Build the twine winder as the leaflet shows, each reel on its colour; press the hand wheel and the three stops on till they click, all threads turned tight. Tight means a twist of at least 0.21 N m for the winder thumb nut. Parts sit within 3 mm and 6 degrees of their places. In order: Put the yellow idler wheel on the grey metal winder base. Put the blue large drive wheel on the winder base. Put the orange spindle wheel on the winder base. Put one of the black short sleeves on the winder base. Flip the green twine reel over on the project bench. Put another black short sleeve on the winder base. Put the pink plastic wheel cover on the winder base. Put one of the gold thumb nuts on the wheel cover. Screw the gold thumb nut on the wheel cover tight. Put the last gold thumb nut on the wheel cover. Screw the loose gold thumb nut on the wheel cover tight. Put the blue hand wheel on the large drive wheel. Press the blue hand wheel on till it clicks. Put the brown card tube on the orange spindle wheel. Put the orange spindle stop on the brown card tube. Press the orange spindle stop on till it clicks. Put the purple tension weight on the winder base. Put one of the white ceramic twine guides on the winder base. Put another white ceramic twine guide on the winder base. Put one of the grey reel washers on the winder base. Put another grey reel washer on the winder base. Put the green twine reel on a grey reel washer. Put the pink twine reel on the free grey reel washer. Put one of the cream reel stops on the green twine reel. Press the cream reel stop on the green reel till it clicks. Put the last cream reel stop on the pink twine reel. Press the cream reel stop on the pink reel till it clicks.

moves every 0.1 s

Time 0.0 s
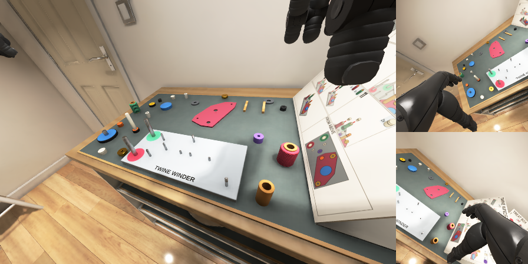C539 R519505280500600500535500594096t515488623i521606624m504606625r487607622l472604602e577490230 L410495303500600500465500406096t515512623i521394624m504394625r487393622l472396602e376501232 E522516

R501499499 L501499498
R500497498 L500496498
R500491496501500500500e498495501 L500491496501500500500e497496501
R499484495e498489500 L499484495e494489500
R499478495e498482499 L499478494e492481499
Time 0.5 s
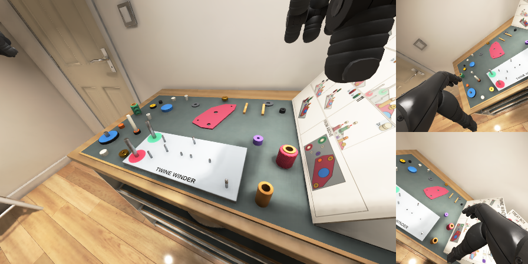C538 R519505280500600500535500594096t515488623i521606624m504606625r487607622l472604602e577491231 L411495304500600501465501406096t515512623i521394624m504394625r487393622l472396602e375502233 E522516

R499475495e497478497 L499475496501500500500e493474498
R500471497501500500500e496475496 L501471497e496470497
R501469499e495474494 L501469499e498468497
R501472499e495475494 L501472499e498469497
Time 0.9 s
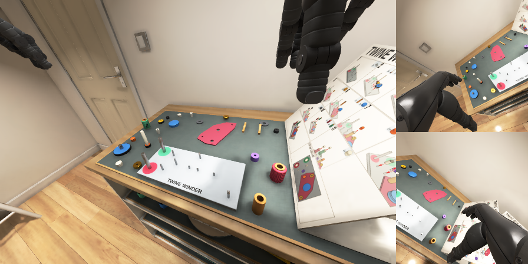C534 R523509288500600501536499593096t515488623i521606624m504606625r487607622l472604602e579496237 L414499313500600501464501407096t515512623i521394624m504394625r487393622l472396602e377505243 E522516

R501476499e496476494 L501475499e497472497
R501479499e497478495 L501478499e495474496
R501477499e497477494 L501477499e496473496
R501476499e496476494 L501476499e497472496
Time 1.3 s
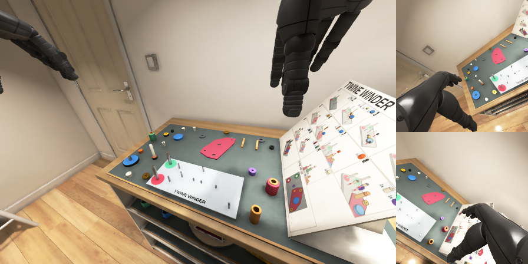C530 R526514296500600501537499593096t515488623i521606624m504606625r487607622l472604602e582501242 L418504322500600501463501407096t515512623i521394624m504394625r487393622l472396602e379508250 E522516

R501477499500500500500e496476494 L501476499e497473496
R501477499e496476494 L501476499e497473496
R501476500e496476494 L501476500e498473496
R501477500e496477494 L501477499e498474496
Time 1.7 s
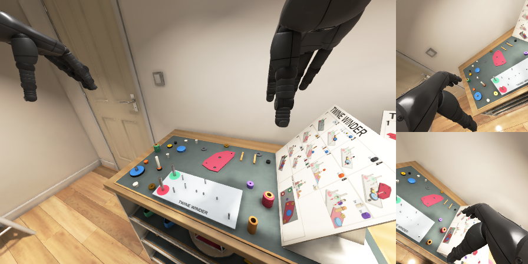C527 R530517304500600501537499593096t515488623i521606624m504606625r487607622l472604602e583504247 L421508330500600501463501407096t515512623i521394624m504394625r487393622l472396602e382510257 E522516

R501478500e497478495 L501477500e498474497
R502478499e497478495 L501477500e498474497
R502478499500500500500e497478495 L501477500e498474498
R502477500e496478495 L501477500e499474498
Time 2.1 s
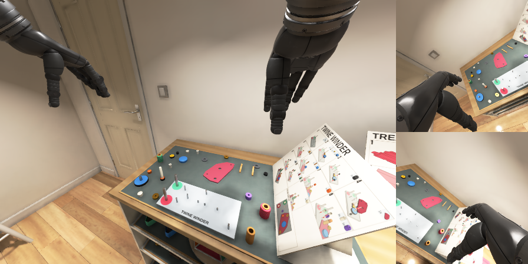C524 R533521311500600501538499593096t515488623i521606624m504606625r487607622l472604602e585507252 L425511338500600501462501407096t515512623i521394624m504394625r487393622l472396602e384510263 E522516

R501478500e496478496 L502478500499500500500e500475499
R501479501e496479497 L502478501e499475499
R501479501e497478497 L502478501e499475499
R502480501499500500500e497479497 L502479501e498476499
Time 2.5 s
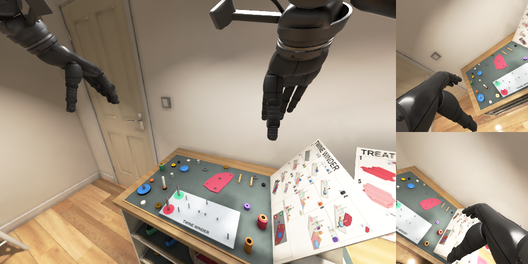C522 R535523317500600501538499593096t515488623i521606624m504606625r487607622l472604602e586510255 L427513344500600500462500407096t515512623i521394624m504394625r487393622l472396602e386512268 E522516

R502483500e499480497 L502483501e496479499
R502489501e500486499 L501488501e497485500
L501495501e498494502
R502499501500500501500 Le500500502
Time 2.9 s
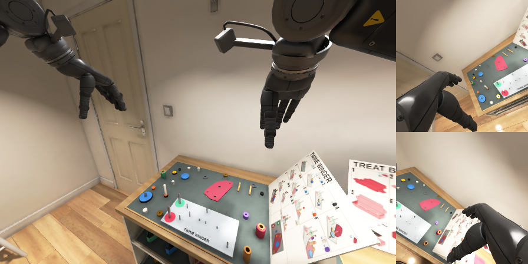C520 R537527321500600500538500593096t515488623i521606624m504606625r487607622l472604602e588512259 L429517348500600500462500408096t515512623i521394624m504394625r487393622l472396602e387513272 E522516

hold
L502497499500500500500
hold
hold
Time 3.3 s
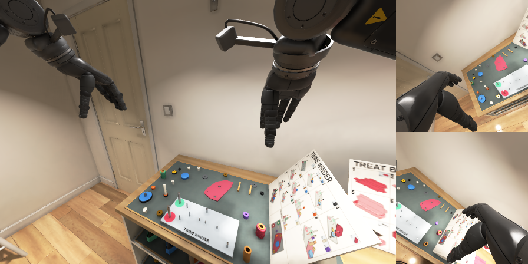C520 R537527321500600500538500593096t515488623i521606624m504606625r487607622l472604602e588512258 L429517348500600500462500408096t515512623i521394624m504394625r487393622l472396602e387513272 E522516

B500501500
B501505500
B502512499
B504519498
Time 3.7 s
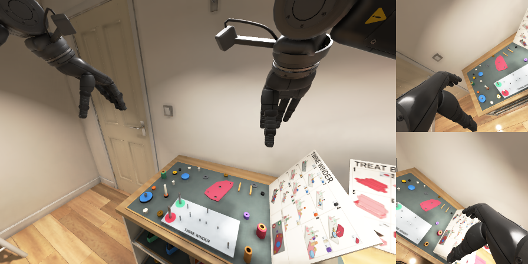C520 R537526321499600500538500593096t515488623i521606624m504606625r487607622l472604602e586512259 L429516348500600500462500408096t515512623i521394624m504394625r487393622l472396602e386513273 E522516

B506526498
B507533498
B508539497
B509544496
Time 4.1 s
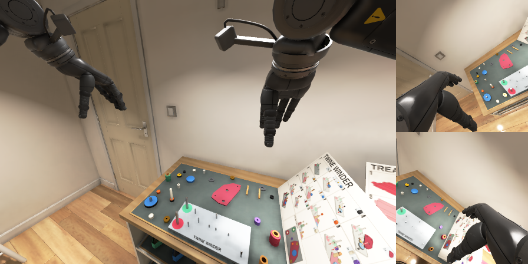C520 R537527321500600500538500593096t515488623i521606624m504606625r487607622l472604602e587512259 L429516348500600500462500408096t515512623i521394624m504394625r487393622l472396602e386513272 E522516

B510549496
B511552496
B511555496
B512558495
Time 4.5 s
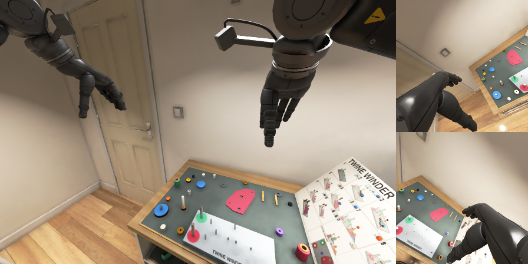C520 R537526321500600500538500593096t515488623i521606624m504606625r487607622l472604602e587512258 L429516348500600500462500408096t515512623i521394624m504394625r487393622l472396602e387513272 E522516

B512560495
B513561495
B512561495
B512561495
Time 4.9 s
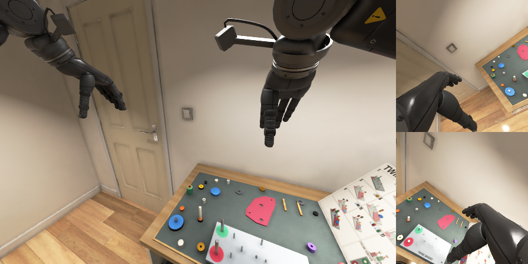C520 R537526321500600500538500593096t515488623i521606624m504606625r487607622l472604602e588512258 L429517348500600500462500408096t515512623i521394624m504394625r487393622l472396602e387513272 E522516

B512559495
B512557496
B511552496
B510550496
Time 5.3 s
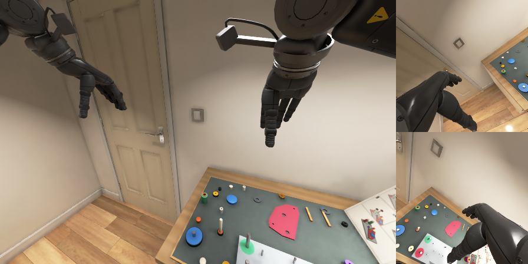C520 R537526321500600500538500593096t515488623i521606624m504606625r487607622l472604602e589512258 L429517348500600500462500408096t515512623i521394624m504394625r487393622l472396602e388513271 E522516

B509545496
B508539497
B507533498
B506527498
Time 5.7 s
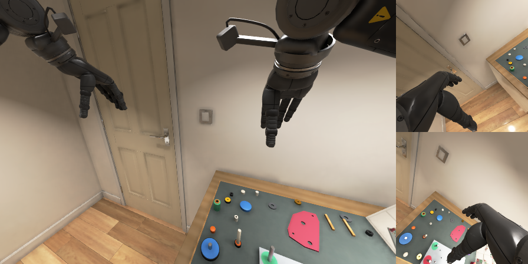C520 R538526321500600500538500593096t515488623i521606624m504606625r487607622l472604602e589512258 L430517348500600500462500408096t515512623i521394624m504394625r487393622l472396602e388513271 E522516

B504520498
B503513499
B501506500
hold
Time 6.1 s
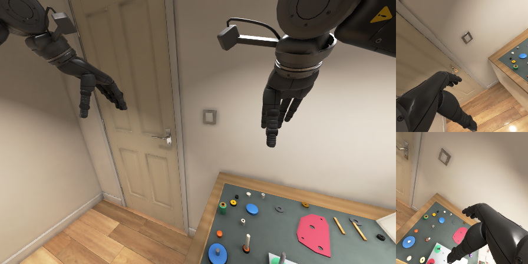C520 R538526321500600500538500593096t515488623i521606624m504606625r487607622l472604602e589512257 L430517348500600500462500408096t515512623i521394624m504394625r487393622l472396602e388513271 E522516

hold
hold
hold
hold
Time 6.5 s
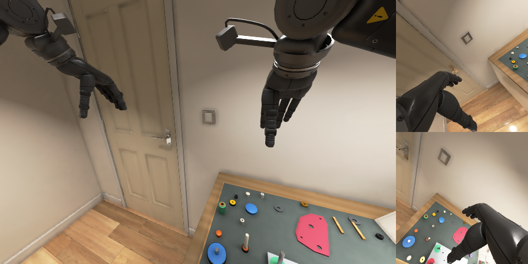C520 R537526321500600500538500593096t515488623i521606624m504606625r487607622l472604602e587512258 L429516348500600500462500408096t515512623i521394624m504394625r487393622l472396602e387513272 E522516

hold
hold
hold
hold
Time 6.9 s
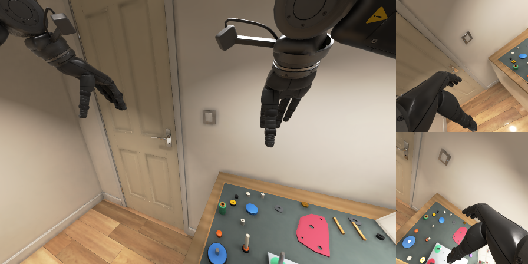C520 R537526321500600500538500593096t515488623i521606624m504606625r487607622l472604602e588512258 L429516348500600500462500408096t515512623i521394624m504394625r487393622l472396602e387513272 E522516

L501499499
hold
E487508
E461524
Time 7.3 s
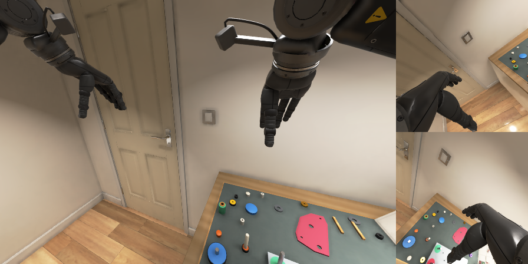C521 R536526321500600500537500593096t515488623i521606624m504606625r487607622l472604602e587512259 L428516347500600500463500407096t515512623i521394624m504394625r487393622l472396602e387513271 E522516

E427545
E395564
E373577
E365582
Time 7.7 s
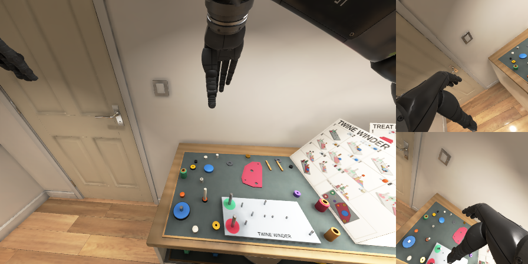C534 R499521330500600500500500600096t515488623i521606624m504606625r487607622l472604602e569507290 L389511315500600500499500400096t515512623i521394624m504394625r487393622l472396602e378508228 E500530

E374577
E396564
E431542
hold
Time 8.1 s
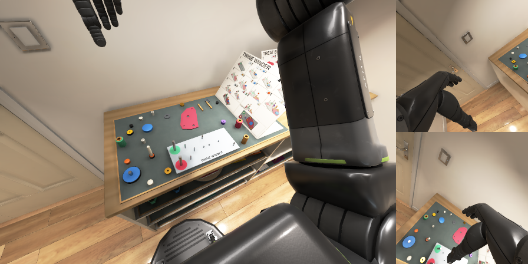C550 R452515322500600500455500589096t515488623i521606624m504606625r487607622l472604602e533501319 L361505258500600500545500411096t515512623i521394624m504394625r487393622l472396602e391502176 E473546

hold
hold
hold
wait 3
R501500500
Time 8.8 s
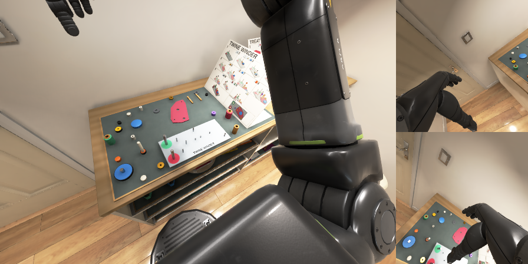C552 R447515320500600500450500587096t515488623i521606624m504606625r487607622l472604602e528500321 L360505251500600500549500413096t515512623i521394624m504394625r487393622l472396602e394501171 E470548

R499501499498500501500
R495504497495499503500
R491507495492499505500e499504503
R487510493489498506500e499505504
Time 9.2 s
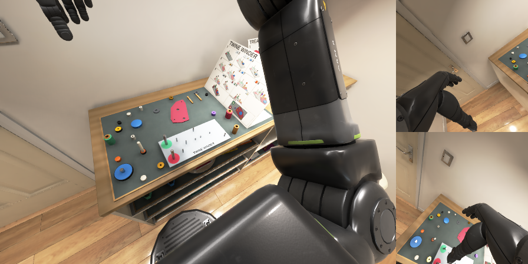C552 R444517318496600492449504586096t515488623i521606624m504606625r487607622l472604602e528502322 L360505251500600500549500413096t515512623i521394624m504394625r487393622l472396602e394501171 E470548

R484512490486498508500e499507505
R481513487482499510500e498510507
R478513484478500511500e498512508
R475511481474500512500e497514509
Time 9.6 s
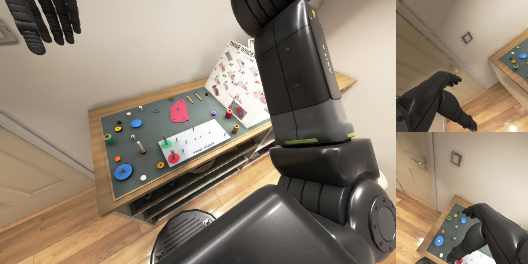C552 R436522311483593468447519582096t515488623i521606624m504606625r487607622l472604602e528505324 L360505251500600500549500413096t515512623i521394624m504394625r487393622l472396602e394501171 E470548

R473509478470501514500e498516510
R472506477466504515500e499518511
R472500479461506514500e499519511
R472494481457508514500e499522512
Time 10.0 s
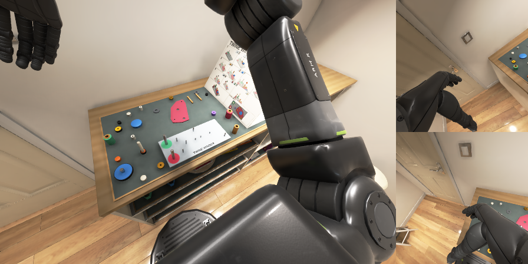C552 R423522301465564431444545570096t515488623i521606624m504606625r487607622l472604602e527511328 L360505251500600500549500413096t515512623i521394624m504394625r487393622l472396602e394501171 E470548

R472488487453510514500e499523512
R472483494449513513500e500524512
R473478506446516512500e500526512
R474476519442518510500e499529512
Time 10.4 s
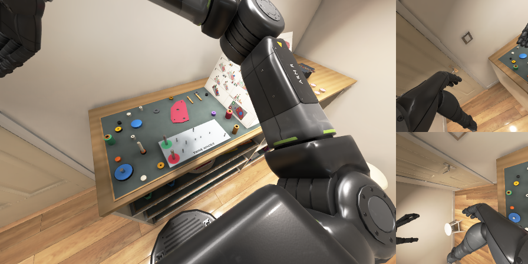C552 R411513299445501417444574538096t515488623i521606624m504606625r487607622l472604602e526521333 L360505251500600500549500413096t515512623i521394624m504394625r487393622l472396602e394501171 E470548

R475478534439520508500e502531511
R478483550437522506500e502530510
R481493566435524505500e503530509
R486505579434525504500e504530508
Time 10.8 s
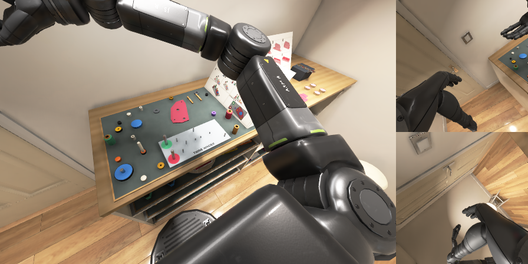C552 R402506322428441463441580486096t515488623i521606624m504606625r487607622l472604602e527533337 L360505252500600500549500413096t515512623i521394624m504394625r487393622l472396602e394502171 E470548

R491523589433527502500
R494541589433527500500
R490551571436524499500
R482557542443518497500
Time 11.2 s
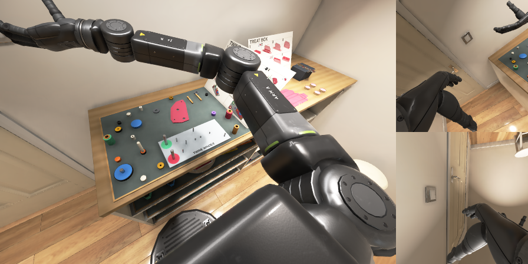C552 R397522356429444544430549449096t515488623i521606624m504606625r487607622l472604602e527544338 L360505251500600500549500413096t515512623i521394624m504394625r487393622l472396602e394501171 E470548

R476558516450513495500e473514493
R475560502454511492500e471511491
R477566494455510490500e471511490
R483567494452513490500e472511489
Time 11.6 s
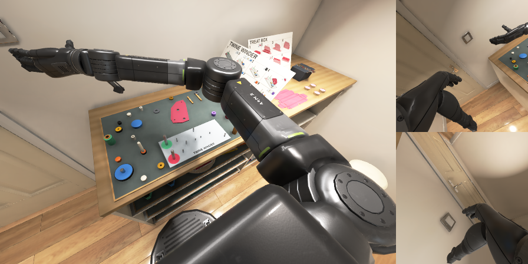C552 R388549359435491576424520438096t515488623i521606624m504606625r487607622l472604602e517549336 L359505251500600500549500413096t515512623i521394624m504394625r487393622l472396602e394501171 E470548

R493561502447519493500e474515489
R504548513445526496500
R513541518444530499500
R517537514447531501500
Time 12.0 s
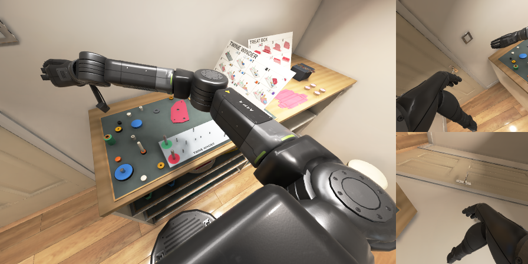C552 R391571364464552577407486466096t515488623i521606624m504606625r487607622l472604602e508555332 L360505251500600500549500413096t515512623i521394624m504394625r487393622l472396602e394501171 E470548

R518538507451530500500
R518537500456528499500
R517533495460525498500e489516491
R516530491464523498500
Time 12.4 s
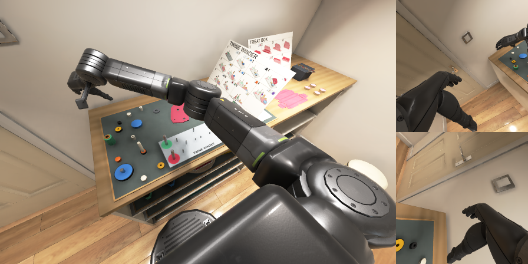C552 R398587362488590543403481513096t515488623i521606624m504606625r487607622l472604602e504561329 L360505251500600500549500413096t515512623i521394624m504394625r487393622l472396602e394501171 E470548

R515527488468520497500
R513522488473517497500
R511517488478514497500
R509513489482511497500
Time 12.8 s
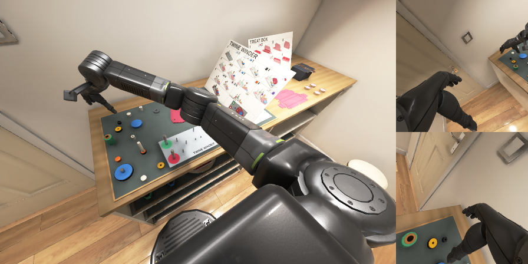C552 R403596356497599510408494539096t515488623i521606624m504606625r487607622l472604602e502565327 L360505251500600500549500413096t515512623i521394624m504394625r487393622l472396602e394501171 E470548

R508510491487508497500
R506506495492506498500
R503502497496503499500
hold
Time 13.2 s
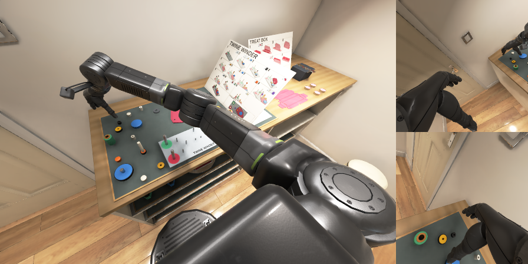C552 R404599354500600500411500545096t515488623i521606624m504606625r487607622l472604602e501566326 L360505251500600500549500413096t515512623i521394624m504394625r487393622l472396602e394501171 E470548

hold
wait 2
R502498500
R503497500
hold
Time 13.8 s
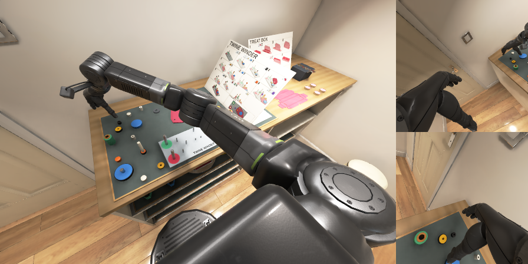C552 R405598354500600500411500545096t515488623i521606624m504606625r487607622l472604602e501566326 L360505251500600500549500413096t515512623i521394624m504394625r487393622l472396602e394501171 E470548

hold
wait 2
L500501498500499500500
L496506496500498499500
L491515492500496498500
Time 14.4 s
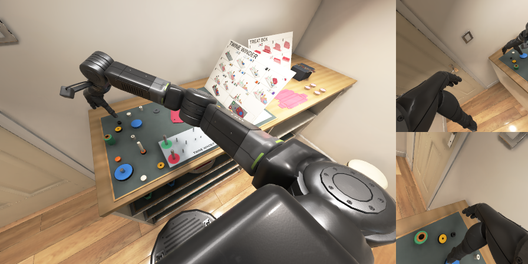C552 R405598354500600500411500545096t515488623i521606624m504606625r487607622l472604602e501566326 L359506251501600500550500414096t515512623i521394624m504394625r487393622l472396602e393502171 E470548

L486524488499494497500
L482534485499493495500
L480544484499492494500e488529486
L480554485498492493500
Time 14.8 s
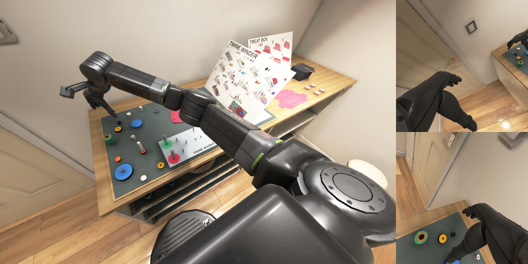C552 R405598354500600500411500545096t515488623i521606624m504606625r487607622l472604602e501566326 L352519246507600500558496418096t515512623i521394624m504394625r487393622l472396602e390511166 E470548

L483563489498492492500
L488570495497494492500
L495577503497496492500e482551495
L503581512496499492500e482555501
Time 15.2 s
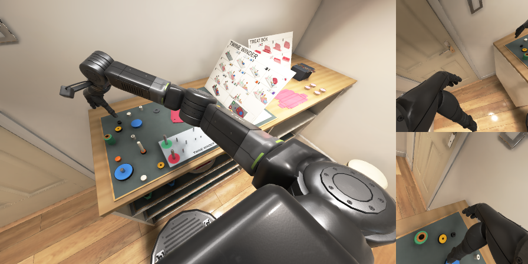C552 R405598354500600500411500545096t515488623i521606624m504606625r487607622l472604602e502566326 L347546243518598497564486424096t515512623i521394624m504394625r487393622l472396602e383529162 E470548

L514581523497502492500e481558510
L525578533497505494500e482561517
L536574541498508495500e483560525
L546566547498512497500e485558534
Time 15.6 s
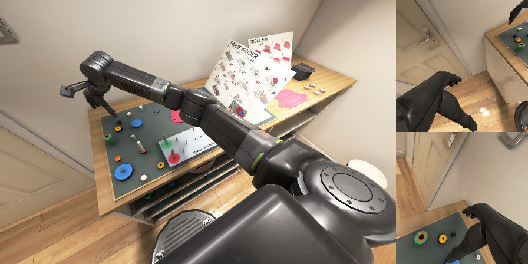C552 R405598354500600500411500545096t515488623i521606624m504606625r487607622l472604602e502566326 L355577254527596492558477422096t515512623i521394624m504394625r487393622l472396602e376551168 E470548

L554554552500515500500e488553541
L560544553501517502500e492548545
L566536553502519503500e495542549
L569525551503520505500e497535552
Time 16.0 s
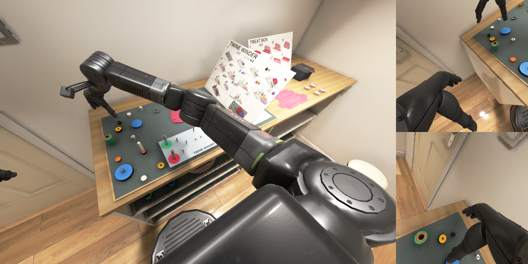C552 R405598354500600500411500545096t515488623i521606624m504606625r487607622l472604602e502566326 L377596275523596487539478411096t515512623i521394624m504394625r487393622l472396602e372571186 E470548

R501499499 L570516546505520506500e500529552
L569508540506519506500e503523551
L568502535507518507500e505518549
L563498529508516507500e507513546
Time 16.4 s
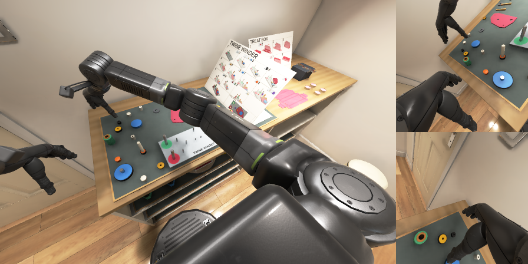C552 R405598353500600500411500545096t515488623i521606624m504606625r487607622l472604602e501566326 L406600292510599490513488402096t515512623i521394624m504394625r487393622l472396602e374582210 E470548

L558496524508515506500e508510541
L550495518507513505500e508506535
L542494513506511504500e507503529
L533494508505509504500
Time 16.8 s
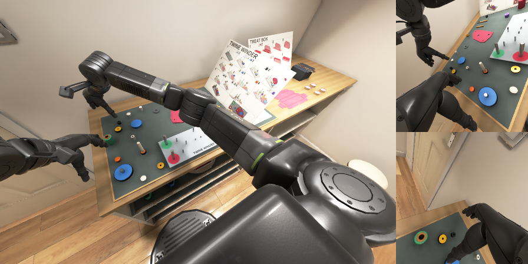C552 R404598353500600500411500545096t515488623i521606624m504606625r487607622l472604602e501566325 L422599299503600497499497400096t515512623i521394624m504394625r487393622l472396602e376583220 E470548

L523495505504506503500
L513497502502503501500
hold
hold
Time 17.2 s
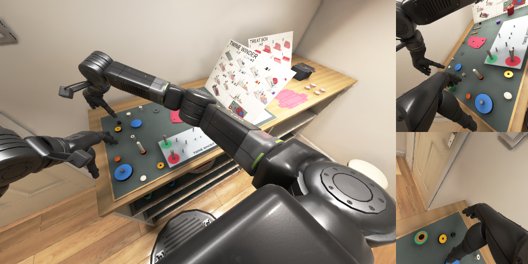C552 R404598353500600500411500545096t515488623i521606624m504606625r487607622l472604602e501566325 L428598300500600500493500400096t515512623i521394624m504394625r487393622l472396602e377584225 E470548

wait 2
L502499500
L502498500
hold
L502498499
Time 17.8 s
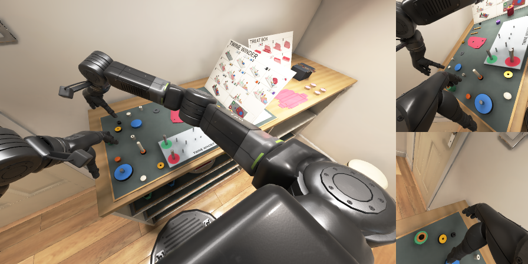C552 R404598353500600500411500545096t515488623i521606624m504606625r487607622l472604602e501566325 L428598300500600500493500400096t515512623i521394624m504394625r487393622l472396602e377584225 E470548

hold
hold
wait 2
Rr500497501
Ri501500500m501500500r500476499l501488505
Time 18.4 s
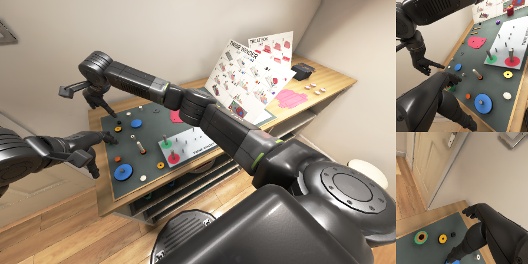C552 R404598353500600500411500545096t515488623i521606624m504606625r487605622l472604602e501566325 L428598300500600500493500400096t515512623i521394624m504394625r487393622l472396602e377584225 E470548

Ri502500500m502500500r501442481l505457504
Rr502439455l507437481
Ri502500500r502460450l506449455
Rl502477457
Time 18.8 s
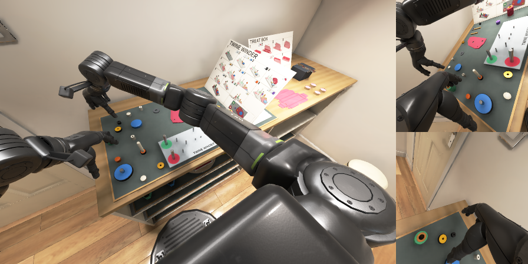C552 R404598353500600500411500545096t515488623i523605624m506606625r489540576l479538576e501566325 L429598300500600500493500400096t515512623i521394624m504394625r487393622l472396602e377584225 E470548

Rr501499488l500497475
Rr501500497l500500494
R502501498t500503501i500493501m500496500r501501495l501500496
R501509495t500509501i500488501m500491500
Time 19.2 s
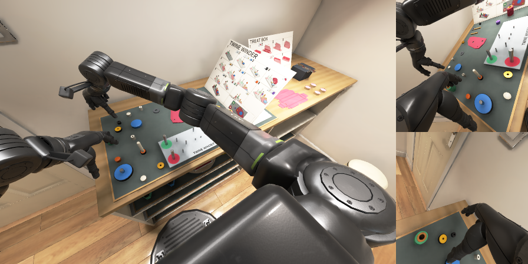C552 R404598353500600500411500545096t515489623i524601625m506604625r490540568l479538561e501566326 L428598300500600500493500400096t515512623i521394624m504394625r487393622l472396602e377584225 E470548

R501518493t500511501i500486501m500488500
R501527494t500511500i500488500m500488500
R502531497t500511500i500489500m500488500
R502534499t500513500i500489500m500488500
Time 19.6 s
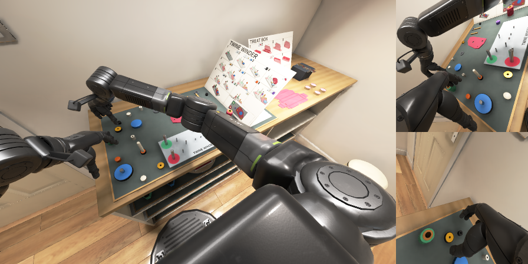C552 R404609351500600500411500545069t515504624i524585626m506589625r491540566l479539560e502572325 L428598300500600500493500400096t515512623i521394624m504394625r487393622l472396602e377584225 E470548

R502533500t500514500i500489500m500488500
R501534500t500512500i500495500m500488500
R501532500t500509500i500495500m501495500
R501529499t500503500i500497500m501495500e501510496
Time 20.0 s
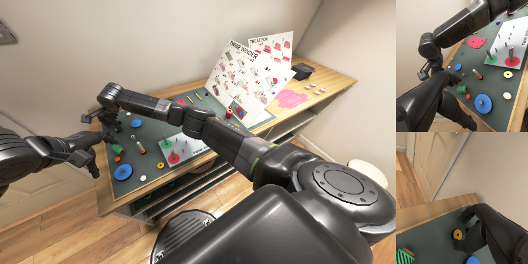C552 R404622351500600500411500545045t515517624i524577626m506577625r491540566l479539560e502578323 L428598300500600500493500400096t515512623i521394624m504394625r487393622l472396602e377584225 E470548

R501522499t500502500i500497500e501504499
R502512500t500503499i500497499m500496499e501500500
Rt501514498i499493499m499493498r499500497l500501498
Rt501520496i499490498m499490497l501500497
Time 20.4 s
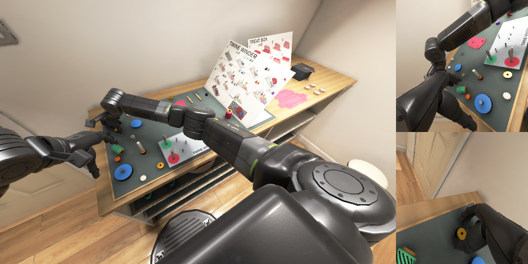C552 R404626352500600500411500545039t515518624i523573625m506571624r490540565l479539559e502579323 L428598300500600500493500400096t515512623i521394624m504394625r487393622l472396602e377584225 E470548

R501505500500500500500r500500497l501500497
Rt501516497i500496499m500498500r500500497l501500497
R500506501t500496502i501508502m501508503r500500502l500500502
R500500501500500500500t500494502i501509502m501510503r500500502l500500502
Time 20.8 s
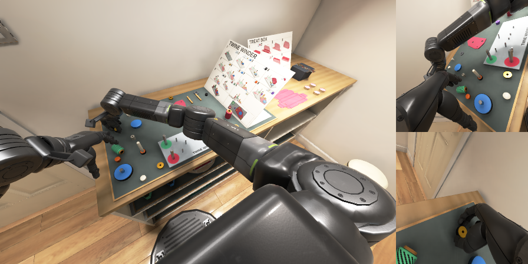C552 R404626352500600500411500545032t515523624i523569625m506571625r490540563l479539557e502579323 L428598301500600500493500400096t515512623i521394624m504394625r487393622l472396602e377584225 E470548

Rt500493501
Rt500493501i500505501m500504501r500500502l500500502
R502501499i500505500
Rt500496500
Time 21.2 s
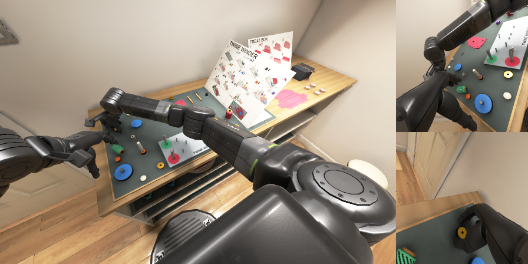C552 R404625351500600500411500545040t515520625i523574625m506574625r490540566l479539560e502579323 L428598300500600500493500400096t515512623i521394624m504394625r487393622l472396602e377584225 E470548

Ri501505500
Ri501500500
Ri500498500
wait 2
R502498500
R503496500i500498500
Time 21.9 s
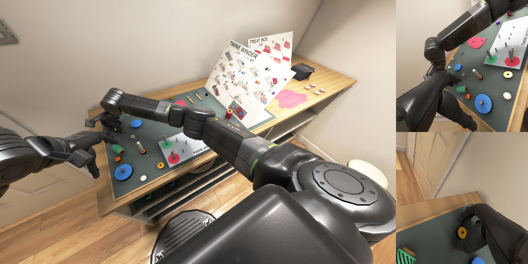C552 R404625351500600500411500545043t515517624i524575625m506574625r490540566l479539560e503579323 L428598300500600500493500400096t515512623i521394624m504394625r487393622l472396602e377584225 E470548

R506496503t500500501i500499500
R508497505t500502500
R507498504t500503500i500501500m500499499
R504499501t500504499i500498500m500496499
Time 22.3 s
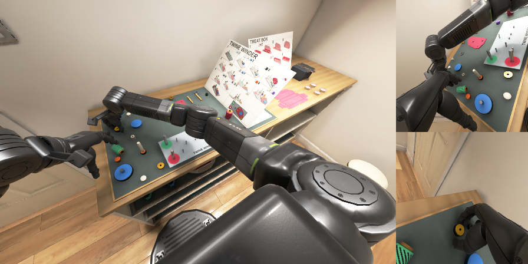C552 R406625353500600500411501545042t515518625i524574625m506576626r490540566l479539560e504579324 L428598300500600500493500400096t515512623i521394624m504394625r487393622l472396602e377584225 E470548

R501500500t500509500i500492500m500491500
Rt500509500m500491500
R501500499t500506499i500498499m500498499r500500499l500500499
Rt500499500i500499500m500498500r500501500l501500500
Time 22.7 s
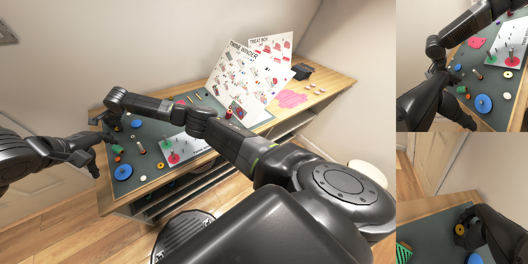C552 R406625353501600500411501545028t515525625i524568625m506568625r490540566l479539560e504579324 L428598300500600500493500400096t515512623i521394624m504394625r487393622l472396602e377584225 E470548

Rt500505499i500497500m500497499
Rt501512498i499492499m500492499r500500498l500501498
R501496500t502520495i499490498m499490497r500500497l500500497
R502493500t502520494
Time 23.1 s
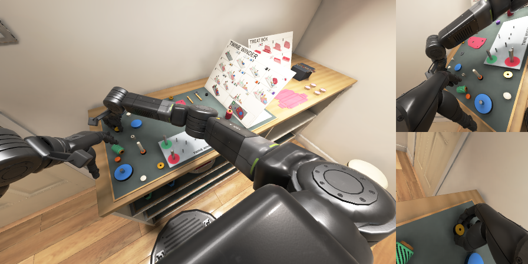C552 R406625353501600500411501545025t515526624i524566625m506566625r490540564l479539558e504579324 L428598300500600500493500400096t515512623i521394624m504394625r487393622l472396602e377584225 E470548

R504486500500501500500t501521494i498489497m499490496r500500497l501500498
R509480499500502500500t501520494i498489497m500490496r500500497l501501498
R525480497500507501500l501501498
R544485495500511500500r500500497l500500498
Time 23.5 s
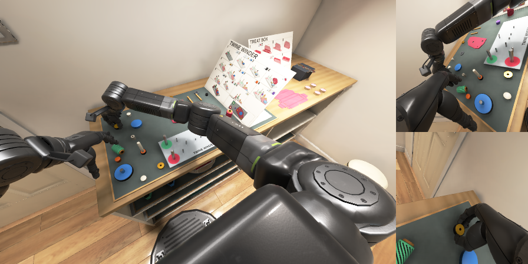C552 R410619352500600500412500548024t515527624i524566625m506566625r490540561l479540555e509578327 L429598300500600500493500400096t515512623i521394624m504394625r487393622l472396602e378584225 E470548

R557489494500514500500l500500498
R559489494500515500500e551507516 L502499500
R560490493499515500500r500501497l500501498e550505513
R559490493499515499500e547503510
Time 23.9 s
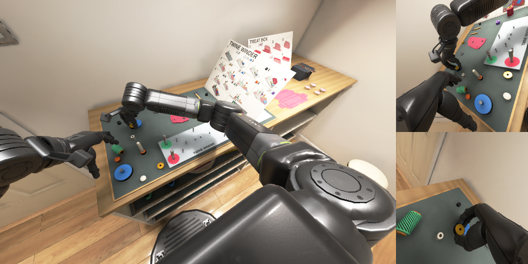C552 R431615350499600500423499564024t515527624i524566625m506566625r490540559l479540553e528582333 L428598300500600500493500400096t515512623i521394624m504394625r487393622l472396602e377584225 E470548

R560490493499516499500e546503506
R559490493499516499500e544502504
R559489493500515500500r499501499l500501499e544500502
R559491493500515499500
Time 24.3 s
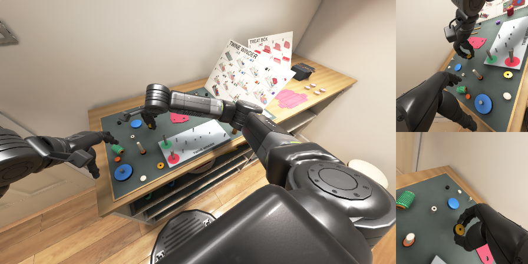C552 R454612347499600500438500578024t515527624i524566625m506566625r490541557l479541552e546583335 L428598300500600500493500400096t515512623i521394624m504394625r487393622l472396602e377584225 E470548

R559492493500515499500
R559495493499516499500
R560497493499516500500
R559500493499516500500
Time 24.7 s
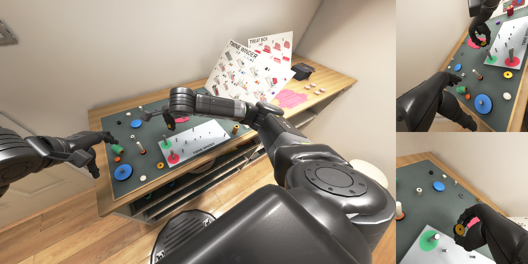C552 R476609345499600500456500590024t515527624i524566625m506566625r490542556l478542551e563582333 L428598300500600500493500400096t515512623i521394624m504394625r487393622l472396602e377584225 E470548

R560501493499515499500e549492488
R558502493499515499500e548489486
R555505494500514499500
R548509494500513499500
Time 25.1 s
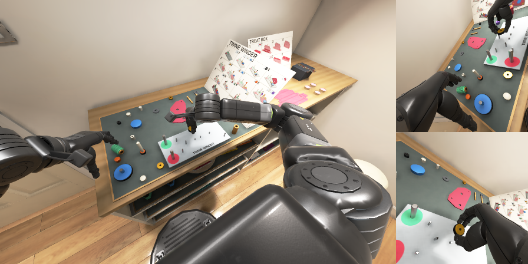C552 R498610342499600500474500597024t515527624i524566625m506566625r490542556l478542551e582579327 L428598300500600500493500400096t515512623i521394624m504394625r487393622l472396602e377584225 E470548

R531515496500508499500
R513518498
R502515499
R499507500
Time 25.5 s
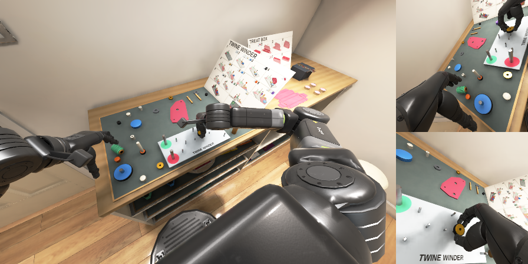C552 R506617342500600500481500598024t515527624i524566625m506566625r490542556l478542551e590579323 L428598300500600500493500400096t515512623i521394624m504394625r487393622l472396602e377584225 E470548

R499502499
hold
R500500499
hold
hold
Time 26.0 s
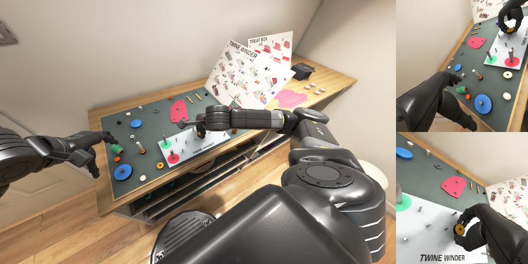C552 R506618342500600500481500598024t515527624i524566625m506566625r490542556l478542551e590579323 L428598300500600500493500400096t515512623i521394624m504394625r487393622l472396602e377584225 E470548

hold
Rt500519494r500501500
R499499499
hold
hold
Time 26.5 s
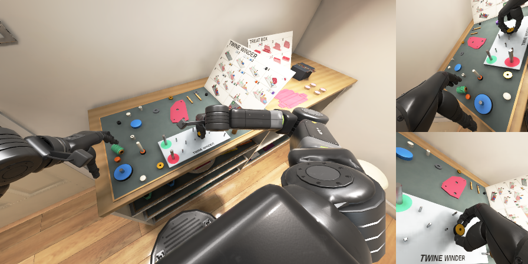C552 R506618342500600500481500598024t514527624i524566625m506566625r490543556l478542551e589579323 L428598300500600500493500400096t515512623i521394624m504394625r487393622l472396602e377584225 E470548

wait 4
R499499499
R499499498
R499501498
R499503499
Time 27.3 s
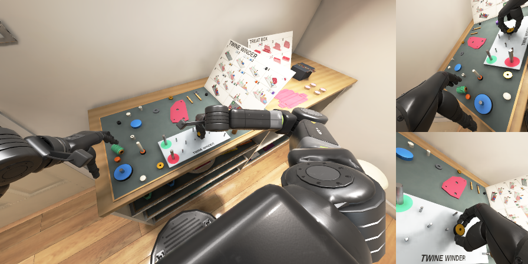C552 R506618341500600500481500598024t514527624i524566625m506566625r490543556l478542551e589580323 L428598300500600500493500400096t515512623i521394624m504394625r487393622l472396602e377584225 E470548

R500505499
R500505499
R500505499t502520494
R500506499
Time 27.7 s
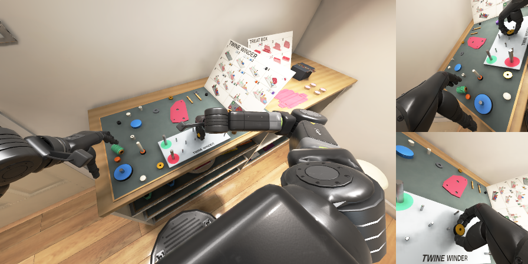C552 R506620341500600500481500598024t514527624i524566625m506566625r490543556l478542551e589580322 L428598300500600500493500400096t515512623i521394624m504394625r487393622l472396602e377584225 E470548

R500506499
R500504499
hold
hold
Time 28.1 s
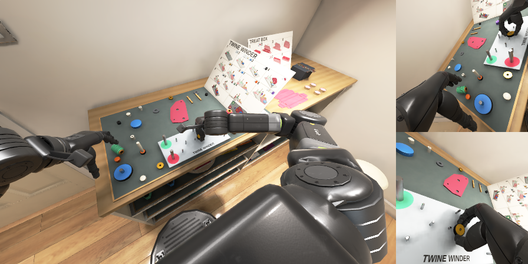C552 R506622341500600500481500598024t514527624i524566625m506566625r490543556l478542551e589581322 L428598300500600500493500400096t515512623i521394624m504394625r487393622l472396602e377584225 E470548

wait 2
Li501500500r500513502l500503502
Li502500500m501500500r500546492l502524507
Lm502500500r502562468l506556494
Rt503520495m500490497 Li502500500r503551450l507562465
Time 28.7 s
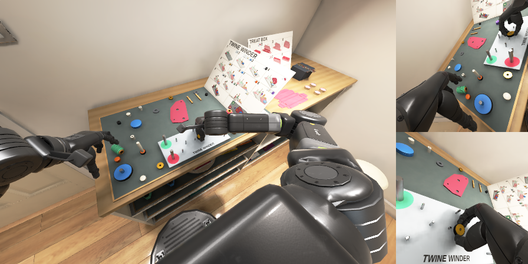C552 R506622341500600500481500598024t514527624i524566625m506566625r490543556l478542551e589581322 L428598300500600500493500400096t515512623i523394624m505394625r488449604l475437606e377584225 E470548

Lr502523453l505539452
Lr501504474l501510465
Lr500500491l500499485
Rt503518495m500491497 Lt500499500i500503501m500501500r500499497l500499495
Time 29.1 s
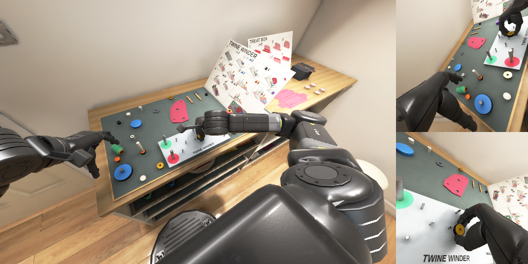C552 R506622341500600500481500598024t514527625i524566625m506566626r490543556l478542551e589581322 L428598300500600500493500400096t515512623i524395624m506394625r490460567l478461562e377584225 E470548

Rt501508498i499495499m500496499 Lt500494501i500510501m500507500l501500497
R500499500t500499500i500501500m500501500 Lt500489501i500513501m500512500r500500499
L501506499t500492501i500505500m500512500
Rt500499500i500502500m500502500 L502516498t500494500i500503500m500505500
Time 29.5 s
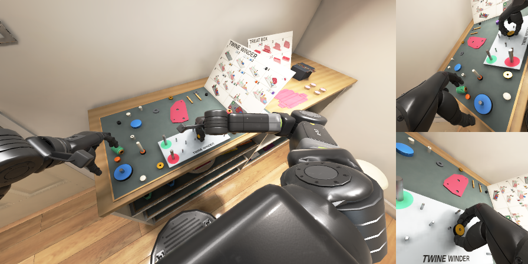C552 R506622341500600500481500598028t514525625i524568626m506567626r490543556l478542551e589581322 L428599300500600500493500400082t515502624i524405626m506406625r490460566l479461559e377584225 E470548

Rt500498500i500502500m500502500 L504531496t500498500
R499498499t500496500i500504500m500504500 L506541496t500492501i500505500m500502500r500500499l500500499
R500491499t500493500i500506500m500507500r500499502l500498504 L506545496t500498500i500501500r500499500l500500501
R500480499t500495500r500498506l500499503 L504541497t500492501i500502500m500504500r500500499l500500499
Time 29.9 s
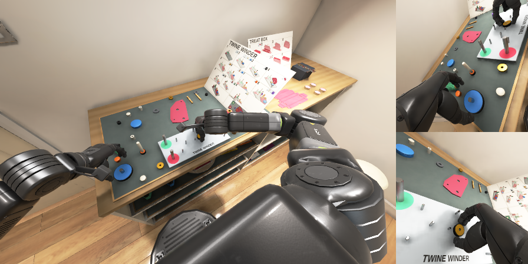C552 R506619341500600500481500598040t514519625i524573626m506574626r490542559l478540554e589580323 L431617299500600500493500400074t515497625i524408626m506408625r490460566l479461560e380593218 E470548

R497470508500498500500t501498500m500503500r500499504l501498506 L501534498t500501500i500499500m501500500r500500501l500500501
R492465521500495500500t501504500i500498500m500498500r500499508l501499506 L500527499t500501500m500501500
R487466536500491500500t501506499m500497499r500499505e493482511 L500518500t500497499i500505500m500506500
R484471547500487500500t500502500i500499500m500499500r500499504e492485510 L500510500500501500500t500491500i500511500m500511500
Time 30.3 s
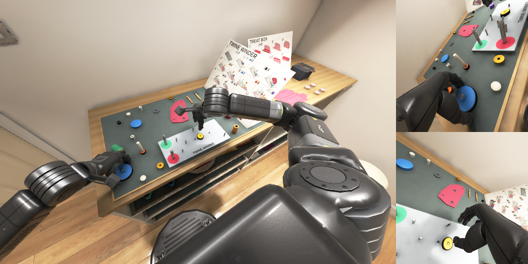C552 R502608351500600499473501596034t515523624i524572626m506572625r490540565l479539559e587576326 L431625299500600500493500400069t515495625i524411626m506412625r490460566l478461560e381596215 E470548

R481475554500485500500t500504499i500498499m500498499e488489511 L500503500t500497500i500499500m500502500
R481478556500485501500t500510498i499495499m500495499r500500498l500500498e483493511 Lt500495500i500502500m500503500r500500499l501500499
R481478555501485501500t500499500i500499500m500499500r500500501l500499500 Lt501487499i499504500m500505499r500500497l501500497
R481478554501486501500t500504500i500497500m500497500r500500499l500500499 Lt501479498i499511499m500509498
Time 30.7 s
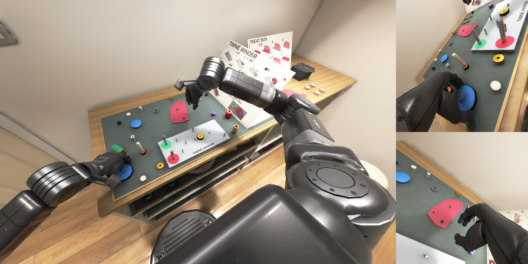C552 R495599372500600499454501589028t515527624i523569625m506570625r490540565l479539559e581573330 L431626299500600500492500400062t516491624i524414626m506415625r490460565l479461558e381596215 E470548

R484485544501488500500t500495501i501501500m500501500r500500501l500500501 L500498499r500500497
R489495530501492500500i500501500 L500495499t500480498i499511499m500512498r500500497l501500497
R494502515501495500500m500501500 L501487500r500500497
R498502506 L504478501r500500497
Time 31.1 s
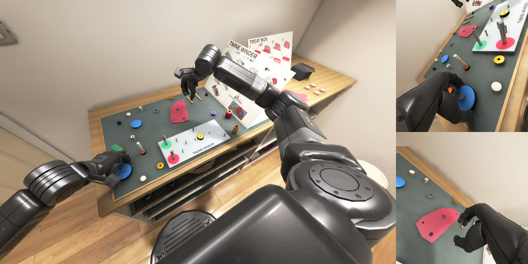C552 R491598383500600499445501584031t515524624i524570625m506570625r490540566l478539559e574572333 L431623299500600500492500400061t515491625i523415625m506415625r490460561l479461555e381596215 E470548

L510465504500501500500t501479498r500500497l500500498
L518455509500502500500
L526453514500503500500r500499497l500500498
L534459518500505500500
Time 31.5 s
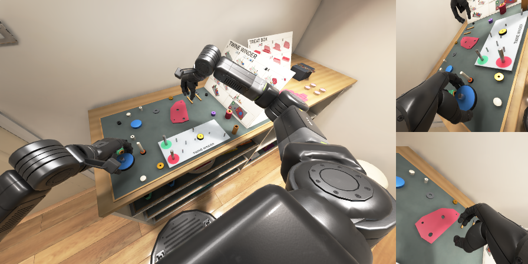C552 R491598384500600500445500584032t515524624i523570625m506570625r490540566l478539559e574572333 L438607303500600500489500401061t515491625i523415625m506415625r490460558l479461553e382592228 E470548

L542472523500506500500
L548486526500506500500r499499499l500499499
L552495528500507500500
L553498529501507500500e534496546
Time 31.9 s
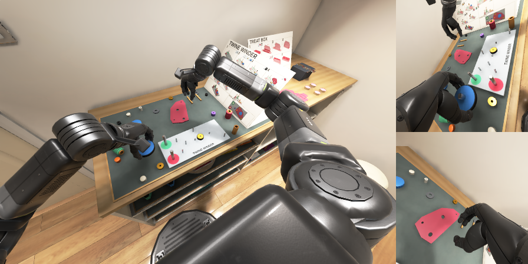C552 R491598383500600500445500584032t515524624i523570625m506570625r490540566l478539559e574572333 L457602314500600499480499402061t515491625i523415625m506415625r490459557l479460552e392590248 E470548

L553498529501507500500r500499499l500499499
L553499529501507500500
L553499529500507500500
L552501528501507500500i500510500r500498499l500499500
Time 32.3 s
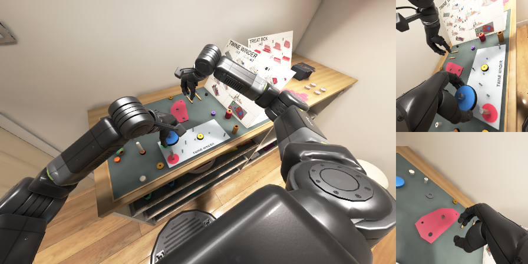C552 R491597383500600500445500584032t515524624i523570625m506570625r490540566l478539559e574572333 L478602325499600499471499404061t515491625i523415625m506415625r490458556l478459551e407587264 E470548

L551505528501507499500e539490527
L551511528501507499500e532480525
L550515528501506499500e528470525
L550518527501506500500e530466525
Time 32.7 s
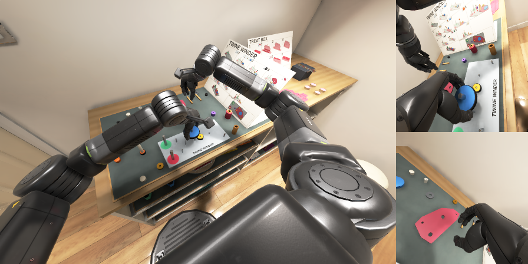C552 R491598383500600500445500584032t515524624i523570625m506570625r490540566l478539559e574572333 L498607337500600499463499407061t515491625i524415625m506415625r490457556l478458551e421580275 E470548

L548519527501506499500e534466522
L546519526501506499500e540471519
L536517521501505499500e536485511
L525517513501504499500e528499506
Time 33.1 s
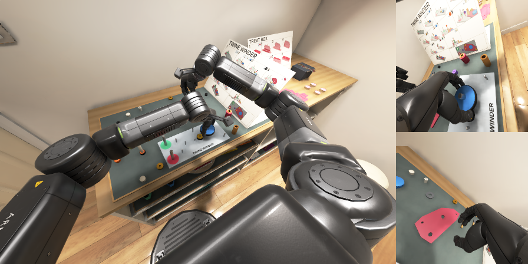C552 R491598383500600500445500584032t515524624i523570625m506570625r490540566l478539559e573572333 L514615346499600499456499410061t515491625i524415625m506415625r490457556l478458551e435569282 E470548

L511512506
L503507502
L500502500
L499501499
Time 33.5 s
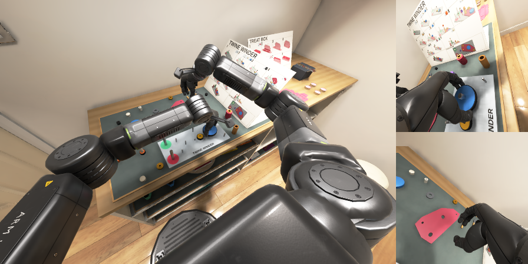C552 R491598383500600500445500584032t515524624i523570625m506570625r490540566l478539559e573572333 L516617347500600500455500411061t515491625i524415625m506415625r490457556l478458551e438570282 E470548

hold
hold
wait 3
R499498498 L499499498
L499499497
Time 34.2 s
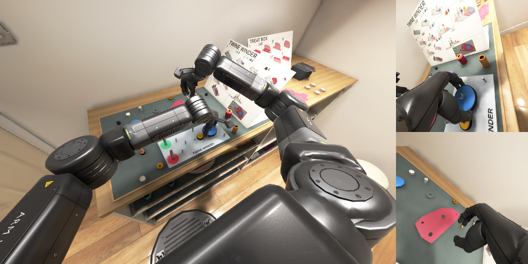C552 R491597383500600500445500584032t515524624i523570625m506570625r490540566l478539559e573572333 L516618347500600500455500411061t515491625i524415625m506415625r490457556l478458551e438571282 E470548

hold
L499498498
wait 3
Lt502479497i498510499m500511499
hold
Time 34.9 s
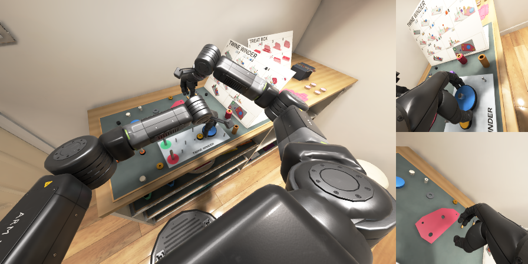C552 R491597383500600500445500584032t515524624i523570625m506570625r490540566l478539559e573572333 L516618347500600500455500411061t515491625i524415625m506415625r490457556l478458551e438571282 E470548

hold
hold
hold
L501500498
L501502498
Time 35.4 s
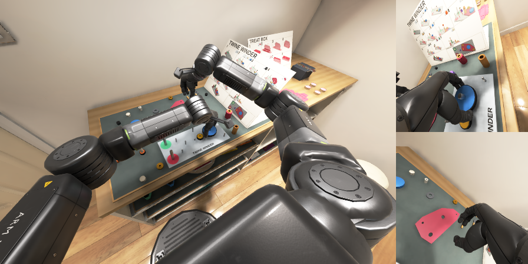C552 R491597383500600500445500584032t515524624i523570625m506570625r490540566l478539559e573572333 L516618347500600500455500411061t516491624i523415625m506416625r490457556l478458551e438571282 E470548

L500504498
L499505499
L499505499
L500505499
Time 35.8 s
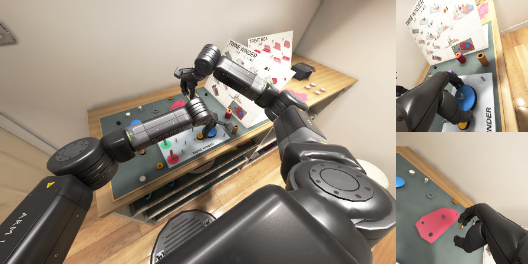C552 R491597383500600500445500584032t515524624i523570625m506570625r490540566l478539559e573572333 L516620347500600500455500411061t516491624i523415625m506416625r490457556l478458551e438572282 E470548

L500505499
hold
hold
hold
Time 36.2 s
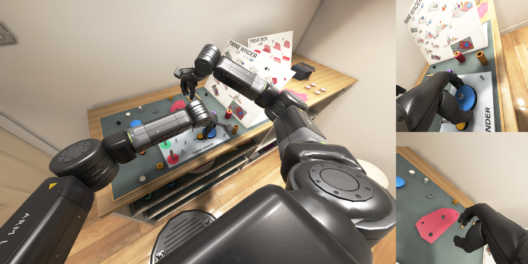C552 R491597383500600500445500584032t515524624i523570625m506570625r490540566l478539559e573572333 L516622347500600500455500411061t516491624i523415625m506416625r490457556l478458551e438573281 E470548

Lt500484499i500508500m500508499
L500498498t500495500i500503500m500503500
Lt500501500i500499500m500499500
Lt500501500i500499500m500499500
Lt500501500i500498500m500498500
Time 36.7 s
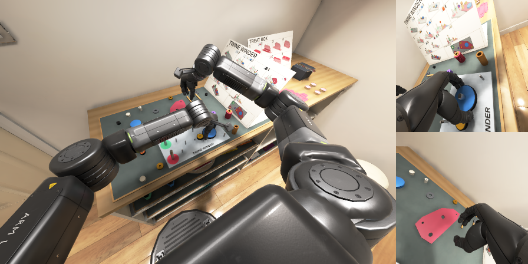C552 R491597383500600500445500584032t515524624i523570625m506570625r490540566l478539559e573572333 L516622347500600500455500411064t516493624i524413625m506414625r490457556l478458551e438573281 E470548

L499496499t500502500i500498500m500498500
L497487499t500506500i500494500m500494500r500501501l500501501
L491479500t500497500i500503500m500503500r500503510l501503509
L474479502500499500500t500489500i500511500m500510500r500503510e480487500
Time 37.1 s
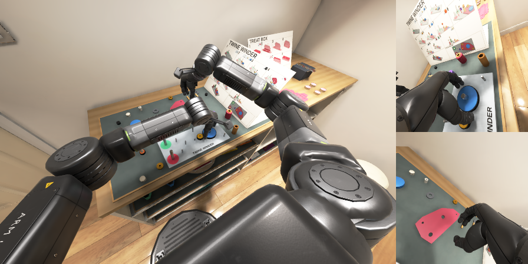C552 R491597383500600500445500584032t515524624i523570625m506570625r490540566l478539559e573572333 L515618347500600500455500411071t515496624i524410625m506410626r490458558l478460553e437571282 E470548

L454485505500498500500m500512500e465481497
L440491507500498500500t499488500i500512500m500512500e457484493
L436494507500498500500t499490500i500512500m500512500e456490488
L436497507500498500500t500491500i500511500m500507500
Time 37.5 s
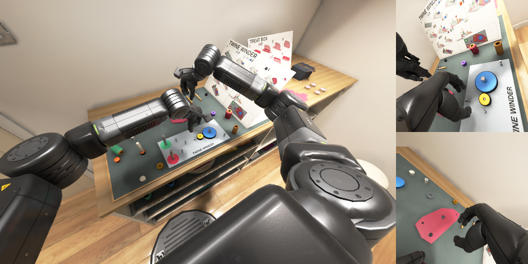C552 R491597383500600500445500584032t515524624i523570625m506570625r490540566l478539559e573572333 L495614350500600500457500410040t515481624i524426625m506426626r490460566l479461560e422566279 E470548

L437497507500498500500t500493500i500505500m500506500
L438499507500498500500t500497500i500503500
R499499497 L437500507499498500500t500501500m500501500
R494499490500499500500 L436500508500498500500t501493498i499505499m500505498r500500499l500500498
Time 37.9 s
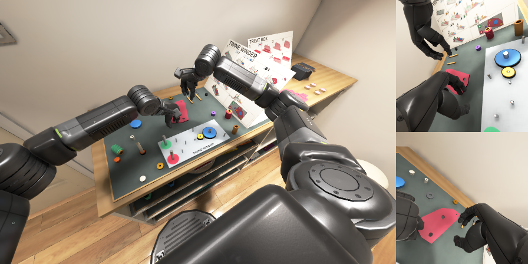C552 R491598383500600500445500584032t515524624i523570625m506570625r490540566l478539559e574572333 L471614353500600500459500409028t515475625i524433625m506432626r490460566l479461560e408566272 E470548

R486499481500497500500 L437500507500498500500t500498500i500501500m500501500r500500501l500500499e475498484
R477500469500494500500 L437501507500498500500t500494499i500502499m500503499r500500499e477498484
R469500459500493500500 L437500507500498501500t500502501i500498501m500498501r500500501e482502486
R465501453500492500500 L437501507500498500500i500498500
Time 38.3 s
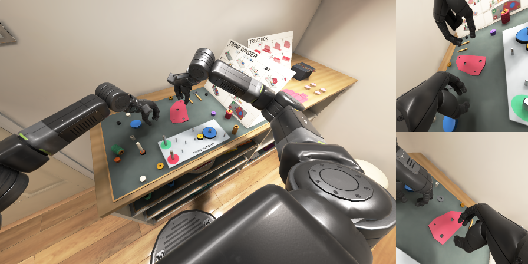C552 R483598373500600500440500580032t515524624i523570625m506570625r490540566l478539559e571573333 L447614357500600500462500408022t515471624i523435625m506434625r490460565l478461559e398566266 E470548

R463500451500491500500 L436501507500497500500
R463500451500491500500e475504505 L437501507t500501500
R463500451500491500500 L438500507500498501500
R464500452500492500500 L439501507500498501500
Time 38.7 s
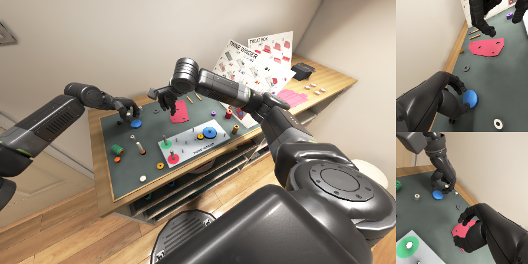C552 R469599354500600500431500572032t515524624i523570625m506570625r490540566l478539559e561575335 L422615360500600500465500406026t515474624i523433625m506432625r490460566l478461559e395568262 E470548

R464501452500491500500 L442501507500498500500
R463501451500491500500 L455505505
R464500452500491501500 L472508502501499500500
R465500452500492501500 L487507500
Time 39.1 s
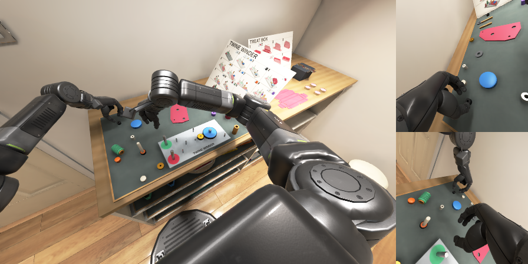C552 R455599336500600500423500564032t515524624i523570625m506570625r490540566l478539559e547578336 L404617363501600500467500406026t515474624i523433625m506432625r490460566l478461559e396568263 E470548

R467501455500492500500
R474504464500494500500e469502497 L500499499500500501500
R483506477500496500500
R493505489
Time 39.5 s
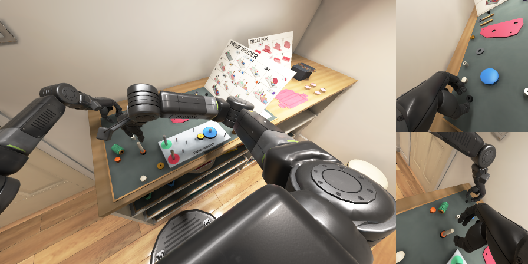C552 R445601322500600500418500557032t515524624i523570625m506570625r490540566l478539559e535579335 L403618363500600500467500406026t515474624i523433625m506432625r490460566l478461559e396568263 E470548

R498503496
R501502499
hold
hold
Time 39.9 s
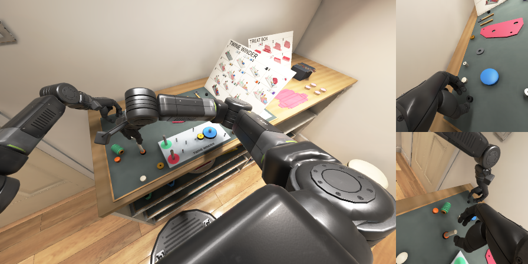C552 R444602321500600500418500557032t515524624i523570625m506570625r490540566l478539559e534580334 L403618363500600500467500406026t515474624i523433625m506432625r490460566l478461559e396568263 E470548

hold
hold
hold
hold
R501500500 L502499500
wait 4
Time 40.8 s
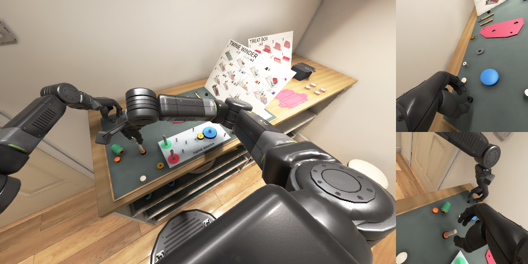C552 R444602322500600500418500557032t515524624i523570625m506570625r490540566l478539559e534580334 L403618363500600500467500406026t515474624i523433625m506432625r490460566l478461559e396568263 E470548

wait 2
R501508500500499500500
R501517500
R502527500
R501531499
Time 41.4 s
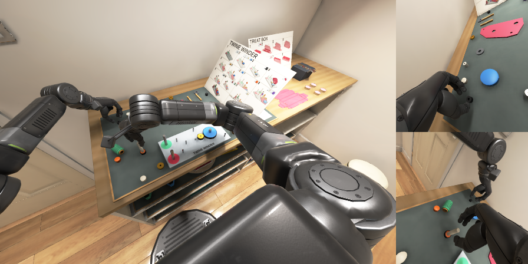C552 R444608322500600500417500556032t515524624i523570625m506570625r490540566l478539559e536583334 L403618363500600500467500406026t515474624i523433625m506432625r490460566l478461559e396568263 E470548

R501534499
R500532499
R501529499
R501524499t500502500i500498500m500498500
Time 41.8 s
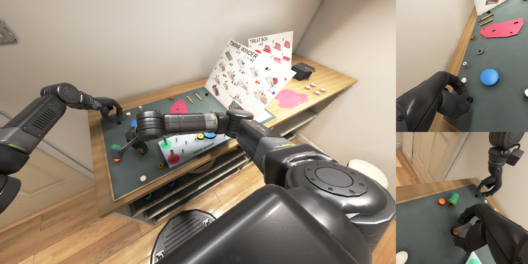C552 R444621322500600500417500556032t515524624i523570625m506570625r490540566l478539559e539590331 L403618363500600500467500406026t515474624i523433625m506432625r490460566l478461559e396568263 E470548

R501514499t500508500i500493500m500492500
R500506499t500511500i500489500m500489500
R500501499t500504500i500499500m500499500
Rt500498500i500501500m500500501
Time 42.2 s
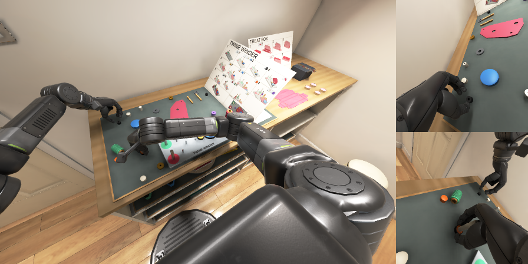C552 R444625322500600500417500556019t515530625i524564626m506563625r490540566l478539559e540592330 L403618363500600500467500406026t515474624i523433625m506432625r490460566l478461559e396568263 E470548

Rt501507498i499497499m500497499
Rt501514496i499492498m500492497r500500497l501500497
R501497499t502520494i499489497m500490496
R501493499r500500497
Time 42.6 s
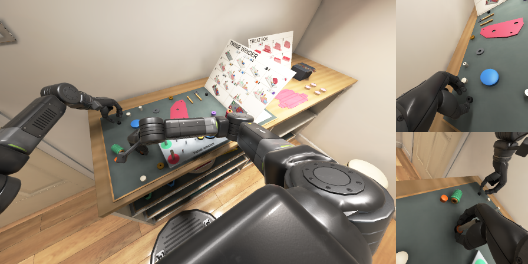C552 R444625322500600500417500556017t515531624i524564625m506562625r490540564l479539557e540592330 L403618363500600500467500406026t515474624i523433625m506432625r490460566l478461559e396568263 E470548

R503485500i499490497r500500497l501501497e500491505
R507478501500501500500i498490497e502487507
R517469504500502500500r500500497
R527463507500503500500r500501497l500500498
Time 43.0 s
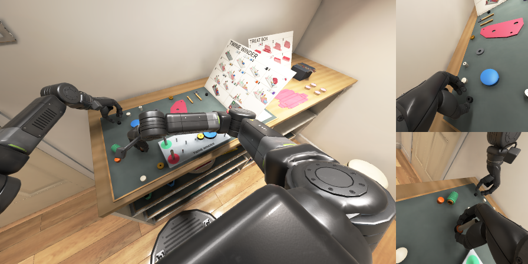C552 R447618322500600500418500557016t515532624i524563625m507562625r490540561l479540554e541588332 L403618363500600500467500406026t515474624i523433625m506432625r490460566l478461559e396568263 E470548

R535459510500505500500 L501498499
R540461510500505500500r500501497l500500498
R545468512500506500500
R550479513500507499500
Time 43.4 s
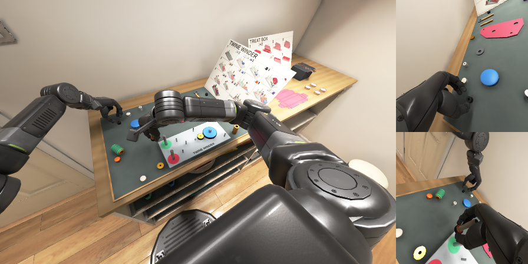C552 R462603327499600500422499562016t515532624i524563625m507562625r490541557l479540552e553581335 L403618363500600500467500406026t515474624i523433625m506432625r490460566l478461559e396568263 E470548

R553492514500507499500r499501499l500501499
R554503514500507499500e559491489
R552513514500507500500e561492483
R550519513500507500500r500502499l500501499e561492478
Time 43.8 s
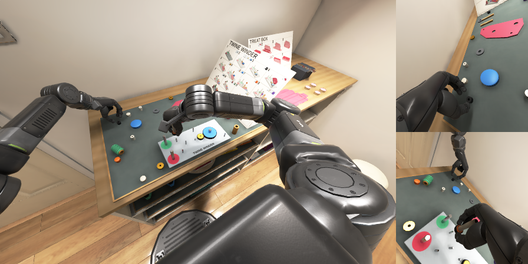C552 R482604332500600500428499570016t515532624i524563625m507562625r490542557l478541551e574578331 L403618363500600500467500406026t515474624i523433625m506432625r490460566l478461559e396568263 E470548

R547525512500506500500
R542526511500506499500
R530524508
R518520504
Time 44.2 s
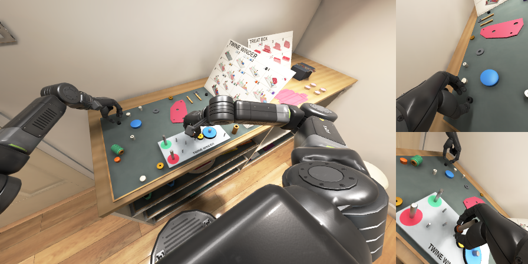C552 R498613337500600500434500575016t515532624i524563625m507562625r490543556l478542551e593575322 L403618363500600500467500406026t515474624i523433625m506432625r490460566l478461559e396568264 E470548

R507513501500501500500
R502506500
R499501499
R499500499
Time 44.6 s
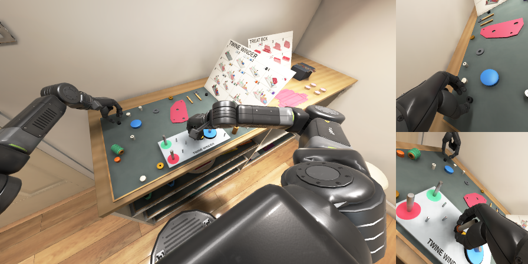C552 R500617338500600500434500576016t515532624i524563625m507562625r490543556l478542551e595575320 L403618363500600500467500406026t515474624i523433625m506432625r490460566l478461559e396568264 E470548

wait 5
R499499498
hold
R499499498
hold
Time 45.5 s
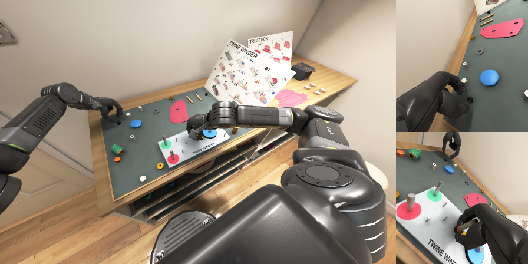C552 R500618337500600500434500576016t515532624i524563625m507562625r490543556l478542551e595575320 L403618363500600500467500406026t515474624i523433625m506432625r490460566l478461559e396568264 E470548

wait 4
R500499499500500501500
R501499499500500502500
R502500500
R501502499
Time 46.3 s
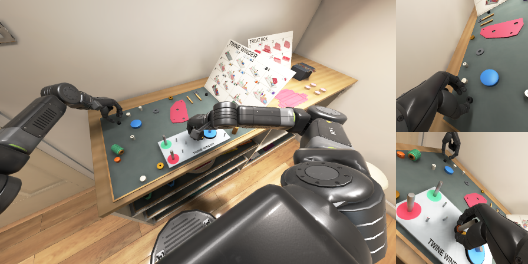C552 R500618338498600500434499575016t515532624i524563625m507562625r490543556l478542551e596574319 L403618363500600500467500406026t515474624i523433625m506432625r490460566l478461559e396568264 E470548

R500504499
R500505499
R500505499
R500505499m499493498
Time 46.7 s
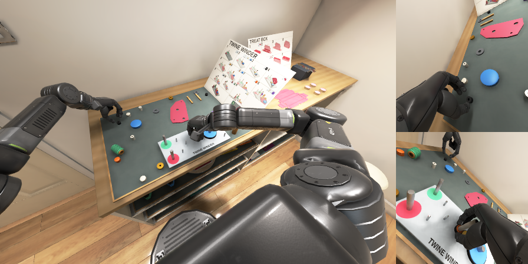C552 R500620338498600500434499576016t515532624i524563625m507562625r490543556l478542551e597575319 L403618363500600500467500406026t515474624i523433625m506432625r490460566l478461559e396568264 E470548

R500506499
R499504499
hold
hold
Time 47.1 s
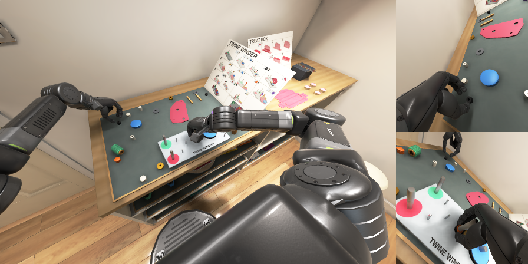C552 R500622338498600500434499576016t515532624i524563625m506562625r490543556l478542551e596576318 L403618363500600500467500406026t515474624i523433625m506432625r490460566l478461559e396568264 E470548

L499500499
R500498499t501509498i499495499m500497499 L499506499
Rt500499500i500501500m500501500 L499512499
L499516499
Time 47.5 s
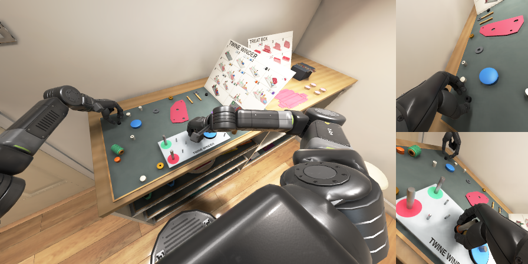C552 R500622338498600500434499576019t515530624i524564625m506563626r490543556l478542551e597576318 L403621363500600500467500406026t515474624i523433625m506432625r490460566l478461559e397570264 E470548

Rt500498500i500502500m500502500 L499514499t500497500i500502500m500503500
Rt500498500i500502500m500502500 L500510498t500495500i500507500m500505500
R500497499t500497500i500503500m500503500 L500505498i500510500m500505500
R500488498t500495500i500505500m500506500r500499502l500499501 Lt500496500i500504500m500506500
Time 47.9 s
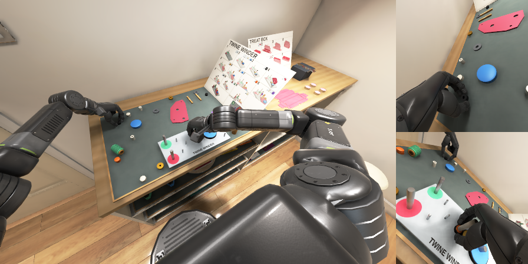C552 R500621338498600500434499576024t515528624i524567625m506566626r490543556l478542551e597576318 L403625363500600500467500406016t515469624i524440625m506437626r490460566l478461559e398572264 E470548

R500476499i500503500r500498506l501498505 Lt500496500i500504500m500505500
R499462500t500497500i500502500r500498504l500498504 Lt500496500m500505500
R500454504t500501500i500498500m500498500r500499507l501499506 Lt499500500i500499500m500501499
R502453514r500499505 L499497499t500493498i499502499m500504498r500500499
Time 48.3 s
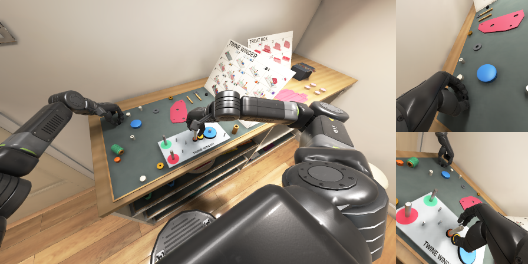C552 R500607339498600500434499575029t515525624i524569625m506569626r490541562l478539556e596572320 L403625363500600500467500406013t515468625i524441625m506440626r490460566l478461559e398572264 E470548

R505461526r500499505l501500504 L500494499t501485495i499506498m500507497r500500497l501499498
R508479541i500499500r500500502 L505486498t501487495m500506497
R510496552r500500501 L512481497t501487496i499507498m500507497r500500497l501499497
R511507557e500498500 L527480495500501500500m499508497r500500497e492491496
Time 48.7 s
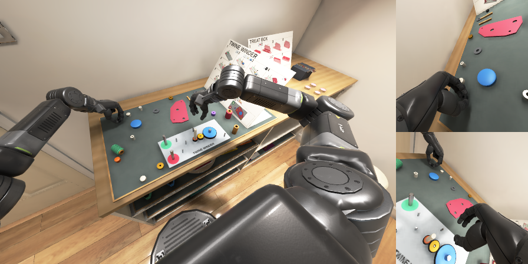C552 R504601359498600499434499575027t515526624i524567625m506567626r490540566l479539559e596568321 L408619362500600500467500406009t516465624i524442625m506441625r490460562l479460556e396570263 E470548

R511511558e496500503 L542483493r500500497l500500498e494492497
R510511557 L553488491500502499500t501487496r500500497l500500498e497495499
R510511557 L556491491500502499500t501485495i499508498r500500497l500500498
R510511558501501499500 L559494491500503499500t501483494i499509497m500509496l500499498
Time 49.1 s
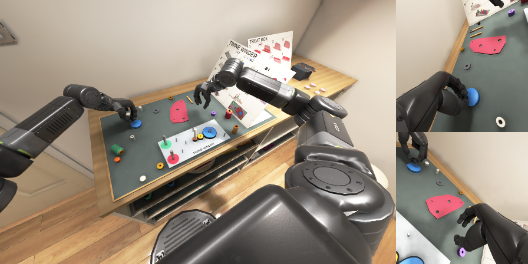C552 R508605378498600499434500575027t515526624i524567625m506567626r490540566l479539559e594569323 L426616360500600500464500407008t516465624i524442625m505442625r490460559l479460554e395568262 E470548

R510512557 L558494491500503500500t501482494r500499497l500499498
R510512558 L558494491500503500500l500499498
R510511557 L557494491t501483494l500499498
R510511558 L558494491500502500500t501484494i498507497m500508496r500499499e517496514
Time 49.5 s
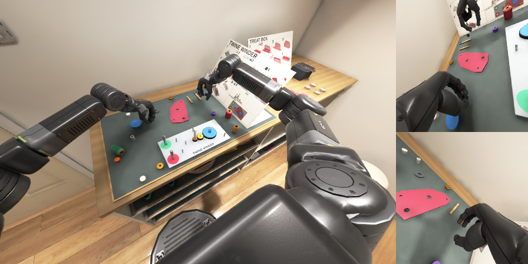C552 R512610401499600499435500576027t515526624i524567625m506567626r490540566l479539559e584572328 L449614357500600500461500408008t515465624i524443625m506442625r490459557l478458551e399568266 E470548

R509511557 L558493490500503500500t501485495e519495515
R509510555 L556494491t501486495m500507496r499499499e521495516
R508509551502500499500 L554494491500502499500r499499499
R506511538 L553494491500502499500t502485494
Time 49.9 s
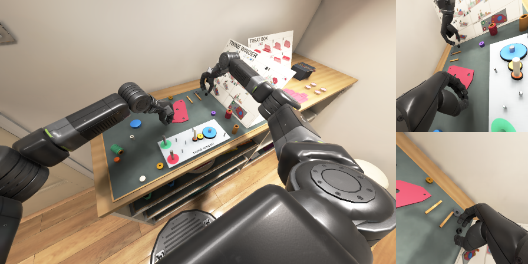C552 R516614422499600499435500576027t515526624i524567625m506567626r490540566l479539559e568572334 L470612353500600500459500409008t515465624i524442625m506442625r490458556l478458551e406566271 E470548

R504512525 L556493491500503500500t502483494i498508497m500509496r500499499
R502509511 L556493491500502500500t502482494i498509497e532487518
L555494491500502500500e532483517
L542498493e526489512
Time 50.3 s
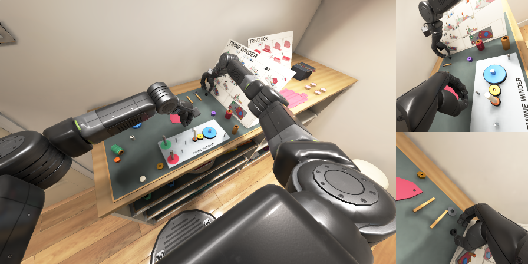C552 R516618427500600500435499576027t515526624i524567625m506567626r490540566l479539559e559571337 L493611350500600500456500410008t516465624i524442625m507442625r490457556l478458551e420562279 E470548

R499499498 L527505494500501500500e519501507
L512507497e510504503
L504505498t501484494m499509496
hold
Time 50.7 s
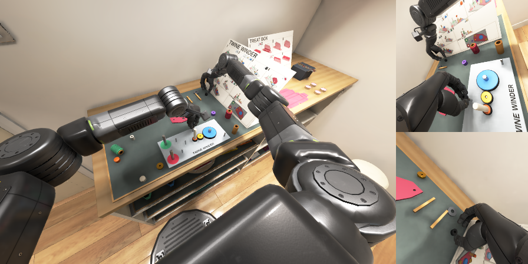C552 R516618427500600500435500576027t515526624i524567625m506567626r490540566l479539559e559571337 L497613349500600499455499410008t516465624i524442625m506442625r490457556l478458551e422563280 E470548

L500500499t501485495i498508497m499508497
hold
hold
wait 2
Lt502486495
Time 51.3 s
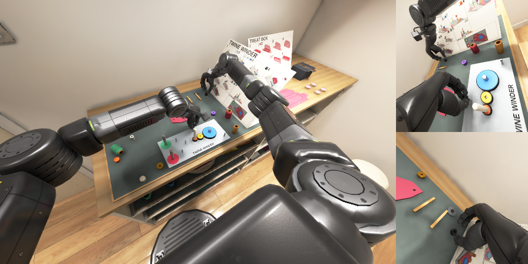C552 R516618427500600500435500576027t515526624i524567625m506567626r490540566l479539559e559571337 L497613349500600500455500411008t516465624i524442625m506442625r490457556l478458551e423563280 E470548

L498498498
Lm500507497
Lt501486495
hold
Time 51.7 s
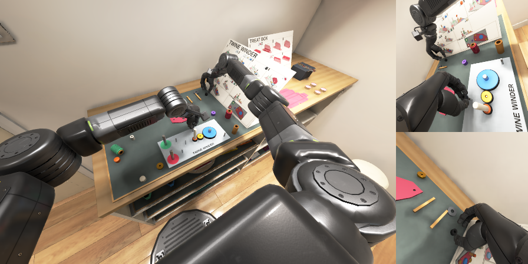C552 R516618427500600500435500576027t515526624i524567625m506567626r490540566l479539559e559571337 L496613349500600500455500411008t516465624i524442625m506442625r490457556l478458551e422563279 E470548

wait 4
L500499498
L501499498
L502499497
hold
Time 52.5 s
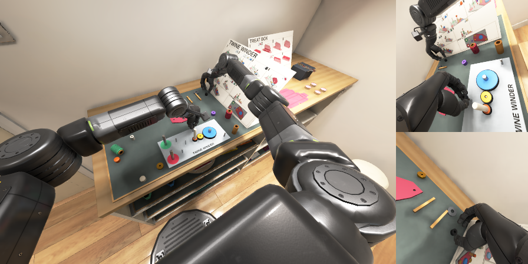C552 R516618427500600500435500576027t515526624i524567625m506567626r490540566l479539559e559571337 L497613349500600500455500410008t516465624i524442625m506442625r490457556l478458551e422563280 E470548

L500500498
L499503499
L499505499
L500505499
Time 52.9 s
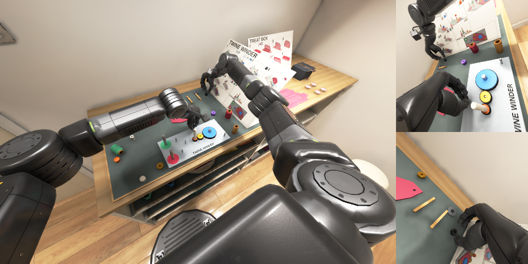C552 R516618427500600500435500576027t515526624i524567625m506567626r490540566l479539559e559571337 L497614349500600500455500411008t516465624i524442625m506442625r490457556l478458551e422564279 E470548

L500505498
L500504498
hold
L499500499
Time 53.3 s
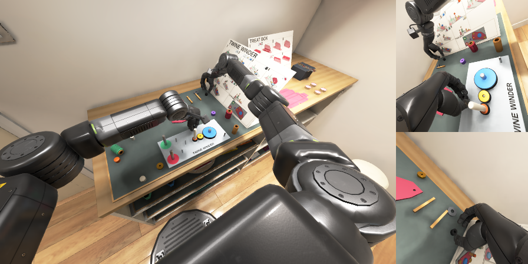C552 R516618427500600500435500576027t515526624i524567625m506567626r490540566l479539559e559571337 L497616349500600499455500411008t516465624i524442625m506442625r490457556l478458551e423565279 E470548

hold
hold
L500508499
L500516499t500489496i498507497m500505497
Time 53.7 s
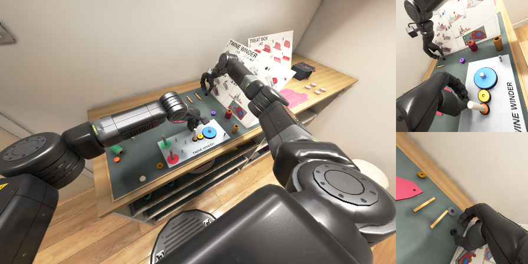C552 R516618427500600500435499576027t515526624i524567625m506567626r490540566l479539559e559571337 L497618349500600499455499411008t516465624i524442625m506442625r490457556l478458551e423565279 E470548

L500515498t500496499i499502499m500502499
L499507498t500501500i500499500m500499500
Li500498500m500499500
Lt500501500i500498500m500498500
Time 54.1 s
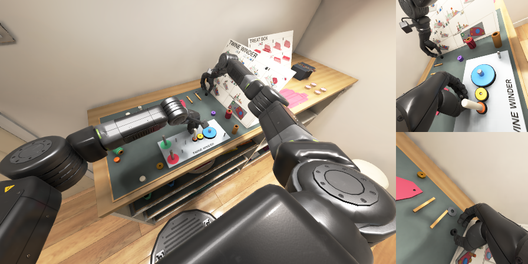C552 R516618427500600500435500576027t515526624i524567625m506567626r490540566l479539559e559571337 L497622349500600500455500411012t516467624i524440625m506440625r490457556l478458551e423568279 E470548

L500499499t500502500i500498500m500497500
L500497499t500506500i500494500m500493500r500501501l500501501
L500489499t500508500i500492500m500491500r500501502
L500480499t500506500i500494500m500494500r500501505l501502505
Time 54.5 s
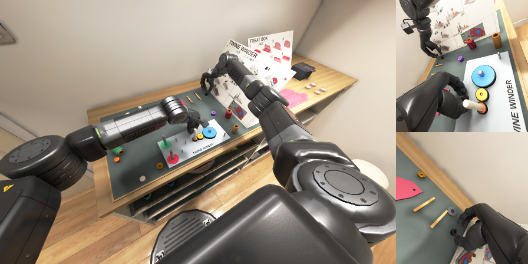C552 R516618427500600500435500576027t515526624i524567625m506567626r490540566l479539559e559571337 L497620349500600500455500411025t515474624i524434625m506433625r490458557l478459552e423567279 E470548

L499478499t500502500m500498500r500501504l501501504
L499483498r500501507l500500504
Ll500501504
Lr500501505l501501504
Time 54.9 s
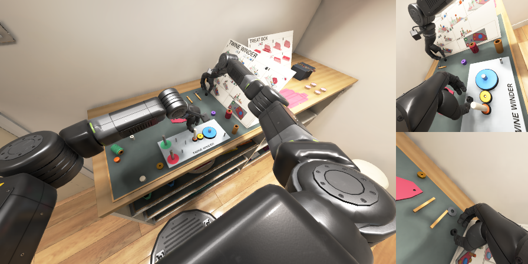C552 R516618427500600500435500576027t515526624i524567625m506567626r490540566l479539559e559571337 L497614349500600500455500411027t515474624i524432625m506432625r490460564l478461557e422564279 E470548

Lr500500502l501501503
Lr500500501
hold
Lt500501501i500498501m500501500
Lt499508502i499489503m500508496
L500498499t499522502i496475502m499521477
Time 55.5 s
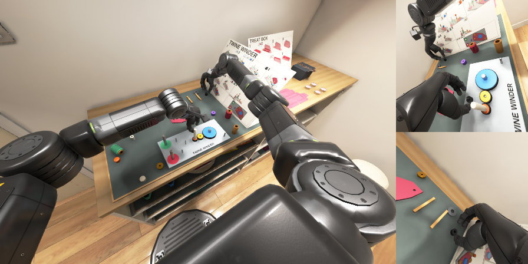C552 R516618427500600500435500576027t515526624i524567625m506567626r490540566l479539559e559571337 L497614349500600500455500411032t515479626i523426627m506437623r490460566l479461559e422564279 E470548

Lt500532499i495468498m500523461
Lt500530497i493474496m500514457
Li495485496
Lt500508498m501500487
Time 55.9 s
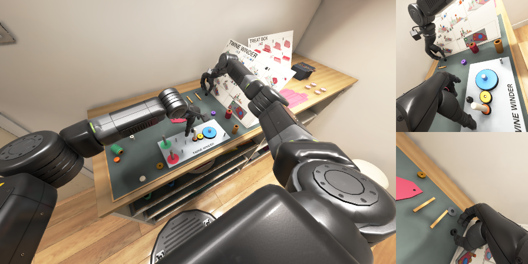C552 R516618427500600500435500576027t515526624i524567625m506567626r490540566l479539559e559571337 L497614349500600500455500411070t515511623i516395624m506456577r490460566l479461559e422564279 E470548

hold
hold
L495490497501500501500m500500499
L489481494502500503500t500498501i499503501e491486498
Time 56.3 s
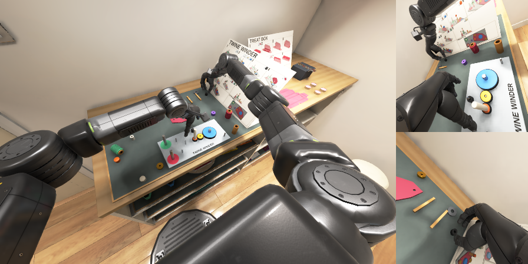C552 R516618427500600500435500576027t515526624i524567625m506567626r490540566l479539559e559571337 L496612349499600500455500411070t515512623i516397625m506456575r490460566l479461559e422564279 E470548

L476473489504501506500t500492501i499508500e480478495
L463472485505502509500t500488501i499512500
L453476481506502512500t500487501i500511500
L448482479507502513500i500511500
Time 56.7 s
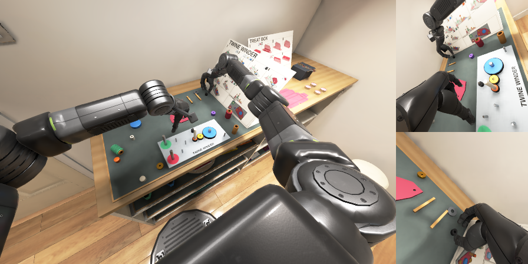C552 R516618427500600500435500576027t515526624i524567625m506567626r490540566l479539559e559571337 L481603344487599508453501412051t515499626i515410625m506456574r490460566l479461559e411556276 E470548

L447492478507502514500i500513500
L445500478507501514500t500497498i500510500e463489475
L445505478507501514500t500493499i500504500e466491474
L446508478507502514500t500490500i500501500e466495471
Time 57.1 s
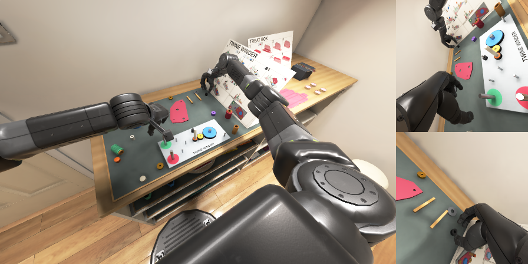C552 R517618427500600500435500576027t515526624i524567625m506567626r490540566l479539559e559571337 L459603336469593518452501412039t515492624i515421625m506456574r490460566l479461559e397551266 E470548

L446510478507502514500t500499500i500502500e469499470
L445510478507502514500t500495500i501509499m500500499r500500499l500500499
L445510478508502514500t500497500i500501500m500500501r500500501l500500501
L445510478508502514500i500498500m500500501r500500501l500500501
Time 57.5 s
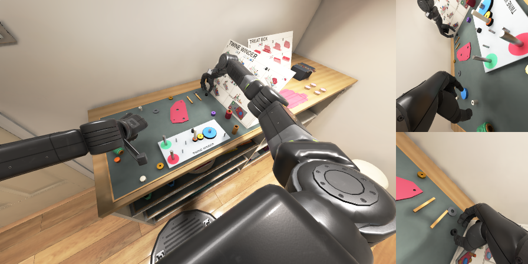C552 R517618427500600500435500576027t515526624i524567625m506567626r490540566l479539559e559571337 L437607329453584529449501414031t515487625i515425625m506457574r490460566l479461560e384552253 E470548

L447510479508501514500t500497500r500500501l500500501e475504462
L450510480507501513500
L463512484505501510500m500500499
L477513489503501506500
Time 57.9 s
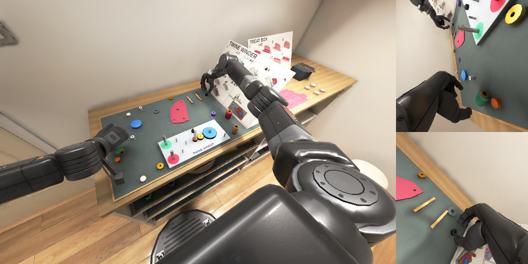C552 R517618428500600500435500576027t515526624i524567625m506567626r490540566l479539559e559571337 L420611323442573536447500415031t515485625i515422625m506456575r490460567l478461560e375555239 E470548

L490509495
hold
hold
hold
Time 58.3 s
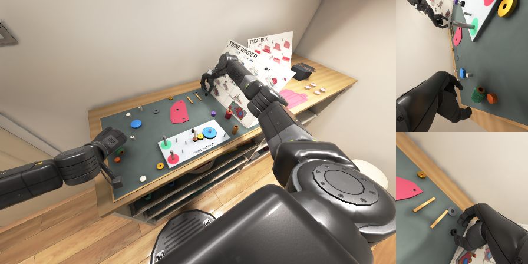C552 R517618428500600500435500576027t515526624i524567625m506567626r490540566l479539559e559571337 L418613322441572537447500415031t515485625i515422625m506456574r490460567l478461560e374556236 E470548

L499506499
L499513499
L500519499
L500520499
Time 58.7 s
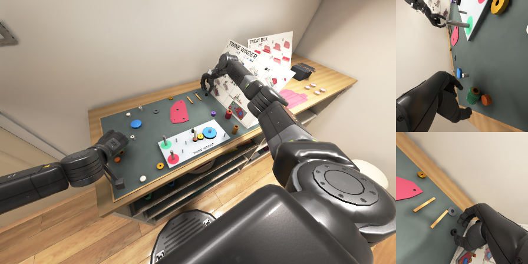C552 R517618428500600500435500576027t515526624i524567625m506567626r490540566l479539559e559571337 L418619322441572537447500415031t515485625i515422625m506456574r490460567l478461560e375559237 E470548

L500520499
L499517499e503510503
L500510499e502504503
hold
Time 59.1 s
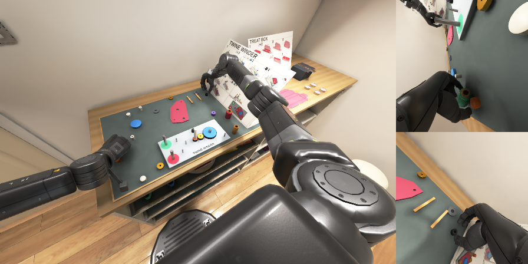C552 R517618427500600500435500576027t515526624i524567625m506567626r490540566l479539559e559571337 L418624322441572537447500415031t515485625i515422625m506456574r490460567l478461560e375563237 E470548

hold
Lt500497500i500503500
Lt500492500i500508500
Lt500488500i500512500
Lt500488500i500512500
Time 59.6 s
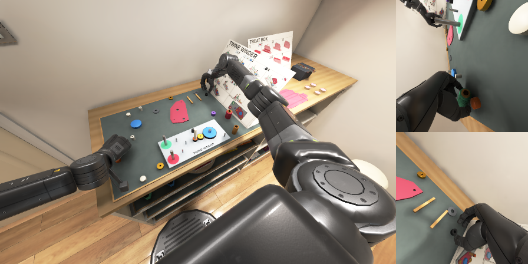C552 R517618428500600500435500576027t515526624i524567625m506567626r490540566l479539559e559571337 L418624322441572537447500415021t515478625i515429625m506457574r490460567l478461560e375563238 E470548

Lt500499500i500502500r500500499
Lt501493498i501508498m500500499r500500498l501500498
Lt501486496i502515496m500500497r500500497l501500497
Lt502480494i503519494r500500497
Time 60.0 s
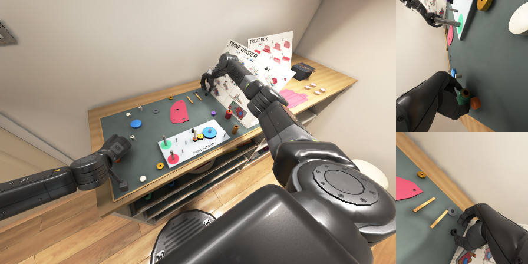C552 R517618428500600500435500576027t515526624i524567625m506567626r490540566l479539559e559571337 L418624322441572537447500415015t515474624i515433625m506456573r490460565l479461558e375563238 E470548

Lm500500497r500500497l501500497
Lt502480494i503520494m500500497r500500497
Lm500500497r500500497l501500497
L500496499m500500497r500500497
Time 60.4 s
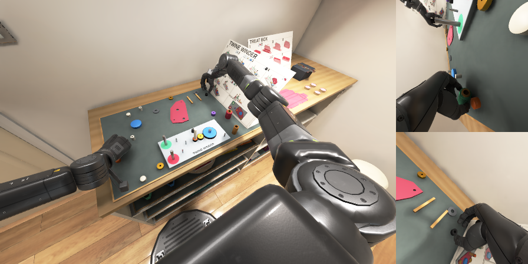C552 R517618428500600500435500576027t515526624i524567625m506567626r490540566l479539559e559571337 L418624322441572537447500415014t515473624i516433625m506456569r490460561l479461555e375563238 E470548

L500492499
L500482499m500500497r500499497l500500498
L499474499500499499500
L498471500497498495500
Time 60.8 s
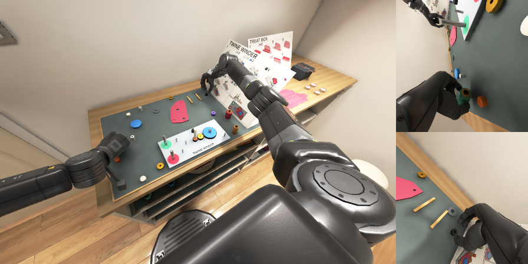C552 R517618428500600500435500576027t515526624i524567625m506567626r490540566l479539559e559571337 L419619322441572536447500415014t515473624i515433625m506456566r491459558l479461553e375560237 E470548

L496474503494497490500m500499498r499499498l500499499
L495483505492496485500
L493491506491496482500e498485496
L493496505490495481500e498487496
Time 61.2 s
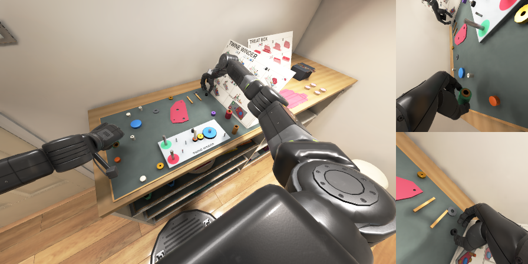C552 R517618428500600500435500576027t515526624i524567625m506567626r490540566l479539559e559571337 L417613324453584526452500413014t515473624i515433625m506455564r490459557l479460552e374553236 E470548

L493497506490495481500m500499499r500498499l500499499e499489498
L493498506490495481500
L493499505491495481500
L493498505491495480500
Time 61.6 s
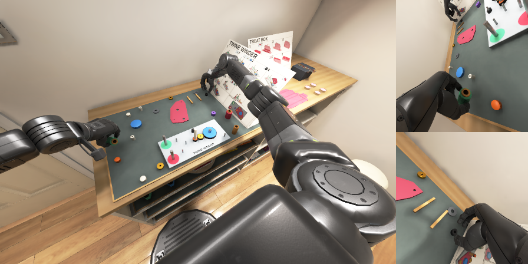C552 R517618428500600500435500576027t515526624i524567625m506567626r490540566l479539559e559571337 L415612326474596512457500409015t515473624i515433625m506454563r490457556l478459551e373550235 E470548

L493498505492495480500
L493498506492496480500
L493499505492496480500
L493500505493496480500
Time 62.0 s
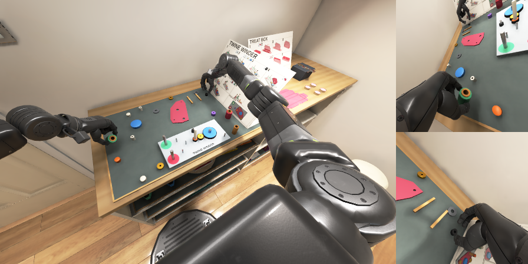C552 R517618428500600500435500576027t515526624i524567625m506567626r490540566l479539559e559571337 L414612328501600500463500407015t515473624i515433625m506454563r490457556l478459551e374552235 E470548

L493500505493495480500
L493500505493495480500
L493500504493495480500
L493501504494495480500
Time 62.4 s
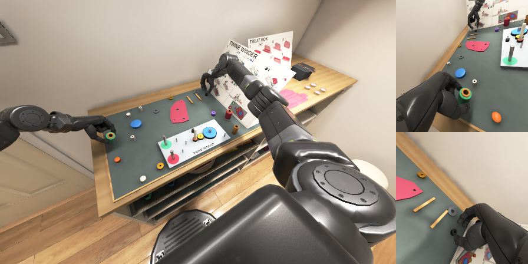C552 R517618427500600500435500576027t515526624i524567625m506567626r490540566l479539559e560571337 L412612330527596491469500405015t515473624i515433625m506454563r490457556l478459551e374558236 E470548

L493501504494495480500
L494501505494496480500
L493501505495496480500
L494504504495495480500
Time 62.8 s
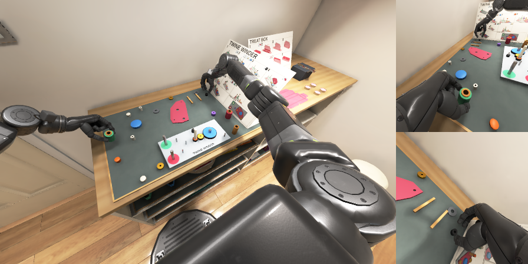C552 R517618427500600500435500576027t515526624i524567625m506567626r490540566l479539559e560571337 L411613332552584486475500403015t515473624i515433625m506454563r490457556l478459551e377566239 E470548

L494508503496495481500
L495512502497496485500
L497514501498498490500
L499510500499499495500
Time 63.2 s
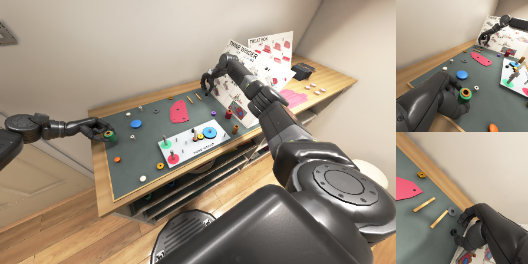C552 R517618427500600500435500576027t515526624i524567625m506567626r490540566l479539559e560571337 L409616334569571486480500402015t515473624i515433625m506454563r490457556l478459551e380573241 E470548

L500506500e503502505
hold
L499501499
hold
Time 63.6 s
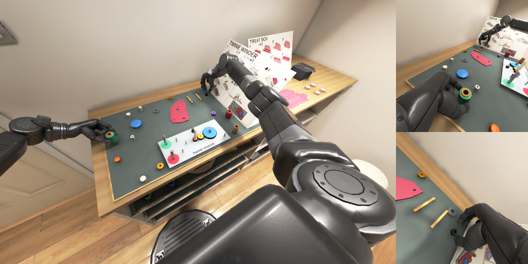C552 R517618427500600500435500576027t515526624i524567625m506567626r490540566l479539559e560571337 L409618334570570486480500402015t515473624i515433625m506454563r490457556l478459551e380573242 E470548

hold
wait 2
L501501499
L500503499
L500505498
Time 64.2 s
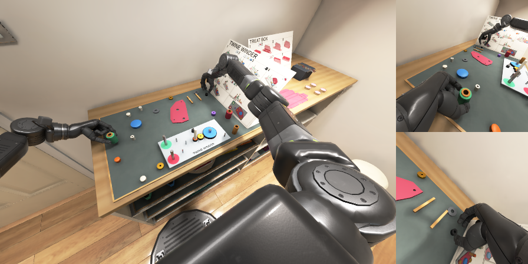C552 R517618427500600500435500576027t515526624i524567625m506567626r490540566l479539559e560571337 L409619334570570486480500402015t515473624i515433625m506454563r490457556l478459551e381574242 E470548

L500505498
L500506499
L500505499
L500505499
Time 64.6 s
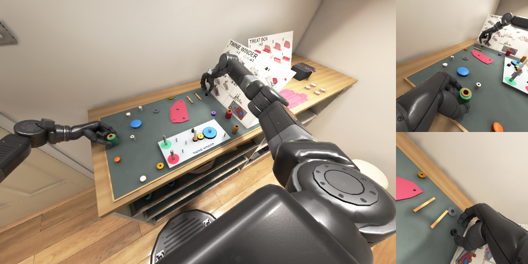C552 R517618427500600500435500576027t515526624i524567625m506567626r490540566l479539559e560571337 L409622334570570486480500402015t515473624i515433625m506454563r490457556l478459551e381575242 E470548

L500503499
L500502498
L500499498t501481495l500499500
hold
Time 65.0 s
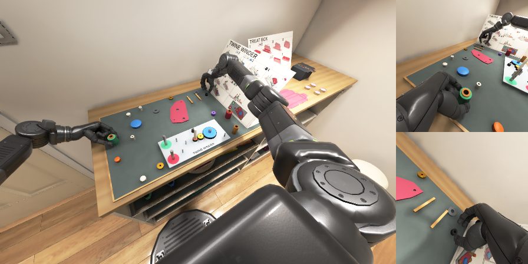C552 R517618427500600500435500576027t515526624i524567625m506567626r490540566l479539559e559571337 L409622334571570486480500402015t516473624i515433625m506454563r490457556l478459551e381576242 E470548

L500499499
hold
hold
hold
R500500498500497500500 L500498499t500490498i501510498
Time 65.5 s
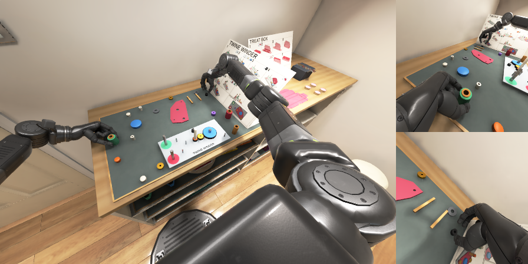C552 R517618427500600500435500576027t515526624i524567625m506567626r490540566l479539559e560571337 L409622334570570486480500402015t516474624i515434625m506454563r490457556l478458551e381576242 E470548

R500502498500495500500 Lt501500500i500501500
R500505498500491500500 Lt500501500i500499500
R501508498500490500500 Lt500502500i500499500
R500512498500492499500 Lt500502500i500498500
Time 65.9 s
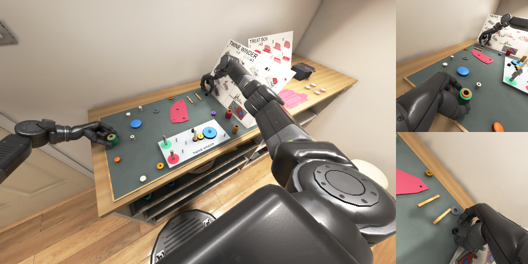C552 R517621427500600500426500568027t515526624i524567625m506567626r490540566l479539559e556570337 L409622334570570486480500402019t515476624i515432626m506454563r490457556l478458551e381576242 E470548

R500514498t500503500i500497500m501497500 Lt500502500i500498500
R500510498t500508500i500495500m501494500 Lt500507500i500491500m500501504r500502504l500501503
R501505498i500495500 Lm500502507r500501503
Rt500505500i500495500m500494500 Lm500502507r500502507l501502506
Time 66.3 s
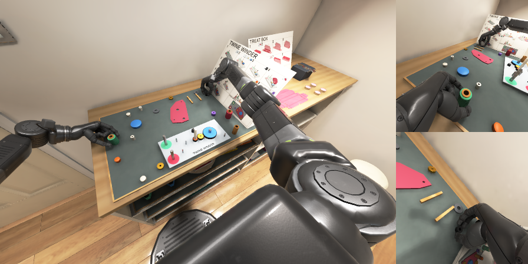C552 R517625427500600500425500567015t515533624i524563625m507562626r490540566l479539559e554571338 L409622334570570486480500402028t515482624i515424626m506456568r490458559l478459553e381576242 E470548

R500500498t500504500i500495500m500495500 Lm500501507r500500504l501501503
Rt500504499i500498499m500497499 Lr500500504l500500503
Rt501511496i499495498m499495497r500500498l500500498 L500497498m500500503r500500502l500500502
R500496498t502518493i498493497m499493496r500500497 L501489498r500500502
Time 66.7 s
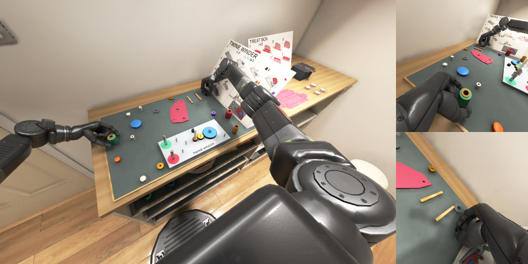C552 R517625427500600500425500567010t516535624i524561625m506559625r490540565l479540558e553571338 L409621334570570486480500402029t515484624i515422626m506457573r490459564l478460557e381575242 E470548

R500493498t502518493i498492497m499492496l501500497 L500478499m500500501r500500502
R501487493500498500500t501517494i498491497m500491496r500500497 L500467499501500503500r500500502l501500501
R503484486500495501500i499490497r500500497l501501498 L499463498501500508500r500501501
R506485471500489501500l500500498 L499468498502500513500r500501501
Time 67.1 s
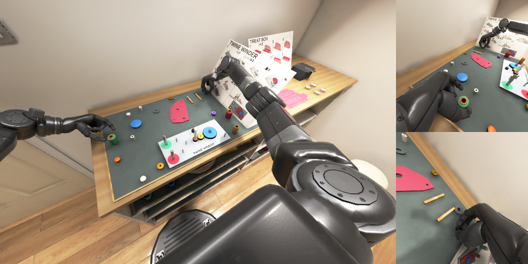C552 R518621424500600500423500563008t516536623i524560625m506559625r490540561l479540555e558572337 L409610334566574487481500402029t515484624i515422626m506457574r490459566l479460559e379570240 E470548

R509489458500484500500t500516494r500500497l500500498 L499476498503500518500l500501501
R511492449500480500500 L498482498504500520500e492472494
R511492448500480500500r500501497l500501498e546504482 L498483498505500520500e494471495
R510492447499479500500 L497484498504500520500
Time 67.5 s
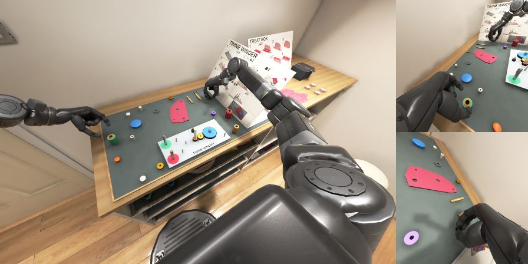C552 R521618406501600501409500542008t516536623i525560625m506559625r490541559l479540553e577576330 L407604334545589491481500402029t515484624i515422626m506457574r490460566l478461559e375559237 E470548

R510491447499479500500 L498483498504500521500
R510492447499479501500r500501498l500501498 L498485498504500521500
R511492448499479501500 L499484498504501520500
R511492448499479500500 L498485498504501520500
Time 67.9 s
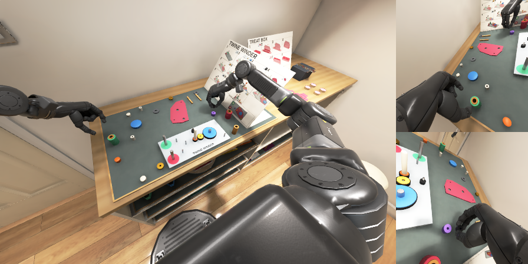C552 R526616386500600500401500516008t516536623i525560625m506559625r490542556l478542551e591575323 L405599334519598496480500402029t515484624i515422626m506457574r490460566l478461560e374550236 E470548

R511492447499479500500t499516494r499501499 L498486498504500519500
R510492448500479500500 L499494498503500515500
R510492448500479501500 L500501498502500509500
R510492448499479500500 L500504499501500504500
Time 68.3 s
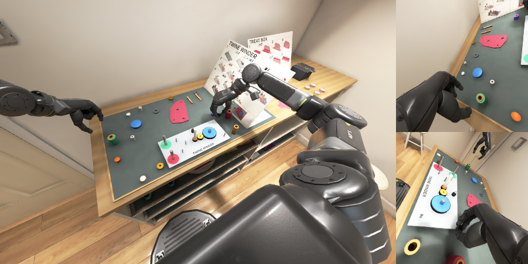C552 R530613366500600501401500488008t516536623i525559625m506559625r490542556l478542551e602570315 L404597334501600499480500402029t515484624i515422626m506457574r490460566l478461560e374544236 E470548

R510492449499479500500
R510492450499479500500
R510493453499481500500
R507498463499485500500
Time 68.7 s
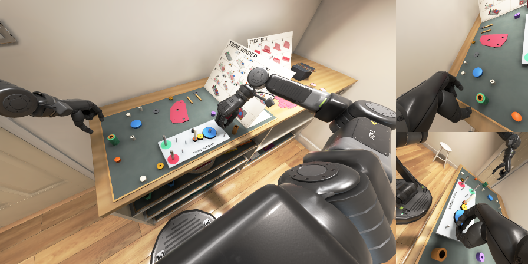C552 R534611347501600500408501461008t516536623i525559625m506559625r490542556l478542551e611560308 L404597334500600500480500402029t515484624i515422626m506457574r490460566l478461560e374544237 E470548

R504504476500491501500
R501506488500495501500 L499499499
R501504495
hold
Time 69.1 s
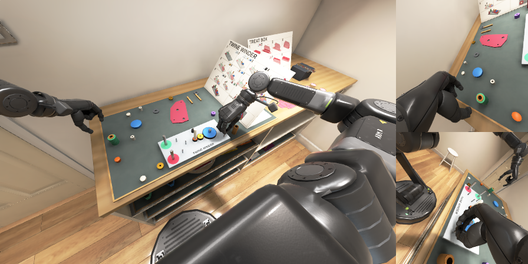C552 R534613344500600500410500456008t516536623i525559625m506559625r490542556l478542551e612559307 L404597334500600500480500402029t515484624i515422626m506457574r490460566l478461560e374544236 E470548

R500500499
hold
R499500499
hold
hold
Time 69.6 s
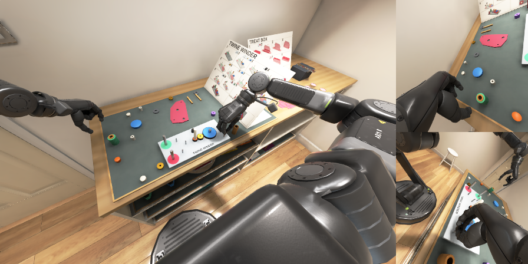C552 R534613344500600500410500457008t516536623i525559625m506559625r490542556l478542551e612559307 L404597334500600500480500402029t515484624i515422626m506457574r490460566l478461560e374544236 E470548

hold
hold
R501498499
R501499500
R501501500
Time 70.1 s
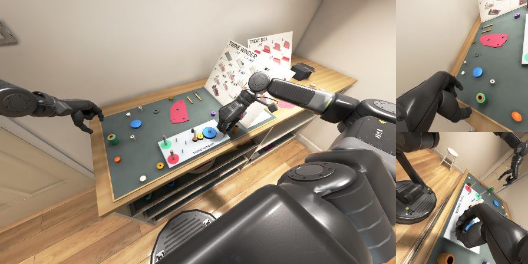C552 R534613344500600500410500457008t516536623i525559625m506559625r490542556l478542551e612559307 L404597334500600500480500402029t515484624i515422626m506457574r490460566l478461560e374544236 E470548

R500504499
R500505499
R500505499
R499505499
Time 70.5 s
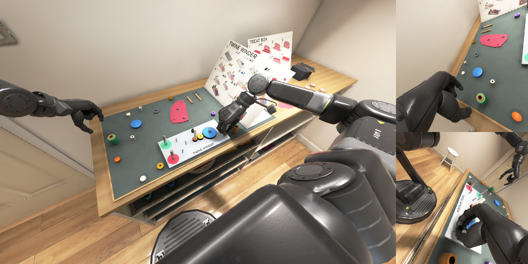C552 R535616344500600500410500457008t516536623i525560625m506559625r490542556l478542551e612559307 L404597334500600500480500402029t515484624i515422626m506457574r490460566l478461560e374544236 E470548

R499504499
Rt501515494i497490496r500501500
R500499499
hold
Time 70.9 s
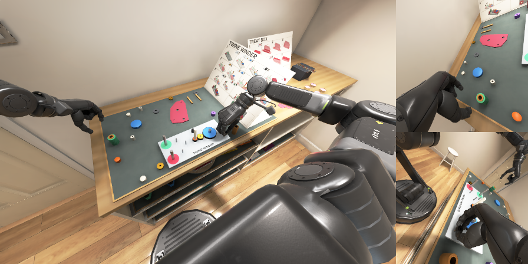C552 R534617344500600500410500457008t516536623i524559625m506558625r490543556l478542551e612560307 L404597334500600500480500402029t515484624i515422626m506457574r490460566l478461560e374544236 E470548

hold
R500508499
R500516499t500512496i499493497m500494497
R500515499t500504499i500498499m500498499
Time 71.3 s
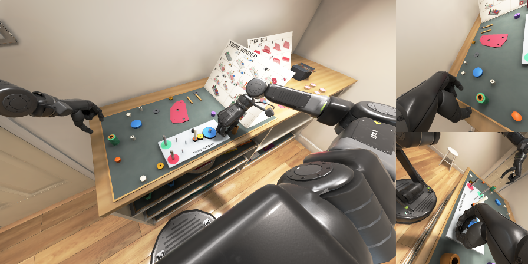C552 R534620344499600501410500457008t515535623i524559624m506557624r490543556l478542551e611561307 L404597334500600500480500402029t515484624i515422626m506457574r490460566l478461560e374544237 E470548

R501511499t500501500i500501501m500502501
Rt500499500i500502501m500501501
Rt500498500i499502500m500502500
Rt500497500i499502500m500502500
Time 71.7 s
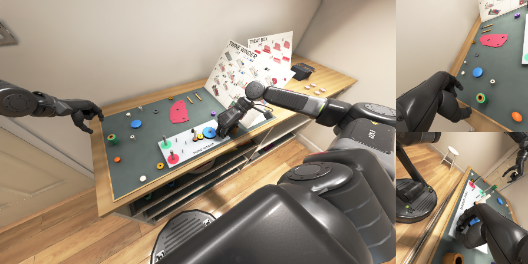C552 R535622344500600500410500457013t515533624i524562625m506560625r490543556l478542551e611562307 L404598334500600500480500402029t515484624i515422626m506457574r490460566l478461560e374544236 E470548

R500497498t500494500i500505500m500507500r500499501l500499501
R500489498i500506500m500508500r500500503
R499479499t500495501r500499504l501498505
R495468502500501500500i500502500m500502500r500497505l501499504
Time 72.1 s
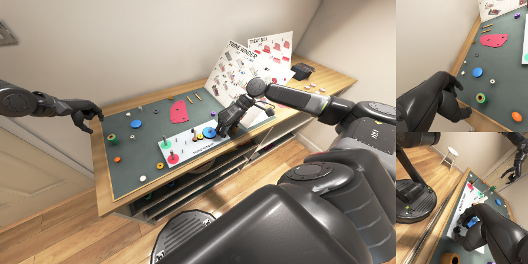C552 R534617344500600500410500457026t515527624i524568625m506568625r490542559l478540554e611560307 L404597334500600500480500402029t515484624i515422626m506457574r490460566l478461560e374544236 E470548

R490464506t500496500i500502500m500502500r500498506e495501507
R476474516500503500500t500492500i500507500m500507500l500501503
R463488526500505500500t500487500i500512500m500512500r500501503l500500503
R453500532499507500500t500483500i500516500m500516500r500500502l500500502
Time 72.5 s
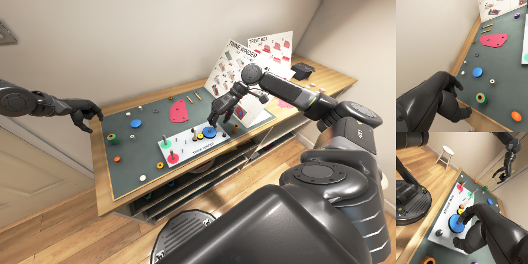C552 R525609352500600500408500461044t515518624i524577625m506577625r490541565l478540558e606566313 L404597334500600500480500402029t515484624i515422626m506457574r490460566l478461560e374544236 E470548

R452503534500507499500t500482500i500518500m500517500l500500502
R452504534500507499500t500481500i500518500m500518500l500500501
R452504533501507500500t500486500i500513500m500513500
R453504532501507500500l501499501
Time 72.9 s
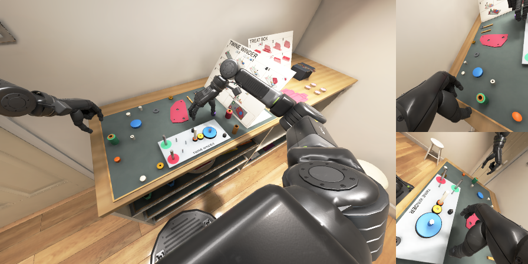C552 R506611365500600499405500470085t515497625i524597626m507597625r490540566l478540559e587577325 L404597334500600500480500402029t515484624i515422626m506457574r490460566l478461560e374544236 E470548

R454505532501507500500
R453506534501507500500
R453507534501506500500
R454506533501506500500
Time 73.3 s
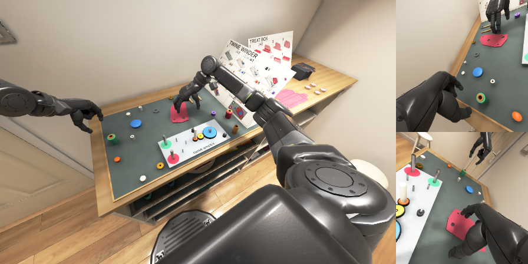C552 R488613378501600499402500478088t515495624i524598625m507598625r490540566l479539560e566580333 L405597334500600500480500402029t515484624i515422626m506457574r490460566l478461560e374544236 E470548

R458506530501506500500e450492511
R468508523501505501500
R480509515
R491508507501502500500
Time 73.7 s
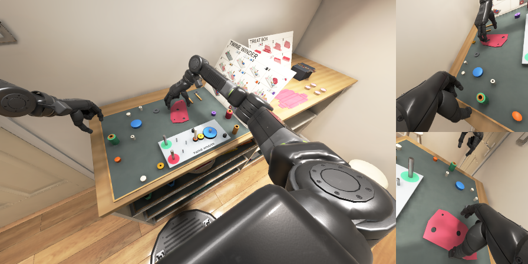C552 R477617386500600499401500483088t515495624i524598625m507598625r490540566l479539560e550577336 L405597334501600500480500402029t515484624i515422626m506457574r490460566l478461560e375544236 E470548

R497504503
R501502500
hold
hold
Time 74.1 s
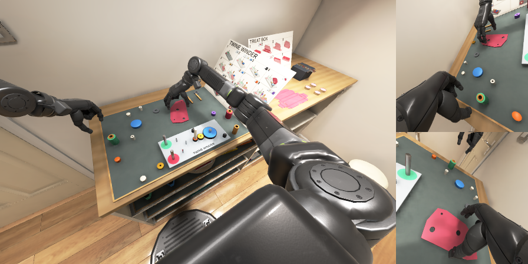C552 R476618387501600499401500485088t515495624i524598625m507598625r490540566l479539560e549578336 L405597334501600500480500402029t515484624i515422626m506457574r490460566l478461560e375544236 E470548

R500499499
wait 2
R501507499501500501500
R501514499
R502519499
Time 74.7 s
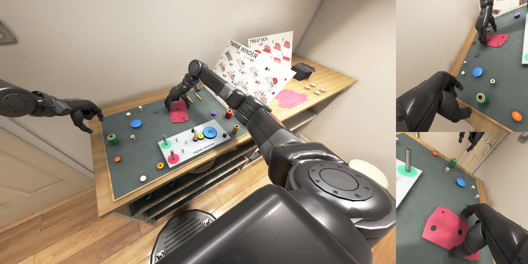C552 R476621387500600500401500484088t515495624i524598625m507598625r490540566l479539560e550579336 L405597334501600500480500402029t515484624i515422626m506457574r490460566l478461560e375544236 E470548

R501517499
R500511499
hold
hold
hold
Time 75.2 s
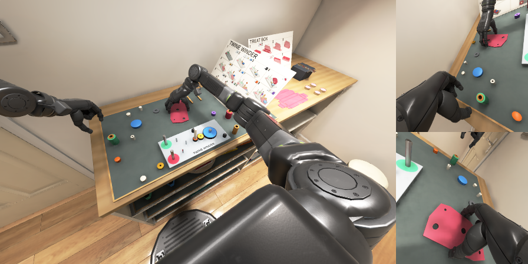C552 R476625387500600500401500484088t515495624i524599625m507598625r490540566l479539560e549581335 L405597334501600500480500402029t515484624i515422626m506457574r490460566l478461560e375544236 E470548

hold
hold
R501500499
hold
hold
R501499499t500501500
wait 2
Rm500494500
Rm500489500
Rm500497500
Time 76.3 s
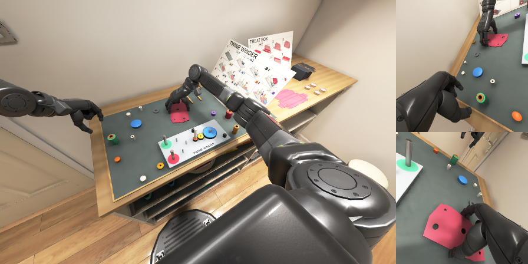C552 R477625387500600500401500485088t515494624i524598625m506596625r490540566l479539560e549581335 L405597334501600500480500402029t515484624i515422626m506457574r490460566l478461560e375544236 E470548

Rt500510502i500496501r500500499l500500499
R500500499t500512502r500500498l500500498
R500500499i500496500m500499500
R500500499t500509501m500497500r500501498
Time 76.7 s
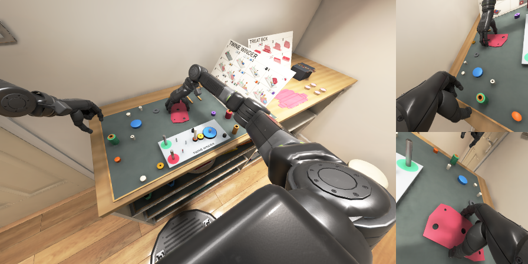C552 R477625387500600500401500485086t515496625i524597625m507597625r490540564l479539558e549581335 L405597334500600500480500402029t515484624i515422626m506457574r490460566l478461560e374544236 E470548

Rl500500499
hold
R500499499
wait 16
R500499499
hold
hold
hold
hold
R500499499
hold
Ri499496501m500496500
hold
R500499499
hold
hold
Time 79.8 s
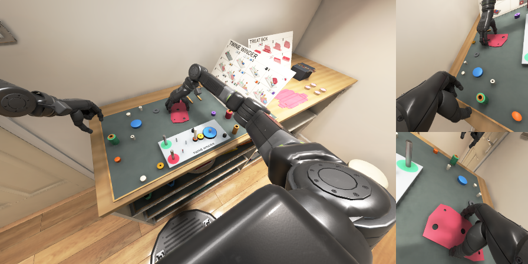C552 R477625387500600500401500484081t515498625i523595626m507594625r490541563l478539557e549581335 L405597334501600500480500402029t515484624i515422626m506457574r490460566l478461560e374544236 E470548

Ri500497500
Rt500509500m500498500
Rt500510500i500496500m500497500r500500499l501501499
Rt501511501i500495501m500496501
R500500499t501511500i500493500m500494500
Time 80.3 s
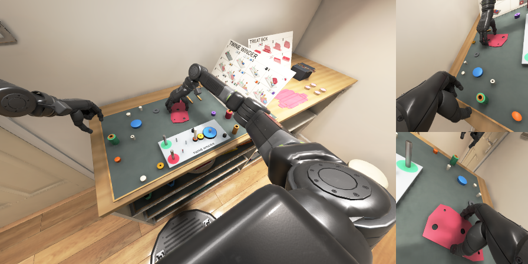C552 R477625387500600500401500485073t515504625i523592626m507592625r490541562l479540556e549581335 L405597334501600500480500402029t515484624i515422626m506457574r490460566l478461560e375544236 E470548

Rt501512500i500493500m500493500r500500499l500500499
R500499499t501513500i500494500
Rt501514500m500492500r500500499l500500499
Rt501515499i500494500r500500499
Rt501517499m499491499r500501499l500500499
Rt501518499i500493500m499490499r500501499
R501499499
Rt501520499i500492500m499489499r500500499l500501499
Rt501522499i500491501m499488499
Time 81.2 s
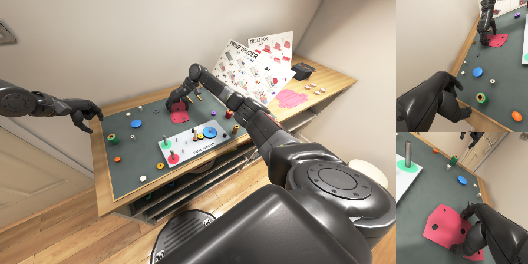C552 R477625387500600500401500485071t514505625i523590626m507592625r490542560l478541554e549581335 L405597334501600500480500402029t515484624i515422626m506457574r490460566l478461560e375544236 E470548

hold
R500498499t502524498i499490500m499487498r500500499
hold
R500496499t502526498i499488500m500486499r499501498l501500499
R500493499t502528497m500485498
R502488497501501500500
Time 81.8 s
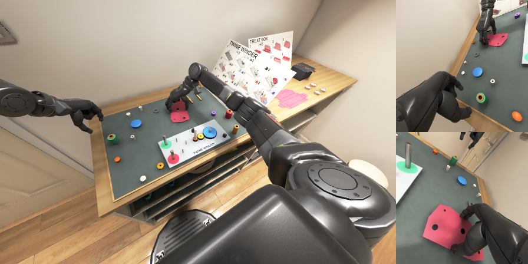C552 R477623387500600500401500485071t514505625i523590626m506592625r490542558l479541553e549581335 L405597334501600500480500402029t515484624i515422626m506457574r490460566l478461560e375544236 E470548

R504483495500504500500t503530497i499487500m500484498l500500499
R509481491500509500500t503531497i499486500
R514480486500515500500t503532496i499485500m499483498r500500499
R517481481500519500500t503534496m499482498
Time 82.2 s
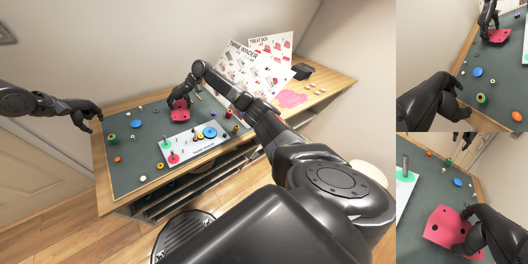C552 R480617383500600501400500499071t513505625i523589626m506592625r490542557l478541552e557580334 L405597334501600500480500402029t515484624i515422626m506457574r490460566l478461560e375544236 E470548

R518480478500522500500
R518481478500522500500t504536494i499484499m500481497r500501499l500501499
R518481478500522500500
R518480479499522501500
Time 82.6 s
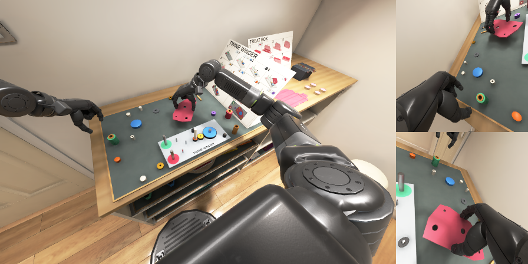C552 R487610375500600501404500528071t513505625i524590626m507592625r490543556l478542551e573580331 L405597334501600500480500402029t515484624i515422626m506457574r490460566l478461560e374544236 E470548

R518480479499522501500
R518480479499522500500
R518481478499522499500
R517481479500522500500
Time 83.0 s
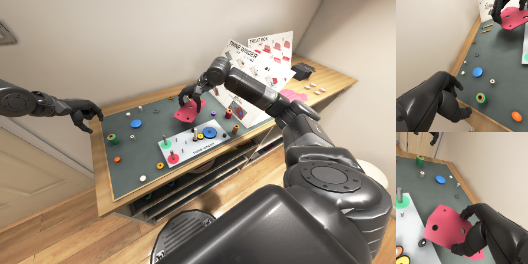C552 R494602368500600500416500555071t513505625i524590626m507592625r490543556l478542551e583577327 L404597334501600500480500402029t515484624i515422626m506457574r490460566l478461560e374544236 E470548

R517483479500522500500
R517486479499522500500
R518490479499522500500
R518493479500522500500
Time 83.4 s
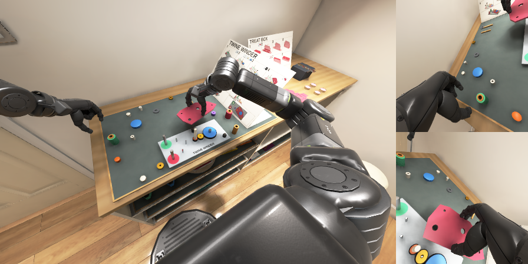C552 R501598360500600500436500577071t513505625i524590626m507592625r490543556l478542551e590574324 L404597334501600500480500402029t515484624i515422626m506457574r490460566l478461560e374544236 E470548

R518496479500522500500
R518498479499522500500e508494496
R518499479499522500500e506495497
R517498479500521499500e503497499
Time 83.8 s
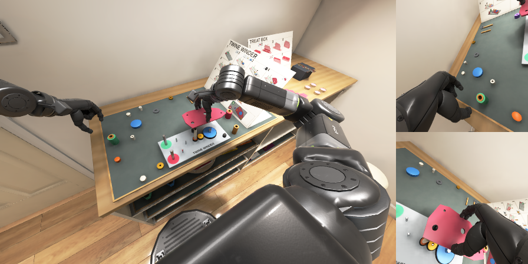C552 R508597352500600500461499592071t513505625i524590626m507592625r490543556l478542551e594572322 L404597334501600500480500402029t515484624i515422626m506457574r490460566l478461560e374544236 E470548

R517498479500521499500
R515501482499518499500
R511506487499514500500
R506508492500508500500
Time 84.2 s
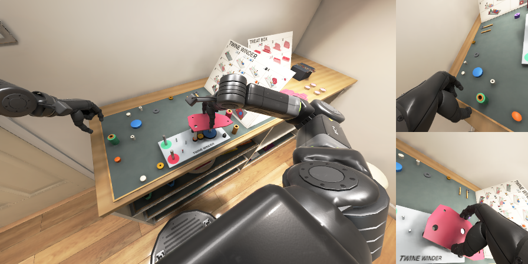C552 R513599346500600500483500599071t513505625i524590626m507592625r490543556l478542551e594572322 L404597334501600500480500402029t515484624i515422626m506457574r490460566l478461560e374544236 E470548

R502506496
R500503498
hold
hold
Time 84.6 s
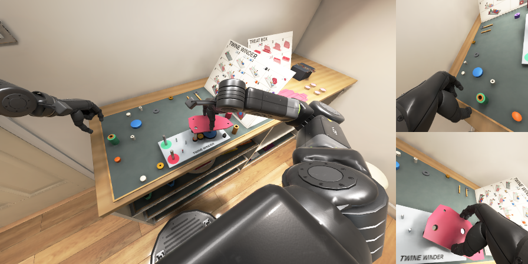C552 R513601346500600500484500599071t513505625i524590626m507592625r490543556l478542551e594573322 L404597334500600500480500402029t515484624i515422626m506457574r490460566l478461560e374544236 E470548

R500499499
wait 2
R500499499500501500500
R500499499500502500500
R500500499
R499502499
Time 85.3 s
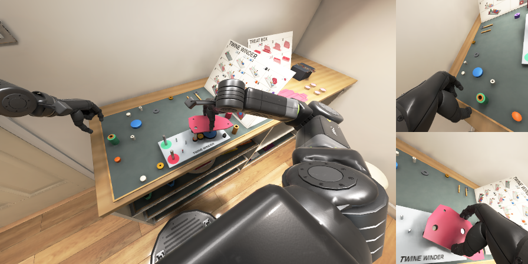C552 R513601346500600500486500599071t513505625i524590626m507592625r490543556l478542551e594573322 L404597334500600500480500402029t515484624i515422626m506457574r490460566l478461560e374544236 E470548

R500504498
R500505498
R500505499
R500505499
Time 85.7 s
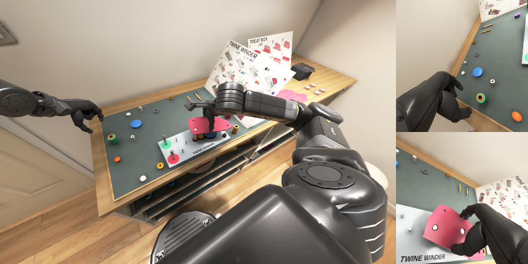C552 R513603346500600500486500599071t513505625i524590626m507592625r490543556l478542551e594574321 L404597334500600500480500402029t515484624i515422626m506457574r490460566l478461560e374544236 E470548

hold
R500500499
hold
hold
hold
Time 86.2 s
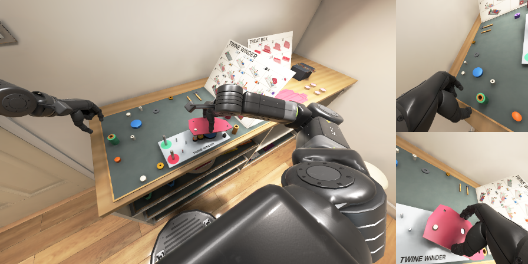C552 R513604346500600500486500599071t513505625i524590626m507592625r490543556l478542551e594574321 L404597334500600500480500402029t515484624i515422626m506457574r490460566l478461560e374544236 E470548

R500507499
R500515499
R500520499
R500519499
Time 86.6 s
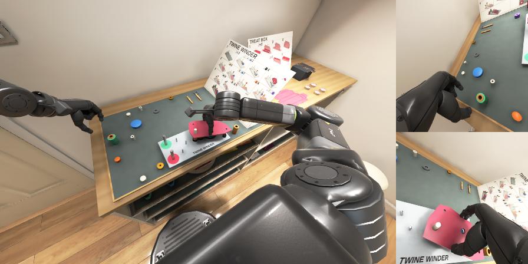C552 R513610346500600500486500599071t513505625i524590626m507592625r490543556l478542551e595576320 L404597334500600500480500402029t515484624i515422626m506457574r490460566l478461560e374544236 E470548

R500511499
R500504499
hold
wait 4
R500499498501501499500
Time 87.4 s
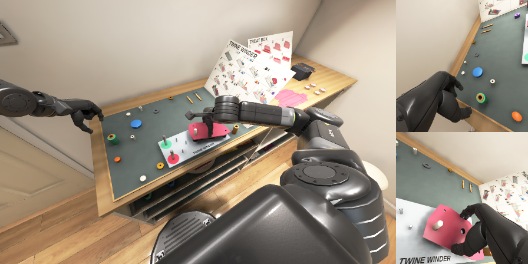C552 R513613346500600500486500599071t513505625i524590626m507592625r490543556l478542551e595577319 L404597334500600500480500402029t515484624i515422626m506457574r490460566l478461560e374544236 E470548

hold
R499500498500501499500
R499502499
R500504499
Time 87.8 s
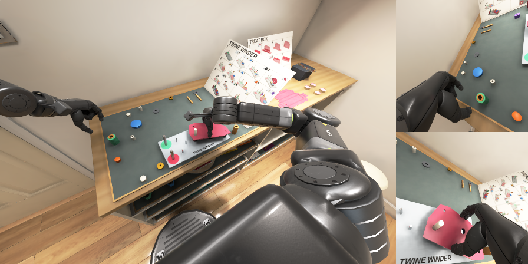C552 R513613346501600500487500599071t513505625i524590626m507592625r490543556l478542551e594578320 L404597334500600500480500402029t515484624i515422626m506457574r490460566l478461560e374544236 E470548

R500505499
R500505499
R500505499
R500505499
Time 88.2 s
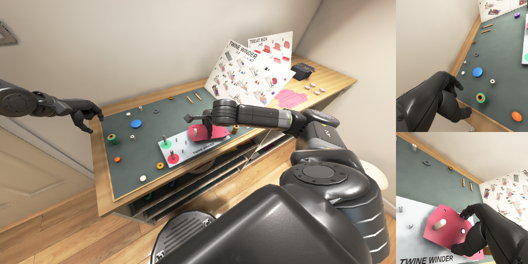C552 R513616346501600500487500599071t513505625i524590626m507592625r490543556l478542551e594578319 L404597334500600500480500402029t515484624i515422626m506457574r490460566l478461560e374544236 E470548

R500505499
R500505499
R500504499
hold
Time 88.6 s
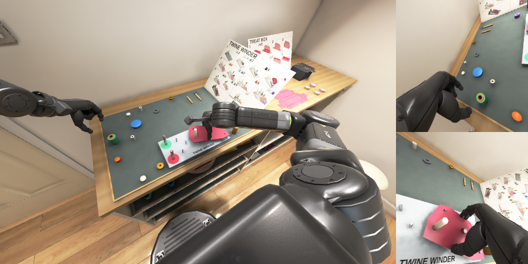C552 R513618346501600500487500599071t513505625i524590626m507592625r490543556l478542551e595579319 L404597334500600500480500402029t515484624i515422626m506457574r490460566l478461560e374544236 E470548

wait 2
Rt504534496i499485500m499482498
Rt503520500i499493501m499490499r500499502l500500501
Rt502500501i500503500m499501500r500499503l501498505
Rt502490500i500508500m500506500r500498505
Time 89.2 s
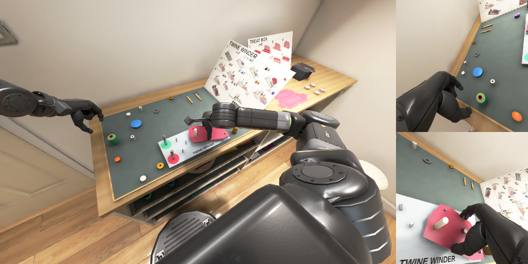C552 R513618346501600500487500599071t513506625i523590626m506592626r490542558l478541553e595579319 L404597334501600500480500402029t515484624i515422626m506457574r490460566l478461560e374544236 E470548

Rt502488499i501510499m500507500r500499504
R500498500t502487498i500509499
R497490502i500504499r500500502l500500502
R493483508500499500500t500501500i500498500m500498500r500499504l500499503
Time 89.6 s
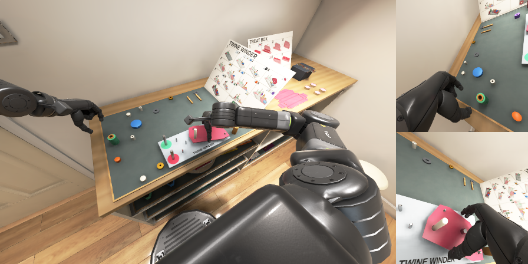C552 R513617346501600500487500599092t516493624i524600625m506599626r490541562l478540557e594579319 L404597334501600500480500402029t515484624i515422626m506457574r490460566l478461560e374544236 E470548

R483483522500496500500t499510500i500490500m500491499r500499504
R473488536500493500500t499514500i500487500m500489499e476502516
R466492545500491500500t500512500i500488500m500488500l501500501
R464494547501491500500t500512500i500488500m500488500
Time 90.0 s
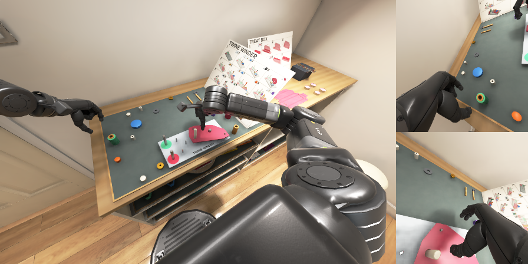C552 R504612359502600500479501598068t515505624i524587625m506588625r490540566l478539559e586580325 L404597334500600500480500402029t515484624i515422626m506457574r490460566l478461560e374544236 E470548

R464496547501491500500t500513500i500487500m500488500
R465498546501491501500t500512500i500488500m500488500
R465501547501491501500t500509500i500495500m500495500
R465503547501491501500t500502500i500496500m500496500
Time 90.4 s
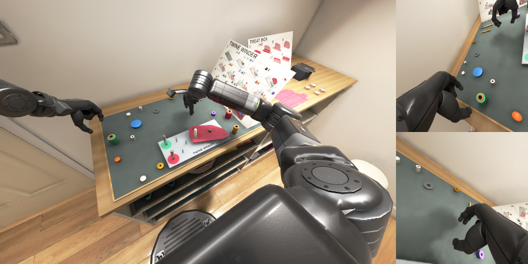C552 R490612377501600500468501595041t515519624i524574625m506575625r490540566l479539560e572582331 L404597334500600500480500402029t515484624i515422626m506457574r490460566l478461560e374544236 E470548

R464504547501491501500t500502500m500498500e459497513
R464504548501491501500t500502500e457494512
R465504548501491500500t501513498i499493499m500493499r500500498l500500498
R465504547501491500500t500502500i500499500m500499500r500501500l500500499
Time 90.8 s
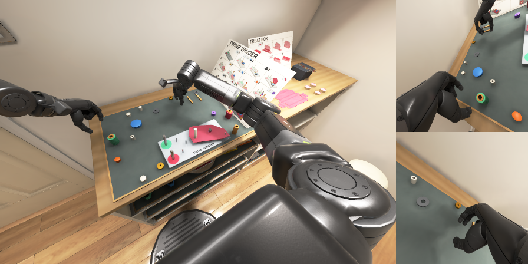C552 R477614395501600499457501590034t515523624i523571625m506572625r490540566l479539559e555579335 L405597334500600500480500402029t515484624i515422626m506457574r490460566l478461560e375544236 E470548

R466504545501491501500t500499500i500501500r500500501l500500501
R468504542501492501500r500500501l500500501
R476505533501494501500
R483507522501496500500i500501500
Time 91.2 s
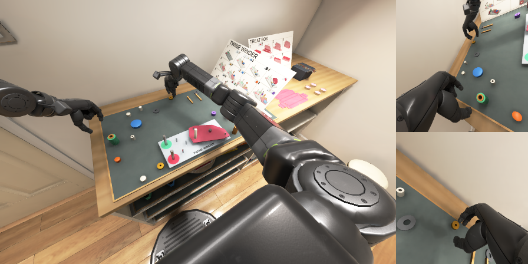C552 R465616412501600499447501585035t515522624i523572625m506572625r490540566l478539560e534573336 L405597334500600500480500402029t515484624i515422626m506457574r490460566l478461560e375544236 E470548

R492507512
R497504504
R501502501
hold
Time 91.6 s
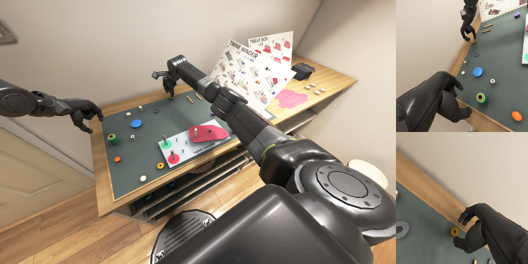C552 R462618415501600500446501584035t515522624i524572625m506572625r490540566l478539560e527571336 L405597334501600500480500402029t515484624i515422626m506457574r490460566l478461560e375544236 E470548

hold
hold
hold
R501506498501499501500
R502512498
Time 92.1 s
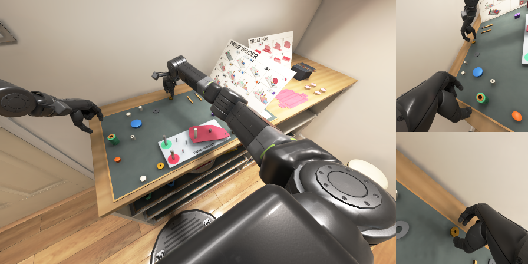C552 R462619415500600500445500584035t515522624i524572625m506572625r490540566l478539560e527572336 L405597334501600500480500402029t515484624i515422626m506457574r490460566l478461560e375544236 E470548

R502516498
R501514499t500502500i500498500m500498500
R500510499t500508500i500492500m500492500
R500505499t500506500i500494500m500495500
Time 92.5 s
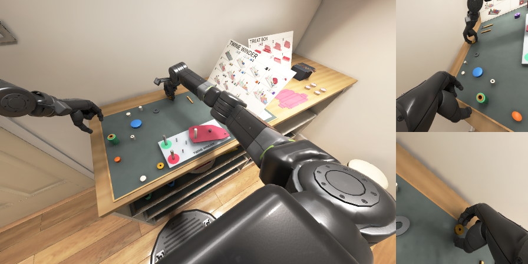C552 R462625415500600500445500584031t515524624i524570625m506569625r490540566l478539560e527575335 L405597334501600500480500402029t515484624i515422626m506457574r490460566l478461560e375544236 E470548

Rt500505499i500498499m500498499r500500499
Rt500500501i500499500m500499500r499500500
Rt500498500i500496500m500496500r500500501
Ri500497501m500496501
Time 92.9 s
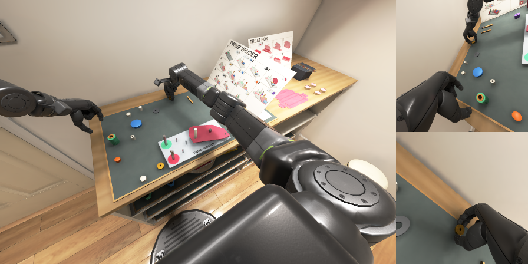C552 R462625415500600501445499583024t515526624i524565625m506565625r490540566l478539560e527575335 L405597334501600500480500402029t515484624i515422626m506457574r490460566l478461560e375544236 E470548

R501496499i500496500m500496500
R502493498t500507499i500499500m500500499r500500499
R503488496500497500500t501515497i499496498m500497498r500500497l501501498
R505485492500494500500t501514497
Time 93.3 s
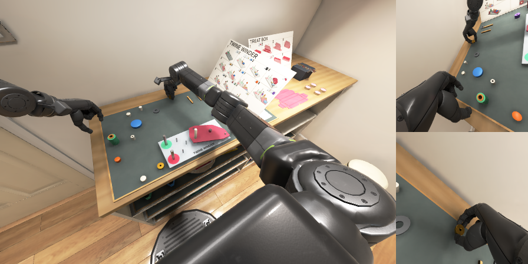C552 R463622414500600501442499581021t515529624i524565625m506565625r490540564l479540558e530575335 L405597334501600500480500402029t515484624i515422626m506457574r490460566l478461560e375544236 E470548

R508487485500488500500t501513497i499494498m500495498r500500497l501500497
R512491479500483500500i499493498m500494498r500500497l501500498
R514494475499480500500t501513497i499492498r500500497l500500498e533508501
R515494474499478501500t501515495i499491497m499493497r500500497l500500498e531506501
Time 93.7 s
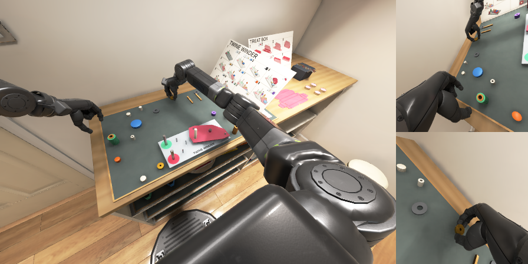C552 R467619407500600501426500568020t515529624i524564625m506564625r490540562l479540556e539578336 L405597334501600500480500402029t515484624i515422626m506457574r490460566l478461560e375544236 E470548

R514495474499478501500t502517495m499492497r500500497l500500498
R514495475500478500500t502518494i498491497l500501498
R513495475500478500500t502518494i498490497m500491497r500501497l500501498
R514494474500479500500l500501498
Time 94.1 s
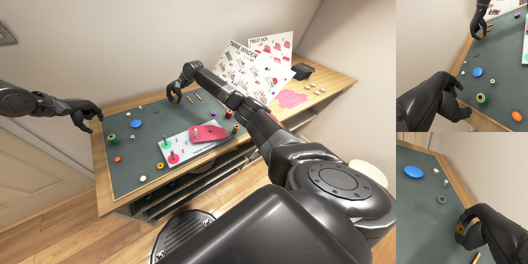C552 R472618397500600501410499543019t515530624i524564625m506564625r490541558l478541553e549580335 L405597334501600500480500402029t515484624i515422626m506457574r490460566l478461560e375544236 E470548

R514494474499479500500
R514495474499479500500r500501498l500501498
R514495475499478500500
R513495475500478500500
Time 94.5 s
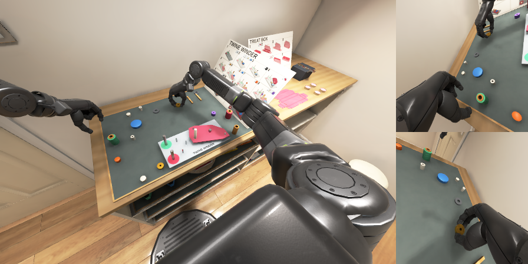C552 R477616388499600500401499516019t515530624i524564625m506564625r490542556l478542551e556581334 L405597334501600500480500402029t515484624i515422626m506457574r490460566l478461560e374544236 E470548

R514495475500478500500r499502499
R513495474499479500500
R514494475499479500500
R514494474499479500500
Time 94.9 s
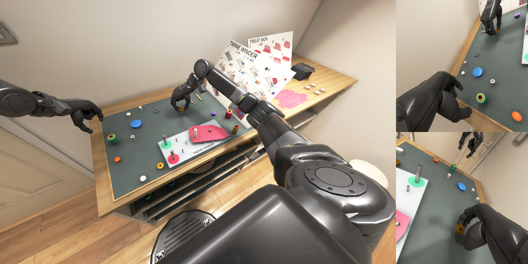C552 R482615378499600500401499487019t515530624i524564625m506564625r490543556l478542551e561582333 L405597334501600500480500402029t515484624i515422626m506457574r490460566l478461560e374544236 E470548

R514495474500479500500
R514495474500478500500
R513494475500478500500e507496500
R513494475500479499500
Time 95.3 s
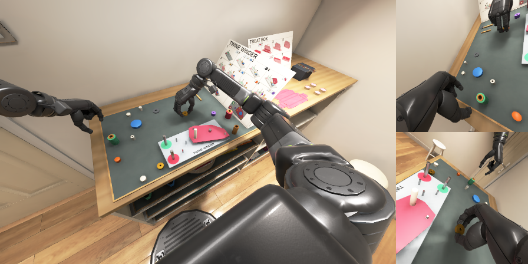C552 R488613368499600500409499459019t515530624i524564625m506564625r490543556l478542551e565582332 L405597334501600500480500402029t515484624i515422626m506457574r490460566l478461560e374544236 E470548

R513494475500479499500
R513495474499479500500
R514495475499479500500
R514495475499479500500
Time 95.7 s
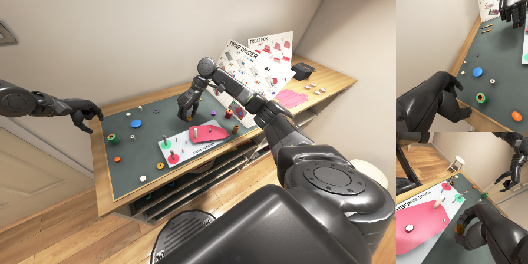C552 R493612359499600500424499435019t515530624i524564625m506564625r490543556l478542551e568581332 L405597334501600500480500402029t515484624i515422626m506457574r490460566l478461560e374544236 E470548

R513495475500479500500
R512496476500480500500
R510501481500484499500
R507505487499490499500
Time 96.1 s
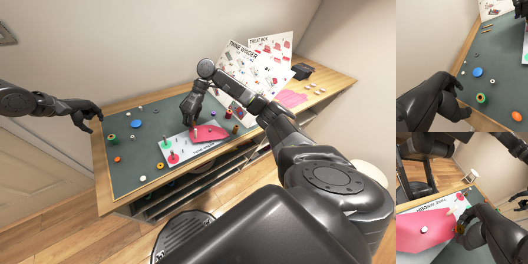C552 R497611351500600500442500419019t515530624i524564625m506564625r490543556l478542551e569581332 L404597334501600500480500402029t515484624i515422626m506457574r490460566l478461560e374544236 E470548

R503506493499495499500t501518495m500490496
R501504497
hold
R500500500
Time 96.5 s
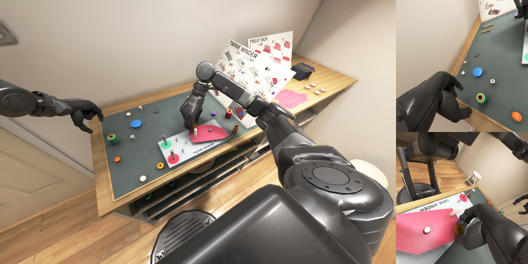C552 R498613350500600499444499417019t515529624i524564625m506563625r490543556l478542551e569582331 L405597334501600500480500402029t515484624i515422626m506457574r490460566l478461560e374544236 E470548

hold
R500499499
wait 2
R500499499
R499499499
R499500499
R499502499
R500504499
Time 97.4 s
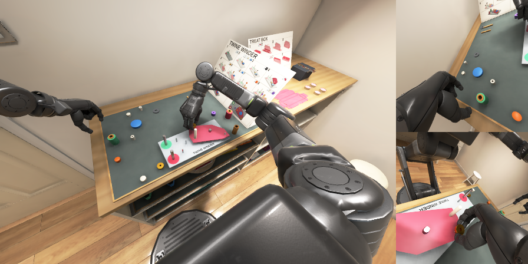C552 R497614350500600499444499417019t515529624i524564625m506563625r490543556l478542551e569582331 L405597334501600500480500402029t515484624i515422626m506457574r490460566l478461560e374544236 E470548

R500506499
R500506499
R500505499
R500503499
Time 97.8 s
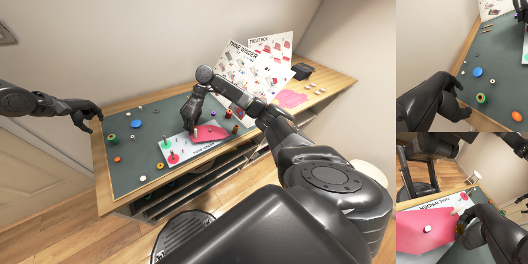C552 R497617350500600499444499417019t515529624i524564625m506563625r490543556l478542551e569583331 L404597334501600500480500402029t515484624i515422626m506457574r490460566l478461560e374544236 E470548

R500499499
hold
hold
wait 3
R500499500500503500500
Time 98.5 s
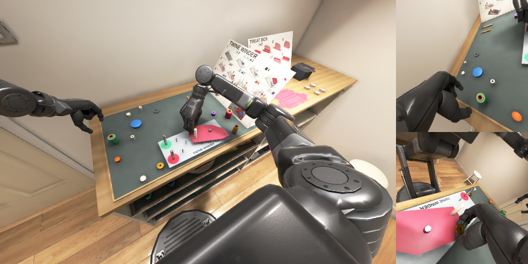C552 R497617350500600499444499417019t515529624i524564625m506563625r490543556l478542551e569583331 L404597334501600500480500402029t515484624i515422626m506457574r490460566l478461560e374544236 E470548

R500499500501515500500
R500499500501528501500
R500499499501537501500t500519494m500492497
R500499500500538501500t500514496i499493498m500494498
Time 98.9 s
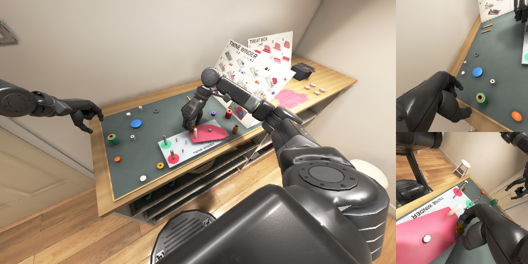C552 R497617350500600500422500437019t515530624i524564625m506563625r490543556l478542551e577584328 L404597334501600500480500402029t515484624i515422626m506457574r490460566l478461560e374544236 E470548

R500499500500526500500t500505499i500498499m500498499
Rt501499500i500501500m500501500
R499499500500502500500t501498500i500501500
Rt501498500i499501500m500501500
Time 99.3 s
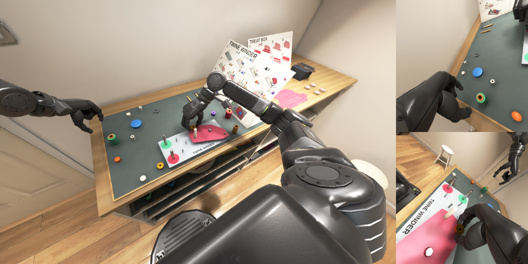C552 R497617350500600500410500457023t515528624i524566625m506565625r490543556l478542551e582584325 L404597334501600500480500402029t515484624i515422626m506457574r490460566l478461560e374544236 E470548

Rt500498500i499502500m500502500
Rt500495500i500505500m500505500r500499501l500499501
Ri500505500m500505500r500499502
Rm500504500r500498506l501498505
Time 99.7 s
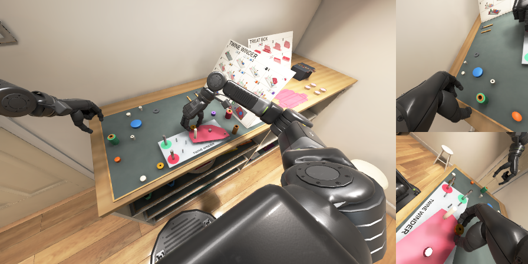C552 R497617350499600500410499457031t515523624i524570625m506569625r490542557l478541551e582584325 L404597334500600500480500402029t515484624i515422626m506457574r490460566l478461560e374544236 E470548

Rr500499504l501499504
R499499501m500501500r501497504l501498504
R493500512r500499505l501498503
R487501521501500499500l501499503
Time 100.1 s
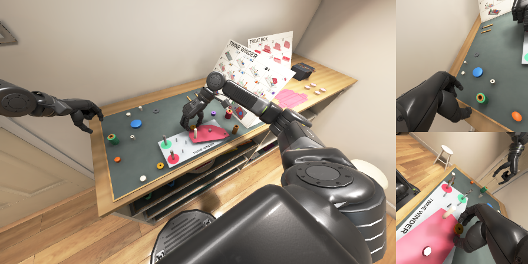C552 R496617352499600499410499457034t515522624i524571625m506571625r490539562l479538556e580584326 L404597334500600500480500402029t515484624i515422626m506457574r490460566l478461560e374544236 E470548

R487500507
R493500484
R506499466r500500501l500501501
R519498464
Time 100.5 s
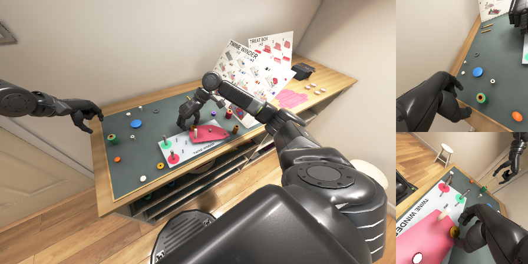C552 R494617350501600501410501457037t511519624i524571625m506571625r490540565l479539559e579585326 L405597334501600499480500402029t515484624i515422626m506457574r490460566l478461560e375544236 E470548

R525499476t504503500
R522499496t505506499
R509499521t501502500
R495499534
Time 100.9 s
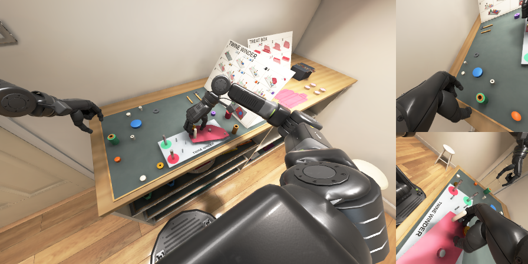C552 R501617347500600500410500457034t516523624i524571625m506572625r490540566l479539559e586583323 L404597334500600500480500402029t515484624i515422626m506457574r490460566l478461560e374544237 E470548

R481499534e470502516
R476500523t499500500
R480499501i499495500
R490498478i500498500
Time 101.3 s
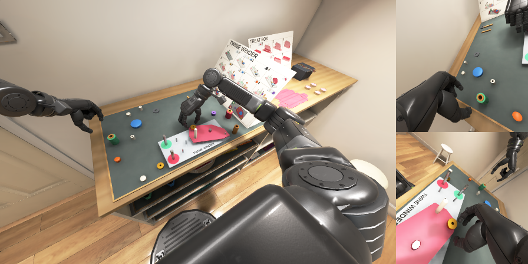C552 R494617355501600500410500457034t515523624i524572625m506571625r490540566l479539559e576584327 L405597334501600499480500402029t515484624i515422626m506457574r490460566l478461560e375544236 E470548

R506498464
R519498463
R524499477t505503500i500501500
R521499497t505505500
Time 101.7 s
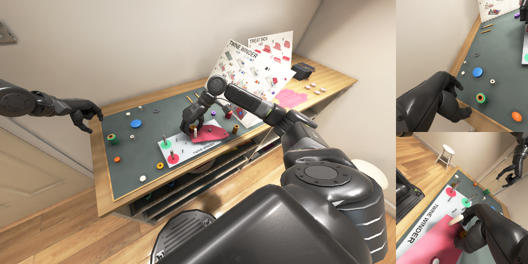C552 R498617344500600501410501457035t514521624i524571625m506571625r490540566l479539559e585583323 L404597334500600500480500402029t515484624i515422626m506457574r490460566l478461560e374544236 E470548

R509499521
R495499534t501500500
R481499533t499500500m500499500
R476500523
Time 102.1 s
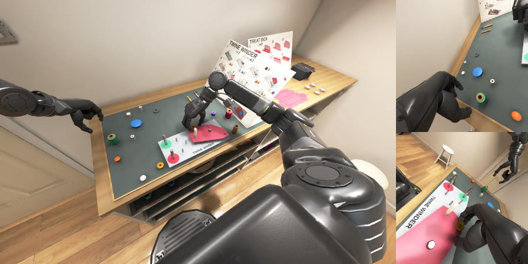C552 R498617354500600500410500457037t516522625i525575626m506572625r490540566l479539559e581584326 L404597334501600500480500402029t515484624i515422626m506457574r490460566l478461560e374544236 E470548

R480499501i499495500
R490499479i499498500
R506498464
R519498463
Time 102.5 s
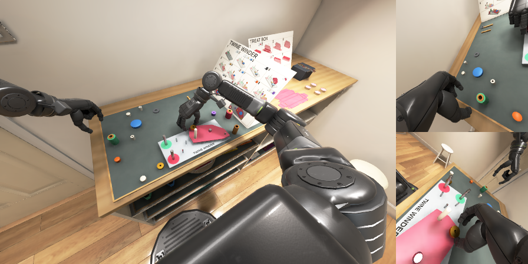C552 R494617350500600501410501457036t510520625i523571626m506571625r490540566l479539559e579585326 L405597334501600500480500402029t515484624i515422626m506457574r490460566l478461560e375544236 E470548

R524499477t505503500
R521499496t506505500
R509499521t502501500e499495503
R495499534
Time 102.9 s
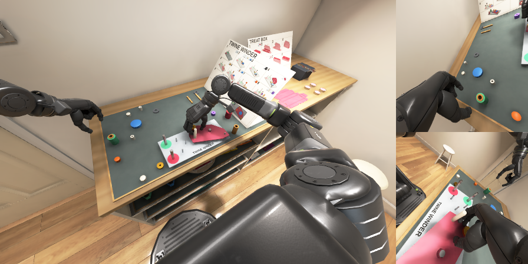C552 R501617347500600500410500457034t516522625i523571625m507572625r490540566l479539559e586583323 L404597334500600500480500402029t515484624i515422626m506457574r490460566l478461560e374544236 E470548

R481499534t499500500
R476499523
R480499500
R490498478
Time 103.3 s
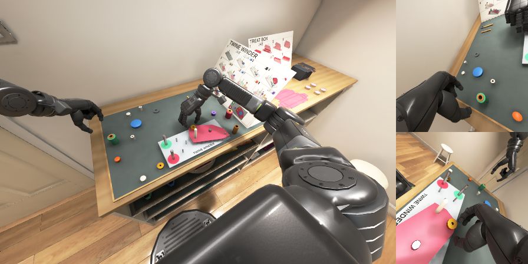C552 R494617355501600500410500457034t515522625i523571626m506571625r490540566l479539559e576584327 L405597334501600499480500402029t515484624i515422626m506457574r490460566l478461560e375544236 E470548

R506499464
R519499464
R524499477t505503500
R521499497t505506499
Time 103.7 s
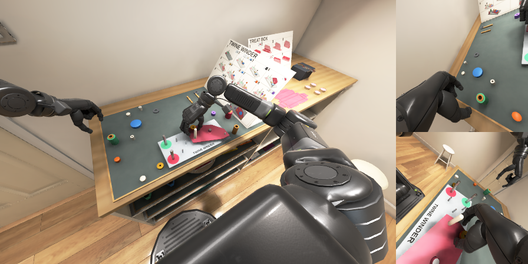C552 R498617344500600501410501457035t514521625i523571626m506571625r490540566l479539559e585584323 L404597334500600500480500402029t515484624i515422626m506457574r490460566l478461560e374544236 E470548

R509499521t501502500
R495499534
R481499533t500499500
R476499523
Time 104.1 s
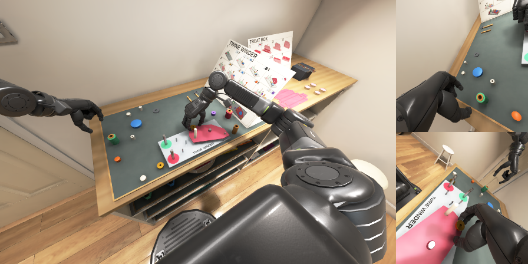C552 R497617355500600500410500457035t515523625i524573626m506572625r490540566l479539559e578585327 L404597334501600500480500402029t515484624i515422626m506457574r490460566l478461560e375544236 E470548

R480499501
R490499479
R506498464
R519498463e532494486
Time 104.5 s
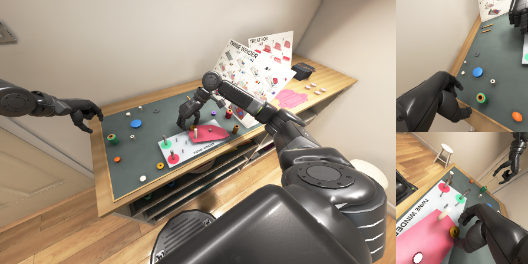C552 R494617350500600501410501457037t511519624i523571626m506571625r490540566l479539559e579585325 L405597334501600500480500402029t515484624i515422626m506457574r490460566l478461560e375544236 E470548

R524499477t504503500
R521499497t504506500
R509499521t501502500
R495499534
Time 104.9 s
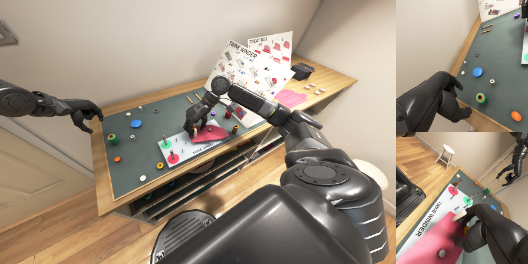C552 R501617347500600500410500457034t516523624i523571626m507572626r490540566l479539559e586583323 L404597334500600500480500402029t515484624i515422626m506457574r490460566l478461560e374544237 E470548

R481499533
R476500523m499495499
R480499500
R489499480
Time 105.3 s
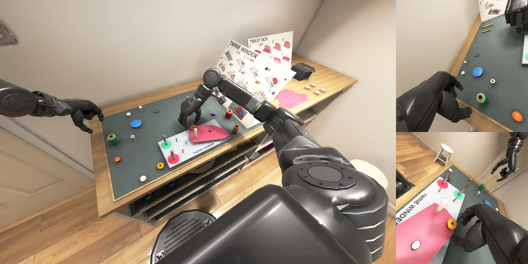C552 R494617355501600500410500457034t516523624i523571626m506571625r490540566l479539559e576585327 L405598334501600499480500402029t515484624i515422626m506457574r490460566l478461560e375544236 E470548

R496498479t499499500
R499498489
Rt502501500
Rt504502500
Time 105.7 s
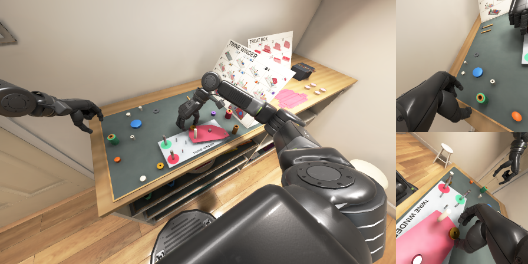C552 R492617351500600501410501457036t511520624i523571626m506571625r490540566l479539559e577585326 L404597334500600500480500402029t515484624i515422626m506457574r490460566l478461560e374544236 E470548

R500499498t505503500
R506499490
R515499476t506504500
R523499474
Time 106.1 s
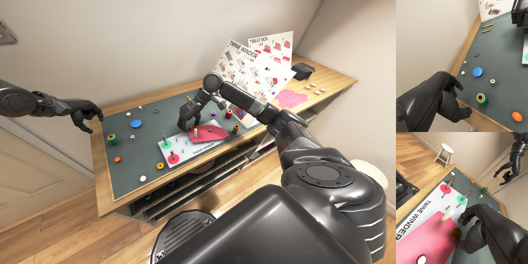C552 R495617348501600501410501457039t510517625i523571626m506571625r490540566l479539559e581585325 L405597334501600499480500402029t515484624i515422626m506457574r490460566l478461560e375544235 E470548

R524499485t509508499
R516498509t502503499
R502499529t498500500
R487499535t497498500
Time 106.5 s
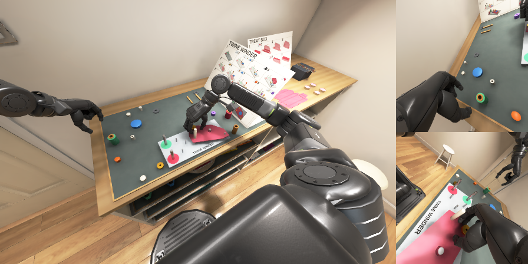C552 R500617349500600500410500456034t518524624i523571626m507575626r490540566l479539559e585584324 L404597334500600500480500402029t515484624i515422626m506457574r490460566l478461560e374544237 E470548

R477499531
R477499513
R484499489
R498498470e513499494
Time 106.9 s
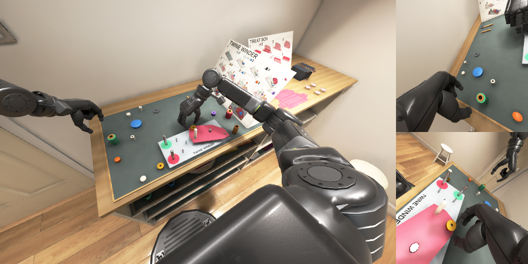C552 R493617354500600500410500457034t516522624i523571626m506571625r490540566l479539559e576585327 L405597334501600499480500402029t515484624i515422626m506457574r490460566l478461560e375544236 E470548

R514499461
R523499469
R524499485t506505500
R515498510t502503500
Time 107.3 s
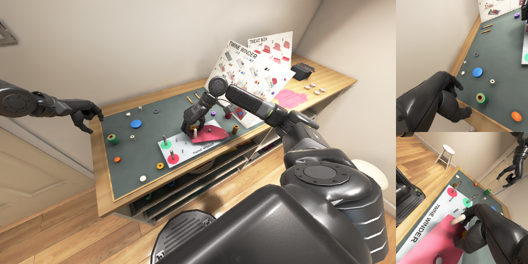C552 R499617344500600501410501457035t515522624i523571626m506571625r490540566l479539559e586583323 L404597334500600500480500402029t515484624i515422626m506457574r490460566l478461560e374544236 E470548

R502499530t500501500
R487500534
R478500531
R477499513
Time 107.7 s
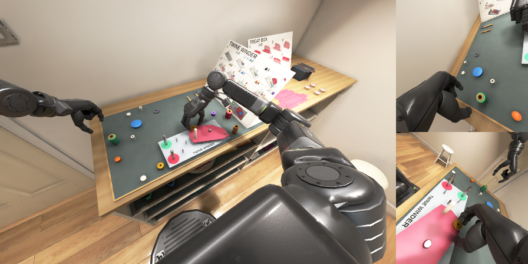C552 R497617355500600500410500457035t515523624i524573626m506572625r490540566l479539559e579584326 L404598334501600500480500402029t515484624i515422626m506457574r490460566l478461560e375544237 E470548

R483498489
R498498470
R514498462
R523499470
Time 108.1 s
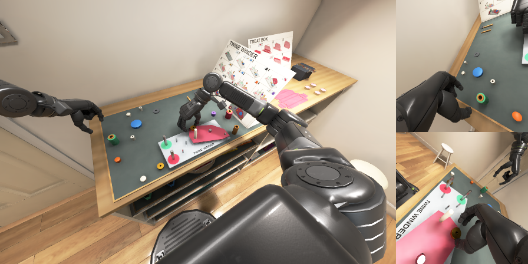C552 R495617348501600501410501457038t509518624i523571626m506571625r490540566l479539559e581585325 L405597334501600500480500402029t515484624i515422626m506457574r490460566l478461560e375544236 E470548

R524499485t507505500
R516499509t503503500
R502500529t501501500
R487499535t499500500
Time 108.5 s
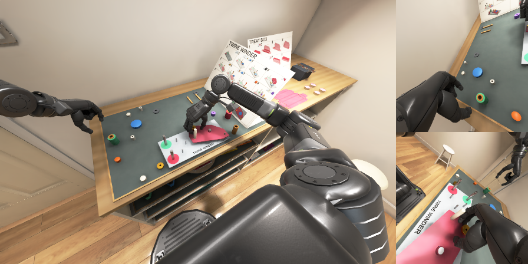C552 R500617349500600500410500456035t516523624i523571626m507575626r490540566l479539559e585584324 L404597334500600500480500402029t515484624i515422626m506457574r490460566l478461560e374544237 E470548

R477499531
R477499513
R484499489e493501503
R498498470
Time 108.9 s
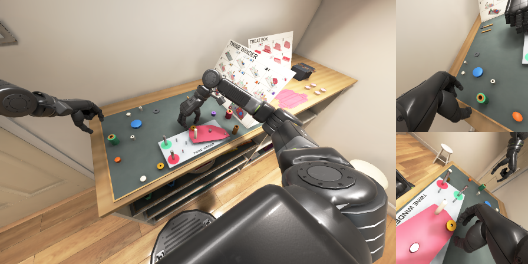C552 R493617354500600500410500457034t515523624i523571626m506571625r490540566l479539559e576585327 L405598334501600499480500402029t515484624i515422626m506457574r490460566l478461560e375544236 E470548

R513498461
R522499469
R524499485t507505500
R516499510t503503500
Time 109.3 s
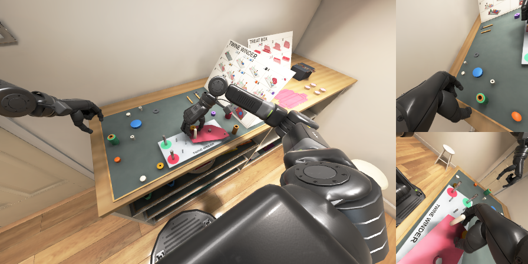C552 R499617344500600501410501457035t514521624i523571626m506571625r490540566l479539559e586584323 L404597334500600500480500402029t515484624i515422626m506457574r490460566l478461560e374544236 E470548

R502499530t501501500
R487499535
R478499531
R477499513
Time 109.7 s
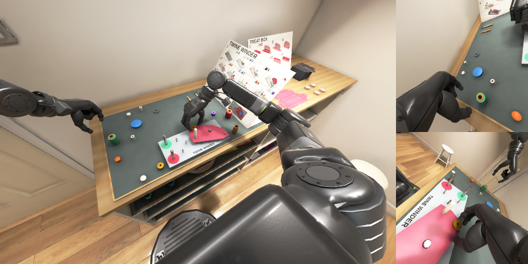C552 R497617355500600500410500457035t516522624i524573626m506572625r490540566l479539559e579585327 L404597334501600500480500402029t515484624i515422626m506457574r490460566l478461560e375544236 E470548

R484499488
R498498469
R514498461
R523499470
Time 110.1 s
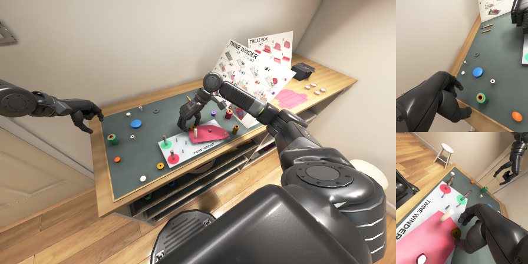C552 R495617348501600501410501457039t510517624i523571626m506571625r490540566l479539559e581585325 L405597334500600500480500402029t515484624i515422626m506457574r490460566l478461560e375544236 E470548

R524499486
R515499510
R501499529
R487499535
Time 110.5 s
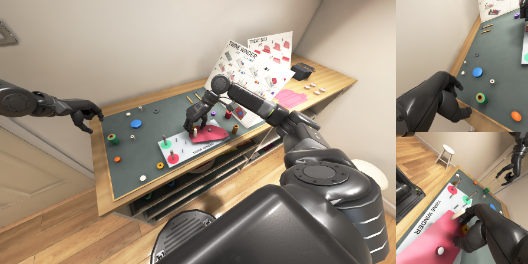C552 R500617349500600500410500456036t515522624i523571626m507575626r490540566l479539559e584584324 L404597334500600500480500402029t515484624i515422626m506457574r490460566l478461560e374544237 E470548

R478499531
R477499513e477501511
R484499488
R498498470
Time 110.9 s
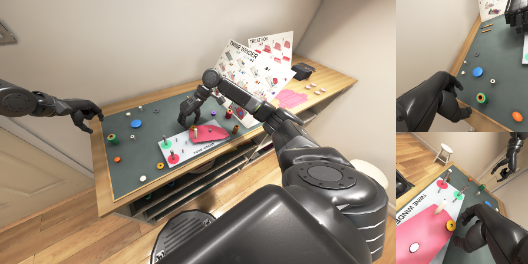C552 R493617354501600500410500457034t515522624i523571626m506571625r490540566l479539559e576585327 L405597334501600499480500402029t515484624i515422626m506457574r490460566l478461560e375544236 E470548

R513498461
R523499470
R524499485
R516499510t502503500
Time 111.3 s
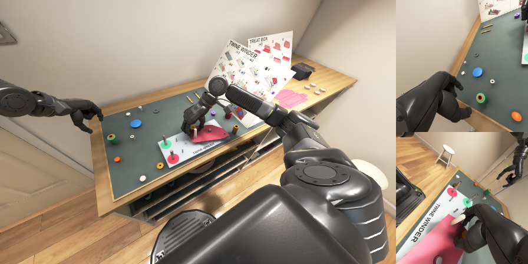C552 R500617344500600501410501457035t515522624i523571626m506571625r490540566l479539559e586584323 L404597334500600500480500402029t515484624i515422626m506457574r490460566l478461560e374544236 E470548

R502499529t500501500
R487499534
R477499531
R482499514501497500500m500495499
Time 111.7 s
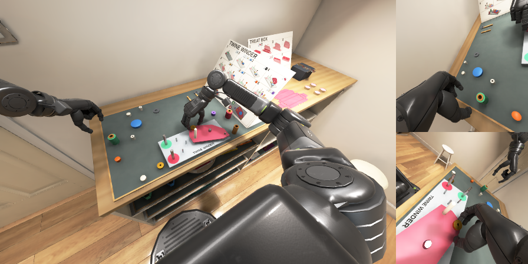C552 R497617355500600500410500457035t515523624i524573626m506572625r490540566l479539559e579585327 L404597334501600500480500402029t515484624i515422626m506457574r490460566l478461560e374544237 E470548

R498499488501489500500m500499500
R509498476501486500500
R509498482
hold
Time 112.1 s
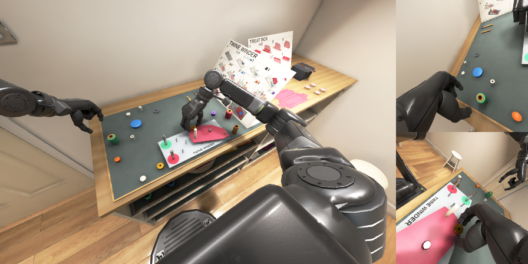C552 R497617350500600501417501445034t515523624i523571626m506571625r490540566l479539559e578585326 L405597334500600500480500402029t515484624i515422626m506457574r490460566l478461560e374544236 E470548

hold
hold
hold
hold
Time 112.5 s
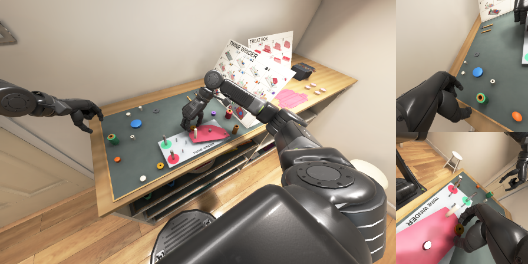C552 R497617350500600500417500445034t515523624i523571626m506571625r490540566l479539559e579585326 L405597334501600500480500402029t515484624i515422626m506457574r490460566l478461560e374544236 E470548

hold
hold
hold
Rt500505500i500495500m500495500
R501499498499502500500t500510500
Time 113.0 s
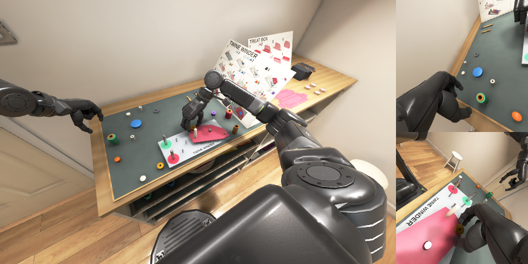C552 R497617350500600501417500445032t515523624i523570626m506570625r490540566l479539559e579585326 L404597334501600500480500402029t515484624i515422626m506457574r490460566l478461560e374544236 E470548

R501499498499512501500t500507500i500495500m500495500
R501499498500523501500t500504500i500494500m500495500
R500499498500530500500t500499500m500497500
R500499499500532500500t502513496i499494498m500494497r500500499l500500499
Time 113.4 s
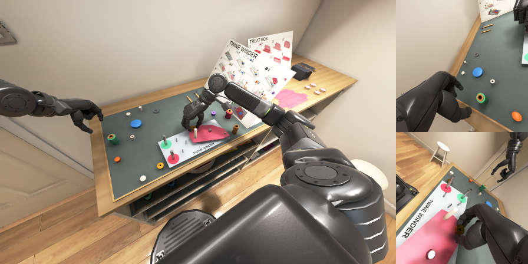C552 R497617350500600500406500467022t514528625i524564626m506566626r490540566l479539559e584585323 L405597334501600500480500402029t515484624i515422626m506457574r490460566l478461560e374544236 E470548

R501499500500532500500t503526490i498490496m499488494r500500497l500500497e522492490
R501499500501532500500t505535485i498486494m499484492
R500498500501532500500i498485494r500500497l501501497
R499498500500533500500i497484494m500483492r500500497l501501498
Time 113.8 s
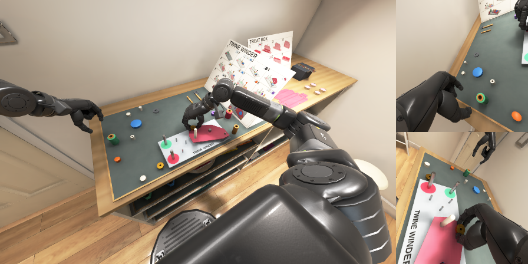C552 R497617350500600500400500509018t513531624i525563625m506565625r490540563l479539556e592582320 L404597334501600500480500402029t515484624i515422626m506457574r490460566l478461560e374544236 E470548

R500498501500533500500t507532486l501501498
R500498501500533500500r500500497l500500498
R500498501501533500500
R501498501501533500500t510531487i497485495m498483493r500501497l500500498
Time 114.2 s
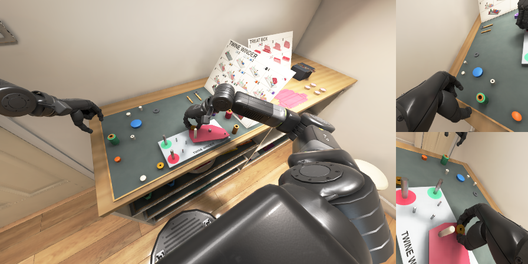C552 R497617350500600500413500549018t510531624i524563625m507565625r490540560l479540554e593582318 L404597334501600500480500402029t515484624i515422626m506457574r490460566l478461560e374544236 E470548

R501498501501533500500
R501498501500531500500t513530488i498487496m498485494r500501498l500501498
R501498501500521500500t513529488r500501498
Rt514528489m499486494
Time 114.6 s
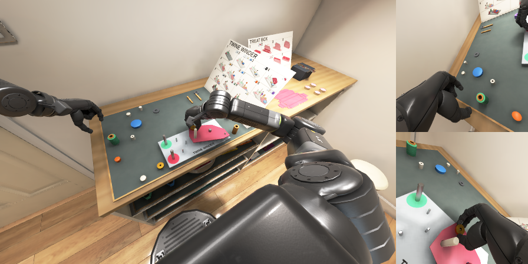C552 R497617350499600500437500578017t509531624i525563625m506564625r490541557l478541552e590587319 L404597334501600500480500402029t515484624i515422626m506457574r490460566l478461560e375544236 E470548

R501498500500503499500t514527490i497488496m499487495r500501499l500501499
Rt515526490i497489496r500502499
Rt515525491m500488495
Ri497489496
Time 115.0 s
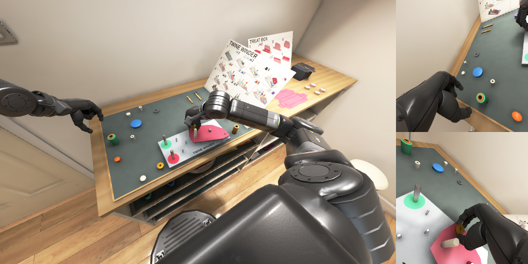C552 R497617350500600500439500579018t511531624i525563625m505564625r490543556l478542551e589587319 L404597334501600500480500402029t515484624i515422626m506457574r490460566l478461560e374544236 E470548

R500498500501498500500t507513497i498494498m500494498
R500498500500492500500t499500500i500499500m499500500r500499500
R500498499500491500500t499500500i500501500m499501500
R501499499500494500500t499499499i500502500m500502500
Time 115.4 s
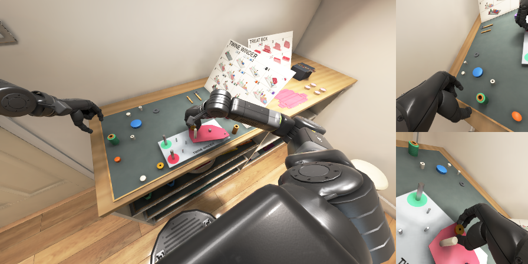C552 R497617350500600500433500574021t510529624i525564625m505565625r490542556l478542551e590586319 L404597334501600500480500402029t515484624i515422626m506457574r490460566l478461560e374544236 E470548

R501499499t500499499i500502500m500503500
Rt500498500i500502500m500503500
R500493499t502492500i500508500m500507500r500499502l500498503
R500483499t503493501i499507500m501505500r500498506
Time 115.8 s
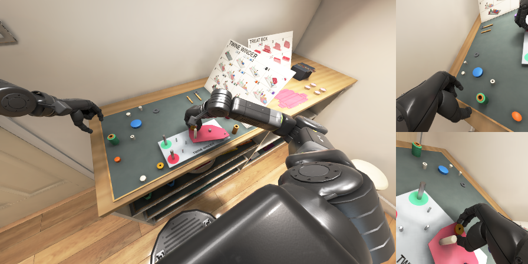C552 R498616350500600500431500573027t510526624i525568625m505569625r490542556l478541551e591585319 L404597334500600500480500402029t515484624i515422626m506457574r490460566l478461560e374544236 E470548

R498470498t504495500i499504500r500499505l501498506
R495459495
R485458488r500500502
R471467477500500499500t501500500r500500502l500500502
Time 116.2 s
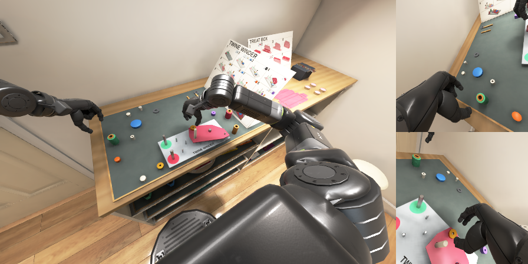C552 R495603348499600500432499573036t514521624i524572625m506572625r490541562l479539557e586583323 L404597334500600500480500402029t515484624i515422626m506457574r490460566l478461560e374544236 E470548

R460478468l500500502
R455483464r500500502
R459486467r500500502l500500502
R468490474
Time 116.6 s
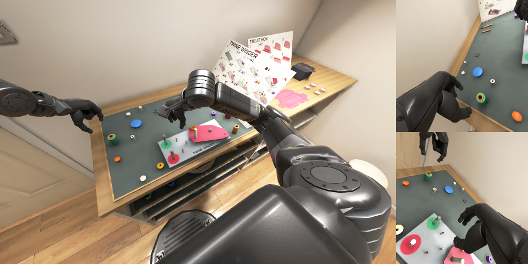C552 R480596336500600500432500573036t515521624i524572625m506572625r491540564l479539559e565586331 L405597334501600500480500402029t515484624i515422626m506457574r490460566l478461560e375544236 E470548

R481494484r500500502
R492497492
R499498498
hold
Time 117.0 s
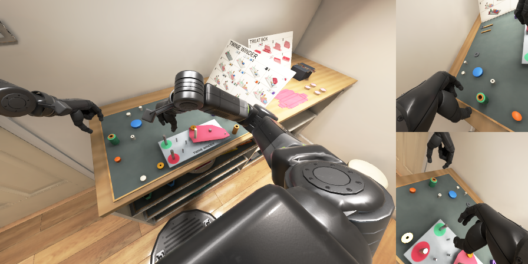C552 R474595332500600500432500573036t515521624i524572625m506572625r491540566l478539560e557586332 L405597334501600500480500402029t515484624i515422626m506457574r490460566l478461560e375544236 E470548

hold
hold
hold
B499496495
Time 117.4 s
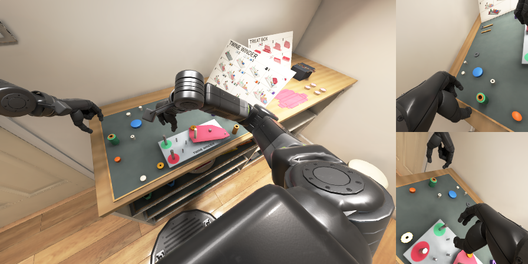C552 R475595333500600500431500573036t515521624i524572625m506572625r491540566l478539560e557586332 L405597334501600500480500402029t515484624i515422626m506457574r490460566l478461560e375544236 E470548

B498486482
B495473464
B492461448
B490454439
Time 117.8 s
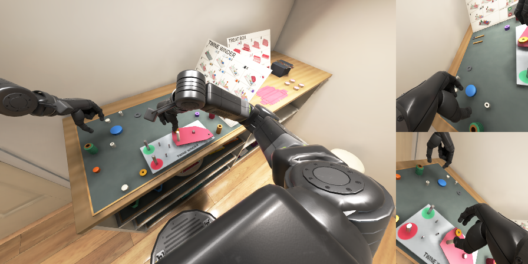C552 R476595333501600500432500573036t515521624i524572625m506572625r491540566l478539560e555586333 L406597334501600500480500402029t515484624i515422626m506457574r490460566l478461560e374544233 E470548

B489452438
B491458445
B493469458
R495498496 B496483476
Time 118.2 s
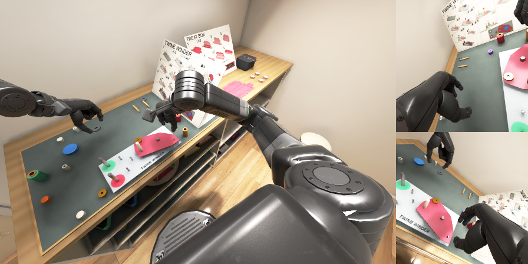C552 R474595332500600500431500573036t515521624i524572625m506572625r491540566l478539560e553586332 L404597333500600499480499402029t515484624i515422626m506457574r490460566l478461560e371544234 E470548

hold
hold
hold
hold
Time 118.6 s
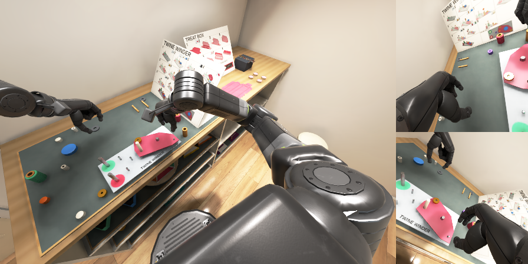C552 R475595332501600500431500573036t515521624i524572625m506572625r491540566l478539560e558586333 L405598334501600500481500402029t515484624i515422626m506457574r490460566l478461560e376544236 E470548

hold
hold
hold
hold
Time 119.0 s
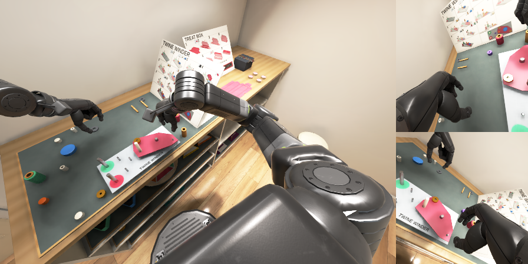C552 R475595332500600500431500573036t515521624i524572625m506572625r491540566l478539560e557586332 L404597334500600500480500402029t515484624i515422626m506457574r490460566l478461560e374544236 E470548

hold
hold
hold
E508500
E531500
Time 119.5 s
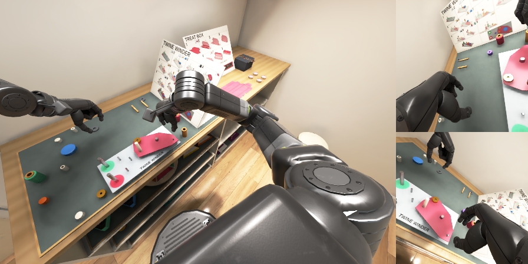C552 R475595333500600500432500573036t515521624i524572625m506572625r491540566l478539560e558586332 L405597334501600500480500402029t515484624i515422626m506457574r490460566l478461560e375544237 E470548

E565500
E597500
E618500
E622500
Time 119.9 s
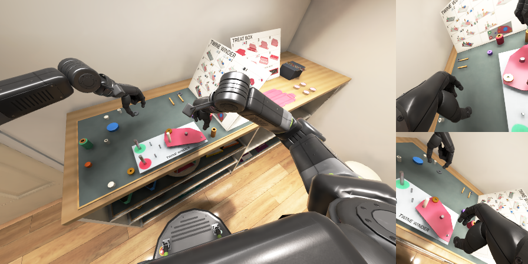C552 R510594334500600500460500592036t515521624i524572625m506572625r491540566l478539560e588586307 L445597359500600499449500414029t515484624i515422626m506457574r490460566l478461560e384544277 E490548

E609500
E578500
hold
hold
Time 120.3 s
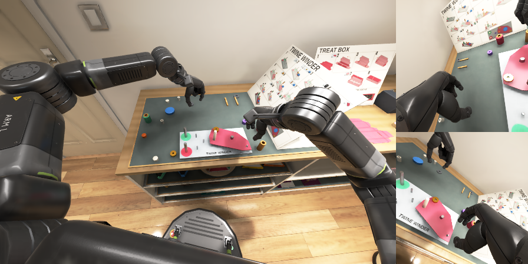C552 R548594322500600500497500600036t515521624i524572625m506572625r491540566l478539560e610586267 L497597370500600499420500440029t515484624i515422626m506457574r490460566l478461560e410544317 E512548

hold
hold
hold
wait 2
R491500499500498500500 L491503503500499500500t500505500i500495500
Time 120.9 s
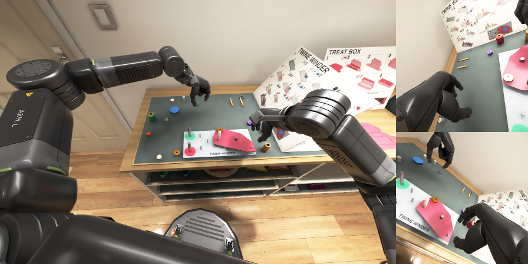C552 R550594321500600500499500600036t515521624i524572625m506572625r491540566l478539560e611586265 L500597370500600499419500441029t515484624i515422626m506457574r490460566l478461560e411544319 E513548

R479501499500496500500 L480508509500498500500t500507500i500493500
R464503499500494500500e485494520 L466516516500497500500
R453504498500492500500e480493526 L456520521501496500500
R445504498500490500500e471496529 L450524523501495500500
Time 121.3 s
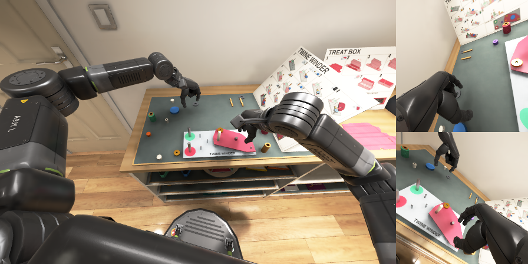C552 R536596321500600500490500600036t515521624i524572625m506572625r491540566l478539560e606584272 L487604377500600500422500438039t515490624i515416626m506457574r490460566l478461560e406547316 E513548

R442505498500489500500e463503530 L449525524500494500500
R442504498500489500500 L450524524500494500500
R443505498500490501500 L453523522500495500500
R444504498501490501500 L465520516501497501500
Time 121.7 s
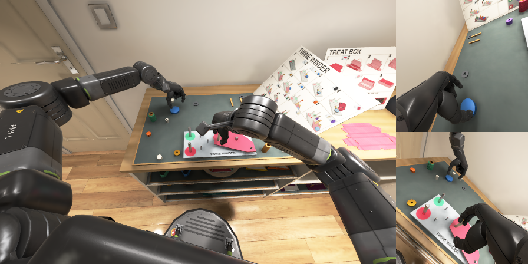C552 R514598321500600499476501597036t515521624i524572625m506572625r491540566l478539560e591585283 L468613386500600499426500432039t515490624i515416626m506457574r490460566l478461560e400553312 E513548

R444505497501489501500e466488522 L478518509501498501500
R445505497501489501500e471475523 L492511504
R445505498500490501500e468476522
R446510498500490501500e462491516 L501499499
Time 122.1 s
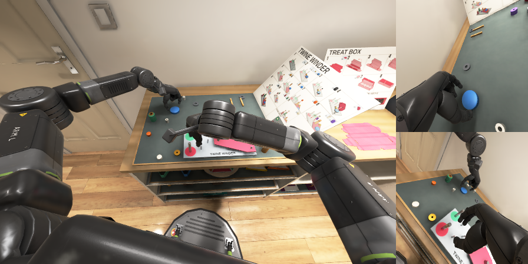C552 R492600320500600500463500593036t515521624i524572625m506572625r491540566l478539560e578579291 L464618388500600500427500432039t515490624i515416626m506457574r490460566l478461560e399556312 E513548

R449517498500491500500e461503509
R456527498500492500500e468510503
R466534498500494501500
R480533498500496501500
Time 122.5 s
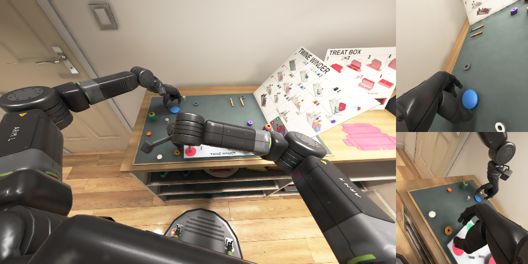C552 R476612320500600499454501589036t515521624i524572625m506572625r491540566l478539560e565582294 L464617388500600500427500432039t515490624i515416626m506457574r490460566l478461560e399556312 E513548

R491526498
R498515499501499501500
R500507499
hold
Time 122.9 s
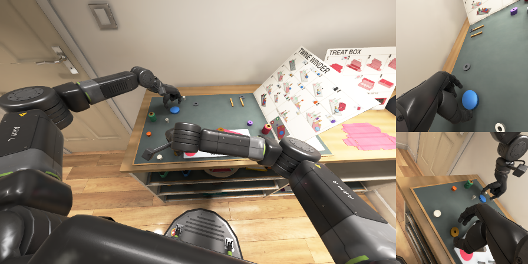C552 R474618320500600500452500588036t515521624i524572625m506572625r491540566l478539560e564586292 L464617388500600500427500432039t515490624i515416626m506457574r490460566l478461560e399556312 E513548

R501500499
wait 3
R501499499
hold
R502499499 L503499498
hold
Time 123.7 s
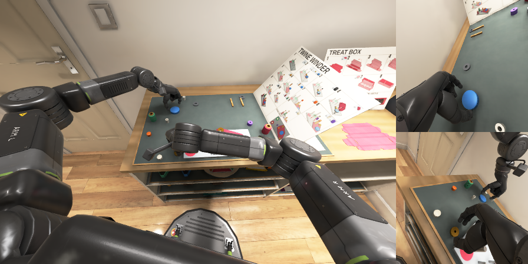C552 R474618320500600500452500588036t515521624i524572625m506572625r491540566l478539560e564586292 L465618388500600500427500432039t515490624i515416626m506457574r490460566l478461560e399556312 E513548

hold
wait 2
Lt500502500i501497500m500500503
Lt500508501i503490501m499496520
Lt500516500i506484500m498479541
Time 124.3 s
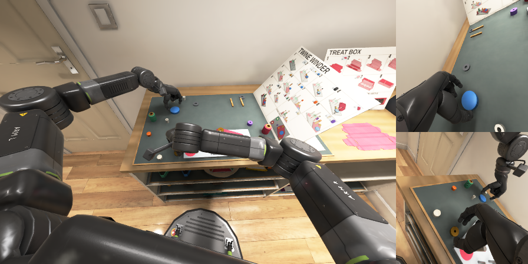C552 R474618320500600500452500588036t515521624i524572625m506572625r491540566l478539560e564586292 L465618388500600500427500432044t515493625i516412626m506457580r490460566l478461560e399556312 E513548

Lt500518499i506484499m499446546
Lt500514498i506489498m500446531
Lm502458510
Lm502481500
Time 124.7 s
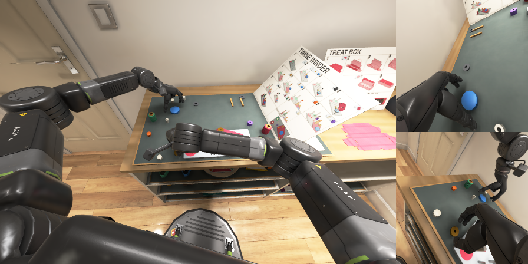C552 R474618320500600500452500588036t515521624i524572625m506572625r491540566l478539560e564586292 L465618388500600500427500432096t515511623i523395625m505402626r490460566l478461560e399556312 E513548

hold
R501500499
R501505499
R501511499500500499500
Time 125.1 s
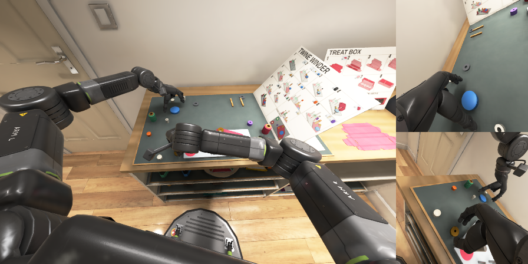C552 R474618320500600500452500588036t515521624i524572625m506572625r491540566l478539560e564586292 L465618388500600500427500432096t515512623i524395624m507394625r490460566l478461560e399556312 E513548

R501515499
R500515499t500501500i500498500m500498500
R500511499t500507500i500492500m500492500
R501506499t500511500i500489500m500489500
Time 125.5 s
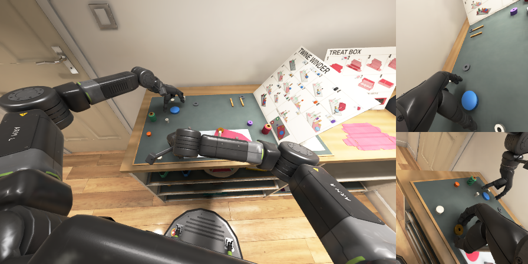C552 R474624320501600500452500588032t515523624i524569625m506570625r491540566l478539560e564589290 L465618388500600500427500432096t515512623i524395624m507394625r490460566l478461560e399556312 E513548

R501502499t501502500i500499500m500499500
Rt501507499i499497499m500498499r500500498l501500498
Rt502514496i499495498m500496497r500500497
Rt502520494i499490497m500490496l501500497
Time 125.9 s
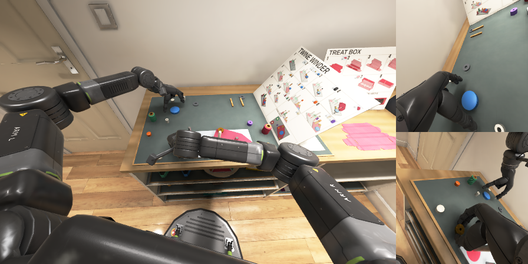C552 R475625320501600500452500588021t515529624i523565625m506566625r491540564l479539558e565590290 L465618388500600500427500432096t515512623i524395624m507394625r490460566l478461560e399556312 E513548

R501496499i499490497r499500497
R501493499r499500497l500500497
R501484499m499491497
R501476498r500500497l500500498
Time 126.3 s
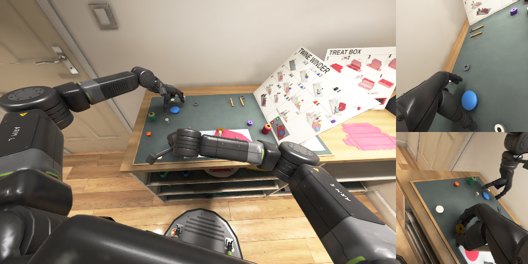C552 R475623320501600500452500588020t516530624i524564625m507565624r490540561l479539555e564589291 L465618388500600500427500432096t515512623i524395624m507394625r490460566l478461560e399556312 E513548

R504463499500499500500t501517495r500501497l500501498e501481509
R509455499500497500500e506476510
R521453500500491500500r500501497l500501498
R532459499500486500500
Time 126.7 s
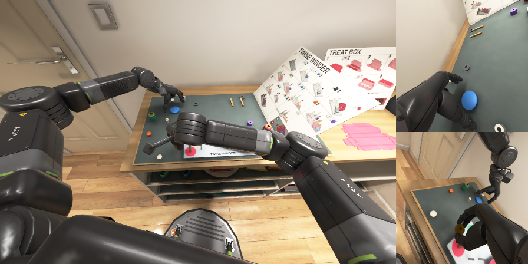C552 R478607320500600500448500585019t515530624i524564625m506565625r490541558l478541553e567581294 L465618388500600500427500432096t515512623i524395624m507394625r490460566l478461560e400556312 E513548

R542473500500482500500
R547487500500480500500r500501499l500501498
R550497501500479500500
R549499500500479500500
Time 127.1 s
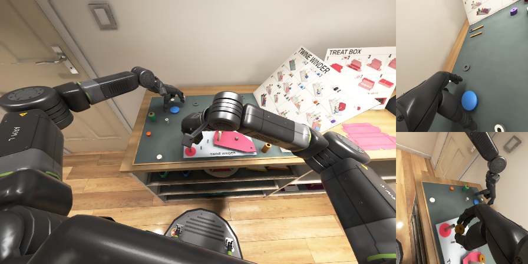C552 R495601320500600500428500569019t515530624i524564625m506565625r490542556l478542551e586578289 L465617388500600500427500432096t515512623i524395624m507394625r490460566l478461560e399556312 E513548

R549500500500479500500r500501499
R549499500500479500500
R550499501500479500500
R550500500500479500500
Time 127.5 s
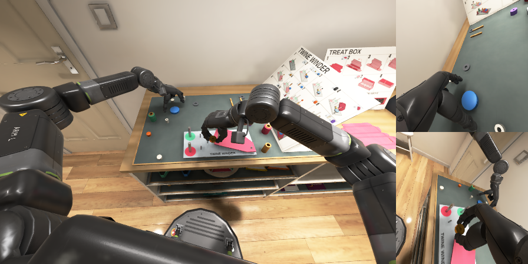C552 R514601321500600501412500547019t515530624i524564625m506565625r490543556l478542551e602577279 L464617388500600500427500432096t515512623i524395624m507394625r490460566l478461560e399556312 E513548

R550502500500478500500
R549505500500478500500
R549509501500478499500
R549513501500479499500
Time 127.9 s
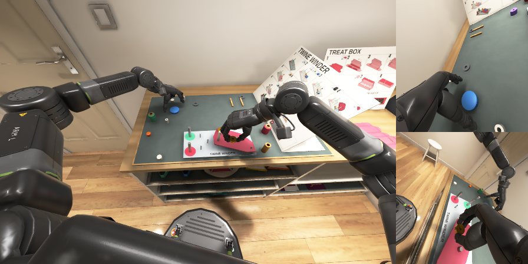C552 R532603321500600501402500520019t515530624i524564625m506565625r490543556l478542551e612577270 L464617388500600500427500432096t515512623i524395624m507394625r490460566l478461560e399556312 E513548

R549515500500479500500
R547516500500480500500
R536516500500484500500
R523515500500490499500
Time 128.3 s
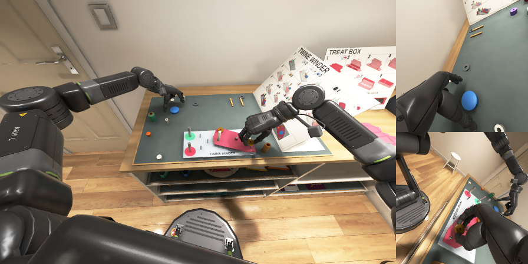C552 R550609322499600500400499495019t515530624i524564625m506565625r490543556l478542551e615578264 L464617388500600500427500432096t515512623i524395624m507394625r490460566l478461560e399556312 E513548

R511511499500495499500
R504507499
hold
R499500499
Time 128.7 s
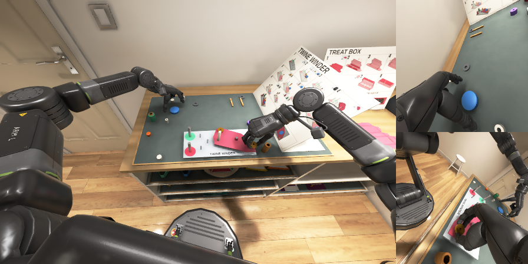C552 R553613322500600500400500490019t515530624i524564625m506565625r490543556l478542551e615579263 L464617388500600500427500432096t515512623i524395624m507394625r490460566l478461560e399556312 E513548

hold
R500499499
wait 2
Lt500491501i500505501m500505500
R501499499 Lt500485501i500510501m500511500
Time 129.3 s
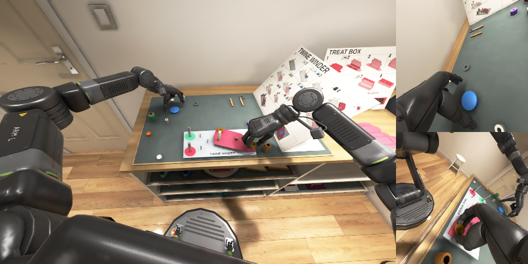C552 R553613322500600500400500490019t515530624i524564625m506565625r490543556l478542551e615579263 L464617388500600500427500432095t515508624i524398625m507397625r490460566l478461560e399556312 E513548

R501500499 Lt500485501i500512500m500512500
R501503499 Lt500488500i500511500m500512500
R500505499 Lt500494500i500511500m500512500
R500505499 Lt500495500i500505500m500505500
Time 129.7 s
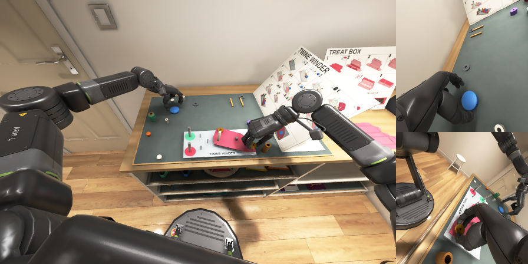C552 R553614322500600500400500490019t515530624i524564625m506565625r490543556l478542551e615580263 L464617388500600500427500432066t515493624i524413626m507412625r490460566l478461560e399556312 E513548

R500505499 Li500504500m500505500
R500505499 Lt500494500i499500500m500501500
R500505498 Lt500499500i500502500m500502500
Lt500493500i500504500m500503500r500500499l501500499
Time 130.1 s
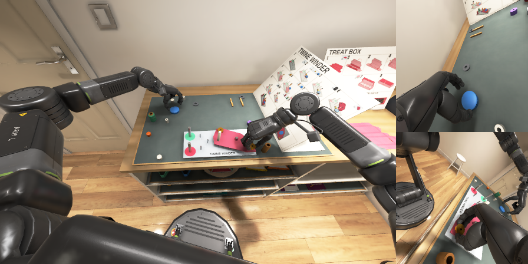C552 R553616322500600500400500490019t515530624i524564625m506565625r490543556l478542551e615581263 L464618388500600500427500432060t515489624i523415625m507415625r490460566l478461559e399556312 E513548

Lt500502500i500502500m500501500r500500501l501500500
R501499499 Lr500500501
Li500499500r500500501
hold
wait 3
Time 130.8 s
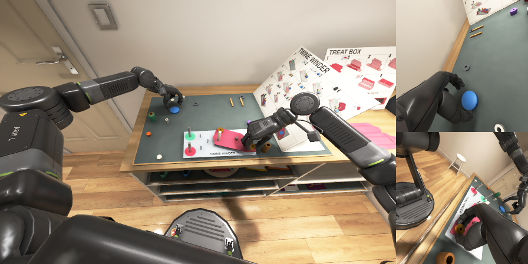C552 R553616322500600500400500490019t515530624i524564625m506565625r490543556l478542551e615581263 L464618388500600500427500432060t515491624i523416625m507416625r490460567l479461559e399556312 E513548

R501499499500514500500
R501499499500529500500
R501499498500538500500
R501499498501536500500t501512496i498493498m500494498
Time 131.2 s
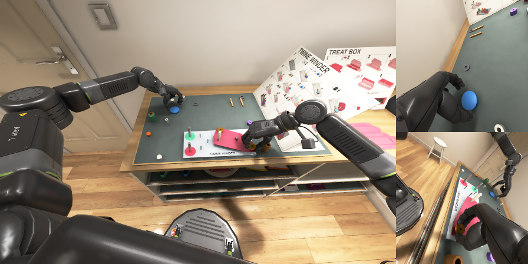C552 R553616322501600500404501526019t514531624i524564625m506565625r490543556l478542551e619581257 L464617388500600500427500432060t515491624i523416625m507416625r490460567l479461559e399556312 E513548

R501499499501524501500t501504499i499497499m500498499
Rt501499500i500501500m500500499
Rt501499500i500501500m500501500
Rt501498500i500502500m500501500
Rt500498500i500502500m500502500
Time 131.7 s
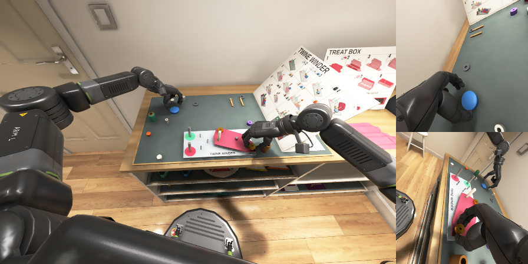C552 R553616322500600500409500540024t515528624i524567625m506567625r490543556l478542551e621581253 L464618388500600500427500432060t515491624i523416625m507416625r490460567l479461559e399556312 E513548

Rt500496500i500504500m500504500
hold
Rm500501500
Rt500498500m500501500r500500503l500499504
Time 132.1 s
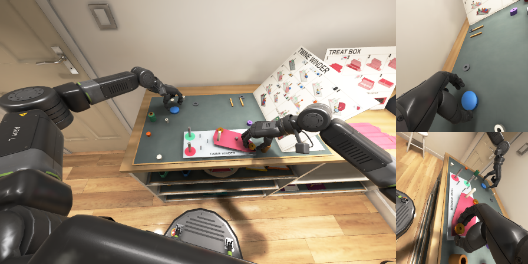C552 R553616322500600501409500540031t514525624i524571625m506570625r490543556l478542551e621581253 L464618388500600500427500432060t515491624i523416625m507416625r490460567l479461559e399556312 E513548

R500499501t501498500r500499503l500499503
R505500513r500498507l501498506
R508501523r500499504l501499502
R497500515l501498503
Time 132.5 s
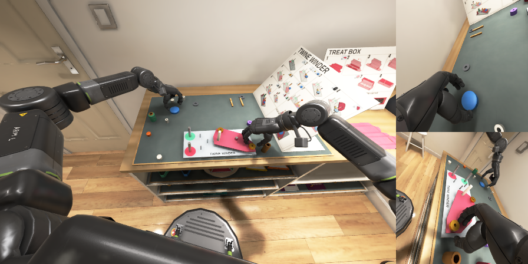C552 R555617328500600500409500540033t515523624i524571625m506571625r490541562l478540556e620581255 L464617388500600500427500432060t515491624i523416625m507416625r490460567l479461559e399556312 E513548

R483500495t500499500r500500502l501499503
R479499473
R486499462t500499501r500500502
R499499465r500500502l500500501
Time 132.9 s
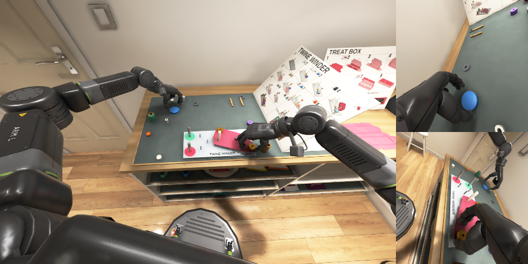C552 R548617318500600501408500540036t513520624i524571625m506571625r490541564l479539559e620582253 L464617387500600500427500432060t515491624i523416625m507416625r490460567l479461559e398556312 E513548

R512499480t505505500
R522499506t501502500e506493494
R523500526r500499501
R515499536t499500500
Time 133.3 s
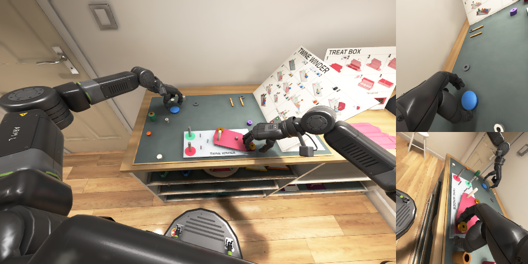C552 R555617322499600500408499540037t515523624i525574626m506575626r490540565l479539559e623580251 L464617388500600500427500432060t515491624i523416625m507416625r490460567l479461559e399556312 E513548

R504500533
R489499515i498496500m500498500
R478499493
R477498472
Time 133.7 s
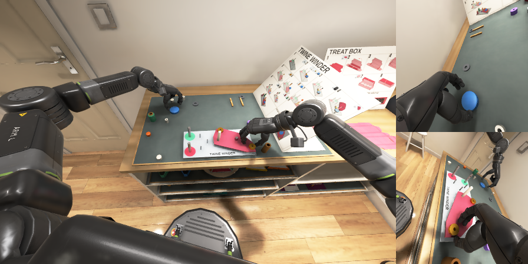C552 R551617325500600500408500540034t513522624i524571626m506571625r490540566l479539559e619581256 L464617387500600500427500432060t515491624i523416625m507416625r490460567l479461559e399556311 E513548

R485498463
R498499466t505503500
R512499481t505505500
R523500506t501501500
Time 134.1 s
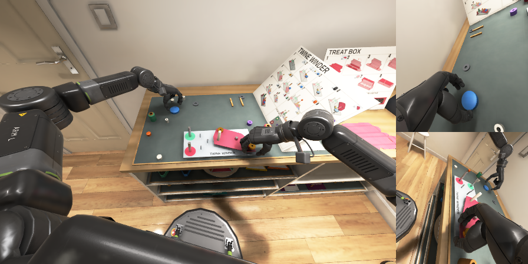C552 R552617316500600501408500540034t516522624i523571626m506571625r490540566l479539559e623581250 L464617388500600500427500432060t515491624i523416625m507416625r490460567l479461559e399556312 E513548

R524499526
R514499535
R504500533
R489499516i499495499
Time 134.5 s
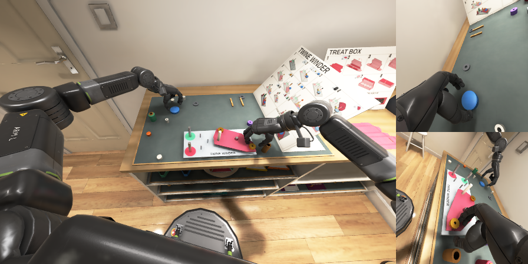C552 R556617327500600500409500540034t515522624i524572626m506571625r490540566l479539559e620581255 L464618388500600500427500432060t515491624i523416625m507416625r490460567l479461559e399556312 E513548

R478498494e495500508
R477498472e504499493
R485499462e510498483
R498500466i500501500
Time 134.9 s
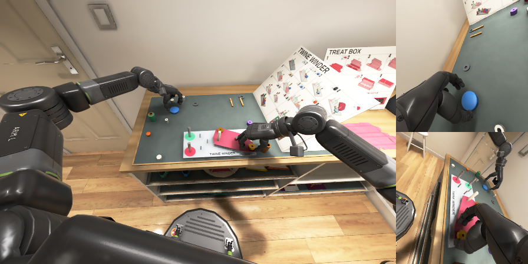C552 R548617318500600501408500540036t513520625i523571625m506571625r490540566l479539559e620581254 L464617388500600500427500432060t515491624i523416625m507416625r490460567l479461559e398556312 E513548

R512499481t504505500
R523499506t501501500
R524499525
R514499536
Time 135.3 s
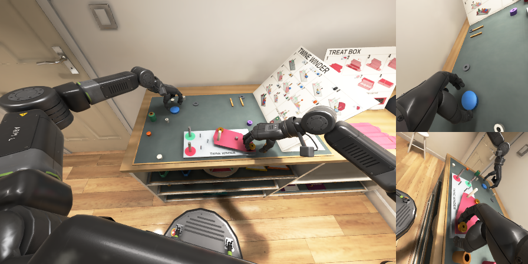C552 R555616321499600501408499540038t515522625i524575626m507575626r490540566l479539559e623580251 L465617388500600500427500432060t515491624i523416625m507416625r490460567l479461559e399556312 E513548

R504500534
R489500516i499495500
R478499493i500498500
R477498472
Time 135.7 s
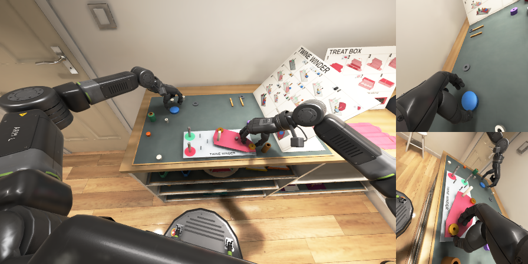C552 R551617325500600500408500540035t514521625i524571626m506571625r490540566l479539559e619581256 L464617387500600500427500432060t515491624i523416625m507416625r490460567l479461559e399556311 E513548

R485498462
R499499467
R512499481t503505500
R522499506t501502500
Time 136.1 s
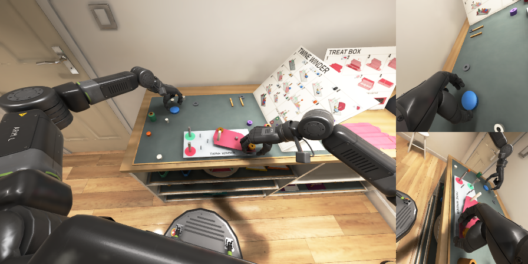C552 R552617316500600501408500540034t515522625i524571626m506571625r490540566l479539559e623581250 L464617388500600500427500432060t515491624i523416625m507416625r490460567l479461559e399556312 E513548

R524500525
R515499536
R504500533e488499524
R489499516
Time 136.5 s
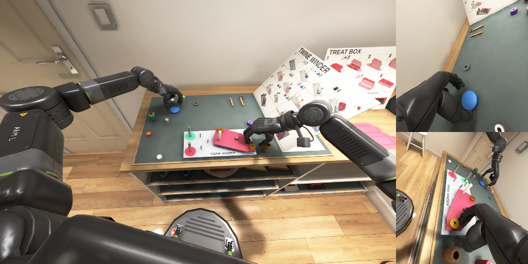C552 R556617328500600500408500540034t515523625i524572626m506571625r490540566l479539559e620581255 L464618388500600500427500432060t515491624i523416625m507416625r490460567l479461559e399556312 E513548

R478499494
R477498472
R484498462
R498499466
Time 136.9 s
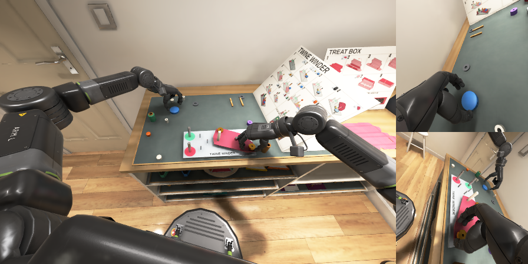C552 R548617318500600501408500540036t514521625i524571626m506571625r490540566l479539559e620581254 L464617388500600500427500432060t515491624i523416625m507416625r490460567l479461559e398556312 E513548

R512499481
R523500506
R524500525
R515499536
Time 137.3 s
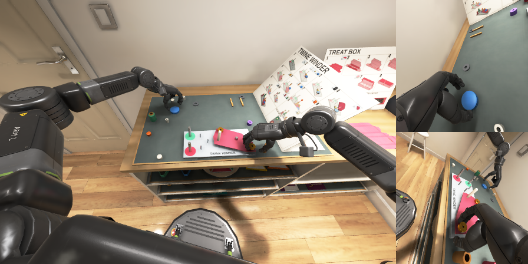C552 R555617321499600501408499540037t515523625i525574626m506575626r490540566l479539559e623580251 L465617388500600500427500432060t515491624i523416625m507416625r490460567l479461559e399556312 E513548

R504500534
R489499516
R478499496
R482498489
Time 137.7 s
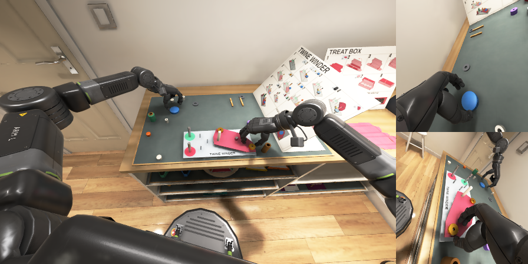C552 R551617326500600500408500540034t515522625i524571626m506571625r490540566l479539559e619581257 L464617387500600500427500432060t515491624i523416625m507416625r490460567l479461559e399556311 E513548

R492499493
R498499498t502501500
hold
Rt504502500
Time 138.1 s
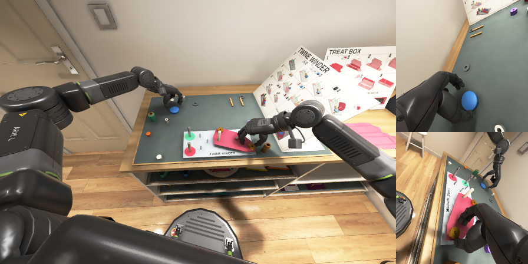C552 R550617326500600501408500540036t512520625i524571626m506571625r490540566l479539559e618582257 L464617388500600500427500432060t515491624i523416625m507416625r490460567l479461559e398556312 E513548

R496499489t505503499
R492499473e509497487
R495499465t507504499
R506499471t507508499
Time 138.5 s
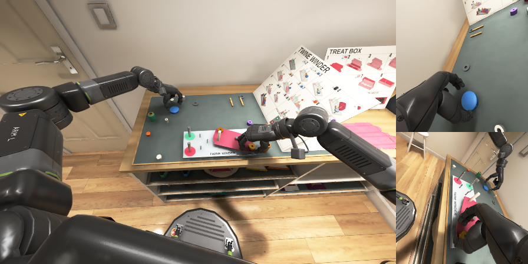C552 R549616317500600501408500540034t517522624i524571626m506571625r490540566l479539559e621581253 L464617387500600500427500432060t515491624i523416625m507416625r490460567l479461559e398556312 E513548

R518499493t501503500
R525499517t498500501
R520500532t497498501
R510499538
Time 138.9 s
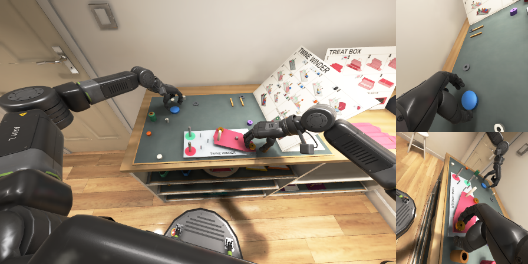C552 R556617323499600500408499540037t516523625i525575626m506573626r490540566l479539559e623580252 L465617388500600500427500432060t515491624i523416625m507416625r490460567l479461559e399556312 E513548

R496500526m500495499
R482499505m500499500
R477498482
R480498465m500501500
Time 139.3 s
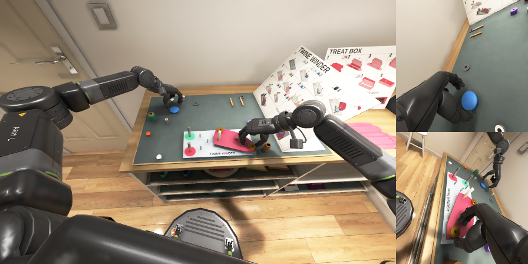C553 R550616324500600501409500540037t511520625i524571626m506571625r490540566l479539559e619581256 L464617387500600500427500431060t515491624i523416625m507416625r490460567l479461559e398555311 E513548

R493499463
R505499472t505505500
R519499494
R524500517
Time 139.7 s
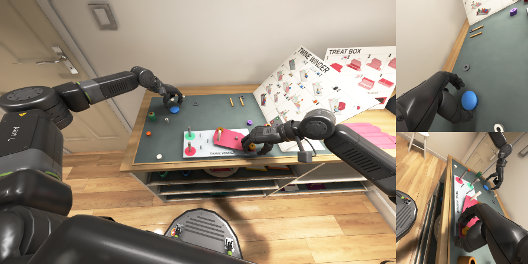C552 R553617317500600501409500540034t515523625i524571626m506573625r490540566l479539559e623580249 L464617388500600500427500432060t515491624i523416625m507416625r490460567l479461559e399556312 E513548

R520500531
R510499537m499496499e488498524
R497499526m499495499
R482499506i499496499m500499500
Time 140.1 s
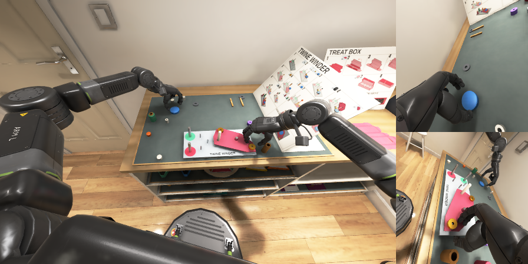C552 R555617328500600500408500540034t515523625i524571626m506571625r490540566l479539559e620580256 L464618388500600500427500432060t515491624i523416625m507416625r490460567l479461559e399556312 E513548

R476499482
R480498465
R493499463t501500500
R505499472t505505499i500501500
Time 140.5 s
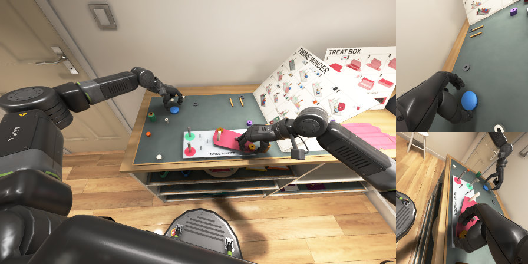C552 R549617317500600501408500540035t514521625i524571625m506571625r490540566l479539559e621581252 L464617388500600500427500432060t515491624i523416625m507416625r490460567l479461559e399556312 E513548

R518499494
R524499516t501500500
R520500532t500499500
R510499538m499496499
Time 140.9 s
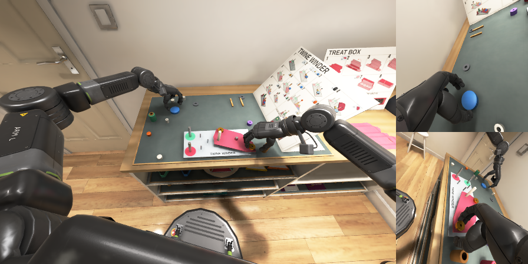C552 R556617323499600500408499540038t515522624i525576626m507573626r490540566l479539559e622580252 L465618388500600500427500432060t515491624i523416625m507416625r490460567l479461559e399556312 E513548

R497500526i499496500m499495499
R482499505m500499500
R477499482i500499500
R480498465e508498488
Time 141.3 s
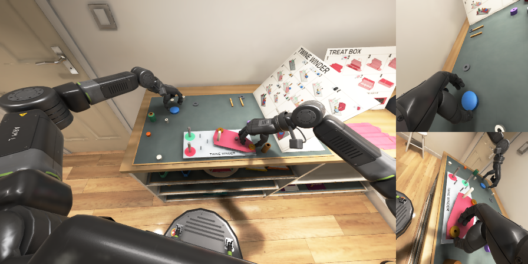C552 R550617324500600501409500540037t512520624i524571625m506571625r490540566l479539559e619581256 L464618388500600500427500432060t515491624i523416625m507416625r490460567l479461559e399556311 E513548

R492499463
R505499471t505505500
R518499494t502503500
R525499516t500501500
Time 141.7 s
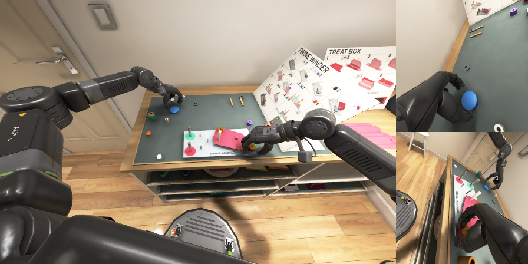C552 R553617317500600501409499540034t516523624i524571625m507572626r490540566l479539559e624579250 L464617388500600500427500432060t515491624i523416625m507416625r490460567l479461559e399556312 E513548

R520500531
R510500537
R497500527m499494499
R483499506m500499499
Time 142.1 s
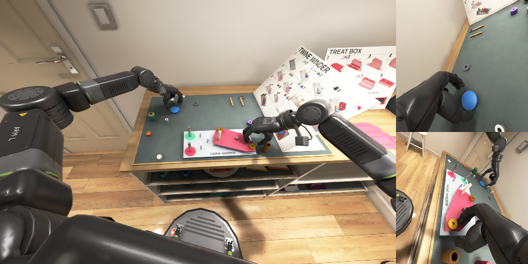C553 R555617328500600500408500540034t515523624i524572625m506571625r490540566l479539559e620580256 L464617388500600500427500432060t515491624i523416625m507416625r490460567l479461559e399556312 E513548

R477498482
R479498465m500501500
R492499463
R505499472t505505500
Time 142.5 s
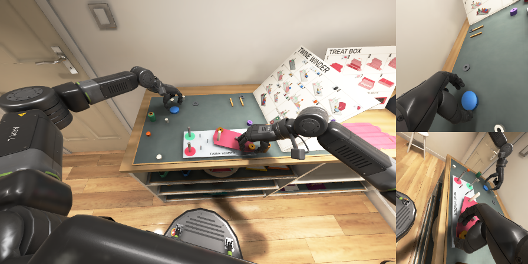C552 R549617317500600501408500540035t514521624i524571625m506572625r490540566l479539559e621581253 L464617388500600500427500432060t515491624i523416625m507416625r490460567l479461559e398556312 E513548

R519499494t502502500
R525499517
R520500532
R510500537m499495499e488498524
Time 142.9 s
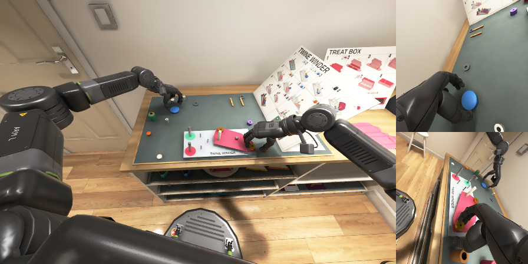C552 R556617323499600500408499540037t515522624i525576626m506573626r490540566l479539559e623580252 L465617388500600500427500432060t515491624i523416625m507416625r490460567l479461559e399556312 E513548

R496500525m499495499
R482499505i499496500m500499500
R477498482
R480498465500500500500
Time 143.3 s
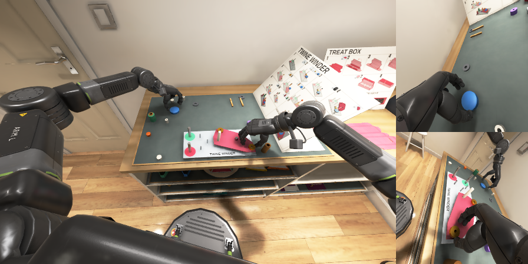C552 R550617324500600501409500540036t512520624i524571626m506571625r490540566l479539559e619581256 L464618388500600500427500432060t515491624i523416625m507416625r490460567l479461559e399556311 E513548

R492498463
R505499472
R519499494
R525500517i500501500
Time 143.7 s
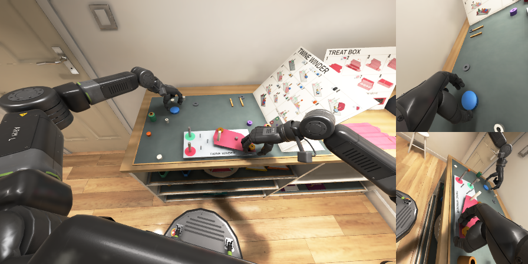C552 R553617317500600500409500540035t515522624i524571626m507573626r490540566l479539559e623580250 L464617388500600500427500432060t515491624i523416625m507416625r490460567l479461559e399556312 E513548

R520500532
R510499537
R500499523501497499500i499497499m499493498
R490499494500489500500i499496499m500498499
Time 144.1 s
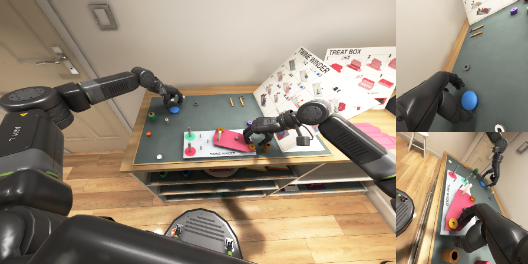C552 R555617327500600500407500537034t515522624i524572625m506571625r490540566l479539559e620580255 L464618388500600500427500432060t515491624i523416625m507416625r490460567l479461559e399556312 E513548

R489499478500487500500i500499500
R493498482501491500500m500501500
hold
hold
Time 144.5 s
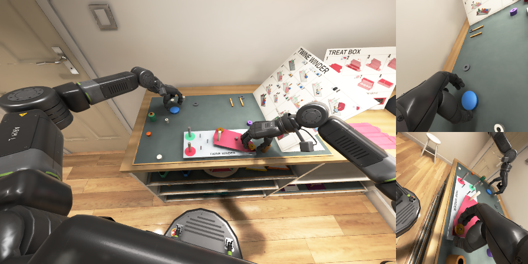C552 R553617322500600501404499527034t515522624i524571626m506571625r490540566l479539559e620581255 L464617388500600500427500432060t515491624i523416625m507416625r490460567l479461559e399556312 E513548

hold
hold
R500499498
hold
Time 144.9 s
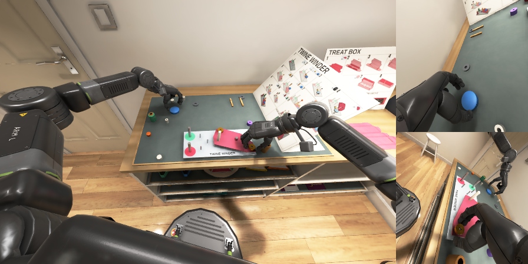C552 R553617322500600500404499527034t515522624i524571626m506571625r490540566l479539559e620581255 L464618388500600500427500432060t515491624i523416625m507416625r490460567l479461559e399556312 E513548

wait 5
R499499499
hold
hold
hold
R500499499499500500500t500503500i500497500m500498501
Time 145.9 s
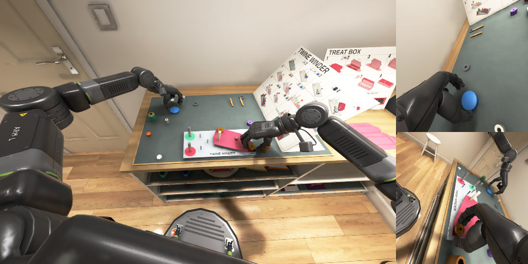C552 R553617322500600500404499527034t515522624i524571626m506571625r490540566l479539559e620581255 L464618388500600500427500432060t515491624i523416625m507416625r490460567l479461559e399556312 E513548

R499498500499502499500t500508500i500494500m500493501
R499498500499512499500t500510500m500490500
R499499499500523500500t500505500i500494500m500494500
R500499498501531501500t500499500i500494500
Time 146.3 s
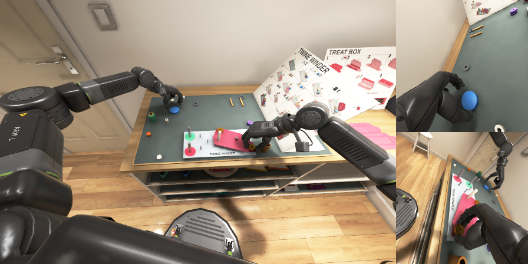C552 R552617322500600499409501541023t515528625i524565626m506565626r490540566l479539559e621581254 L464618388500600500427500432060t515491624i523416625m507416625r490460567l479461559e399556312 E513548

R500499498501533500500t502513496i499494498m500494497r500500499l500501499e509496486
R501499499500533500500t503526491i498490496m499487494r500500497l500501498
R501499500500532500500t504535485i497486494m499482491l501500497
R501499500500532500500t506533486r500500497l501501497
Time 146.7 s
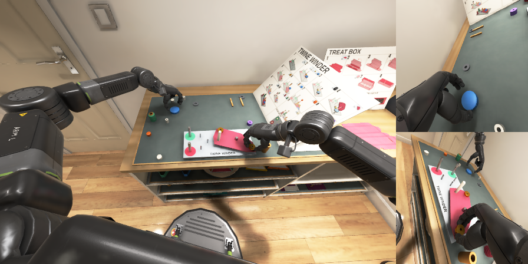C552 R552617322500600499434500575019t514530624i524563625m506565625r490540563l479539557e623580250 L464617388500600500427500432060t515491624i523416625m507416625r490460567l479461559e399556312 E513548

R501498500500533500500t506533486i497485495m499481492r500500497
R501498500500533500500l500500498
R501498500500533500500r500500497l500500498
R502499500500533500500t507531487m500482492l500500498
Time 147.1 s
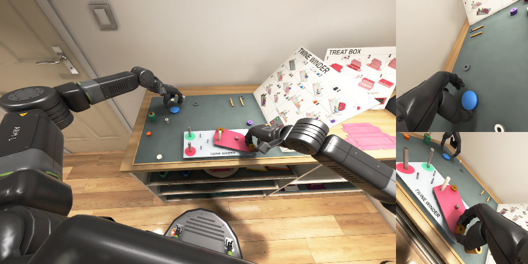C552 R552617321500600499471501596018t512531624i524562625m505565626r491540560l479540554e621583251 L464617388500600500427500432060t515491624i523416625m507416625r490460567l479461559e399556312 E513548

R502499500500532500500t508529488i498487495m500483492r500500497l500501498
R502498500500525499500t509527490i498488496m500484493r499501498l500501498
R502499500500518499500t510525490i498489496m499485493
R502499499500513499500t511524492i497490497m499486494r500501499
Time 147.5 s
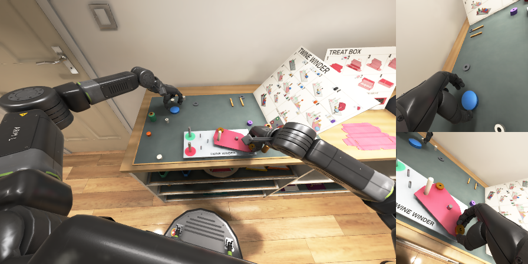C552 R552617322500600500505500600018t510530624i524562625m507564625r490540558l479541552e617587256 L465618388500600500427500432060t515491624i523416625m507416625r490460567l479461559e399556312 E513548

R502499499500512500500t511523493i497491497r500501499l500501499
R501499499500511500500t512522493m499488495
R501499499500510500500r500501499
R501499499500507500500t512522493r500501499
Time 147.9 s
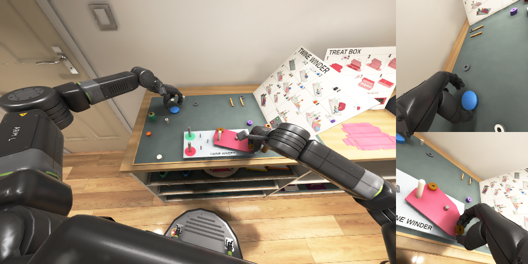C552 R552617322499600500519500598019t511530624i524563625m507564625r490541557l478542551e614589258 L464617388500600500427500432060t515491624i523416625m507416625r490460567l479461559e399556312 E513548

Rt513522493
Rt513523492r499502499
hold
hold
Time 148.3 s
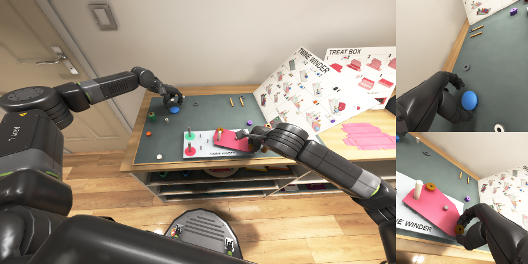C552 R552617322499600500521500598019t511530624i524563625m507564625r490543556l478542551e614589258 L464617388500600500427500432060t515491624i523416625m507416625r490460567l479461559e399556312 E513548

R500499499500495500500t507512497i499495498m499494498r500499500 L500506499
R500499499500490500500t499500500i500499500m500499500 L499513500
R500499499500491500500t500499500i500501500m500501500 L499517500
Rt500498500i500501500m500502500 L500514500t500497500i500503500m500503500
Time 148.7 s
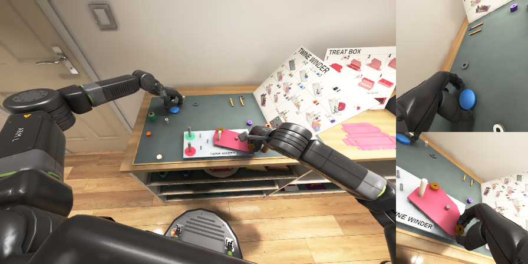C552 R552617322499600500512500599021t511528624i524564625m506564626r490542556l478542551e615588257 L464622388500600500427500431060t515491624i523416625m507416625r490460567l479461559e399558312 E513548

Rt501498500i500502500m500502500 L500510498t500491500i500508500m500508500
R501497499t501498500i500503500m500503500 L500505499t500498500i500501500m500502500r500500499
R501490498t502493500i500508500m500507500r500499504l501498502 Lt500493500i500503500m500503500l500500499
R503481498t502494500i500506500r500499503l501498503 L500500499t500486498i500506499m500506499r500500497l500500498
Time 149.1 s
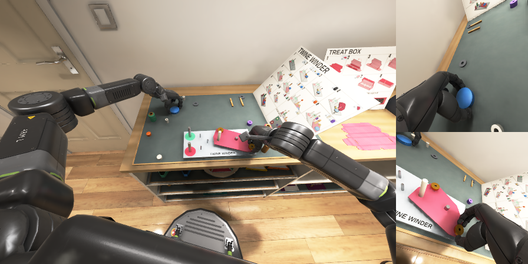C552 R553616322499600500512500599028t512525624i524568625m506568625r490542557l478541551e616588257 L464625388500600500427500432051t515486624i523420626m507420625r490460566l479461559e400559312 E513548

R513473495500499500500t502496500r500499507l501498506 Lt501478497i499511499m499511498r500500497l500500497
R526469493500497499500t502502500i500499500m500499500r500499505l500499505e520476486 Lr500500497
R538469489500496499500r500500504l500499503 L501496499t502481496i499512498m500511497r500500497l501499497
R544470487500495500500r500500502l500500502 L502493498t501481496r500500497
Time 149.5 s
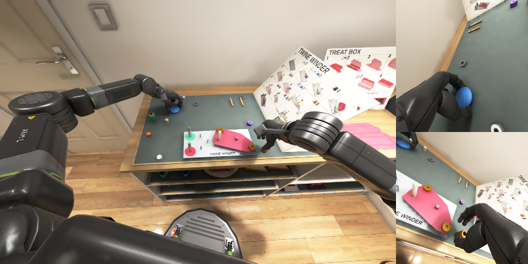C552 R561605319500600500509500600033t514523624i524571625m506571625r490540563l478539557e622580252 L464625388500600500427500432045t515482624i523422625m506422625r490460562l479461556e400559312 E513548

R545473486500495500500r500500502l500500502 L506487495r500500497l501499498
R542476488500495500500r500500502 L512481490t501480496m500510498r500500497l500500498
R532486491500496500500 L525479481
R521496494 L537480473i499510499r500499497l500500498e503486503
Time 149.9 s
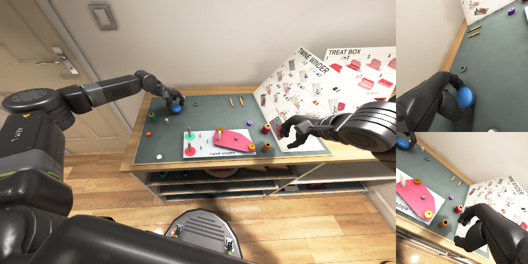C552 R577596315500600500502500600031t514524624i524570625m506570625r490541565l478539559e630571237 L468619385500600500427500431044t515482624i524423625m506423625r490460559l479460553e399557312 E513548

R510502496 L545481466e508485506
L547480465e512486508
L548480464t502479496r499499499l500499499e515488509
R499499499 L547481464e517489510
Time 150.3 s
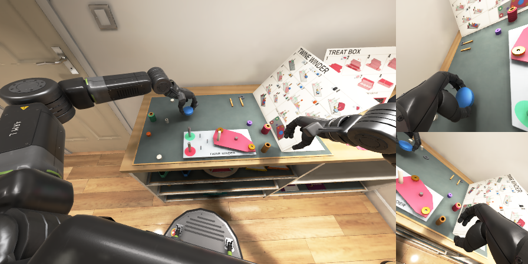C552 R579597315500600500502500600031t514524624i524570625m506570625r490541566l478539559e631570234 L486612372499600500427500432044t515482624i524423625m506423625r490459557l479460552e403551315 E513548

L548480464e521489511
L547480464m500509498r500499499l500499499e525489512
L548480465e527488512
L547481465
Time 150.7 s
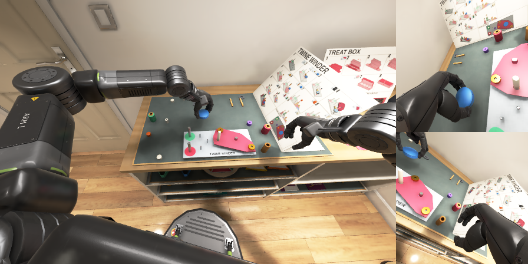C552 R579597315500600500502500600031t514524624i524570625m506570625r490541566l478539559e631570234 L505605358499600500427500432045t515482625i524423625m507423625r490458556l478458551e412547319 E513548

L548481465
L547483464
L548489463500500499500e542492510
L547497463e545496509
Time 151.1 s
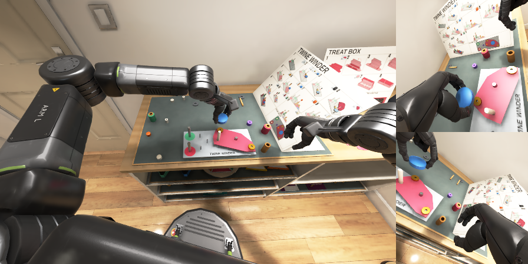C552 R579597314500600500502500600031t514524624i524570625m506570625r490541566l478539559e631570234 L524599344500600500427500432045t515482625i524423625m507423625r490458556l478458551e427543324 E513548

L541514468e543505507
L534529474e538515505
L522532483
L511527490
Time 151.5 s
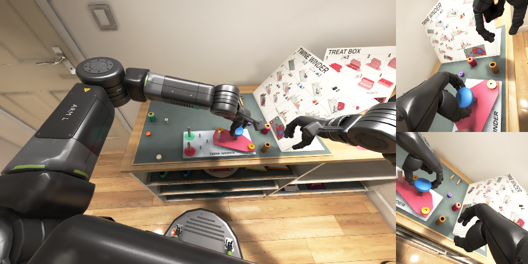C552 R579597315500600500502500600031t514524624i524570625m506570625r490541566l478539559e630570235 L537608334500600500427500432045t515482625i524423625m507423625r490458556l478458551e441547326 E513548

L503516496
L500507498
L499502500
hold
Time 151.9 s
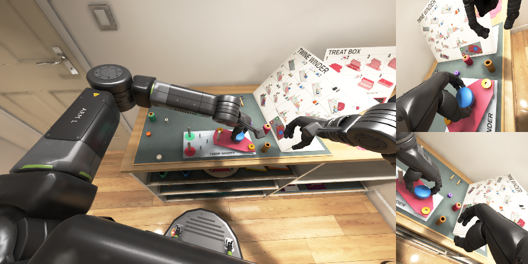C552 R579597315500600500502500600031t514524624i524570625m506570625r490541566l478539559e631570235 L539612333500600500427500432045t515482625i524423625m507423625r490458556l478458551e442550326 E513548

L498500500
Lt503479495i498510498r500499500
hold
hold
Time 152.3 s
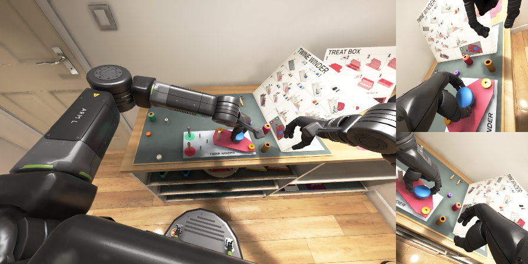C552 R579597315500600500502500600031t514524624i524570625m506570625r490541566l478539559e631570235 L538613333500600500427500432044t516482624i524423625m507423625r490457556l478458551e442551326 E513548

hold
hold
hold
R498499500 L497499500
hold
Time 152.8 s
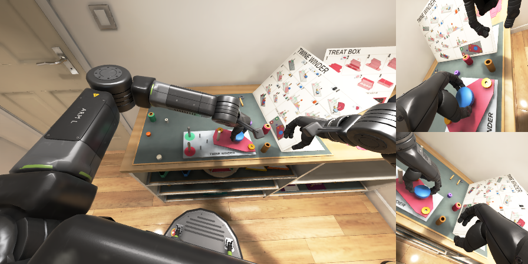C552 R579597315500600500502500600031t514524624i524570625m506570625r490541566l478539559e630570235 L538613334500600500427500432044t517482624i523423625m507423625r490457556l478458551e442551326 E513548

hold
Lt500480496
hold
hold
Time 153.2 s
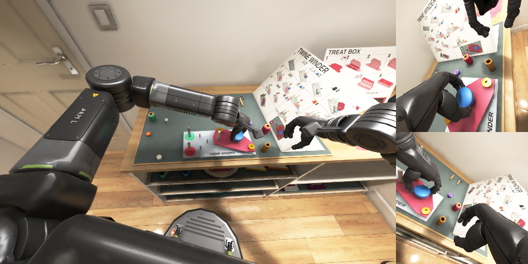C552 R579597315500600500502500600031t514524624i524570625m506570625r490541566l478539559e630570235 L538613334500600500427500432044t516482624i523423625m507423625r490457556l478458551e442551326 E513548

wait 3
L499498499
L499498498
L498498497
hold
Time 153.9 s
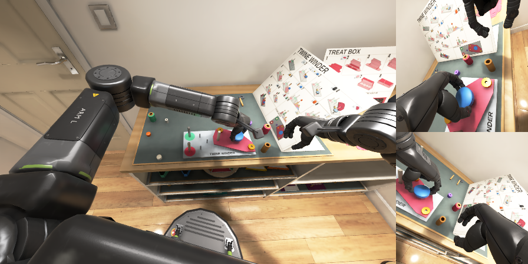C552 R579597315500600500502500600031t514524624i524570625m506570625r490541566l478539559e630570235 L538613333500600500427500432044t516482624i523423625m507423625r490457556l478458551e442551326 E513548

L499500499
L499503500
L499505499
L499505499
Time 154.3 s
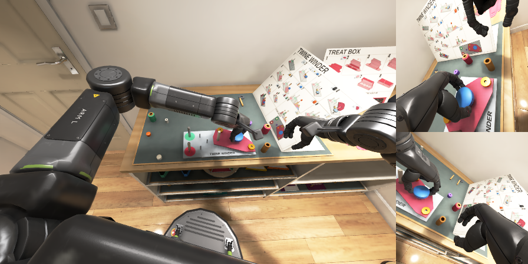C552 R579597315500600500502500600031t514524624i524570625m506570625r490541566l478539559e630570235 L538614333500600500427500432044t516482624i523423625m507423625r490457556l478458551e442551326 E513548

L499505499
L499505499
hold
L499501499
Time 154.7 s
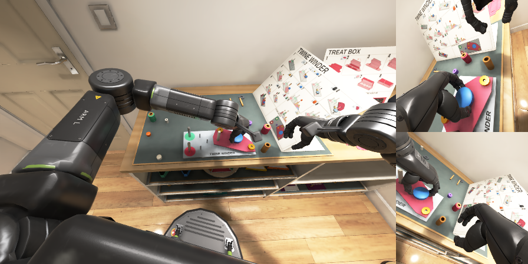C552 R579597315500600500502500600031t514524624i524570625m506570625r490541566l478539559e630570235 L538616333500600500427500432044t515482624i523423625m507423625r490457556l478458551e442553326 E513548

hold
hold
hold
L499498499t501490498i500505499m500505499
Lt501500500i500501500m500501500
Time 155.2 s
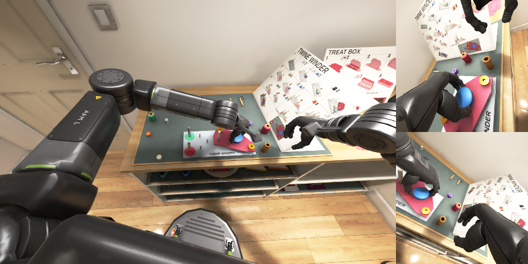C552 R579597315500600500502500600031t514524624i524570625m506570625r490541566l478539559e630570235 L538616333500600500427500432045t515482624i523423625m507423625r490457556l478458551e442553326 E513548

Lt500501500i500499500m500499500
L499498499t500501500i500498500m500498500
Lt500501500i500498500m500498500
L499497499t500502500i500497500m500498500
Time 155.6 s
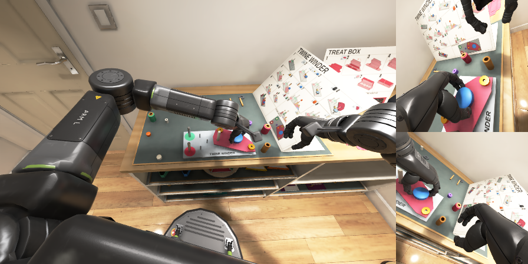C552 R579597315500600500502500600031t514524624i524570625m506570625r490541566l478539559e630570235 L538616333500600500427500432049t515484624i524420625m506420625r490457556l478458551e442553326 E513548

L499493500t500506500i500496500m500495500r500502503l500501503
L499488500t500497500i500503500m500503500r500503510l501503509
L499487500t500495500i500507500m500506500
L499489501t500494500i500511500m500511500
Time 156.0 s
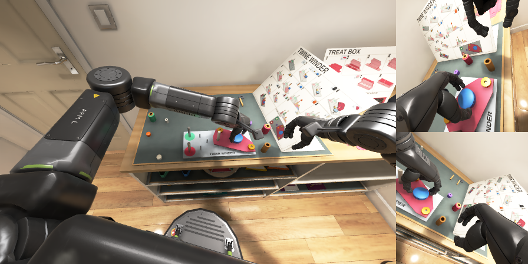C552 R579597315500600500502500600031t514524624i524570625m506570625r490541566l478539559e630570235 L538612333500600500427500432045t515483624i524423625m506423625r490460565l479461559e442551326 E513548

L501493502t500495500i500505500m500505500
L502497503t500496500i500504500m500504500
L503499504m500502500e505496500
L503499505t500497500
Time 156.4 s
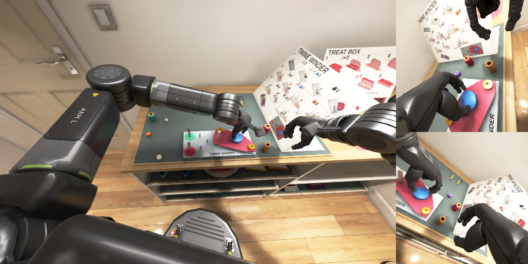C552 R579597315500600500502500600031t514524624i524570625m506570625r490541566l478539559e630570235 L539611334500600500427500432036t515479624i524428625m506428625r490460566l479461560e442550326 E513548

L504498506t501489498i499506499m500506498r500499498l500499498
L505499506t500498500i500501500m500501500r500499500l500499500
L506500508t500501500i500499500m500499500r500500501
L506501508m500497501l500500501
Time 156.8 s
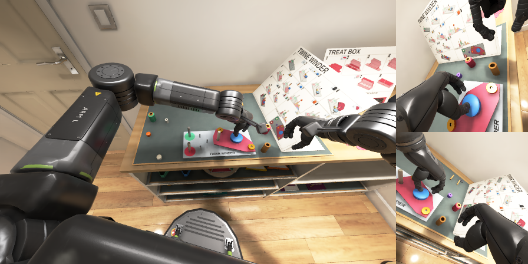C552 R579597315500600500502500600031t514524624i524570625m506570625r490541566l478539559e630570235 L541611337500600500427500432030t515475624i523430625m506430625r490459566l479460559e445550326 E513548

L504503505
L501504501
L499505500
L498506499
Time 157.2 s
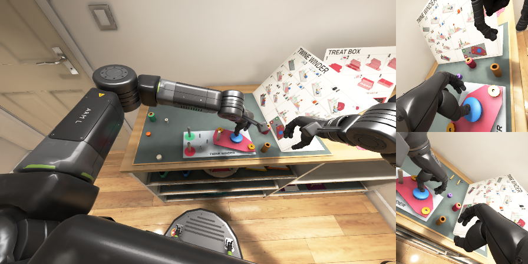C552 R579597315500600500502500600031t514524624i524570625m506570625r490541566l478539559e630570235 L542612339500600500427500432034t515477624i524429625m506429625r490460566l479461560e446551326 E513548

L498509499
L498511499
L498513500t500501501
L498515500
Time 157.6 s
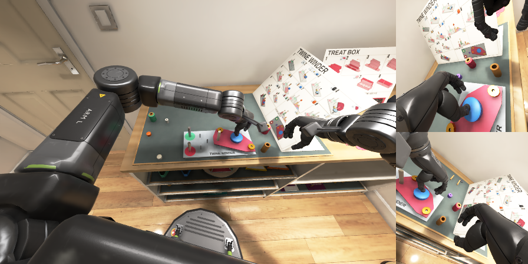C552 R579597315500600500502500600031t514524624i524570625m506570625r490541566l478539559e631571236 L543613339500600500427500432034t514477624i524429625m506429625r490460566l479461560e446551327 E513548

L498516500
Lt501501501
L497515500
hold
Lt503501501
L497511500
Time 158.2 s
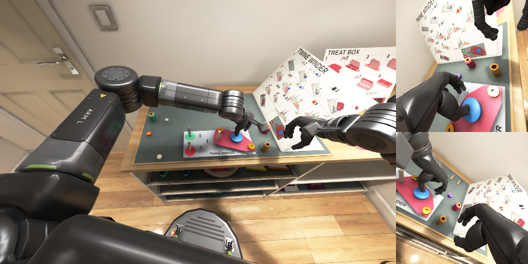C552 R579597315500600500502500600031t514524624i524570625m506570625r490541566l478539559e631571236 L543613339500600499427499432034t514477624i524429625m506429625r490460566l479461560e447551327 E513548

L497503500t503501502
L495494500
L493484500501499499500
R495501502500497499500 L483474500501496499500t500498499e484482499
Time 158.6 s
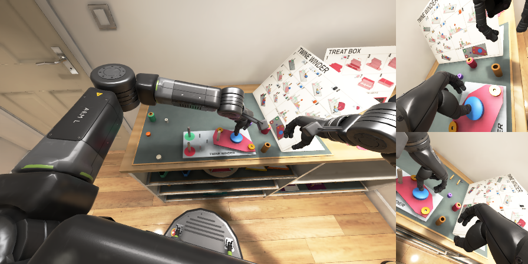C552 R579597315500600500501500600031t514524624i524570625m506570625r490541566l478539559e630570235 L541609338500600499428499431035t516478626i524429625m506429625r490460566l479461560e445550326 E513548

R489505505500494499500 L468467501501493499500t499497499i500503500m500502500
R482512511500489500500 L453470502501490500500
R476520518500485500500 L443478504500489500500m500502500
R476522520500484500500 L440488504500488500500e448490490
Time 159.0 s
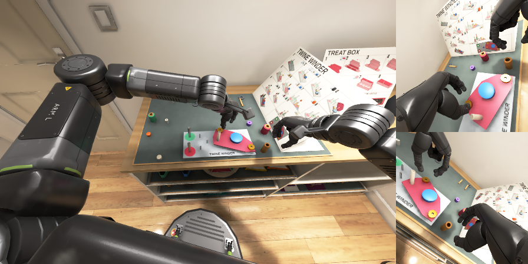C552 R572603320500600500486501599031t514524624i524570625m506570625r490541566l478539559e628574240 L523600340500600501437501422030t515475625i524431625m506431625r490460566l479461560e431544325 E513548

R481521515500488500500 L439495505500487500500
R489515508500493500500 L438500504500487500500
R495509502 L437502503500487500500
R498502500 L438504503500487501500
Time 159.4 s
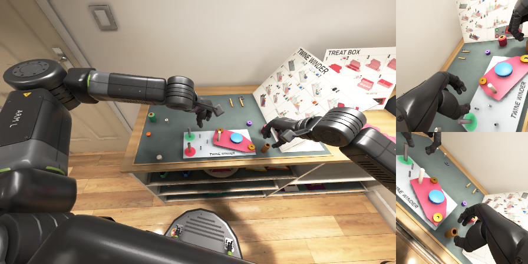C552 R568609323500600499477501597031t514524624i524570625m506570625r490541566l478539559e626578244 L500600342501600501452501412029t515475625i524431625m506431625r490460566l479461560e410543318 E513548

R499500499 L438505504499487501500e452502474
L438507504499487501500
R500500500 L439509504500487500500
L440513504500487500500
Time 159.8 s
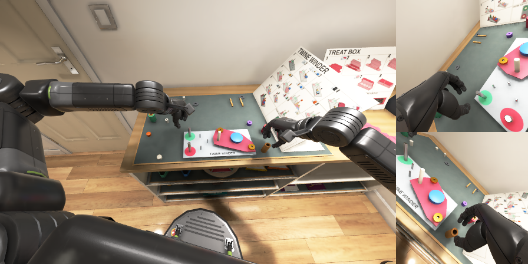C552 R568609324500600499477501597031t514524624i524570625m506570625r490541566l478539559e626579244 L476603344500600501468501405029t515475625i524431625m506431625r490460566l479461560e392545307 E513548

L441516504500488501500
L441518504500488501500
L442517503500488501500
L442517503500487500500
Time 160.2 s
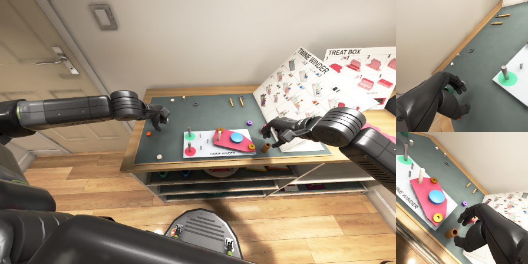C552 R569609324500600499477501597031t514524624i524570625m506570625r490541566l478539559e626579244 L453610345500600500484500401029t515475625i524431625m506431625r490460566l479461560e378550293 E513548

R500499499 L443517504500487500500
L452517503500490500500
L467517502500493501500
L483513501
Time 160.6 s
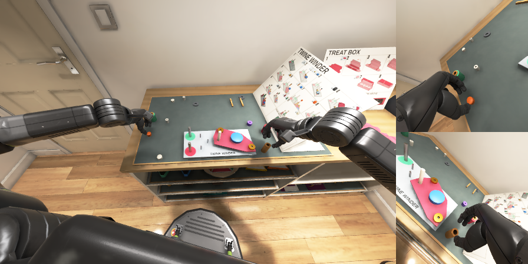C552 R569609324501600500477501597031t514524624i524570625m506570625r490541566l478539559e626579244 L437617347500600500496500400029t515475625i524431625m506431625r490460566l479461560e371553280 E513548

L494507500
L499501500
hold
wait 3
R501500500 L502499500
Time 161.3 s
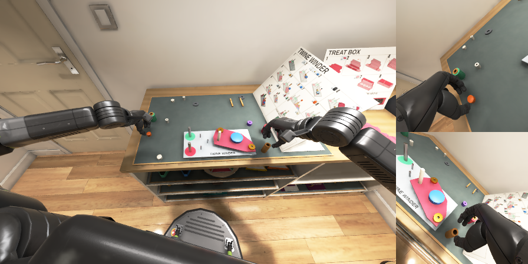C552 R569609324501600499477501597031t514524624i524570625m506570625r490541566l478539559e626579244 L436618347499600500497500400029t515475625i524431625m506431625r490460566l479461560e370553279 E513548

hold
L502500500
R501499499
hold
hold
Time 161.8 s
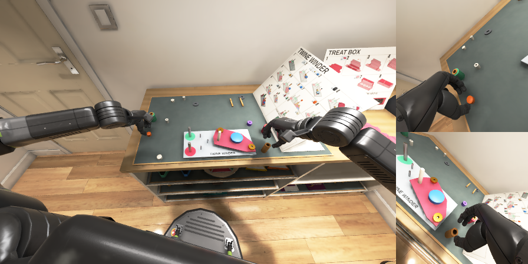C552 R569609324501600499477501597031t514524624i524570625m506570625r490541566l478539559e626579244 L436618347499600500497500400029t515475625i524431625m506431625r490460566l479461560e371553280 E513548

hold
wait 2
R501511498
R501523497501500501500
R501531497
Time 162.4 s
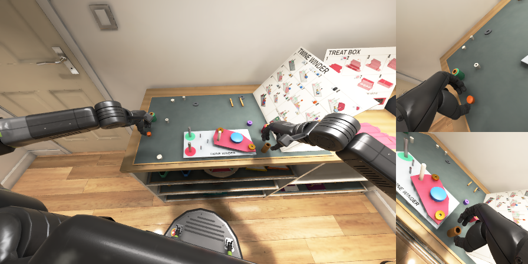C552 R569614323500600500477500597031t514524624i524570625m506570625r490541566l478539559e626580242 L437618347499600500497500400029t515475625i524431625m506431625r490460566l479461560e371553280 E513548

R501529499t501503500i500497500m500497500
R500520500t501508500i500492500m500491500
R500509500t500504500i500495500m500496500
Rt500507499m500497499
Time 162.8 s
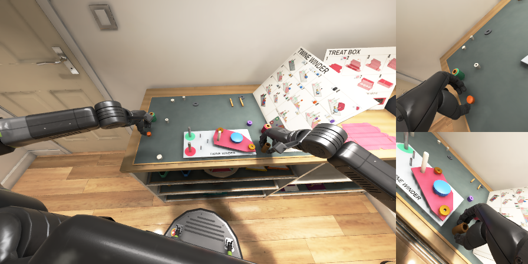C552 R569621323500600500477500597020t515529624i524564625m506564625r490541566l478539559e626583240 L436618347499600500497500400029t515475625i524431625m506431625r490460566l479461560e371553280 E513548

Rt500501500i500498500m500498500
Rt500503500i500495500m500495500
Rt500498500i500499500
R501497500t500503499i499498499m500499499
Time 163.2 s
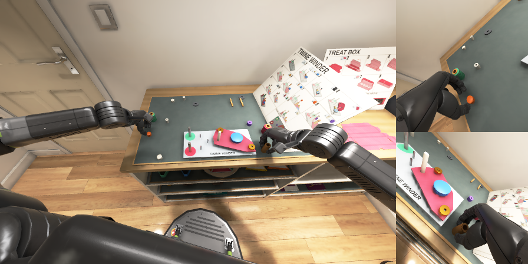C552 R569621323500600500477500597018t515529625i524563626m506561626r490541566l478539559e626583240 L436618347499600500497500400029t515475625i524431625m506431625r490460566l479461560e371553280 E513548

R500494500t501511497i499496498m500497498r500500499l501500499
R498486500500499500500t502519494i499492497m500495497r500500497l501501497
R495479500t501514496i499493498m500495498
R486469502500498500500r500500497
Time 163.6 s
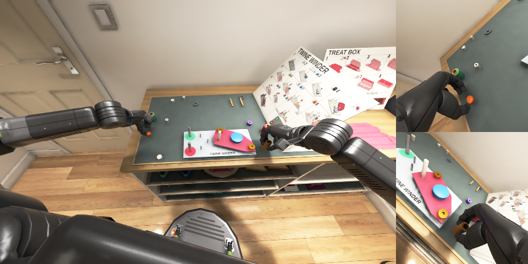C552 R568616323500600500476500597014t515533624i524562625m506561625r490541563l479540557e626582241 L436618347499600500497500400029t515475625i524431625m506431625r490460566l479461560e371553280 E513548

R475462505500496500500r500500497l501500498e493492529
R463464507500494500500i499492498m499494498l500500498
R455471508500493500500t502513496r500500497l500500498 L500499500
R450478509500492500500l500500498
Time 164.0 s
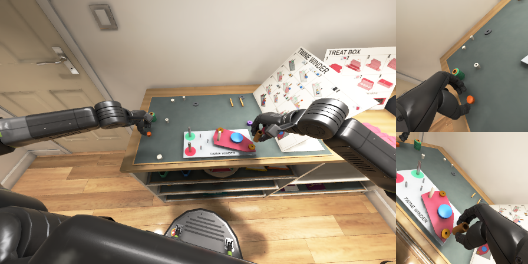C552 R553603326500600500468500595014t515532624i524562625m506561625r490541560l479540554e621580254 L436618347499600500497500400029t515475625i524431625m506431625r490460566l479461560e371553280 E513548

R448480510500492500500t502514496r500501497l500501498
R447482510500492500500t501515495i498492497m500493497l500501498
R447482510500492500500i498491497r500501498l500501498
R448485509500492500500t501516495r500501498
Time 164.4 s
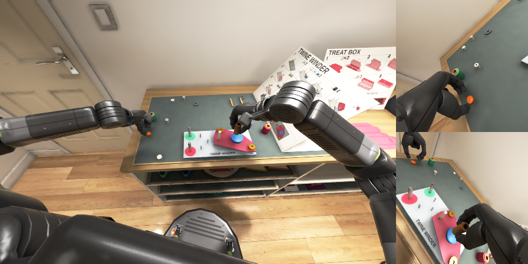C552 R532596330500600500458500591014t515533624i524562625m505561625r490542557l478541552e609580272 L437618347499600500497500400029t515475625i524431625m506431625r490460566l479461560e371553280 E513548

R452489508500493500500l500501499
R464498505501495501500r499501499
R478506503501497501500
R492507501t502518494i498490497m500492497
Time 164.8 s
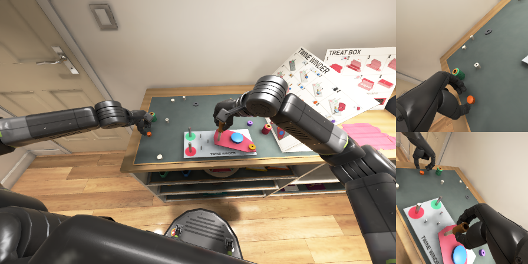C552 R520596333500600500453500588013t515533624i524562625m505561625r490542556l478542551e598579281 L437618347499600500497500400029t515475625i524431625m506431625r490460566l479461560e371553280 E513548

R498505500
R501502499
hold
hold
R501499499
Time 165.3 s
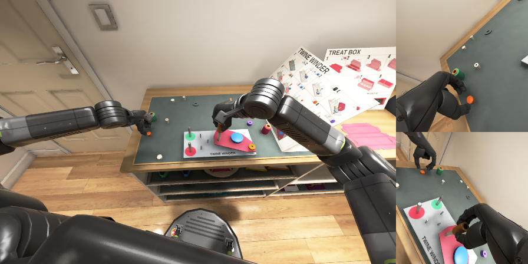C552 R519598333500600500453499588013t515533624i524562625m505561625r489542556l478542551e598580281 L437618347499600500497500400029t515475625i524431625m506431625r490460566l479461560e371553280 E513548

hold
hold
hold
hold
hold
R501499498
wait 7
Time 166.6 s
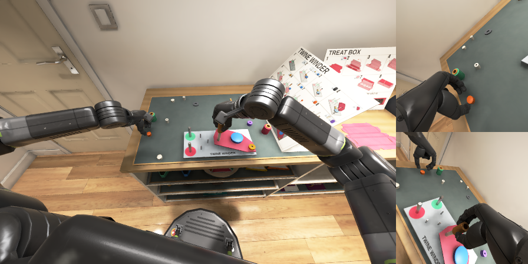C552 R519598332500600500453499588013t515533624i524562625m505561625r489542556l478542551e598580281 L437618347499600500497500400029t515475625i524431625m506431625r490460566l479461560e371553280 E513548

R502499498502500501500
R502500498502500502500
R502502498t501517494i498489496
R501504499
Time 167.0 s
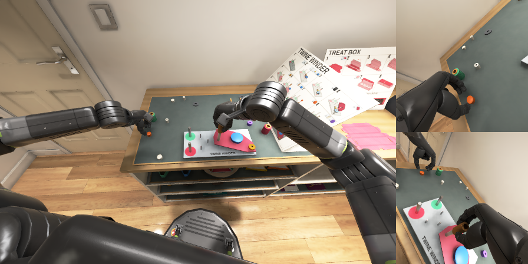C552 R520598332498600502453497588013t515533624i524562625m505561625r489542556l478542551e599581280 L437618347499600500497500400029t515475625i524431625m506431625r490460566l479461560e371553280 E513548

R500506499
R500506499e502500499
R500504499
R501501499
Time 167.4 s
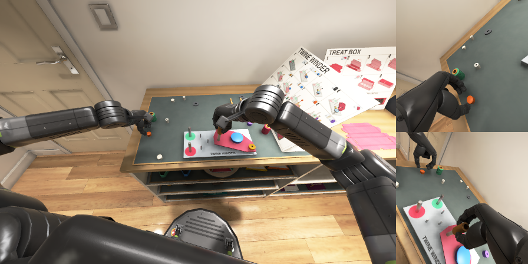C552 R520600332498600502453497588013t515533624i524561625m505561625r489542556l478542551e599582279 L437618347499600500497500400029t515475625i524431625m506431625r490460566l479461560e371553280 E513548

hold
hold
R501501499 L501500499
R501512499 L502505498500499499500e501498502
R501524499501500500500 L503511497
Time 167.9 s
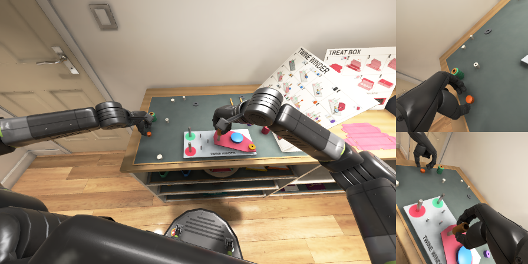C552 R520603332498600502453497588013t515533624i524561625m505561625r489542556l478542551e600583279 L437620347500600500497500400029t515475625i524431625m506431625r490460566l479461560e371553280 E513548

R501530498 L503514498
R501529498t501513496i498492498m500494498 L502515498t500497500i500501500m500502500
R500519499t500504499i499497499m500498499 L501510499t500491500i500507500m500508500
R500509499t500499500i500501500m500501500 L501505499t500489500i500511500m500511500
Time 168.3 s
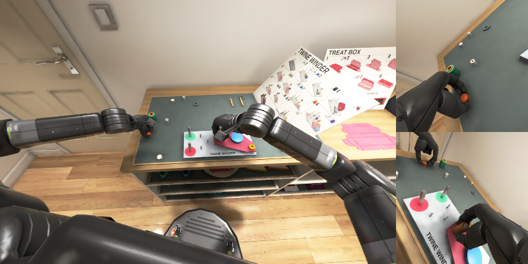C552 R520613332498600503453496588015t515532624i524562625m505561625r489542556l478542551e600588275 L437625346500600500498500400021t515471625i524435625m506435625r490460566l479461560e372554282 E513548

R500502499t500499500i500501500m500501500 Lt500497499i500501500m500501500r500500499
Rt500499500i500502500m500502500 L501500499t500491497i499503499m500503498r500500498l500500499
Rt500498500i500502500m500502500 Lt501483494i499505498m499506497r500500497l501500497
R501497499t500494500i500505500m500507500r500499501l500499501 Lt502481493i499509497m499509496r500500497
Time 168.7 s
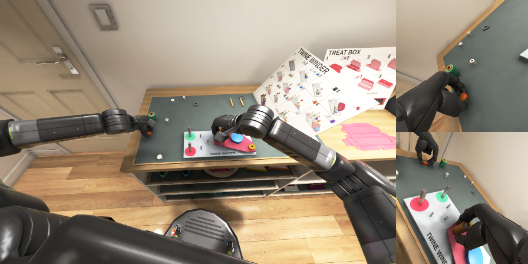C552 R520614332498600503453496588019t514530624i524565625m505564625r489542556l478542551e600589275 L438625347500600500498500400014t515466624i524437625m506437625r490460564l479461558e372554282 E513548

R501487499t500493500i500506500m500507500r501497503l500500503 L500496499t502483494r500500497
R501476499i500504500m501505500r500498506l500499504 L501493499i498509497m500509496r500500497l500500498
R504464497r500499505l501498506 L506486499501502500500r500500497l500500498
R511459493 L513480497500504500500m500509497r500500497l500500498
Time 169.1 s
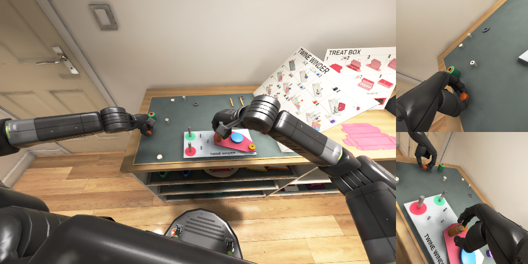C552 R520604332498600503453496588031t514524624i524570625m506570625r490540562l478540556e600585277 L439622346500600501496501400013t515466623i523438625m506438624r490460561l479460555e372554282 E513548

R528468484r500500502l501500502 L528475495500509500500r500500497l500499498
R543482475499500500500r500500502l500500502 L542473492500513500500
R554492469r500500502 L552472490500516500500r500499498l500499498e516490527
R556494468499500499500r500500502 L555471490500517500500
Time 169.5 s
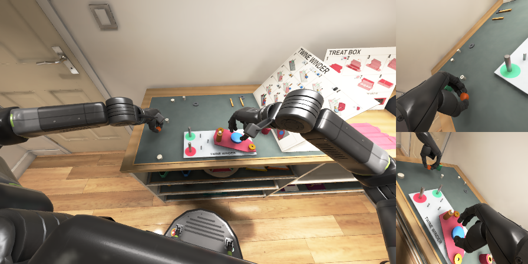C552 R536597322498600503453497588031t514524624i524570625m506570625r490540564l478540559e611581268 L454612344501600500479500402013t515466623i523438625m506438625r490460558l479459553e375551288 E513548

R556495468r500500502 L554471490500517500500
R555494468499500499500l501499501 L554473490500517500500r499499498l500499498
R555495468498500499500e536477437 L555476490500518500500e530486533
R552496470l501500500 L557481490500519500500e536487534
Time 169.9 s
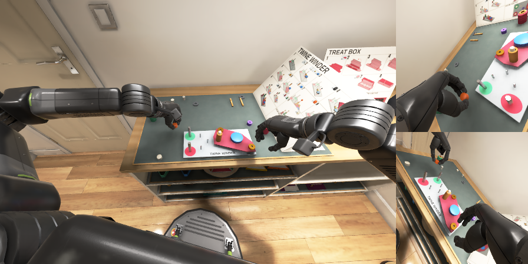C552 R558595310499600501453499588031t514524624i524569625m506570625r490540566l479539560e627575246 L475602340500600500457500410013t515466623i523438625m506438625r490459556l478458551e385546301 E513548

R540501477 L559486490500519500500r500498499e537488533
R525506485 L559491489500519500500e542493532
R512505493 L559493490500519499500e543493529
L558496491500519499500e544494526
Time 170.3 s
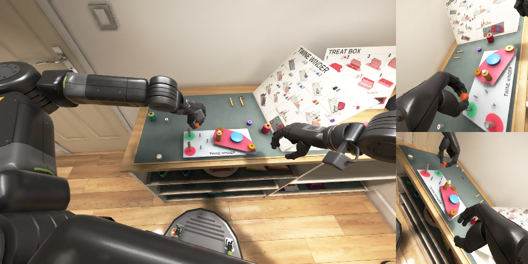C552 R567597305499600501453499588031t514524624i524570625m506570625r490540566l479539559e632569230 L498599336500600500435500424013t515466623i523438625m506438625r490457556l478458551e400542313 E513548

L558495491500519499500
L555496490500518499500
R499500499 L541500492500513499500t501484495
L526506494500508499500
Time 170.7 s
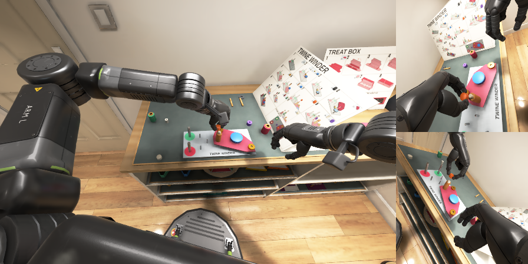C552 R567597305499600501453499588031t514524624i524570625m506570625r490540566l479539559e632569230 L517599333500600500420500439013t515466624i523438625m506438625r490457556l478458551e417542321 E513548

L510507498500504500500
L502504499
hold
L499501499
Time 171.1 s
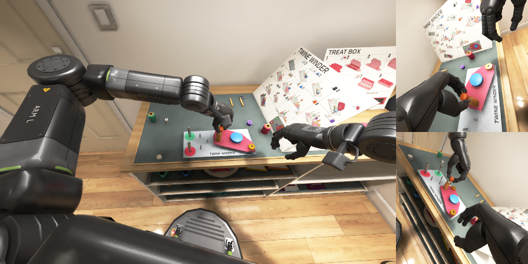C552 R567597305499600501453499588031t514524624i524570625m506570625r490540566l479539559e632569230 L519601333500600500419500441013t515466624i523438625m506438625r490457556l478458551e420543322 E513548

hold
hold
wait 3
R498499499 L497499499
R497499500
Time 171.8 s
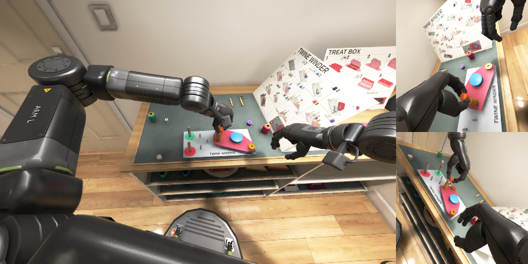C552 R567597305499600501453499588031t514524624i524570625m506570625r490540566l479539559e632569230 L519601333500600500419500441013t515466624i523438625m506438625r490457556l478458551e420543322 E513548

L497499499
hold
hold
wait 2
Lt500484494i499509497
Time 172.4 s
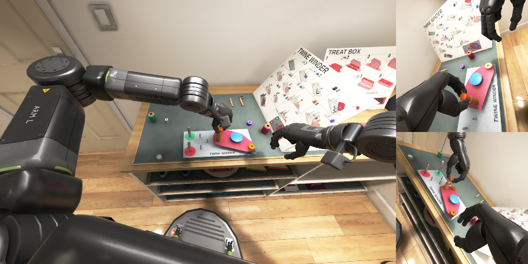C552 R566597305499600501453499588031t514524624i524570625m506570625r490540566l479539559e632569230 L518601333500600500419500441013t515466624i523438625m506438625r490457556l478458551e420543322 E513548

hold
hold
hold
L498499499
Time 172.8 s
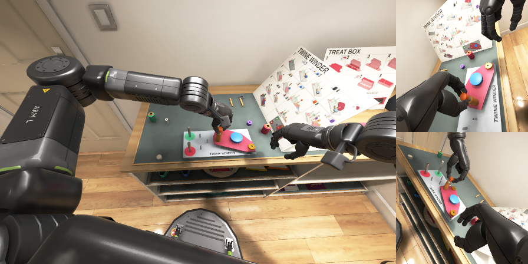C552 R566597305499600501453499588031t514524624i524570625m506570625r490540566l479539559e632569230 L518601333500600500419500441013t514466624i524438625m506438625r490457556l478458551e420543322 E513548

L498500499
L498503499
L498505499
L499506499
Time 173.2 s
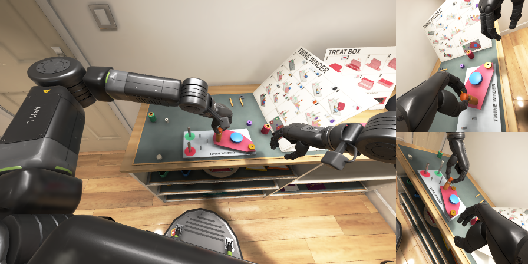C552 R566597305499600501453499588031t514524624i524570625m506570625r490540566l479539559e632569230 L518602332500600500419500441013t514466624i524438625m506438625r490457556l478458551e419544322 E513548

L499505499
L499505499
hold
hold
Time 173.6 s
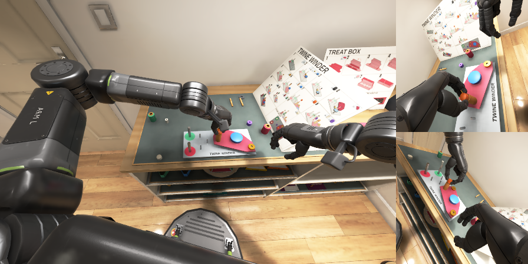C552 R566597305499600501453499588031t514524624i524570625m506570625r490540566l479539559e632569230 L518604332500600500419500441013t514466624i524438625m506438625r490457556l478458551e419545322 E513548

hold
Lt501492498i499504499m500505498
L499499500t500501500i500501500m500501500
Li500499500m500499500
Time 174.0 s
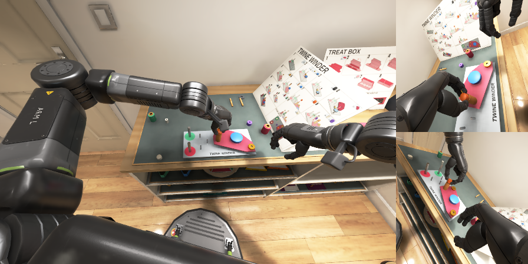C552 R566597305499600501453499588031t514524624i524570625m506570625r490540566l479539559e632569230 L518604332500600500419500441015t514468624i524438625m506438625r490457556l478458551e419545322 E513548

Lt500501500i500498500m500498500
L499499499t500501500i500497500m500497500
L499498499t500502500i500497500m500497500
L499493499t500503500i500497500m500497500e499492499
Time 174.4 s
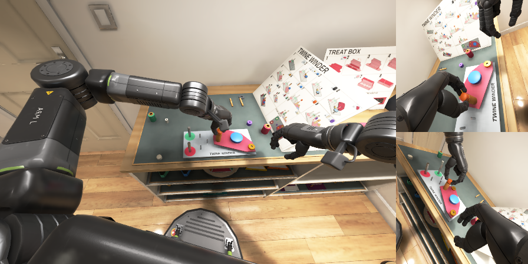C552 R566597305499600501453499588031t514524624i524570625m506570625r490540566l479539559e632569230 L518604332500600500419500441020t514470624i524435625m506435625r490457556l478458551e419545322 E513548

L500488500t500503500r500502502l500501502
L502487502t501503500i500499500r500501504l500501503
R499499499 L505490504r500502507l501502506
L509495509r500501506l500501504
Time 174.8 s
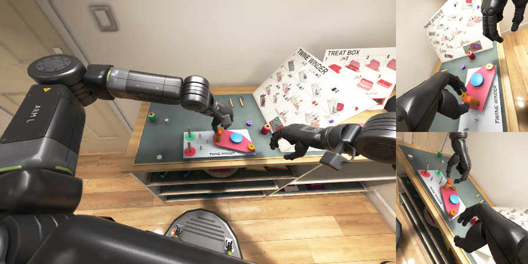C552 R566598305499600501453499588031t514524624i524570625m506570625r490540566l479539559e632569230 L520601334500600499419500441025t515473624i524433625m506433625r490459561l478460555e420543322 E513548

L512498512t500501500r500501503
L509503509r500500502l500500502
L504504504r500500502
L499506500
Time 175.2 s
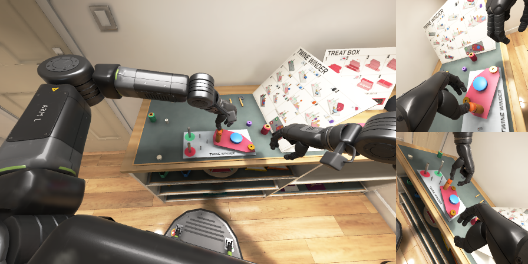C552 R566598305499600501453499588031t514524624i524570625m506570625r490540566l479539559e632569230 L523601337500600500419500441026t515474624i524433625m506433625r490459564l478460558e424543323 E513548

L498507499r500500502l501500502
L498509499
L498511499
L498513499t501502501
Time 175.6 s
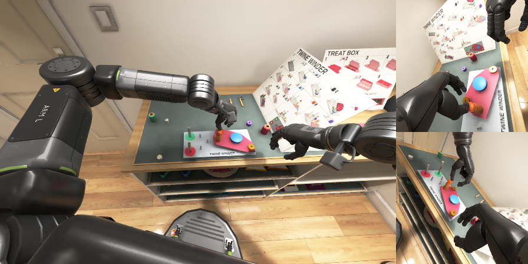C552 R566598306500600501453499588031t514524624i524570625m506570625r490540566l479539559e632569231 L523602337500600500419500441025t514473623i524433625m506433625r490459566l479460559e424544324 E513548

L498515500
hold
Lt502502502
L497515500
hold
Lt502503502
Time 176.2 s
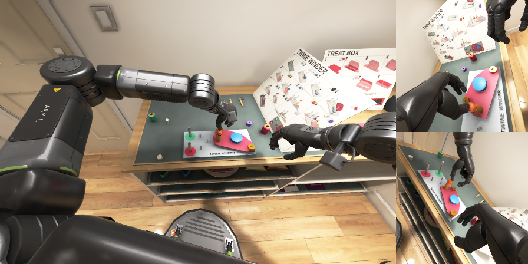C552 R566598306500600501453499588031t514524624i524570625m506570625r490540566l479539559e632569231 L523602338500600500419500441024t514472624i524433625m506433625r490459566l479460559e425544324 E513548

L497512500
L497504500
L499497501t503504501
L504489503
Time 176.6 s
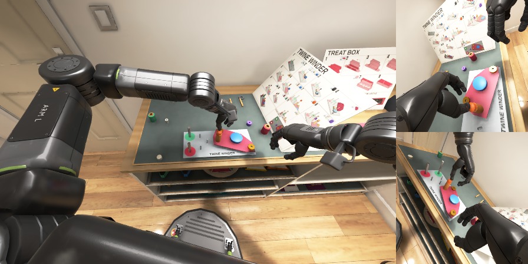C552 R566598305499600501453499588031t514524624i524570625m506570625r490540566l479539559e632569230 L523601337499600499419499441027t516475625i524433625m506433625r490459566l479460559e424543323 E513548

L514488509t502506500i500496500m500497500e512492502
L528495518t499502499
L538509525501500499500l500501500
L544518529t498499499
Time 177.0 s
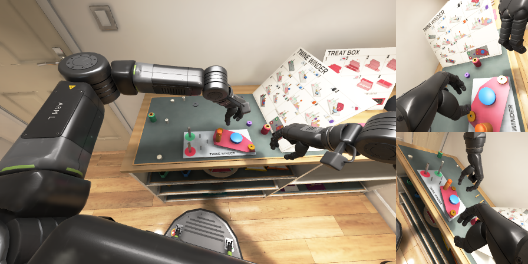C552 R566597305500600501453499588031t514524624i524570625m506570625r490540566l479539559e632569231 L535601345500600500419500441033t516477625i524429625m506430625r490459566l479461559e434543325 E513548

L544523529
L543523529i500500501
L542523528
L541522527
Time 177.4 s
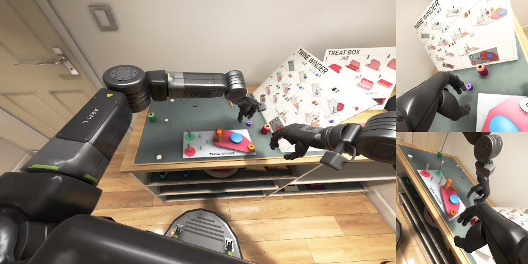C552 R566598305500600501453499588031t514524624i524570625m506570625r490540566l479539559e632569230 L553611357500600499419500441032t515477624i524429626m506430625r490459566l479461559e457553325 E513548

L535521523501500500500e546516492
L524518516
L513513509
L504507503
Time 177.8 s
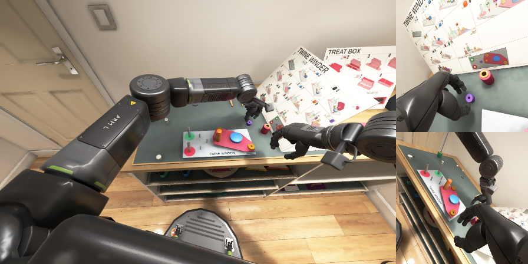C552 R566597305499600501453499588031t514524624i524570625m506570625r490540566l479539559e631569230 L560617361500600500419500441032t515477624i524429626m506430625r490459566l479461559e466556323 E513548

L500503501
hold
L499500499
hold
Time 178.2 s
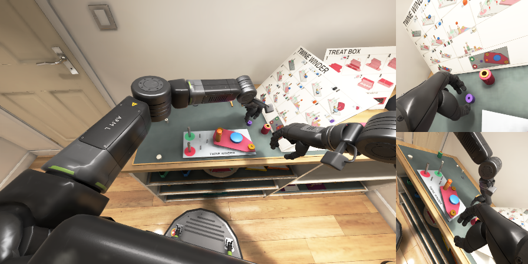C552 R566597305499600501453499588031t514524624i524570625m506570625r490540566l479539559e631569230 L560617362500600500419500441032t515477624i524429626m506430625r490459566l479461559e466556322 E513548

hold
hold
L500506499
L501513498
L501517497
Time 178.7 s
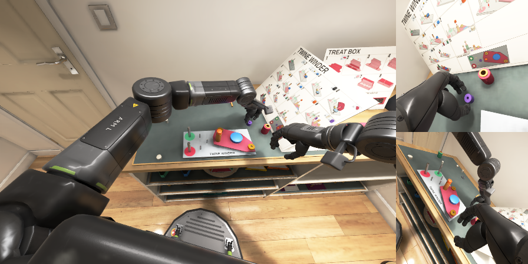C552 R566597305499600501453499588031t514524624i524570625m506570625r490540566l479539559e631569230 L561620361500600500419500441032t515477624i524429626m506430625r490459566l479461559e467558322 E513548

L500515499t500498500i500504499m500502500
L499510500t500492500i500510499m500508500
L499506499t500493500i500507500m500506500
L499502499t500494499i500502500m500502499
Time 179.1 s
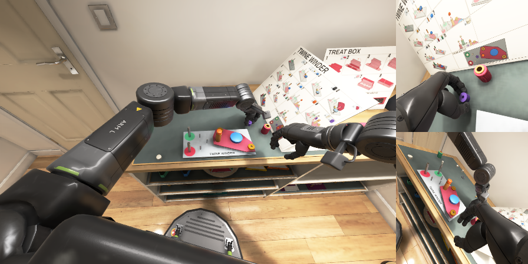C552 R566597305499600501453499588031t514524624i524570625m506570625r490540566l479539559e631569230 L561624361500600500419500441020t515471624i524436625m506436625r490459566l479461559e468561322 E513548

Lt501489497i499504499m500504498r500500497l501499498
Lt501485495i499507497m500506497
L499498499r500500497l501499497
L499496499t501487496i499509497m500507498r500500497
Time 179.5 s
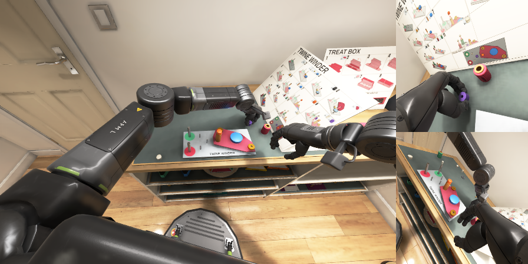C552 R566597305499600501453499588031t514524624i524570625m506570625r490540566l479539559e631569230 L561625361500600500419500441016t515467623i524437625m506437624r490459563l479460557e468561322 E513548

L498492499t501487496l500500498
L495485498500499500500r500500497l500500498
L489478494500496500500t501485496i498509498m500507498r500500497l500500498
L476471487500490500500t501485495m500508497l500499498e472474508
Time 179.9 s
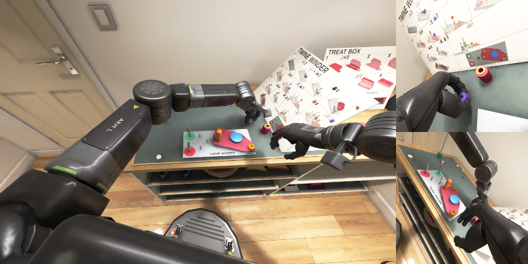C552 R566597305499600501453499588031t514524624i524570625m506570625r490540566l479539559e631569230 L559620360500600500420500440015t515468623i524438625m506437624r490459560l479460554e465558323 E513548

L462468480500485500500t501484495r500499497l500499498e460467509
L453467475500482500500l500499498
L451467473500480500500
L452467473499480500500i498509497r499499499l500499498
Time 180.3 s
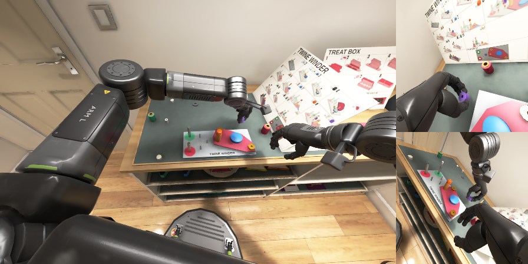C552 R566597305499600501453499588031t514524624i524570625m506570625r490540566l479539559e632569230 L544608352500600501436501424015t515468624i524438625m506437625r490459557l478459552e449546326 E513548

L452468474499480500500
L449473473499479500500e465476496
L448480472500479501500r500499499
L446489471500478501500
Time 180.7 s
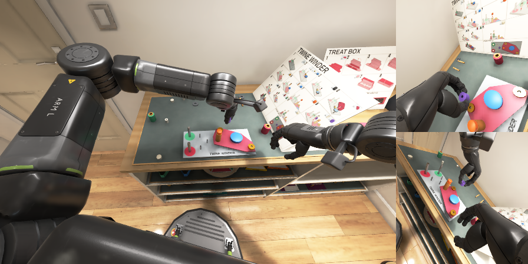C552 R566597305499600501453499588031t514524624i524570625m506570625r490540566l479539559e632569230 L525598342501600501459501409015t515468624i524438625m506437625r490458556l478458551e435538324 E513548

L448499472499479501500
L457519477499483500500
L469536483499488501500e489518501
L482541490499493501500e499520502
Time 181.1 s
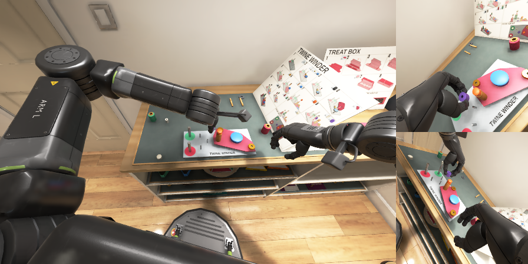C552 R566597305499600501453499588031t514524624i524570625m506570625r490540566l479539559e632569231 L509604333501600501481501402015t515468624i524438625m506437625r490457556l478458550e427540324 E513548

L491532495500496501500
L496518498
L498509498
L499502500
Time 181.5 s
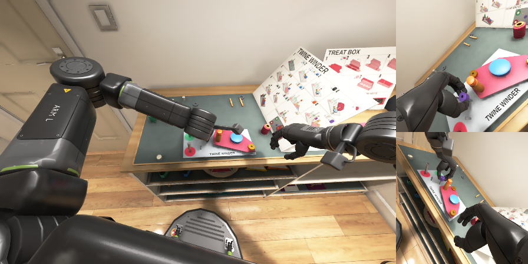C552 R566597305499600501453499588031t514524624i524570625m506570625r490540566l479539559e632569230 L507613332500600501484501401015t515468624i524438625m506437625r490457556l478458550e427545324 E513548

hold
hold
L499499499m499509496
hold
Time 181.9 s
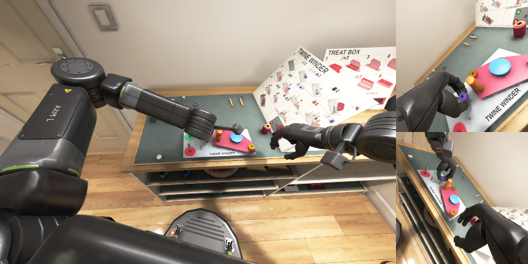C552 R566597305499600501453499588031t514524624i524570625m506570625r490540566l479539559e632569230 L507614332500600501484501401015t515468624i524438625m506437625r490457556l478458550e428545324 E513548

hold
L499499499
L499499498
L499499497
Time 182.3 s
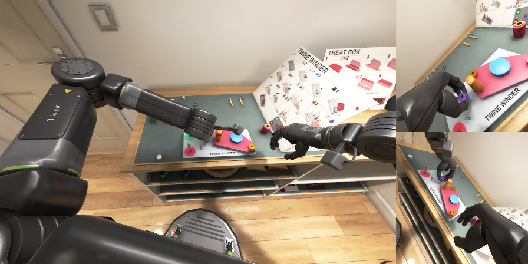C552 R566597305499600501453499588031t514524624i524570625m506570625r490540566l479539559e632569230 L507614332500600501484500401015t515468624i523438625m505438624r490457556l478458550e428545324 E513548

hold
L499500499
L499503499
L499505499
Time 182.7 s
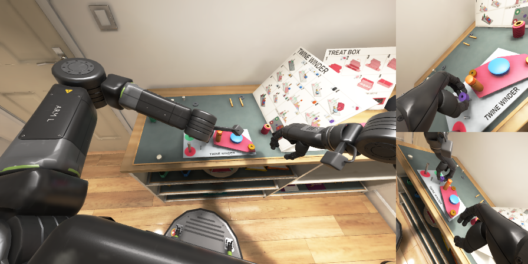C552 R566597305499600501453499588031t514524624i524570625m506570625r490540566l479539559e632569230 L507614332500600501484501401015t515468624i523438625m505438624r490457556l478458550e428546324 E513548

L499506499
L499505500
L499505500
L499503499t500485495
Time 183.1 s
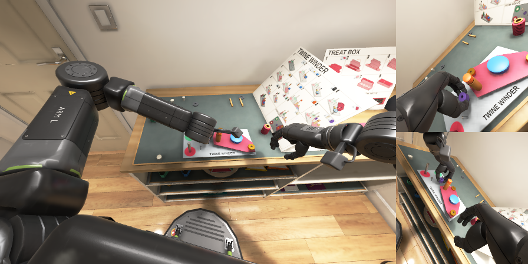C552 R566597305499600501453499588031t514524624i524570625m506570625r490540566l479539559e632569230 L507617332500600501484500401015t515468624i523438625m505438624r490457556l478458550e428547324 E513548

hold
hold
L499507500
L499514500t500489497i499507498m501506498
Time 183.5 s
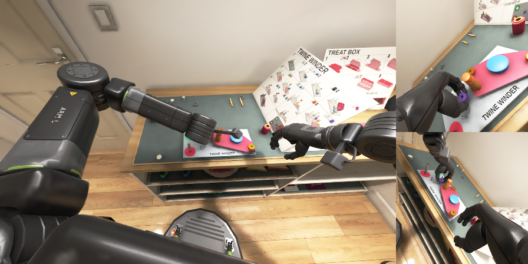C552 R566597305499600501453499588031t514524624i524570625m506570625r490540566l479539559e632569230 L507619332500600500484500401015t515468624i523438625m505438624r490457556l478458550e428550325 E513548

L499513500t500496499i500502499m500502499
L499506500t500501500i500499500m500499500
Lt500501500i500498500
Lt500501500i500498500m500498500
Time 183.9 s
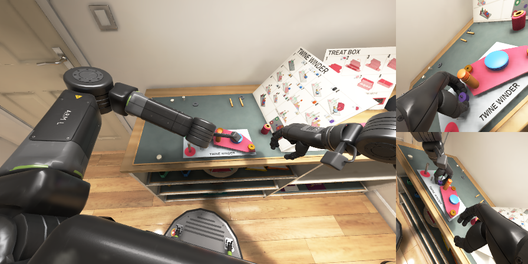C552 R566597305499600501453499588031t514524624i524570625m506570625r490540566l479539559e632569230 L507622332500600501484500401018t515470624i524436625m505436624r490457556l478458550e429551325 E513548

Lt500502500i500498500m500498500
L499497499t500505500i500494500m500494500r500501501l500501501
L499489499t500506500m500494500r500503503l501503503e500491500
L498480501m501496500r500502506l500501504e498485499
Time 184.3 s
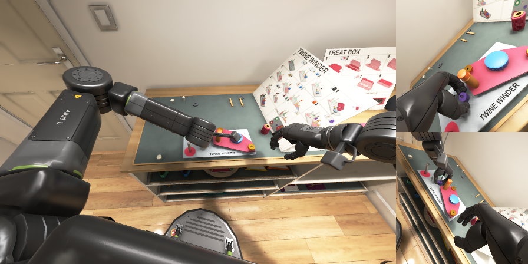C552 R566597305499600501453499588031t514524624i524570625m506570625r490540566l479539559e632569230 L507620332500600501484500401028t515474624i524431625m505431624r490459557l478459551e429550325 E513548

L495474510500501500500r500501504l500501503
L490473522500503500500t500497500i500502500m501501500r500500507l500501507
L484482537500505500500i500504501m500503501
L479492547500507500500t500500501i500499500m500499501l501500504
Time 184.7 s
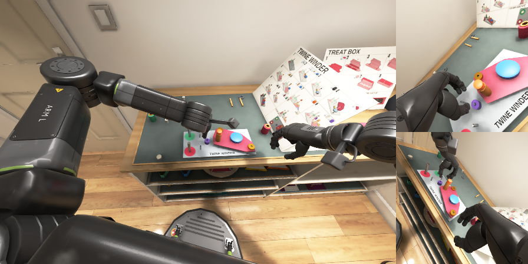C552 R566597305499600501453499588031t514524624i524570625m506570625r490540566l479539559e632569231 L504611339500600501481501402028t515474624i524432625m506431625r490460565l478461559e422544323 E513548

L477499553499507500500t501495499i499502499m500502499r500500501e472498491
L477500554500508500500t500499500i500501499m500502500e478500492
L478500555500508500500t501495499i500505500m500503500e482499493
L478500553501508500500t501490498i500508499m500506499r500500497l500500498
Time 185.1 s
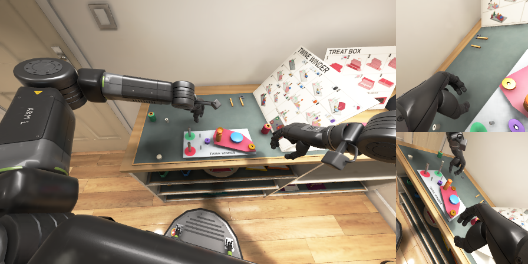C552 R566597305499600501453499588031t514524624i524570625m506570625r490540566l479539559e632569230 L496611360499600500470499404023t515471624i524434625m506433625r490460566l479461559e413544320 E513548

L478501553500507499500t502483495i499510498m500508497
L478501553500507499500t499504501i500498500m500499500r500500501l500500501
L477501554500507500500r500500502
L478501553501508500500m500495502e508505504
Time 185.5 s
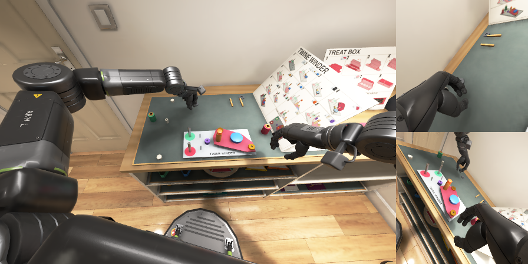C552 R566597305500600501453499588031t514524624i524570625m506570625r490540566l479539559e632569230 L488612381500600499461499408017t515467623i523437625m506435624r490460565l479461559e412546319 E513548

L478500553501508500500i500497501r500500501
L478500553501508500500
L479501552501507500500
L480501550501507500500
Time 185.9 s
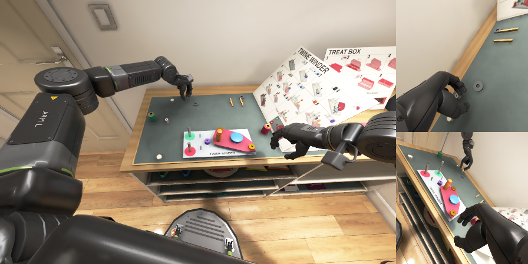C552 R566597305500600501453499588031t514524624i524570625m506570625r490540566l479539559e632569230 L480613402500600499452499412024t515472624i524434625m506434625r490460566l479461560e419550322 E513548

L484504537501505500500
L489506524501504500500
L494506511
L497503503
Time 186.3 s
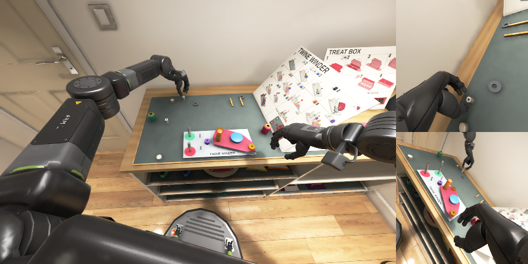C552 R566597305500600501453499588031t514524624i524570625m506570625r490540566l479539559e632569230 L475615413500600499447500415024t515472624i524434626m506434625r490460566l479461560e428556324 E513548

hold
L499500499
L499500499
hold
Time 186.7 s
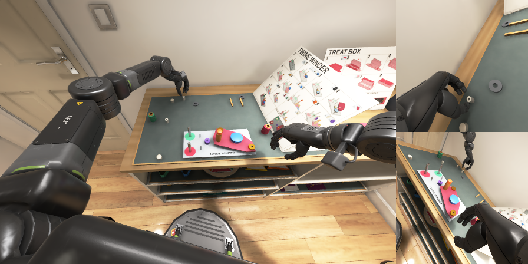C552 R566597305500600501453499588031t514524624i524570625m506570625r490540566l479539559e632569230 L475616413500600500447500415024t515472624i524434626m506434625r490460566l479461560e428557324 E513548

hold
hold
hold
hold
L500498499
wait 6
L500507499
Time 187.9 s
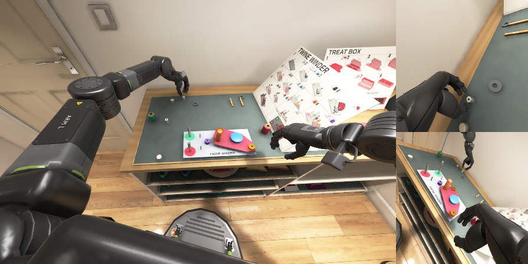C552 R566597305500600501453499588031t514524624i524570625m506570625r490540566l479539559e632569230 L475616413500600500447500415024t515472624i524434626m506434625r490460566l479461560e428557324 E513548

L500515499
L500521499
L499519499t500496500i500503500m500502500
L499513499t500494500i500505500m500504500
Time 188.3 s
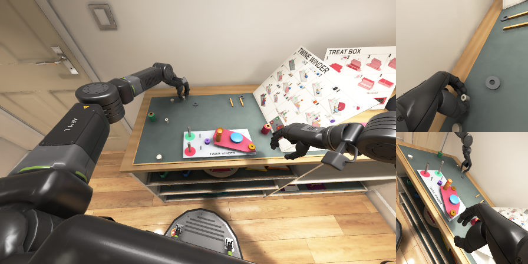C552 R566597305500600501453499588031t514524624i524570625m506570625r490540566l479539559e632569230 L475624413500600500447500415021t515471624i524435626m506434625r490460566l479461560e429561324 E513548

L499506499i500505500m500505500
Lt500495500i500506500m500505500
Lt500496500i500505500m500505500
Lt500499500i500501500m500501500
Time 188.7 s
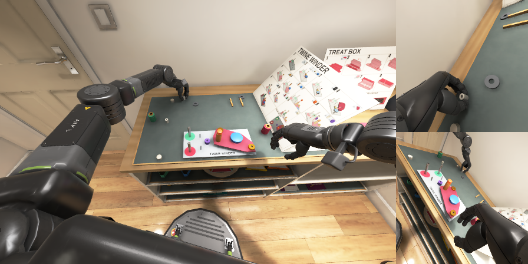C552 R566597305499600501453499588031t514524624i524570625m506570625r490540566l479539559e632569230 L475625413500600500447500415010t515466625i524441626m506440625r490460566l479461560e430562324 E513548

Lt501492497i499504498m500503498r500500499l500500499
L499496499t502485495i499507497m500506497r500500497l501500497
L500493498t502482494i499509497m500508497
L501487494t502483494i499509497m499508497r500500497
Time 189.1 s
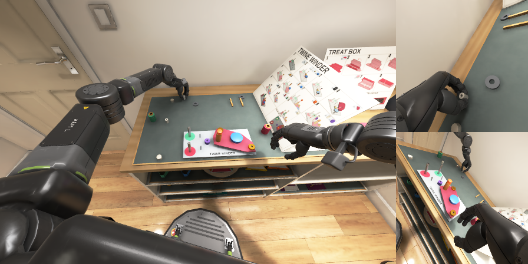C552 R566597305499600501453499588031t514524624i524570625m506570625r490540566l479539559e632569230 L475623413500600500447500415006t515463624i524442625m507441625r490460563l479461557e429561324 E513548

L504483487i498510497m499508497r500500497l501500497e484484498
L508481473500501501500m499509496e473477495
L513483458500502500500m500508497r500500497e465474491
L515484448500503500500t501486495i498509497m500507497r500500497l500500498
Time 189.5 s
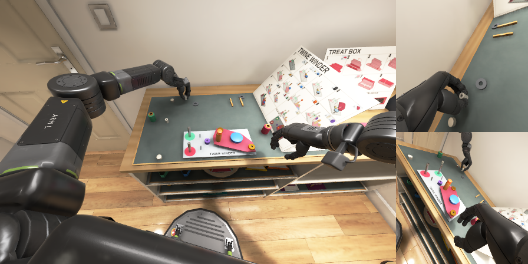C552 R566597305499600501453499588031t514524624i524570625m506570625r490540566l479539559e632569230 L479617402500600500446500416006t515463624i524442625m506442625r490460560l479461555e420553322 E513548

L516484445500503500500t501487495i498508497m500506497l500500498
L517484444499503500500t501488496i498507497r500499497l500500498
L518484445499503500500t501489497m500505498l500499498
L518484446499503500500i499506498
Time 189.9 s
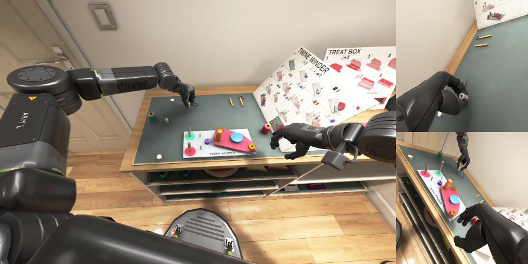C552 R566597305499600501453499588031t514524624i524570625m506570625r490540566l479539559e632569230 L486611381500600500443500418007t515464624i523442625m506442625r491459557l479460552e409546318 E513548

L518484446500503500500t501488496r499499499e487486492
L517483445500503500500r499499499l500499499
L517484445499503500500t501490496m500504498
L517486445499503500500t501492497i499506498r500498499l500499499
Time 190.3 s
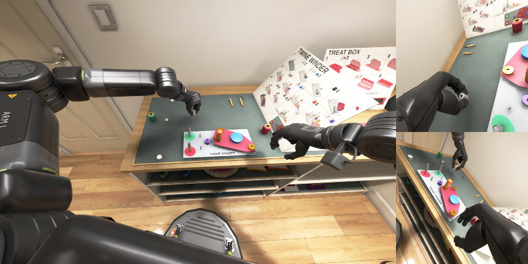C552 R566597305499600501453499588031t514524624i524570625m506570625r490540566l479539559e632569230 L492606360500600500440500420007t515463624i524442625m506441625r490459556l478459551e404542315 E513548

L517490446499503500500i499505498
L516502451500503500500t501490497i499506498e504499502
L513515458t501488496i498506498m500505498e506503504
L509523471t501486496i498507498m500506498
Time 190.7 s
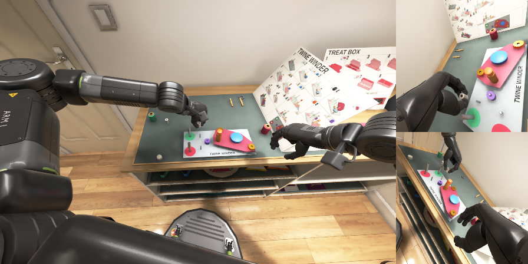C552 R566597305499600501453499588031t514524624i524570625m506570625r490540566l479539559e632569231 L498608342500600500437500422007t515464624i524442625m506442625r490457556l478458551e405542316 E513548

L504522485499501500500t501486495
L500516495
L499507499t501489496
L500502500t501491497i499507498m499505498
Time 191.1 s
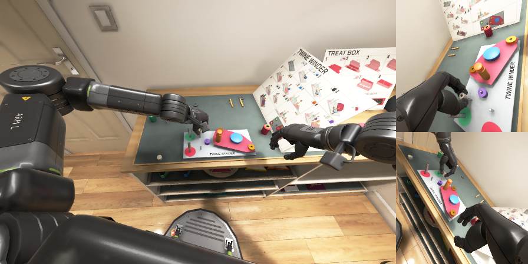C552 R566598305499600501453499588031t514524624i524570625m506570625r490540566l479539559e632569230 L499614340499600500437499422007t515463624i523442626m507441625r490457556l478458551e406546317 E513548

Li499506498
L500500499t501492497i499505498m500504498
Lt501492498
Lt501493498m500503498
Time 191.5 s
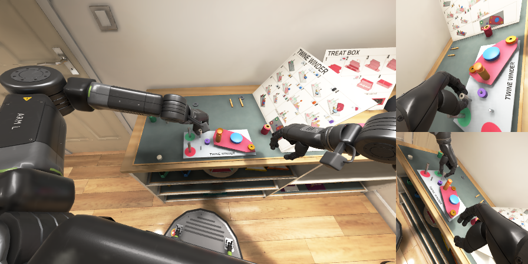C552 R566598305499600501453499588031t514524624i524570625m506570625r490540566l479539559e632569230 L499614340499600500437499423007t515464624i524442625m506442625r490457556l478458551e406546317 E513548

Lt501490497m500504498
Lt501488496i499505498
Li499506498
Lt501488496m500505498
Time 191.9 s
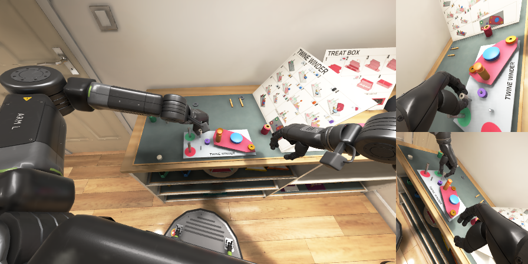C552 R566598305499600501453499588031t514524624i524570625m506570625r490540566l479539559e632569230 L499614340499600500437499423007t515464624i524442625m506441625r490457556l478458551e406546317 E513548

Lt501487496i499507498
L499499499
L498500499
L499503499t501489496
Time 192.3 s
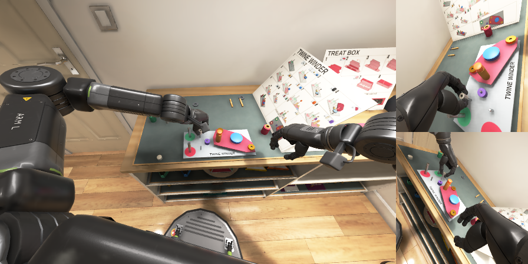C552 R566598305499600501453499588031t514524624i524570625m506570625r490540566l479539559e632569230 L499614340499600500437499423007t515463624i524442625m507441625r490457556l478458551e406546317 E513548

L499505499t501490497i498506498
L499506499t501491497i498505498m499505498
L499505499m499504498
L499504500t501492497i499505498
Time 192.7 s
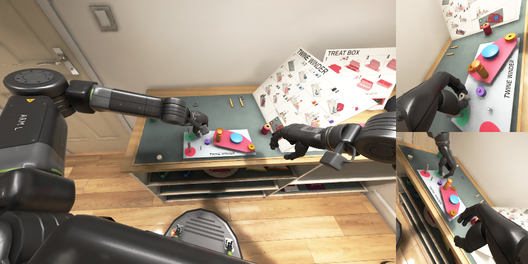C552 R566598305499600501453499588031t514524624i524570625m506570625r490540566l479539559e632569230 L499617340499600500437499423007t515464624i523442625m506441625r490457556l478458551e406547317 E513548

L500502500t501491497
Lt501489496i499506498m500504498
Lt502486496i499507498m500506498
Lt502485495
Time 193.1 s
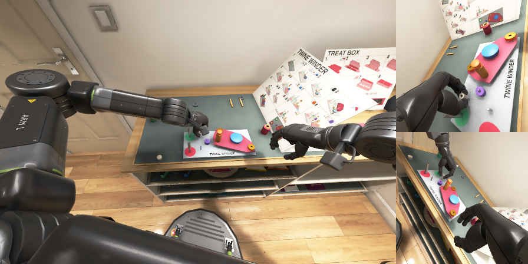C552 R566598305499600501453499588031t514524624i524570625m506570625r490540566l479539559e632569230 L499617340499600500437499423007t515463624i524442625m506442625r490457556l478458551e407548317 E513548

Lt502485495i498508497
Lt501487495i498508497
Lt501489496i499507497
Lt501490497i499506498m500505498
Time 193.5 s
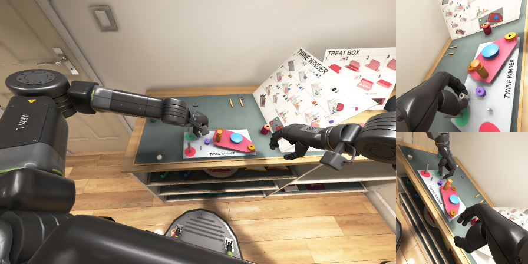C552 R566598305499600501453499588031t514524624i524570625m506570625r490540566l479539559e632569230 L499617340499600500437499423006t514464624i524443625m506442625r490457556l478458551e407548317 E513548

Lm500504498
hold
Li499505498
Lt501490497
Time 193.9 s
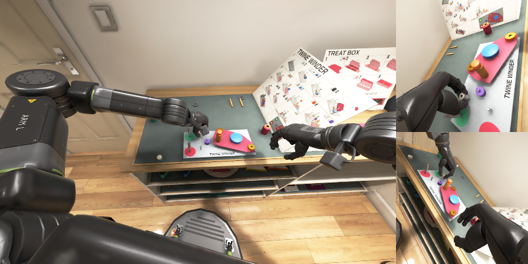C552 R566598305499600501453499588031t514524624i524570625m506570625r490540566l479539559e632569230 L499617340499600500437499423007t514464624i524442625m506442625r490457556l478458551e407548317 E513548

L499500500t501491497
R499495499 L500507500
R499491499 L500514500t501492498i499504499m500503499
R499491499 L500514499t500497499i500501500m500501500
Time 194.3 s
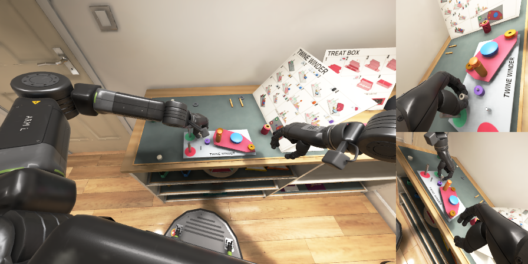C552 R566596305500600501453499588031t514524624i524570625m506570625r490540566l479539559e632569231 L499621340499600499437499422007t514464624i524443625m506442625r490457556l478458551e407550318 E513548

L499507500t500500499i500499500m500499500
L499502500t500501500i500499500m500499500
Lt500501500i500498500m500498500
Lt500502500i500497500m500497500
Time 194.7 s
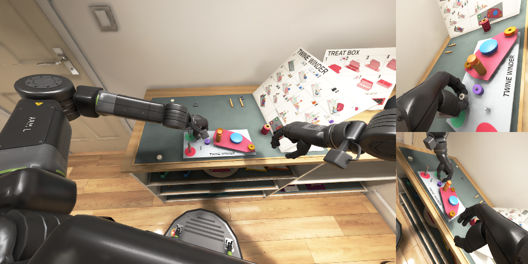C552 R566595305499600501453499588031t514524624i524570625m506570625r490540566l479539559e632569231 L499622340499600500437499423011t514466624i524441625m506440625r490457556l478458551e407551317 E513548

L500498499t500505500i500494500m500494500r500500501l500500501
L500491499t500506500i500494500r500502504l500501504
L500481499t501505500m500496500r500501504l501503504e497488499
L501468501r500502506l500501504e499479499
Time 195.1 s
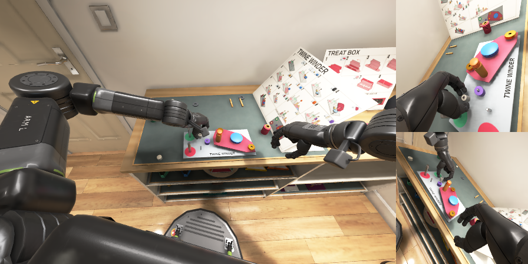C552 R566595305499600501453499588031t514524624i524570625m506570625r490540566l479539559e632568231 L499617340500600500437499423023t515472624i524435625m506435625r490459560l478460554e407549317 E513548

L503459503r500501505e499474498
L508454507501500499500i500499500r500500504l500500502e504474499
L512453510r500500502
L511462509r500500502l501500502
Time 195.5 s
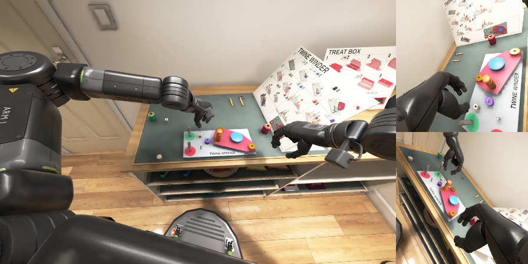C552 R566595305500600501453499588031t514524624i524570625m506570625r490540566l479539559e632568231 L503598343500600501437501423024t515473624i524434625m506434625r490459564l478461557e409537317 E513548

L508470507
R499498500 L504484504r500500502l500500502
hold
L499498500
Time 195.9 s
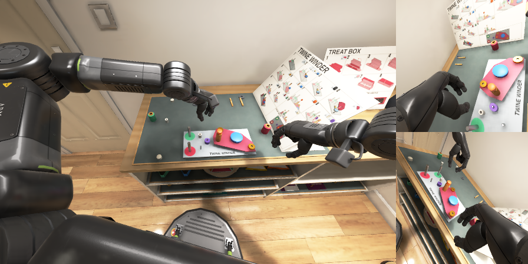C552 R566594305499600501453499588031t514524624i524570625m506570625r490540566l479539559e632568231 L504594344500600500437500423024t515473624i524434625m506434625r490460566l478461559e410535317 E513548

Ll501500501
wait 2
B500500501
B501503509
B502510525
B504517543
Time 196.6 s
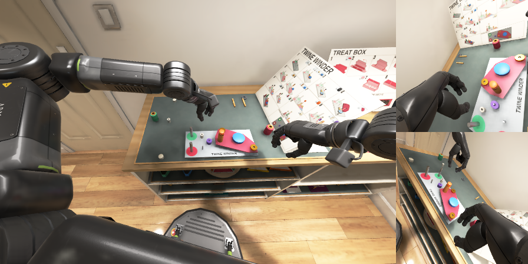C552 R566594305499600501453499588031t514524624i524569625m506570625r490540566l479539559e631568232 L504594344500600501437500423024t515473624i524434625m506434625r490459566l479460559e408535317 E513548

B504522557
B505524562
B505524560
B504520550
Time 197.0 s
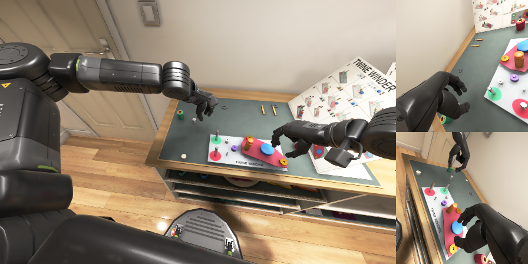C552 R566594305500600500453499588031t514524624i524570625m506570625r490540566l479539559e632568231 L504595344501600500437501422024t515473624i524434625m506434625r490459566l479460559e410535316 E513548

B502513535
B501506517
hold
R503500499500500500500
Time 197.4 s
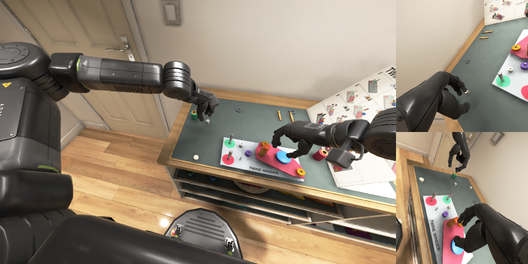C552 R566594305500600501453499588031t514524624i524570625m506570625r490540566l479539559e633568231 L504594344501600500437501423024t515473624i524434625m506434625r490459566l479460559e410535317 E513548

hold
hold
hold
hold
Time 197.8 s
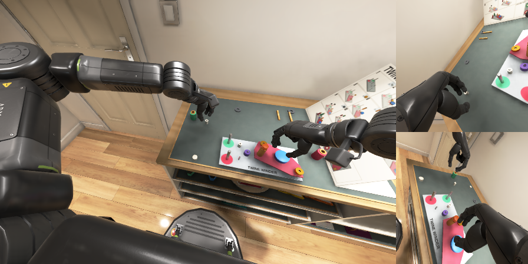C552 R566594305500600500453500588031t514524624i524570625m506570625r490540566l479539559e632568231 L504594344500600500437500423024t515473624i524434625m506434625r490459566l479460559e410535317 E513548

hold
hold
R504500504500504501500t501498500i499503500m500503500 L500503504500504500500
R508502511499508501500t501493500i499507500m500507500 L501509510500508500500
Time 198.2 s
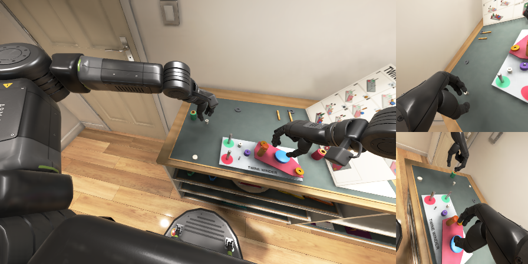C552 R567595306499600500456499590034t515523624i524571625m506571625r490540566l479539559e632568232 L504595345500600500434500424024t515473624i524434625m506434625r490459566l479460559e410536317 E513548

R514504519499514502500 L502516518500513500500
R517505525499518503500 L504522523500517500500
R521505528499520503500 L504524526500520500500
R522506529499521503500 L504525527500521500500
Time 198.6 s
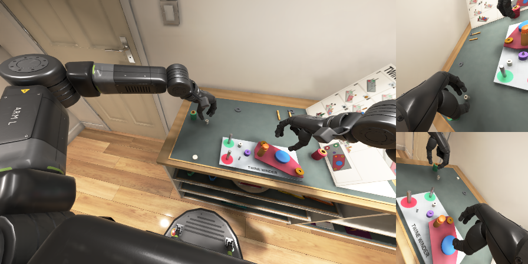C552 R574597316495600499478500597045t515517624i523576625m506577625r490540566l479539559e631570234 L506604354500600500419500441024t515473624i524434625m506434625r490459566l479460559e411541318 E513548

R522506529500521503500 L504524527500521500500
R521506529500521504500 L505524525501520500500
R521505529500521504500 L503521519501516500500
R522505528500521503500 L502517512501511499500
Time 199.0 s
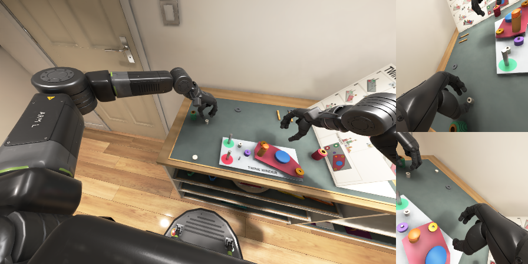C552 R583600327490599500506500600045t515517624i523576625m506577625r490540566l479539559e629574239 L508613363500600500407500462024t515473624i524434625m506434625r490459566l479460559e416549321 E513548

R521505528501522503500 L500510505
R521505528501522503500 L499505501
R521505528502521503500 L499501499500500500500
R522506528502521503500
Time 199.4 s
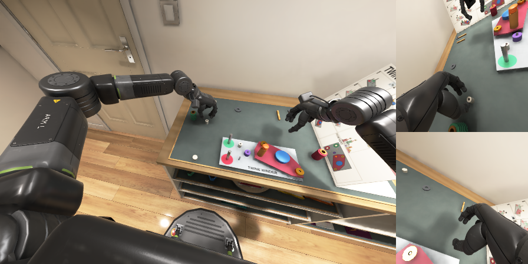C552 R591602339486599505534500594045t515517624i523576625m506577625r490540566l479539559e626577245 L508615364500600500406500465024t515473624i524434625m506434625r490459566l479460559e417552321 E513548

R521506528502521503500
R521506528502521503500
R521505528502521503500e489503520
R521506528502522502500e488502521 L499499499
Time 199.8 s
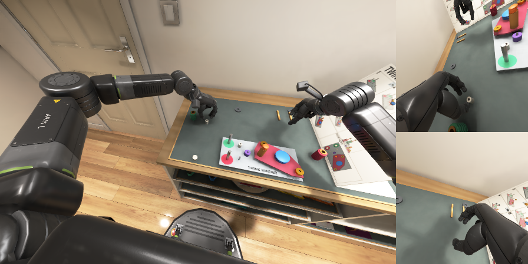C552 R600605350483598511559501581045t515517624i523576625m506577625r490540566l479539559e622579252 L508616364500600500406500465024t515473624i524434625m506434625r490459566l479460559e417552321 E513548

R521505528503521502500
R520506528503521502500
R521505528503521502500
R520505528503521502500
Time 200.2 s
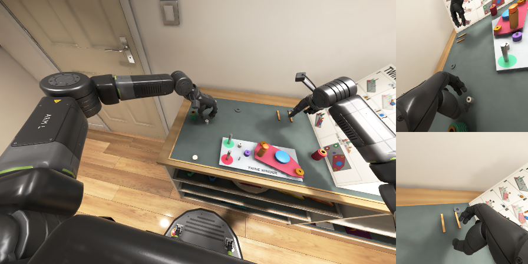C552 R608608362485597519580501560045t515517624i523576625m506577625r490540566l479539559e616580261 L508616364500600500406500465024t515473624i524434625m506434625r490459566l479460559e417552321 E513548

R520505527504521502500
R520505528504521501500
R521506528504522501500
R520505529504522501500
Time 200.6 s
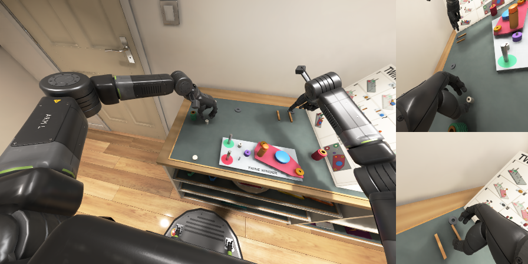C552 R617611373489596527594501535045t515517624i523576625m506577625r490540566l479539559e608580272 L508616364500600500406500465024t515473624i524434625m506434625r490459566l479460559e417552321 E513548

R519506528504521501500
R518505526504520500500
R514508519503515499500
R509510512502510499500
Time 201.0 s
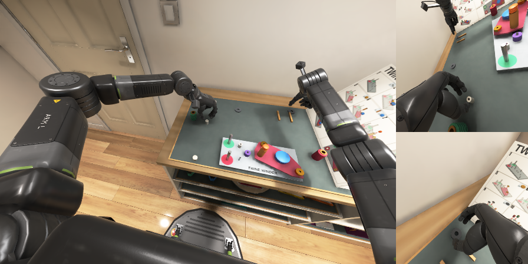C552 R624614383496594533599500511045t515517624i523576625m506577625r490540566l479539559e595575284 L508616364500600500406500465024t515473624i524434625m506434625r490459566l479460559e417552321 E513548

hold
R501502501
hold
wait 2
Ri500502500m500499500
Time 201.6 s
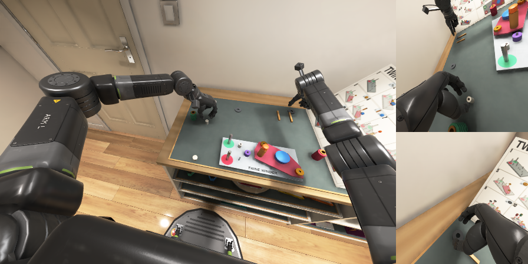C552 R625615384497594534600500510045t515517624i523576625m506577625r490540566l479539559e594574285 L508616364500600500406500465024t515473624i524434625m506434625r490459566l479460559e417552321 E513548

Rt500493501i499509501m499490495
Rt500483502i496519501m498475479
Rt500475500i495523499m499469460
Rt500478498i494520497m501479461
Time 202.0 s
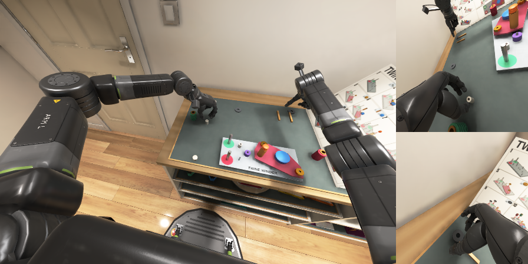C552 R624615384497594534600500510061t515497625i519598626m505547596r490540566l479539559e594574285 L508616364500600500406500465024t515473624i524434625m506434625r490459566l479460559e417552321 E513548

Ri495511497m501491474
Rm501498487
Rm500499493
hold
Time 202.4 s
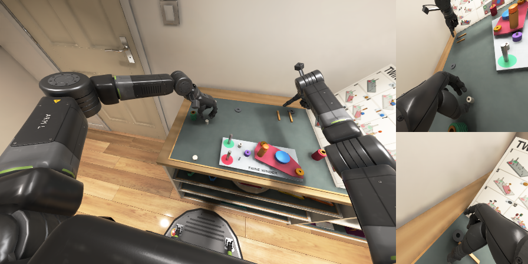C552 R624615384497594534600500510071t515488623i515605624m506543575r490540566l479539559e594574285 L508616364500600500406500465024t515473624i524434625m506434625r490459566l479460559e417552321 E513548

hold
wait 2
L500507499
L500516499e503505501
L500521499
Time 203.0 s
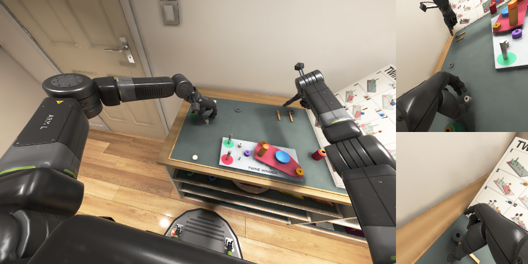C552 R624615384497594534600500510071t515488623i515605624m506543575r490540566l479539559e594574285 L508620364500600500406500465024t515473624i524434625m506434625r490459566l479460559e417553321 E513548

L499518499t500498500i500502500m500502500
L499512499t500496500i500505500m500504500
L499506499501501500500
L500502499t500496500i500505500m500504500
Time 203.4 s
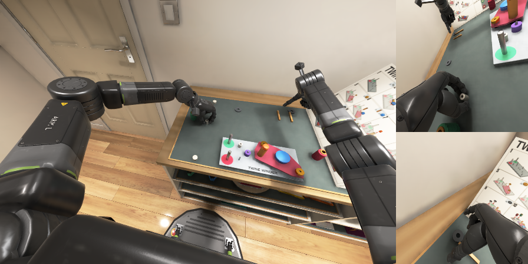C552 R624615384497594534600500510071t515488623i515605624m506543575r490540566l479539559e594574285 L508624364500600500406500465017t515469624i524438625m506438625r490459566l479460559e418555321 E513548

Lt500497500i500505500m500504500
Lt500497500m500504500
L500498499t500497500
L500496499i499502499
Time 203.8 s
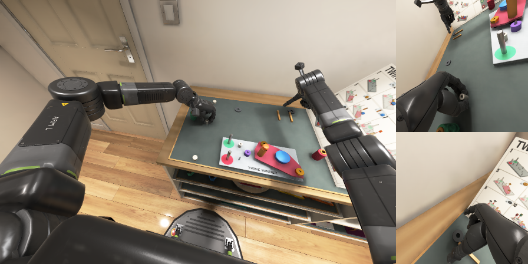C552 R624615384497594534600500510071t515488623i515605624m506543575r490540566l479539559e594574285 L508624364500600500406500466010t515467624i524442625m506441625r490459566l479460559e418556321 E513548

L500492498t501490497i499505498m500503498r500500497l500500498
L502486495500502500500t502483494i498508497m500507497
L504480490500505500500t502482493i498509497m500508496r500500497l500500497
L510475480500510501500t502483494i498510497m500508497r500500497
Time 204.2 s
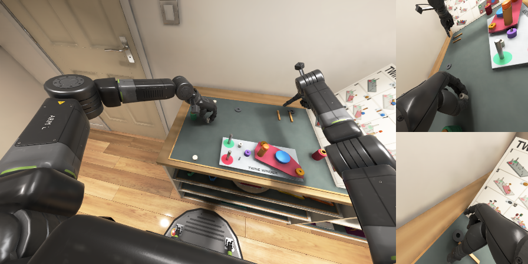C552 R624615384497594534600500510071t515488623i515605624m506543575r490540566l479539559e594574285 L509619361500600500405500470006t515464623i524442625m506442624r490460563l479460557e418554321 E513548

L516472471500516500500r500500497l501500498
L520470464500520500500r500500497l501499498
L521471462500521500500t502484494m499508496r500500497l501499498e510490503
L521471462500521500500t502486495i498509497l500500498e513489504
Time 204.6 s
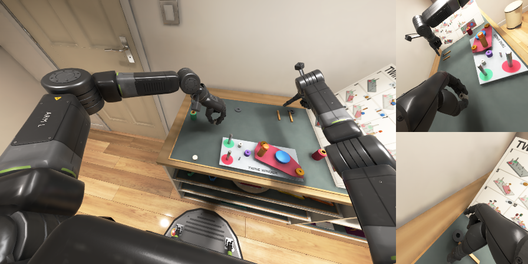C552 R624615384497594534600500510071t515488623i515605624m506543575r490540566l479539559e594574285 L516608348500600501400500495006t515464623i524443625m506443625r490460560l479460554e419550322 E513548

L521473462499521500500i498508497m499507497r500499497l500500498e515490504
L521479462499521500500t502487496m500506497l500500498e516496504
L521485462500521500500t502488496
L521493462500521500500i498507497r499499498l500499498
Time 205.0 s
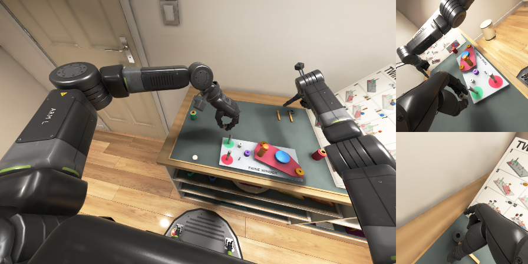C552 R624615384497594534600500510071t515488623i515605624m506543575r490540566l479539559e594574285 L525601334500600501403500523006t515464624i524443625m506443624r490459558l479460552e426548323 E513548

L520498462500521500500
L520504463499521500500m500505498
L520510463499520500500m500506498r500498499
L520517463499520500500t502486495i499508497m500506497e529513503
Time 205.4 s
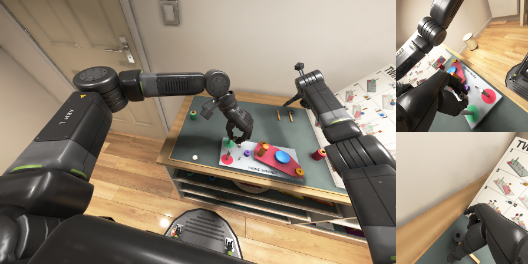C552 R624615384497594534600500510071t515488623i515605624m506543575r490540566l479539559e593574285 L533603320500600500413500549007t515464624i523443625m506443625r490457556l478459551e435551325 E513548

L519521465500519500500
L514523474500514500500
L508519483500509500500
L502513492
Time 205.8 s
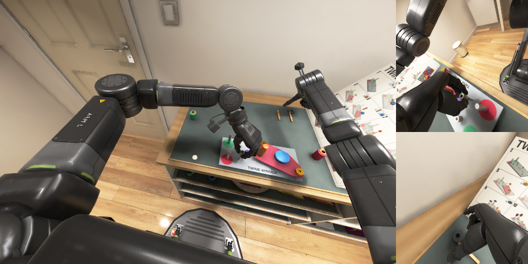C552 R624615384497594534600500510071t515488623i515605624m506543575r490540566l479539559e593574285 L538612310500600500423500564006t515464624i524443625m507442624r490457556l478459551e444556325 E513548

L500506497
L499502500
L499501500
hold
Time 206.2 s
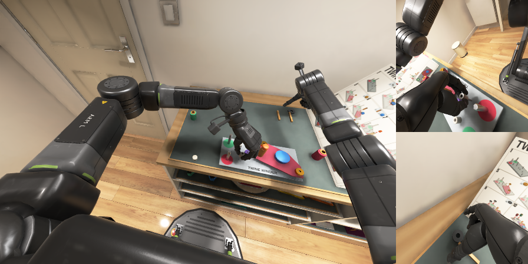C552 R624615384497594534600500510071t515488623i515605624m506543575r490540566l479539559e593574285 L538613310500600500423500564006t515464624i524443625m507442624r490457556l478459551e445557325 E513548

hold
hold
hold
hold
hold
L498499499
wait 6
L499498499
hold
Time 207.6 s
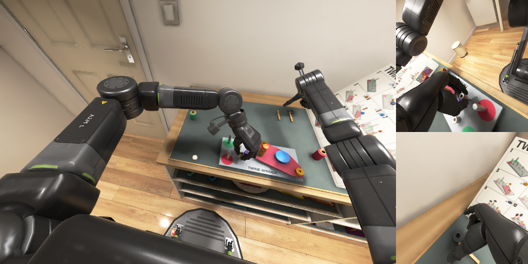C552 R624615384497594534600500510071t515488623i515605624m506543575r490540566l479539559e593574285 L538613310500600500423500564006t515464624i524443625m507442624r490457556l478459551e444558325 E513548

Lt503486495m499507497
L499499499
hold
hold
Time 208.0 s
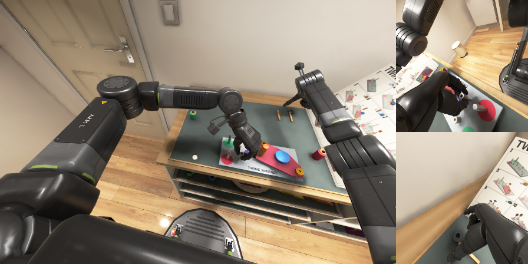C552 R624615384497594534600500510071t515488623i515605624m506543575r490540566l479539559e593574285 L538613310500600500423500564006t515464624i524443625m506443624r490457556l478459551e444557325 E513548

Rt500503501i500491502
Rt500508501i500485502
Rt500511501i500483497
Rt500512500i500488492
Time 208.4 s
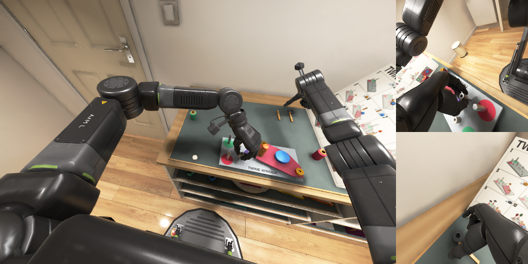C552 R624615384497594534600500510057t515496625i515591625m506543575r490540566l479539559e593574285 L538613310500600500423500564006t515464624i524443625m506443624r490457556l478459551e444558325 E513548

Rt500510497i500489485
Rt500510492i501491486
Rt500513483i500497492
Rt500510485i500498496
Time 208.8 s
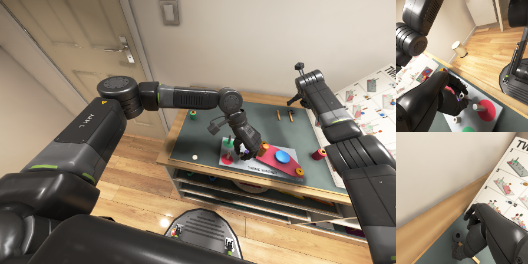C552 R624615384497594534600500510036t516510617i516578609m506543575r490540566l479539559e593574285 L538613310500600500423500564006t515464624i524443625m506443624r490457556l478459551e444558325 E513548

Rt500504492
Rt499499500i500499499
Rt500503501i501496499m500500499r500500499l500500499
Rt500502498i500499500r500500501l500499500
Rt501504498i501496499r500500499l500500499
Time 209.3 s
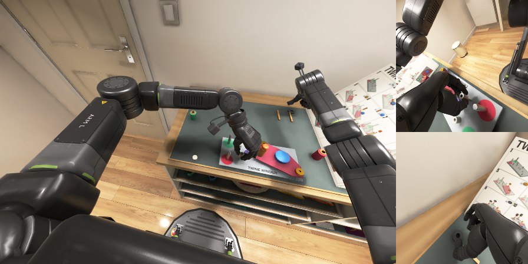C552 R624615384497594534600500510028t515517609i516576607m506543574r490540565l479539559e593574285 L538613310500600500423500564006t515464624i524443625m506443624r490457556l478459551e444558325 E513548

Rt501507497i501493498m501500497r500501498l500500498
Rt500500499i500501500m500500501r500501500l500500501
Rr500500501l500500501 L499502499
Rt500496500 L499504499
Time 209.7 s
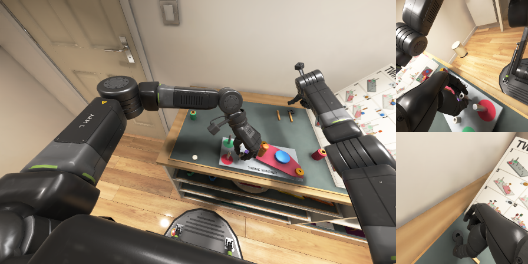C552 R624615384497594534600500510025t516519607i516575607m506543574r490540565l478539559e593574285 L538613310500600500423500564006t515464624i524443625m506443624r490457556l478459551e444558325 E513548

L498506499
L499505500
L499505500
L499503499
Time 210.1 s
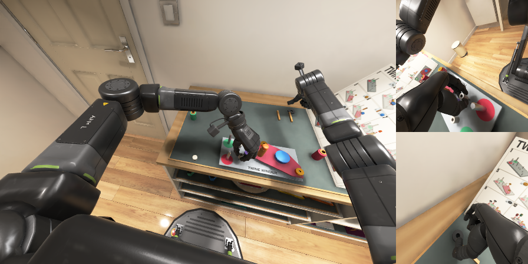C552 R624615384497594534600500510028t516517607i516576607m506543575r490540566l478539559e593574285 L538616310500600500423500564006t515464624i524443625m506443624r490457556l478459551e444559325 E513548

L499501499
hold
hold
R500513499 L499507499
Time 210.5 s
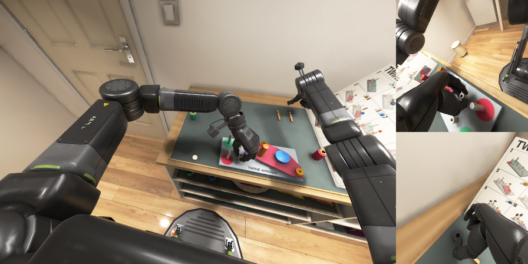C552 R624615384497594534600500510028t516517607i516576607m506543575r490540566l478539559e593574285 L538616310500600500423500564006t515464624i524443625m506443624r490457556l478459551e444559325 E513548

R500527499501501500500 L498514499t501491497i498506498m500504498e501507499
R499536498 L498514499t500497499i499502499m500501499e501507499
R498531499t500502500i500497500 L499506499t500501500i500499500m500499500e500502500
R499520498t501508500i501492501 L499501499i501499500m500499500
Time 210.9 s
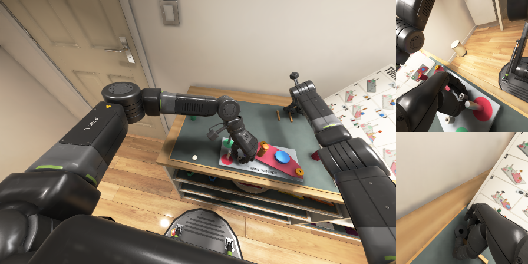C552 R625627384497594534600500509028t516517607i516576607m506543575r490540566l478539559e591578286 L538621310500600500423500564008t515465624i524442625m506442624r490457556l478459551e445562325 E513548

R499509498t501512500i501489501 Lt501501500i500498500m500498500
R499500499t500502499i500499499m500500499 Lt501502500i500497500m500498500
Rt500502499i500498498m500500497r500500498l501500498 L499497499t500506500i500493500m500494500r500501501l500501501
Rt500504498i501496497r500500497 L499490499t500506500m500494500r500501502l501502503
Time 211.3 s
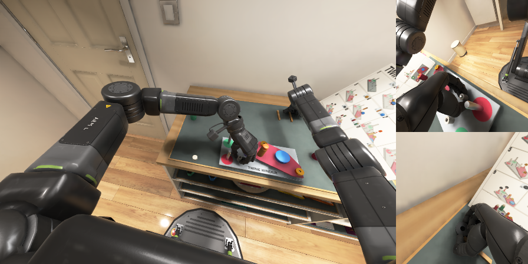C552 R625629384497594535600500509019t517523606i517571607m506543574r490540565l478539559e590579286 L538621310500600500423500564014t516468624i524439625m506439624r490457556l478459551e445561325 E513548

Rt500503499i500497499m501500497l501501497 L498479501i500495500r500502506l500502505
Ri500498500m501500497r500500497 L493469508500496499500r500501504
Rm500500497r500500497l500500498 L486464517500492500500t500503500i499497500m501497500r500502506
R499496499t500503500i500497500m500500497l500500498 L477464528500486500500t500508501i499492501m501491501r500501505l500499503e470477499
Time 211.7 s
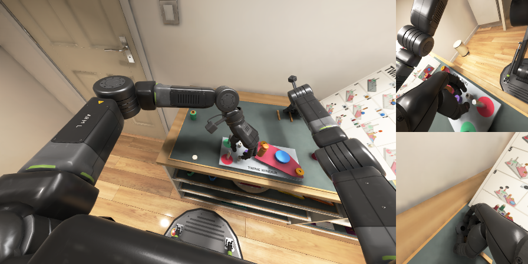C552 R625629384497594535600500509017t517524606i517570607m507543570r490540562l479540556e590579286 L535611313500600500420500560024t515473624i524433625m506434624r490459561l478461556e441556325 E513548

R498492499m500500497r500501497l500500498 L471468535500483500500i500492501
R496483497500498500500t500504499m500500497l500501498 L468477539501481500500i500494500l501500502
R492477494500496500500i501496499l500501498 L467486539500480500500r500500501l501500501
R482478488500490500500i501497499m500501498r500501499e526508481 L468493539500480500500l500500501
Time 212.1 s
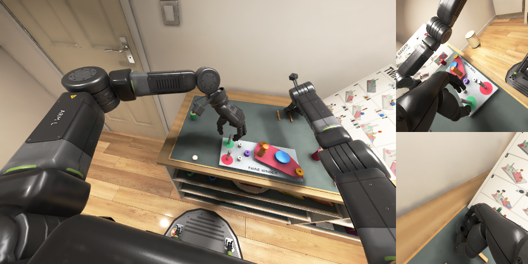C552 R624625383496594534599500511016t517525606i517569608m506543566r490541559l478541553e593579284 L524602328500600500408500539039t515480625i524426626m507426625r490460566l479460558e428550324 E513548

R470483482500484500500m500501499e531513473 L469498539500480500500l500500501e472496493
R461489476500480500500i500496498 L469502539501481500500e475496493
R458490475500478500500t501504499i500495498r500501499 L468503540501480500500
R457491475499478500500t501505499m500501499r500501498l500501499 L467505540500480500500
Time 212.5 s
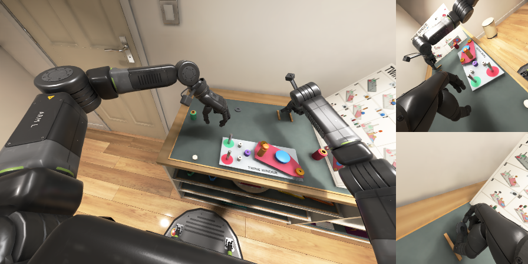C552 R610619376489594533594499534017t517525606i517569608m506544565r490542558l478541553e604584273 L512602343500600500401500513040t515480625i524425625m507426625r490460566l478460559e417549321 E513548

R457490475499477501500t501506498i501494498m500501498 L467505541500480500500
R457491475500477501500t500507498i501493498l500501499 L467506540500480500500
R458491475500477501500l500500499 L468505540501480500500e488499495
R457491475500477500500t500508497r499501499 L469505539501480500500e489498495
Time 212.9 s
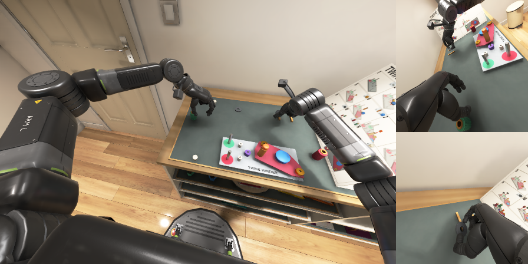C552 R592616365478594527577500563017t517525607i517569608m506545563r490542557l478542551e612587262 L498604362500600500402500482040t515480625i524425625m507426625r490460566l478460559e409549318 E513548

R458490476500478500500i501492497 L471505537501482500500e492499496
R457492476500477501500 L478508528500486500500
R458491476499478501500 L485510517500491501500
R457491476499477500500t500507498i501493497m500500499e506497494 L493508508
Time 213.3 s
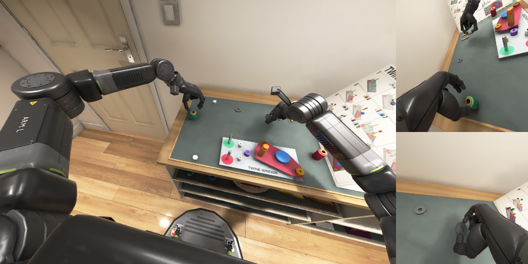C552 R577613357472594520558500581017t517525607i517569608m506545563r489543556l478542551e614588259 L491608371500600500406500467040t515480625i524425625m507426625r490460566l478460559e408550317 E513548

R458490476500478500500e505496496
R458491476500478501500t501508498e503497497
R458491476500478501500i501492497e501499499
R457491476500477500500t501506498i501495498 L500499498
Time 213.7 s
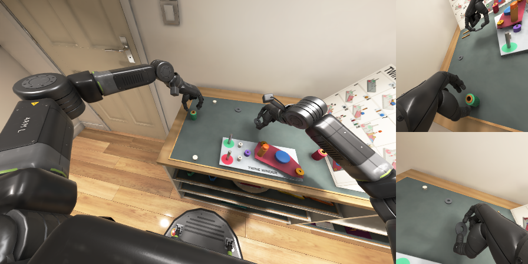C552 R560610348467594511532500595017t517525607i517569608m506545562r489543556l478542551e615587258 L490609372500600500406500466040t515480625i524425625m507426625r490460566l478460559e408551317 E513548

R457491476500477500500t500505498m500500501
R457491476500478500500t500504498i501496498r500499501l501500501
R457490476500478501500m500499502
R458490477500478501500m500499502r500499502l501499502
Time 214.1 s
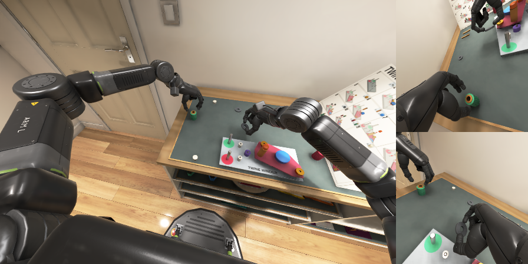C552 R544607338466594501502500600017t517525607i517568608m506545563r490542557l478542552e614587260 L490609372500600500406500466040t515480625i524425625m507426625r490460566l478460559e408551317 E513548

R460491478500479500500t500504499m500499502
R468497482500483500500
R478504487499489500500
R489506493
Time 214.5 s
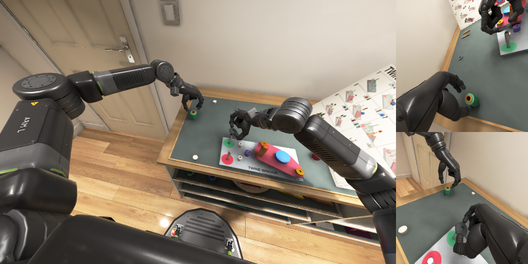C552 R530606331467594493479500598017t517525607i517568607m506544565r490542558l478541553e611588264 L491609372500600500406500466040t515480625i524425625m507426625r490460566l478460559e408551317 E513548

R496504496500498501500
R500502499
hold
R501500499500500500500
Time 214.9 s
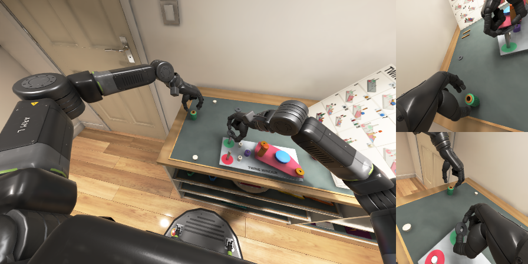C552 R530607330466594492478500597017t517525607i517568607m506544565r490542558l478541553e611588263 L490609372500600500406500466040t515480625i524425625m507426625r490460566l478460559e408551317 E513548

hold
R500499499
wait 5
R501499499 L501499499
L502499499
hold
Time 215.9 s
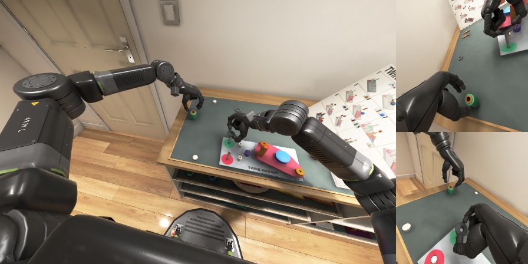C552 R530607330466594492478500597017t517525607i517568607m506544565r490542558l478541553e611588263 L491609372500600500406500466040t515480625i524425625m507426625r490460566l478460559e408551317 E513548

R501499499
hold
hold
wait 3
R500499499501500496500
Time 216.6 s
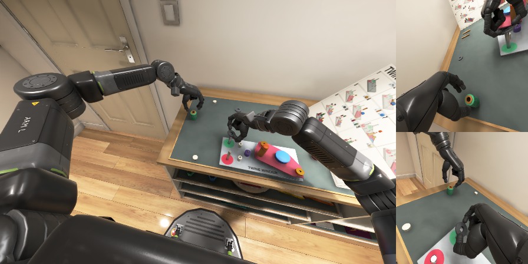C552 R530608330466594492478500597017t517525607i517568607m506544565r490542558l478541553e611588263 L491609372500600500406500466040t515480625i524425625m507426625r490460566l478460559e408551317 E513548

R499499499502500490500
R499498499503500485500
R499498499503500483500
R499498499502500486500
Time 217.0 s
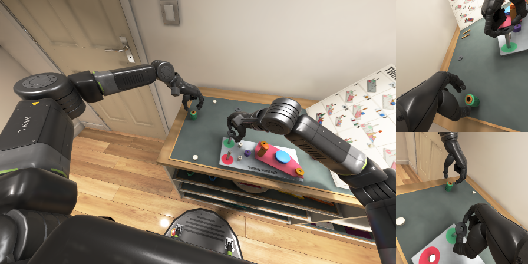C552 R531607331485599496478501597017t517525607i517568607m506544565r490542558l478541553e608585268 L491609372500600500406500466040t515480625i524425625m507426625r490460566l478460559e408551317 E513548

R500498500501500492500
R501500499
R501503499
R501505498
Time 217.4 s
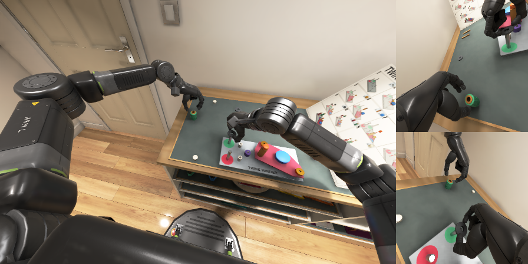C552 R531608331489599496478502598017t517525607i517568607m506544565r490542558l478541553e607584270 L491609372500600500406500466040t515480625i524425625m507426625r490460566l478460559e408551317 E513548

R500505499
R500505499
R500505499
hold
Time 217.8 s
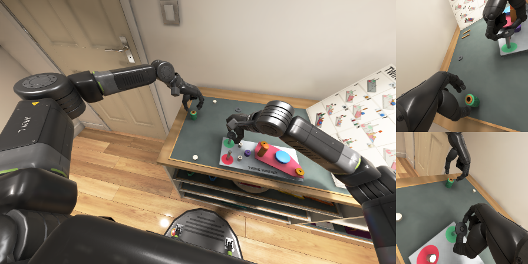C552 R531611331489599496478502597017t517525607i517568607m506544565r490542558l478541553e607586270 L491609372500600500406500466040t515480625i524425625m507426625r490460566l478460559e408551317 E513548

hold
hold
R500513499t500504498i500497499m500500501e502503496
R500527499
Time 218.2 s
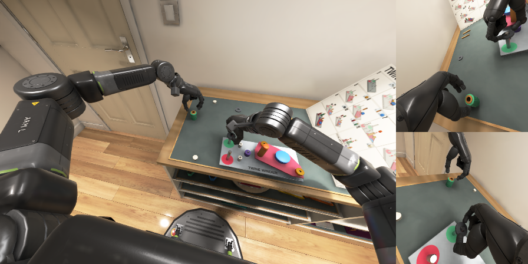C552 R531614331489599496478502598017t517525607i517569607m506544566r490542558l478541553e607586269 L491609372500600500406500466040t515480625i524425625m507426625r490460566l478460559e408551317 E513548

R501535499 L500499499
R501532499501500500500t500503499i500497499
R500522499t500501500i500499500
R500511499t500499500i500501500
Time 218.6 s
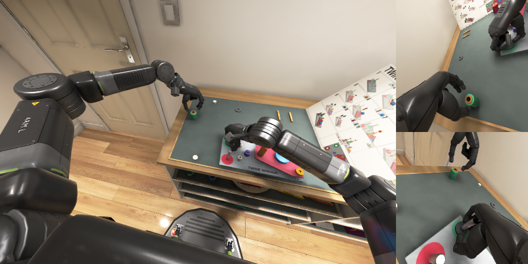C552 R531625331489599496478501598017t517525607i517569608m506544566r490542558l478541553e607591265 L491609372500600500406500466040t515480625i524425625m507426625r490460566l478460559e408551317 E513548

Rt500498500
Rt500497500i500502500
Rt500497500i500503500
R500497499t499495500i499506500m500500501r500500501l500500501
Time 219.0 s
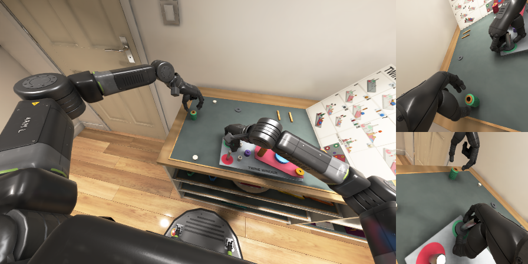C552 R531625331489599496478501598021t517522606i517571608m506544566r490542558l478541553e607591265 L491609372500600500406500466040t515480625i524425625m507426625r490460566l478460559e408551317 E513548

R500488499t498494501i499506500m500500503r500499504l501498502
R500476499t499496500m500501505r500499505l501498503
R500462500m500500506l501498503
R501456503m500499505r500499503l500500502
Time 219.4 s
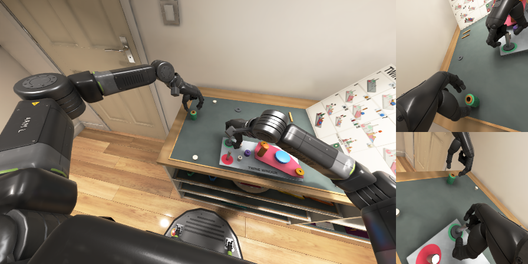C552 R531615331489599497478501598028t516517607i516577608m506544572r490541563l479538557e607588267 L491609372500600500406500466040t515480625i524425625m507426625r490460566l478460559e408551317 E513548

R507461517500501502500m500499503r500500502l500500502
R514472533499502504500r500500502
R520489547499504506500r500500502l501500502e497490510
R521502554499504507500e493495510
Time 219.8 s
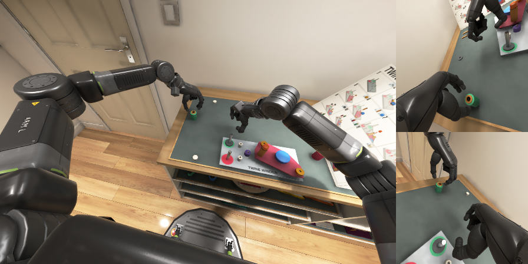C552 R536606345483599496481501598028t516517606i516577608m506543574r490541566l479538559e606582272 L491609372500600500406500466040t515480625i524425625m507426625r490460566l478460559e408551317 E513548

R522512557500504507500
R523515557500504507500l500501501
R523517557500504507500
R523516557500504507500
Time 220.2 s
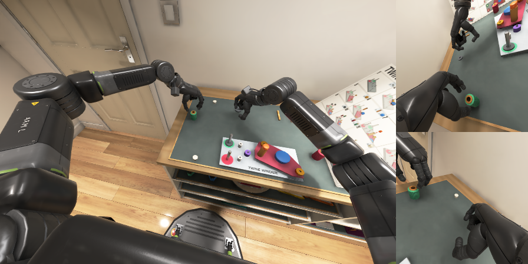C552 R544612367474596495486501599028t516517606i516577608m506543574r490540566l479539560e601582277 L491609372500600500406500466040t515480625i524425625m507426625r490460566l478460559e408551317 E513548

R522516557500504506500
R521516553501504506500
R516516541501503504500
R511514526501502503500
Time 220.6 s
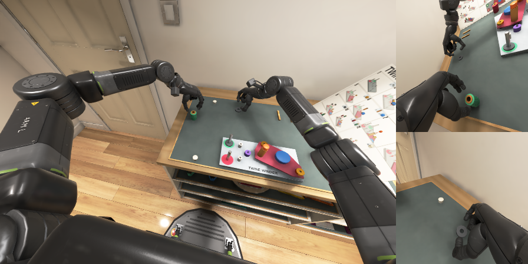C553 R551618385466594496489501599028t516517606i516577608m506543574r490540566l479539560e589580286 L491609372500600500406500466040t515480625i524425625m507426625r490460566l478460559e408551317 E513548

R506510512
R503505504501501500500
hold
R500501499
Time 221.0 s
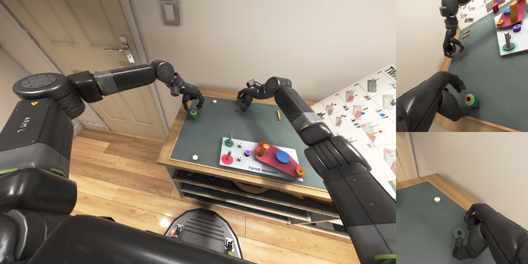C552 R552621388466594497490500600028t516517606i516577608m506543574r490540566l479539560e585579288 L491609372500600500406500466040t515480625i524425625m507426625r490460566l478460559e408551317 E513548

hold
hold
hold
R500507498
R501515497
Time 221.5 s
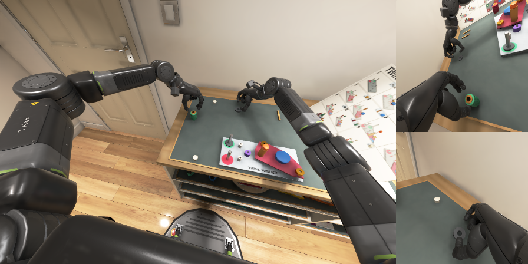C552 R552622388466594497490500600028t516517606i516577608m506543574r490540566l479539560e585580288 L491609372500600500406500466040t515480625i524425625m507426625r490460566l478460559e408551317 E513548

R501520497
R501518498t500503500i500497500
R500512499t501508500i501492500
R500506499t501509500i501493500
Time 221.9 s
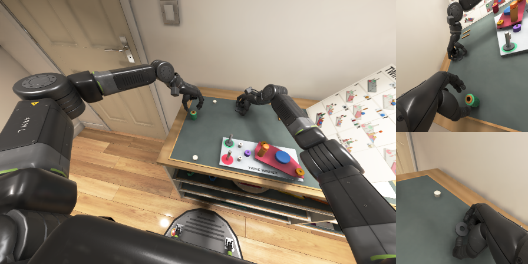C552 R552629387466594497490500600024t516520607i516574608m506543574r490540566l479539560e583583287 L491609372500600500406500466040t515480625i524425625m507426625r490460566l478460559e408551317 E513548

Rt500502499i500498499m500500499r500500499l500500499
Rt500502499i501498499m500500497r500500497l500500497
Rt500501499
Rt500503499i500497499m500500497r500500497
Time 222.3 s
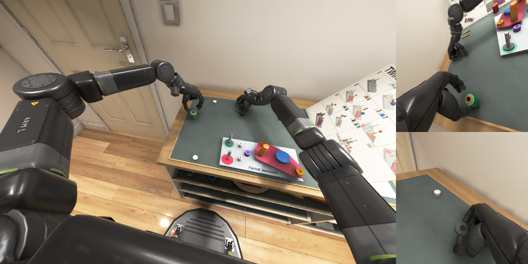C552 R552630388466594497490500600019t517523606i517571607m506543572r490540564l478539558e583583287 L491609372500600500406500466040t515480625i524425625m507426625r490460566l478460559e408551317 E513548

Ri500496499m500500497r500500497l501501498
Rt500504499
R500496499t500503500m500500498r500501498l500501498
R500493498t500504500
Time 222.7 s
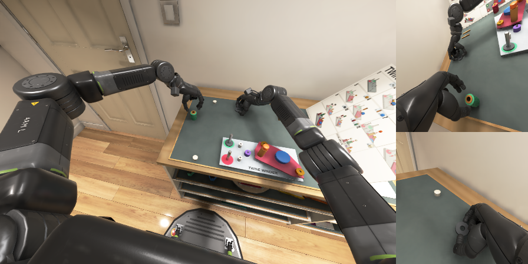C552 R552629388466594497490500600018t517524606i517570607m506543569r490541561l479540555e583583287 L491609372500600500406500466040t515480625i524425625m507426625r490460566l478460559e408551317 E513548

R499486495i501496499m500501499r500501499l500500499
R497480488500499500500t501506499i501495499m500501498r500501498l500500499
R492477474500497500500t501506498i501494499m500501498l500500498e526501486
R487477459500494500500t501507497i501494498m500500497r500501498l500501498
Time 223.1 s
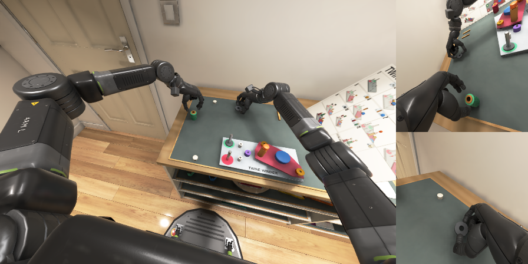C553 R551623383466594497489500599018t517524607i517570608m506545567r490542559l478541554e589583285 L491609372500600500406500466040t515480625i524425625m507426625r490460566l478460559e408551317 E513548

R484478449500492500500t500508497i501493497m500500497r500501498
R483477446500492501500r500501498l500501498
R482477446499492501500r500501498
R482477447499492501500
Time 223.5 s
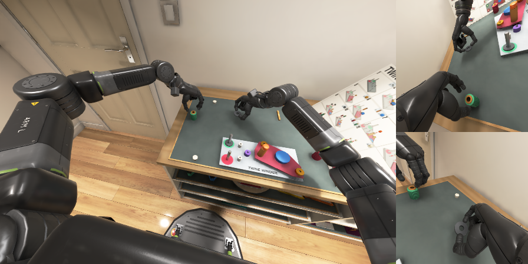C552 R544615364467594494479499598018t518524607i517570608m506544564r490543557l478542552e601586275 L491609372500600500406500466040t515480625i524425625m507426625r490460566l478460559e408551317 E513548

R482477447499492500500
R482478446499492500500e520496482
R482481446499491500500
R481485445499491501500
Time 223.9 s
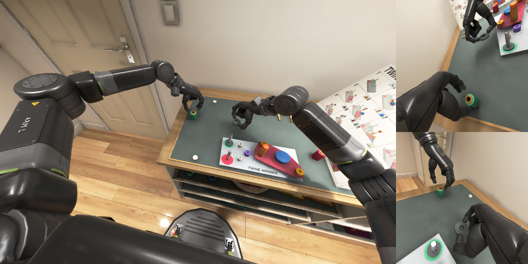C552 R537607344468594490469500595018t518524607i517570608m506544564r490543556l478542551e609585268 L491609372500600500406500466040t515480625i524425625m507426625r490460566l478460559e408551317 E513548

R481490444499491501500
R481495444500492500500
R481497444500492500500
R482499448500492500500
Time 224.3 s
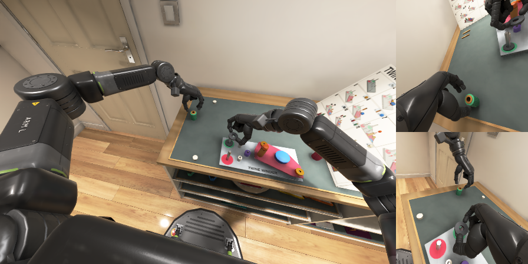C552 R530605322469594487459499591018t518524607i517570608m506544564r490543556l478542551e614587261 L491609372500600500406500466040t515480625i524425625m507426625r490460566l478460559e408551317 E513548

R487503461499493501500
R492508474
R496508488499498500500
R498505495
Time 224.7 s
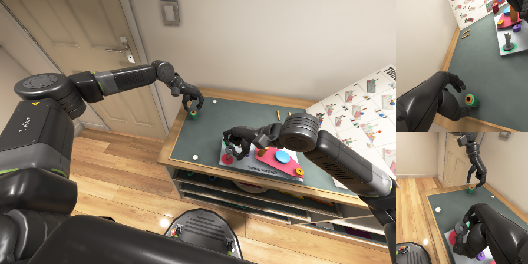C552 R526607311470594484454500589018t518524607i517570608m506544564r490543556l478542551e615589257 L491609372500600500406500466040t515480625i524425625m507426625r490460566l478460559e408551318 E513548

hold
R500500500
hold
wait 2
R501499500
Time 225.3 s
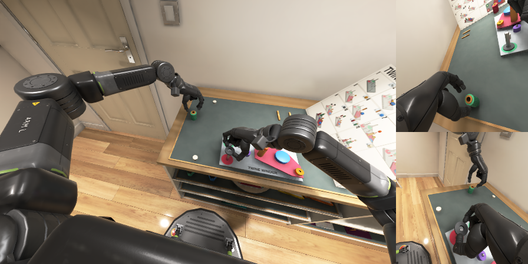C552 R526608311470594484453500588018t518524607i517570608m506544564r490543556l478542551e615589257 L491609372500600500406500466040t515480625i524425625m507426625r490460566l478460559e408551317 E513548

R502499501
R502499501
hold
R501500499
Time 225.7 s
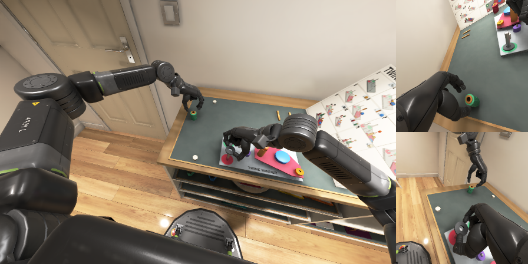C552 R526608311470594484453500588018t518524607i517570608m506544564r490543556l478542551e615589257 L491609372500600500406500466040t515480625i524425625m507426625r490460566l478460559e408551317 E513548

R501503499
R500505499
R500506499
R500505499
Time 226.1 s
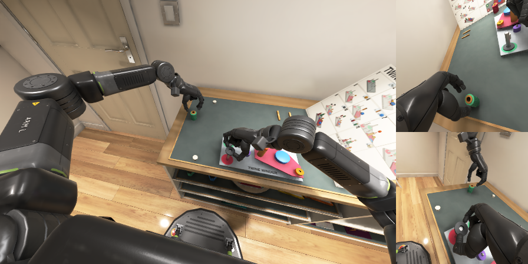C552 R527610312470594484453500588018t518524607i517570608m506544564r490543556l478542551e615589256 L491609372500600500406500466040t515480625i524425625m507426625r490460566l478460559e408551317 E513548

R500505499
hold
hold
hold
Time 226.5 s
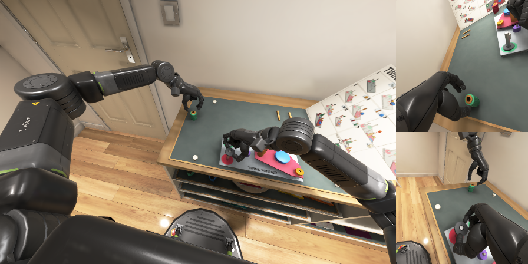C552 R527611312470594484453500588018t518524607i517570608m506544564r490543556l478542551e615590255 L491609372500600500406500466040t515480625i524425625m507426625r490460566l478460559e408551317 E513548

R500513499t499509496i502491497m500501499 L500510499500499499500
R500527499t499511496i502489496 L500522499
R500537499t499512496 L499530499
R500533499t500509497i501491497 L500527499t500496500i500503500m500503500
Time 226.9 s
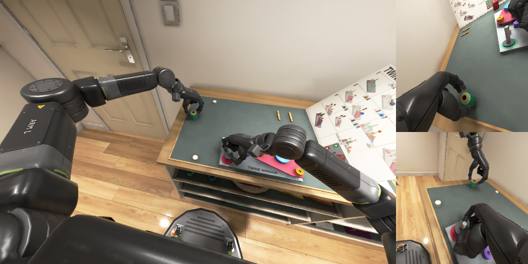C552 R527620312470594484453500588018t517524607i517570608m506545563r490543556l478542551e615593252 L491616372500600500406500465040t515480625i524425625m507426625r490460566l478460559e408554318 E513548

R500522499t500503499i500497499 L500519499t500490500i500508500m500509500
R499510498t501499500i500501500 L500509499t500494500i500511500m500511500
Rt501498500i500502500 Lt500494500i500505500m500506500
Rt500497500i500503500 Lt500498499i500500499m500501499
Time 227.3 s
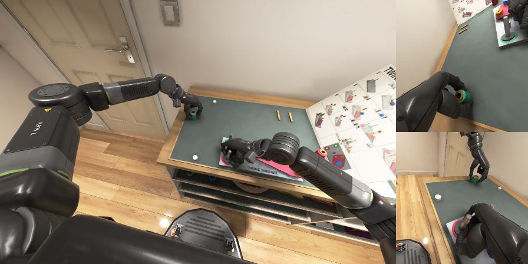C552 R526626311470594484453500588018t517524606i517570608m506545563r490543556l478542551e614596250 L491621372500600500406501465027t515475625i524433626m507434626r490460566l478460559e409557318 E513548

Rt500496500i500504500 Lt501488497i499502499m499502498r500500499l500500499
R501497500t499494500i499506500m500499503r500499502l500499501 Lt501482495i499506498m499507497r500500497l500500497
R502488500t499495500m500498507r500500504l500500503 L501497499t502479494i499510498m499510497l501500497
R505476500501501500500t499496500m500498507r500499504l500499504e506488506 L501493498r500500497
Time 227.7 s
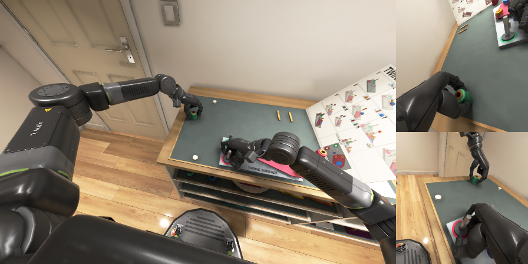C552 R527625311470594484453500588026t516519607i516576608m506544566r490542558l478541552e614595251 L491621372500600500406500465025t515472624i524432625m506433625r490460564l478460557e409557318 E513548

R515464499501504499500m500499507l501497504e512480503 L504486495500499500500t501481494i499511497m500510496r500500497l501499498e500490501
R527458499501507497500t500502500i500498500m500500506r500498506l501498506 L508481491l500500498
R540457499502510496500i500497499m500500504r500498505l501499504 L519477480500498500500r500500497l500500498
R548462499502511495500t500502500i500498500r500499505l501500503 L529477469500497500500m500509497r500500497l500500498
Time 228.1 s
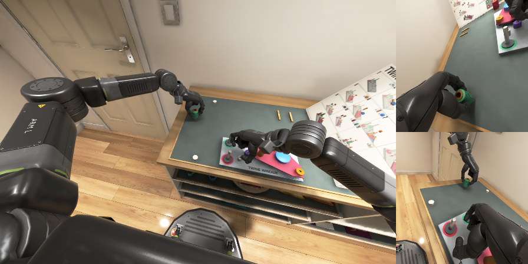C552 R536610312472595488461500592026t516519607i516575607m506543574r490541564l478539559e620586249 L494615369500600500407500463024t515472624i524433625m506434625r490460561l479460554e409553317 E513548

R554472499502513495500t500503499i500497499r500500501 L536476462500497500500
R558481500502514494500t501500500i500500501r500500501 L538476461500497500500i498509498r500499497l500499498e513479505
R561490500501515493500i500501500 L538477460500497500500e518477506
R561496501501515493500t500499500 L538477461500496500500
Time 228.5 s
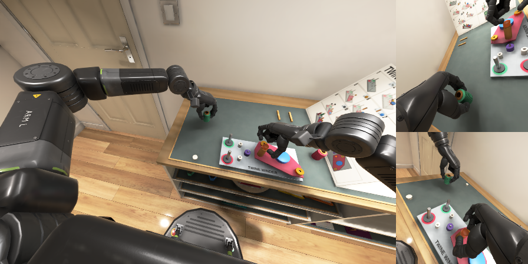C552 R558602312478597495478500598024t517520606i516574608m506543574r490540566l479539559e629576237 L508606354500600500408500460024t515472624i524432625m506433625r490459557l478459552e413545320 E513548

R561501501501515493500 L537477461500496500500i499510497r499499499l500499499
R561503501501515493500 L538477461500496500500
R561504501500515493500 L537481460500496499500
R560504501500515493500 L535488462500497499500r500498499e533487506
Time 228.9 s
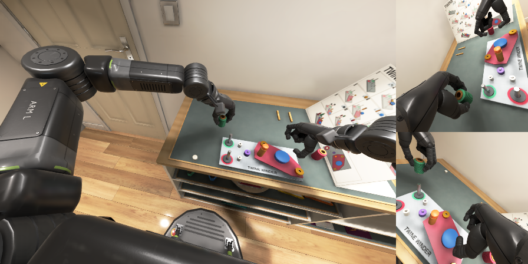C552 R582603313486599500498500600025t516520606i516575607m506543574r490540566l479539560e633568224 L523598340500600501411500455024t515472624i524433625m506433625r490458556l478458551e423538322 E513548

R560505501500515493500e504482477 L526498470499497500500e527493504
R559505501500515493500 L516505482e519497503
R559503501499515493500 L507505492e509502502
R555505501499514493500 L501506497500500499500e503502501
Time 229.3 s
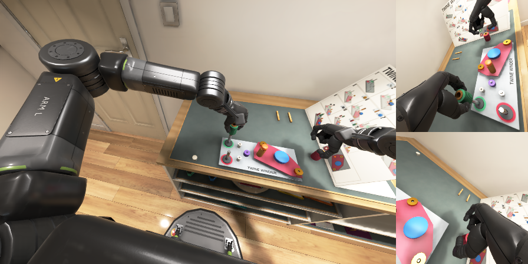C552 R606606314495600501519500598025t516520606i516575607m506543574r490540566l479539560e633562216 L531599332500600500412500453024t515472624i524433625m506433625r490457556l478458551e431537324 E513548

R541508501499510495500 Le501504501
R527509501499507496500 L499499500
R512508499
hold
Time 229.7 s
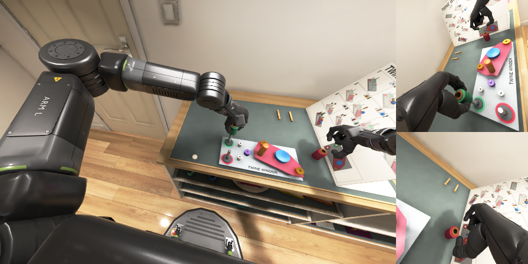C552 R619608314500600500529500596025t516520606i516575607m506543574r490540566l479539560e633561214 L531599331501600500412500453024t515472624i524433625m506433625r490457556l478458551e431536324 E513548

hold
hold
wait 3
R498498500 L498499499
R497498500
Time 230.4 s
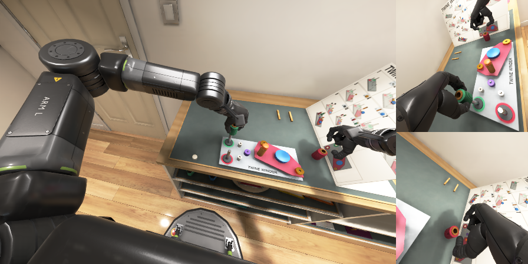C552 R619608314500600500529500596025t516520606i516575607m506543574r490540566l479539560e633561214 L531599331501600500412500453024t515472624i524433625m506433625r490457556l478458551e431537324 E513548

L498499500
L498499500
hold
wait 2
Rt501498504i500503506m500500504
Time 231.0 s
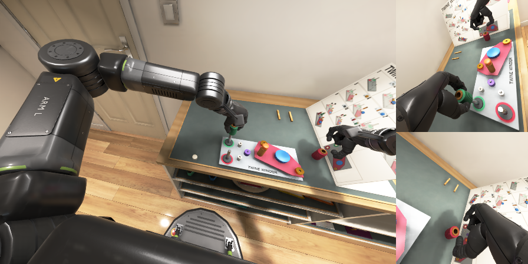C552 R619608314500600500529500596025t516520606i516575607m506543574r490540566l479539560e634561214 L530600331501600500412500453024t515472624i524433625m506433625r490457556l478458551e430537324 E513548

Rt502490513i501513515m499503520
Rt501480517i504524517m498524542
Rt496473512i506527509m500555545
Rt498479505i505514503m501553530
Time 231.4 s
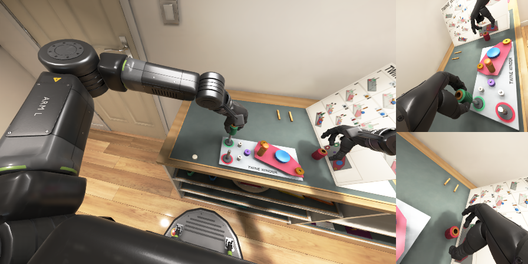C552 R619608314500600500529500596079t516496624i521603625m505577622r490540566l479539560e634561214 L530600331501600500412500453024t515472624i524433625m506433625r490457556l478458551e430537324 E513548

Rt499487500i504503500m502539510
Rt500495500i502501500m501519501
Rm500509499
Rt500499500m500504499
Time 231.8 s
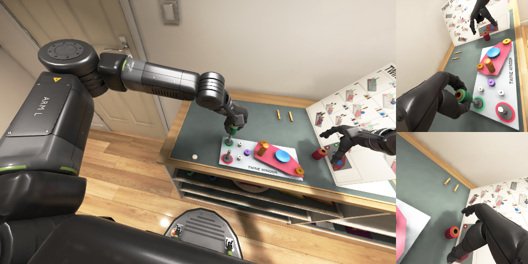C552 R619608314500600500529500596096t515488623i523605624m506606625r490540566l479539560e634561214 L530600331501600500412500453024t515472624i524433625m506433625r490457556l478458551e430537324 E513548

Rt500504501i500494501m500498499
Rt500510501i500488501m500492500 L499499499501500501500
Rt500511501i500486501m500487500 L498499498502500501500
Rt500513500i500489500m500487500 L498501498502500501500
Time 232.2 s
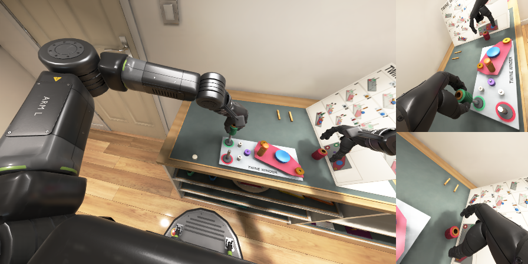C552 R619608314500600500529500596081t515498624i523592626m506596625r490540566l479539560e634561214 L530600331500600501412500453024t515472624i524433625m506433625r490457556l478458551e431536323 E513548

Rt500512500i500489500m500488500 L498504498
Rt500512500i500489500m500488500 L499506499
R499499500t500514500i500489500m500488500 L499506499
Rt500512500i500490500m500488500 L499505500
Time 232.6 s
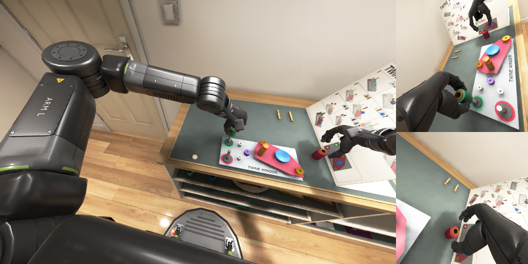C552 R619608314500600500529500596052t515514624i523579626m506581625r490540566l479539560e634561214 L530602331499600502412500453024t515472624i524433625m506433625r490457556l478458551e431537324 E513548

Rt500503500i500495500m500495500 L499503499
Rt500502500i500497500m500495500
Rt500499500i500498500m500499500
Rt500507499i500495499m500497499r500500499l500500499
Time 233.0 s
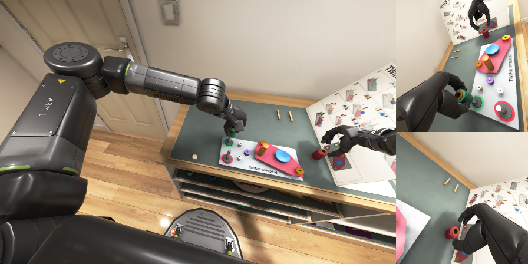C552 R619608314500600500529500596043t515517624i523574626m506576625r490540566l479539560e634561214 L530603331499600502412500453024t515472624i524433625m506433625r490457556l478458551e431538324 E513548

Rt500503500i501500500m500499500r499500500l500501500
R499504499t500506499i500498499m500497499r500500499 L498505500
R499515499t500499500i500502500m500500501r500500501l500500501 L498516500
R499525499 L498527500
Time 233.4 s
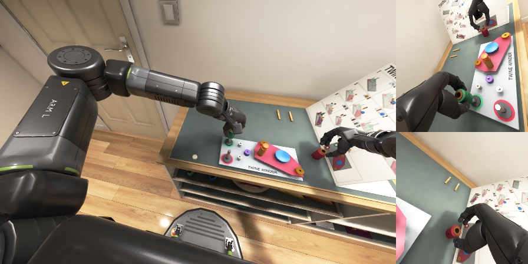C552 R619612314500600500529500596037t515521624i523573625m506574625r490540566l479539560e634561214 L530607331499600502412500453024t515472624i524433625m506433625r490457556l478458551e431540324 E513548

R499528499 L499531499e504517502
R500524499t500504500i500496500m500495500 L499526499t500489498i499506499m500505498
R500514499t500510501i500490501m500490500 L499514500t500499500i500501500m500501500
Rt500502500i500499500m500499499r500500499l500500499 L498506499t500501500i500499500m500499500
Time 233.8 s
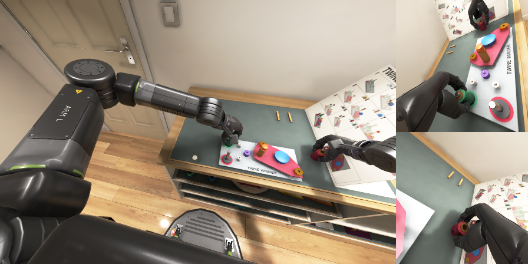C552 R619622314500600500529500596028t515525625i524568626m506568626r490540566l479539560e633564215 L530617331499600502412500453026t515474625i524432625m506433626r490457556l478458551e432547325 E513548

Rt500509498i500496499m500496498r500500498l500500498 Lt500501500i500498500m500498500
Rt501515495i499493497m500494497r500500497l501500497 Lt500501500i500498500m500498500
Rt502520494i499489497m500489497r500500497 L499499500t500502500i500497500m500497500
Rt502517496r500500497l501501497 L499494500t500506500i500494500m500494500r500501502l500501501
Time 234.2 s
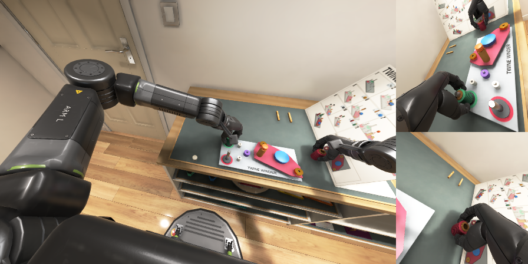C552 R619622314500600500529500596025t515528623i524568625m506567624r490540563l479539557e633564215 L530617331499600502412500453031t515475625i524429625m506430626r490457556l478458551e432547325 E513548

R499495500r500500497 L499485500i500495500r500502506l500500503
R496490499r500500497l500500498 L499473501i499498500m500497500r500501504l500501504
R491483499501499500500t501518495m500493498r500500497l500500498 L498465506500498500500r500503504l501503504
R481478499500497500500l500500498 L496468518500495500500t500495500i499505500m500506500r500501506l501502506
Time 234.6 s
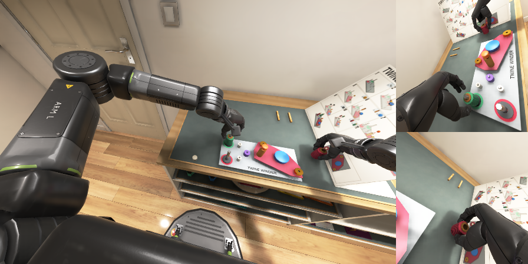C552 R617618314500600501528500596025t515528624i524568625m507567624r490540560l479540554e633563215 L530607333499600502413500451040t515480625i524426625m506426626r490460561l478461556e431542325 E513548

R466475499500493500500r500501497l500501498 L494483537500490500500t500495500i500505500e500491499
R452473499500490500500 L492499552499487500500t500498500i500502500m500502500e503500501
R446473498500489500500 L491507558499485500500t500494499i500503500m500502499r500500501e506506502
R445472498500489500500t502517495m499492497r499501498l500501498 L491508558500485499500t500499500i500501500m500501500e507508502
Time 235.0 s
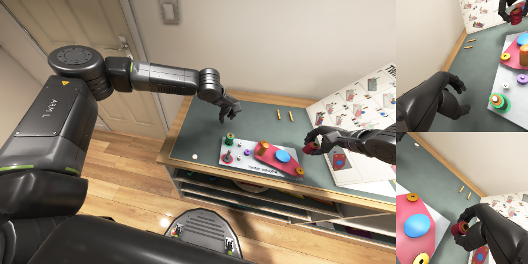C552 R600607313500600500516500599024t515528624i524568625m507567625r490541558l479541553e633565218 L527605352499600500422499437029t515474624i523430625m506430625r490460566l479461560e431540324 E513548

R445471498500489500500 L492509558501485499500m500501500e510509502
R445473497500489500500 L491511558501485500500e515512503
R445473497500489500500r500502499 L491511558500485500500e518513503
R444476498500489500500 L491510558500485500500e522514503
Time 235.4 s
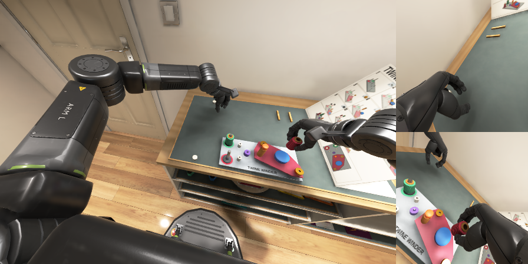C552 R579597313500600501502499600024t515528624i524568625m506567624r490542556l478541551e631569231 L524610375499600500436499423029t515475625i524431625m506431625r490460566l479461560e437544325 E513548

R442481498499489500500 L492509558500485499500e526515502
R440487498499488501500 L492509558501485499500e533517502
R439492497500488501500 L492509557501485500500e540518499
R439498497500488500500 L493511547501488500500
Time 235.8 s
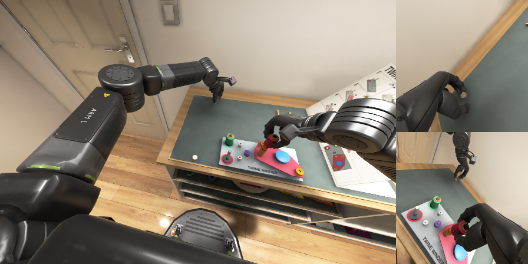C552 R556593312500600500486500599024t515528624i524568625m506567624r490543556l478541551e625574249 L522614397500600499453499412029t515475625i524431625m506431625r490460566l479461560e449550325 E513548

R438502497500487500500 L495512533501491500500
R439505498500488500500 L496511518501495500500
R441507497500488501500 L498506507
R449509497500490500500e469508532
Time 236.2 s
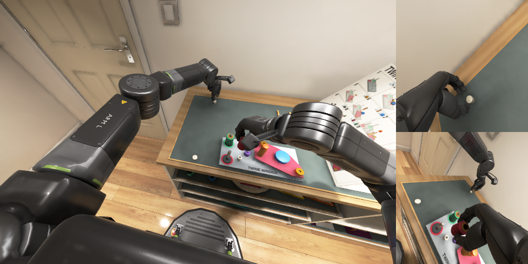C552 R533595311500600500470500595024t515528624i524568625m506567624r490543556l478541551e612579267 L521617404499600500458499409029t515475625i524431625m506431625r490460566l479461560e458556324 E513548

R464512498500493500500
R480511499501496500500
R492508499
R498503499
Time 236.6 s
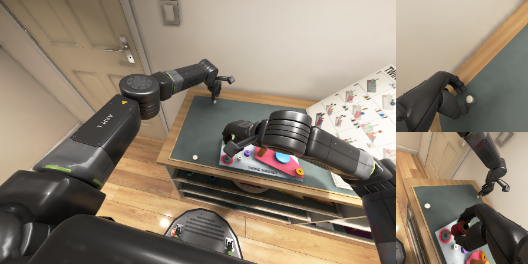C552 R526599311500600500465500594024t515528624i524568625m506567624r490543556l478541551e606582273 L521618404499600500458500409029t515475625i524431625m506431625r490460566l479461560e459556324 E513548

R500501499
R500501499
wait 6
R500499499
hold
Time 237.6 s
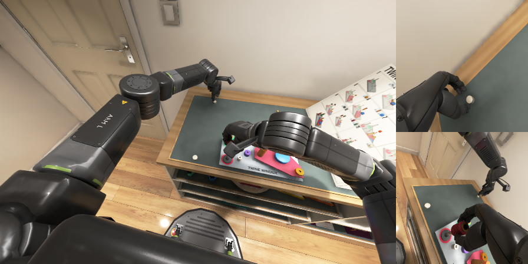C552 R526600311500600500465500594024t515528624i524568625m506567624r490543556l478541551e606582272 L521618404499600500458500409029t515475625i524431625m506431625r490460566l479461560e459556324 E513548

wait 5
R499499498500500499500
R500499498501500497500
R500500498502500497500
R500503499
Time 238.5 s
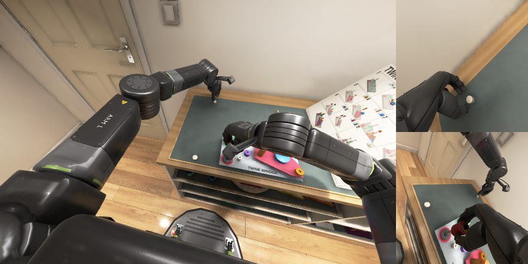C552 R527600311502600502465499594024t515528624i524568625m506567624r490543556l478541551e606582273 L521618404499600500458500409029t515475625i524431625m506431625r490460566l479461560e459556324 E513548

R499505499
R499505499
R499505499
R500505499
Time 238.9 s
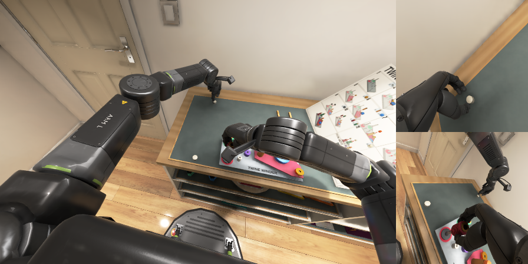C552 R526602311503600502465499594024t515528624i524568625m506567624r490543556l478541551e606583272 L521618404499600500458500409029t515475625i524431625m506431625r490460566l479461560e459556324 E513548

hold
hold
hold
R499511499500500499500 L500505498500500499500
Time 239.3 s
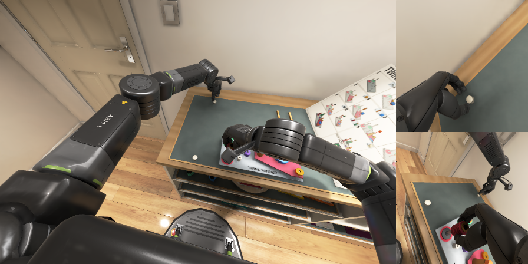C552 R527603311503600502465499594024t515528624i524568625m506567624r490543556l478541551e606584271 L521618404499600500458500409029t515475625i524431625m506431625r490460566l479461560e459556324 E513548

R499523499 L501512498
R499531499 L500517498
R499529499t501513497i499493499m500493498 L500515499t500497500i500503500m500503500
R499520499501500500500t500504499i500498500m500498499 L500510499t500491500i500508500m500509500
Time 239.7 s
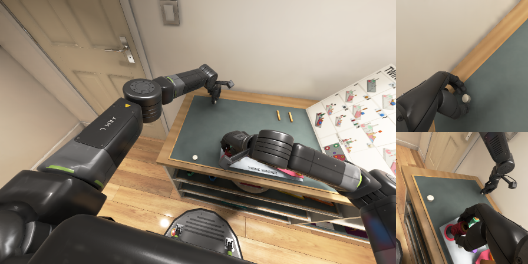C552 R526613311504600502465500594025t515528624i524568625m506567624r490543556l478541551e606589267 L521623404500600500458500409028t515474625i524431625m506432625r490460566l479461560e460560324 E513548

R499509499t500499500i500501500m500501500 L499505499t500496500i500505500m500503500
Rt500499500m500501500 L499502498t500493498i500503499m500503499r500500499l500500499
Rt500499500i500502500m500502500 Lt501487496i499506498m499506497r500500497l500500497
R499499500t500498500i500502500m500502500 Lt501482495i499508498m499509497l501500497
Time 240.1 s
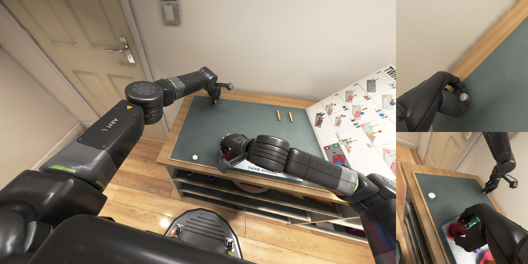C552 R526616311503600503465499594029t515526624i524570625m506569625r490543556l478541551e607590266 L521625404500600500458500409015t515467624i523437625m506437625r490460565l478461559e460561323 E513548

R500498500t500494500i500505500m500505500r500499501l500499501 L499498499i499508498r500500497
R500489499r500499502l501498503 L499496499t501485495i499508498m500508497r500500497l501499498
R500478499i500502500r500498506l501498505 L500493498l501500498
R500465499r500499504 L501487493500501500500t501485494m500509496r500500497l500500498
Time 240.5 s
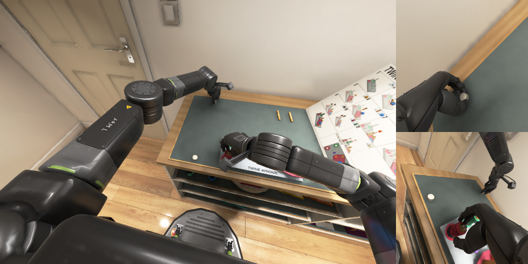C552 R527613311503600503465499594038t515520624i524574625m506573625r490542558l479539554e606589267 L521624404500600500458500409013t515466624i524438625m506437625r490460561l479460555e460560324 E513548

R505458499m500501500r500497504e502476514 L501482485500503500500t501484494i499509497r500500497l500500498
R519456497499500500500t500499500r500499505l500500502 L503479469500506500500l500500498
R534459495499500501500i500501500 L505480454500509500500i498509497r500499497l500499498e462473504
R544461494499500501500l500500502 L507481444500511500500t501483494l500499498e464472502
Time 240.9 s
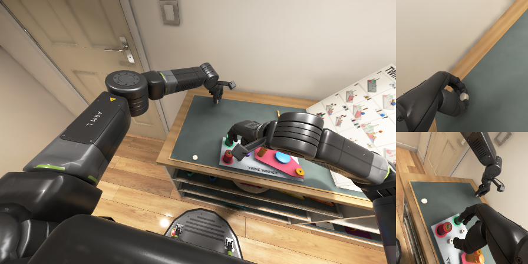C552 R533597310503600502465499594039t515520624i524574625m506574625r490540564l479539557e611579268 L523617394500600500452500412013t515466624i524438625m506438625r490460558l479460553e449553325 E513548

R547461493499500501500l500500502 L507481440500512500500
R546463493499500501500r500500501 L508481440500512500500
R543466495499500501500l500500502 L508481440499512500500r499499499l500499499
R532478496499500501500 L508481441499512500500e483484497
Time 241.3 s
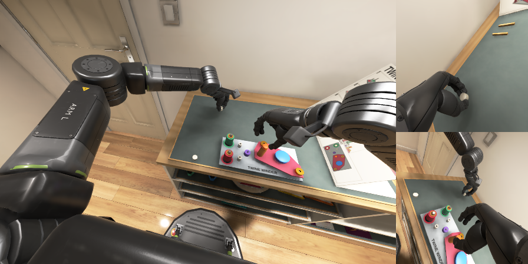C552 R551583308501600501465499594040t515519624i524575625m506574625r490540566l478539559e623570256 L525610371500600501439501421013t515466624i523438625m506438625r490459557l478459551e437544325 E513548

R522490497 L507481441499512500500e488483497
R510498498 L507482442499512500500r500498499e491485497
L507482441499512500500e493486497
L507484441500513500500e495486497
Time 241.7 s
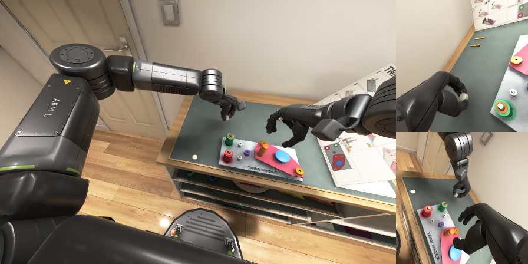C552 R557580307500600500465500594040t515519624i524575625m506574625r490540566l478539560e626568250 L528603349500600500427500431013t515466624i523438625m506438625r490457556l478458551e433538324 E513548

L507488445500512500500
L505496457499509500500
L503505472499506500500
L501507487
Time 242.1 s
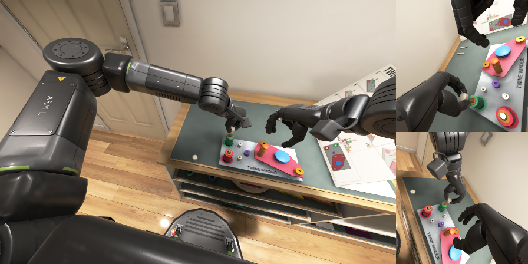C552 R557581308501600500465500594040t515519624i524575625m506574625r490540566l478539560e626568251 L531602332500600500419500441013t515466624i523438625m506438625r490457556l478458551e433536324 E513548

L500505495
hold
L499500499
hold
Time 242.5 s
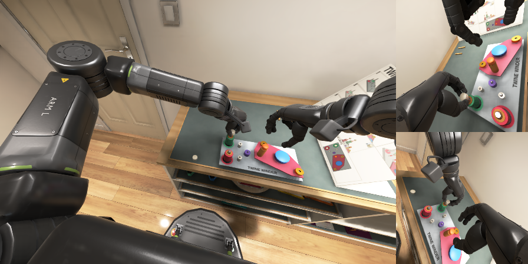C552 R557581308501600500465500594040t515519624i524575625m506574625r490540566l478539560e626568251 L531604331500600500419500442013t515466624i523438625m506438625r490457556l478458551e433537324 E513548

hold
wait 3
L499500500
hold
hold
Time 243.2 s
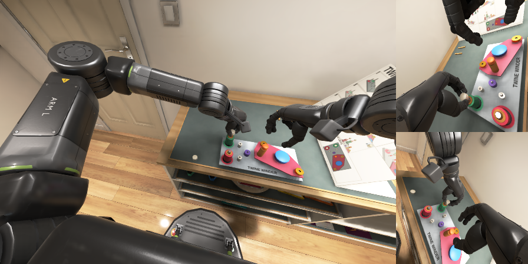C552 R557581308501600500465500594040t515519624i524575625m506574625r490540566l478539560e626568250 L531604331500600500419500442013t515466624i523438625m506438625r490457556l478458551e433538324 E513548

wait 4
L498499499
L496499498
L496499497
R499499499
L498500499
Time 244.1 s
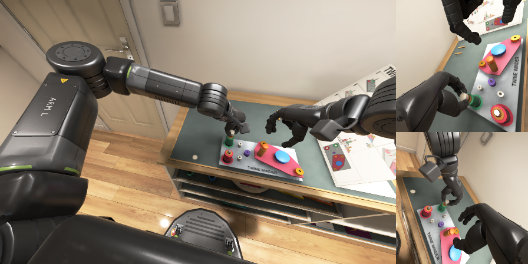C552 R557581308501600500465500594040t515519624i524575625m506574625r490540566l478539560e626568250 L530604330500600500419500442013t515466624i523438625m506438625r490457556l478458551e433538324 E513548

L499502500
L499504499t501484495
L499505499
L499506499
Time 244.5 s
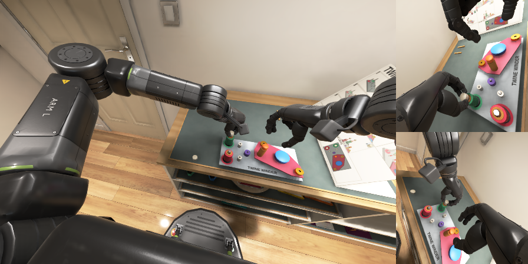C552 R557581308501600500465500594040t515519624i524575625m506574625r490540566l478539560e626568250 L530606330500600500419500442013t515466624i523438625m506438625r490457556l478458551e433539324 E513548

L499505499
L499503499
hold
hold
Lt500488496i499507498m500506498
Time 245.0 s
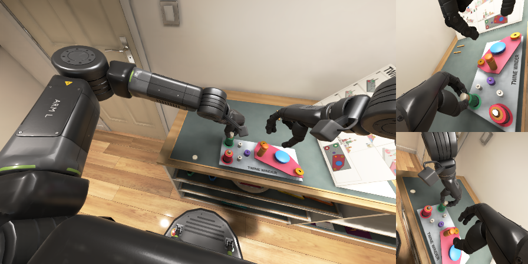C552 R557581308501600500465500594040t515519624i524575625m506574625r490540566l478539560e626568250 L530607330500600500419500442013t515466624i523438625m506438625r490457556l478458551e433540324 E513548

Lt500497499i500502499m500502499
L499498500t500501500i500499500m500499500
Lt500501500i500498500m500499500
Lt500502500i500498500m500498500
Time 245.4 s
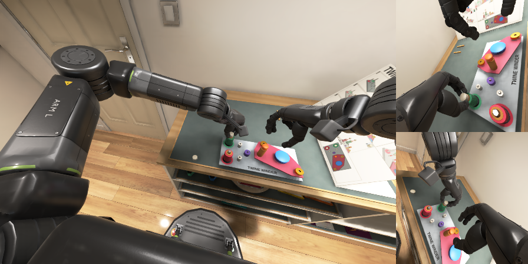C552 R557581308501600500465500594040t515519624i524575625m506574625r490540566l478539560e626568250 L530607330500600500419500442017t515468624i524437625m506436625r490457556l478458551e433540324 E513548

L498498499t500502500i500498500m500498500
L498493499t500503500i500497500m500497500
L499488499t500504500r500501501l500500501
L502487502i500499500m500499500r500502502l500501502
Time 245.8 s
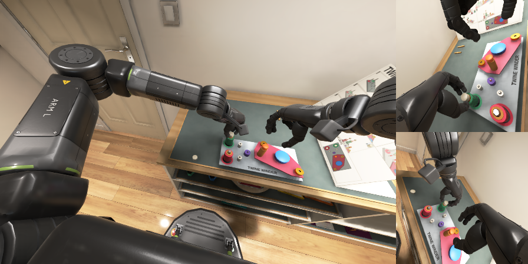C552 R557581308501600500465500594040t515519624i524575625m506574625r490540566l478539560e626568250 L530605330500600500419500442022t515471624i524434625m506433625r490457556l478458551e433539324 E513548

L505490505r500501504l500501503e506491499
L509495510i500499500r500503505l501502506e511494500
L512499512t501501500r500501506l500501504e514498501
L509503509l500500503e508504502
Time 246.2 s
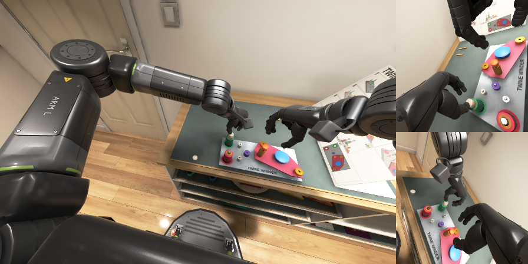C552 R557581308501600500465500594040t515519624i524575625m506574625r490540566l478539560e626569250 L533603334500600500419500442025t515473624i524433625m506433625r490460561l478460556e436537324 E513548

L504504504r500499503l500500502
L499505500r500500502
L498507499r500500502
L498510499l501500501
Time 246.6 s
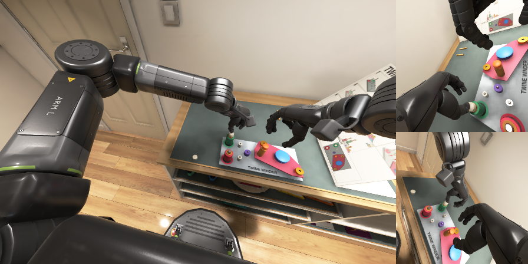C552 R557580308501600500465500594040t515519624i524575625m506574625r490540566l478539560e626568251 L535603335500600500419500442026t515474624i524433625m506433625r490460565l478460558e437537325 E513548

L498512499r500500501
L498514499t500500501
L498516500l500501501
hold
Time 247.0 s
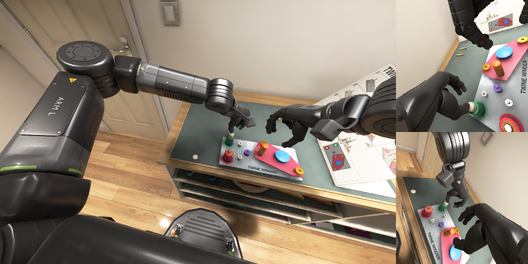C552 R557580308501600500465500594040t515519624i524575625m506574625r490540566l478539560e626568251 L535604335501600500419500442026t515474624i524433625m506433625r490460566l479461559e438538325 E513548

hold
hold
hold
L497508500
L497500500
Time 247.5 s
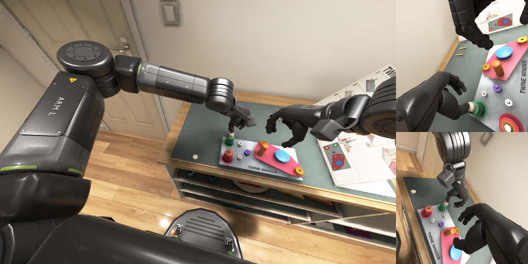C552 R557580308501600500465500594040t515519624i524575625m506574625r490540566l478539560e626568251 L535604335500600499419499442025t515473624i524433625m506433625r490460566l478461560e438538325 E513548

L494492499
L488485495t501503501i500499500m500498500
L472486487
L458494479t500502500e459494492
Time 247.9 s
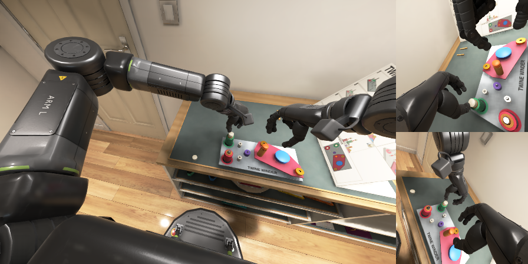C552 R557580307500600500465500594040t515519624i524575625m506574625r490540566l478539560e626568250 L530600333500600500419500442028t515475625i524432625m506432625r490460566l478461560e432535323 E513548

L448504475e453499489
L447511474e452505487
L449519475e454513486
L451525476e455517484
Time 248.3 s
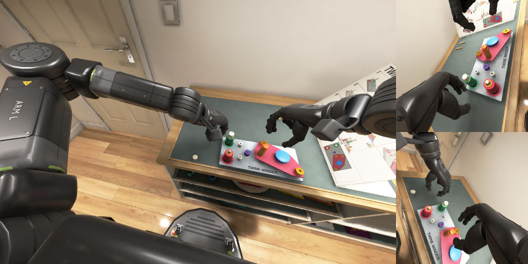C552 R557580307501600500465500594040t515519624i524575625m506574625r490540566l478539560e626568251 L511604324501600500419501442030t515476625i524432625m506431625r490460566l478461560e414537319 E513548

L454527477
L457526478
L468523483
L479518489
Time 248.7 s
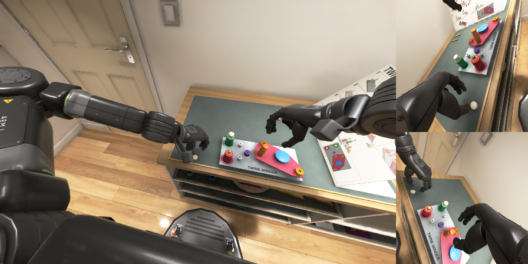C552 R557581308501600500465500594040t515519624i524575625m506574625r490540566l478539560e627568251 L495614316501600500419501442030t515476625i524432625m506431625r490460566l478461560e399545312 E513548

L491511495
L497507498
hold
L500501500
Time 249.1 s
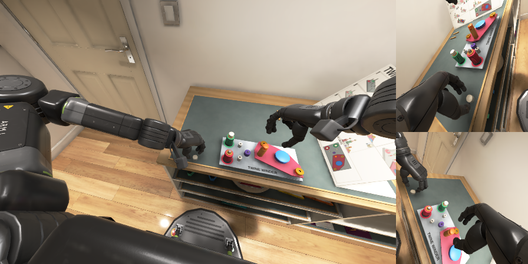C552 R557581308501600500465500594040t515519624i524575625m506574625r490540566l478539560e626568250 L493618314501600500419500442030t515476625i524432625m506431625r490460566l478461560e396548311 E513548

hold
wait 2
L501506500
L502513499501500501500
L502517499
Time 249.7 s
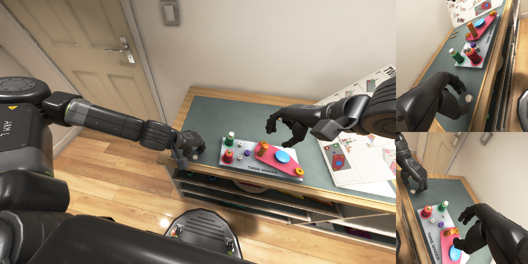C552 R557581308501600500465500594040t515519624i524575625m506574625r490540566l478539560e626568251 L493620315500600500419500442030t515476625i524432625m506431625r490460566l478461560e397550312 E513548

L501515499t500495499i500502500m500502500e506507504
L500510499t500493499i500507500m500508500e503504502
L500505499t500494500i500511500m500511500
Lt500496500i500504500m500505500
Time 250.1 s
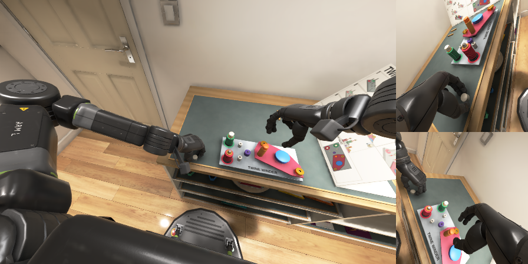C552 R557581308501600500465500594040t515519624i524575625m506574625r490540566l478539560e626568250 L493625314499600501419500442018t515470624i524437625m506438625r490460566l478461560e399552312 E513548

Lt500497500i500505500m500505500
Lt500494498i499502499m500502499l501500499
Lt501487496i499506498m500506497r500500497l501499498
L499498500t502481493i498508496m500508495l501500497
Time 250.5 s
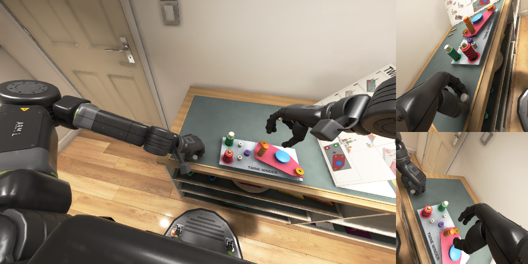C552 R557581308501600500465500594040t515519624i524575625m506574625r490540566l478539560e626568251 L493625314500600501419500442014t515469624i524439625m506440625r490460565l479461559e399552313 E513548

L500494500m500507496r500500497l501500497
L504486499t502482494i498510497m500508497r500500497l501500497
L510478498t501486496i499509498m500507498r500500497
L522469497t501489497i499508498m500506498r500500497l500500498
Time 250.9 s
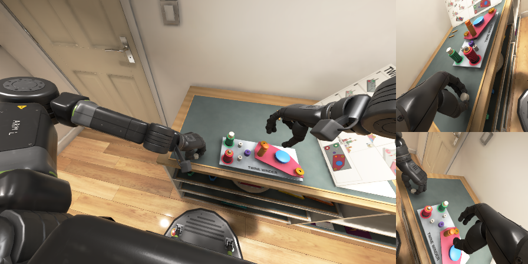C552 R557581308501600500465500594040t515519624i524575625m506574625r490540566l478539560e626568251 L495621314500600501419500442013t515468624i524439625m507441625r490460561l480461555e400549313 E513548

L534463496r500500497l500500498
L543459496l500500498e543471520
L546461496t501487496r500499498l500499498e549470517
L549469496e552474515
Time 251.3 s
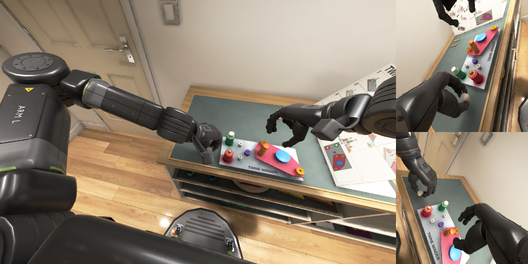C552 R557580307501600500465500594040t515519624i524575625m506574625r490540566l478539560e626568251 L509606313499600501419500442013t515468624i524440625m507441625r491460558l479460553e415539320 E513548

L550479495
L539494495r499499499l500499499
L525503497
L511506498500500499500
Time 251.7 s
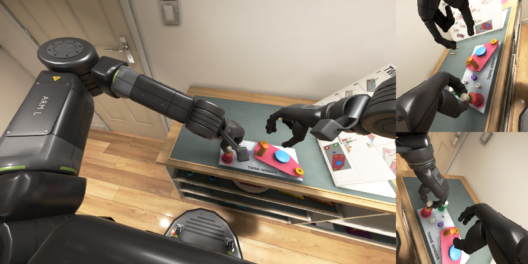C552 R557581308501600500465500594040t515519624i524575625m506574625r490540566l478539560e626568251 L525602312499600501419499442013t515468624i524440625m507441625r490459557l479459552e432536324 E513548

L503505499r500499499l500499499
hold
hold
L499500499
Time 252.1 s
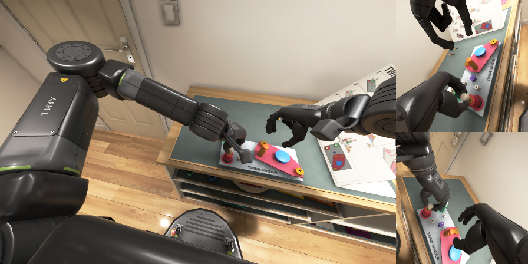C552 R557580308501600500465500594040t515519624i524575625m506574625r490540566l478539560e626568251 L526604312500600500419500442013t515468624i524440625m507441625r490458556l478458551e433537324 E513548

hold
hold
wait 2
L498499499
L497499499
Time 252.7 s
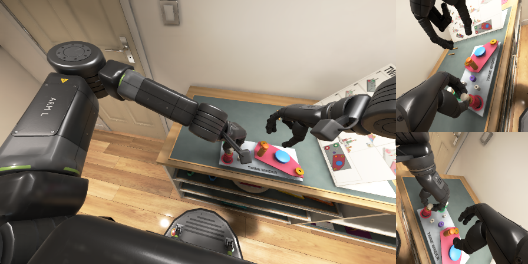C552 R557581308501600500465500594040t515519624i524575625m506574625r490540566l478539560e626568250 L526604312500600500419500442013t515468624i524440625m507441625r490458556l478458551e433538324 E513548

L497501499
L498504499
L499506499
L499506499
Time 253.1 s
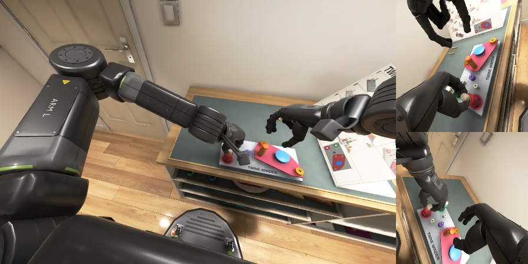C552 R557581308501600500465500594040t515519624i524575625m506574625r490540566l478539560e626568250 L526606311500600500419500442013t515468624i524440625m507441625r490458556l478458551e433539324 E513548

L499505499
L499504499
hold
hold
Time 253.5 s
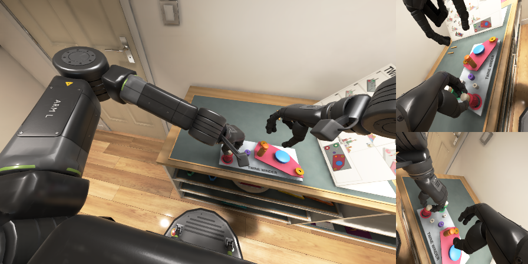C552 R557581308501600500465500594040t515519624i524575625m506574625r490540566l478539560e626568250 L526607311500600500419500442013t515468624i524440625m507441625r490458556l478458551e433540324 E513548

Lt502487496m499505498r500499499
hold
Lt502490498i499505499m499504499r500499500
Lt500497499i500502499m500501499r500500501
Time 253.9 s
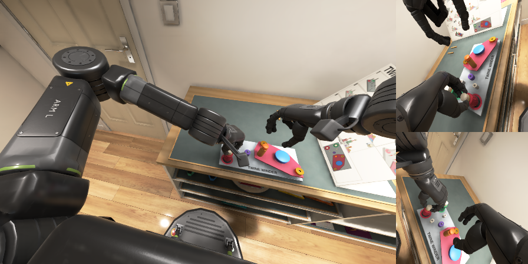C552 R557581308501600500465500594040t515519624i524575625m506574625r490540566l478539560e626568251 L526607311500600500419500442013t516468624i524439626m506441625r490457556l478458551e433540325 E513548

Lt500501500i500499500m501500500
L499499499t500502500m501499500r500501500
Lt500502500i500498500m501498500
Lt500502500i500498500m500497500
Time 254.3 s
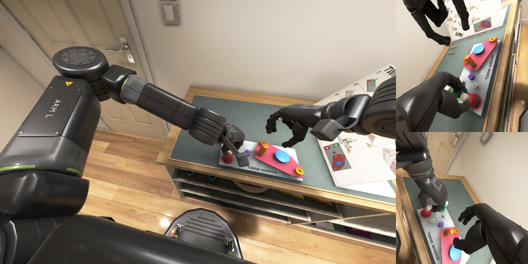C552 R557581308501600500465500594040t515519624i524575625m506574625r490540566l478539560e626568250 L526607311500600500419500442018t515471624i524437625m507439625r490458556l478458551e433540324 E513548

L499498499t500504500i500496500m500496500
L499493499t500502500
L499487500i500497500m500496500r500501502l500501501
L501486502r500502506l501502505
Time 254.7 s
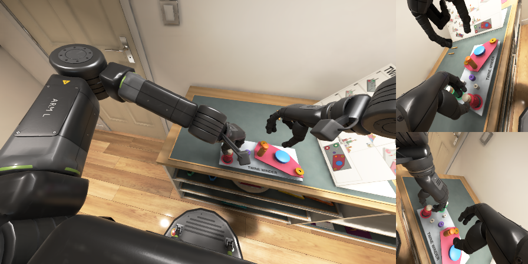C552 R557581308501600500465500594040t515519624i524575625m506574625r490540566l478539560e626568250 L526604312500600500419500442024t515473624i524434625m507434625r490459557l478459551e433539324 E513548

L504489504l500502504e502491499
L509495507l501501506e508494500
L512499510t500501500r500500502l500501504
L509503508r500500502l501500504
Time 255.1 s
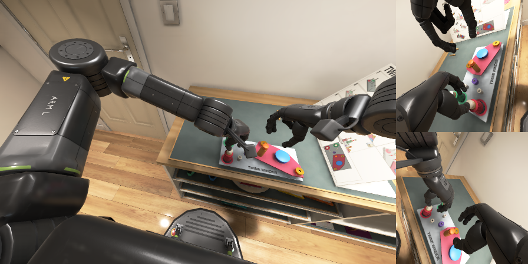C552 R557581308501600500465500594040t515519624i524575625m506574625r490540566l478539560e626568251 L530603315499600500419500442025t515473624i524433625m507433625r490460563l479461558e435537324 E513548

L503504504r500500502l500500502
L499505500r500500502
L498507499r500500502
L498510499t500499501
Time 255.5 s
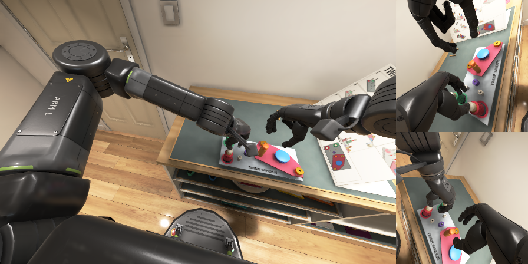C552 R557580308501600500465500594040t515519624i524575625m506574625r490540566l478539560e626568251 L530604316500600500419500442026t515474624i524433625m507433625r490460565l478461559e436537325 E513548

L498512499
L498514500t500499501
L498516500
hold
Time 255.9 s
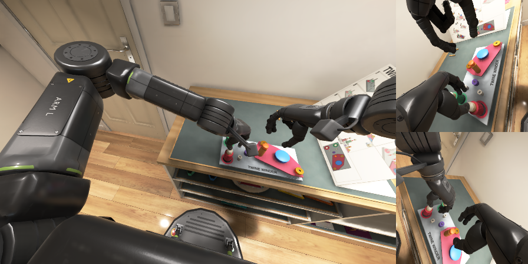C552 R557580308501600500465500594040t515519624i524575625m506574625r490540566l478539560e627568251 L531604316500600500418500442026t514474624i524433625m507433625r490460566l479461559e437538325 E513548

hold
L498516501
Lt502500501
hold
L498511501
L498503501t503500501
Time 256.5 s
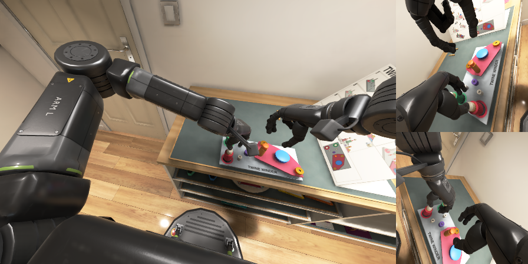C552 R557580308501600500465500594040t515519624i524575625m506574625r490540566l478539560e626568251 L531604315499600500418499442025t514473624i524433625m507433625r490460566l479461559e437538325 E513548

L497494501
L495485501t503500501
L488473502t501506500i500494500m500494500e485481494
L477464504t499510500i500490500m500490500
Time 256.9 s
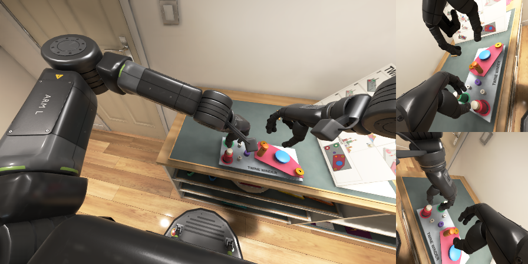C552 R557581308500600500465500594040t515519624i524575625m506574625r490540566l478539560e626569250 L527598316499600500419500442031t517476625i524430625m507430625r490460566l479461559e434535323 E513548

L468459506
L463460507
L467468506
L476482504
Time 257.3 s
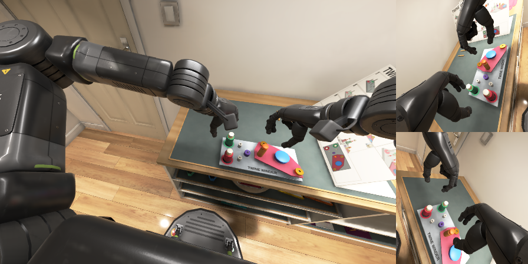C552 R557581308501600500465500594040t515519624i524575625m506574625r490540566l478539560e626569250 L515584319500600501419500442045t516483625i524423625m507423625r490460566l479461559e419528318 E513548

L486493502
hold
hold
hold
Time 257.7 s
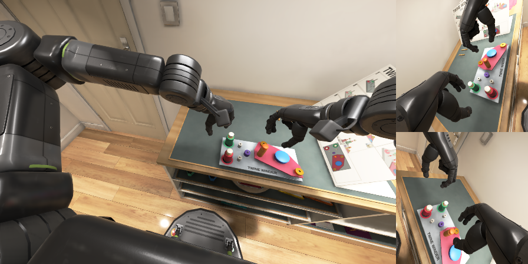C552 R557581308501600500465500594040t515519624i524575625m506574625r490540566l478539560e626569250 L513583319500600501419500442045t515483625i524423625m507423625r490460566l479461559e415528317 E513548

hold
hold
hold
hold
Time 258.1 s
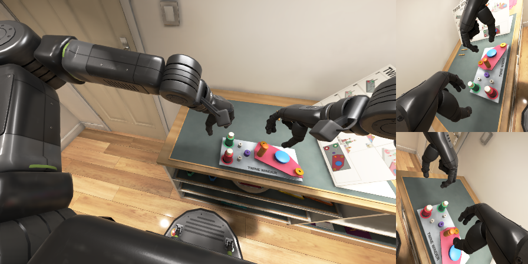C552 R557581308501600500465500594040t515519624i524575625m506574625r490540566l478539560e626569250 L513583319500600501419500442045t515483625i524423625m507423625r490460566l479461559e415528317 E513548

hold
hold
hold
hold
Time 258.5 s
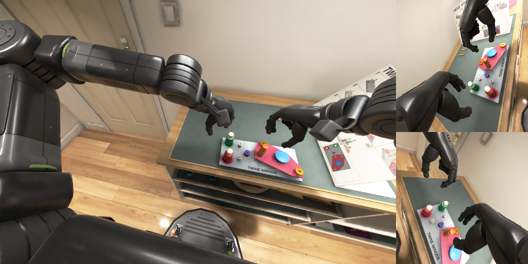C552 R557581308501600500465500594040t515519624i524575625m506574625r490540566l478539560e626569250 L513583319500600501419500442045t515483625i524423625m507423625r490460566l479461559e415528317 E513548

done
